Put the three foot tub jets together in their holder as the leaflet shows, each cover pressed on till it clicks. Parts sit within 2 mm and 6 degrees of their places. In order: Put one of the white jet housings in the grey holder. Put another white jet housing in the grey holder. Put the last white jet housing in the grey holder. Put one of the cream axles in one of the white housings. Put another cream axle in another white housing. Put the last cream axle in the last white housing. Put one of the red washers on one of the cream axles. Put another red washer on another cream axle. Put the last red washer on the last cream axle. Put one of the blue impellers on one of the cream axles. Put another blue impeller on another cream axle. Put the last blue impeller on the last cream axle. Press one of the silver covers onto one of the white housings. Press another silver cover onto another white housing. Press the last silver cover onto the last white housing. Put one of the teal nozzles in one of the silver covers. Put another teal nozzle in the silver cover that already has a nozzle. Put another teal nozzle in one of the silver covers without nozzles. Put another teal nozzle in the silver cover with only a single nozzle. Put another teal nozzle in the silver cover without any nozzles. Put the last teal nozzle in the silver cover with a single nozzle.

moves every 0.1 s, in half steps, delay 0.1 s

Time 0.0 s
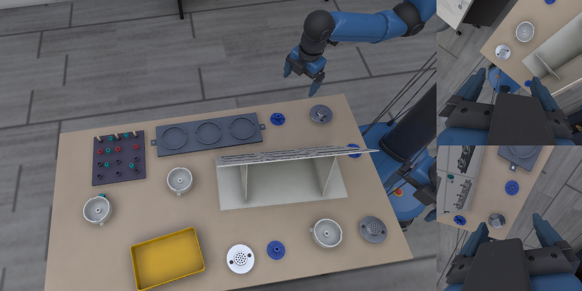C563 R559697405500600500433500574094e632657431 L601669300500600500433500574094e670635333

hold
B499499500
B497495501
B494489502
L500498504 B491484503
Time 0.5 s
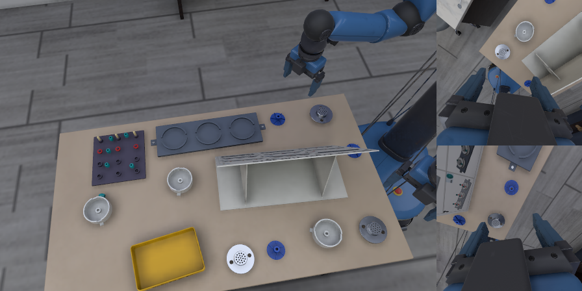C563 R559696406500600500433500574094e631657432 L601670301500600500433500574094e670635334

B489480504
B486475505
B484470506
B482467507
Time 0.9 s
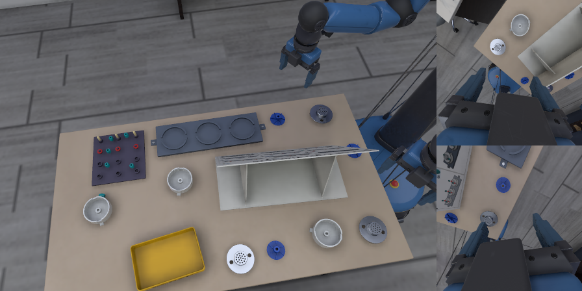C563 R556697415500600500432500573094e629657441 L600669311500600500432500573094e669635343

B480464507
B478461507
B477459508
B477458508
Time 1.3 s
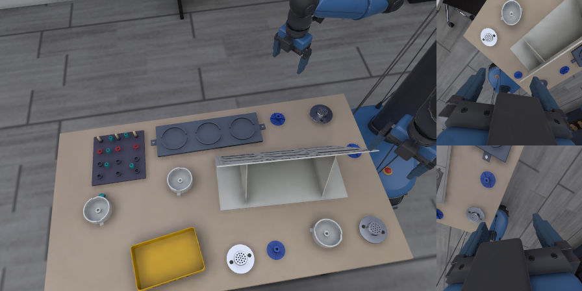C563 R552697430500600500430500572094e624657457 L598669327500600500430500572094e666635360

B476457508
B476456509
B476456509
B477458508
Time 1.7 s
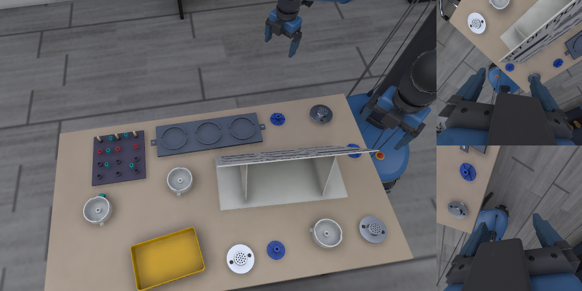C563 R546697448500600500428500570094e618657476 L595669346500600500428500570094e662635380

B477459508
B478461508
B480464507
B482468506
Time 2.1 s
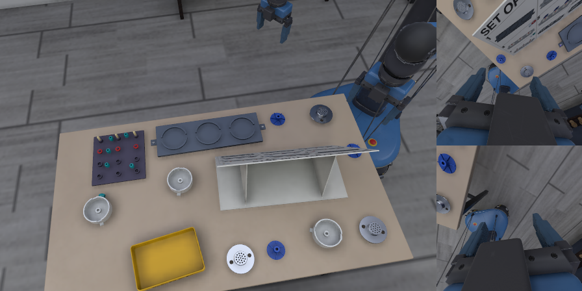C563 R541697464501600500427500568094e612657495 L592669364500600500427500568094e658635400

B484471506
B486475505
B489480504
B492485503
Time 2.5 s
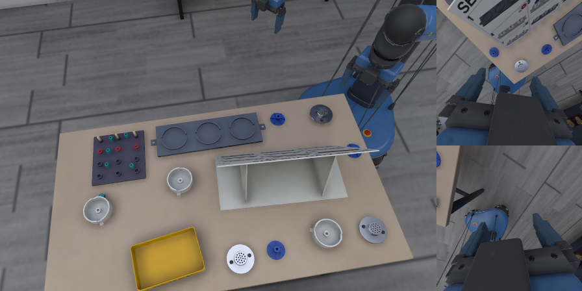C563 R537697475501600500426500567094e607657507 L590669375500600500426500567094e655635413

B494490502
B497495501
B500497500
B504493501
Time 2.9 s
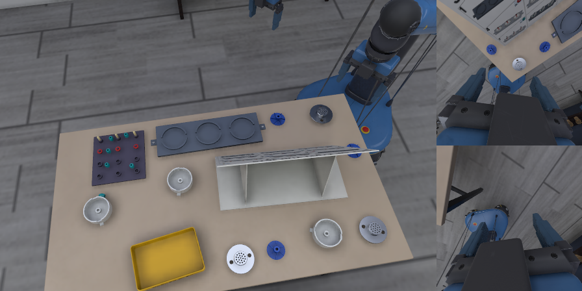C563 R535697478501600500425500566094e605657512 L589669379500600500425500567094e654635418

B508487502
R496502502 B513480503
B516474503
B519467504
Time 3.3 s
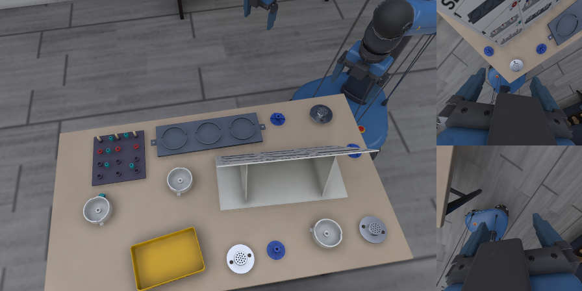C563 R529696478500600500425500566094e599657513 L583669379500600500425500566094e648635419

B523462505
B526458506
B528455506
B530451507
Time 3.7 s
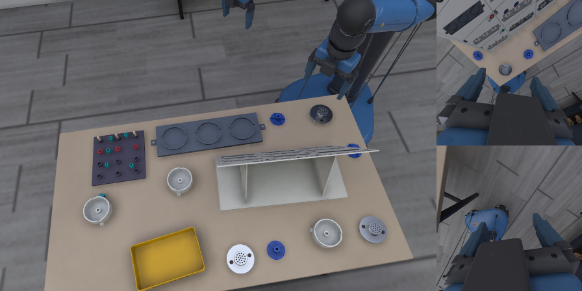C563 R508696480500600500424500565094e580657515 L564669382500600500424500565094e631635422

B532448507
B533446507
B534445507
B534444508
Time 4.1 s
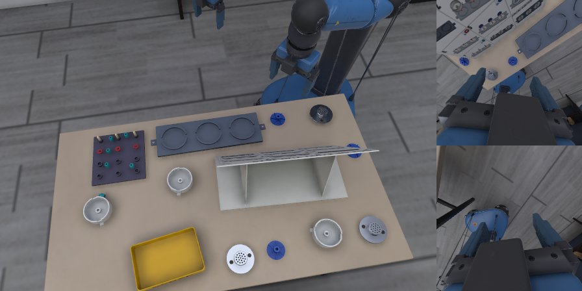C563 R482697481500600500422500563094e553657518 L540669384500600500422500563094e606635426

B534444508
B533445507
B532447507
B531451507
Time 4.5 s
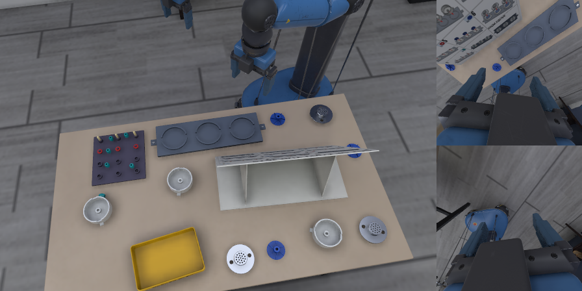C563 R454697481501600500421500561094e524657520 L514669385500600500421500561094e579635429

B529454506
B526457505
B523462505
B520468505
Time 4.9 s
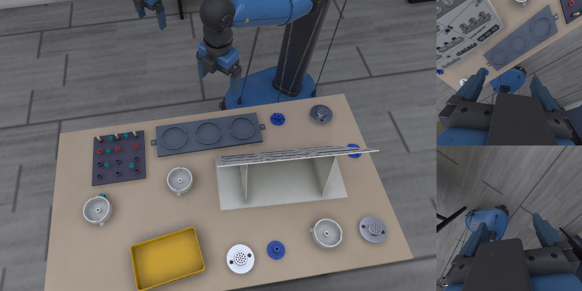C563 R431697481501600500420500560094e500657521 L492670386500600500420500560094e556635431

B516473504
B512479503
B509485502
B505492501
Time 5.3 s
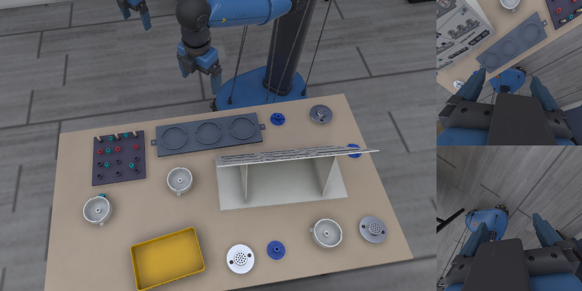C563 R419697480501600500419500559094e485657521 L482670387500600500419500559094e543635433

hold
B503501500
B506501501
B510500502
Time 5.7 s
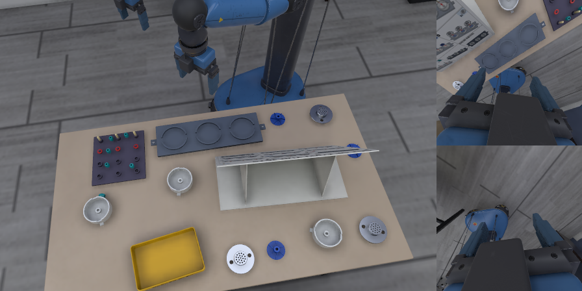C563 R417696480500600500419500559094e483657521 L480669386500600500419500559094e541635432

B513500503
B517500503
B520501503
B523501504
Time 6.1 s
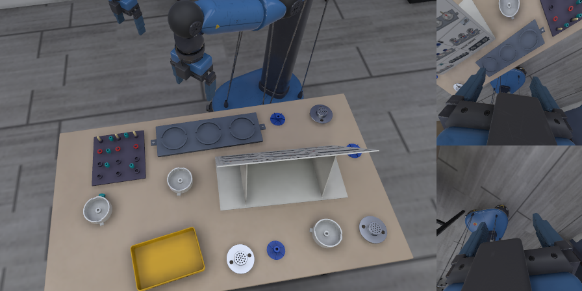C563 R413697473500600500419500558094e480657516 L477669380500600500419500558094e538635428

B525501505
B527501505
B529501505
B531501506
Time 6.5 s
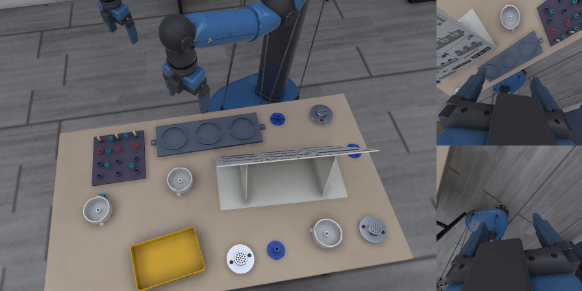C563 R408696462500600500418500557094e474657505 L474669369500600500418500557094e534635418

B532501506
B534502506
B534502507
B534501507
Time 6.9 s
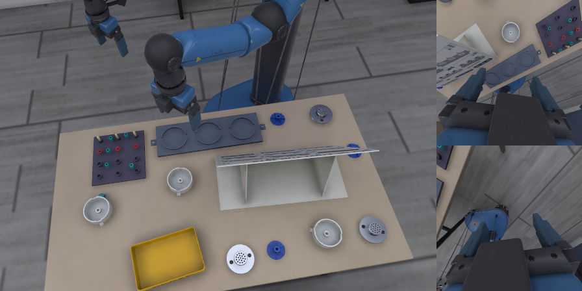C563 R401697446501600500417500555094e466657492 L468669356500600500417500555094e527635406

B534501506
B534502506
B532502506
B531501506
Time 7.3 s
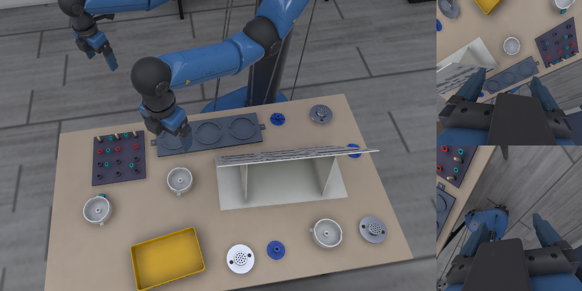C563 R394697431500600500416500554094e458657477 L463669341500600500416500554094e521635393

B530501506
B529501505
B526501504
B523501504
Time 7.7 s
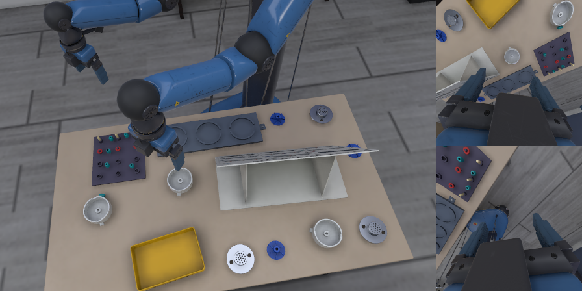C563 R388697417500600500415500552094e451657464 L459669329500600500415500552094e516635381

B520501504
B517500504
B514500503
B511500502
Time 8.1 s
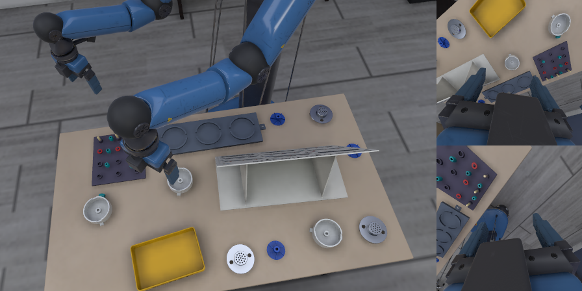C563 R385697408500600500414500551094e447657455 L456670320500600500414500551094e513635373

B507501501
B504500501
hold
hold
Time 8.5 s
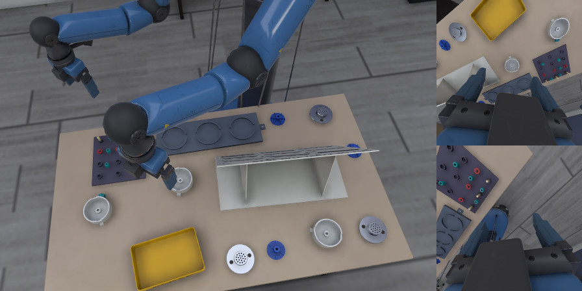C563 R383697405500600500414500551094e445657452 L455670317500600500414500551094e511635369

hold
hold
hold
hold
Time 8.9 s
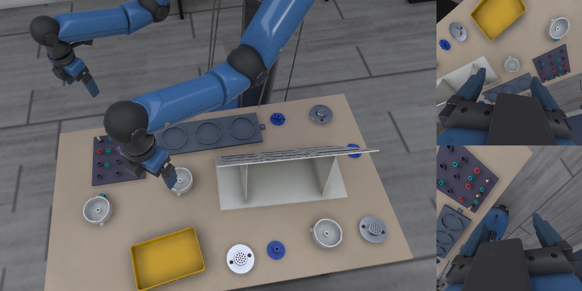C563 R384696405500600500414500551094e445657452 L455669318500600500414500551094e511635369

L510504495
L527510490500498500500
L547520481502494500500
L566526472502492500500
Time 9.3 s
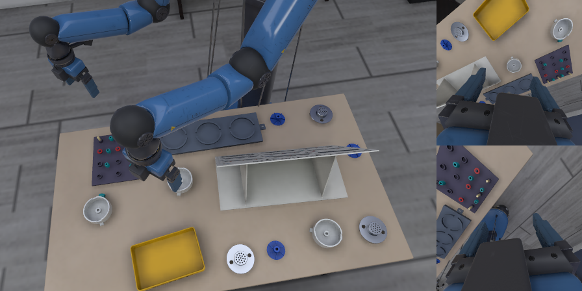C563 R383697405500600500414500551094e445657452 L459671316500600500413500550094e513636369

L578532465502492500500
L584536463502492500500
L586536463502490498500
L586534463502490498500
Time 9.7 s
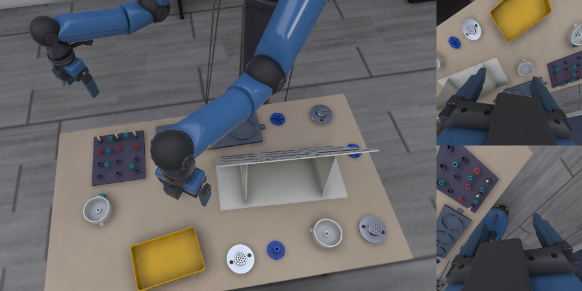C563 R384697405500600500414500551094e445657452 L477679308500600502410499544094e522641368

L588532463502492498500
L588532465502492498500
L588532465502490500500
L590532465502490500500
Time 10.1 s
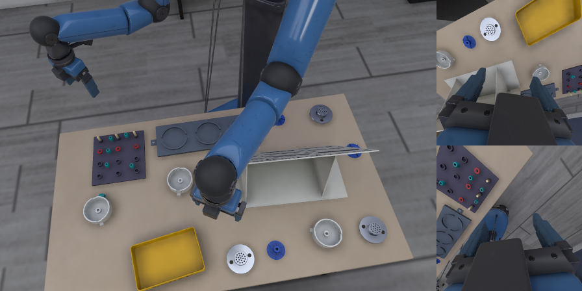C563 R384697405500600500414500551094e445657452 L496686300500600504407499538094e532644367

L590532467502492498500
L588532469502492498500
L590534473502490498500
L592536478502490498500
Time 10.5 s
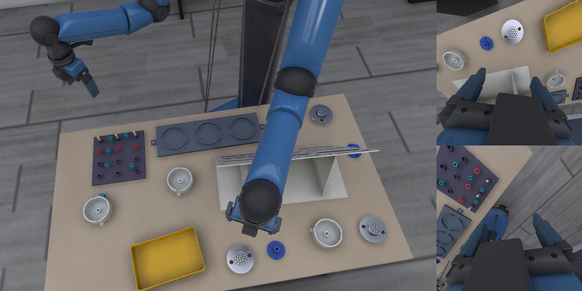C563 R384697405500600500414500551094e445657452 L516693293500600507405498531094e540645364

L591538487502492498500
L593540494500492498500
L592542500500490498500
L590542503502490498500
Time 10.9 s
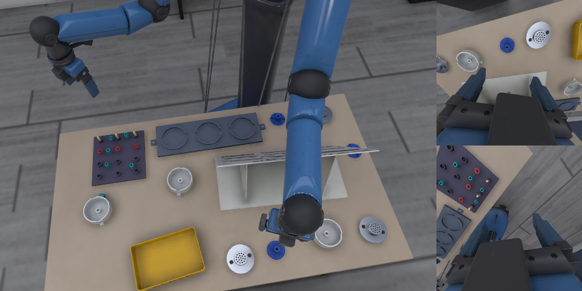C563 R384697405500600500414500551094e445657452 L537702290501600508403499525094e548646364

L586542503502492498500
L580542505502492498500
L581546511502492498500
L583550517502492498500
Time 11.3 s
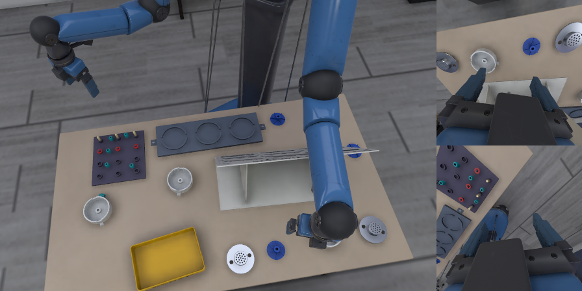C563 R384697405500600500414500551094e445657452 L555712291501599510402499518094e556647365

L581554519502492498500
L573556516500492498500
L553554511500494498500
L534550508
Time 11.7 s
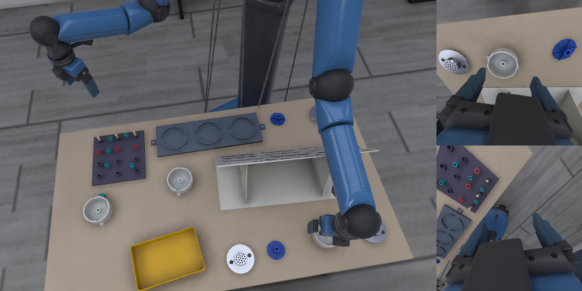C563 R384696405500600500414500551094e445657452 L572725295501599512401500512094e562647365

L516538503
L506524500
L502512502
hold
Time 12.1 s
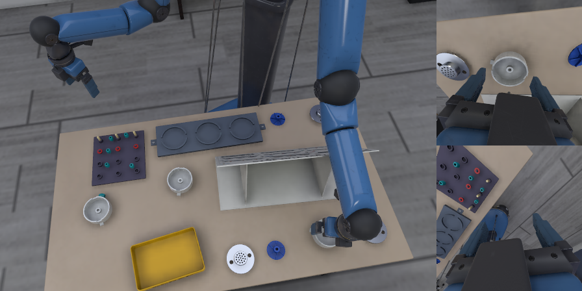C563 R384697405500600500414500551094e445657452 L576732295502599512401500511094e564645362

hold
L500498500
L498502500
L498514500500498500500
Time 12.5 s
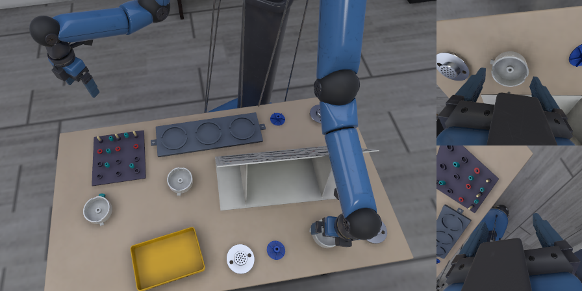C563 R384697405500600500414500551094e445657452 L576732296502599512401500511094e564645362

L498526502
L498528502
L500524502
hold
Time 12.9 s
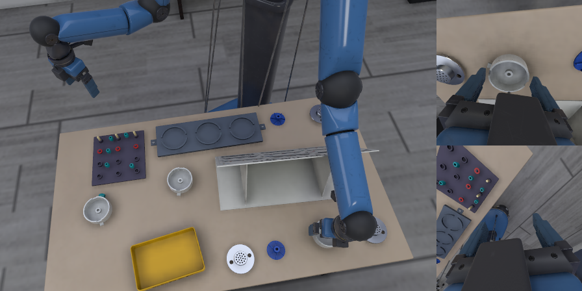C563 R384697405500600500414500551094e445657452 L575738296502599512401500511094e565643360

L500502500
L500500500
L500500500500500500460
L500498500500500500460
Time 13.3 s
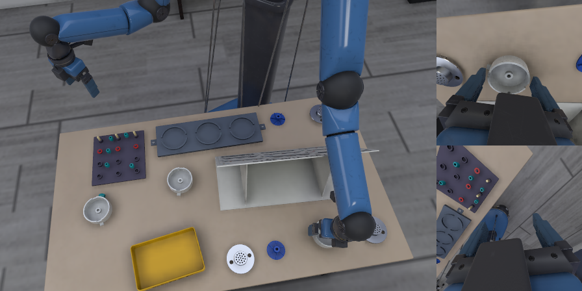C563 R384697405500600500414500551094e445657452 L575739296502599512401500511094e565643359

L500500500500500500460
L500500502500500500460
L500500500500500500490
L500500500500500500490
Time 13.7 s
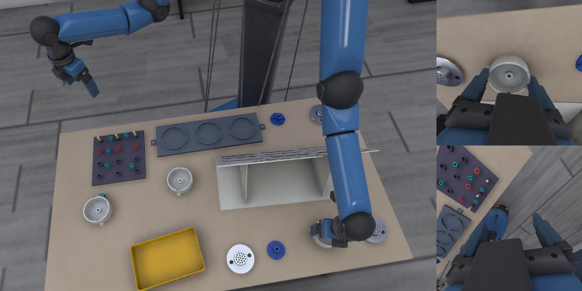C563 R384697405500600500414500551094e445657452 L575739296501599512401500511083e565643359

L500500500500500500490
hold
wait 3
L500486500
L498468500
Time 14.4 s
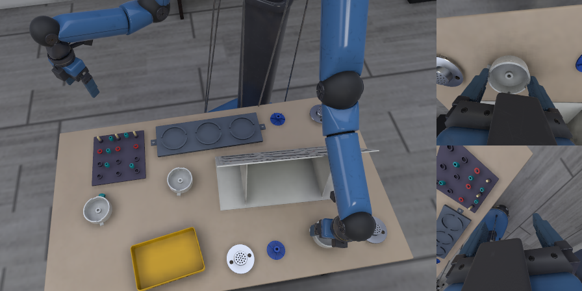C563 R384697405500600500414500551094e445657452 L575739296501599512401500511083e565642359

L488444497
L472426496500498500500
L446426493500496500500
L425436489502494500500
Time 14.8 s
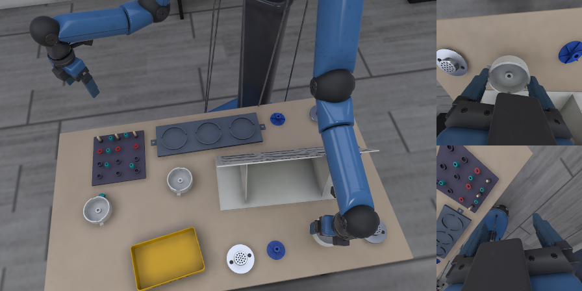C563 R384696405500600500414500551094e445657452 L572728295501599511401500510083e563647365

L411450487502494502500
L405458482500492502500
L403464486500492500500
L400466492500494500500
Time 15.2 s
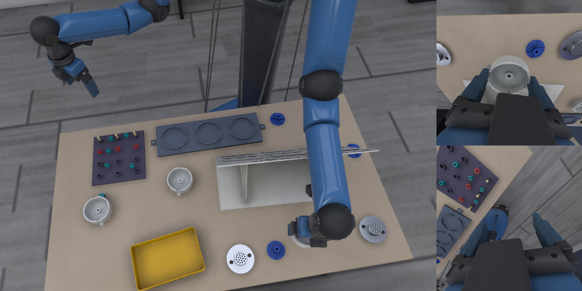C563 R384697405500600500414500551094e445657452 L551715292501599512400500504083e556647365

L400470498500494502500
L400470500500492502500
L398472502500492500500
L398476504500494500500
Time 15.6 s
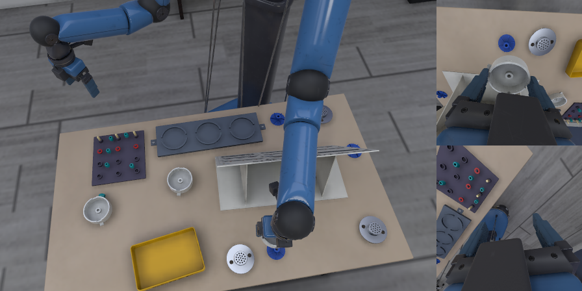C563 R384697405500600500414500551094e445657452 L529708292500599512400500499083e547645363

L399476512500494502500
L402478524500494502500
L406480536500494500500
L407484546500494500500
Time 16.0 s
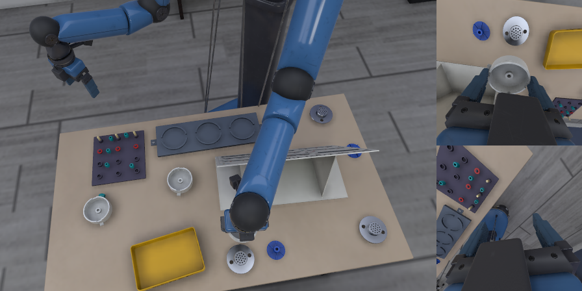C563 R384697405500600500414500551094e445657452 L506703295499599511400500494083e538643362

L409490553500494500500
L413494555502494500500
L414502557502494502500
L416508561500496502500
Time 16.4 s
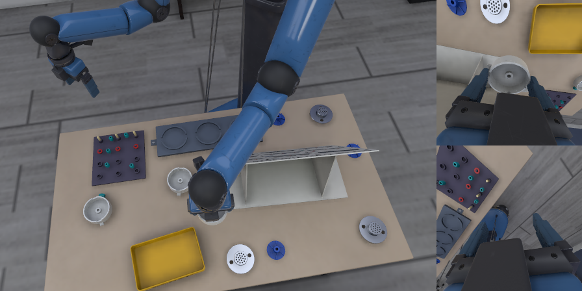C563 R384697405500600500414500551094e445657452 L486701307499599512401501489083e530644367

L426510572500496500500
L439508582500494500500
L460508594500492500500
L480508601502492500500
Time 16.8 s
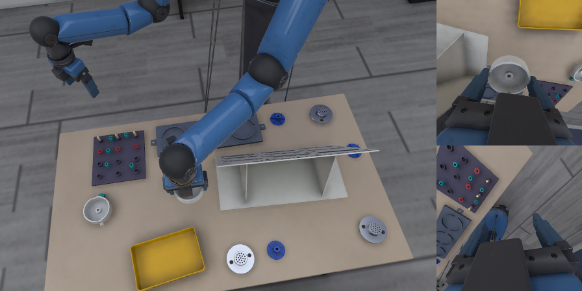C563 R383697405500600500414500551094e445657452 L471704324499599511401501485083e525646375

L498508602502494502500
L514508601500494502500
L530512600500494500500
L540514595502496500500
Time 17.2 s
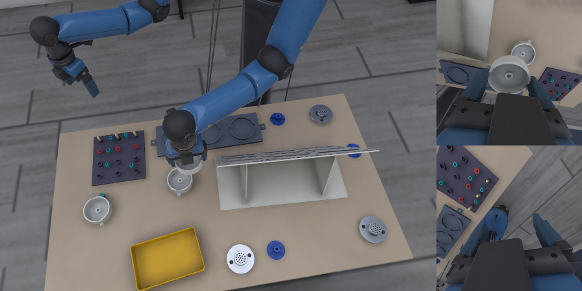C563 R384697405500600500414500551094e445657452 L472706347498599511402500480083e532654390

L553520587502496500500
L563524580502496498500
L570528572502496498500
L574532567500494500500
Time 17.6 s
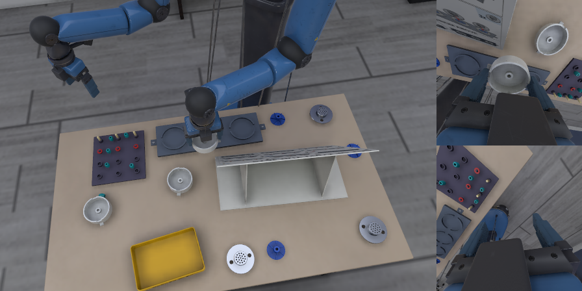C563 R384697405500600500414500551094e445657452 L484710365498599511403500476083e547659404

L576538563500494500500
L574540561500494500500
L573540559502496500500
L571540556502496500500
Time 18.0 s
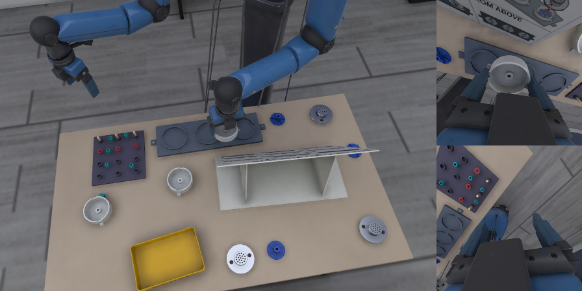C563 R384697405500600500414500551094e445657452 L501719379497599511404500472083e565660418

L561536548500494500500
L548528539
L532518526500498500500
L521512515
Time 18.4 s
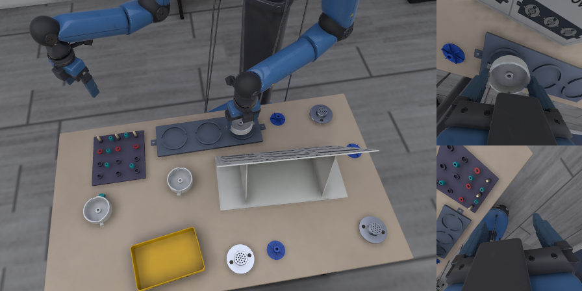C563 R384696405500600500414500551094e445657452 L513726389497599511405500469083e579656427

L510506507
L502500502
hold
hold
L500512502
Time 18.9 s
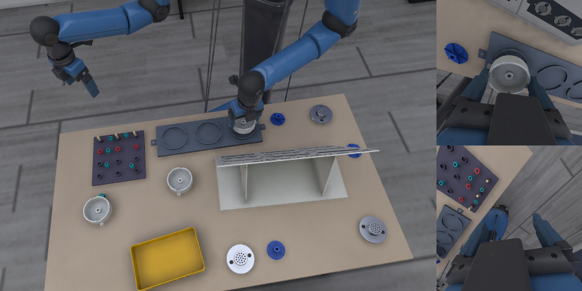C563 R384697405500600500414500551094e445657452 L515727390496599511405500469083e582655429

L498524502
L498530502
L498530502
L498526500
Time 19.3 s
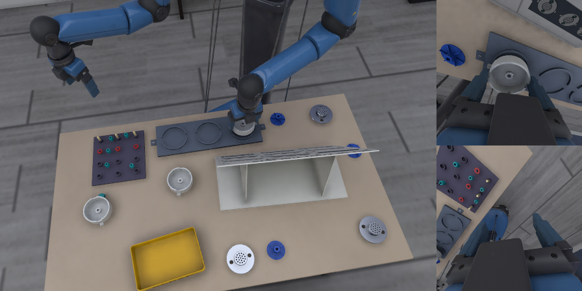C563 R384697405500600500414500551094e445657452 L515732391497599512405500469083e581656428

L500518500
L502508500
L500502500
hold
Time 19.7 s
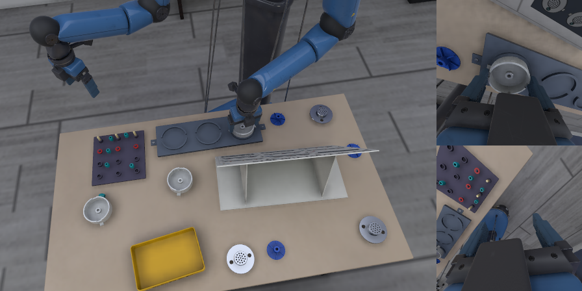C563 R384697405500600500414500551094e445657452 L514736391496599511405500469083e580656427

hold
L500500500500500500514
hold
hold
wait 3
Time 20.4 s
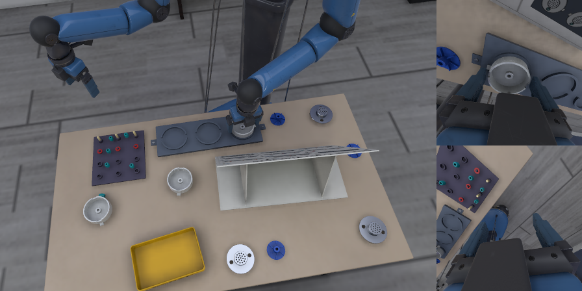C563 R384697405500600500414500551094e445657452 L514736391496599511405500469094e580656427

L500498500
L500486500
L500474500
L498468498
L491468491500498500500
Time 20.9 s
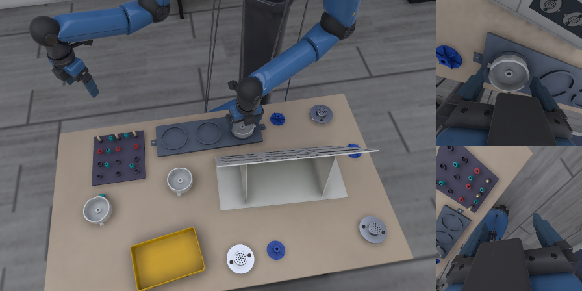C563 R384697405500600500414500551094e445657452 L514733391496599511405500469094e581656428

L470478472498492498500
L451488453496486498500
L435498442496484498500
L430504436498482496500
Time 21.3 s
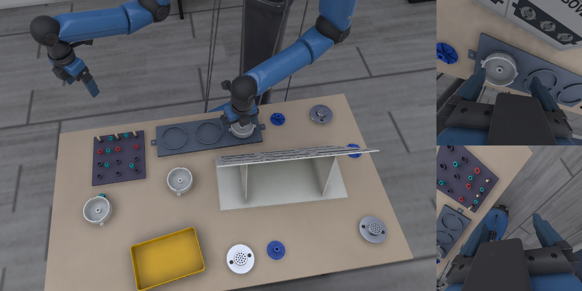C563 R384696405500600500414500551094e445657452 L510728386497599510406500465094e575658424

L426506431496482496500
L428506434496482498500
L428506435496482498500
L428504434494480498500
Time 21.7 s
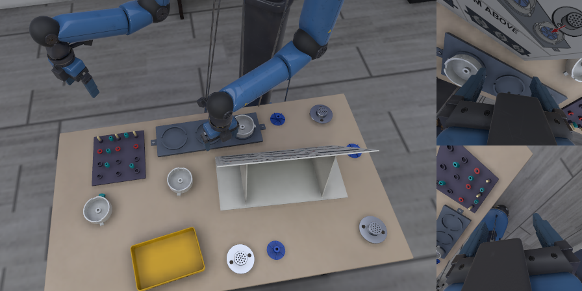C563 R383697405500600500414500551094e445657452 L492730370498600507413502451094e558660412

L428504432494480500500
L428506434496482500500
L428506434496482498500
L432504438494482498500
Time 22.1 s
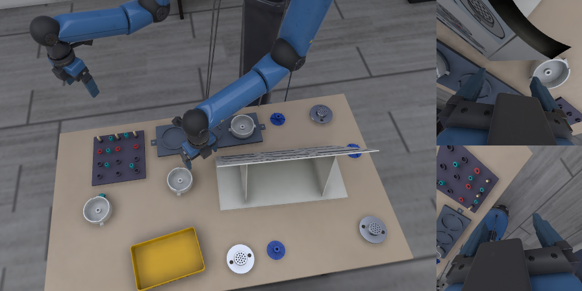C563 R384696405500600500414500551094e445657452 L476731356499600504421502438094e540658399

L443504446494486500500
L455502457496488500500
L468500472498492500500
L481500483498496502500
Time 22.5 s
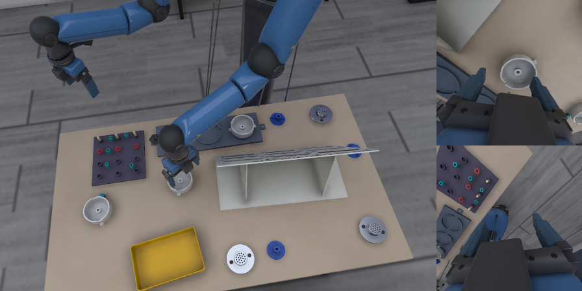C563 R383697405500600500414500551094e445657452 L463732344500600501429501430094e525651388

L492500494
L498498498
L500500500500500500500
hold
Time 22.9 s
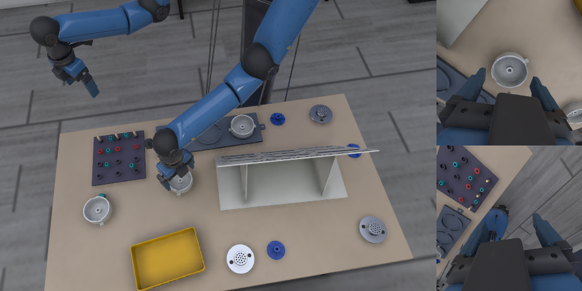C563 R384697405500600500414500551094e445657452 L460732341500600500430500428094e522649386

hold
L500508500
L500518500
L500528500500498500500
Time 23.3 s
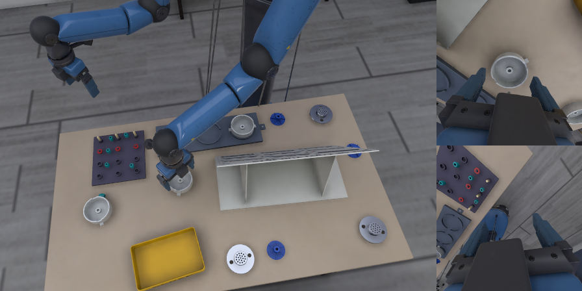C563 R384697405500600500414500551094e445657452 L460733341500600500430500428094e521648386

L500534500
L500528498
L500518500
L500508500
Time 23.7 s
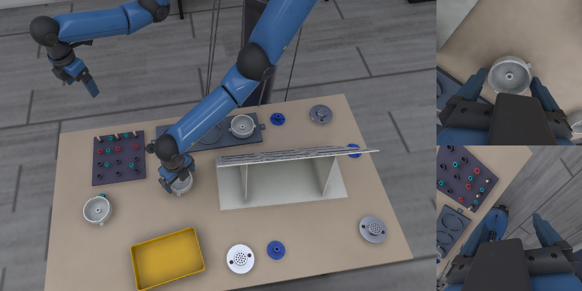C563 R384697405500600500414500551094e445657452 L460739341500600500431500428094e518646383

hold
hold
L500498500500500500460
L500500500500500500460
L500500500500500500460
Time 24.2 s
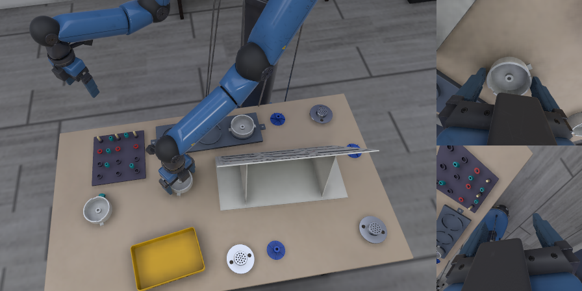C563 R384697405500600500414500551094e445657452 L460741341500600500431500428094e517645383

L500500502500500500460
L500498502500500500490
L500498500500500500490
L500498500500500500490
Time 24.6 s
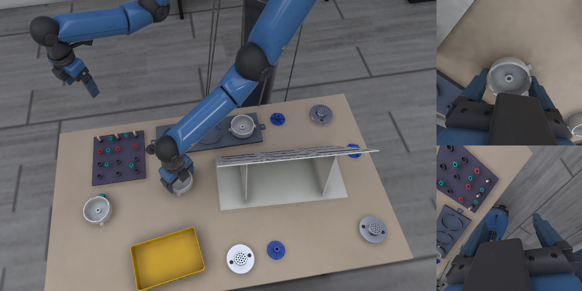C563 R384697405500600500414500551094e445657452 L460741341500600500431500428083e518646383

hold
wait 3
L502486500
L502470502500502500500
L505456512500510500500
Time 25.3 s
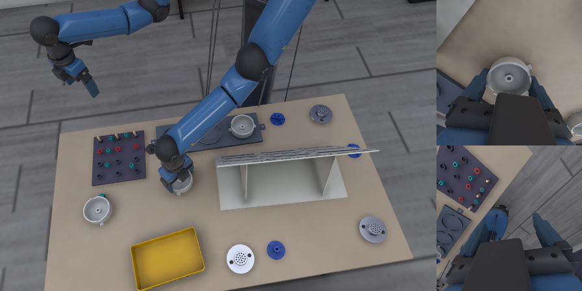C563 R384697405500600500414500551094e445657452 L460740341500600500431500428083e518646383

L513450525500522500500
L522460539500534500500
L527478552500542500500
L529492556500546500500
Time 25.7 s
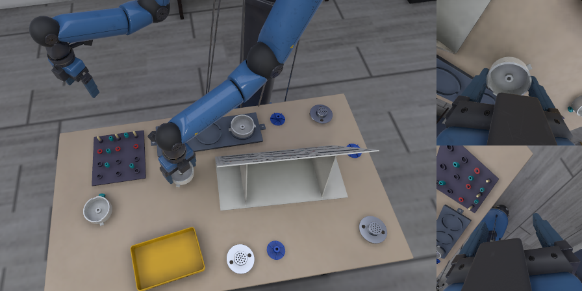C563 R384697405500600500414500551094e445657452 L463730346500600500420500439083e527652390

L529498556500548498500
L529500556500548498500
L529502558500548500500
L529502558502548500500
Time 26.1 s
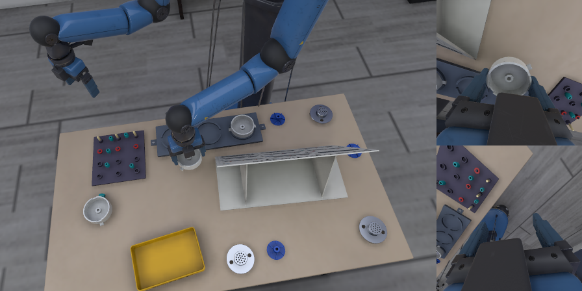C563 R384697405500600500414500551094e445657452 L469729358500600499404500472083e537657399

L531500556502548500500
L531498556500548500500
L529500556500546500500
L527500556500546500500
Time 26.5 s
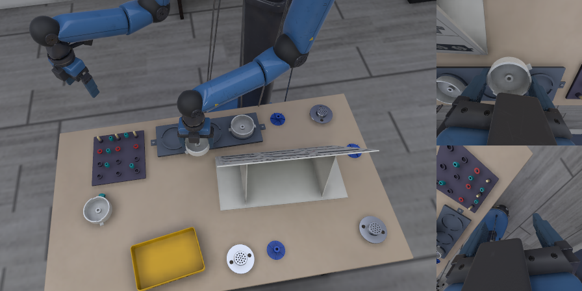C563 R384697405500600500414500551094e445657452 L476729371500600500400500509083e547659407

L527500554500544500500
L523500545500538500500
L520500535502532498500
L513500525502522498500
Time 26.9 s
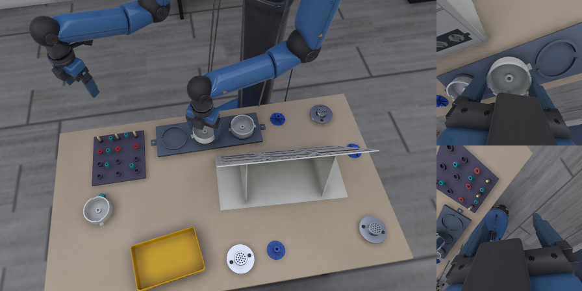C563 R384697405500600500414500551094e445657452 L481729381500600499407500538083e556660411

L507500516500512500500
hold
hold
hold
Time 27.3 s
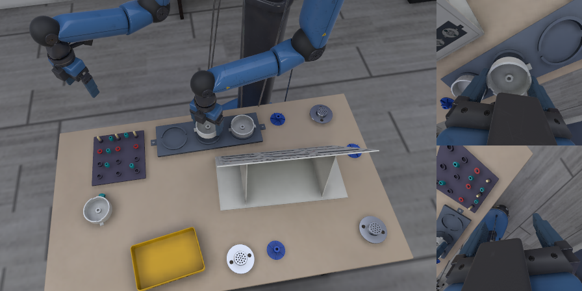C563 R384697405500600500414500551094e445657452 L483729386500600500414500551083e558660412

L502510500
L502524500
L500530500
L498528500
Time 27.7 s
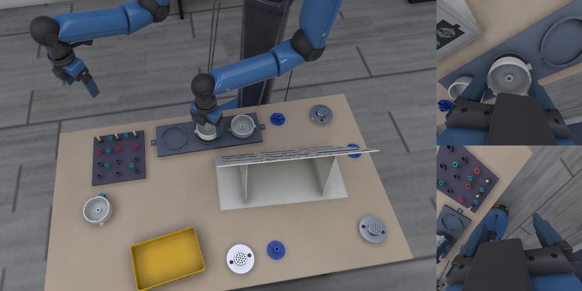C563 R384697405500600500414500551094e445657452 L484733386500600500414500551083e558660412

L498524500
L500518500
L502510500
hold
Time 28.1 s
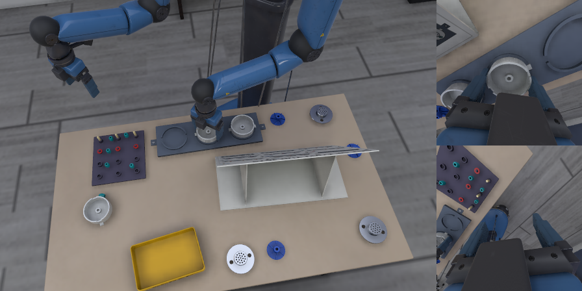C563 R384697405500600500414500551094e445657452 L483738386500600500414500551083e557660412

hold
L500500500500500500514
hold
hold
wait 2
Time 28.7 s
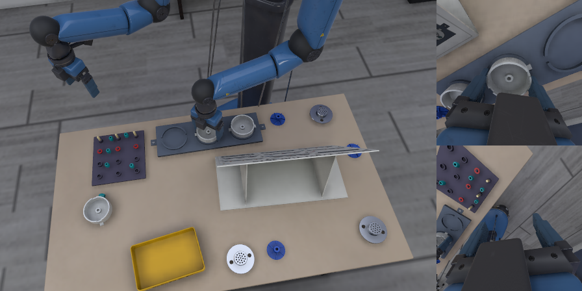C563 R384697405500600500414500551094e445657452 L483738386500600500414500551090e557660412

hold
R494500502 L502492500
R484500505 L502478500
R467498512 L504460500500500500460
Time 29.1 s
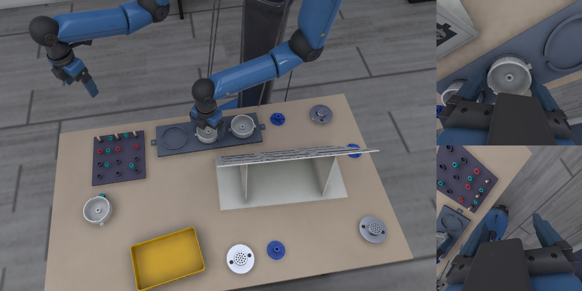C563 R383697405500600500414500551094e445657452 L484737386500600500414500551094e557660412

R447498519 L510442499500500500460
R430500524 L530444494500500500460
R422500525 L559466490500500500460
R428498526 L581484485500500500461
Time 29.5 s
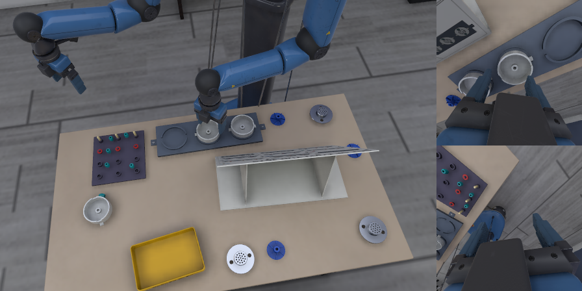C563 R370697410501600500414501551094e438655450 L488726385499600500414500551064e562660414

R441498520 L597494482
R457498515500500502500 L605500480
R473498510 L603502480
R486498505 L593500484
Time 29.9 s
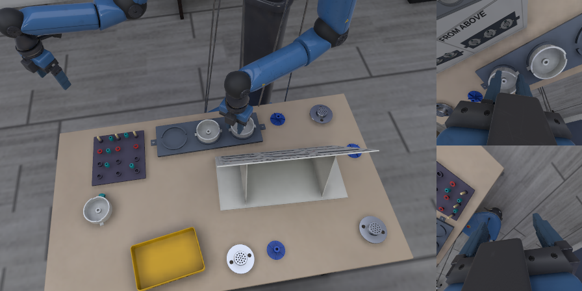C563 R358697414501600500414501551094e429651449 L510725381499600500414499551032e575658423

L577500487
L559500490
L539500492
R500500500 L520502495
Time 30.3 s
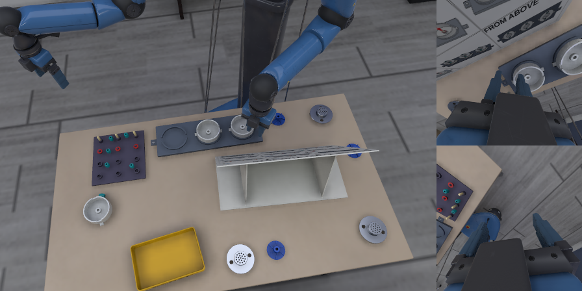C563 R357696414500600500414500551094e428650449 L524724379499600500414499551032e580654435

hold
L502500498
hold
hold
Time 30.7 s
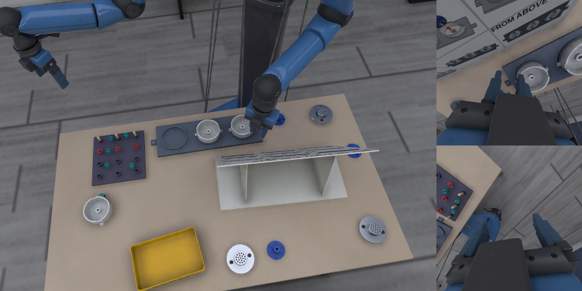C563 R357696414500600500414500551094e428650449 L527725378500600500414500551032e580654437

B500499503
B501497511
B502494523
B503492535
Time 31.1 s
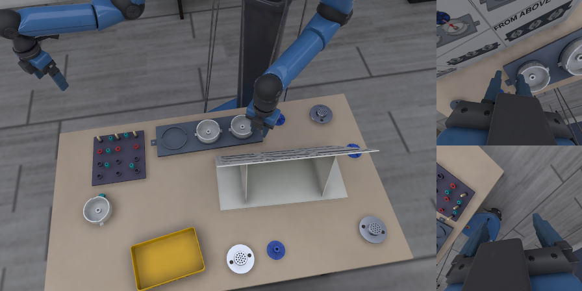C563 R357696412500600500413500550094e427650448 L527725378500600500413500549032e579654438

B503489545
B504486555
B505484563
B506483569
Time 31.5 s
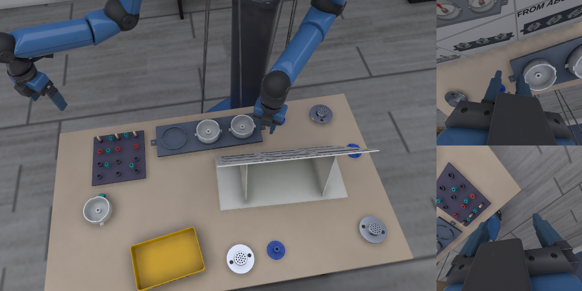C563 R360696387500600500406500535094e424650436 L534725381500600500406500535032e576654447

B507483573
L500500500 B507482575
B506482575
B506482573
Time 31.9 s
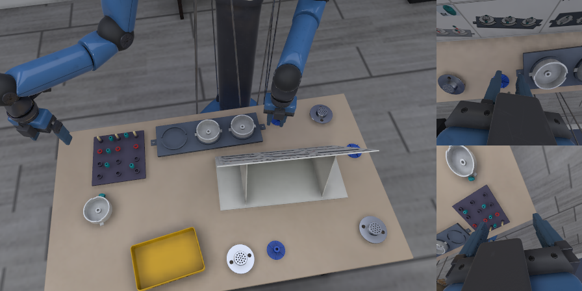C563 R372696354500600500401500513094e423650416 L542725387500600500401500513032e569654461

B506483569
B505485563
B505487555
B504489546
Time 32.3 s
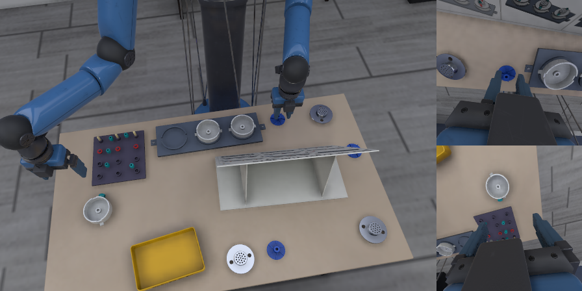C563 R388697327500600500400500493094e426650398 L549725394500600500400500492032e559654472

B503491535
B501494524
B501497511
hold
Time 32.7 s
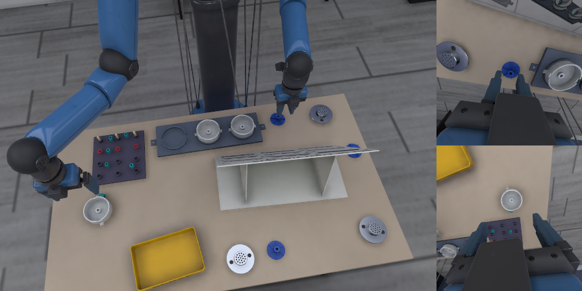C563 R398697315500600500401500483094e429650388 L551725398500600500401500483032e553654477

hold
hold
hold
hold
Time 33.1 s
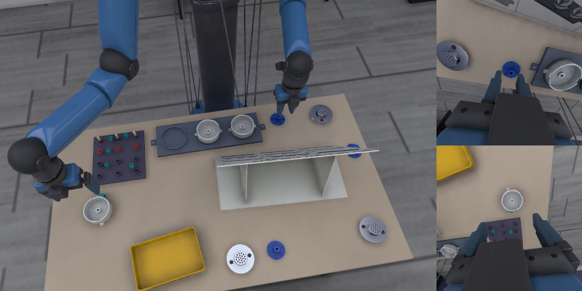C563 R398696316500600500401500483094e430650388 L551725398500600500401500483032e553654477

R498512500500504500500
R498530502500508500500
R496554502500512500500
R494574502500518500500
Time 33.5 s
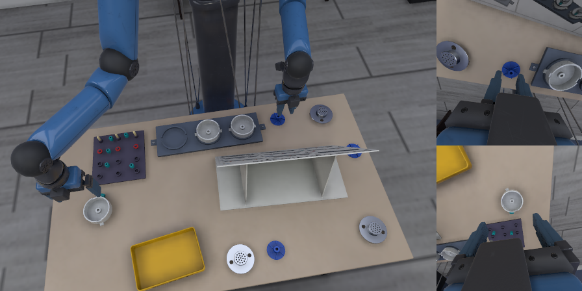C563 R397701316500600500401500487094e430650388 L551725398500600500401500483032e553654477

R492586502500522500500
R492588502498522500500
R494578500498520500500
R496562502500518500500
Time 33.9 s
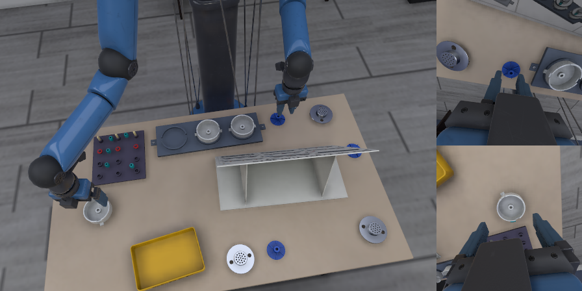C563 R396720316501600500400501503094e429650388 L551725398500600500401500483032e553654477

R498542502500512502500
R498524500498506502500
R500510500
R500502500
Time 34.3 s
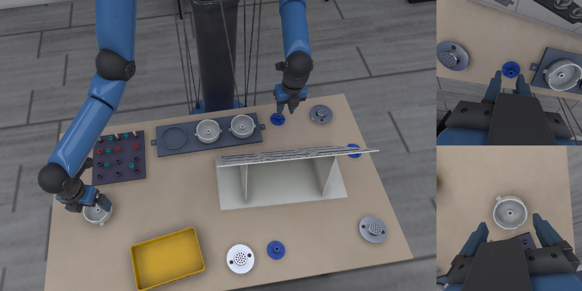C563 R395729316500600500401500511094e428649386 L551725398500600500401500483032e553654477

hold
hold
R498512500
R496528500
R498542500
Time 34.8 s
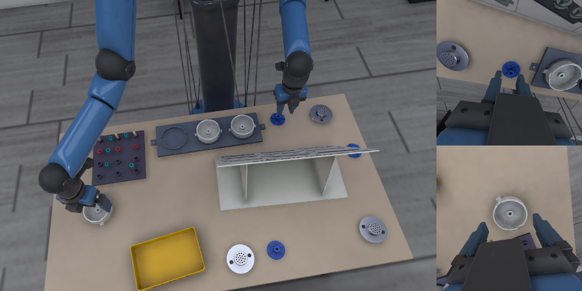C563 R395730316500600500401500511094e428649386 L551725398500600500401500483032e553654477

R500548502
R500540500
R500526500
R500510500
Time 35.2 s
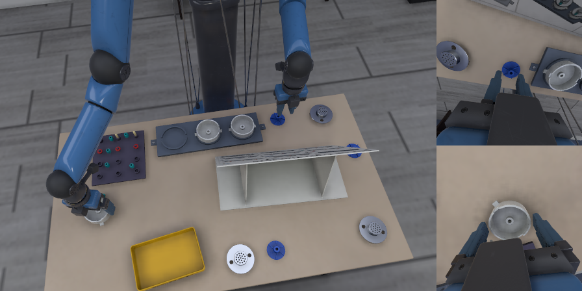C563 R395739316500600500401500511094e425646382 L551725398500600500401500483032e553654477

R500502502
hold
R500500502500500498460
R500500500500500498460
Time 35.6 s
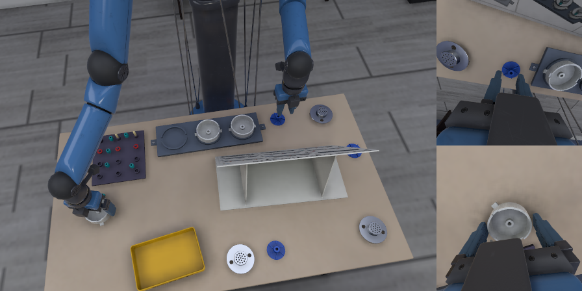C563 R395741316500600500401500511094e425646381 L551725398500600500401500483032e553654477

R500500500500500500460
R500500500500500502460
R500500500500500500490
R500500500500500500490
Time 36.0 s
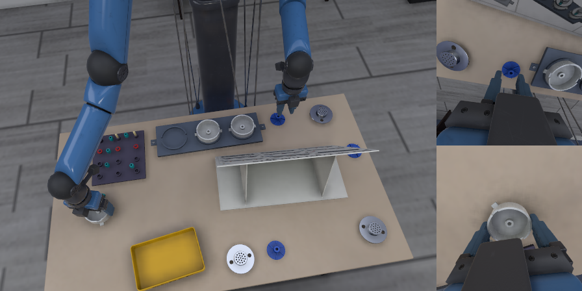C563 R395741316500600500401500511083e425645381 L551725398500600500401500483032e553654477

R500500500500500500490
hold
hold
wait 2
R500484498
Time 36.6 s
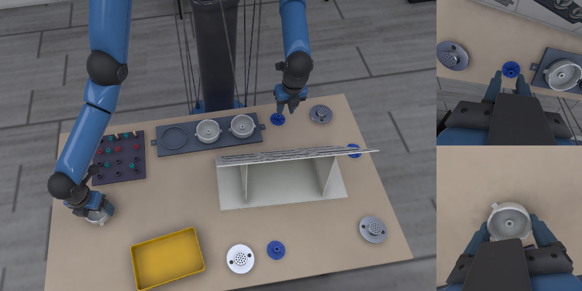C563 R395741316501600500401501511083e425645380 L551725398500600500401500483032e553654477

R500468498
R507456508500496500500
R519450521500488500500
R536462540500476500500
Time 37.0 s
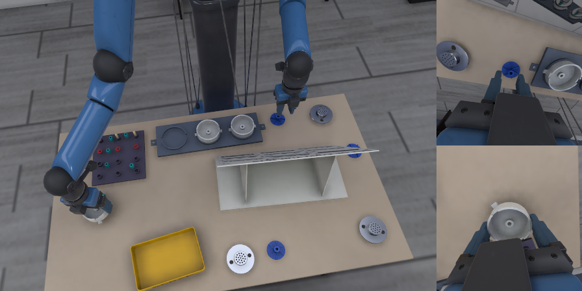C563 R395735316500600500400500510083e427648385 L551725398500600500401500483032e553654477

R549478557502468500500
R556492566502462500500
R558498566500462500500
R558500566500462500500
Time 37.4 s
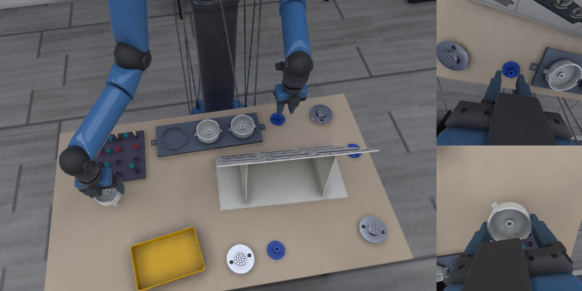C563 R406729329500600500401500484083e435656400 L551725398500600500401500483032e553654477

R558500566500460500500
R558502566500460498500
R556502566500462498500
R556500564500462500500
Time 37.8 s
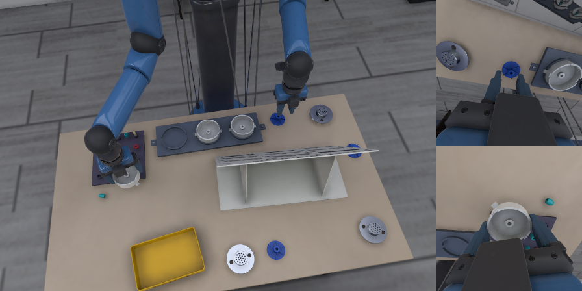C563 R418729342500600500409500458083e443660417 L551725398500600500401500483032e553654477

R556500564502462500500
R556500566502462500500
R556500566500462500500
R556500564500462498500
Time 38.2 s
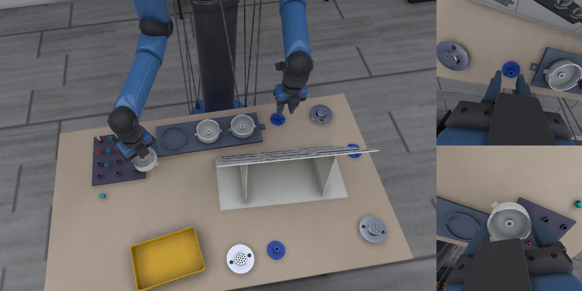C563 R432729358500600500428500431083e448660434 L551725398500600500401500483032e553654477

R556500564500462498500
R556500564500464500500
R554500563500464500500
R547500553500468498500
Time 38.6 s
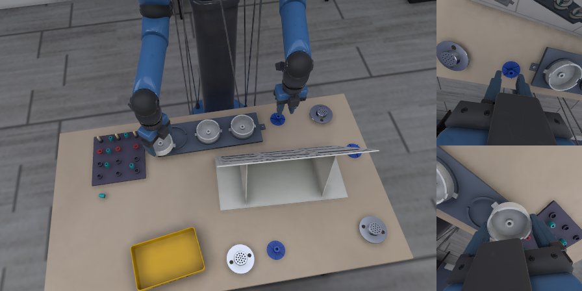C563 R445729372499600500450500413083e447657449 L551725398500600500401500483032e553654477

R539500542500476498500
R528500530500484498500
R515500519500490498500
R507498508500494500500
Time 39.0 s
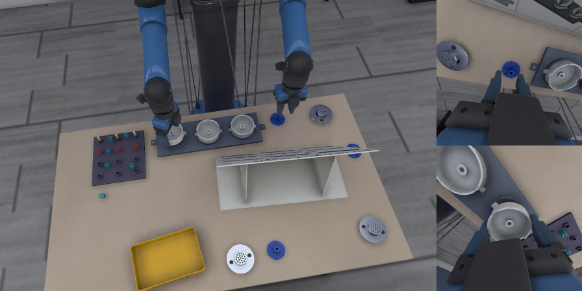C563 R452729381500600500466500406083e442654458 L551725398500600500401500483032e553654477

hold
R500500500
hold
R500502500
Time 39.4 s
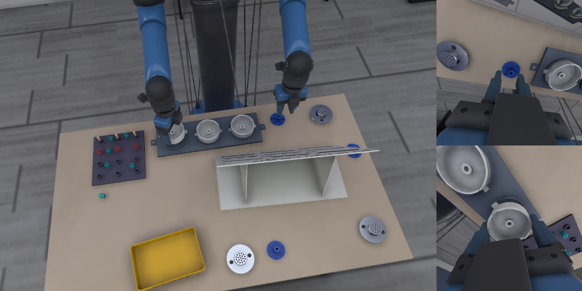C563 R453729381500600500468500405083e441654459 L551725398500600500401500483032e553654477

R498512500
R498522502
R500528502
R500530502
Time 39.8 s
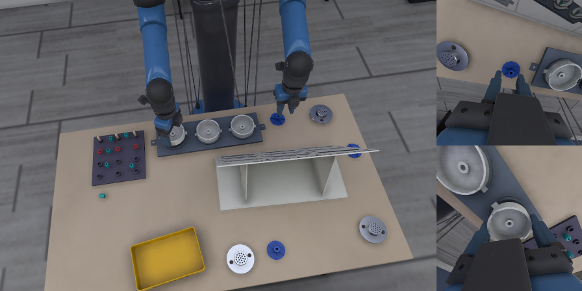C563 R452733382500600500467500405083e441654458 L551725398500600500401500483032e553654477

R500526500
R500518500
R500510500
hold
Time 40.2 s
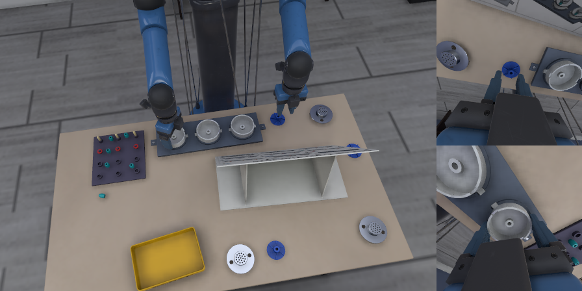C563 R452738382500600500468500405083e441654457 L551725398500600500401500483032e553654477

hold
R500500500
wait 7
R500500500500500500514
hold
hold
hold
hold
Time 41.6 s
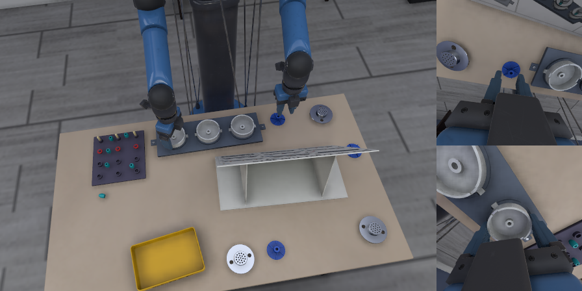C563 R452738382500600500468500405083e441654457 L551725398500600500401500483032e553654477

hold
R500496500 L504500500
R500484500 L516500499
R500470500500502500460 L536500500
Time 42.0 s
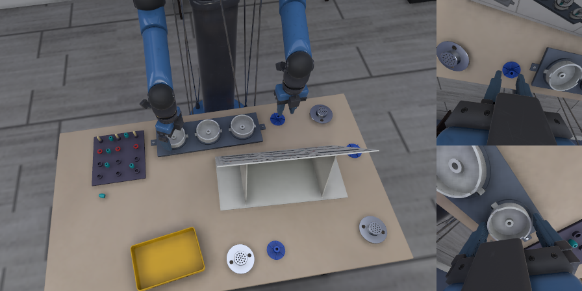C563 R452737382500600500468500405094e441654457 L552725398500600500401500483032e553654477

R496452496500504500460 L564500498
R493442490500510500460 L582500497
R487454477502522500500 L584498499
R480476463502532500500 L574498499
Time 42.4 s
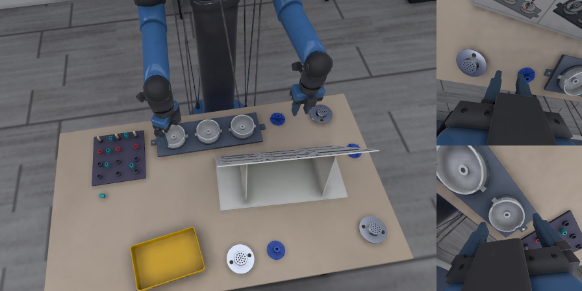C563 R451727380500600500462500408089e442654459 L566725397499600500401499483032e544654474

R473490450500542500460 L552500497
R469498444500548500463 L532500498
R469500444500548500500
R469500446500548502500
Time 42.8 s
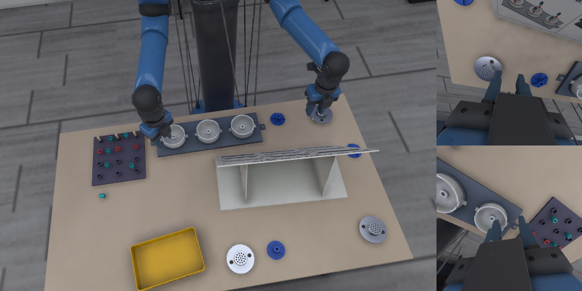C563 R446725371501600500437500422038e446657450 L576725397499600499401499483032e540656468

R469500448500548502500 L500500502
R471498446500548500500
R471498446500546500500 L500500500
R471500448500544500500
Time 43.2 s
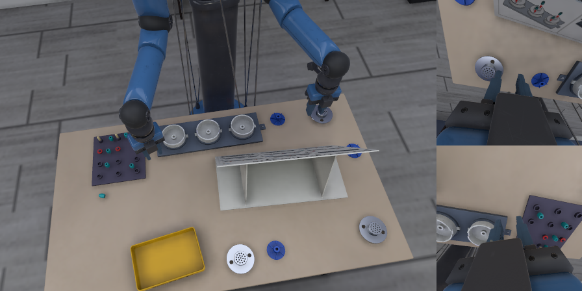C563 R439725359500600500413500450030e447659438 L577725397500600500401500483032e540656467

R477500456500538500500
R482498467500530500500
R487498477500520500500
R493500488500512502500
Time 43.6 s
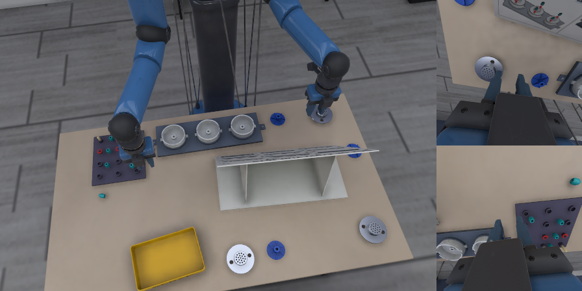C563 R434725348501600500402501480030e446660427 L576725397500600500401500483032e540656468

R496500494
hold
hold
hold
B498502495
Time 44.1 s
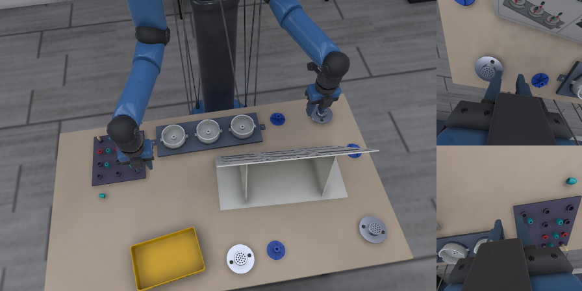C563 R433725347500600500401500483030e446660425 L577725397500600500401500483032e540656468

B494508481
B488515464
L502500504500500500500 B483521451
R504494506498500500500 B480525442
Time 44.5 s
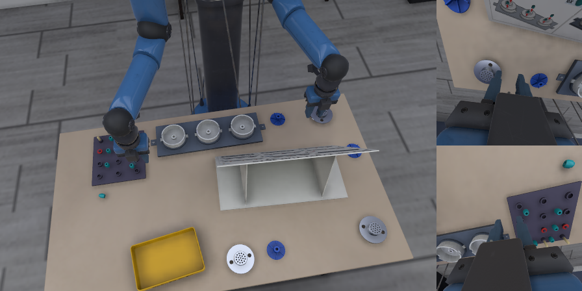C563 R429725353500600501401500489030e447660432 L575725395500600500401500489032e543656468

B479527437
B480525439
B482522447
B487516460
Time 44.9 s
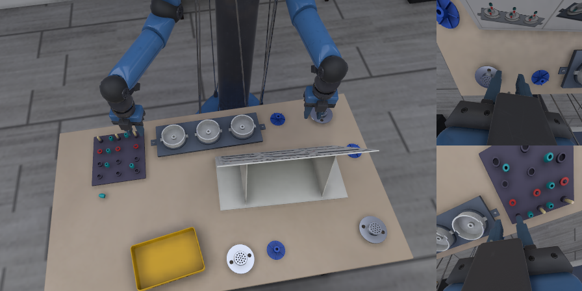C563 R422724382500600500400500509030e454660452 L574725393500600500400500509032e555656470

L498500496 B493509477
hold
hold
hold
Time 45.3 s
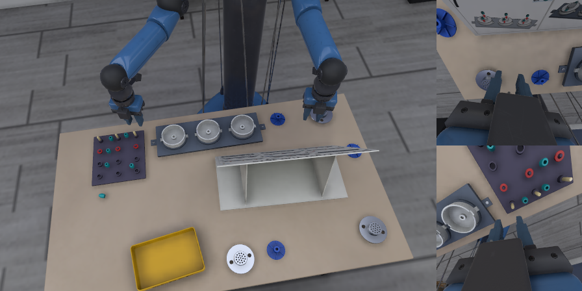C563 R421724389500600500401500515030e458660459 L573725391500600500401500515032e560656469

hold
hold
hold
hold
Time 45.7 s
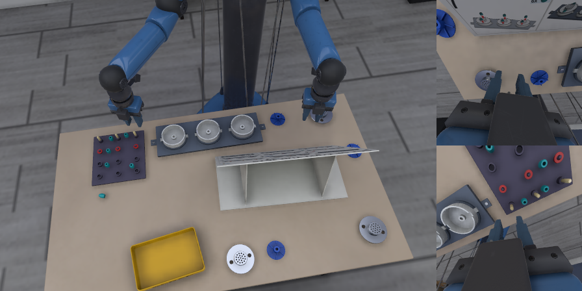C563 R420725389500600500401500515030e458660459 L572725391500600500401500515032e560656469

hold
hold
R494508496
R493514492500498500500
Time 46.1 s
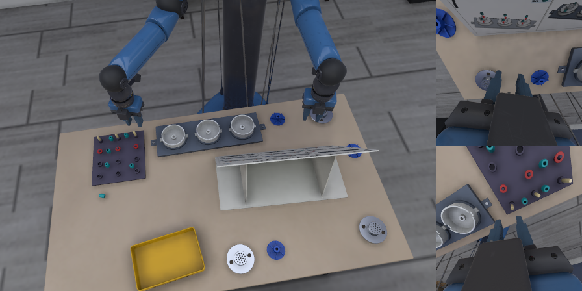C563 R420725388500600500401500515030e458660459 L573725391500600500401500515032e560656469

R489520487500496500500
R487526483500496500500
R487522485500496500500
R493514492
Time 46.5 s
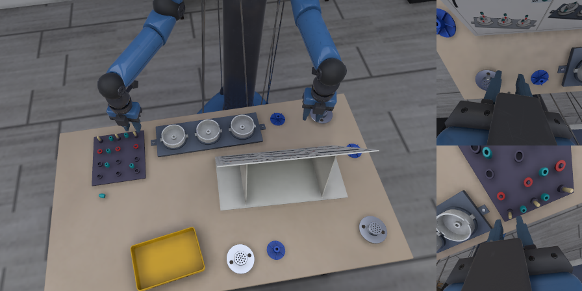C563 R418729386500600500401500513030e456660455 L573725391500600500401500515032e560656469

hold
hold
R500498500
hold
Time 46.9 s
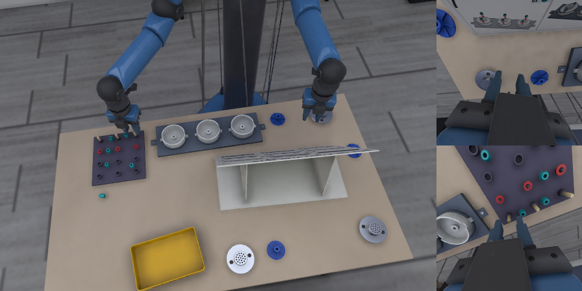C563 R417731385500600500401500511030e455660454 L573725391500600500401500515032e560656469

R500502500
R502512502
R502520502500498500500
R502524502
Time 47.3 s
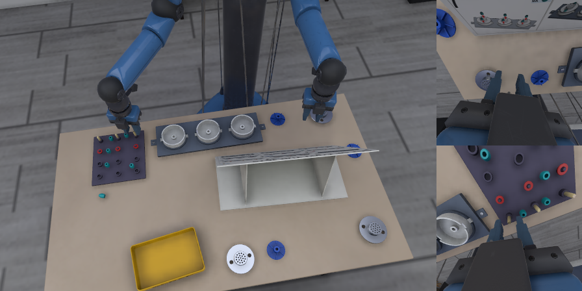C563 R417733385500600500401500511030e455660454 L573725391500600500401500515032e560656469

R500520500
R500512500
hold
hold
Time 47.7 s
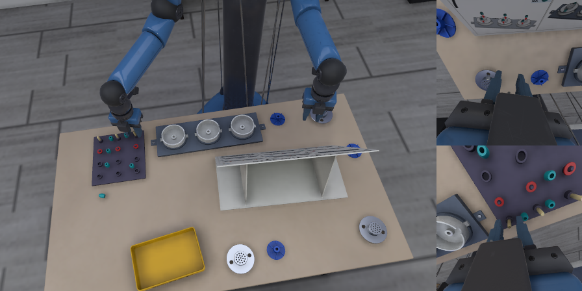C563 R417736385500600500401500511030e455660453 L573725391500600500401500515032e560656469

R500500502500500500470
hold
hold
hold
hold
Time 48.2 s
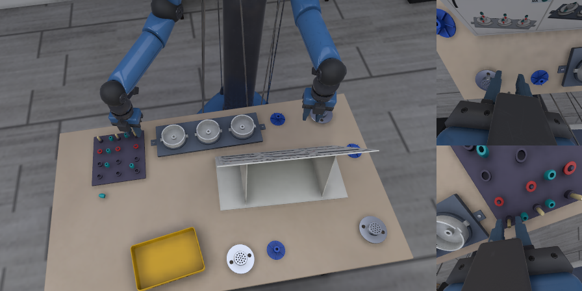C563 R417737385500600500401500511026e455660453 L573725391500600500401500515032e560656469

hold
hold
hold
R500486500
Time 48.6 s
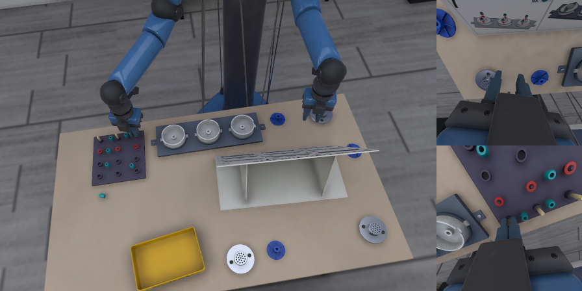C563 R417737385500600500401500511007e455660453 L573725391500600500401500515032e560656469

R504470500
R520462501
R542462503
R570472504
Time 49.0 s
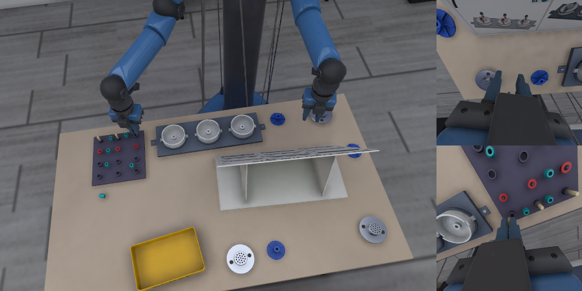C563 R420730385500600500401500511007e456660455 L573725391500600500401500515032e560656469

R594486508
R604496508
R606500506
R606500506
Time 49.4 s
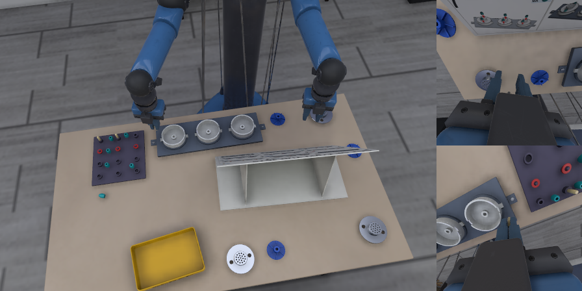C563 R441727387499600500401499511007e459660463 L573725391500600500401500515032e560656469

R606500506
R608500507
R608500507
R608502507
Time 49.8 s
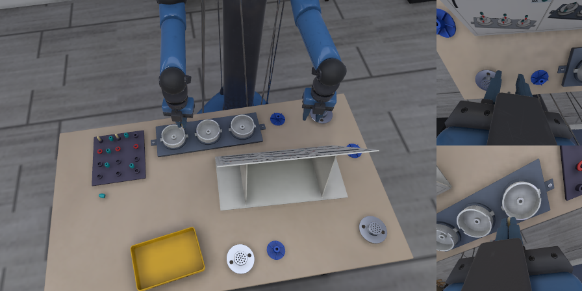C563 R464727388499600500401499511007e457660467 L573725391500600500401500515032e560656469

R608502507
R608500507
R608500507
R606500506
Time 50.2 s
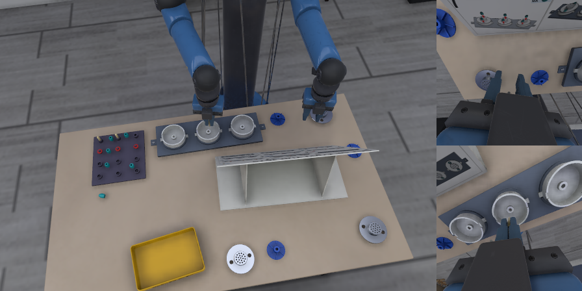C563 R488727390499600500401499511007e456660463 L573725391500600500401500515032e560656469

R602500506
R590498505
R572498504
R550500503
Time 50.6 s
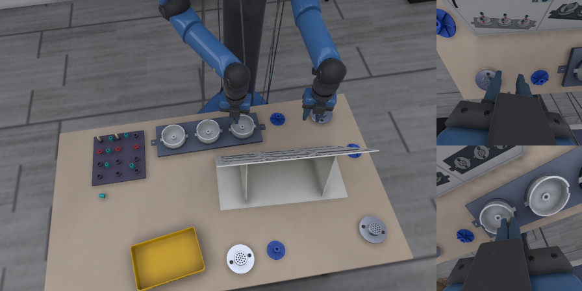C563 R508727391499600500401499510007e460660455 L573725391500600500401500515032e560656469

R530500502500500498500
R514500499
hold
hold
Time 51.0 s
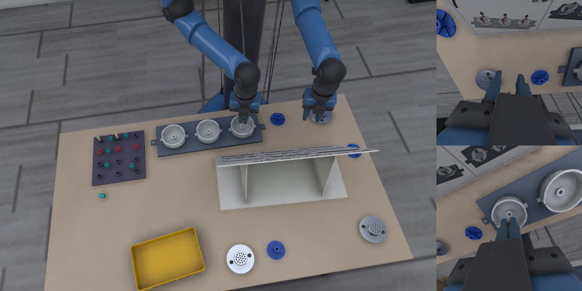C563 R514727391500600500401500511007e463660452 L573725391500600500401500515032e560656469

hold
R500508500
R500518500
R500524500
R500524500
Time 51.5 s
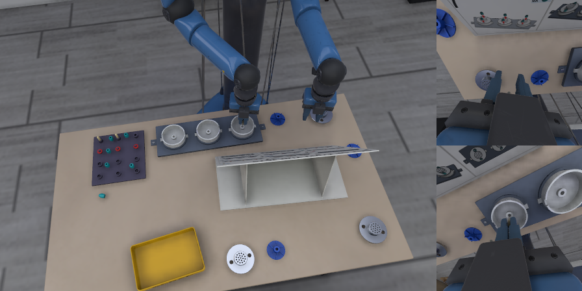C563 R514729391500600500401500511007e464660452 L573725391500600500401500515032e560656469

R500520500
R500516500
hold
hold
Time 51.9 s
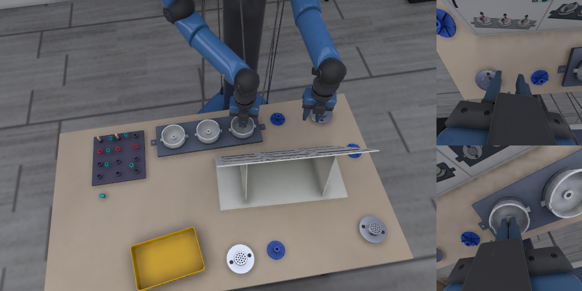C563 R514734391500600500401500511007e464660451 L573725391500600500401500515032e560656469

R500500500500502500518
hold
hold
hold
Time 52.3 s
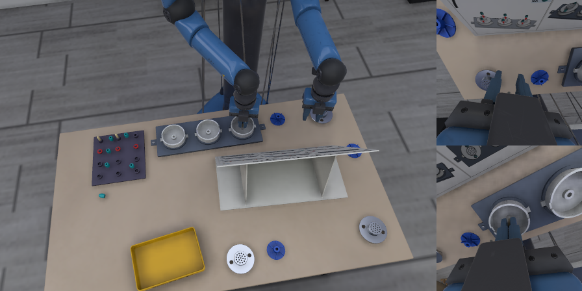C563 R514734391500600500401500511007e464660451 L573725391500600500401500515032e560656469

hold
R500500500
R500498500
R500488500
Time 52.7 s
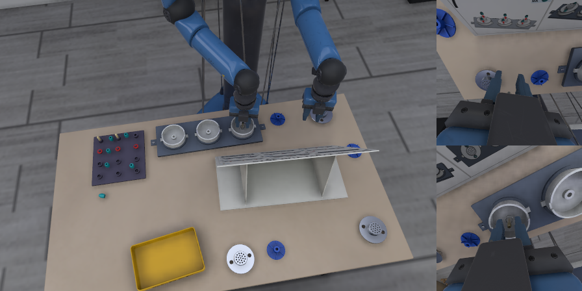C563 R514734391500600500401500511025e464660451 L573725391500600500401500515032e560656469

R498476500
R488472499
R474474498500498500506
R446482497
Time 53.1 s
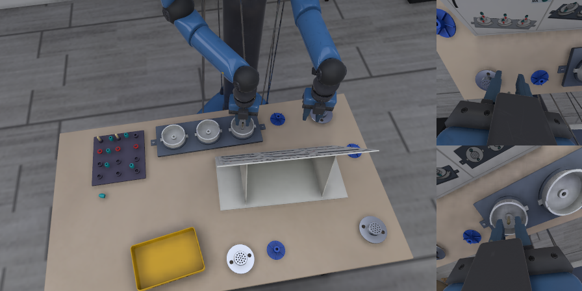C563 R513730391500600500401500511025e463660452 L573725391500600500401500515032e560656469

R420490493500498500500
R406498492500496500500
R400502492
R398504492500496502500
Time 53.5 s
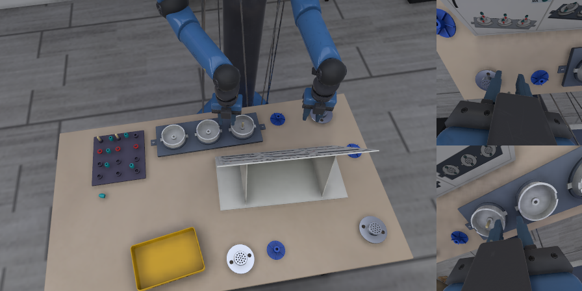C563 R497728390501600500400500509031e458660459 L573725391500600500401500515032e560656469

R396504492
R396504492498496502500
R398504492
R396504490500496502500
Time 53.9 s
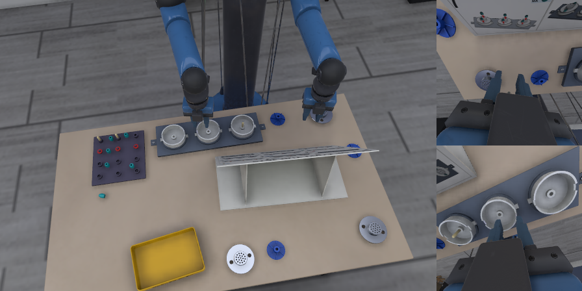C563 R478728388501600500400501507031e456660465 L573725391500600500401500515032e560656469

R394504490
R396504492500498502500
R396504492500496502500
R396504490
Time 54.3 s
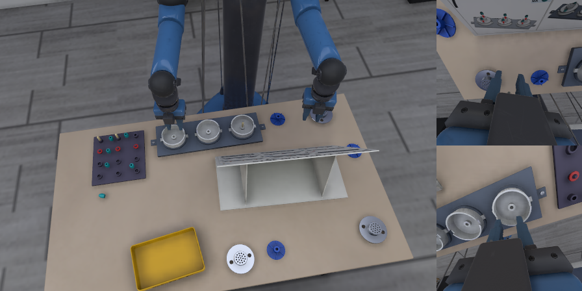C563 R452729387501600500400501504031e458660465 L573725391500600500401500515032e560656469

R396504490500496504500
R396502490
R396502490500496502500
R396504490
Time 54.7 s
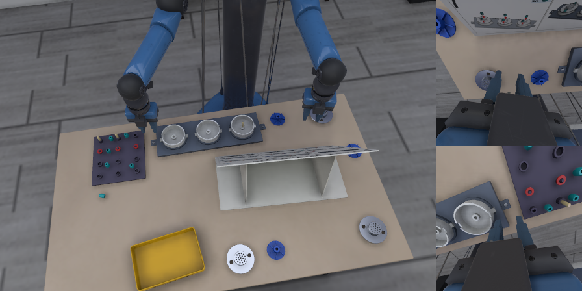C563 R430730385501600500400501502031e458660459 L573725391500600500401500515032e560656469

R402504490500496502500
R416502493
R432500494
R454500495
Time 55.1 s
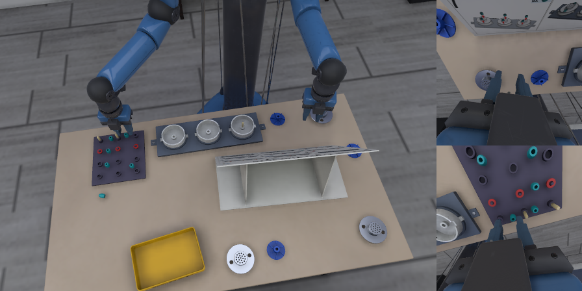C563 R409731383501600500400501499031e452659450 L573725391500600500401500515032e560656469

R472500496500498502500
R486500499
hold
hold
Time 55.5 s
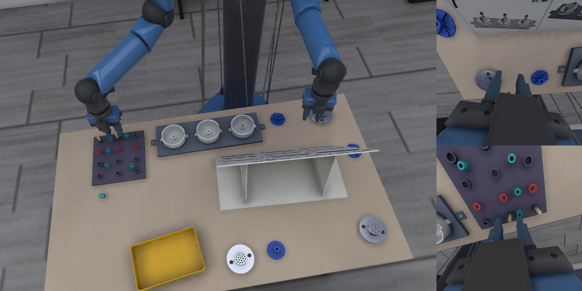C563 R402731383500600500400500498031e448659446 L573725391500600500401500515032e560656469

R500510500
R500522500
R500524500
R500520500
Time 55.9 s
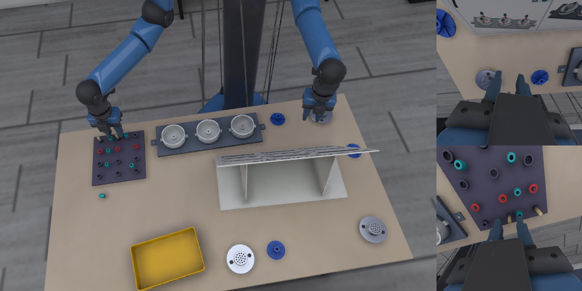C563 R402733383500600500400500498031e448659446 L573725391500600500401500515032e560656469

R500512500
hold
hold
R500500500500500500470
hold
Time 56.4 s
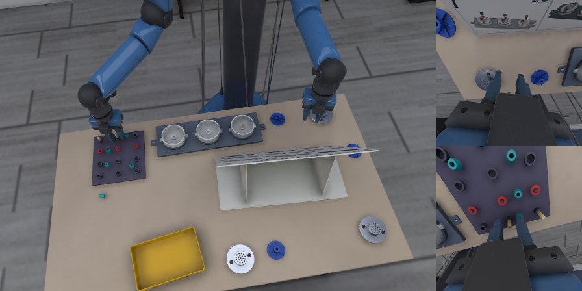C563 R402736382500600500400500498031e448658445 L573725391500600500401500515032e560656469

hold
hold
hold
hold
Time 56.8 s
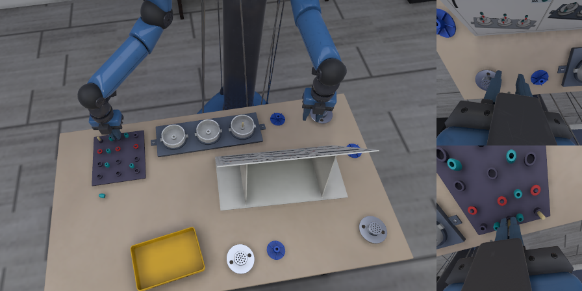C563 R401737382500600500400500498007e448658445 L573725391500600500401500515032e560656469

hold
hold
R500486500
R504472500
R518464501
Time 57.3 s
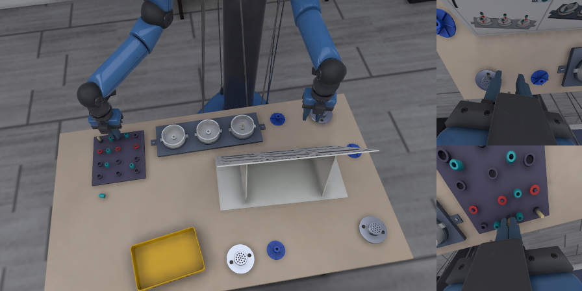C563 R402734382500600499400500498006e448659445 L573725391500600500401500515032e560656469

R538462502
R566472504
R590484505
R602494506
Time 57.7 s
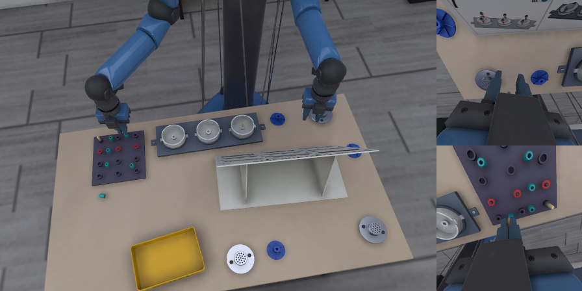C563 R412728383499600500400499498006e452660450 L573725391500600500401500515032e560656469

R604500504
R604500504
R602500504
R604502506
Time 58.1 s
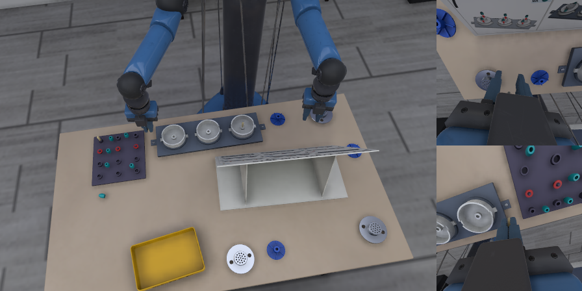C563 R435727384499600500400499498006e458660459 L573725391500600500401500515032e560656469

R606502504
R606500504
R604500504
R602502504
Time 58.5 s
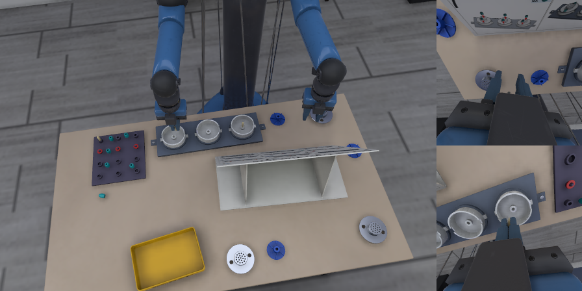C563 R458727385499600500400499498006e458660465 L573725391500600500401500515032e560656469

R598502504
R584500503
R566500502
R546500501
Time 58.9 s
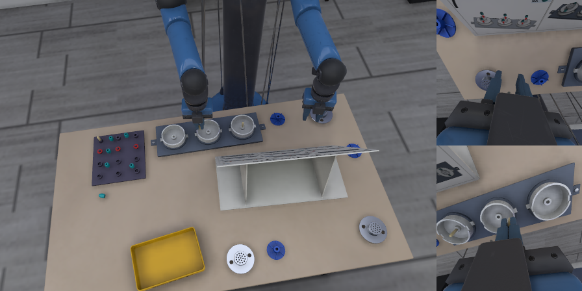C563 R478727386499600500400499498006e457660463 L573725391500600500401500515032e560656469

R530500502
R514500501
R504500500500500498500
hold
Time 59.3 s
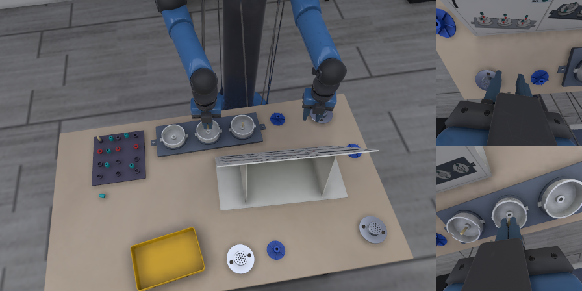C563 R483727386500600500400500498006e457660461 L573725391500600500401500515032e560656469

hold
R498510500
R498520502
R500524502
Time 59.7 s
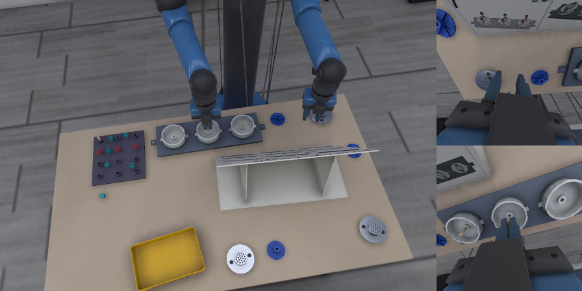C563 R483729386500600500400500498006e457660461 L573725391500600500401500515032e560656469

R500524502500502500500
R500520500
R500516500500500500500
R500508500
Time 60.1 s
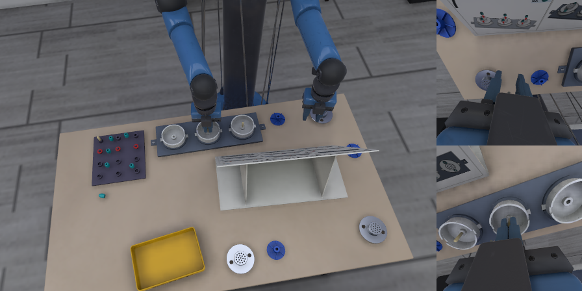C563 R483734386500600500400500499006e457660461 L573725391500600500401500515032e560656469

hold
hold
R500502500500500500518
hold
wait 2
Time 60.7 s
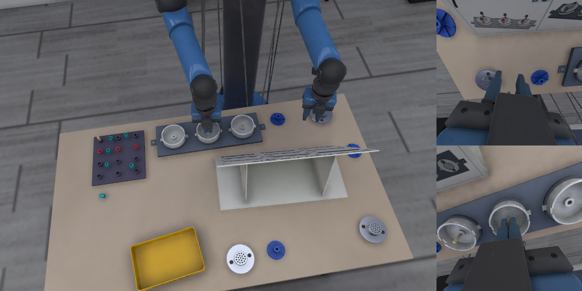C563 R483734386500600500400500499012e457660460 L573725391500600500401500515032e560656469

hold
R500498500
R500490500
R500478500
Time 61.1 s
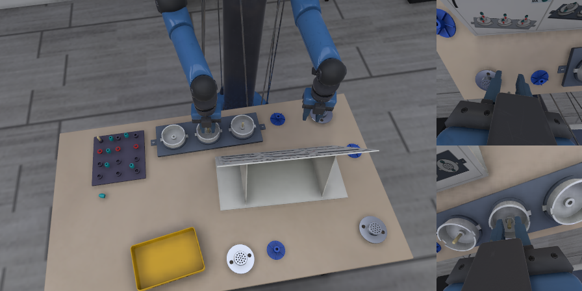C563 R483735386500600500400500499024e457660460 L573725391500600500401500515032e560656469

R492472500500500500506
R478472499
R452478497500498500500
R424488495500496500500
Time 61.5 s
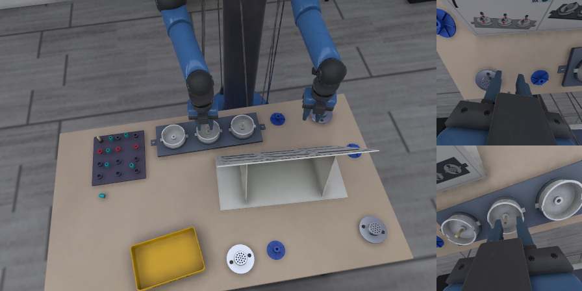C563 R481729386500600500400500499030e457660462 L573725391500600500401500515032e560656469

R402498494500496500500
R394502494500496502500
R390504493500496502500
R390504491500496502500
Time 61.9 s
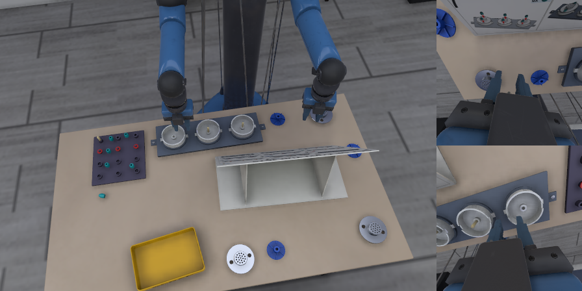C563 R458728385501600500400501495030e457660465 L573725391500600500401500515032e560656469

R390504491500496502500
R390504493502496502500
R388504493502494502500
R388506491
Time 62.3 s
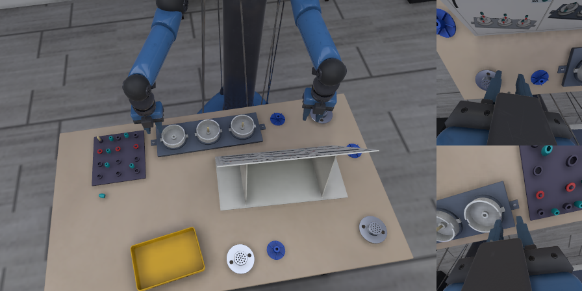C563 R434729383501600500400501492030e458660460 L573725391500600500401500515032e560656469

R390504491500496504500
R390504493500496504500
R390504493500496502500
R390504491500496502500
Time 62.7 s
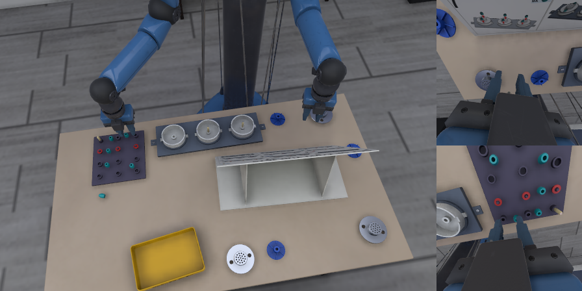C563 R410730382501600500401501489030e453660450 L573725391500600500401500515032e560656469

R400502492500496502500
R416502493500496502500
R436502494
R460500498500498502500
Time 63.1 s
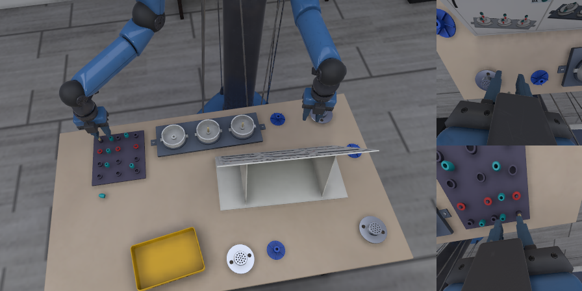C563 R390731381501600500401501486030e442657441 L572725391500600500401500515032e560656469

R478498499
hold
hold
hold
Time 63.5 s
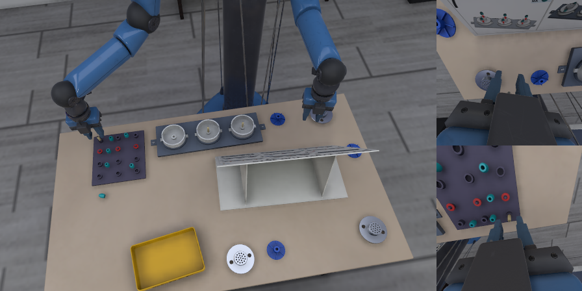C563 R386731380500600500401500485030e439656438 L573725391500600500401500515032e560656469

R500512500
R500524500
R500526500
R500520500
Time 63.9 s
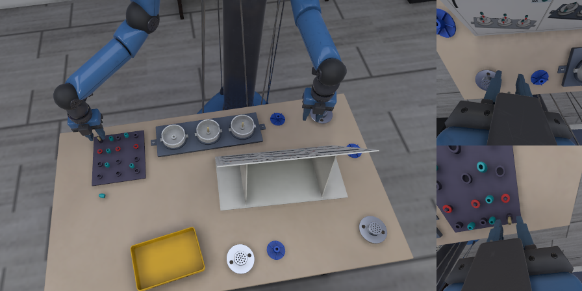C563 R386734380500600500401500485030e438655438 L573725391500600500401500515032e560656469

R500510500
hold
R500500500
R500500500500500500470
hold
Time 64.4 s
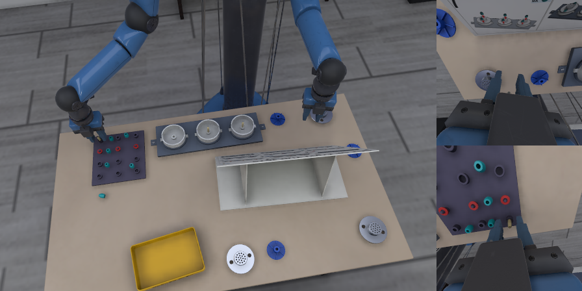C563 R386737380500600500401500485030e438655437 L573725391500600500401500515032e560656469

hold
hold
hold
hold
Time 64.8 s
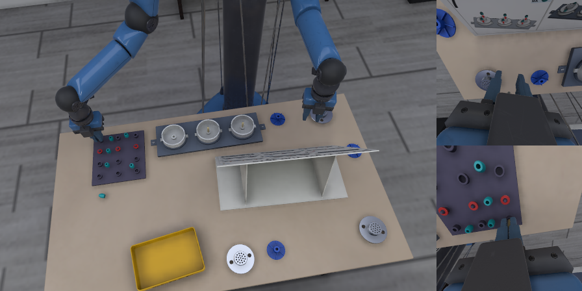C563 R386736380500600500401500485006e438655437 L573725391500600500401500515032e560656469

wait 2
R500486500
R502474500
R516466503
R534462502
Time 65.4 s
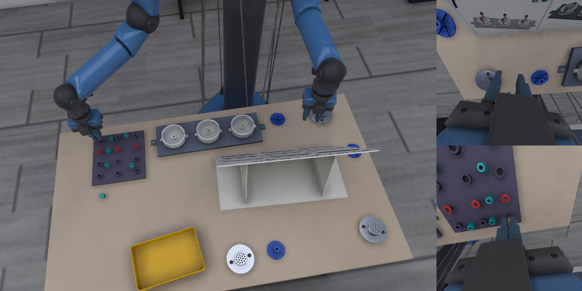C563 R386733380500600500401500485006e438655438 L573725391500600500401500515032e560656469

R560470502
R584484503
R598494502
R600498502
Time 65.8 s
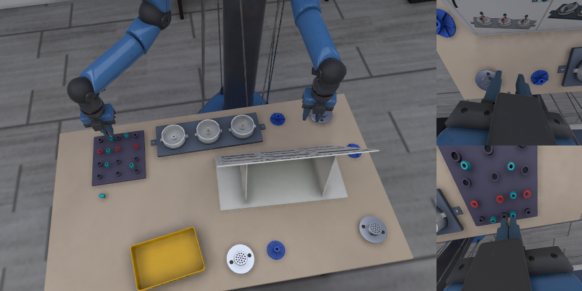C563 R401727381499600500401499485006e446658444 L573725391500600500401500515032e560656469

R600500502
R600502502500500498500
R600502502
R600500502
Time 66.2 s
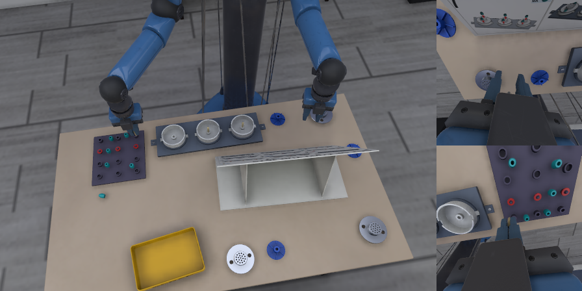C563 R423727381499600500401499485006e455660453 L573725391500600500401500515032e560656469

R598500502
R592500504
R580500501
R562502502
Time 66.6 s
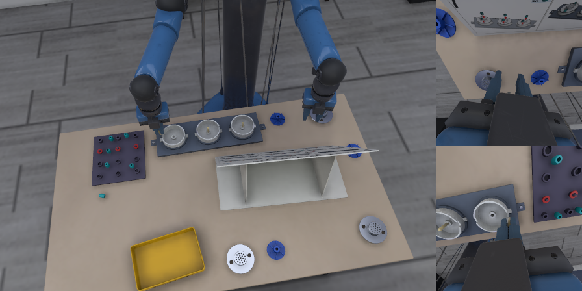C563 R444727382499600500401499485006e458660459 L573725391500600500401500515032e560656469

R542500501
R526500500
R512500499
R504500500
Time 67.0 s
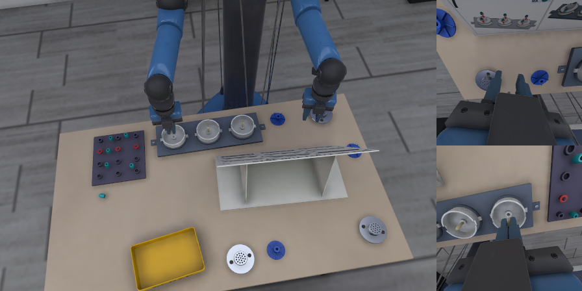C563 R452727382499600500401500485006e458660461 L573725391500600500401500515032e560656469

hold
hold
R500510500
R500520500
R500524500
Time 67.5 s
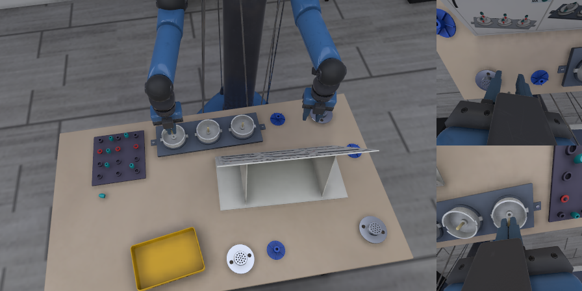C563 R453727382500600500401500485006e458660461 L573725391500600500401500515032e560656469

R500524500
R500520500
R500516500
hold
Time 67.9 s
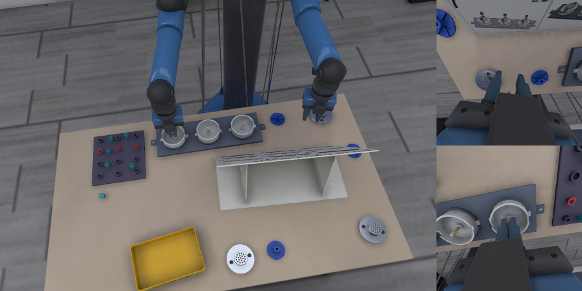C563 R453733382500600500401500485006e458660460 L573725391500600500401500515032e560656469

R500502500
hold
hold
R500500500500500500518
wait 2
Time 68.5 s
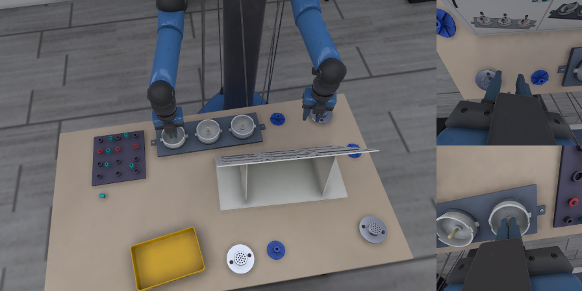C563 R453734382500600500401500485006e458660460 L573725391500600500401500515032e560656469

hold
R500500500
hold
R500492500
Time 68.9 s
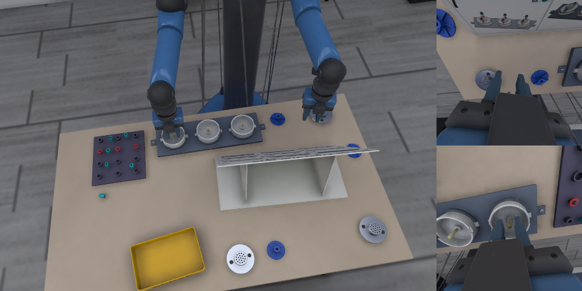C563 R453734382500600500401500485024e458660460 L573725391500600500401500515032e560656469

R500480500
R494474500
R482474495
R461482490500500500504
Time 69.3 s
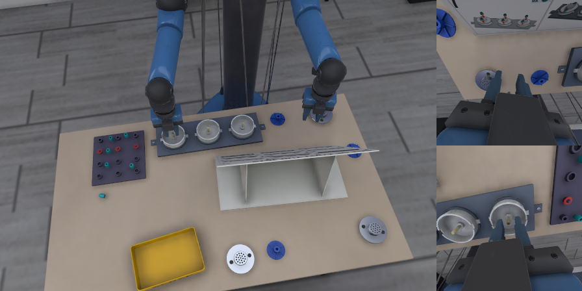C563 R452730381500600500401500485024e458660460 L573725391500600500401500515032e560656469

R431496482
R411506479
R403512476
R411514479
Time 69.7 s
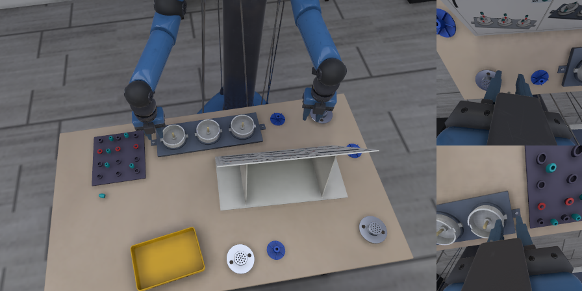C563 R436730377500600500401500485028e457660455 L573725391500600500401500515032e560656469

R425512481
R443508486
R462504492
R480502497
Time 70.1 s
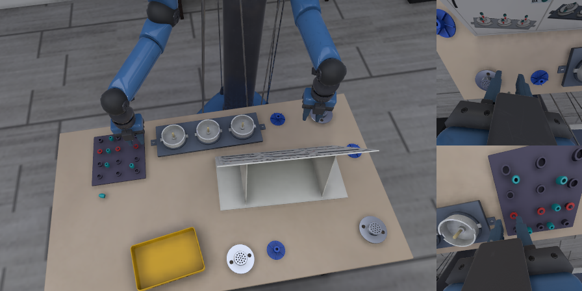C563 R421732374500600500401500485028e452659447 L573725391500600500401500515032e560656469

hold
hold
R500500500
hold
R500504500
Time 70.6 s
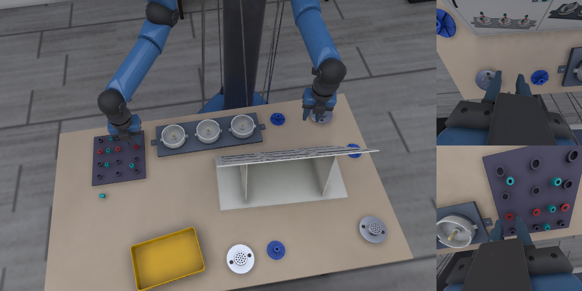C563 R419732373500600500401500485028e451659445 L573725391500600500401500515032e560656469

R500512500
R500520500
R500528500
R500528500
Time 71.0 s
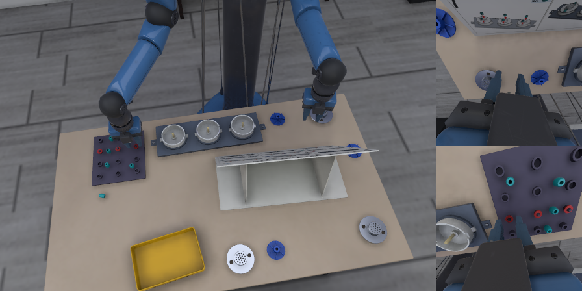C563 R419736374500600500401500485028e451659445 L573725391500600500401500515032e560656469

R500520498
R500510498500500500500
R500504500
hold
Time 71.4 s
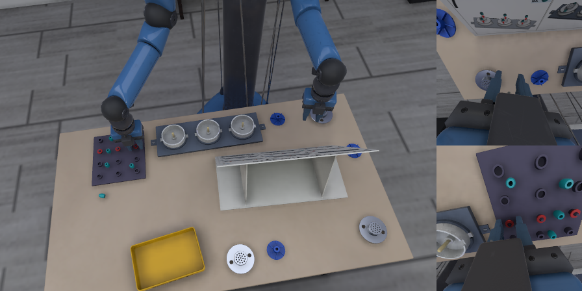C563 R419740373500600500401500485028e451658443 L573725391500600500401500515032e560656469

hold
R500500502500500500487
hold
hold
hold
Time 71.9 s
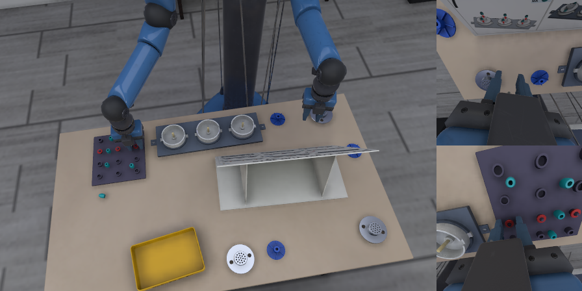C563 R419740373500600500401500485027e451658443 L573725391500600500401500515032e560656469

hold
hold
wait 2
R502484500
R504470500
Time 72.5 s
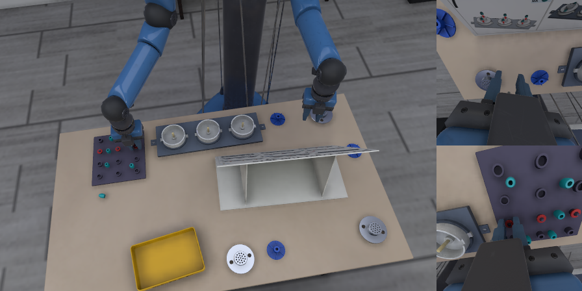C563 R419740374500600500401500485018e451658443 L573725391500600500401500515032e560656469

R520456503
R542450509
R571462514
R593480518
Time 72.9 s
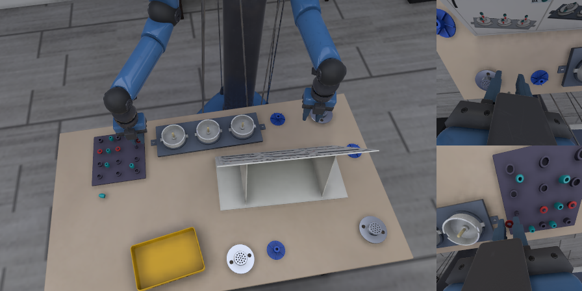C563 R424731374500600500401500485018e453659448 L572725391500600500401500515032e560656469

R603492520
R605498520
R605502520
R605502520
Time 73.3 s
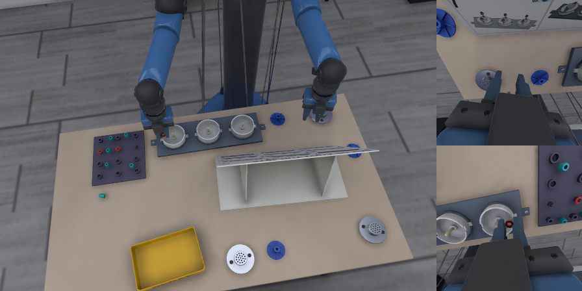C563 R448728379499600500401499485018e457660457 L573725391500600500401500515032e560656469

R605500520
R607500521
R607500521
R607500521
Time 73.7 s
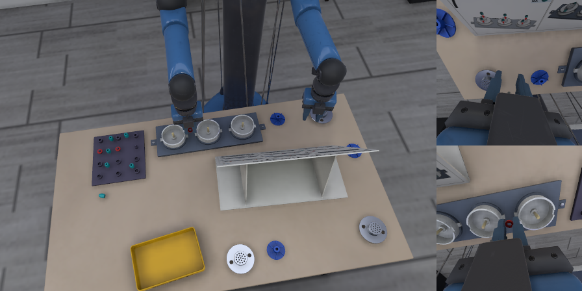C563 R468728383499600500401499485018e457660461 L573725391500600500401500515032e560656469

R607500521
R605502520
R603502518500500496500
R601500518
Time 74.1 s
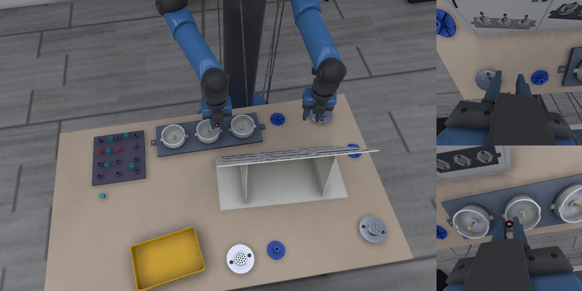C563 R494728387499600500401499485018e458660459 L573725391500600500401500515032e560656469

R589500517
R571500514
R550500509
R530500506
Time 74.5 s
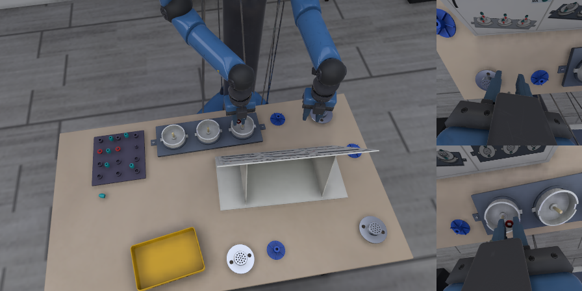C563 R510728390500600500401500485018e462660454 L573725391500600500401500515032e560656469

R514500503
hold
hold
R500510500
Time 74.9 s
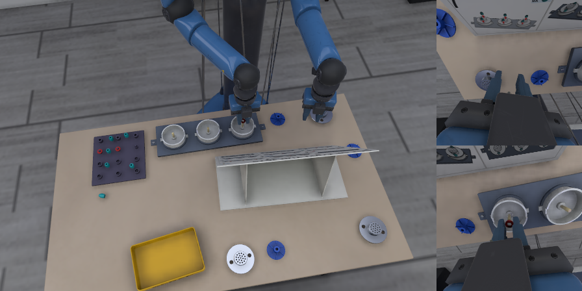C563 R514728391500600500401500485018e463660452 L573725391500600500401500515032e560656469

R500522500
R500530498
R500532498
R500528500
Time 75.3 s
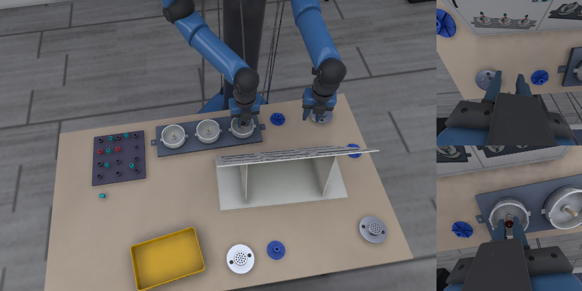C563 R514734391500600500401500485018e464660452 L573725391500600500401500515032e560656469

R500522500
R500512500
hold
hold
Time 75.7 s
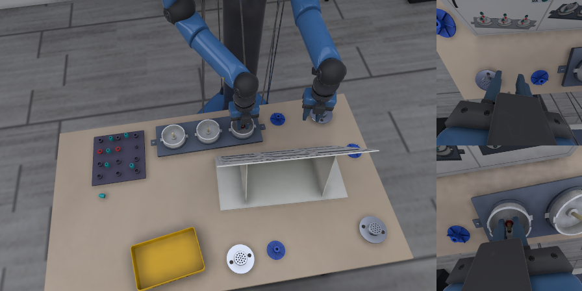C563 R514738391500600500401500485018e464659451 L573725391500600500401500515032e560656469

R500500502500500500509
hold
hold
hold
R500492500
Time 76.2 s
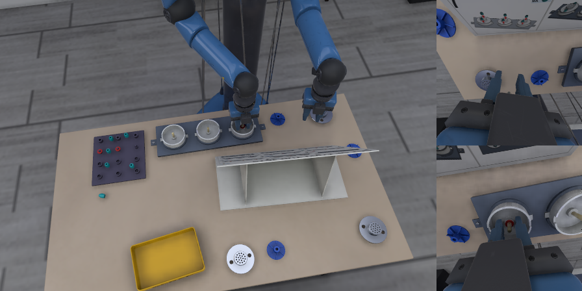C563 R514738391500600500401500485027e464659451 L573725391500600500401500515032e560656469

R500478500
R500468498
R498460500
R482462497500504500505
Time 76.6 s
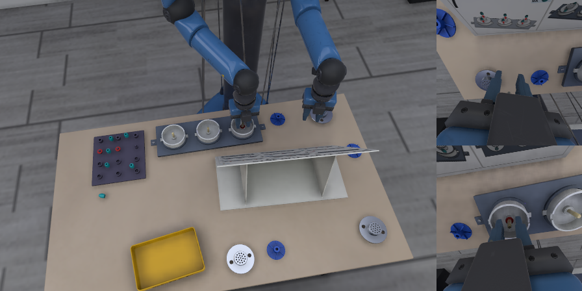C563 R514734391500600500401500485027e464660452 L573725391500600500401500515032e560656469

R458474491500510500500
R435484488500516500500
R415492485502520502500
R405498482500522502497
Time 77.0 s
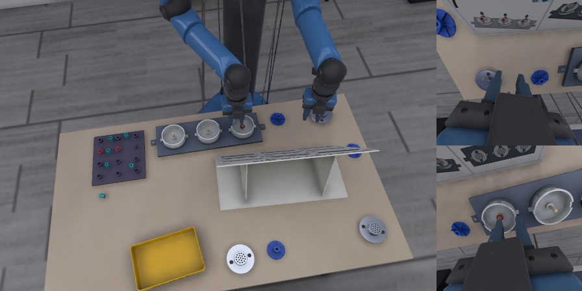C563 R506727389501600500400501492031e460660455 L573725391500600500401500515032e560656469

R403500482500522500500
R403500482500524500500
R403500482500524502500
R403500482500522502500
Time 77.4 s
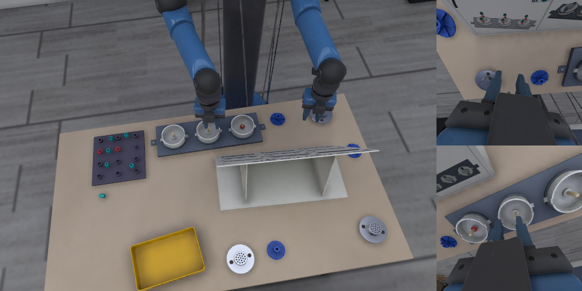C563 R484727386501600501400501510028e457660460 L573725391500600500401500515032e560656469

R403502482500522502500
R403502482500524502500
R401500482500524502500
R401500482500522502500
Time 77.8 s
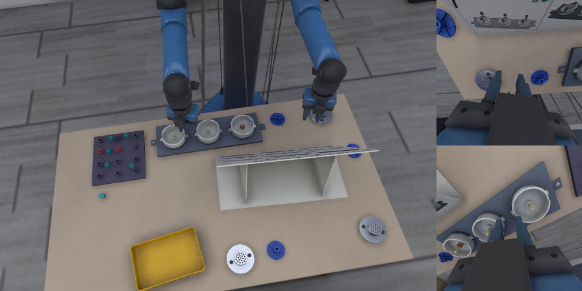C563 R463727382501600501404501527028e458660461 L573725391500600500401500515032e560656469

R401500480500522504500
R401500480500524504500
R403500482500524502500
R403500482500522502500
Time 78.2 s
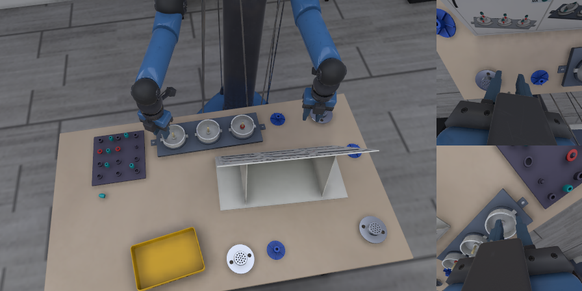C563 R444727379501600500409500541028e457660456 L573725391500600500401500515032e560656469

R401500480500522502500
R403500480500524502500
R403504480500524502500
R413510483500520502500
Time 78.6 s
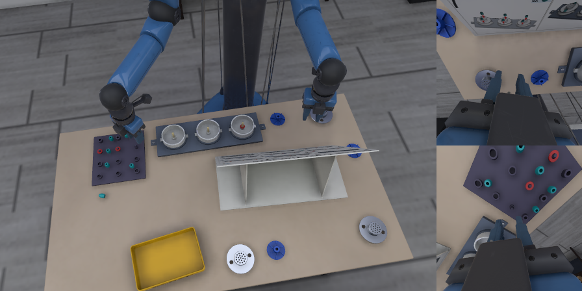C563 R420727374501600500419500559028e452659447 L573725391500600500401500515032e560656469

R431516488500516502500
R452518491500512502500
R474518494
R490514497500502500500
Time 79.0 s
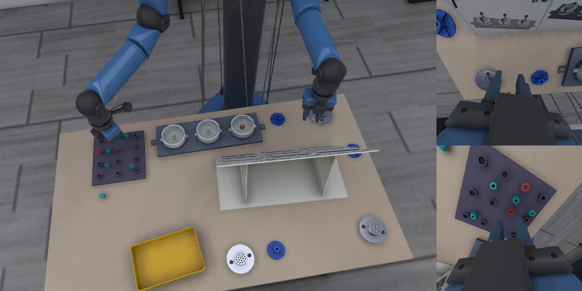C563 R404731371500600500427500569028e445657438 L572725391500600500401500515032e560656469

hold
R500500500
hold
hold
R500508500
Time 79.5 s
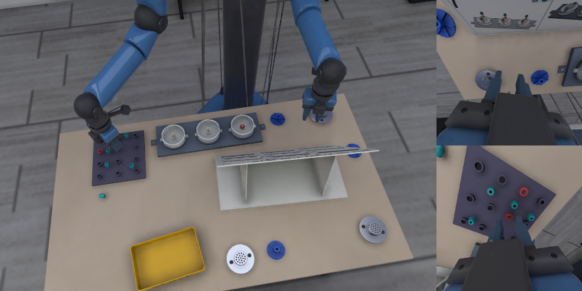C563 R403732371500600500428500569028e444656437 L573725391500600500401500515032e560656469

R500516500
R500526500
R500530500
R500524500
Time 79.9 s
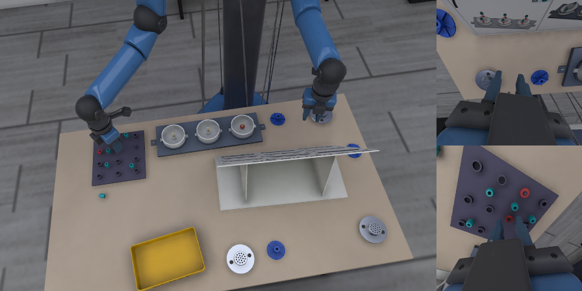C563 R403736371500600500428500569028e444656436 L573725391500600500401500515032e560656469

R500514500
R500506500
hold
hold
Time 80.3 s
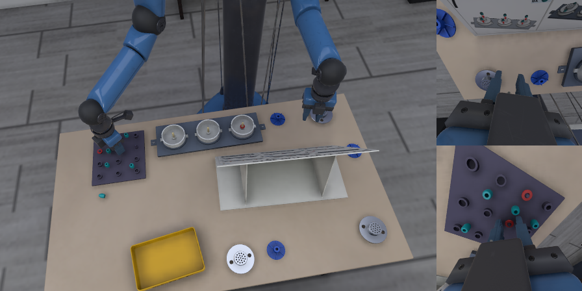C563 R403740371500600500428500569028e443656435 L573725391500600500401500515032e560656469

R500500500500500500487
hold
hold
hold
hold
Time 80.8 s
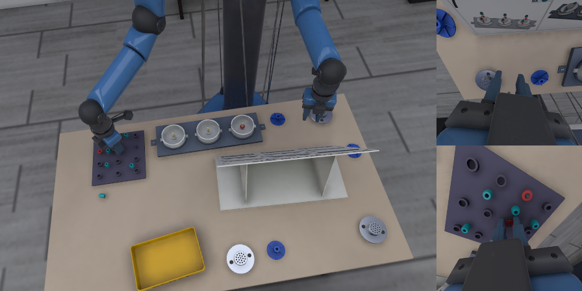C563 R403740371500600500428500569018e443656435 L573725391500600500401500515032e560656469

hold
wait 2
R502486500
R504472502
R518458505
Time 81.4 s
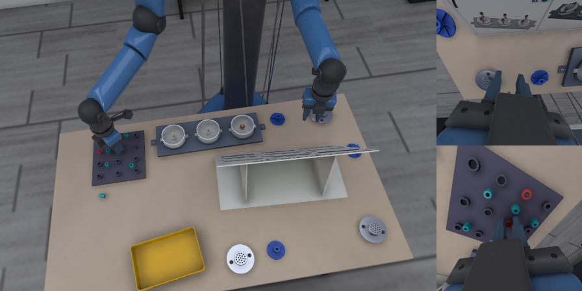C563 R403738371500600500428500569017e443656436 L573725391500600500401500515032e560656469

R538450508
R565460512
R589478517
R601492520500500500500
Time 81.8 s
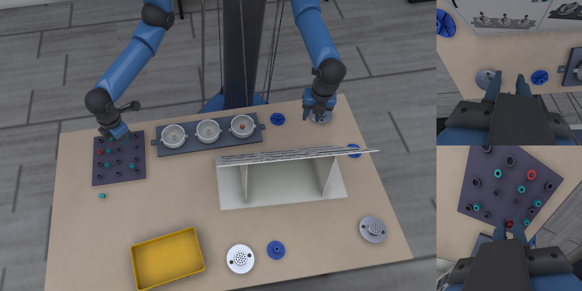C563 R414729373500600500428500569017e449658442 L573725391500600500401500515032e560656469

R601498520
R601500520
R601502520
R603502520
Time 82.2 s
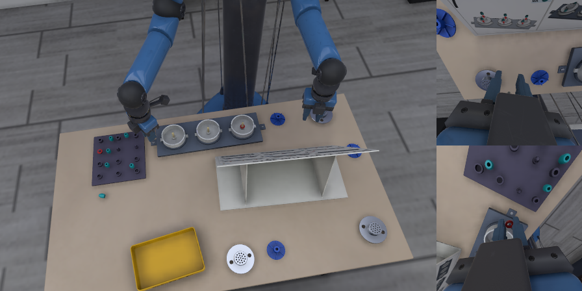C563 R436728377499600500428499569017e456660453 L573725391500600500401500515032e560656469

R603500520
R601500520
R601500520
R601500520
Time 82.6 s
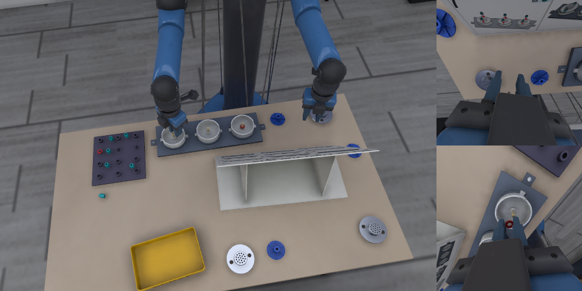C563 R459728382499600500428499569017e458660461 L573725391500600500401500515032e560656469

R597502520
R581502515
R565500512
R546500509
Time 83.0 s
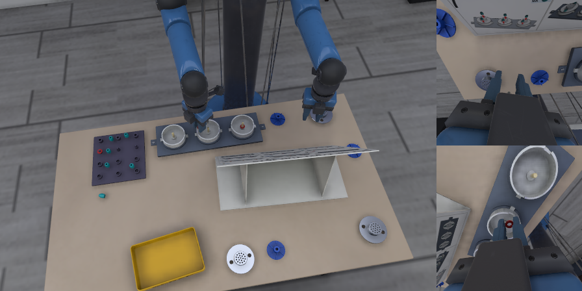C563 R478728386499600500428499569017e457660462 L573725391500600500401500515032e560656469

R528500506
R514500501
R504500500500500498500
hold
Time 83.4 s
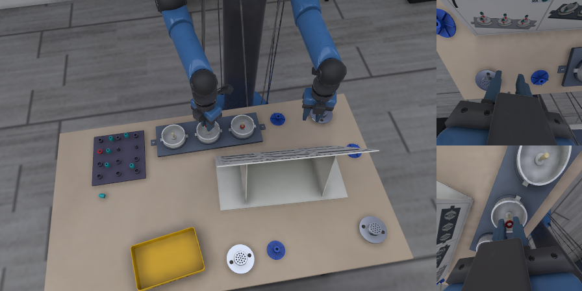C563 R483728386499600500428499569017e457660461 L573725391500600500401500515032e560656469

hold
R500510500
R500522500
R500530500
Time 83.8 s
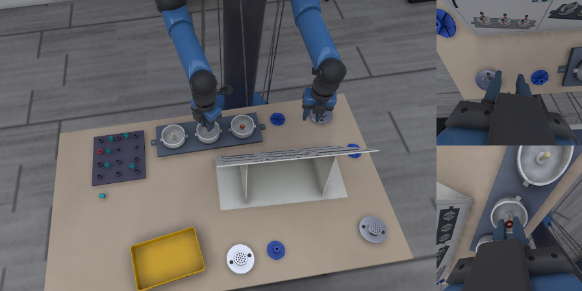C563 R483730387500600500428500569017e457660461 L573725391500600500401500515032e560656469

R500532498
R500528500
R500522500
R500512500
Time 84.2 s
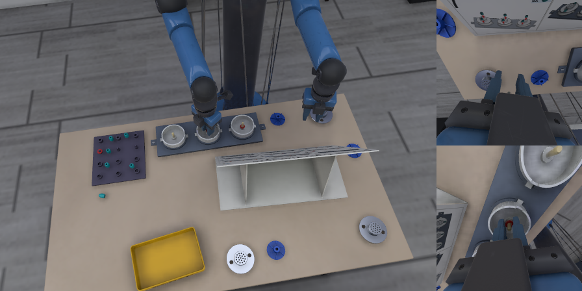C563 R483737387500600500428500569017e457660460 L573725391500600500401500515032e560656469

hold
hold
R500500500500500500509
hold
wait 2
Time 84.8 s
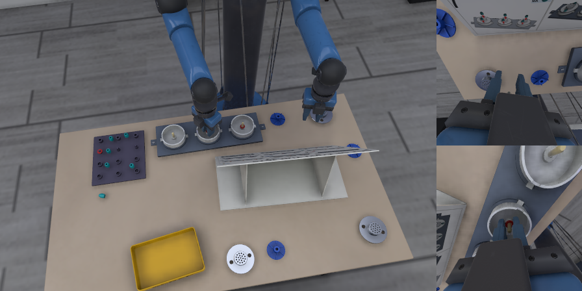C563 R483738386500600500428500569017e457660460 L573725391500600500401500515032e560656469

hold
R500500500
R500492500
R500480500
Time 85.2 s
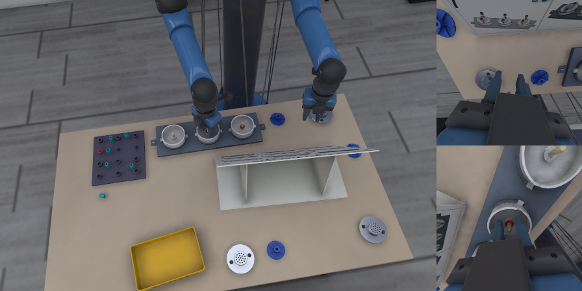C563 R483738386500600500428500569026e457660460 L573725391500600500401500515032e560656469

R500468500
R498460500
R482464497500502500505
R456476493500506500500
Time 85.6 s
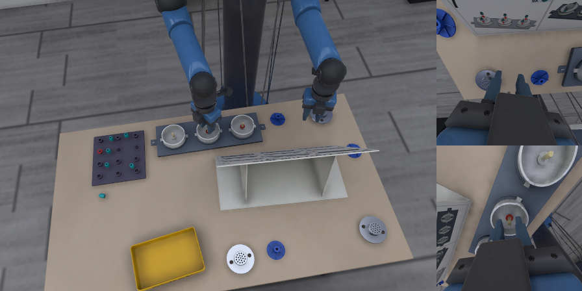C563 R483730386500600500428500569026e457660461 L573725391500600500401500515032e560656469

R431488488500508500500
R413496483500510500500
R401502480500512500497
R397506480500512502500
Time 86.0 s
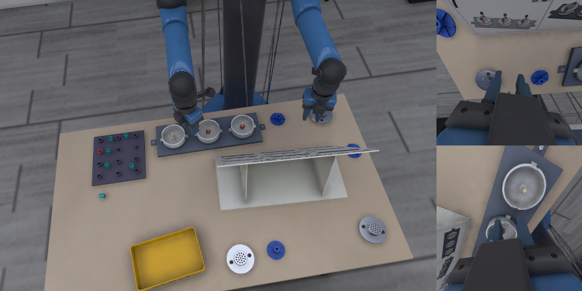C563 R466728383501600500433501574031e457660462 L573725391500600500401500515032e560656469

R397506482500512502507
R397506482500512502500
R397506480500512502500
R397506480500512502500
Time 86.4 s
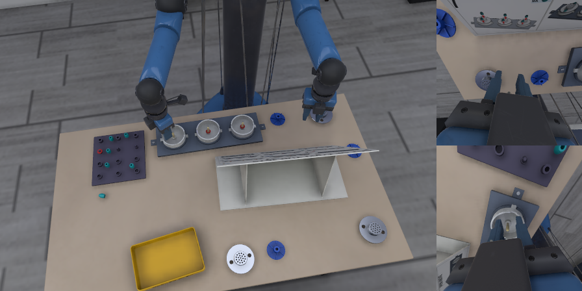C563 R444729379501600500440501580028e458660458 L573725391500600500401500515032e560656469

R397506480500512502500
R397506480500512504500
R397506480500512504500
R397504480502512502500
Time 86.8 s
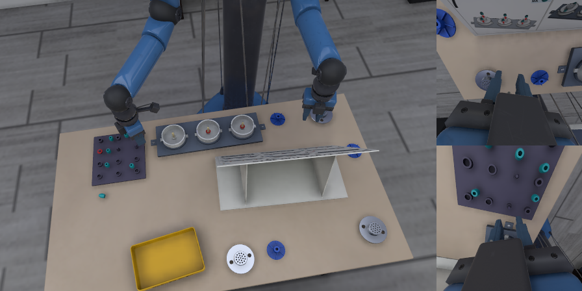C563 R421731375501600500448501585028e454659449 L573725391500600500401500515032e560656469

R397504480500512500500
R399504480500512502500
R409504482500510502500
R425504485500508502500
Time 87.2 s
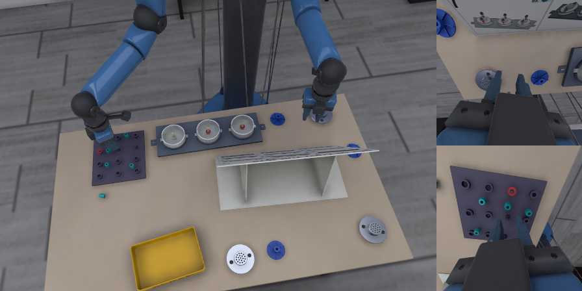C563 R399732371501600500456500590028e444656437 L573725391500600500401500515032e560656469

R444502491500508502500
R464500494
R480500497500502500500
hold
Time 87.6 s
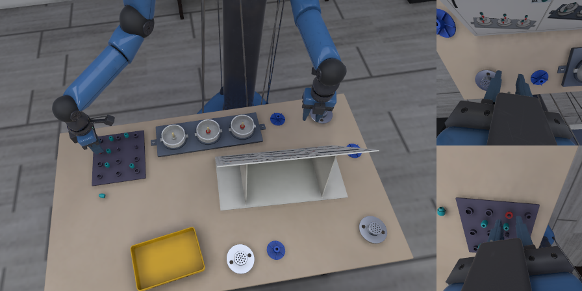C563 R388733369500600500460500592028e436653430 L573725391500600500401500515032e560656469

hold
hold
hold
R500506500
R500516500
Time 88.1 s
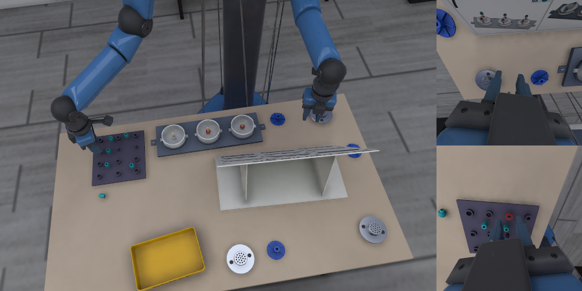C563 R388733369500600500460500592028e435652430 L573725391500600500401500515032e560656469

R500526500
R498530498
R498524498
R500514500
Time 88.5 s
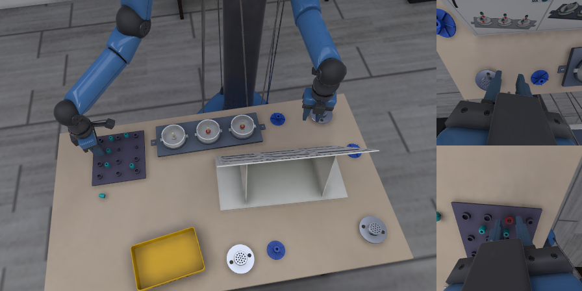C563 R387738369500600500460500592028e433651428 L573725391500600500401500515032e560656469

R502506502
hold
hold
R500498500500500500487
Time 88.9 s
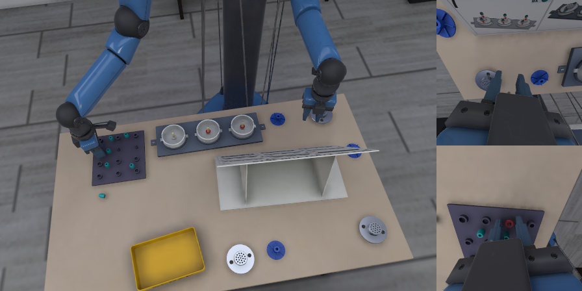C563 R388740369500600500460500592028e433651427 L573725391500600500401500515032e560656469

hold
hold
hold
R500500500
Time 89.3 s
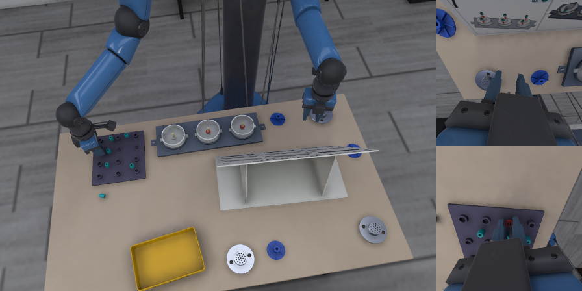C563 R388740369500600500460500592017e433651427 L573725391500600500401500515032e560656469

hold
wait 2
R500488500
R502472500
R516458503500498500500
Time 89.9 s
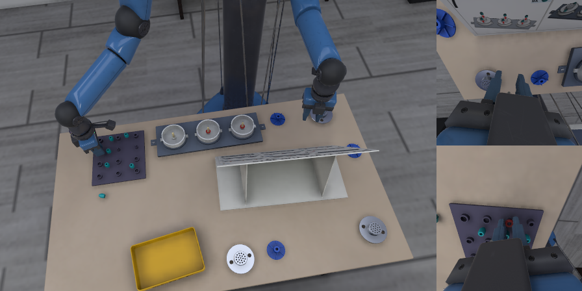C563 R388738369500600500460500592017e433651428 L573725391500600500401500515032e560656469

R536452508500496500500
R561460514500492500500
R583476519500488500500
R595490520500486500500
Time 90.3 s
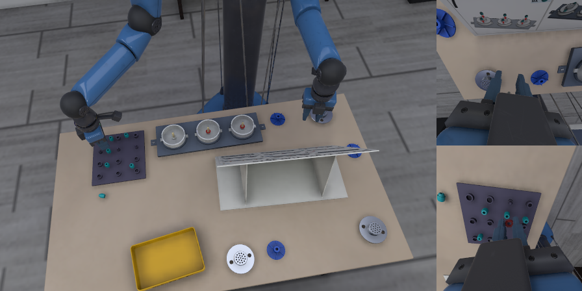C563 R397729371500600500456500590017e440655434 L573725391500600500401500515032e560656469

R599498520500486500500
R599502520502488498500
R597502520500488498500
R595500520500486500500
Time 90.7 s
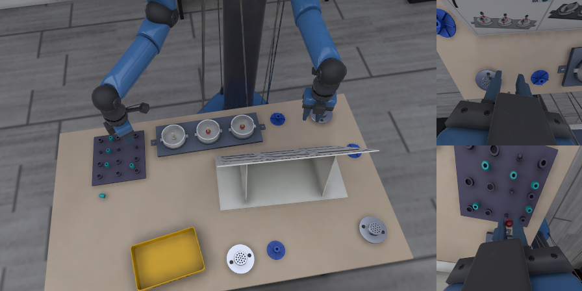C563 R419728375500600500447500585017e451659446 L573725391500600500401500515032e560656469

R595500522500486500500
R595500520500488498500
R591502520500488498500
R577502517500490498500
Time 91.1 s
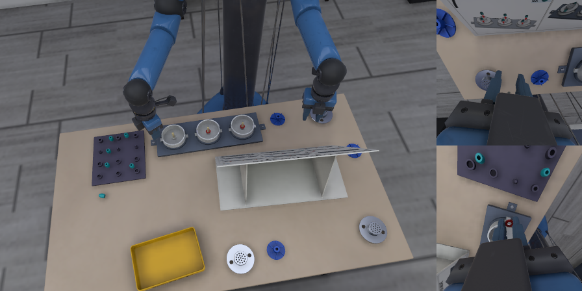C563 R440728379499600500439500579017e457660456 L573725391500600500401500515032e560656469

R559500512500492498500
R542500507500494498500
R526500504500496498500
R512500503
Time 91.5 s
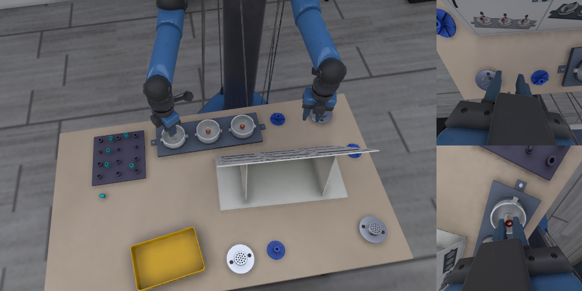C563 R452728382500600500434500575017e458660461 L573725391500600500401500515032e560656469

hold
hold
hold
R500512500
R500524500
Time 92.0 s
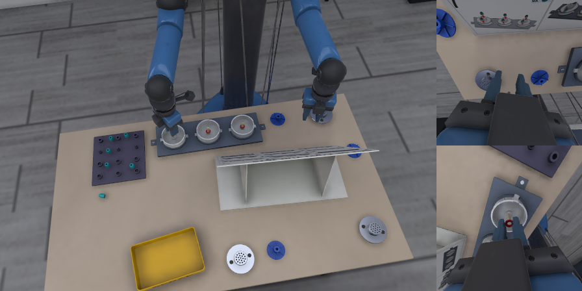C563 R453728382500600500434500575017e458660461 L573725391500600500401500515032e560656469

R500530500
R500530498
R500528498
R500522500
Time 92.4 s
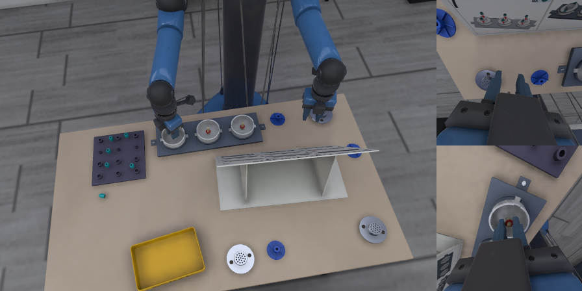C563 R453735382500600500434500575017e458660460 L573725391500600500401500515032e560656469

R500512502
hold
hold
R500500500500500500509
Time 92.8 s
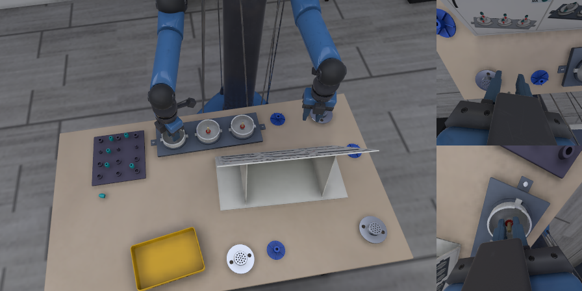C563 R453738382500600500434500575017e458660459 L573725391500600500401500515032e560656469

hold
hold
hold
R500494500 L496502502
R500480500 L486504507500498500500
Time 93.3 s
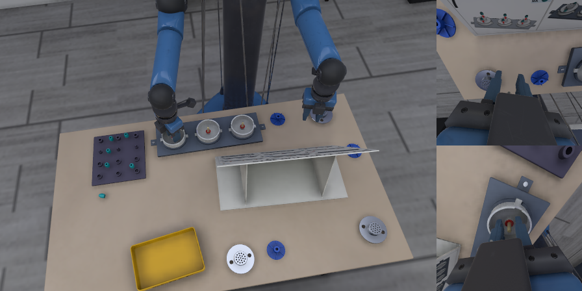C563 R453738382500600500434500575026e458660459 L573725391500600500401500515032e560656469

R498466500 L469510514500494500500
R496452500500498500500 L451516523500490500500
R484452501500490500500 L436522528500488500500
R464462504500480500500 L430524532500486500500
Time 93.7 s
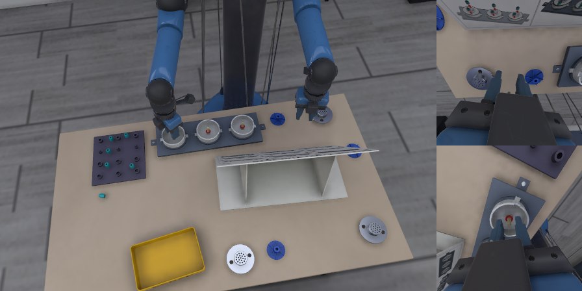C563 R452731382500600500434500575026e458660461 L566727394500600500401500511032e563655473

R446476505502472500500 L434522528500486502500
R432490506502464502500 L444518525500488502500
R426498503500460502500 L459514520500492500500
R426500503500460500500 L473510512500496500500
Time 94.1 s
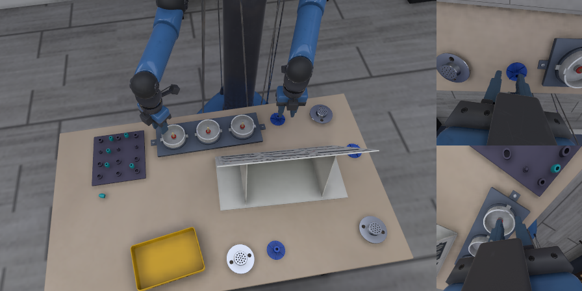C563 R441725383500600500419500559026e458660461 L552732400501600500400501501032e574654475

R428498504500462500500 L486504505500498502500
R428500506500462502500 L494500502500498502500
R434500506500466502500
R446500503500472502500
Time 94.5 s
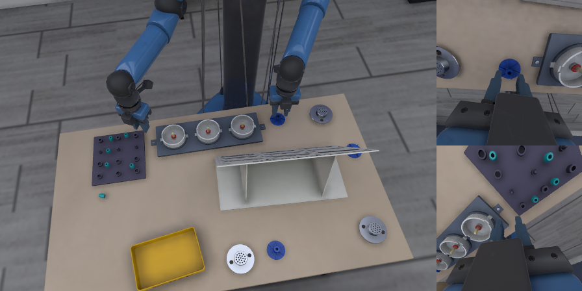C563 R425725384501600500406501533026e457660457 L548733402500600500400500498032e577654474

R462500502500478502500 L500500500
R474498502500486502500
R486498501502492502500
hold
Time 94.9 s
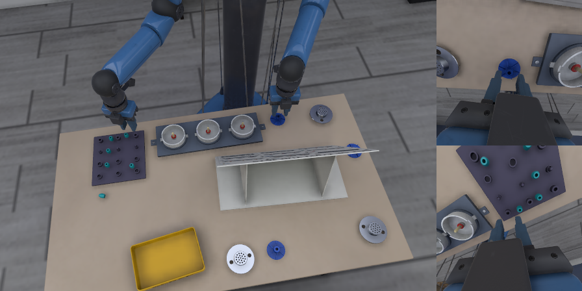C563 R416725384500600500401500516026e455660454 L548733402500600500400500498032e577654474

R500500500500500500500
hold
hold
L498508500
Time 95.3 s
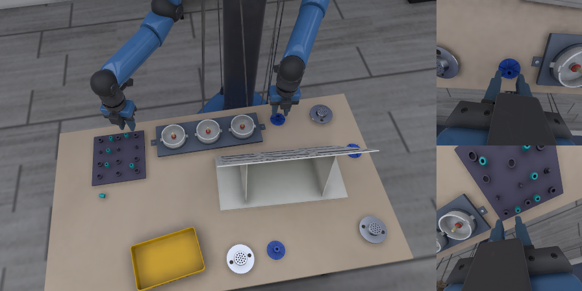C563 R415725385500600500401500515026e455660454 L548733402500600500400500498032e577654474

L498518500
L500526498
L500530500
L500526500
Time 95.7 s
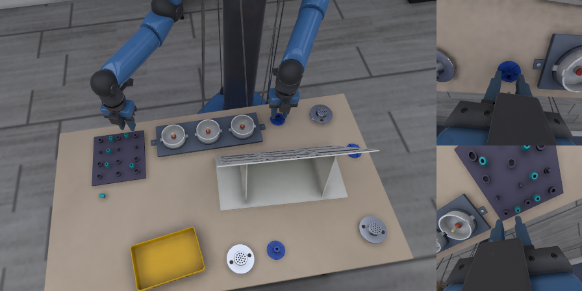C563 R415725385500600500401500515026e455660454 L548738402500600500400500498032e576654472

L500516500
L500506500
hold
L500500500500500500468
L500500500
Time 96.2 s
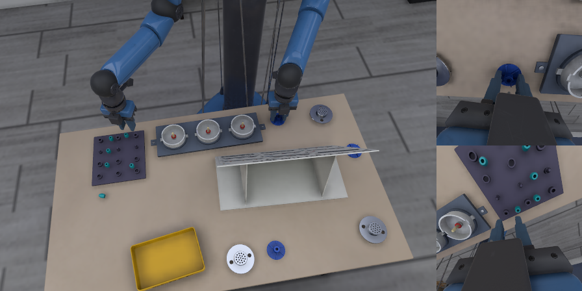C563 R415725385500600500401500515026e455660454 L548741402500600500400500498032e576655471

hold
hold
hold
hold
hold
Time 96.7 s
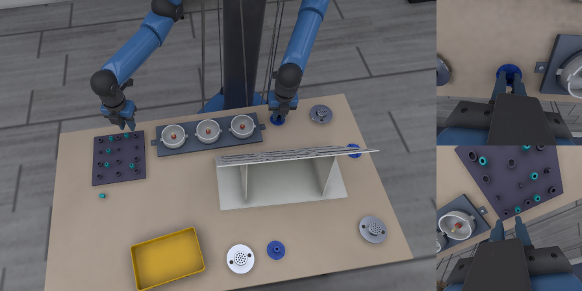C563 R415725385500600500401500515026e455660454 L548741402500600500400500498016e576655471

hold
L500486500
L498468500
L486448495
L469436490
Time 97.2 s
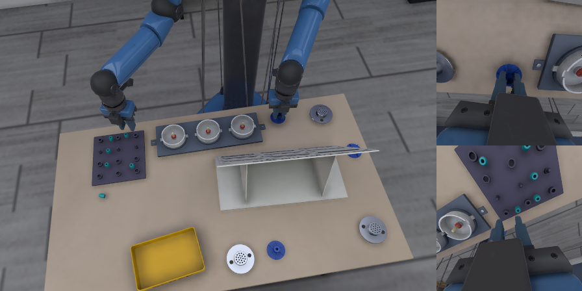C563 R415725384500600500401500515026e455660454 L547736402500600500400500498016e576654472

L443446483
L419464473500500498500
L406482468
L406494468500500498500
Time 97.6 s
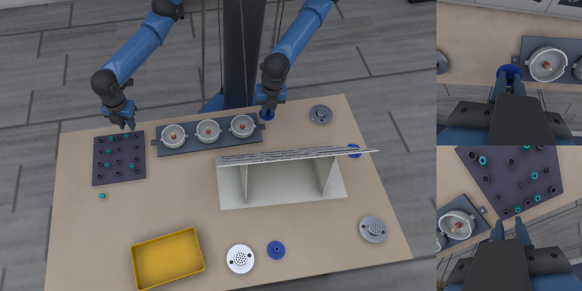C563 R415725385500600500401500515026e455660454 L536726398501600499400501498016e579656464

L417500473
L433500478
L455500485500500500500
L472500492
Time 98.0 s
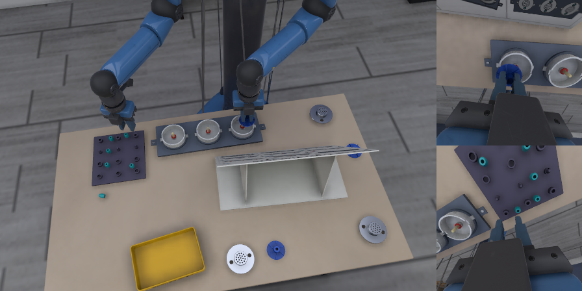C563 R415725384500600500401500515026e455660454 L518726392503600499400503498016e571660450

L486498497
hold
hold
hold
L502510498
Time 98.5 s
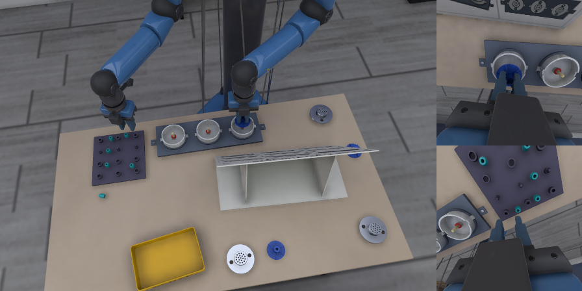C563 R415725385500600500401500515026e455660454 L514726391503600499400503498016e569660447

L504520498
L502526498
L500530498
L500526500
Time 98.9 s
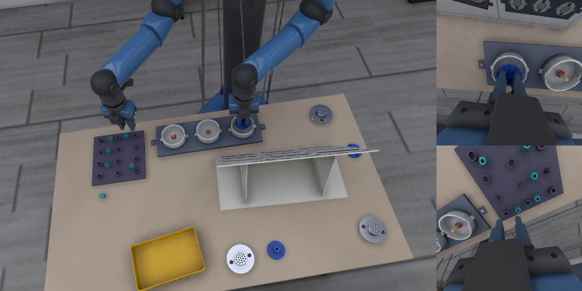C563 R415725385500600500401500515026e455660454 L514730391503600499400503498016e569660447

L500520500
L500510500
L500502500
hold
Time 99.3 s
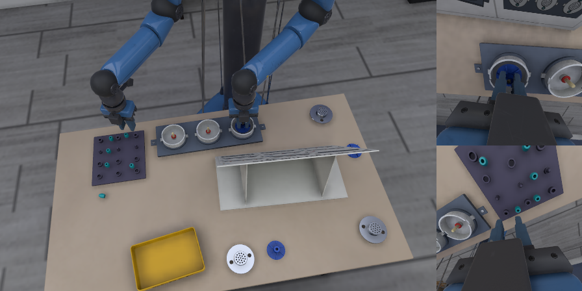C563 R415725384500600500401500515026e455660454 L514734390503600499400503498016e568660446

hold
L500500502500500500515
L500500502500500500513
hold
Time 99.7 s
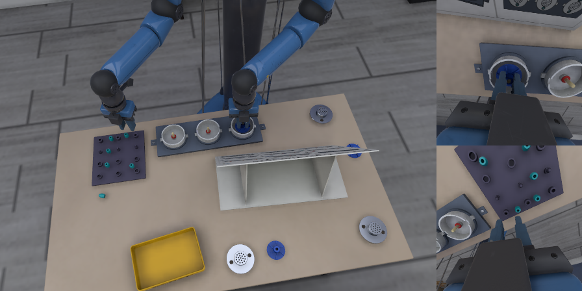C563 R415725385500600500401500515026e455660454 L514734391503600499400503498016e568660447

hold
hold
hold
L500494498
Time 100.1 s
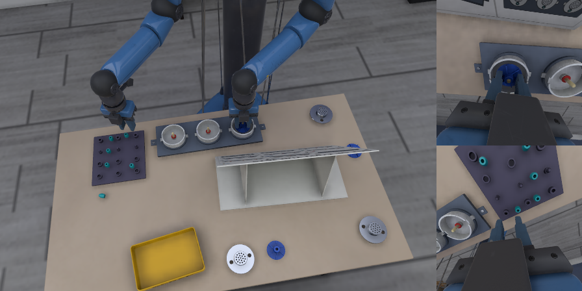C563 R415725385500600500401500515026e455660454 L514734391503600499400503498029e568660447

L500480498
L508468498500502500503
L520460497502506500500
L541464492502510500500
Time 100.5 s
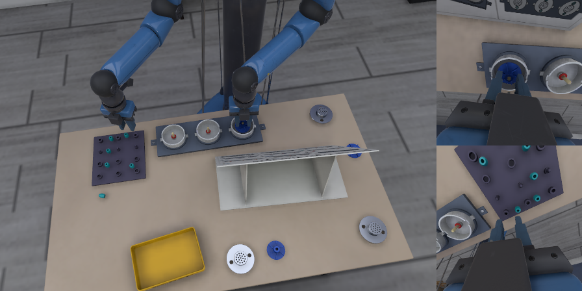C563 R415725384500600500401500515026e455660454 L515730390503600499400503499029e569660447

L569478488500514500500
L587490485500518500500
L593494484500522500500
L593496484500522500500
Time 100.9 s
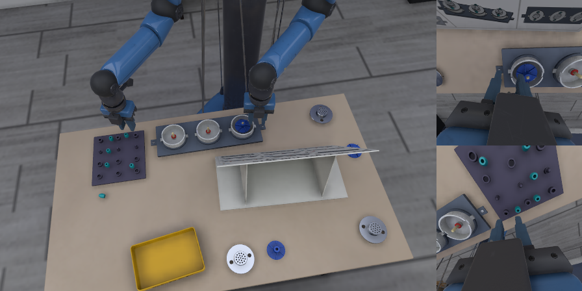C563 R415725384500600500401500515026e455660454 L526725388502600500400502507032e572659454

L593498482500520498500
L593500482500520498500
L593498482500522498500
L595498484500522498500
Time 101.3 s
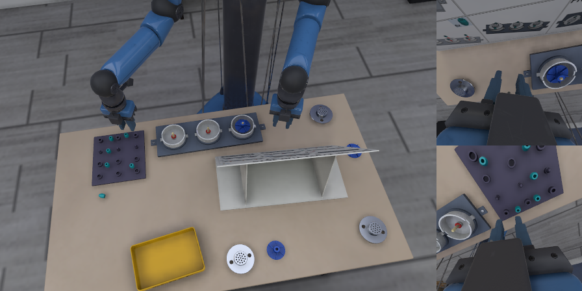C563 R415725385500600500401500515026e455660454 L549724384501600500403501525032e569658461

L595498484500522500500
L595498482500522500500
L595498482500520498500
L593498482500520498500
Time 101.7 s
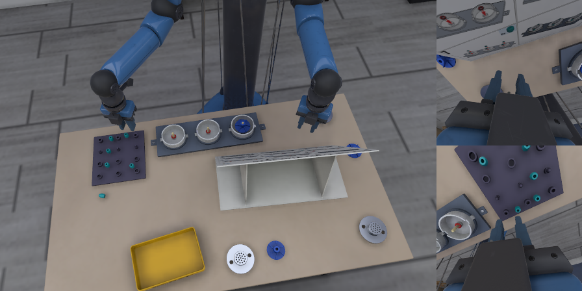C563 R415725385500600500401500515026e455660454 L570723380500600500409500541032e563659459

L591500480500522498500
L590502475500522498500
L590504471500520498500
L588508469500520500500
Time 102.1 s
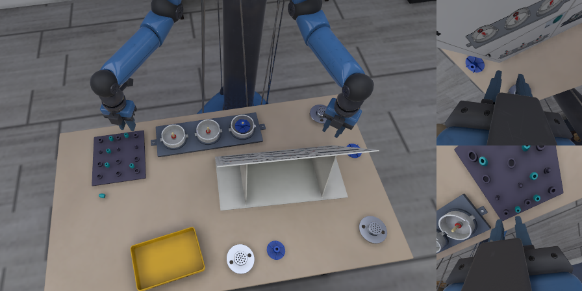C563 R415725385500600500401500515026e455660454 L590723376500600500416500555032e561660450

L586514467500522500500
L574524470500518498500
L551534479500512498500
L531536488500508498500
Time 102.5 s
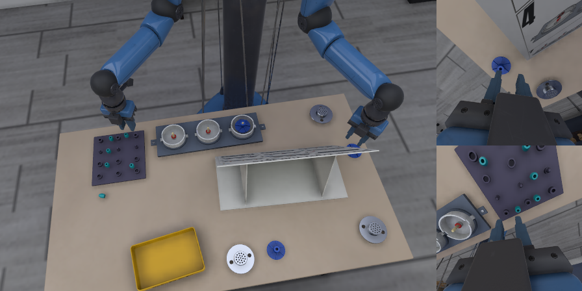C563 R415725384500600500401500515026e455660454 L608727369499600500425499567032e567660437

L514528495
L504516498
L500506500
hold
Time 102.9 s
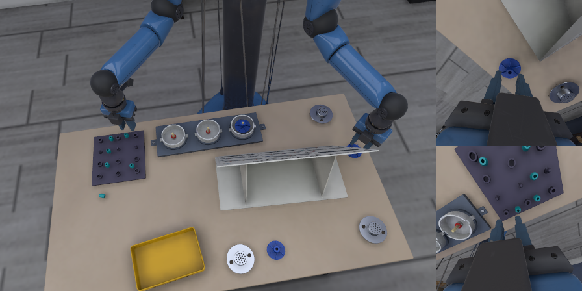C563 R415725384500600500401500515026e455660454 L612733368500600501428500569032e570659434

hold
hold
L500508500
L498518502
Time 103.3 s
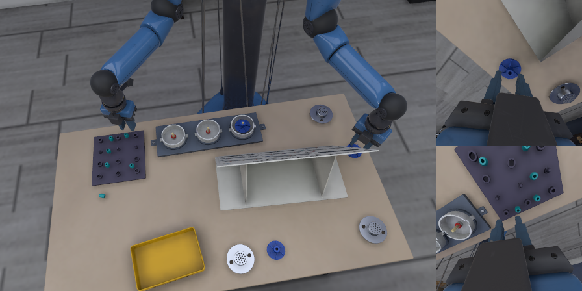C563 R415725385500600500401500515026e455660454 L612734367500600500428500569032e570659434

L498526502
L498530500
L500526500
L500516500
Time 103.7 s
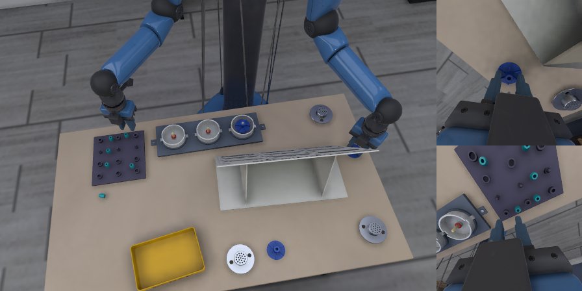C563 R415725385500600500401500515026e455660454 L611740368500600501428500569032e570659433

L500508500
hold
hold
L500498502500500500468
hold
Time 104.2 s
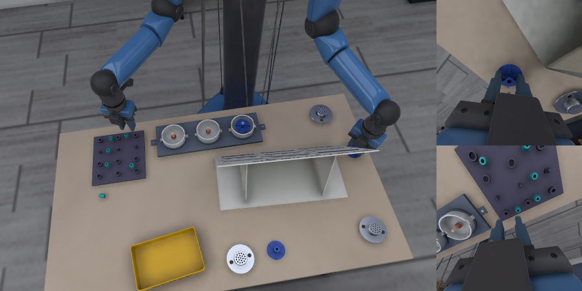C563 R415725385500600500401500515026e455660454 L612741368500600500428500569032e571659432

hold
hold
hold
hold
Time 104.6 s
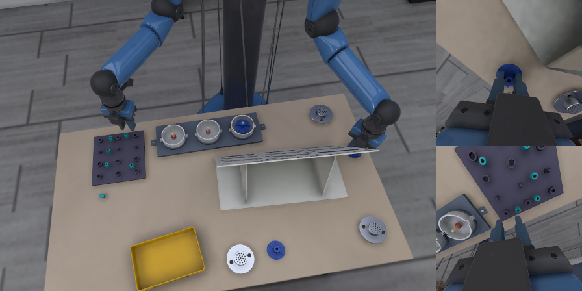C563 R415725385500600500401500515026e455660454 L612741368500600500428500569017e571659432

hold
hold
L500486500
L498468500
L494444504
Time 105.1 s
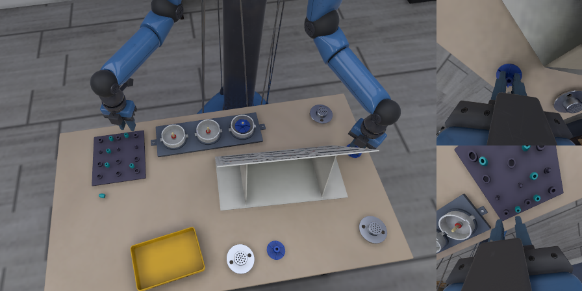C563 R415725385500600500401500515026e455660454 L612741368500600500428500569016e570659433

L485428509
L467434520
L448452529
L432472536500502502500
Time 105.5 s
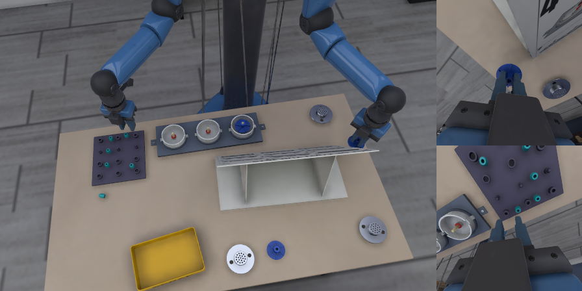C563 R415725384500600500401500515026e455660454 L608726370501600500428500569016e567660438

L421484539
L418494531
L417500521
L409502515
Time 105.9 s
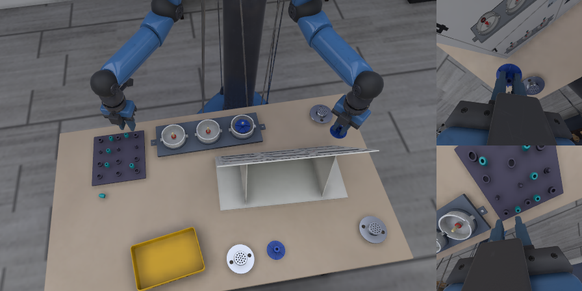C563 R415725385500600500401500515026e455660454 L591722378500600500428500570016e561660451

L399504510
L395506510
L395506510
L395506510
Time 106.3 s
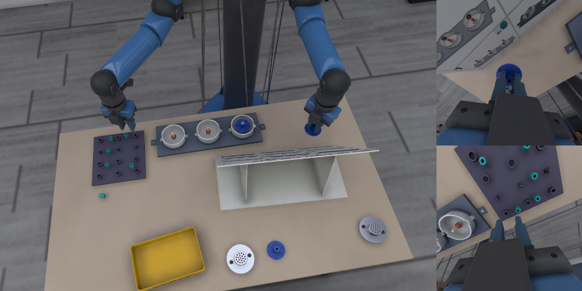C563 R415725384500600500401500515026e455660454 L570723380501600500428501570016e563658460

L393504510
L393504510
L393504508
L393502506
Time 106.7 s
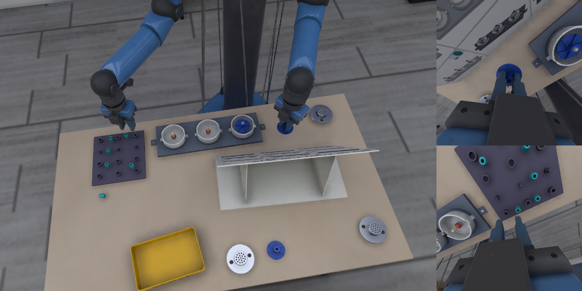C563 R415725385500600500401500515026e455660454 L547724383501600500428501570016e569658459

L393502506
L391502505
L391502505
L393502506
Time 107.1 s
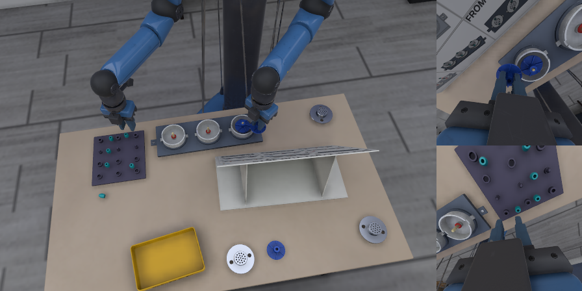C563 R415725384500600500401500515026e455660454 L524724384501600500428501570016e569660450

L393502506
L394504504
L400504504
L414504503
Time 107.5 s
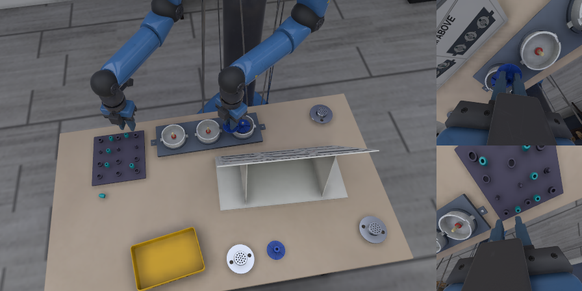C563 R415725385500600500401500515026e455660454 L501725386500600500428501570016e560660439

L430502502
L452502503
L470500502
L486500501
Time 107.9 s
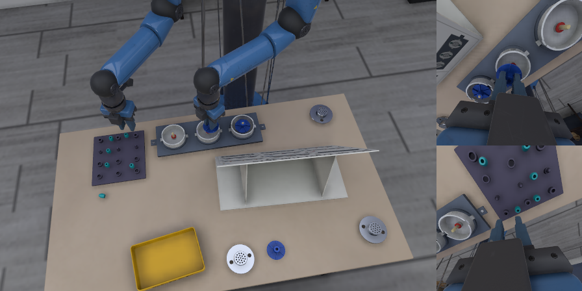C563 R415725384500600500401500515026e455660454 L485726386500600500428500570016e550658433

hold
hold
hold
L500508498
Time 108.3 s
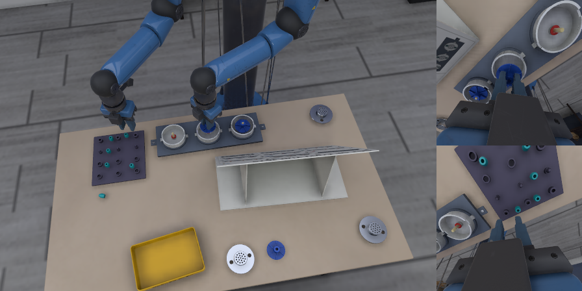C563 R415725385500600500401500515026e455660454 L483726387500600500428500570016e549658432

L500520498500498500500
L500526500
L500528500
L500526500
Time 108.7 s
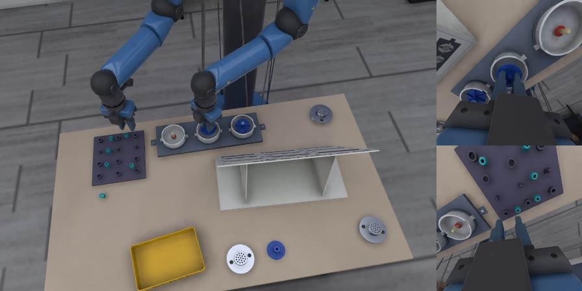C563 R415725385500600500401500515026e455660454 L483730386500600500428500569016e548658431

L500520500
hold
hold
hold
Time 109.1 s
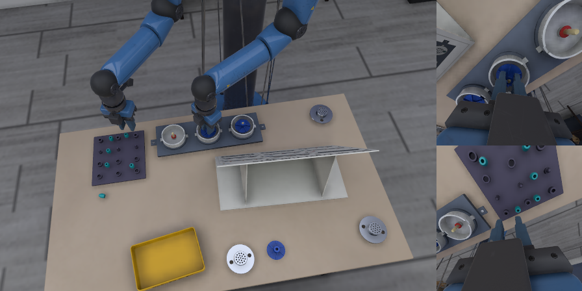C563 R415725385500600500401500515026e455660454 L483734386500600500428500569016e547658431

L500500500500500500514
L500500500500500500513
hold
hold
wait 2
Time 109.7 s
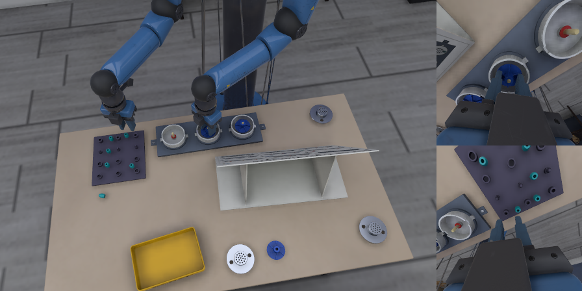C563 R415725385500600500401500515026e455660454 L483734386500600500428500569030e547658431

L500494500
L500482500
L506468500500498500503
L516456501500496500500
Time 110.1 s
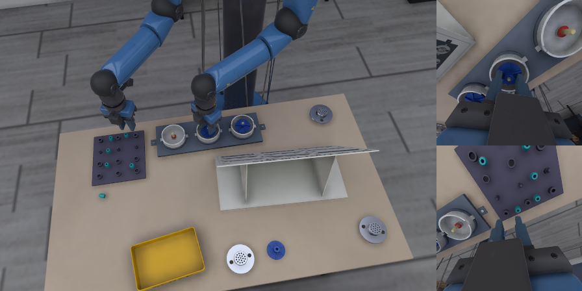C563 R415725384500600500401500515026e455660454 L483732386500600500428500569029e548658431

L534462500500490500500
L560480500500482500500
L578492499500476500500
L586498499500474498500
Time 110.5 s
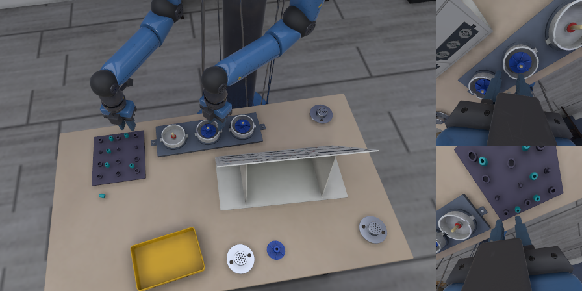C563 R415725385500600500401500515026e455660454 L493725386499600500421500561032e554659435

L588500499500474498500
L590500499500472500500
L588500499500472500500
L588500499500474498500
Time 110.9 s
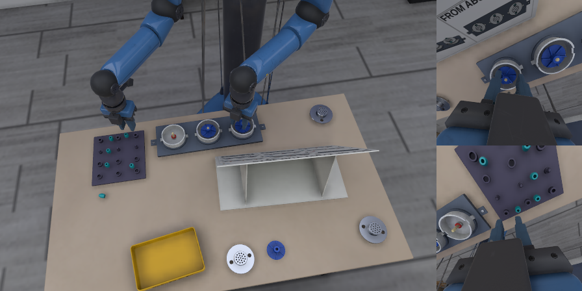C563 R415725384500600500401500515026e455660454 L513725386499600500410499543032e566660444

L586500499500474498500
L584500499498474498500
L576502499498476498500
L562502498500482500500
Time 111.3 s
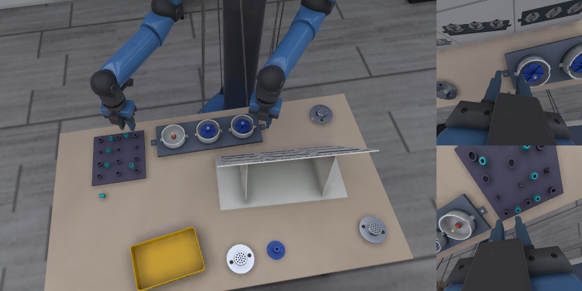C563 R415725385500600500401500515026e455660454 L532725386500600500403500525032e571659454

L546500499500486500500
L530500500500490498500
L516500499
hold
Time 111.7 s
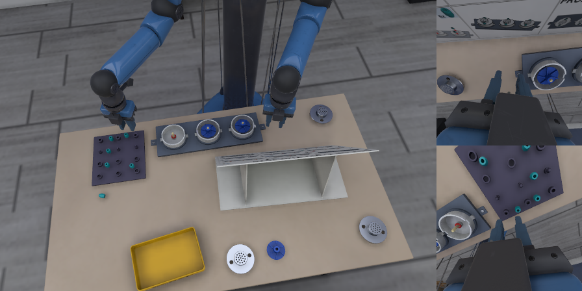C563 R415725385500600500401500515026e455660454 L541725385500600500401500515032e571658459

hold
hold
B500501497
B500502490
B501503479
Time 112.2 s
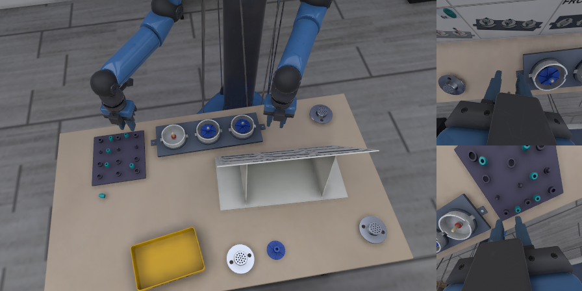C563 R415725385500600500401500515026e455660454 L541725385500600500401500516032e571658459

B502504469
B503506459
B504508449
B505509440
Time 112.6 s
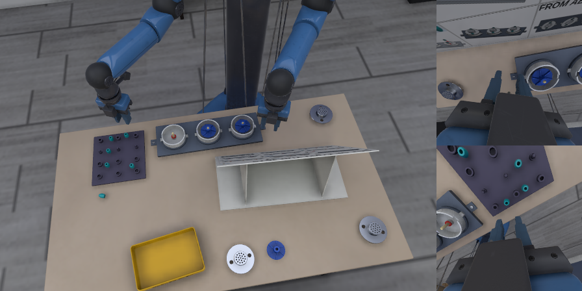C563 R410725392500600500403500522026e455660458 L536725383500600500403500523032e571658453

B505510434
B505511429
B505511426
B505511423
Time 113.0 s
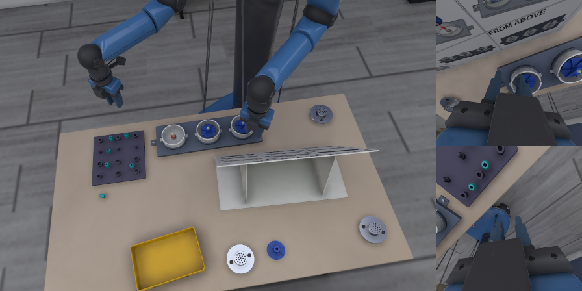C563 R400725412500600500410500543026e458660467 L521725377500600500410500543032e571658439

B505511423
B506511424
B506511427
B505511431
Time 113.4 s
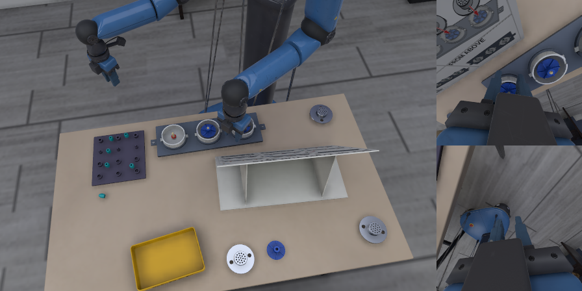C563 R394725438500600500422500563026e463660477 L503725375500600500423500563032e566658423

B504510437
B504508444
B503507452
B502506462
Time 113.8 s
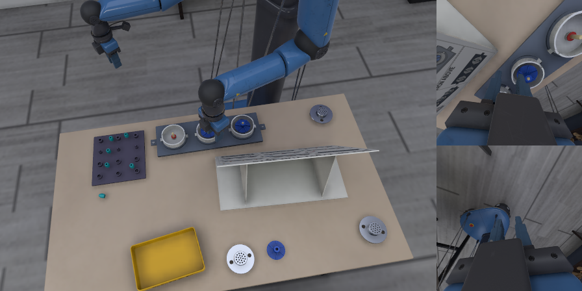C563 R393725459500600500436500577026e469660484 L488725375500600500437500577032e559658411

B502504473
B502502483
hold
hold
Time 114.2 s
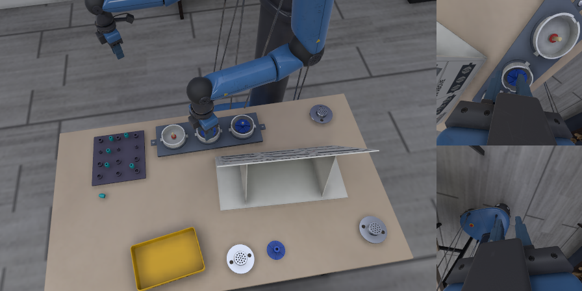C563 R394725468500600500443500582026e472660487 L482725377500600500443500583032e555658406

hold
L500498498
L497494490500498500500
L491488475500496500500
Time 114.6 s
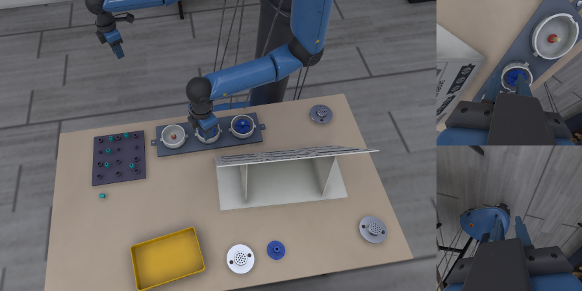C563 R395725469500600500444500583026e472660487 L481725377500600500444500583032e555658406

L485478453502492500500
L480468433502488500500
L477462420502486498500
L475462414502486498500
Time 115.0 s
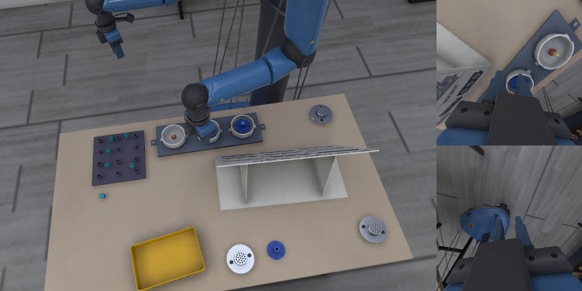C563 R395725469500600500444500583026e472660487 L478720367500600501439499579032e549659405

L475462412502486498500
L477460410502486498500
L484462409502486500500
L492466407500484500500
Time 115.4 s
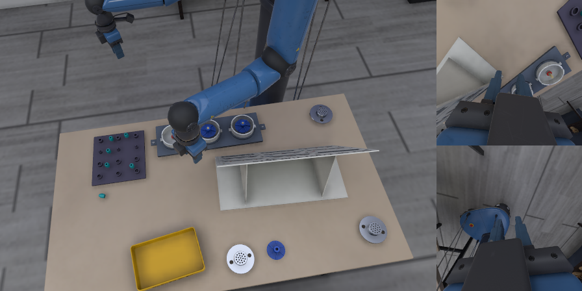C563 R394725469500600500444500583026e472660487 L473713350501600504432498573032e534660396

L504468408500484498500
L517466411502484498500
L533468414500482498500
L545472419500482498500
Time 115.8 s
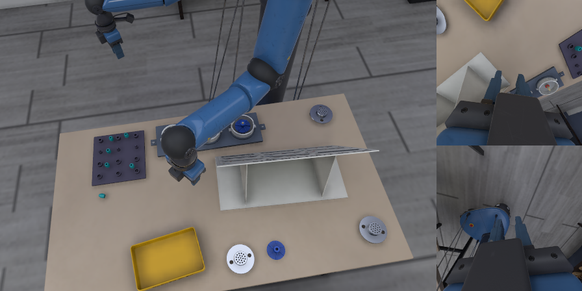C563 R394725469500600500444500583026e472660487 L473704327501600506422497563032e525658384

L551478421500482498500
L553486419500482498500
L555498419502482498500
L555510421502482498500
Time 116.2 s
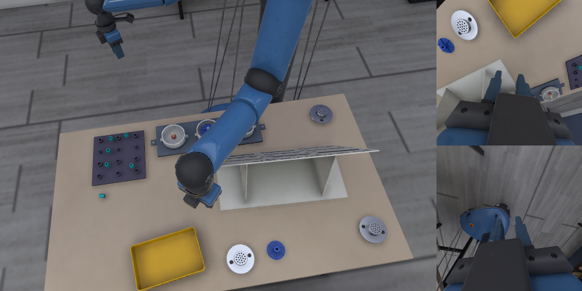C563 R395725469500600500444500583026e472660487 L484699309501600507414497552032e523655373

L559518423500482498500
L564522430500484498500
L570528438500484498500
L574532444500482498500
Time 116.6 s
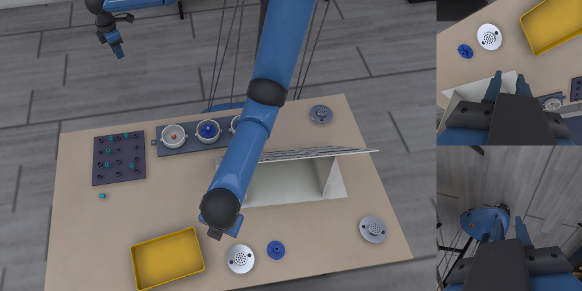C563 R394725469500600500444500583026e472660487 L497703292501600509408497540032e525651362

L577538455500482498500
L578542465500482498500
L581546481500482498500
L582548495500484496500
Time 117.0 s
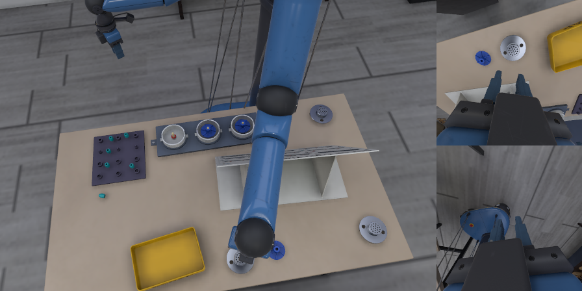C563 R394725469500600500444500583026e472660487 L514712282501599510404498526032e530647354

L574546506502486496500
L564538510502486498500
L547530511500490498500
L533526510500494498500
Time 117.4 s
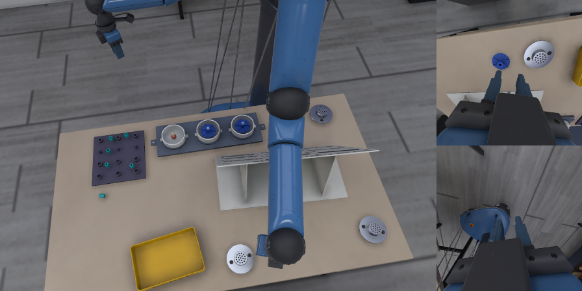C563 R395725469500600500444500583026e472660487 L531721282501599512401499515032e536647353

L520534507500496500500
L510544505
L504538502
L500526500
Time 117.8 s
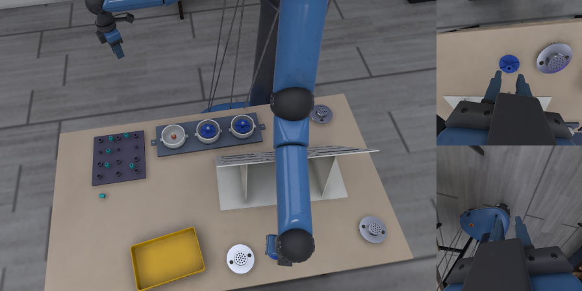C563 R394725469500600500444500583026e472660487 L536729284501599512401499511032e538647353

L500512500
hold
hold
hold
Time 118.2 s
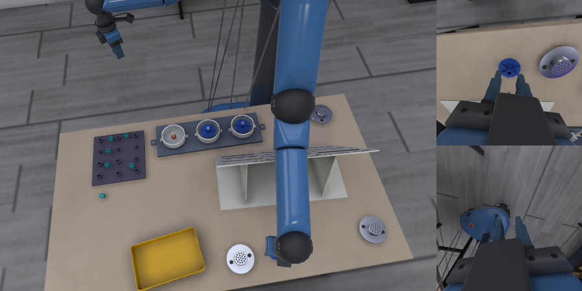C563 R394725469500600500444500583026e472660487 L536733284501599512401500512032e538646351

L500516502
L500532504500498498500
L500532504
L500526502
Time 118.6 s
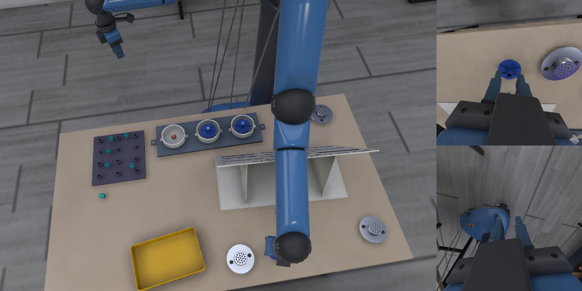C563 R394725469500600500444500583026e472660487 L536737284502599512401500511032e537645350

L500514500
hold
L500500502
L500500502500500500468
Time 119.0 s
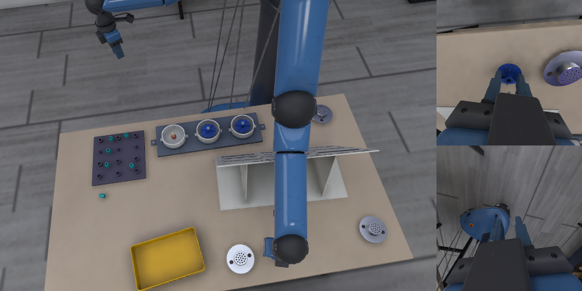C563 R394725469500600500444500583026e472660487 L536740284502599512401501511032e537644347

hold
hold
hold
hold
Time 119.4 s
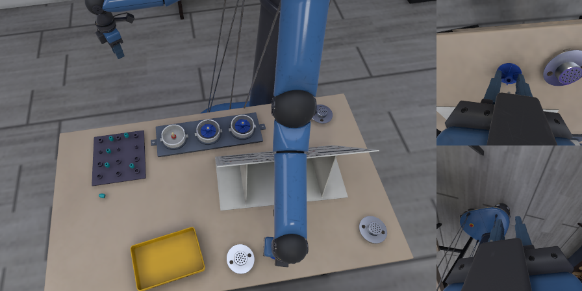C563 R394725469500600500444500583026e472660487 L536740284502599512401501511028e537644348

hold
hold
hold
L500484500
L498468500
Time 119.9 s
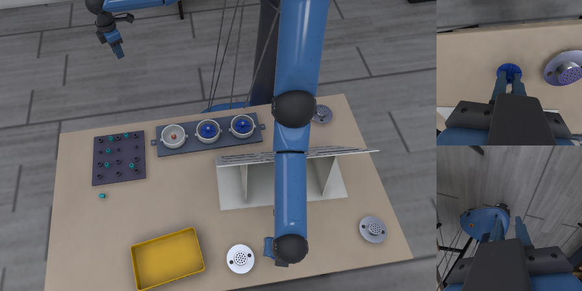C563 R394725469500600500444500583026e472660487 L536740284502599512401501511016e537644348

L488444499
L474426498
L448426495
L422438493
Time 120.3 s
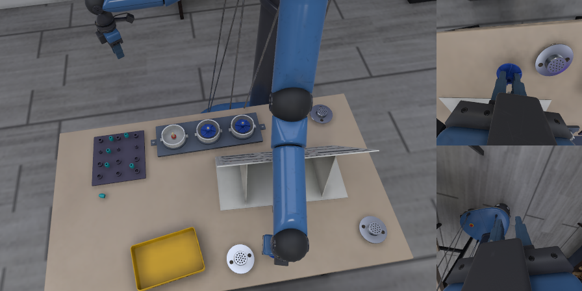C563 R395725469500600500444500583026e472660487 L533729284502599512401501511016e536648354

L408452490500498500500
L400464490
L398470498
L399472508502498500500
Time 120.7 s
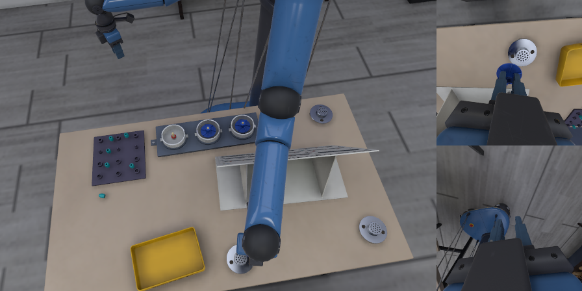C563 R394725469500600500444500583026e472660487 L514718282502599511400501510016e529647353

L404472524
L411476545500498502500
L418482563500496502500
L425486574500496500500
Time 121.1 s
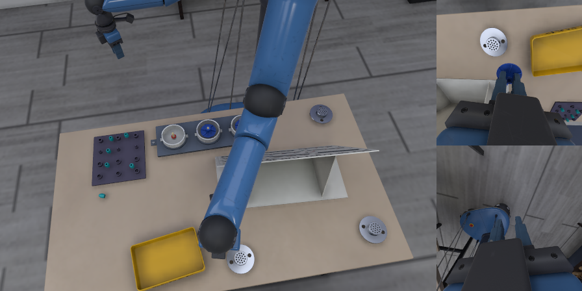C563 R394725469500600500444500583026e472660487 L495712286502599512400501509016e521646355

L435494580
L443500587
L450508593502502502500
L458512596
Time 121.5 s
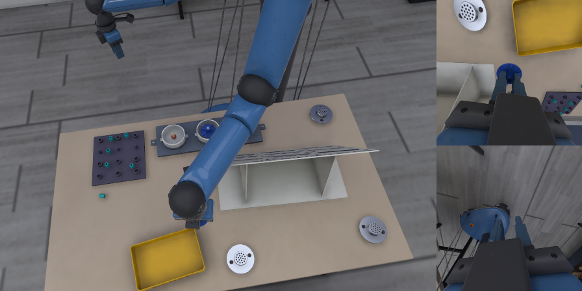C563 R394725469500600500444500583026e472660487 L479710303502599511400501506016e519651367

L462514596502502500500
L464516598500504500500
L466518598
L468518598502502502500
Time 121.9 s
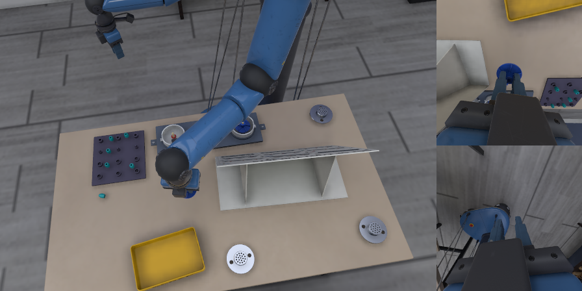C563 R394725469500600500444500583026e472660487 L470713324502599512400501508016e521656380

L468518600
L470520598
L472520598500502500500
L472522598
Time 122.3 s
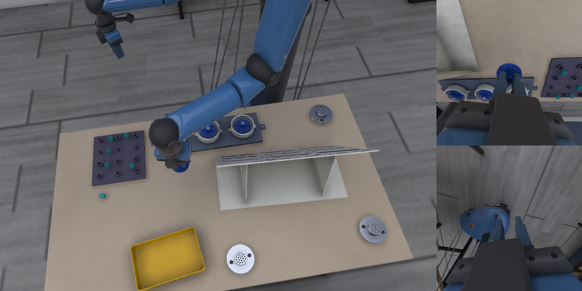C563 R394725469500600500444500583026e472660487 L462717346502599512400501510016e525658389

L472522596
L472522592
L477520581
L482516565
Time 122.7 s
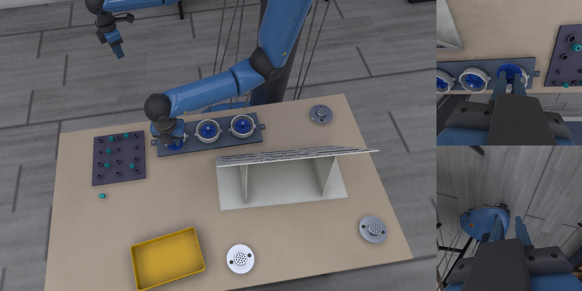C563 R394725469500600500444500583026e472660487 L456722370502599511401501511016e528659395

L487510545
L490506527
L495502512502502500500
hold
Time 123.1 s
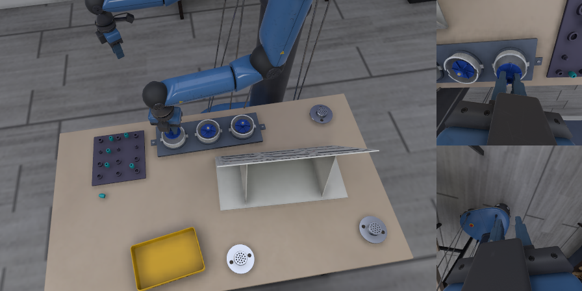C563 R394725469500600500444500583026e472660487 L453725381502599511401501510016e528659396

hold
L500508498
L500518498500498502500
L500526498
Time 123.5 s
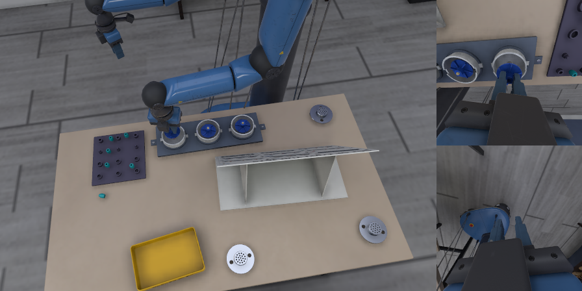C563 R394725469500600500444500583026e472660487 L452726382502599512401501511016e528659396

L502530498
L500526500
L500518500
L500510500
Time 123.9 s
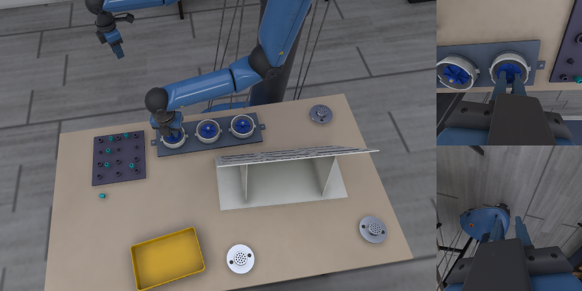C563 R394725469500600500444500583026e472660487 L453732381501599512401500510016e527659396

hold
hold
L500500500
hold
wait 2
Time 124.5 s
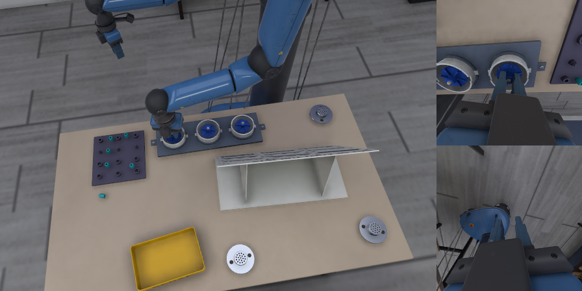C563 R394725469500600500444500583026e472660487 L452733381501599512401500510016e527659396

L500500500500500500515
L500500500500500500513
hold
hold
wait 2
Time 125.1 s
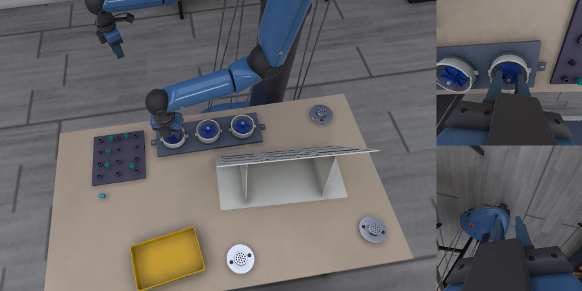C563 R394725469500600500444500583026e472660487 L452733381501599512401500510029e527659396

L500494500
L500482500
L500470500500500500525
L502462500
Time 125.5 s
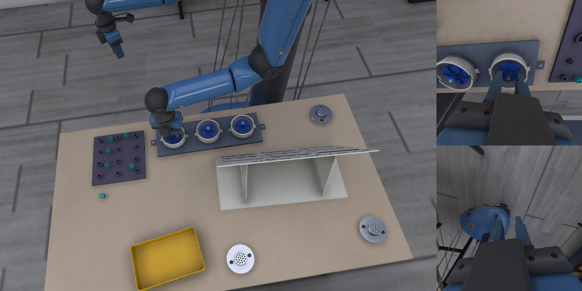C563 R394725469500600500444500583026e472660487 L452731381501599512401500510029e527659396

L502464494
L505478482500502500500
L508492464
L514496439498504500500
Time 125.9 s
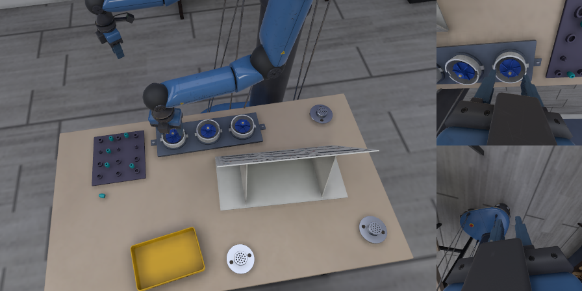C563 R394725469500600500444500583026e472660487 L453725379501599512401500511054e528659396

L521494417496506500500
L526494405496506500500
L526494399496504502500
L526494397496504502500
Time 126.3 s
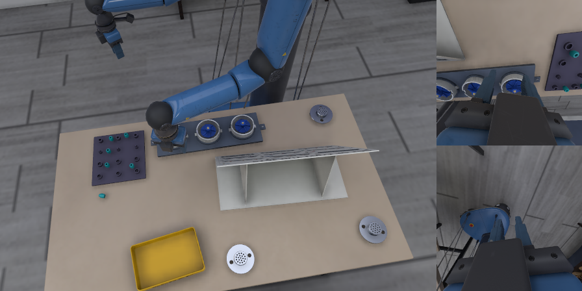C563 R394725469500600500444500583026e472660487 L458723360501599510401500515054e527659393

L526494397496506500500
L528492398496506500500
L528492398496506500500
L526492397496506500500
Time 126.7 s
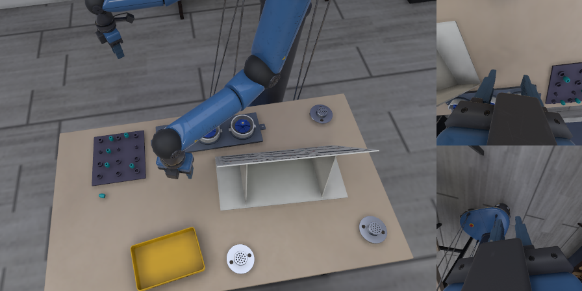C563 R394725469500600500444500583026e472660487 L464722337501600508402499519054e524658387

L526492397496504500500
L528492398496504500500
L530496400496504500500
L534500402496504500500
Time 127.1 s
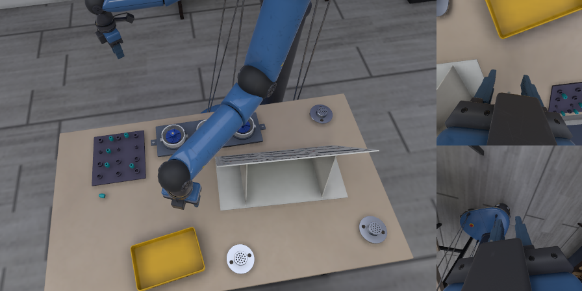C563 R394725469500600500444500583026e472660487 L470721314501600506403499523054e519654375

L540502402496504502500
L548504407496506502500
L557506415496508500500
L565508420496510500500
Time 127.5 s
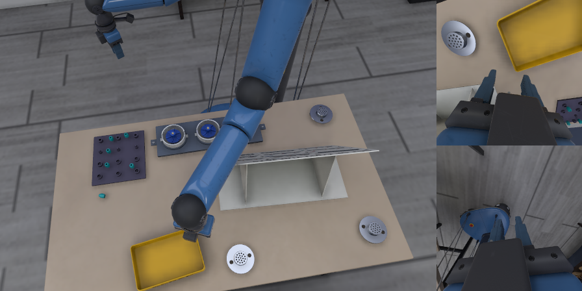C563 R394725469500600500444500583026e472660487 L479722293500600504404499527054e517649362

L570508428496508500500
L580508443496508500500
L582508463496508500500
L575508485496506500500
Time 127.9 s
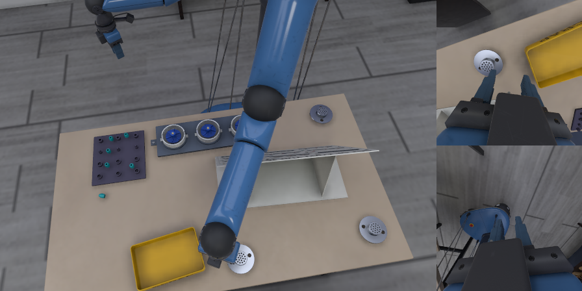C563 R394725469500600500444500583026e472660487 L493723280500600502405499532054e521644351

L560506500498504500500
L540504504498504500500
L522512503
L510530501
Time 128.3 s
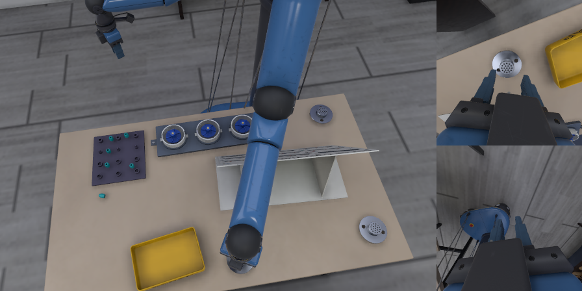C563 R395725469500600500444500583026e472660487 L507725278500600500407500536054e527646353

L504540500
L500532500
L500520500
L500508500
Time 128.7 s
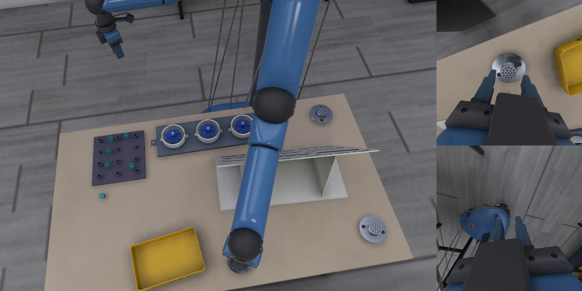C563 R394725469500600500444500583026e472660487 L508733278500600500407500536054e527645351

hold
hold
L500500502
L500504502
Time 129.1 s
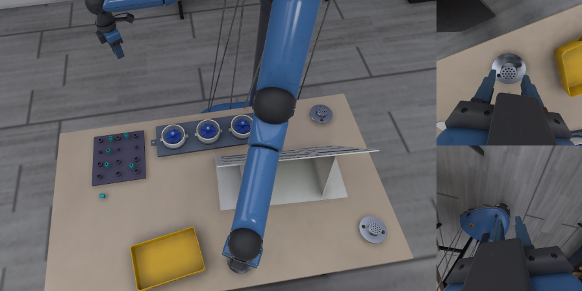C563 R394725469500600500444500583026e472660487 L508733278500600500407500536054e526645350

L500512500
L502520500
L502528500
L500532500
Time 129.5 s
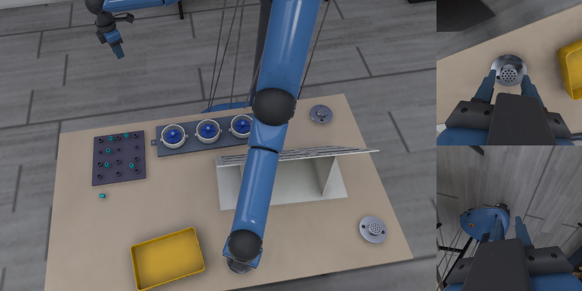C563 R394725469500600500444500583026e472660487 L509737278500600500407500536054e526644349

L500524498
L500514500
hold
hold
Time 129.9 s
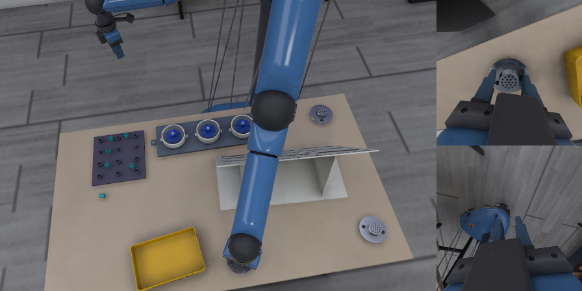C563 R394725469500600500444500583026e472660487 L509742278500600500407500536054e525640344

hold
L500500500500500500460
L500500500500500500460
L500498500500500500460
L500500502500500500460
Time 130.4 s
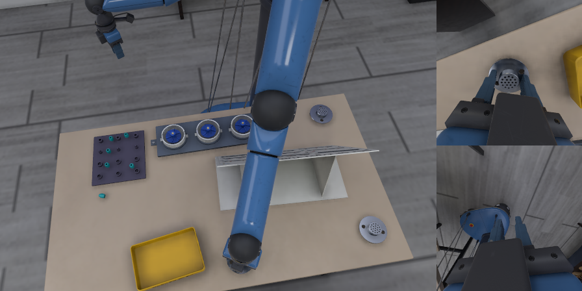C563 R394725469500600500444500583026e472660487 L508741278500600500407500536044e525640344

L500500500500500500490
L500500500500502500490
L500500500500502500490
hold
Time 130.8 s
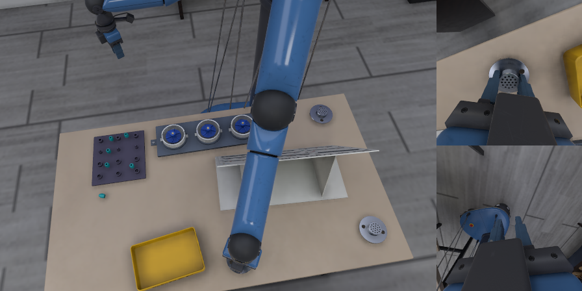C563 R394725469500600500444500583026e472660487 L508741278500600500407500537039e525640344

hold
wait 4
L500486500
L500470500
L498448500500498500500
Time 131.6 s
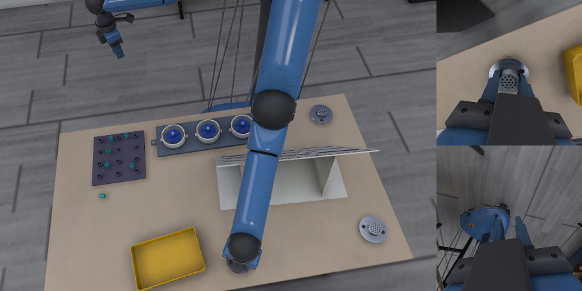C563 R394725469500600500444500583026e472660487 L508739278500600500407500537039e525641345

L494430500
L486436501500496500500
L478452501502492500500
L460470500502486500500
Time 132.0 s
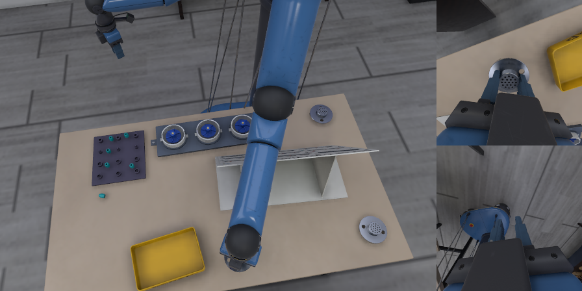C563 R395725469500600500444500583026e472660487 L507727278500600499406500535039e526646353

L444484499500482500500
L435488508500480500500
L433486520500478500500
L437484540500476500500
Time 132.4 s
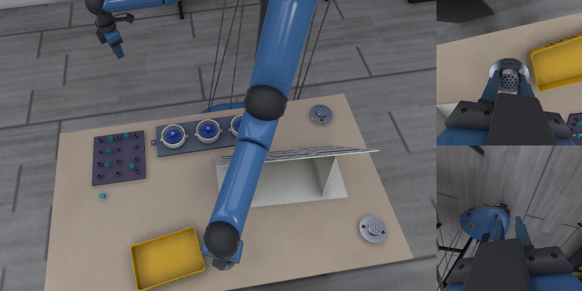C563 R394725469500600500444500583026e472660487 L496723279500600500403500523039e522645352

L444484563500474502500
L449486575500472502500
L453488577500472500500
L455492579502472500500
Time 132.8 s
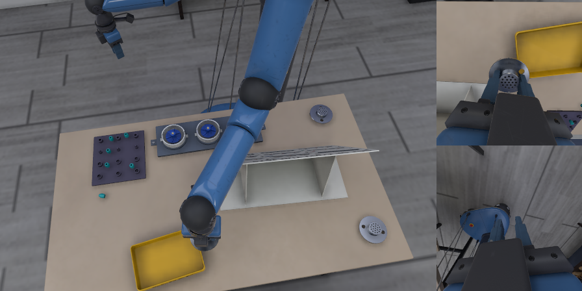C563 R394725469500600500444500583026e472660487 L481719293500600499400500500039e519650362

L457498582502472500500
L461504582500472500500
L463508582500472500500
L465508584502472502500
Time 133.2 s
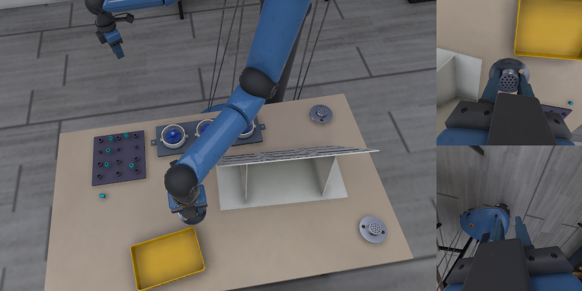C563 R394725469500600500444500583026e472660487 L472719311500600499402500479039e520654374

L467508586502472502500
L471510586500472500500
L471510586500472500500
L473508587502472500500
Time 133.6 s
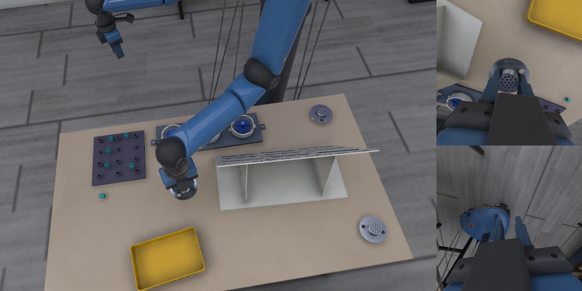C563 R394725469500600500444500583026e472660487 L465721330500600499409500458039e523657384

L475508587502470500500
L475506587500470502500
L477506589500472502500
L479506589502472500500
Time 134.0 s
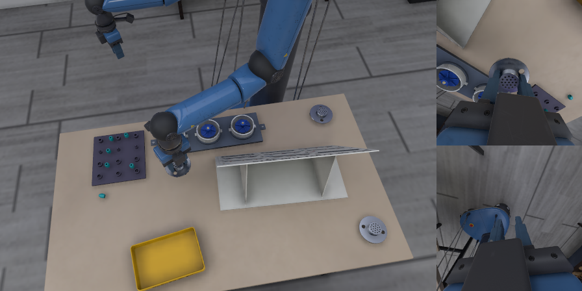C563 R394725469500600500444500583026e472660487 L459723350500600499421500439039e527659392

L479506589502472500500
L481506587502472500500
L481506583500474500500
L484506571500478500500
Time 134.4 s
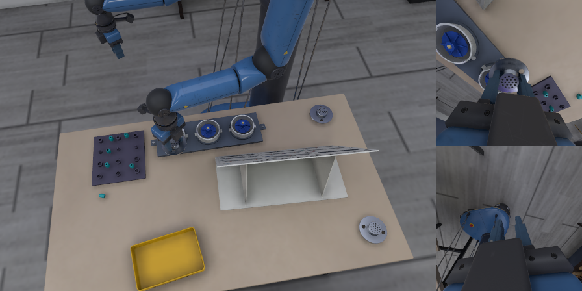C563 R394725469500600500444500583026e472660487 L456724367500600500434500425039e530660396

L486506557502482502500
L492504540502486502500
L495502524500492500500
L497500512
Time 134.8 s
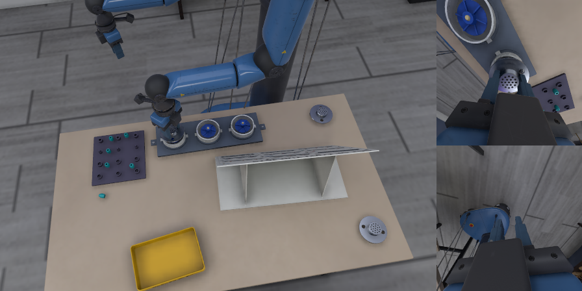C563 R394725469500600500444500583026e472660487 L453725381500600500446500416039e531660398

hold
L500498500502500500500
hold
hold
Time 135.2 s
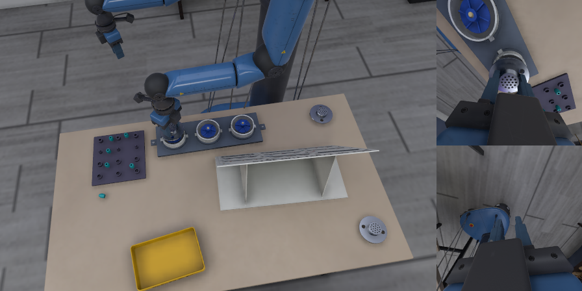C563 R394725469500600500444500583026e472660487 L452725382500600500446500416039e530660398

L500510500
L500522500500498500500
L500526500502498498500
L498526500
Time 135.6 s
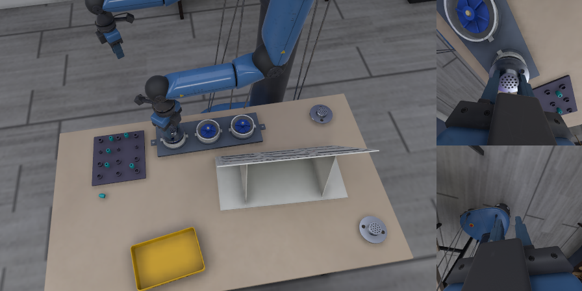C563 R394725469500600500444500583026e472660487 L452728382500600501447501415039e530660398

L500522500
L500516500
L500508500
L500506500
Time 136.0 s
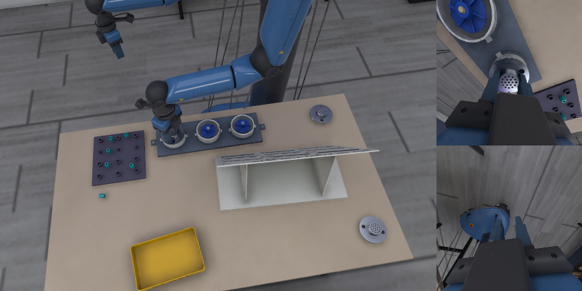C563 R395725469500600500444500583026e472660487 L452732382501600501447501415039e529659397

hold
L500504500
L498500500500500500500
hold
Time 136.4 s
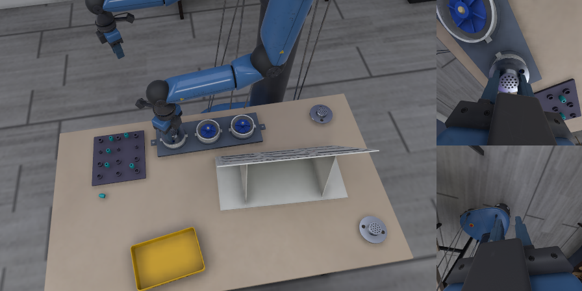C563 R395725469500600500444500583026e472660487 L452732382501600501447501415039e529659397

hold
hold
L500500500
hold
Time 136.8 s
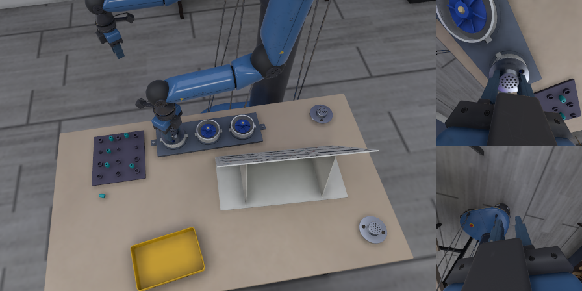C563 R395725469500600500444500583026e472660487 L452732382501600500447501415039e529660397

hold
hold
L500500500500500500514
L500500500500500500513
hold
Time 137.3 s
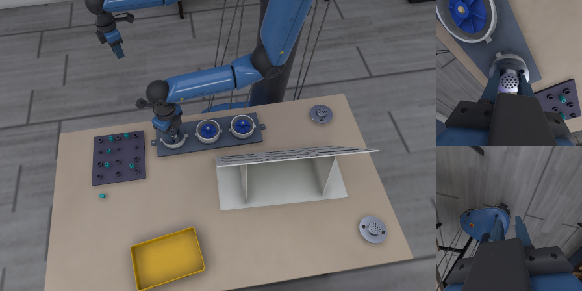C563 R395725469500600500444500583026e472660487 L452732382500600500447501415039e529660397

hold
hold
L500492500
L500480500502500500500
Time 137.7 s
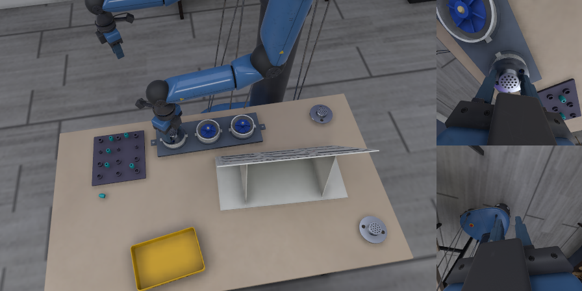C563 R394725469500600500444500583026e472660487 L452732382501600500447501415052e529660397

L502468494
L507460482500500500505
L513466459
L520478431500502498500
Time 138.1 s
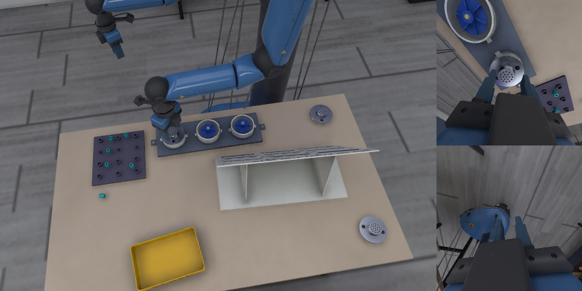C563 R394725469500600500444500583026e472660487 L453725379500600501447501415052e530660397

L525486411
L528488402500504500500
L530486398
L530486396498504500500
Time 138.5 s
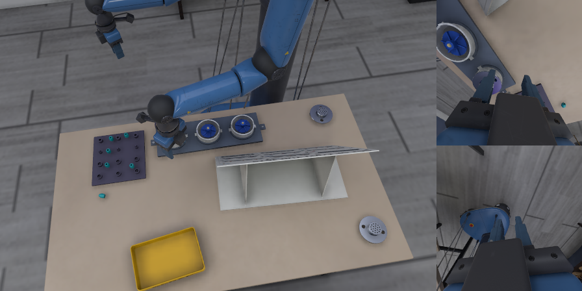C563 R394725469500600500444500583026e472660487 L458722362501600502445502416057e530659395

L530486396498504500503
L530484398
L528484398498504500500
L530484398
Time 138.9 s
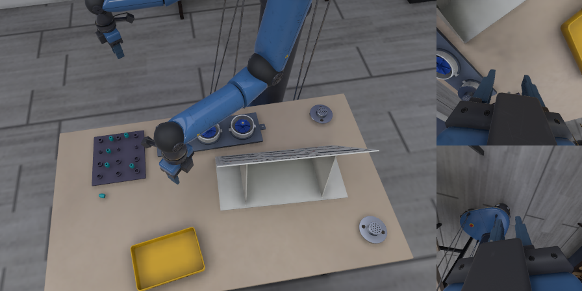C563 R394725469500600500444500583026e472660487 L465718336500600502443501418057e526659389

L538482400498504498503
L548482407498504500494
L561480418498504500500
L574476428
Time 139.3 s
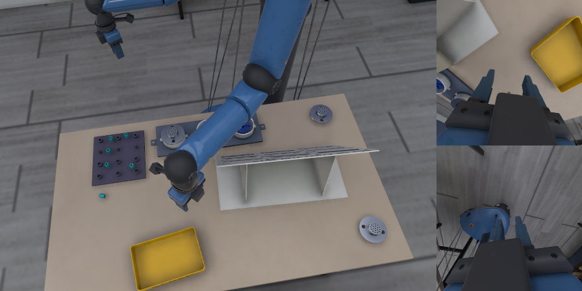C563 R394725469500600500444500583026e472660487 L475715315500600501441501420060e523656379

L583468445500502500504
L591462461500504500500
L595460480
L599460492
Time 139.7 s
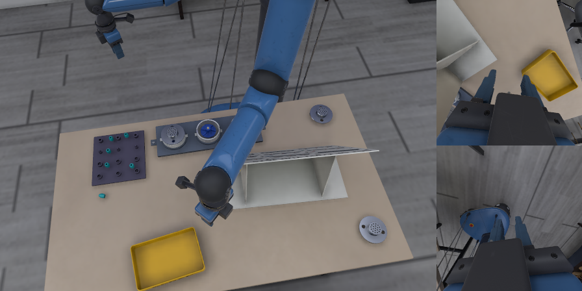C563 R395725469500600500444500583026e472660487 L494707303500600501439500421054e527656375

L600466504
L601472514500502498500
L603478516
L605484512500502498500
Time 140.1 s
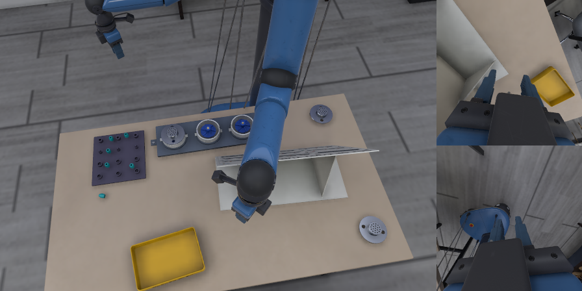C563 R394725469500600500444500583026e472660487 L513701304500600501438500422054e534658379

L608490511
L608494509500502498500
L606496508
L606500510500502500500
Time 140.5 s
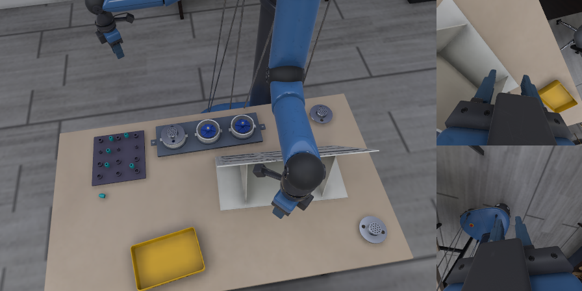C563 R394725469500600500444500583026e472660487 L540698306500600500437500423054e539659384

L607504513
L607508513500502498500
L606512510500502498500
L606516506500502498500
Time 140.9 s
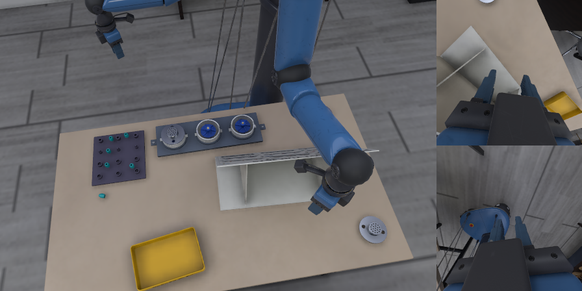C563 R394725469500600500444500583026e472660487 L563699309499600500435500424054e543659384

L604522496500502498500
L603530488500504498500
L600536478
L594542472500504498500
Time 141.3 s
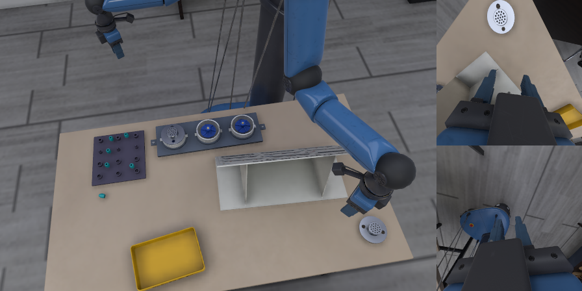C563 R394725469500600500444500583026e472660487 L584704308500600500434500425054e549657379

L586550469
L580558471498504500500
L566560476
L553558481498502498500
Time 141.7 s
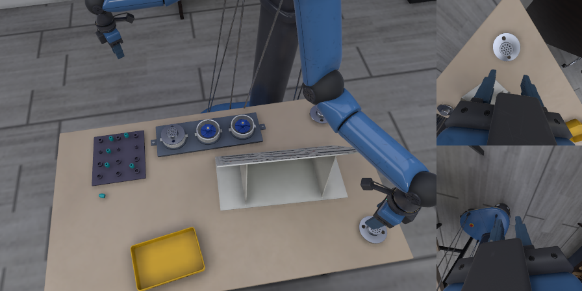C563 R395725469500600500444500583026e472660487 L605716301499600500432500427054e559652368

L537558486500502498500
L518560493
L508552496
L502536498
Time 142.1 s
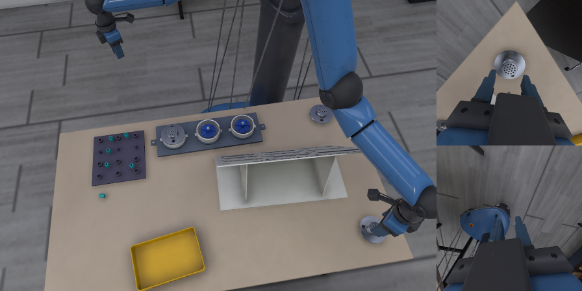C563 R395725469500600500444500583026e472660487 L612730299499600501431500428054e567646361

L500518498
L498508500
hold
hold
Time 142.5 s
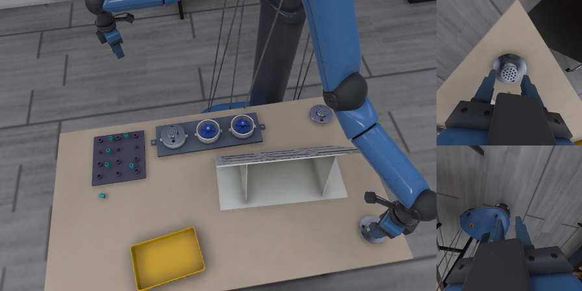C563 R394725469500600500444500583026e472660487 L612733299500600500431500428054e569645359

L498508500
L498518500
L500528500
L500532498498502500500
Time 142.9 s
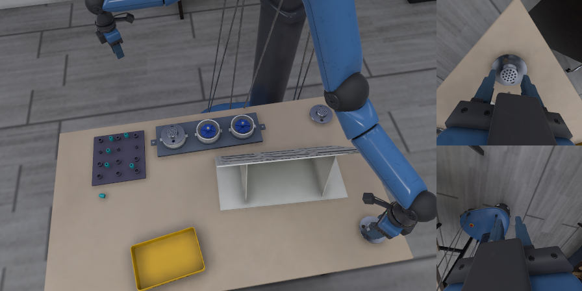C563 R394725469500600500444500583026e472660487 L612736299500600500431500428054e569644358

L500526500
L500516500500500500500
hold
L500500500
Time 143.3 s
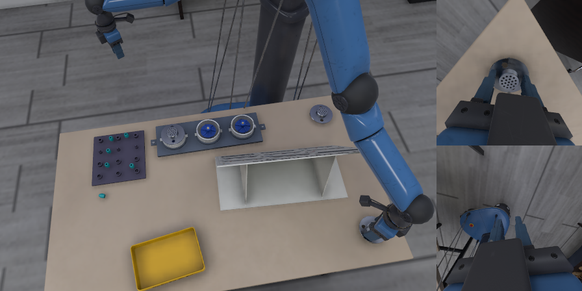C563 R395725469500600500444500583026e472660487 L612741299500600500430500428054e572641354

hold
L500500502500500500460
L500500500500500500460
L500500500500500500460
hold
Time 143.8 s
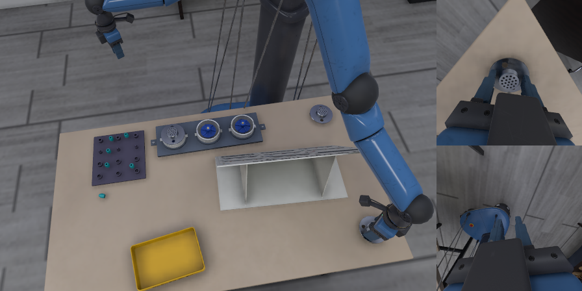C563 R394725469500600500444500583026e472660487 L612741299500600500430500428054e572641354

L500500500500500500460
L500500500500500500460
hold
hold
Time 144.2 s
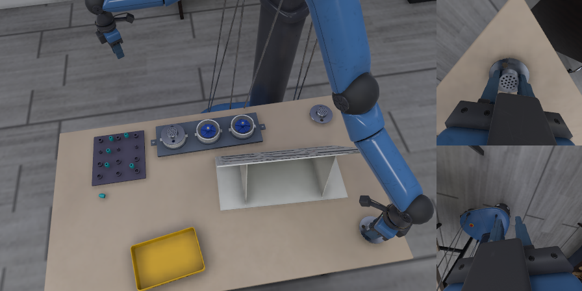C563 R395725469500600500444500583026e472660487 L612741299500600500430500428039e572640354

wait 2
L500484500
L498466500
L494442500500502500500
L484420501500504500500
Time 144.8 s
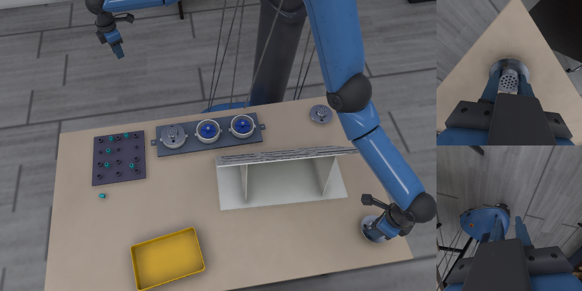C563 R395725469500600500444500583026e472660487 L612736299500600500430500428039e570643357

L468410500500508500500
L452410499500510500500
L438420498502514500500
L430432500502516502500
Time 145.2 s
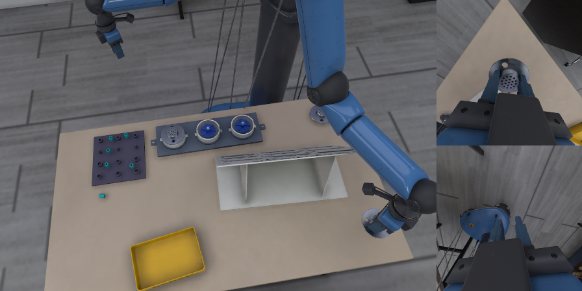C563 R394725469500600500444500583026e472660487 L604717299501600499426500433039e561650365

L434448504502514502500
L439460510500514500500
L433464520500514500500
L422466529500514502500
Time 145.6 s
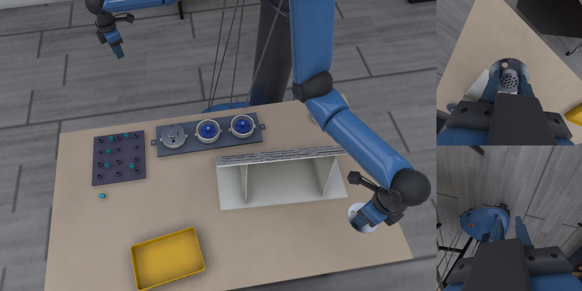C563 R395725469500600500444500583026e472660487 L589706300501600499419500442039e554654371

L412470529502514502500
L404472522502516500500
L401476514500516500500
L399480510500516502500
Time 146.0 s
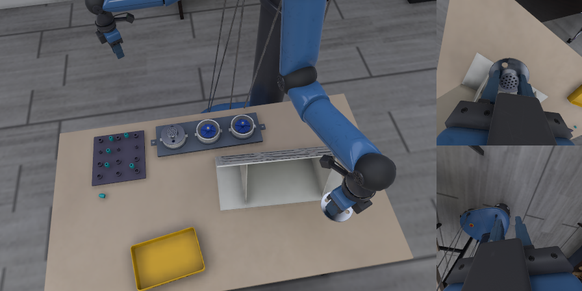C563 R394725469500600500444500583026e472660487 L569699306501600500413501452039e546658380

L398482504502516502500
L396486500502516502500
L394488496500516502500
L396490494500514502500
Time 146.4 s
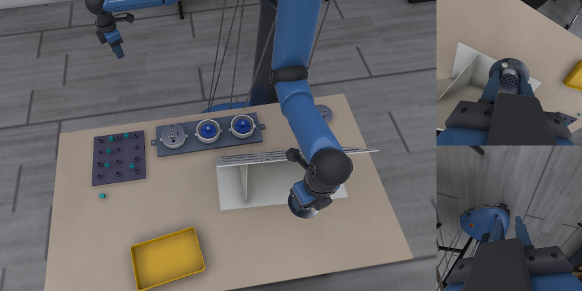C563 R395725469500600500444500583026e472660487 L547695307500600500407500462039e541659383

L396492494500514500500
L394494496500516500500
L394496502500516502500
L395496508500514502500
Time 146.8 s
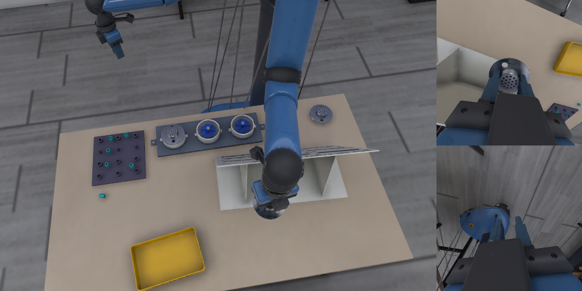C563 R394725469500600500444500583026e472660487 L526694306501600500404501472039e536658382

L395496514500514502500
L395496518500516502500
L397496520500516502500
L398496522500516502500
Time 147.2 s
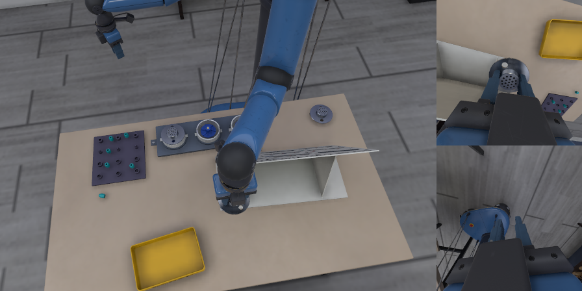C563 R395725469500600500444500583026e472660487 L501693310501600500401501485039e531658381

L402496534500516502500
L409498549500514500500
L426504568500512500500
L443512583502512502500
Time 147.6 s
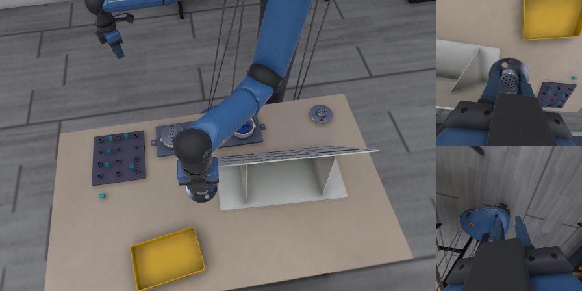C563 R394725469500600500444500583026e472660487 L480692319501600499400501496039e526657380

L462524592502514502500
L478534597500514500500
L494542596500512500500
L504546594502512502500
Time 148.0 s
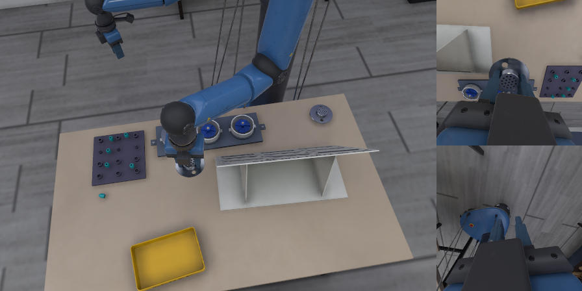C563 R394725469500600500444500583026e472660487 L473698340501600499400501506039e529659390

L515548591502514502500
L521550589502514500500
L523550590500514500500
L525550588500514500500
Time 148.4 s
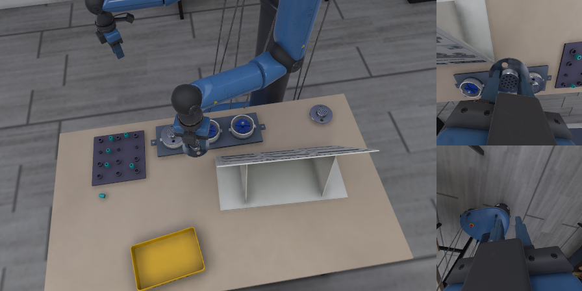C563 R394725469500600500444500583026e472660487 L476709360501600500401501516039e541660401

L525552586502514502500
L523550584502514502500
L520542571502512500500
L515534557502510500500
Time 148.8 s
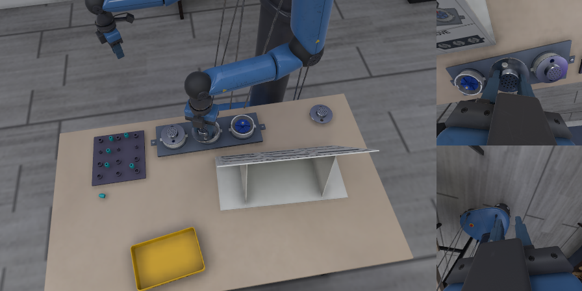C563 R394725469500600500444500583026e472660487 L481719377500600499403500526039e555658406

L512524541
L507516524500504500500
L503506510
hold
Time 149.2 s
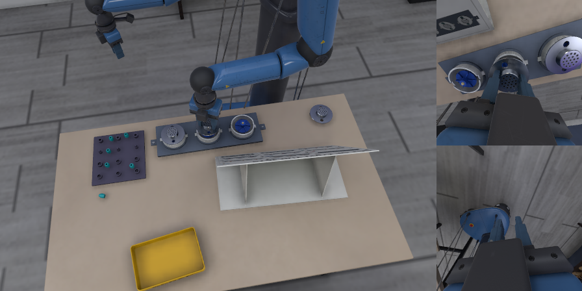C563 R394725469500600500444500583026e472660487 L484725386500600500405500531039e561657405

L500500500
hold
hold
L498510500
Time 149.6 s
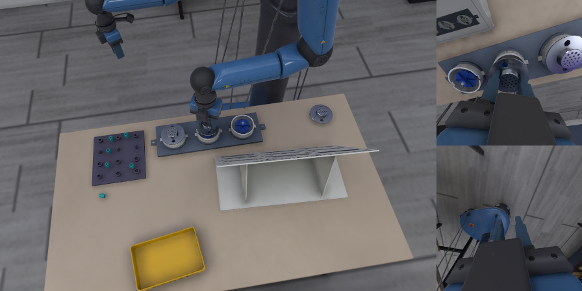C563 R394725469500600500444500583026e472660487 L484725386500600500405500531039e561657405

L498520502
L500526502
L500526500
L500522500
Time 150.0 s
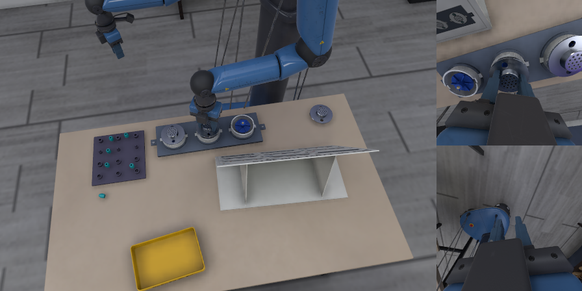C563 R394725469500600500444500583026e472660487 L483730387500600500405500531039e560657404

L500516500
L500510500
hold
hold
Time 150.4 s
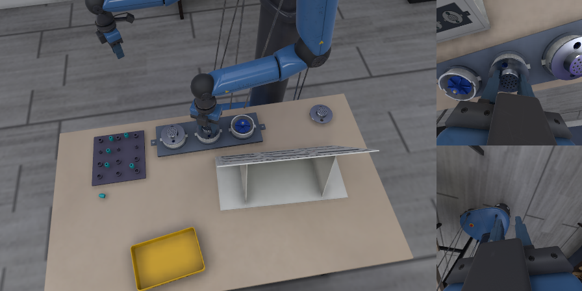C563 R395725469500600500444500583026e472660487 L483732386500600500405500531039e559658404

hold
L498500500
hold
hold
L500500500
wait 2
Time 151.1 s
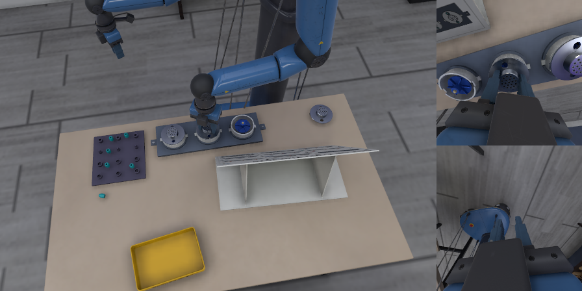C563 R395725469500600500444500583026e472660487 L483732386500600500405500531039e559658404

hold
hold
L500500500500500500515
L500500500500500500512
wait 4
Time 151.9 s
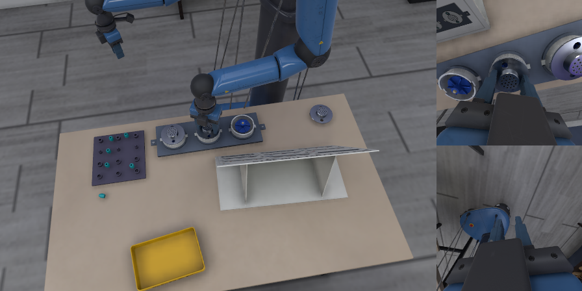C563 R394725469500600500444500583026e472660487 L483732386500600500405500531051e559658404

L500496500
L500488500
L502478500500500500503
L502466498500506500500
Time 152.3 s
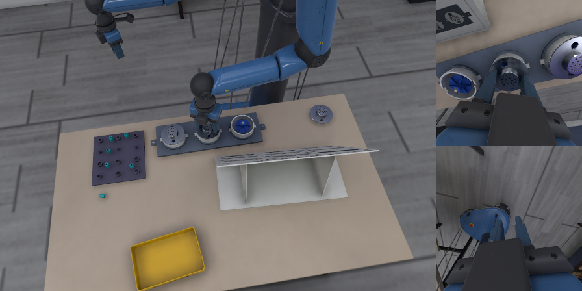C563 R394725469500600500444500583026e472660487 L483731386500600500405500531051e560658404

L500464492500516500500
L497478484500532500500
L495492478500546500500
L496498474500552500500
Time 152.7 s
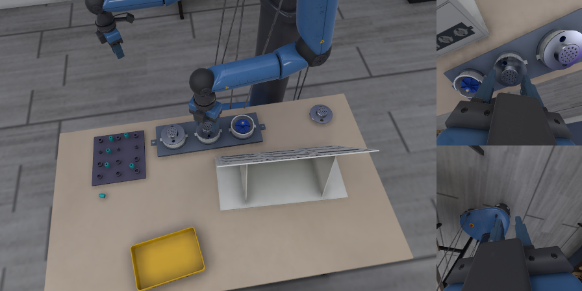C563 R395725469500600500444500583026e472660487 L483725384500600500412500548054e560657405

L496500474500552500500
L495500478500546500500
L497500484500538500500
L499500488498526500500
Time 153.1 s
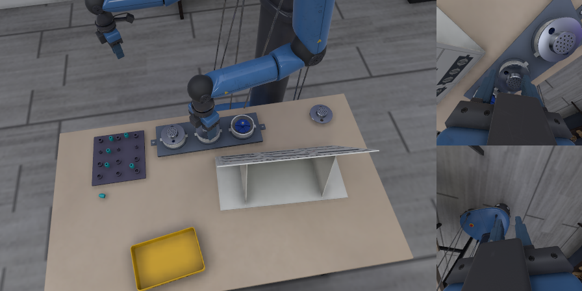C563 R394725469500600500444500583026e472660487 L482725379500600501436499576054e557658406

L500500492498514500500
L500500496500506500500
hold
hold
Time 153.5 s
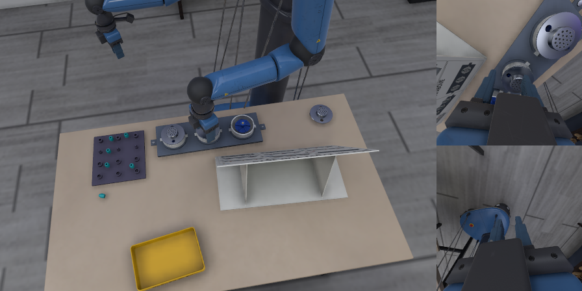C563 R394725469500600500444500583026e472660487 L482725377500600500444500583054e556658406

hold
B500498505
B500495512
L500498502 B501491520
B501488528
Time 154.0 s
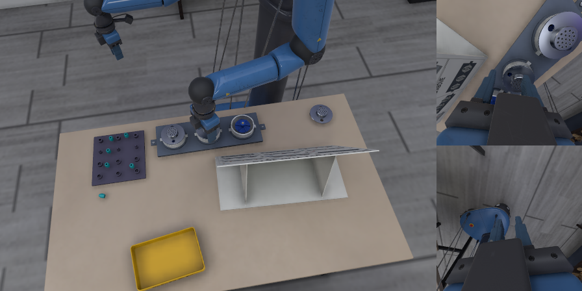C563 R394725467500600500441500581026e471660487 L483725377500600500441500581054e556658408

B501485536
B501483544
L500500500 B502480550
B502477556
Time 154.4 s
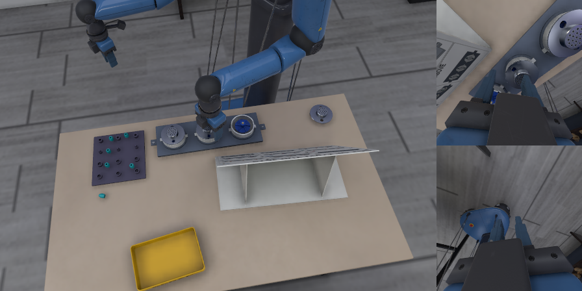C563 R389725458500600500434500575026e464660486 L487725378500600500434500575054e557658416

B503474562
B503473567
B503471571
B503470575
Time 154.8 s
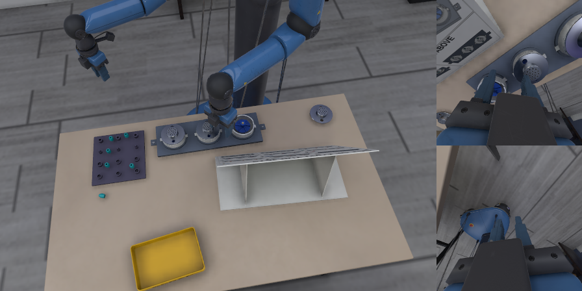C563 R383725438500600500419500559026e452660482 L496725381500600500419500559054e556658431

B504468578
B504468579
B504467581
B504467581
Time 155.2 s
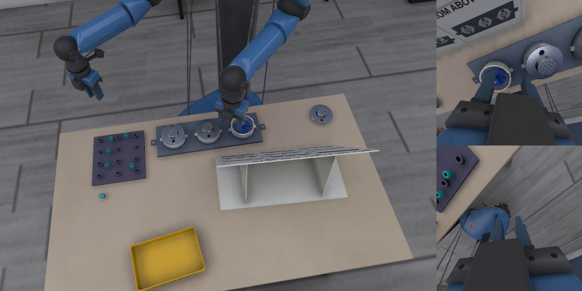C563 R381725418500600500409500541026e438660474 L504725386500600500409500540054e552658449

B504467581
B504468580
B504469578
B503470574
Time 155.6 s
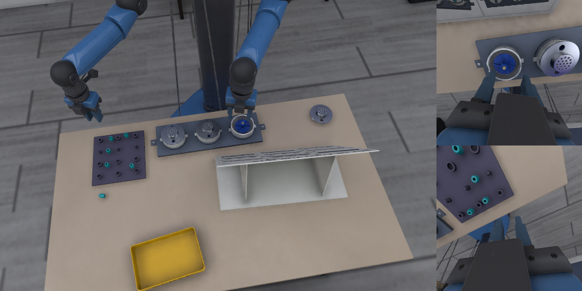C563 R386725391500600500401500513026e426660462 L512725394500600500401500513054e542658467

B503471570
B503473567
B503475561
B502477555
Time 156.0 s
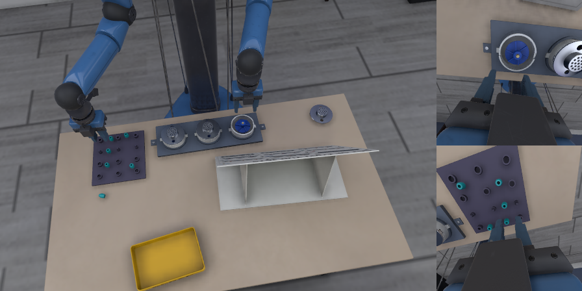C563 R394725372500600500400500492026e418660450 L517725402500600500400500492054e530658480

B501480549
B501483543
B501486535
B501489527
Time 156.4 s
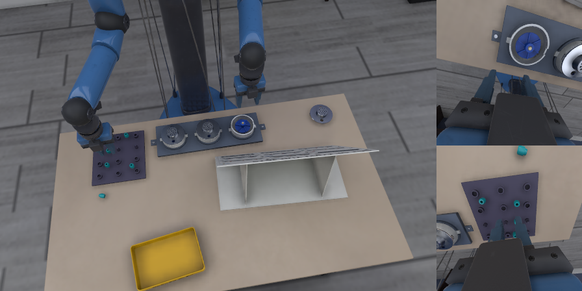C563 R401725361500600500402500479026e414660440 L519725407500600500402500479054e520658487

B501492520
B500495512
hold
hold
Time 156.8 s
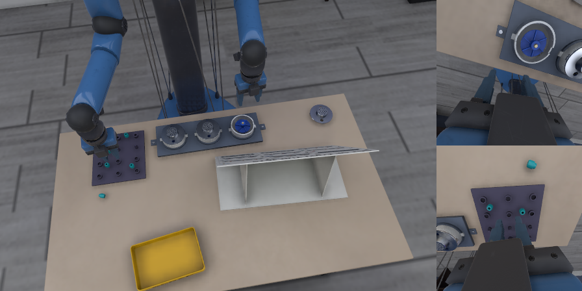C563 R405725356500600500404500473026e413660436 L520725410500600500404500473054e516658490

L514500501
L532504500500502500500
L556508497500504500500
L580510495500504500500
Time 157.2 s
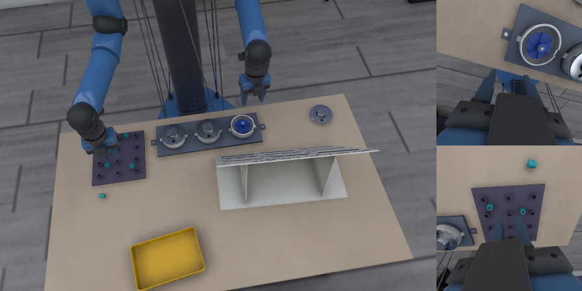C563 R405725357500600500404500473026e413660436 L525725410500600500403500474054e515658489

L595510494500504500500
L603512494500506498500
L607512494500506498500
L607512494500506498500
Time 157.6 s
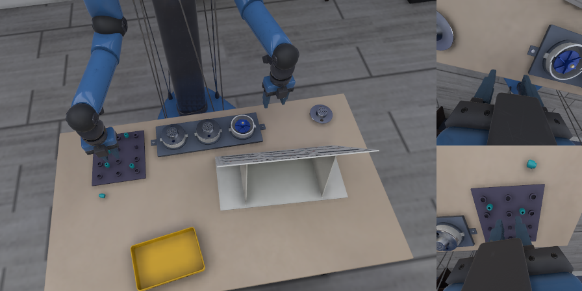C563 R405725357500600500404500473026e413660436 L546728409499600500403499478054e512659482

L607512494500506498500
L607512494500506498500
L605510494
L601510494500504498500
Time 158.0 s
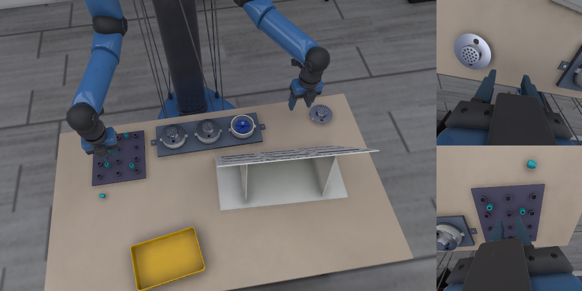C563 R405725357500600500404500473026e413660436 L569731407499600500402499482054e518660470

L586510495500506498500
L570508496
L548504497500502498500
L530500500
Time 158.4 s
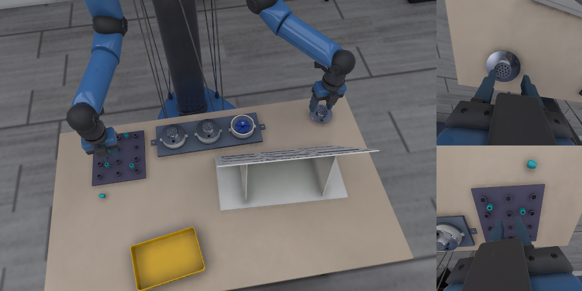C563 R405725357500600500404500473026e413660436 L585733406499600499401499484054e528659461

L514500501
hold
hold
L498508498
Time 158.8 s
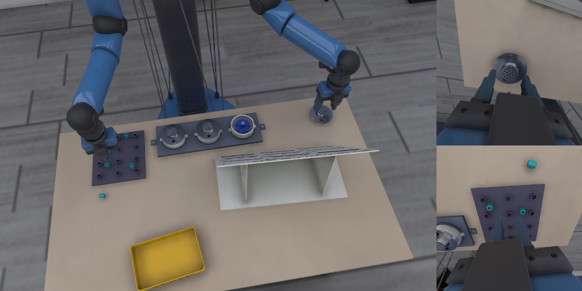C563 R405725357500600500404500473026e413660436 L589733406500600500401500485054e531658459

L498518498
L498526498502502498500
L500532498
L500526500500500500500
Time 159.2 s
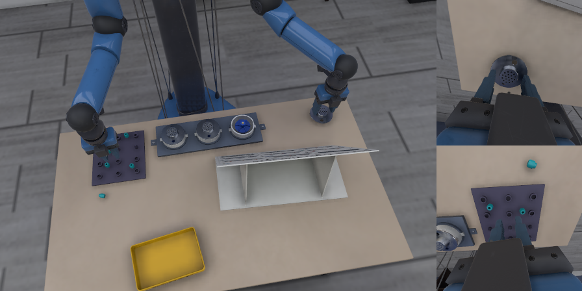C563 R405725357500600500404500473026e413660436 L589738406500600500401500486054e531658458

L500516502
L500508500
hold
hold
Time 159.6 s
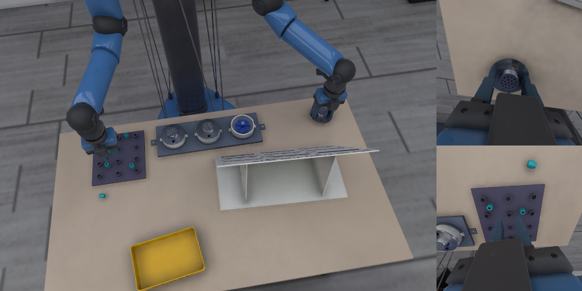C563 R405725357500600500404500473026e413660436 L589741406500600500401500485054e533658457

L500498502500500500460
L500500502500500500460
L500500500500500500460
L500500500500500500460
L500500500500500500490
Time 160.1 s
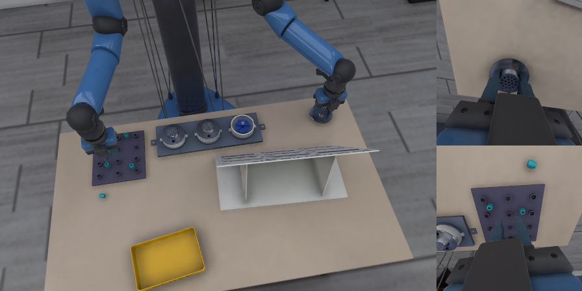C563 R405725357500600500404500473026e413660436 L589741406500600500401500485039e533658457

L500498500500500500490
L500498500500500500490
hold
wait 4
L498488500
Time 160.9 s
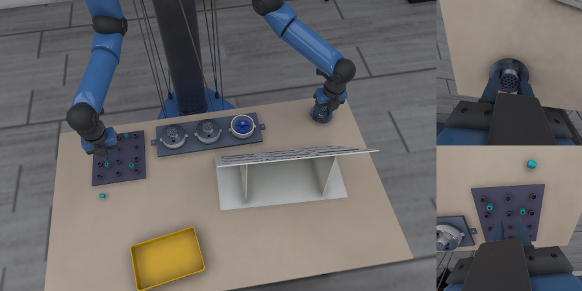C563 R405725357500600500404500473026e413660436 L589741406500600500401500485038e533658457

L498472500
L488450499500498500500
L474434496
L451440489500496500500
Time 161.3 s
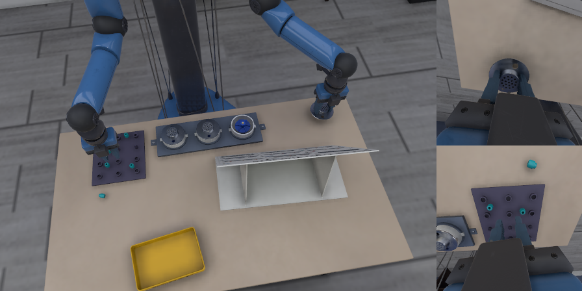C563 R405725357500600500404500473026e413660436 L587733406500600500401501485038e530658459

L427456484500494500500
L411476483500492500500
L403492480500492502500
L401500480500492502500
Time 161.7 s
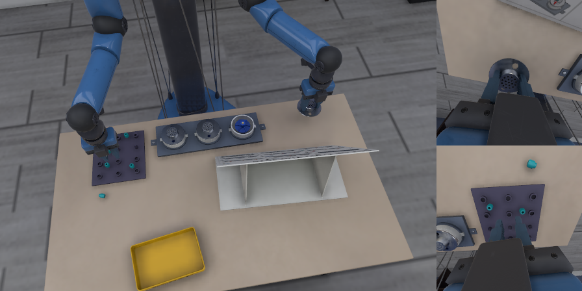C563 R405725357500600500404500473026e413660436 L570725402501600500402501480038e522660465

L401502480500490502500
L401502480500490502500
L401500478500492502500
L399500478498492502500
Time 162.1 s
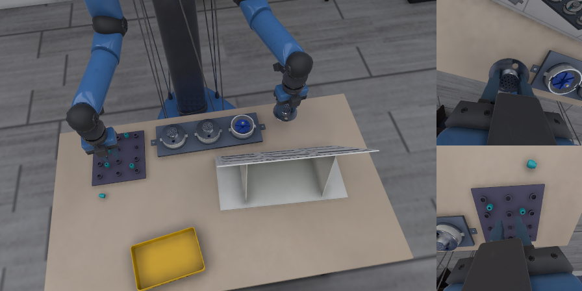C563 R405725357500600500404500473026e413660436 L549725398501600501404501473038e517660470

L401500480498490502500
L403502480500490502500
L407502480500492502500
L421500483500494502500
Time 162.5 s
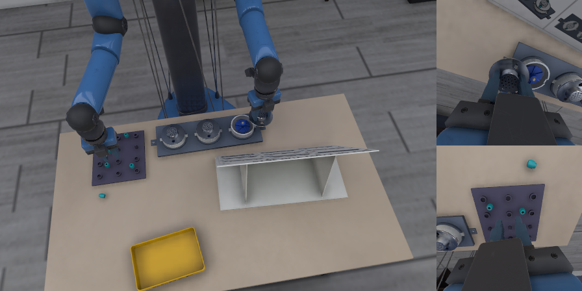C563 R405725357500600500404500473026e413660436 L527725394501600500406501467038e517660473

L437500486500494502500
L456500491
L474500494500498500500
L486500497
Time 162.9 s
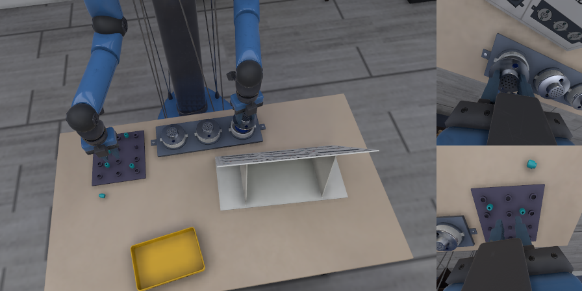C563 R405725357500600500404500473026e413660436 L516725391500600500407500463038e517660471

hold
hold
hold
L502510500
L502522500500498500500
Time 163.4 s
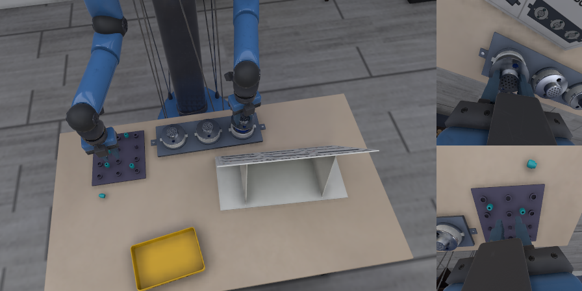C563 R405725357500600500404500473026e413660436 L514725391500600500407501463038e517660470

L500526500
L500526500
L500522500
L500516500
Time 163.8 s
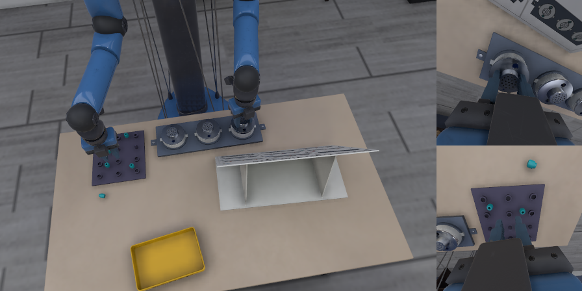C563 R405725357500600500404500473026e413660436 L514731391500600500407501462038e517660470

L500508500
hold
L500504502500498500500
hold
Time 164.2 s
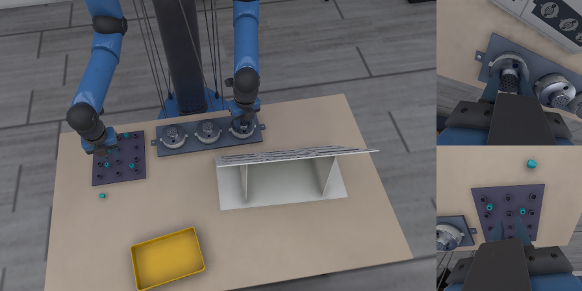C563 R405725357500600500404500473026e413660436 L514732391500600500407500462038e517660469

L500504502500500500500
hold
L500500500
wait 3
L500500500500500500514
L500500500500500500513
hold
hold
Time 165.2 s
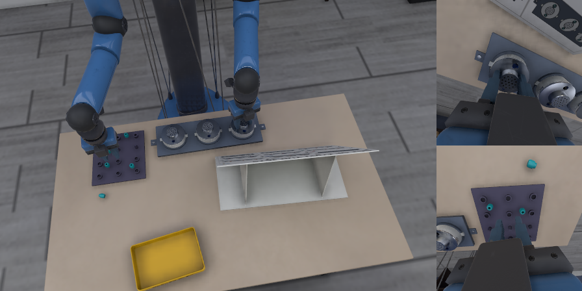C563 R405725357500600500404500473026e413660436 L514732391500600500408500462038e517660469

hold
hold
hold
R492506502 L500492500
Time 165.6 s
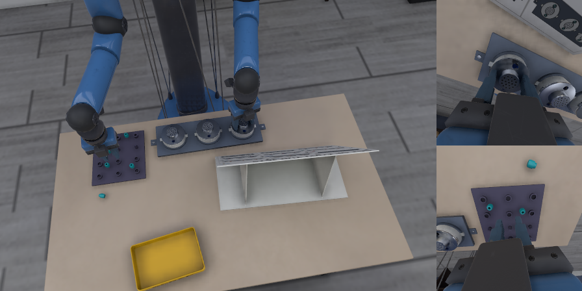C563 R405725357500600500404500473026e413660436 L514732391500600500408500462051e517660469

R482514501 L500480502500500500540
R472522500 L506470506500500500540
R464530502 L515464513500500500540
R466526502 L536472526500500500537
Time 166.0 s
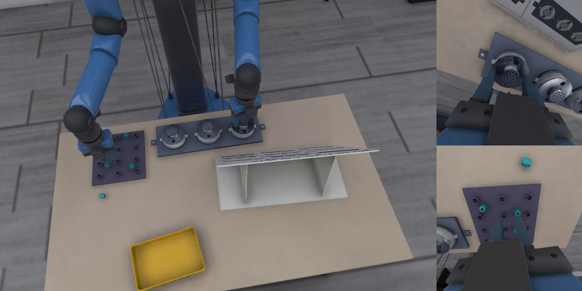C563 R401728357500600500404500473026e412660435 L515729391500600500408500462057e517660471

R476516503 L560486542
R490506501 L573496553
L579500557
R500500500 L581500559
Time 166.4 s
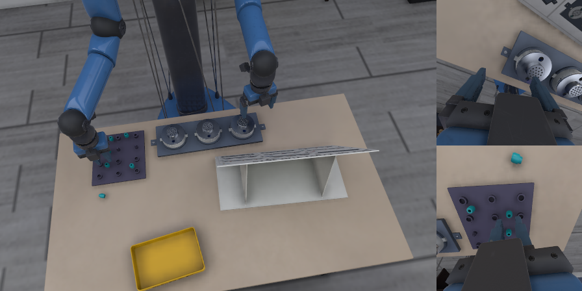C563 R396732357500600500404500473026e412660434 L526725399500600500408500462094e516660479

L581500559
L581500557
L581502557
L579500555
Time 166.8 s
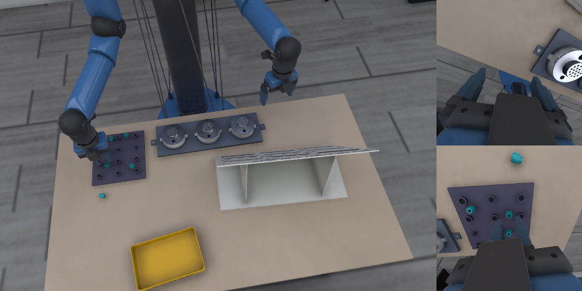C563 R396732357500600500404500473026e412660434 L546725414499600500408499462094e511659485

L577500555
L567500548
L556500539
L538500526
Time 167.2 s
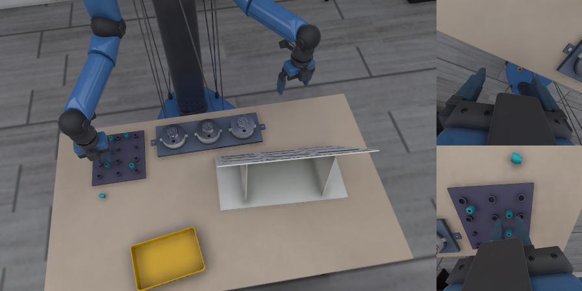C563 R396732357500600500404500473026e412660434 L562725425499600500408499462094e506659482

L525500516
L514500507
L504500502
hold
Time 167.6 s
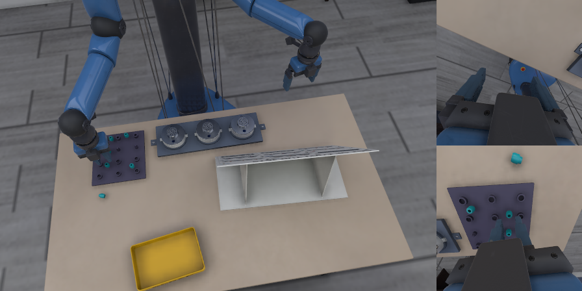C563 R396732357500600500404500473026e412660434 L567725428500600500408500462094e506659480

hold
R500514500
R498530500
R498532500
R500526500
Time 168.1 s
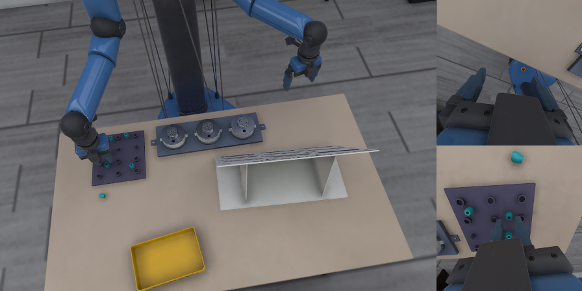C563 R396735357500600500404500473026e411660434 L567725428500600500408500462094e506659480

R500516500
hold
R500498500498500500500
R500498500498500500474
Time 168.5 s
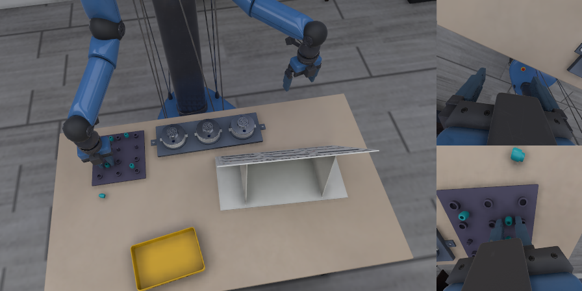C563 R396739357500600500404500473026e411660432 L566725428500600500408500462094e506659480

hold
hold
hold
hold
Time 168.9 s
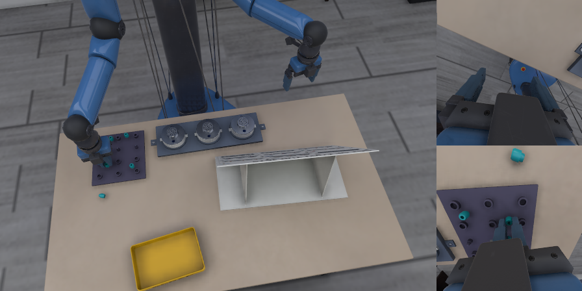C563 R396739357500600499404500473014e411660433 L567725428500600500408500462094e506659480

hold
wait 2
R500486500
R504472500
R514452505
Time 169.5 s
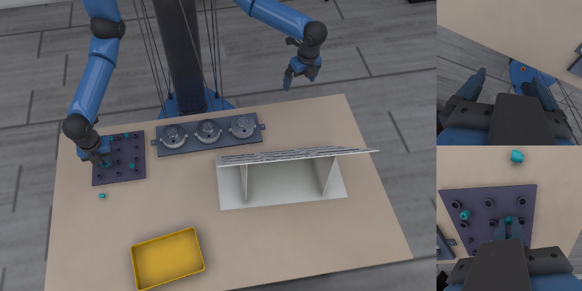C563 R396737357500600499404500473014e411660433 L567725428500600500408500462094e506659480

R527440512
R553448521500502500500
R578466531
R592484534502502498500
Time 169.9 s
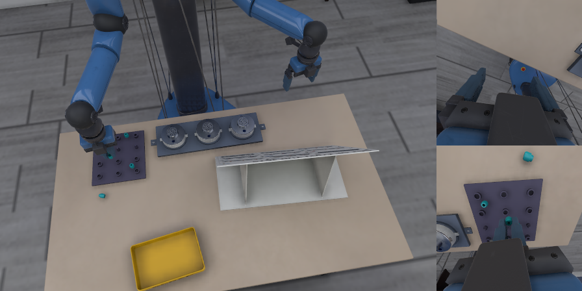C563 R402727359500600499404499474014e413660439 L566725428500600500408500462094e506659480

R596496534502504498500
R596500536
R596500536500502498500
R598500536500504498500
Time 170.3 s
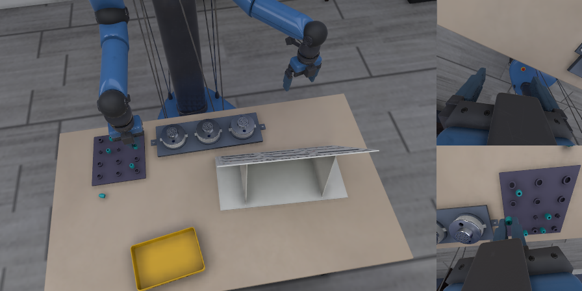C563 R426725368499600500403499476014e413660446 L567725428500600500408500462094e506659480

R598500536
R598502536500502498500
R598502536500504498500
R598500536
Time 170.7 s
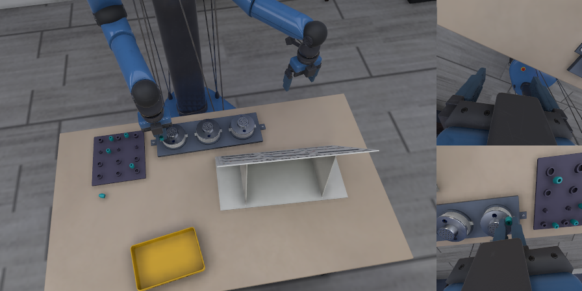C563 R447725376499600499402499478014e411660447 L566725428500600500408500462094e506659480

R598500536502502498500
R598500536502504498500
R598500536
R598500536500502498500
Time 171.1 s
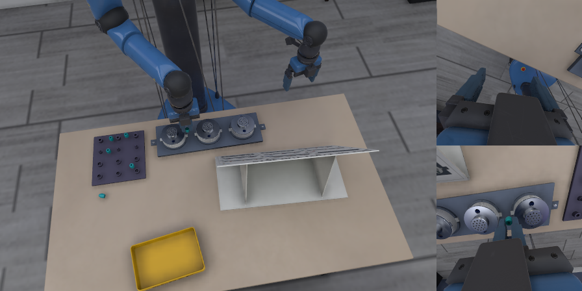C563 R468725383499600500402499480014e413660442 L566725428500600500408500462094e506659480

R598500536500504498500
R598500536
R598500536502502498500
R596500536502504498500
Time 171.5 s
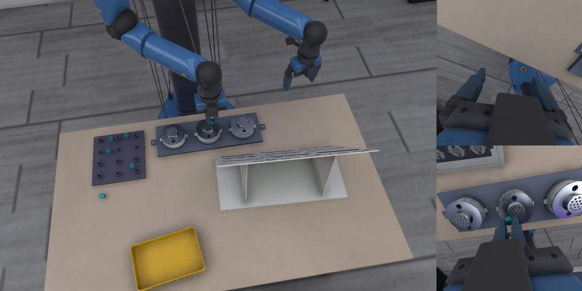C563 R490725391499600499402499482014e422659436 L567725428500600500408500462094e506659480

R592500534
R578498529500502498500
R563498524
R543500517
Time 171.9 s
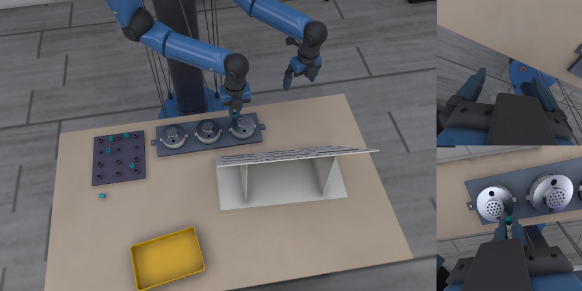C563 R506725397500600500401500484014e435657432 L567725428500600500408500462094e506659480

R523500509500502500500
R512498503
hold
hold
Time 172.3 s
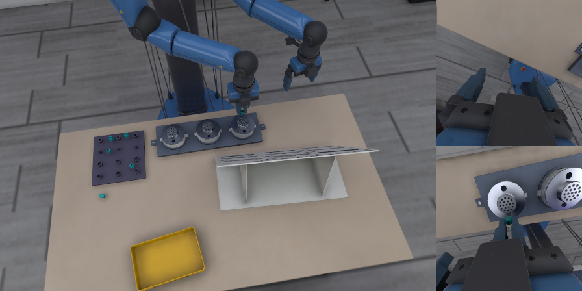C563 R513725400500600500401500485014e440655431 L567725428500600500408500462094e506659480

hold
R498510502
R498520502
R498524500500498500500
R498522500
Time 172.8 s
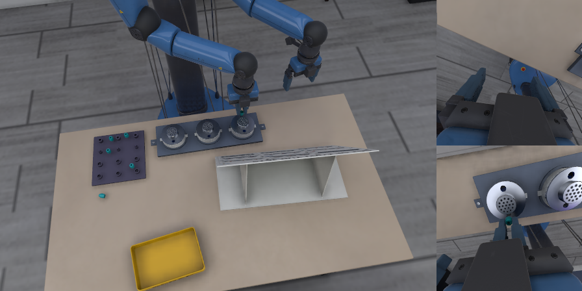C563 R513727400500600500401500485014e440655431 L567725428500600500408500462094e506659480

R500520500
R500514500
R500508500
hold
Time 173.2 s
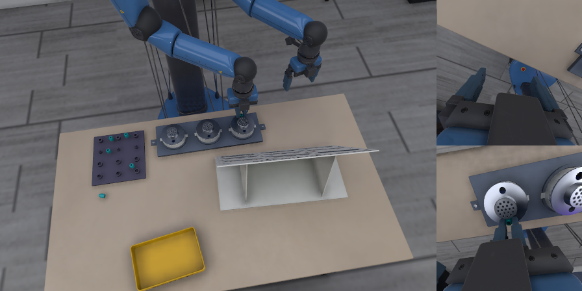C563 R513732400500600500401500485014e441655430 L567725428500600500408500462094e506659480

hold
R500500500
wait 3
R500500500500500500514
R500500500500500500510
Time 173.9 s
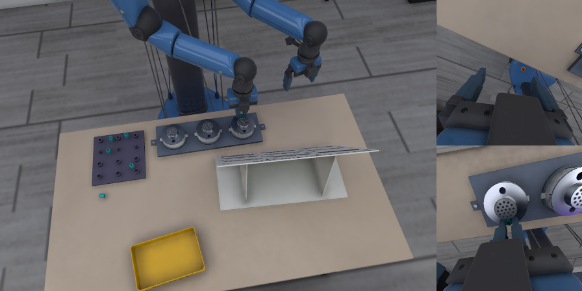C563 R513732400500600500401500485014e441655430 L567725428500600500408500462094e506659480

hold
hold
R500494500
R500482500
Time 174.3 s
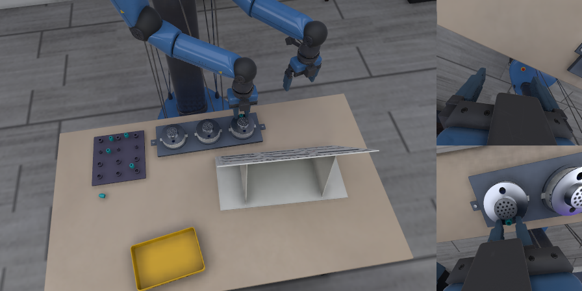C563 R513732400500600500401500485028e441655430 L567725428500600500408500462094e506659480

R494472498
R481468491
R459472481
R432484468
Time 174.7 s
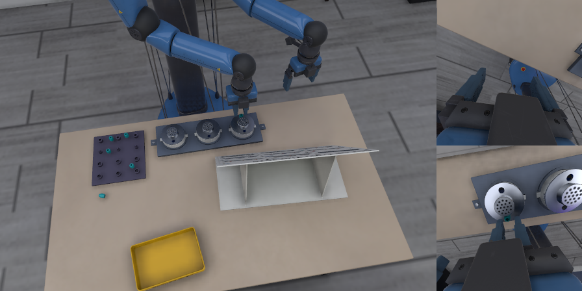C563 R512727399500600500401500485024e438656431 L567725428500600500408500462094e506659480

R412496457500500500506
R405500452
R403500450
R403500450
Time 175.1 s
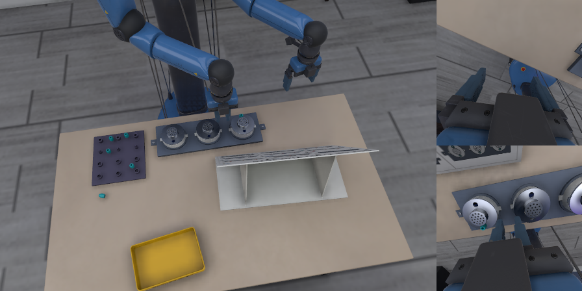C563 R496724391501600500401500485024e426659434 L567725428500600500408500462094e506659480

R403502452500500502506
R403502452500500502497
R403500450
R401500450
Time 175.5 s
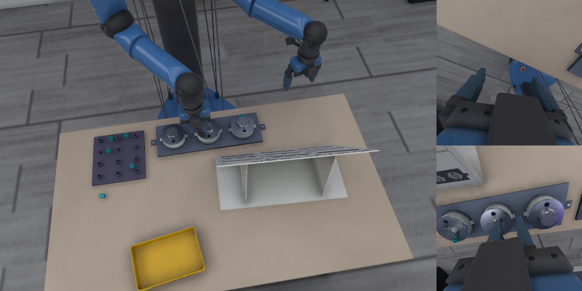C563 R472724380501600501401501485030e417660438 L567725428500600500408500462094e506659480

R401500450
R403502452
R403500450
R403500450
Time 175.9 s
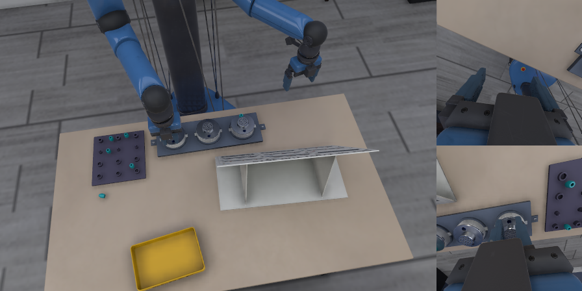C563 R453724370501600501401501485027e414660440 L566725428500600500408500462094e506659480

R403500450498502502500
R403502450
R413510455
R432526464
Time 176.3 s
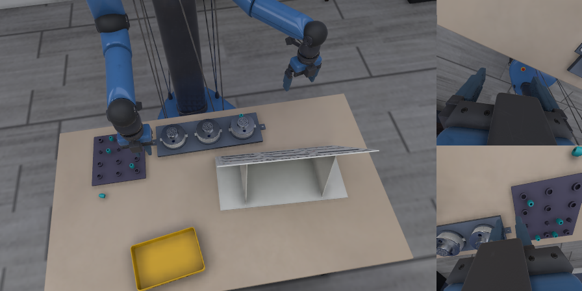C563 R429724358501600500401501485027e414660437 L567725428500600500408500462094e506659480

R455536475
R479532487
R492522496
hold
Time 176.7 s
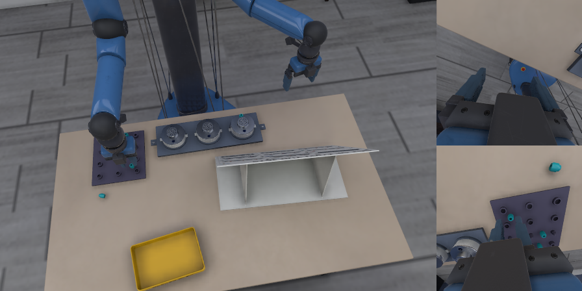C563 R418731353501600500401501485027e414659432 L566725428500600500408500462094e506659480

R500502500
hold
hold
R500514500
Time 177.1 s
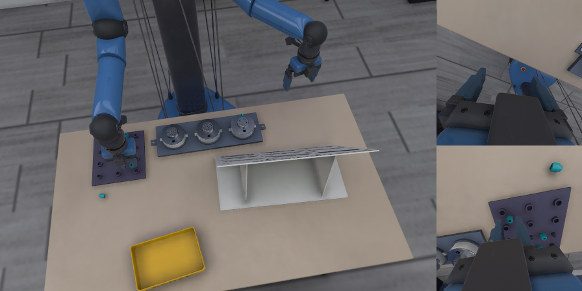C563 R418732353500600500401500485027e414659432 L567725428500600500408500462094e506659480

R500530500
R500532500500498500500
R500524500
R500514500
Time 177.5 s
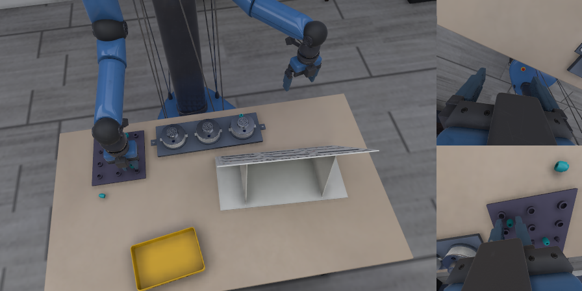C563 R418737353500600500401500485027e414659430 L567725428500600500408500462094e506659480

hold
hold
R500498502500500500474
hold
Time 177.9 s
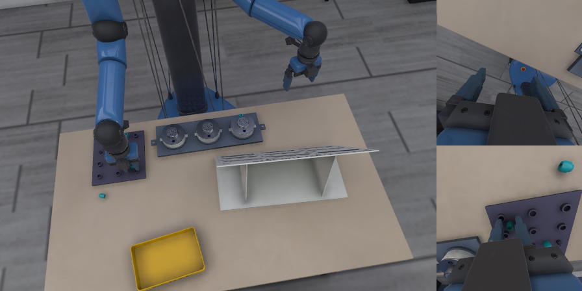C563 R418739353500600500401500484027e414659430 L567725428500600500408500462094e506659480

R500500500
hold
hold
hold
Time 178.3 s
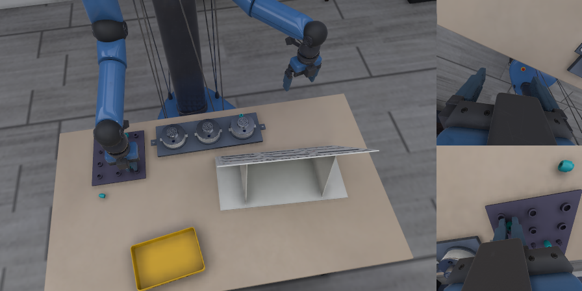C563 R418739353500600500401500484013e414659430 L567725428500600500408500462094e506659480

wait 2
R500486500
R502470500
R514454505
R529442510
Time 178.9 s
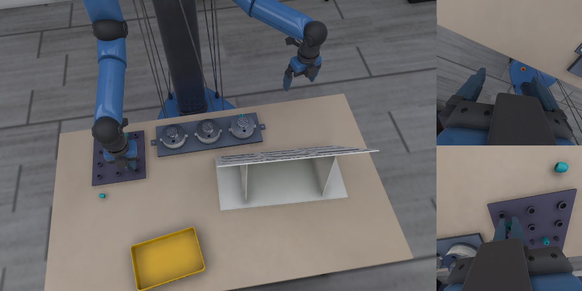C563 R419735353500600500401500485013e414659431 L566725428500600500408500462094e506659480

R555448517
R579466525
R592484530
R598494530
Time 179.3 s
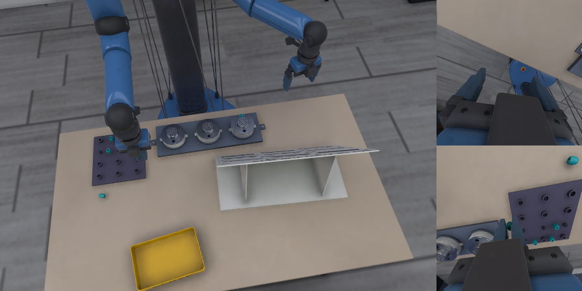C563 R432725357500600499401500485013e415660435 L566725428500600500408500462094e506659480

R598500530
R598500530
R598500530
R598500530
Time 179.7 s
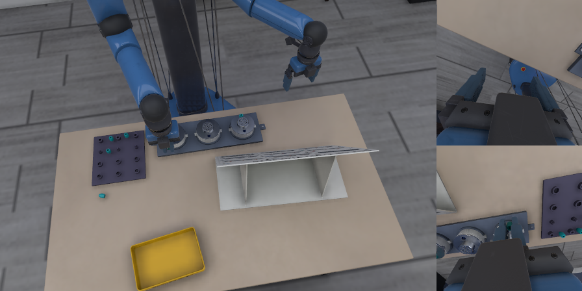C563 R454725364499600500401499484013e417660435 L567725428500600500408500462094e506659480

R600500530
R600500530
R598500530
R598500530
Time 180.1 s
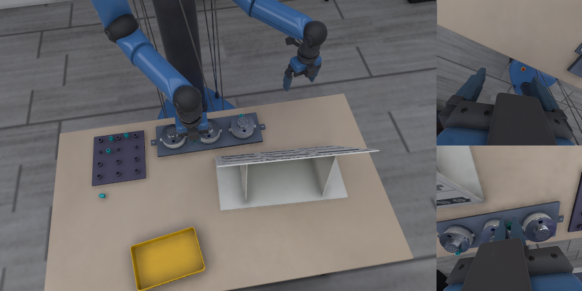C563 R476725370499600499401499484013e422659431 L567725428500600500408500462094e506659480

R600500530
R598500530
R596500528
R592500528
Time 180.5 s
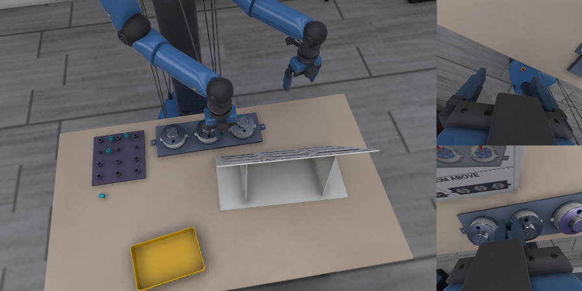C563 R497725377499600500401499485013e433656426 L566725428500600500408500462094e506659480

R579498525
R561498520
R541498513
R526500508
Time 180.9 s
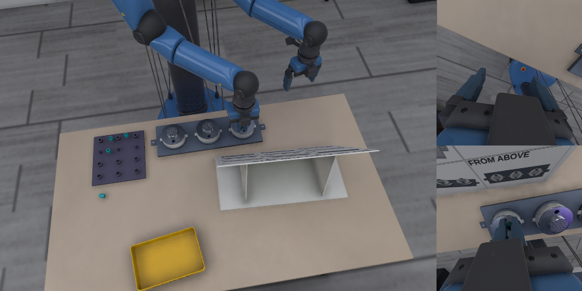C563 R513725382499600500401499484013e445652423 L567725428500600500408500462094e506659480

R512500505
hold
hold
R498508500500502500500
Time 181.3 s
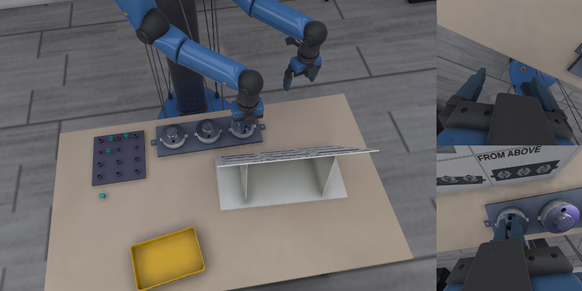C563 R516725382500600500401500484013e448651422 L567725428500600500408500462094e506659480

R498518500
R500522498
R500524500
R500520500
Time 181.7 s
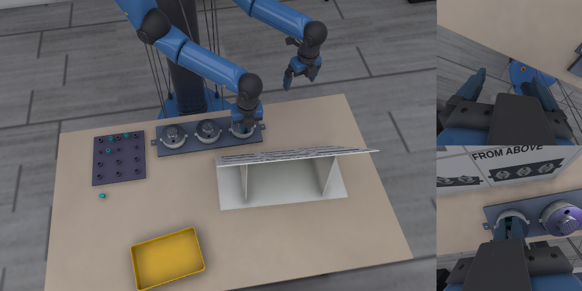C563 R515729382500600500401500485013e448650421 L567725428500600500408500462094e506659480

R500514500
R500508500
hold
hold
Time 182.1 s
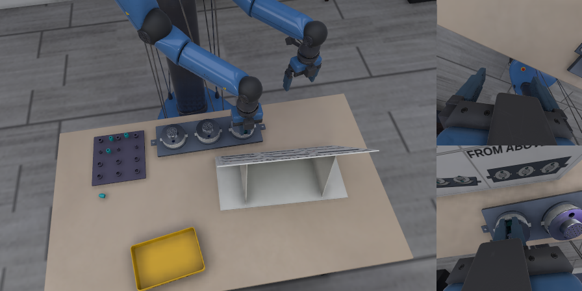C563 R515732382500600500401500485013e450650421 L567725428500600500408500462094e506659480

R500500500500500500514
R500500500500500500510
hold
hold
hold
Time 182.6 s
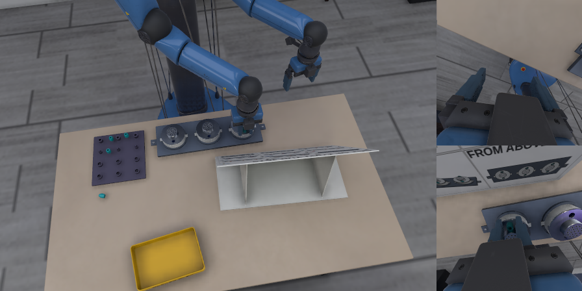C563 R515732382500600500401500485023e449650421 L567725428500600500408500462094e506659480

hold
R500494500
R500482500
R492472502
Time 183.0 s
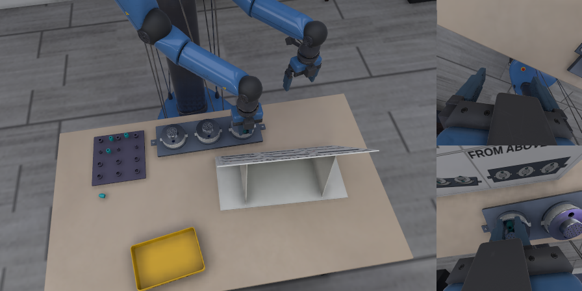C563 R516731382500600500401500485023e449650421 L567725428500600500408500462094e506659480

R482470501500496500500
R464476500500490500503
R438484500500482500500
R418492499500476500500
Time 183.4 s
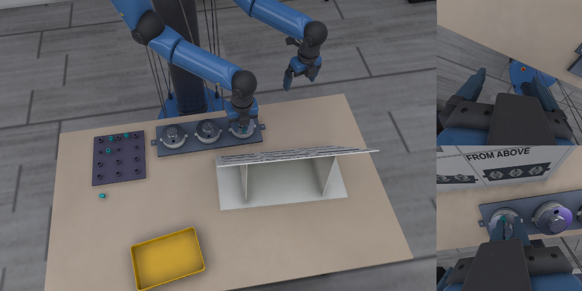C563 R510725382500600500402500480023e444653423 L567725428500600500408500462094e506659480

R408498498500474500500
R406500498500474502500
R406500500500474502500
R406502500500474500500
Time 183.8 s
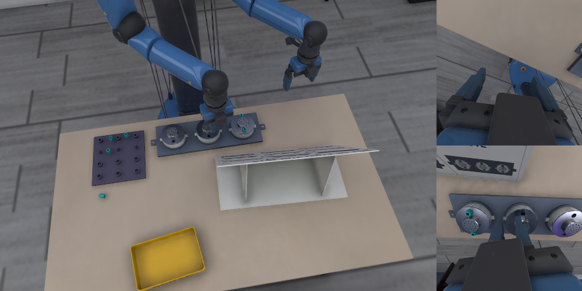C563 R489724382500600500408500461026e428658430 L566725428500600500408500462094e506659480

R406502500500474502500
R408500498500474502500
R408500498500474502500
R406500498500474502500
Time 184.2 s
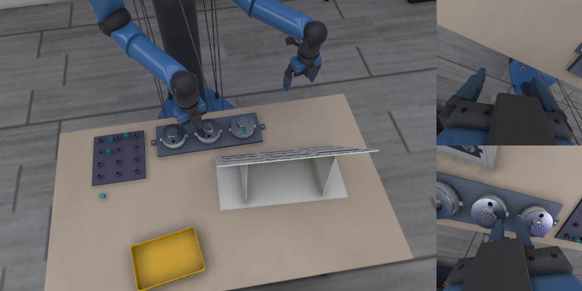C563 R469724382501600500418501443026e416660439 L567725428500600500408500462094e506659480

R406500498500474502500
R406502500500474500500
R406502500498474500500
R406500498498474502500
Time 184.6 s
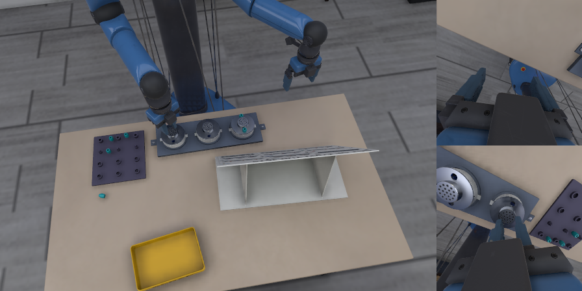C563 R448725382501600501431501428026e408660450 L567725428500600500408500462094e506659480

R406500498500474504500
R406500498500474502500
R408500498500474502500
R406502498498474502500
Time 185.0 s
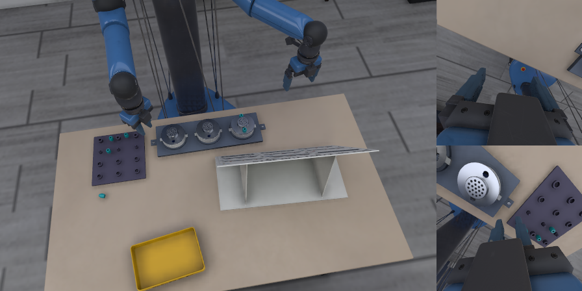C563 R427724382501600500447501415026e409658459 L567725428500600500408500462094e506659480

R404502498498474502500
R406504498500474504500
R408508498500474504500
R420518497500478502500
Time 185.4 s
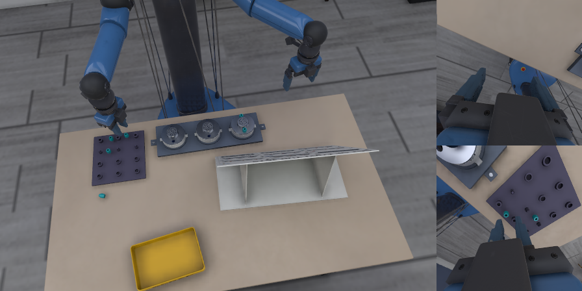C563 R407725382501600500465500406026e415658461 L567725428500600500408500462094e506659480

R438528496500484502500
R458530497500490502500
R478526499500494502500
R494518500
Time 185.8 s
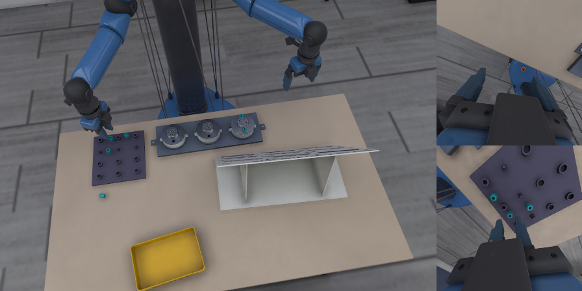C563 R395731382501600500475500403026e418659458 L566725428500600500408500462094e506659480

hold
R500500500
hold
hold
R498516500
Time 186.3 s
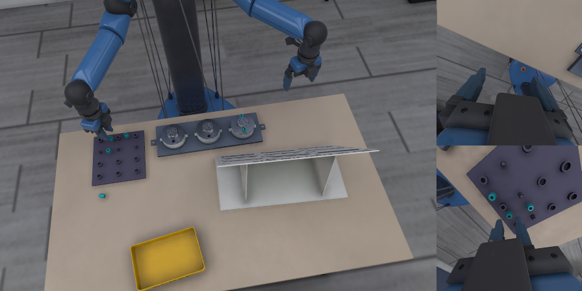C563 R394732382500600500476500403026e418659457 L567725428500600500408500462094e506659480

R498530500
R498532498
R500526498
R500514500
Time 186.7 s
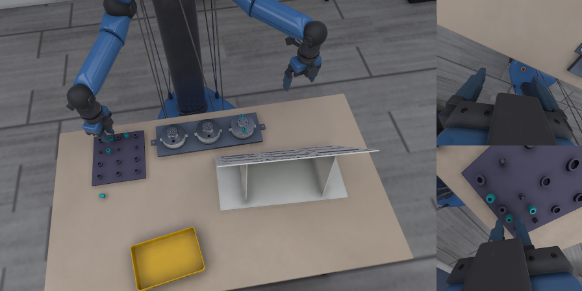C563 R394737382500600500476500403026e417659456 L567725428500600500408500462094e506659480

hold
hold
R500500502500500500474
R500500500
hold
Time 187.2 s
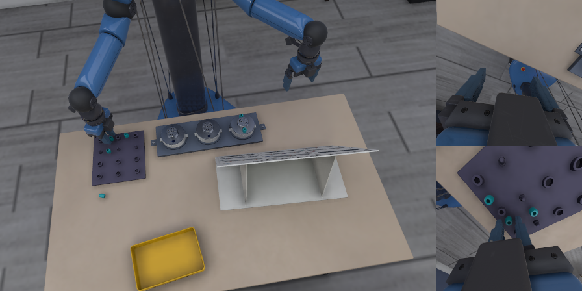C563 R394739382500600500476500403026e417659455 L567725428500600500408500462094e506659480

hold
hold
hold
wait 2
R500486500
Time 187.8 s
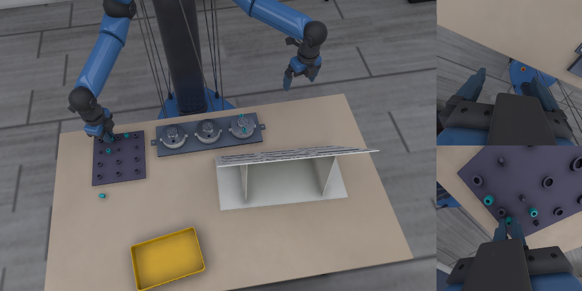C563 R394739382500600500476500403014e417659455 L567725428500600500408500462094e506659480

R502468500
R514450503500506500500
R530440506500512500500
R552450509500520500500
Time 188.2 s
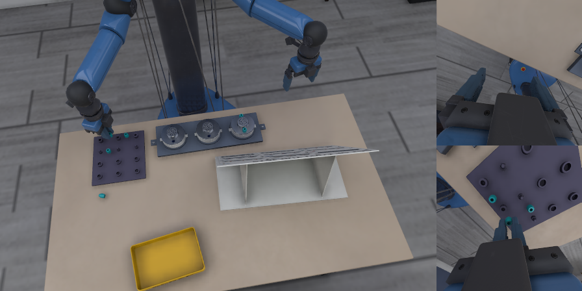C563 R396731382500600499473499404014e418659457 L566725428500600500408500462094e506659480

R573468512500528500500
R583486513500532498500
R587498513500532498500
R589500513500534498500
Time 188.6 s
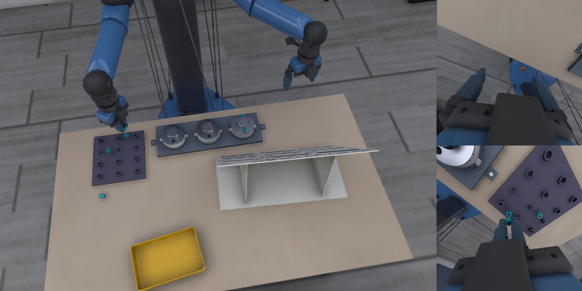C563 R410725384499600499456499410014e414657464 L567725428500600500408500462094e506659480

R589500513500534496500
R587502513500534496500
R587502513502534498500
R589500515502534498500
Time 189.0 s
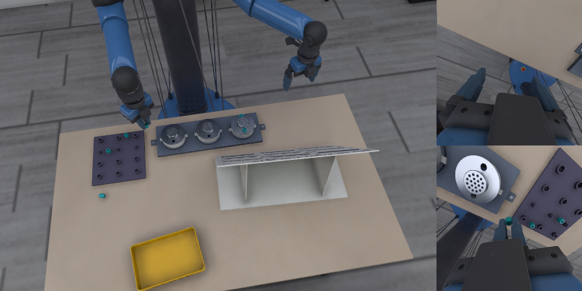C563 R429725387499600499435499424014e407657464 L566725428500600500408500462094e506659480

R589500513500534498500
R589500513500534498500
R589500515500534498500
R589500513500534498500
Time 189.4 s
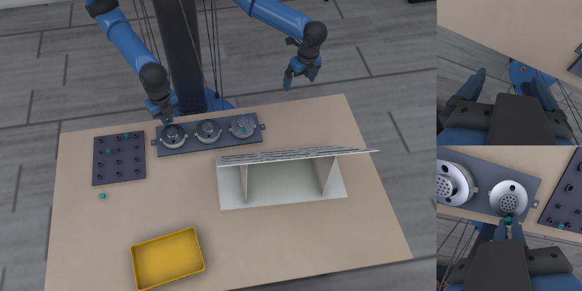C563 R451725390499600499416499446014e404659456 L566725428500600500408500462094e506659480

R589500513502534498500
R587500513502534498500
R583500513500532498500
R573500512500528498500
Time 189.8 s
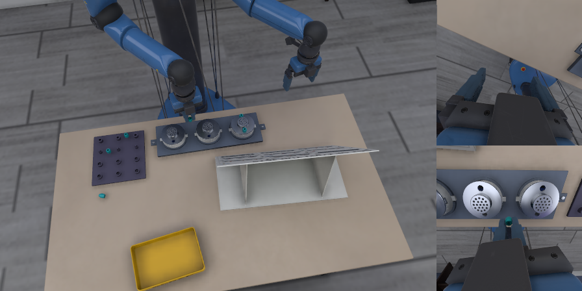C563 R467725393499600500406499466014e408660446 L566725428500600500408500462094e506659480

R560500510502522498500
R540500506502516498500
R524500503500510500500
R512500503
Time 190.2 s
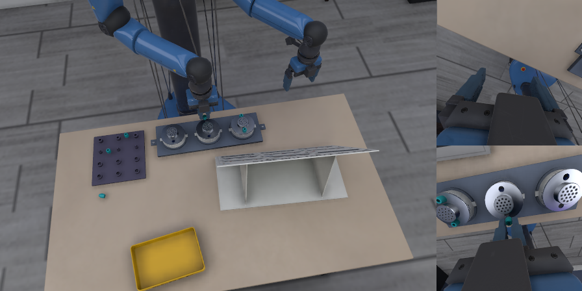C563 R480725395500600500401500483014e415660441 L567725428500600500408500462094e506659480

hold
R500500500500500498500
hold
hold
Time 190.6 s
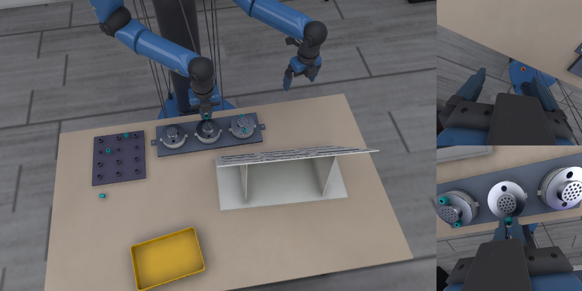C563 R482725395500600500401500485014e416660440 L567725428500600500408500462094e506659480

R498508500
R498518500
R500524502
R500524500
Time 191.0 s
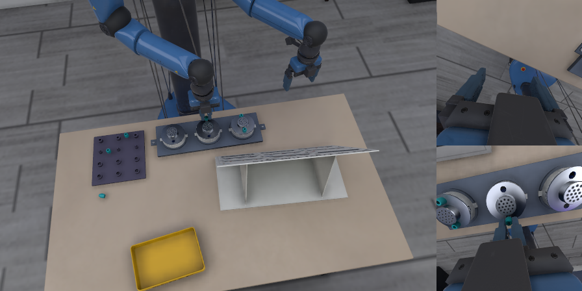C563 R482728395500600500401500485014e416660440 L567725428500600500408500462094e506659480

R500520500
R500514500
R500508500
R500502500
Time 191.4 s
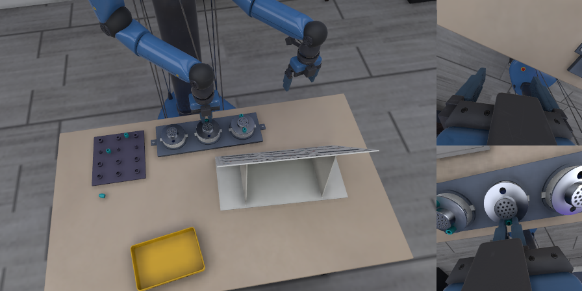C563 R482732395500600500401500485014e416660440 L567725428500600500408500462094e506659480

hold
hold
R500500500500500500514
R500500500500500500510
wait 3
R500500500
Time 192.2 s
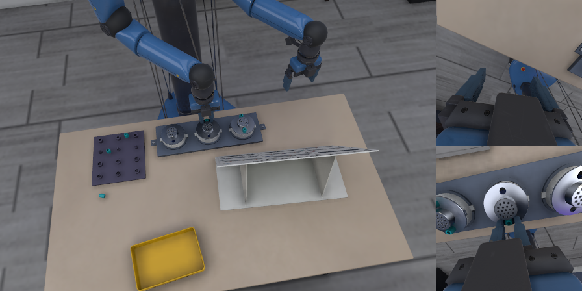C563 R482732395500600500401500485024e416660440 L567725428500600500408500462094e506659480

R500494500
R500482500
R496472500500498500500
R488470499500494500500
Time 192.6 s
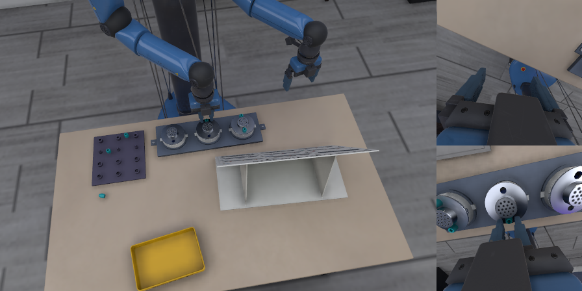C563 R482729395500600500401500485024e416660440 L567725428500600500408500462094e506659480

R472476496500486500503
R450484493500474502500
R434492490500466502500
R428496490500462500500
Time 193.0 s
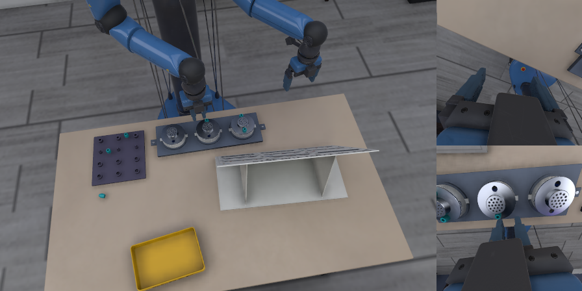C563 R474725394500600500405500470024e412660443 L567725428500600500408500462094e506659480

R427498490500462500500
R427500488500462502500
R427502488498460502500
R425500489498460500500
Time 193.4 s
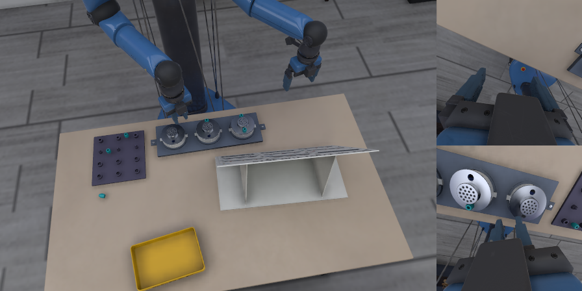C563 R457724392500600500417500444027e405659450 L566725428500600500408500462094e506659480

R425500489500460502500
R425500487500460502500
R427500488498460502500
R425500487498462502500
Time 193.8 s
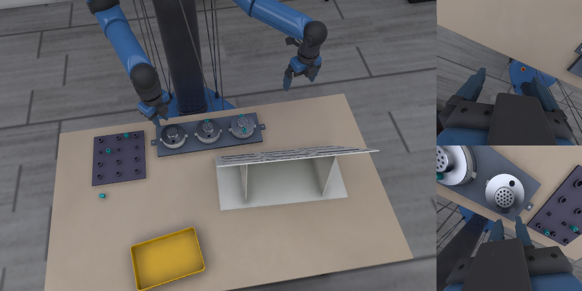C563 R441724389501600500438501421027e404658459 L566725428500600500408500462094e506659480

R425500487500462502500
R425500487500460502500
R427504488500460502500
R429510488500462502500
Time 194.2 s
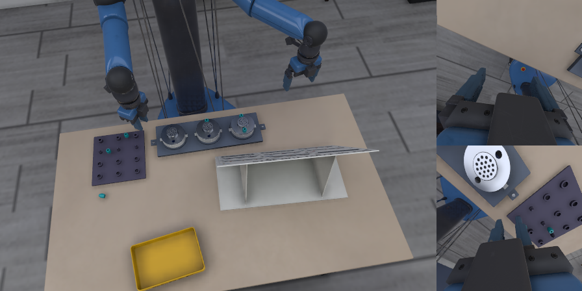C563 R424724387501600500465501406027e408657464 L567725428500600500408500462094e506659480

R436518490498468502500
R450526491498474502500
R468530494500484502500
R484526497500492502500
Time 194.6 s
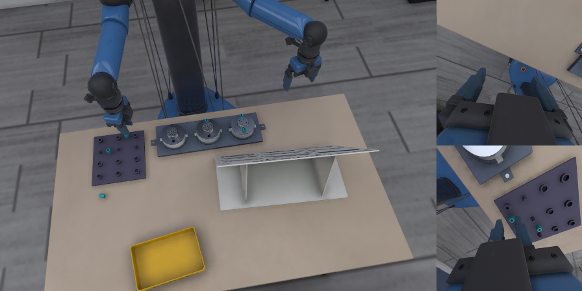C563 R412729385501600500487500401027e413657464 L566725428500600500408500462094e506659480

R494516500
R500506500
hold
hold
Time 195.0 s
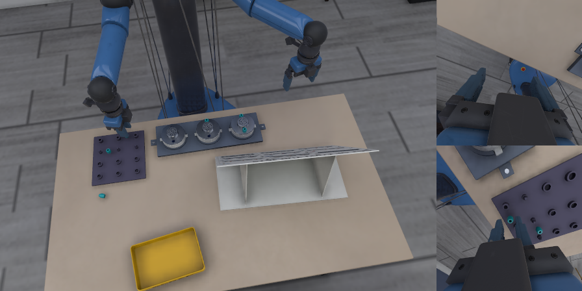C563 R411732385500600500489500401027e414658463 L567725428500600500408500462094e506659480

hold
R500504498500508500500
R498510498500516500500
R498518498500516500500
R498526498500514500500
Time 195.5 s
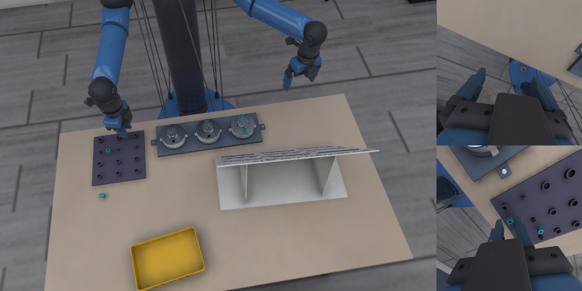C563 R411733384500600500485500401027e414658463 L567725428500600500408500462094e506659480

R500526498500510500500
R500522500
R500512502
hold
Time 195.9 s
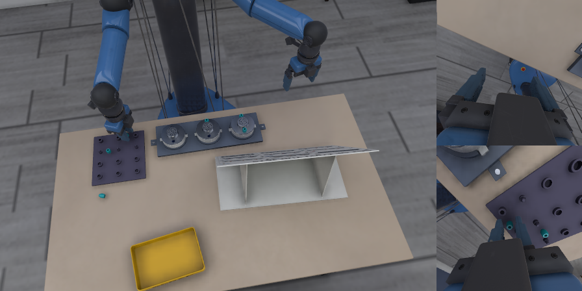C563 R410739384500600500476500403027e414658461 L567725428500600500408500462094e506659480

hold
R500500500500500500474
hold
R500500500
hold
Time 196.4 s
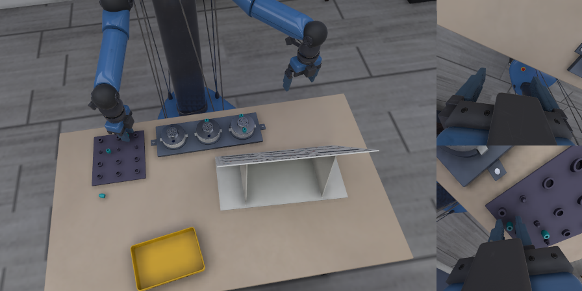C563 R410739384500600500476500403027e414658461 L567725428500600500408500462094e506659480

hold
hold
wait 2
R500486500
R502470500
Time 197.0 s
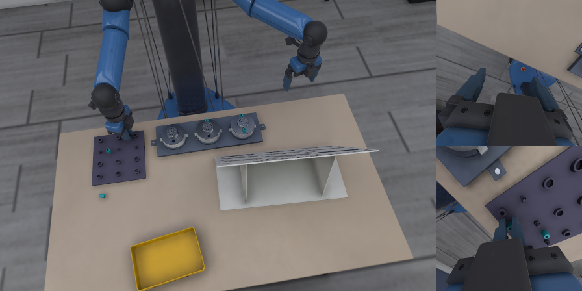C563 R410739384500600500476500403013e414658461 L567725428500600500408500462094e506659480

R512450499500506500500
R526438500500512500500
R550448497500522500500
R570468494500532498500
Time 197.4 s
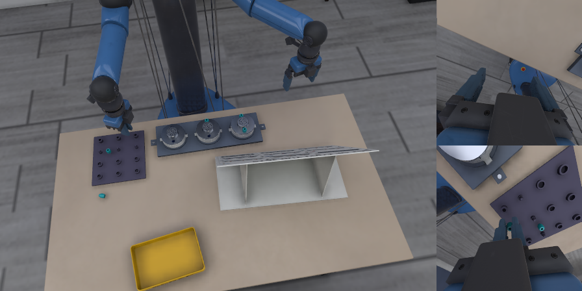C563 R412731384500600500473500404013e413658463 L566725428500600500408500462094e506659480

R579486491500536498500
R581496491500538498500
R583500493500538498500
R585500493500538498500
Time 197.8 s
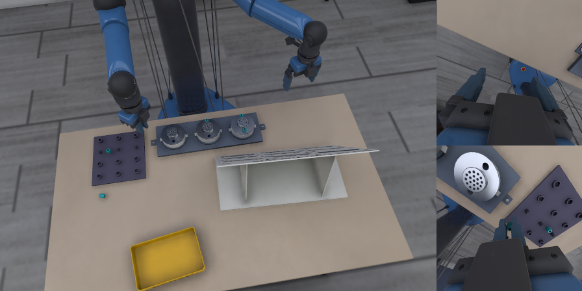C563 R429725383499600500448499415013e408658459 L567725428500600500408500462094e506659480

R585500493502538498500
R585500493502538498500
R585500493500538498500
R585500493500538498500
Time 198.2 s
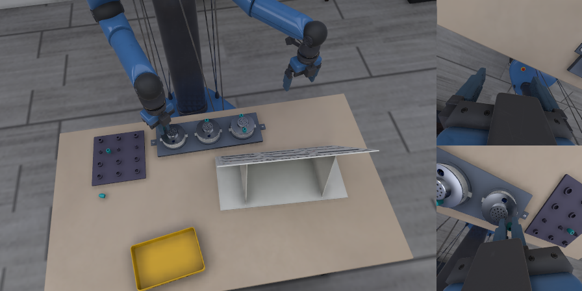C563 R448725381499600500426500433013e409660450 L566725428500600500408500462094e506659480

R585500491500538498500
R585500491500538498500
R583500493500538498500
R578500495500536498500
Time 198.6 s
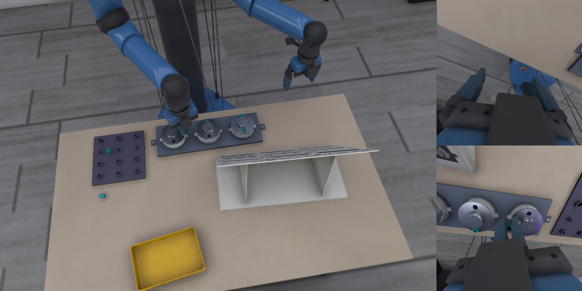C563 R466725379499600500409499457013e415660440 L566725428500600500408500462094e506659480

R566498494500530498500
R552498495500524498500
R538498496500518500500
R522500499500510500500
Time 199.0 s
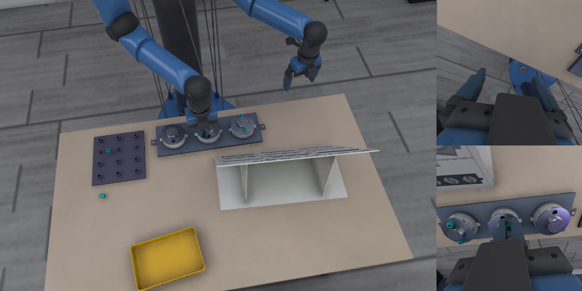C563 R481725378500600500402500480013e423659433 L567725428500600500408500462094e506659480

R510500501
R502500500500502498500
R500498500
R500498500500500500500
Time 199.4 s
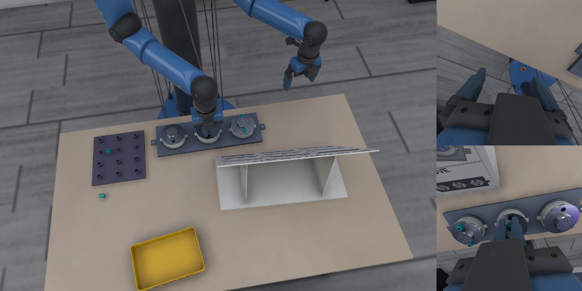C563 R484725378500600500401500485013e425659431 L567725428500600500408500462094e506659480

R500500500
R500510500
R500518500
R500522500
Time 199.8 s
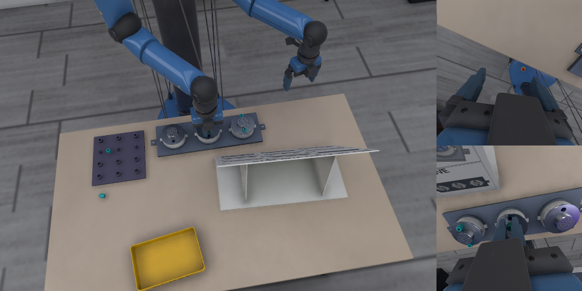C563 R484726378500600500401500485013e425659431 L567725428500600500408500462094e506659480

R498524500
R500520500
R500514500
R500508500
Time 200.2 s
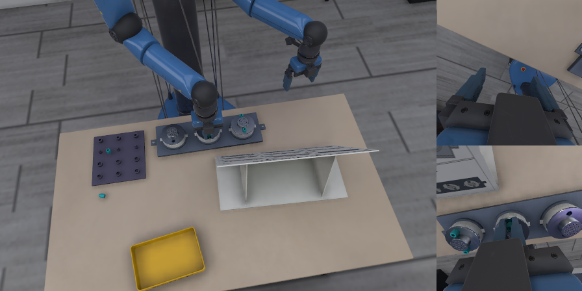C563 R484731378500600500401500485013e426658431 L567725428500600500408500462094e506659480

hold
hold
R500500500500500500514
R500500500500500500510
hold
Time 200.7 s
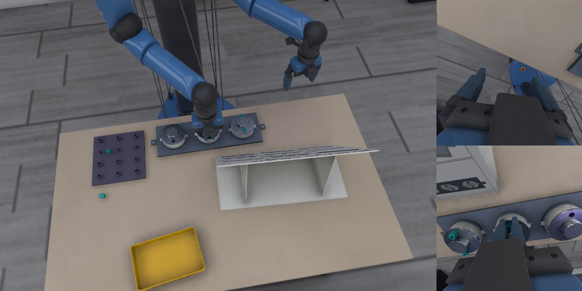C563 R484732378500600500401500485013e426658431 L567725428500600500408500462094e506659480

hold
R500498500
R500486500
R496474500
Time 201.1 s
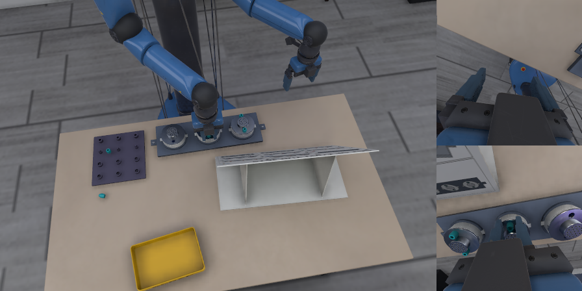C563 R484731378500600500401500485027e426658431 L567725428500600500408500462094e506659480

R484468499500500500509
R468468498
R440480496500502500500
R414492493500504500500
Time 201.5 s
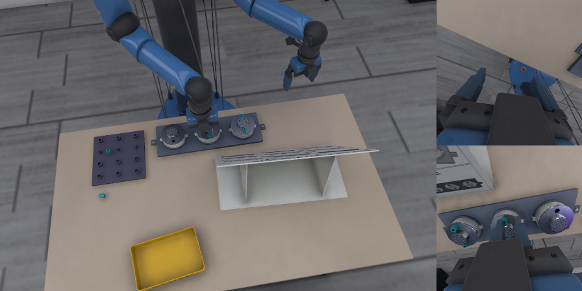C563 R479725377501600500401501485026e423659433 L567725428500600500408500462094e506659480

R400498492500506502500
R396500492
R394502492500504502500
R394500490500506500500
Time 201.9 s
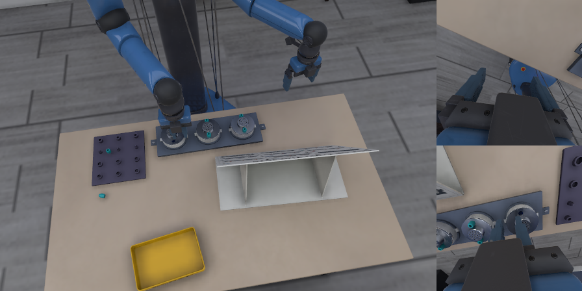C563 R457724376500600500401500489026e414660441 L566725428500600500408500462094e506659480

R396500490
R394500490500504502500
R394502492500504504500
R394500490500504502500
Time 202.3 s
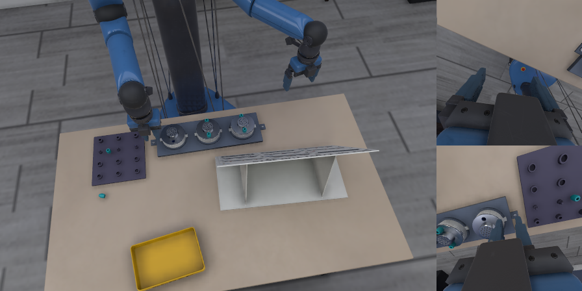C563 R434724374501600500400501492026e411660449 L567725428500600500408500462094e506659480

R394500490500506502500
R394500490
R394504492500504502500
R400508490500504502500
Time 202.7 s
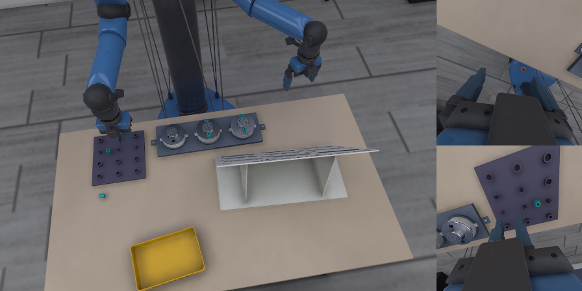C563 R411724372501600500400501496026e413660452 L567725428500600500408500462094e506659480

R422520491500504504500
R446534495
R472534496
R488524497
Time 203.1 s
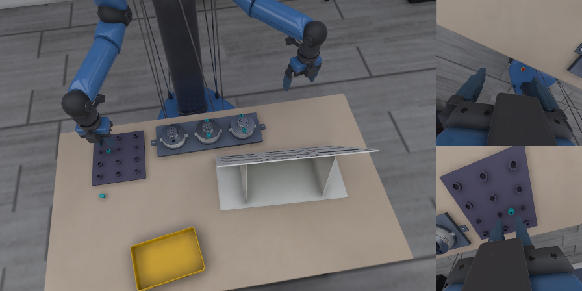C563 R396730371500600501400500498026e414660448 L566725428500600500408500462094e506659480

R498512500
hold
R500500500
hold
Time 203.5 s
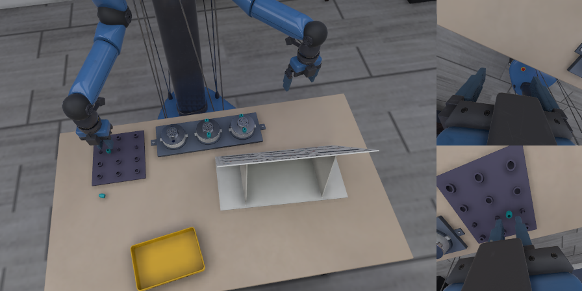C563 R395732371500600500400500498026e414660447 L567725428500600500408500462094e506659480

R500502500
R500516500
R500528500
R500530500
R500526500498502500500
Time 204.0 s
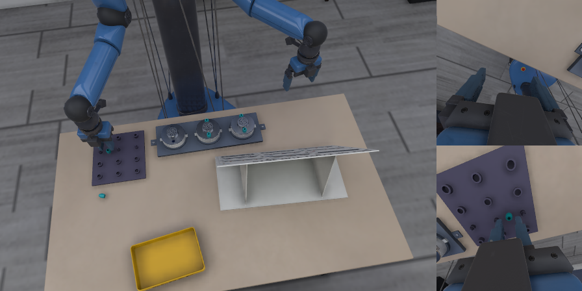C563 R395736371500600501400500498026e414660446 L567725428500600500408500462094e506659480

R500514500
R500504500
hold
R500498500500500500474
hold
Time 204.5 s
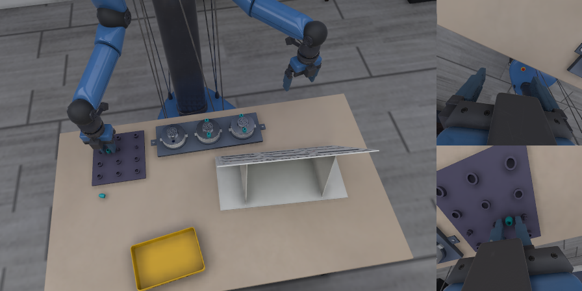C563 R395739371500600500400500499026e414660446 L567725428500600500408500462094e506659480

hold
hold
hold
hold
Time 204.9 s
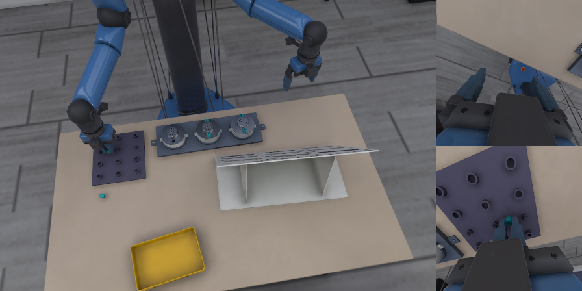C563 R395739371500600500400500499013e414660446 L567725428500600500408500462094e506659480

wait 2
R500486500
R502470500
R514450505500498500500
R531440512
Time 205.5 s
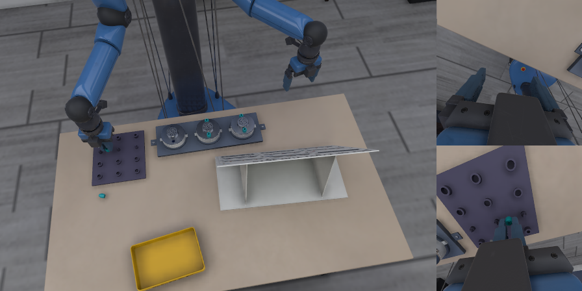C563 R396736370500600500400500499013e414660447 L566725428500600500408500462094e506659480

R559450524502496498500
R582468531502494498500
R594484534500492500500
R600496536500492498500
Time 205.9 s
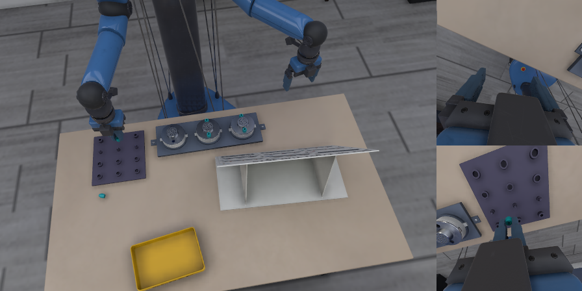C563 R407725375500600500400500496013e414659454 L567725428500600500408500462094e506659480

R600500536500494498500
R600502536500494498500
R598502536500494498500
R594500536500494498500
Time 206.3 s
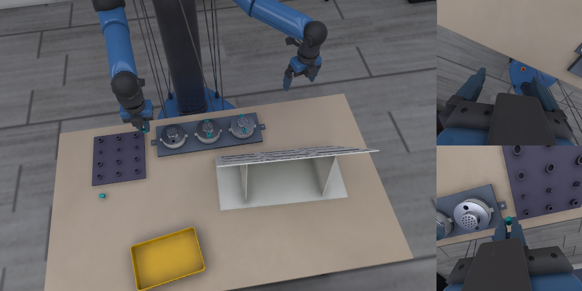C563 R432725383499600499401499490013e408658459 L567725428500600500408500462094e506659480

R582500531502494498500
R567500524502494498500
R547500517
R527502510
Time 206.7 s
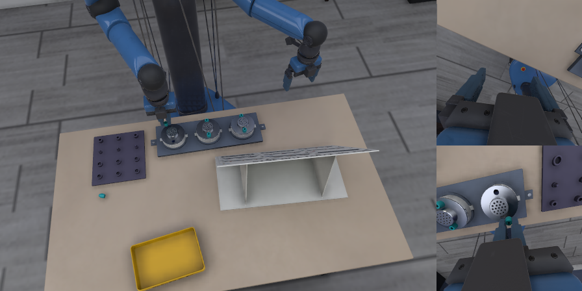C563 R448725389499600500401499486013e404659456 L567725428500600500408500462094e506659480

R512502505500500498500
R504500502
hold
hold
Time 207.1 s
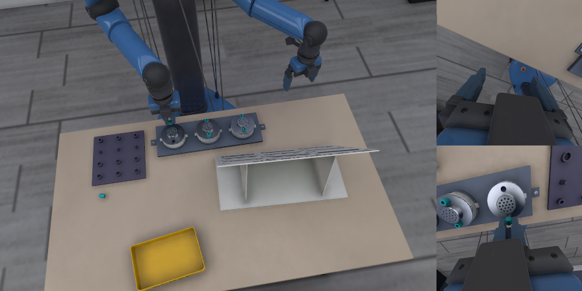C563 R451725390500600500401500485013e404659455 L566725428500600500408500462094e506659480

R500510502
R500520502500498500500
R500522502
R500522500
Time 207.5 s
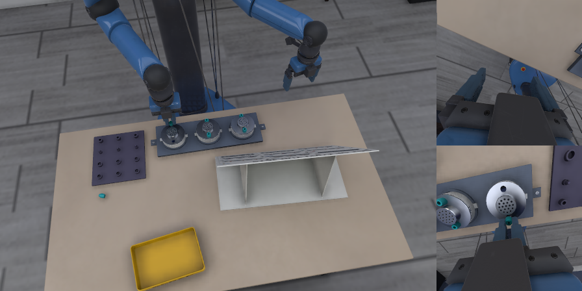C563 R451728391500600500401500485013e404659455 L567725428500600500408500462094e506659480

R500520500
R500516500
hold
R500502500
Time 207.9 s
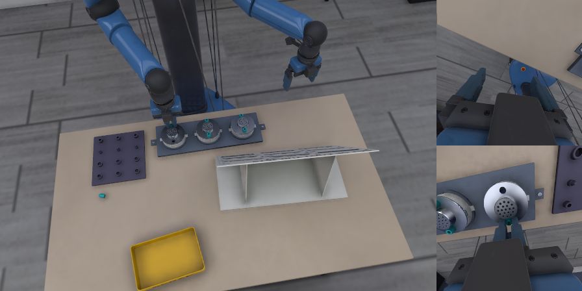C563 R451732391500600500401500485013e404659454 L567725428500600500408500462094e506659480

hold
hold
R500500500500500500514
R500500500500500500510
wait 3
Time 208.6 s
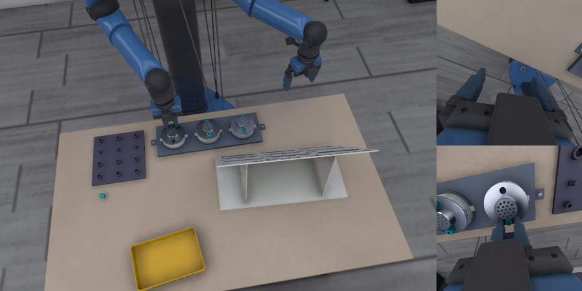C563 R451732391500600500401500485022e404659454 L567725428500600500408500462094e506659480

hold
R500496500
R500486500
R500476500500502500500
R494472494500506502500
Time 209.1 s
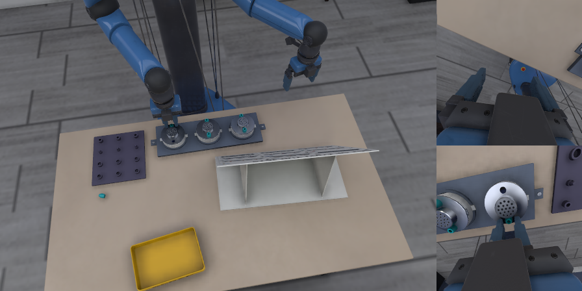C563 R451731391500600500401500485023e404659454 L567725428500600500408500462094e506659480

R487474487502512502507
R476484472502524504500
R466496460502536508500
R459502451499542510500
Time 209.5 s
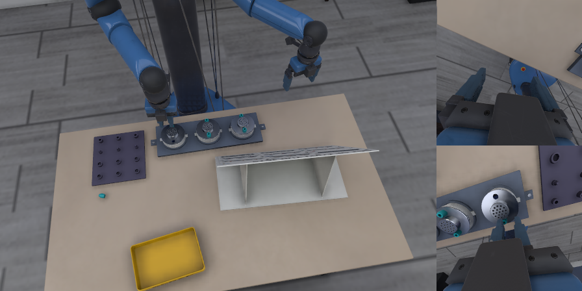C563 R447725386498600501400498499023e405659454 L567725428500600500408500462094e506659480

R455506449499546510500
R455508449499546510500
R455508449497546510500
R455508449495546510500
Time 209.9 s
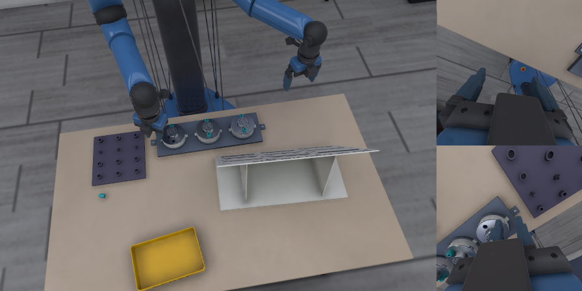C563 R437727375491600503406491533030e411660448 L567725428500600500408500462094e506659480

R455506449495544512500
R457506449495544512500
R457508449493546512500
R457508449493544512500
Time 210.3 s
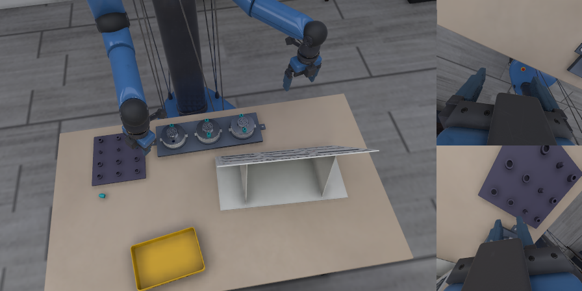C563 R428729365485599504421486560030e414660439 L567725428500600500408500462094e506659480

R455506449493544512500
R455506449491544511500
R455506449491544511500
R455506449491544511500
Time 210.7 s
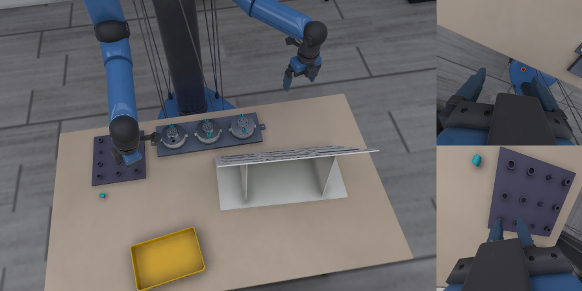C563 R417731352477597505452484586030e416659428 L567725428500600500408500462094e506659480

R457506449489544511500
R457506449487544511500
R457506449487544511500
R457506449487542511500
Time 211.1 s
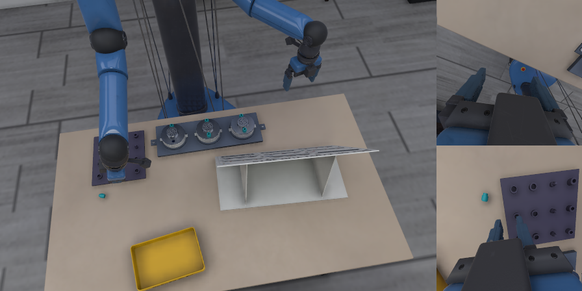C563 R407732341471595507486488598030e416656416 L567725428500600500408500462094e506659480

R457506451487540511500
R464504460489534511500
R472504468491528509500
R481502477492518506500
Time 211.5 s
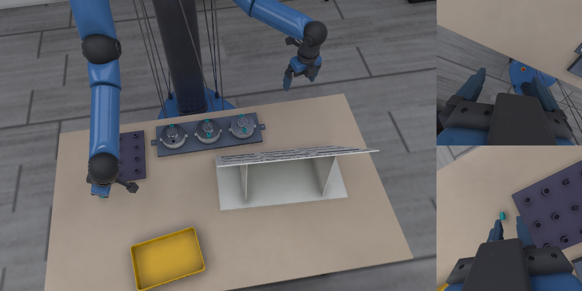C563 R398734331465593509515497599030e415651402 L566725428500600500408500462094e506659480

R489500485496510504500
R494500494498506502500
hold
hold
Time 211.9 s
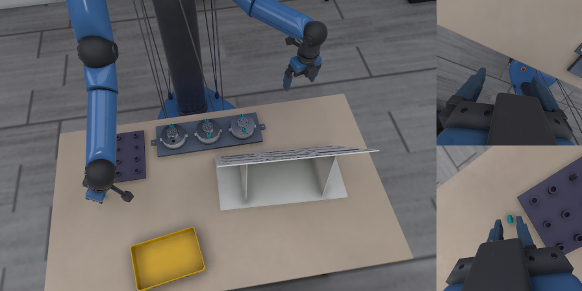C563 R396734329463593509523500597030e415648397 L567725428500600500408500462094e506659480

hold
R500508500500498500500
R500520500
R500526500
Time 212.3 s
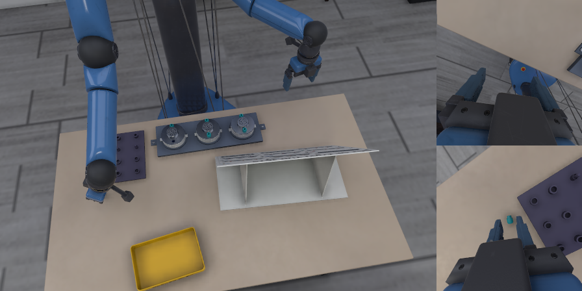C563 R396735329463593508522500597030e415648397 L567725428500600500408500462094e506659480

R500528500
R500526500
R500518500
hold
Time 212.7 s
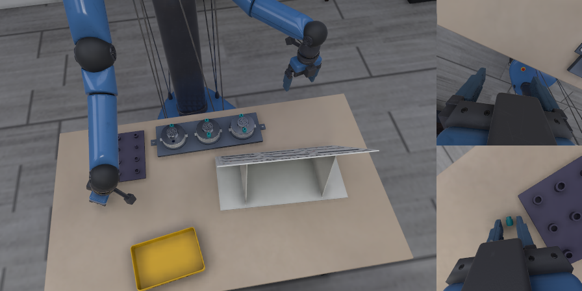C563 R396742329463593508522500597030e415645392 L567725428500600500408500462094e506659480

hold
R500500500500500498470
hold
hold
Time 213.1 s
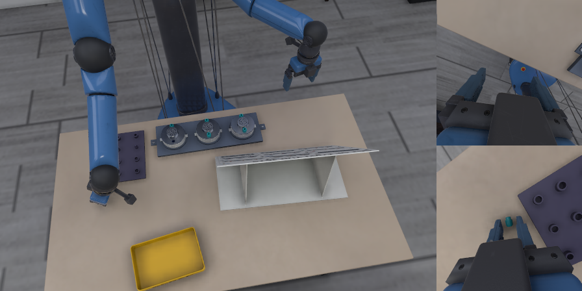C563 R396742329464593508522500598030e415644391 L567725428500600500408500462094e506659480

hold
hold
hold
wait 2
R500490500
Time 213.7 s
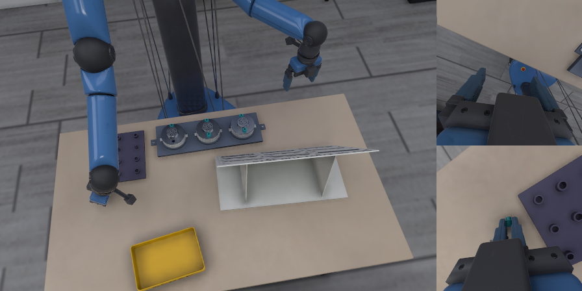C563 R396742329464593508522500598013e415644391 L567725428500600500408500462094e506659480

R502482500
R512476503498502494500
R526474506497504484500
R544474507494504474500
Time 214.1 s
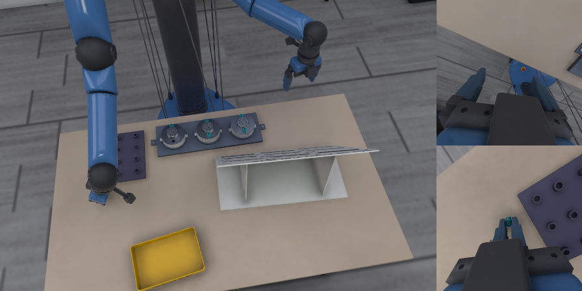C563 R397739329466594508523500597013e415647395 L567725428500600500408500462094e506659480

R558478506490506467500
R562484506490510463500
R564488506490510461500
R566492506488508461500
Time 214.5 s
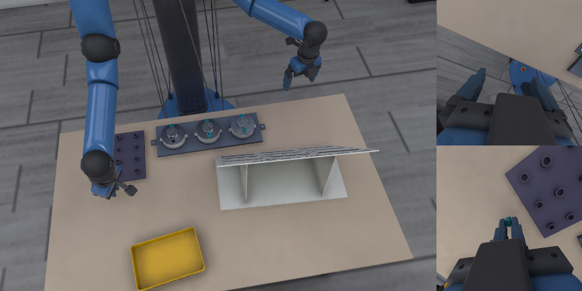C563 R409734330488599503528500596013e414652405 L567725428500600500408500462094e506659480

R566494506488508461500
R566496504486510461500
R566496504486510461500
R564496506486508461500
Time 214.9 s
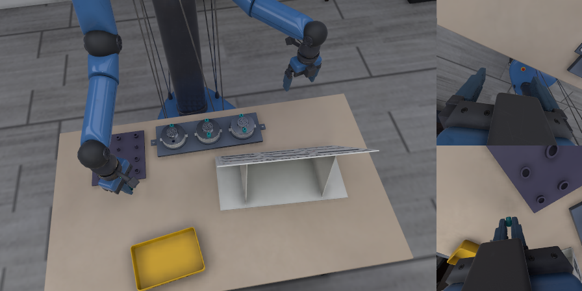C563 R423732331517598493534500594013e413655413 L567725428500600500408500462094e506659480

R564496504484508463500
R564498504484510463500
R564498504484510463500
R562500504482508463500
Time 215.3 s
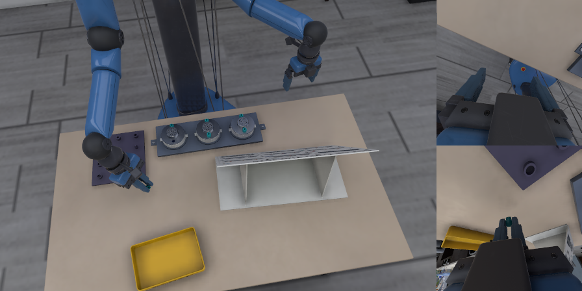C563 R438732332543588481541500591013e413657420 L567725428500600500408500462094e506659480

R564500506482508463500
R562502506482510463500
R560504506482510465500
R560508504480508467500
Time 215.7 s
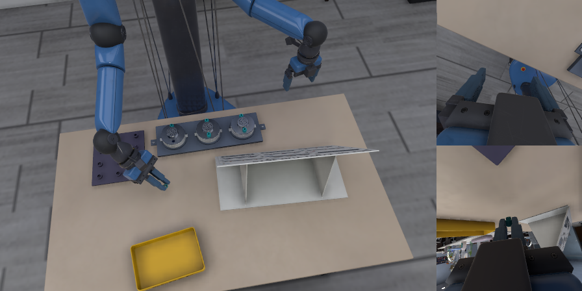C563 R452732333563570466547500588013e413659426 L567725428500600500408500462094e506659480

R558510504480508467500
R548516505484508471500
R538520504487506477500
R528522504489504483500
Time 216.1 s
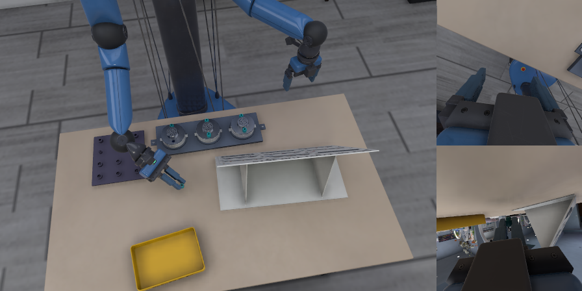C563 R464734334575547454553500585013e415658425 L567725428500600500408500462094e506659480

R516522501493502490500
R508522500
R504518500500500498500
R500510502
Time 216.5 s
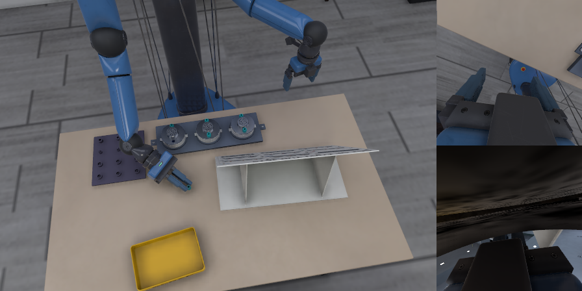C563 R468739334578537450554500584013e416656415 L567725428500600500408500462094e506659480

R500504500
hold
hold
R500498500500500500514
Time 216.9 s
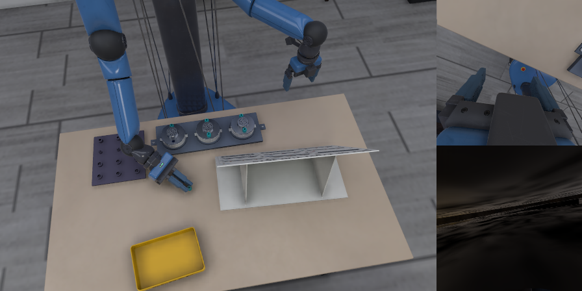C563 R468740334578537450554500584013e417655412 L567725428500600500408500462094e506659480

R500500500500500500513
hold
hold
hold
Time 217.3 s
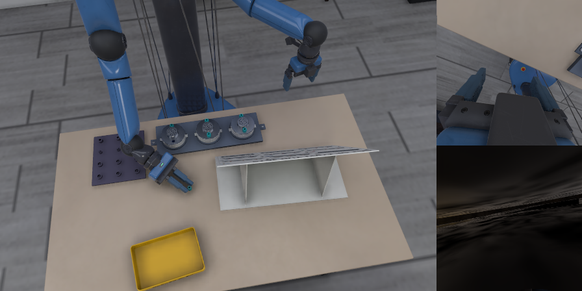C563 R468740334578537450554500584026e417655412 L567725428500600500408500462094e506659480

hold
R498496502
R496486504
R492474506
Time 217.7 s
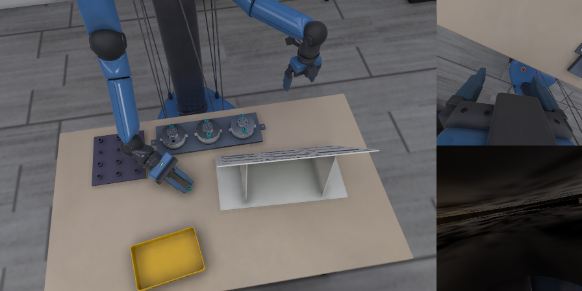C563 R468739334578537450554500584026e417655413 L567725428500600500408500462094e506659480

R492468507500500502500
R492470507502498506500
R498482504507492512500
R504494500511486521500
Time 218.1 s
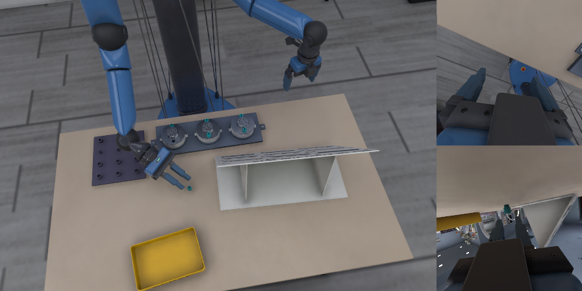C563 R466733335577541452553500585026e415658424 L566725428500600500408500462094e506659480

R506500498514478529500
R506502498516472533500
R506502500514466535500
R504502502512462535500
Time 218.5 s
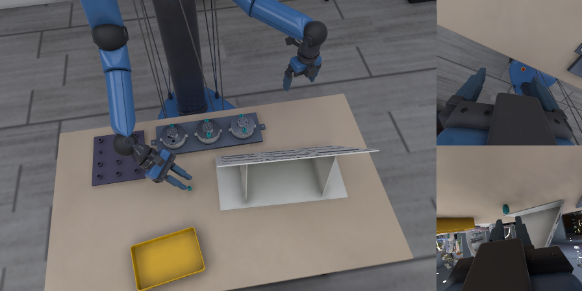C563 R467733335574559468540501592026e416658423 L567725428500600500408500462094e506659480

R500500502508460535500
R500500502506458532500
R502500500502458532500
R502500500500456532500
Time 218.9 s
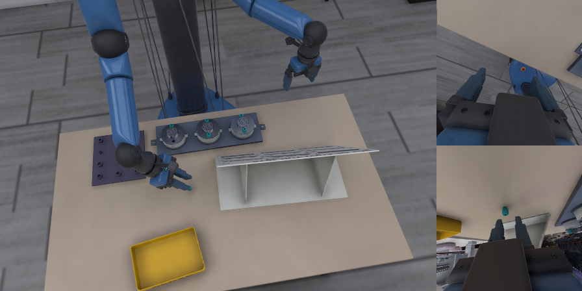C563 R468734336560580495506501600026e419655412 L566725428500600500408500462094e506659480

R500500500498452532500
R498498500494452530500
R498500498492452528500
R498502496490450527500
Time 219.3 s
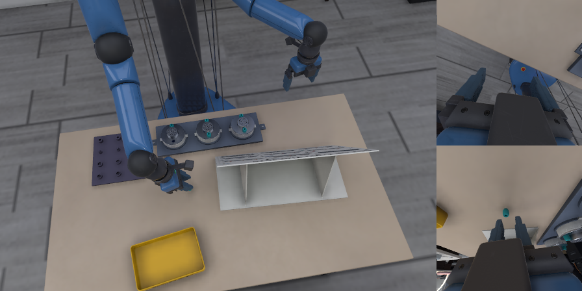C563 R468734336541591509475502597026e424650402 L567725428500600500408500462094e506659480

R498500494486448527500
R498500494484448525500
R498500494483448521500
R500500494481450519500
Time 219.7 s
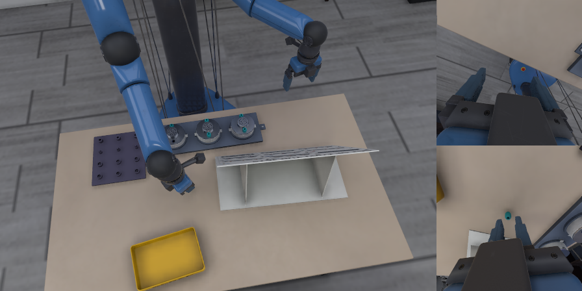C563 R467734334514598511435501576026e431646397 L567725428500600500408500462094e506659480

R500500494483458515500
R500500494487466511500
R500500494491476509500
R500500496494484506500
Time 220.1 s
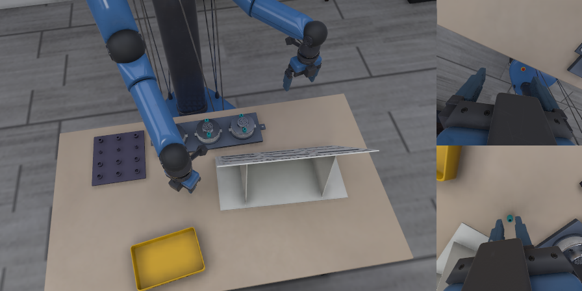C563 R467734333502600502415501553026e434646399 L567725428500600500408500462094e506659480

hold
hold
R498514502500500500500
R498530504
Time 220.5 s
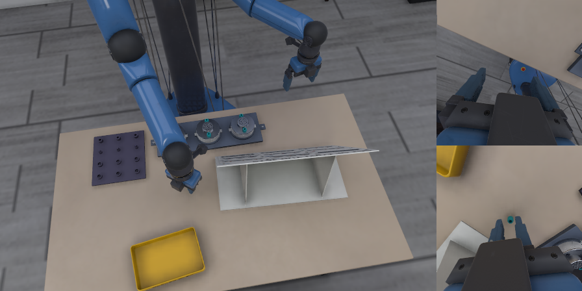C563 R467735332500600500412500548026e434647399 L567725428500600500408500462094e506659480

R500532502
R502526500
R500514500
R500504500
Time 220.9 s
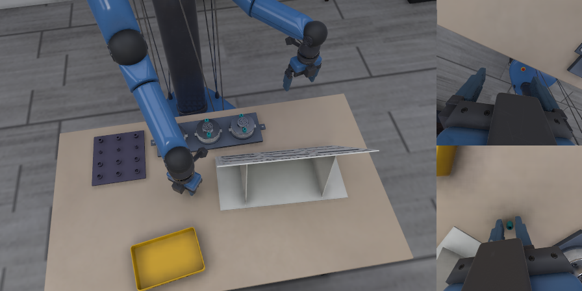C563 R467741333500600500412500548026e436644396 L567725428500600500408500462094e506659480

hold
R500498500500500500474
hold
R500500500
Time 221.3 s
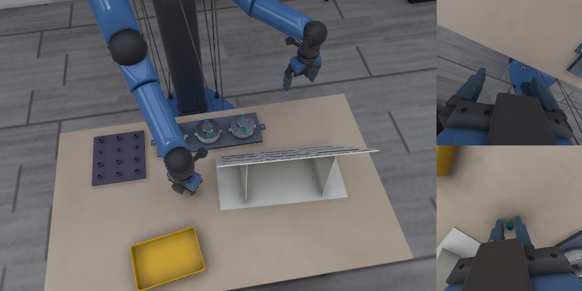C563 R467741333500600500412500548026e436644396 L566725428500600500408500462094e506659480

hold
hold
hold
hold
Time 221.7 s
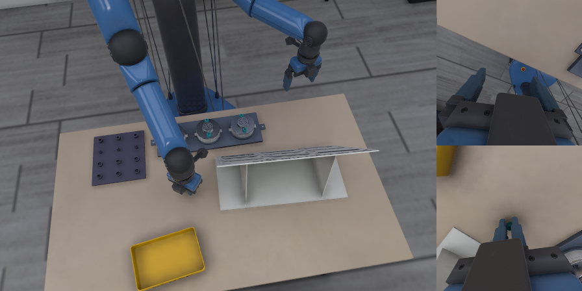C563 R467741333500600500412500548013e436644395 L567725428500600500408500462094e506659480

hold
R500486502
R500472502
R498452508500496500500
R493436518500492500500
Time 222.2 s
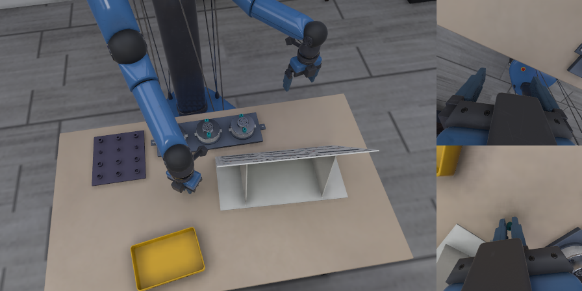C563 R467737333500600500412500548013e435646398 L567725428500600500408500462094e506659480

R486440539500484500500
R481456557500474500500
R476476569500468502500
R473492575502466502500
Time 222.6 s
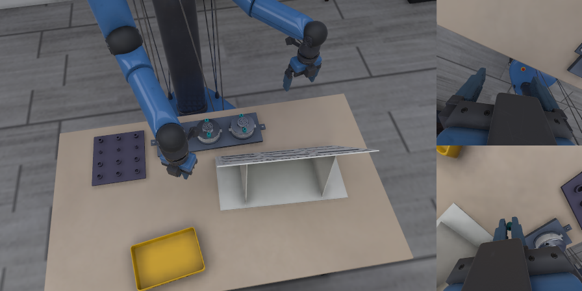C563 R464725342501600499406501534013e429653411 L567725428500600500408500462094e506659480

R473500577502464500500
R473502575502464500500
R474502573500466500500
R476500571500468500500
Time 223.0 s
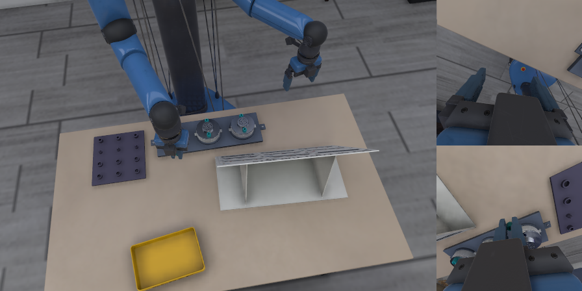C563 R458725359500600500400500508013e421659427 L567725428500600500408500462094e506659480

R480500561500472500500
R483500547500478500500
R488502531502484502500
R493502520502490502500
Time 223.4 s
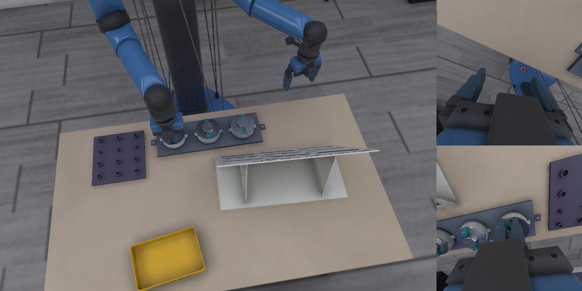C563 R454725371500600500401500488013e414660440 L566725428500600500408500462094e506659480

R498500508500496500500
hold
hold
R500510500
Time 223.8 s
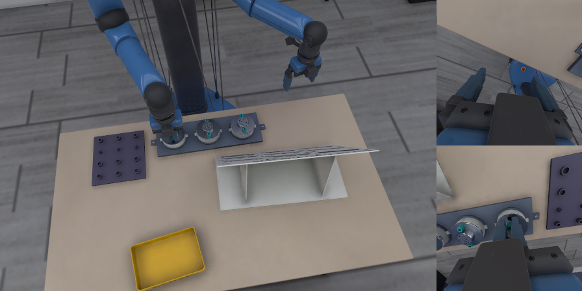C563 R453725373500600500401500485013e413660442 L567725428500600500408500462094e506659480

R500518500
R500522500
R500524500
R500522500
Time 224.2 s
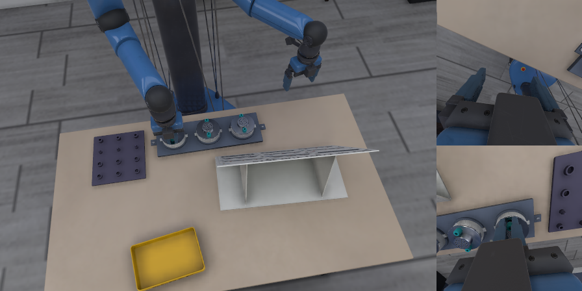C563 R453729373500600500401500485013e413660442 L567725428500600500408500462094e506659480

R500516502
hold
hold
R500502500
hold
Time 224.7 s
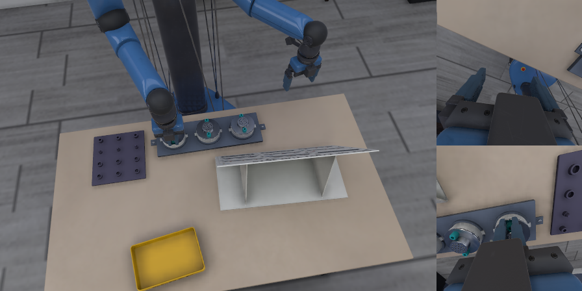C563 R453732373500600500401500485013e414660441 L566725428500600500408500462094e506659480

R500500500
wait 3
R500500500500500500514
R500500500500500500510
hold
hold
R500498500
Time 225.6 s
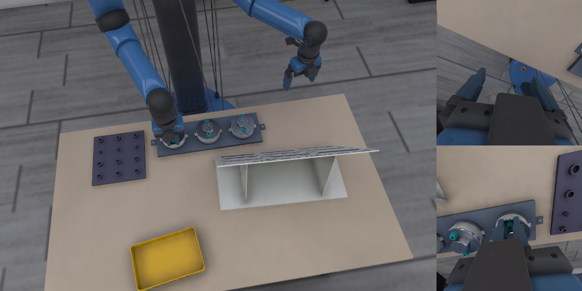C563 R453732373500600500401500485026e414660441 L567725428500600500408500462094e506659480

R500488500
R498476500500500500540
R486472501500500500540
R472472502500500500540
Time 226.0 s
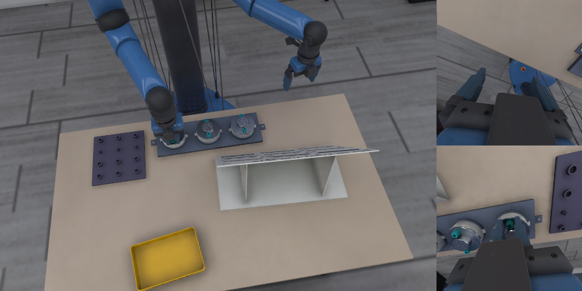C563 R453729373500600500401500485023e413660442 L567725428500600500408500462094e506659480

R442480502500500500540
R412488505500500500540
R397496506500500500540
R393500506500500502527
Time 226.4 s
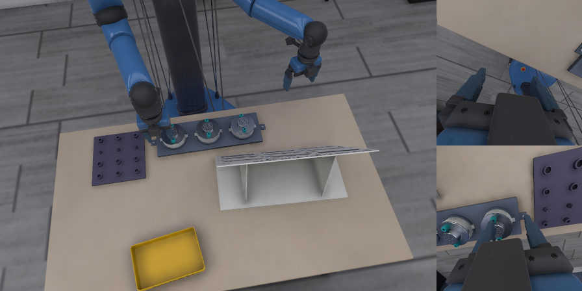C563 R444725373500600500401500485061e411660448 L567725428500600500408500462094e506659480

R404500504
R422500503
R444500503
R464500502
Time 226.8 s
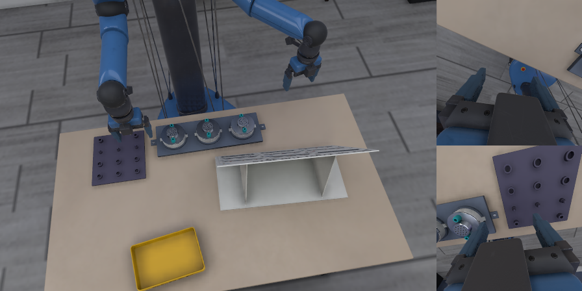C563 R422725375501600500401501485094e412659454 L566725428500600500408500462094e506659480

R480500501
hold
hold
hold
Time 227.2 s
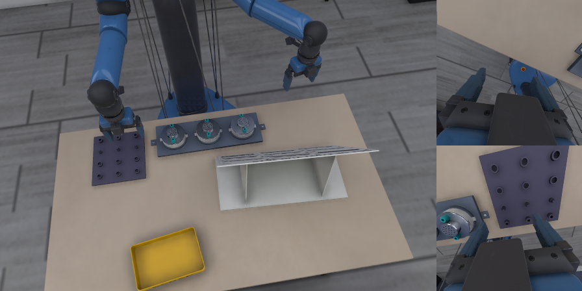C563 R415725375500600500401500485094e413659455 L567725428500600500408500462094e506659480

hold
hold
hold
hold
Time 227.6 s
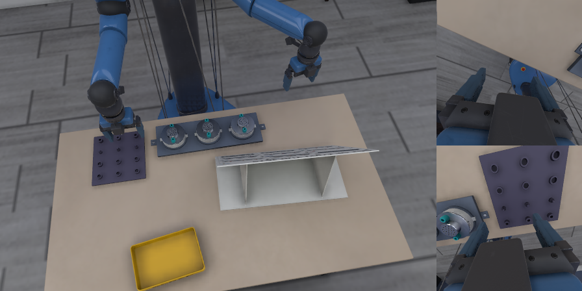C563 R415725375500600500401500485094e413659455 L567725428500600500408500462094e506659480

R500500500
hold
hold
hold
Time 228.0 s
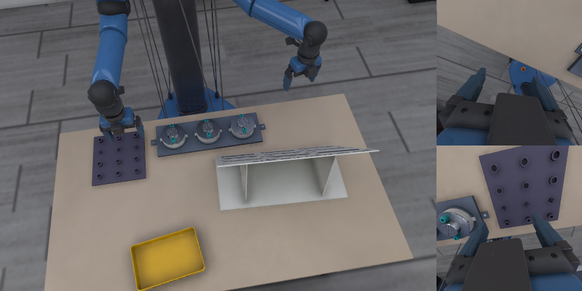C563 R415725375500600500401500485094e413659455 L567725428500600500408500462094e506659480

done
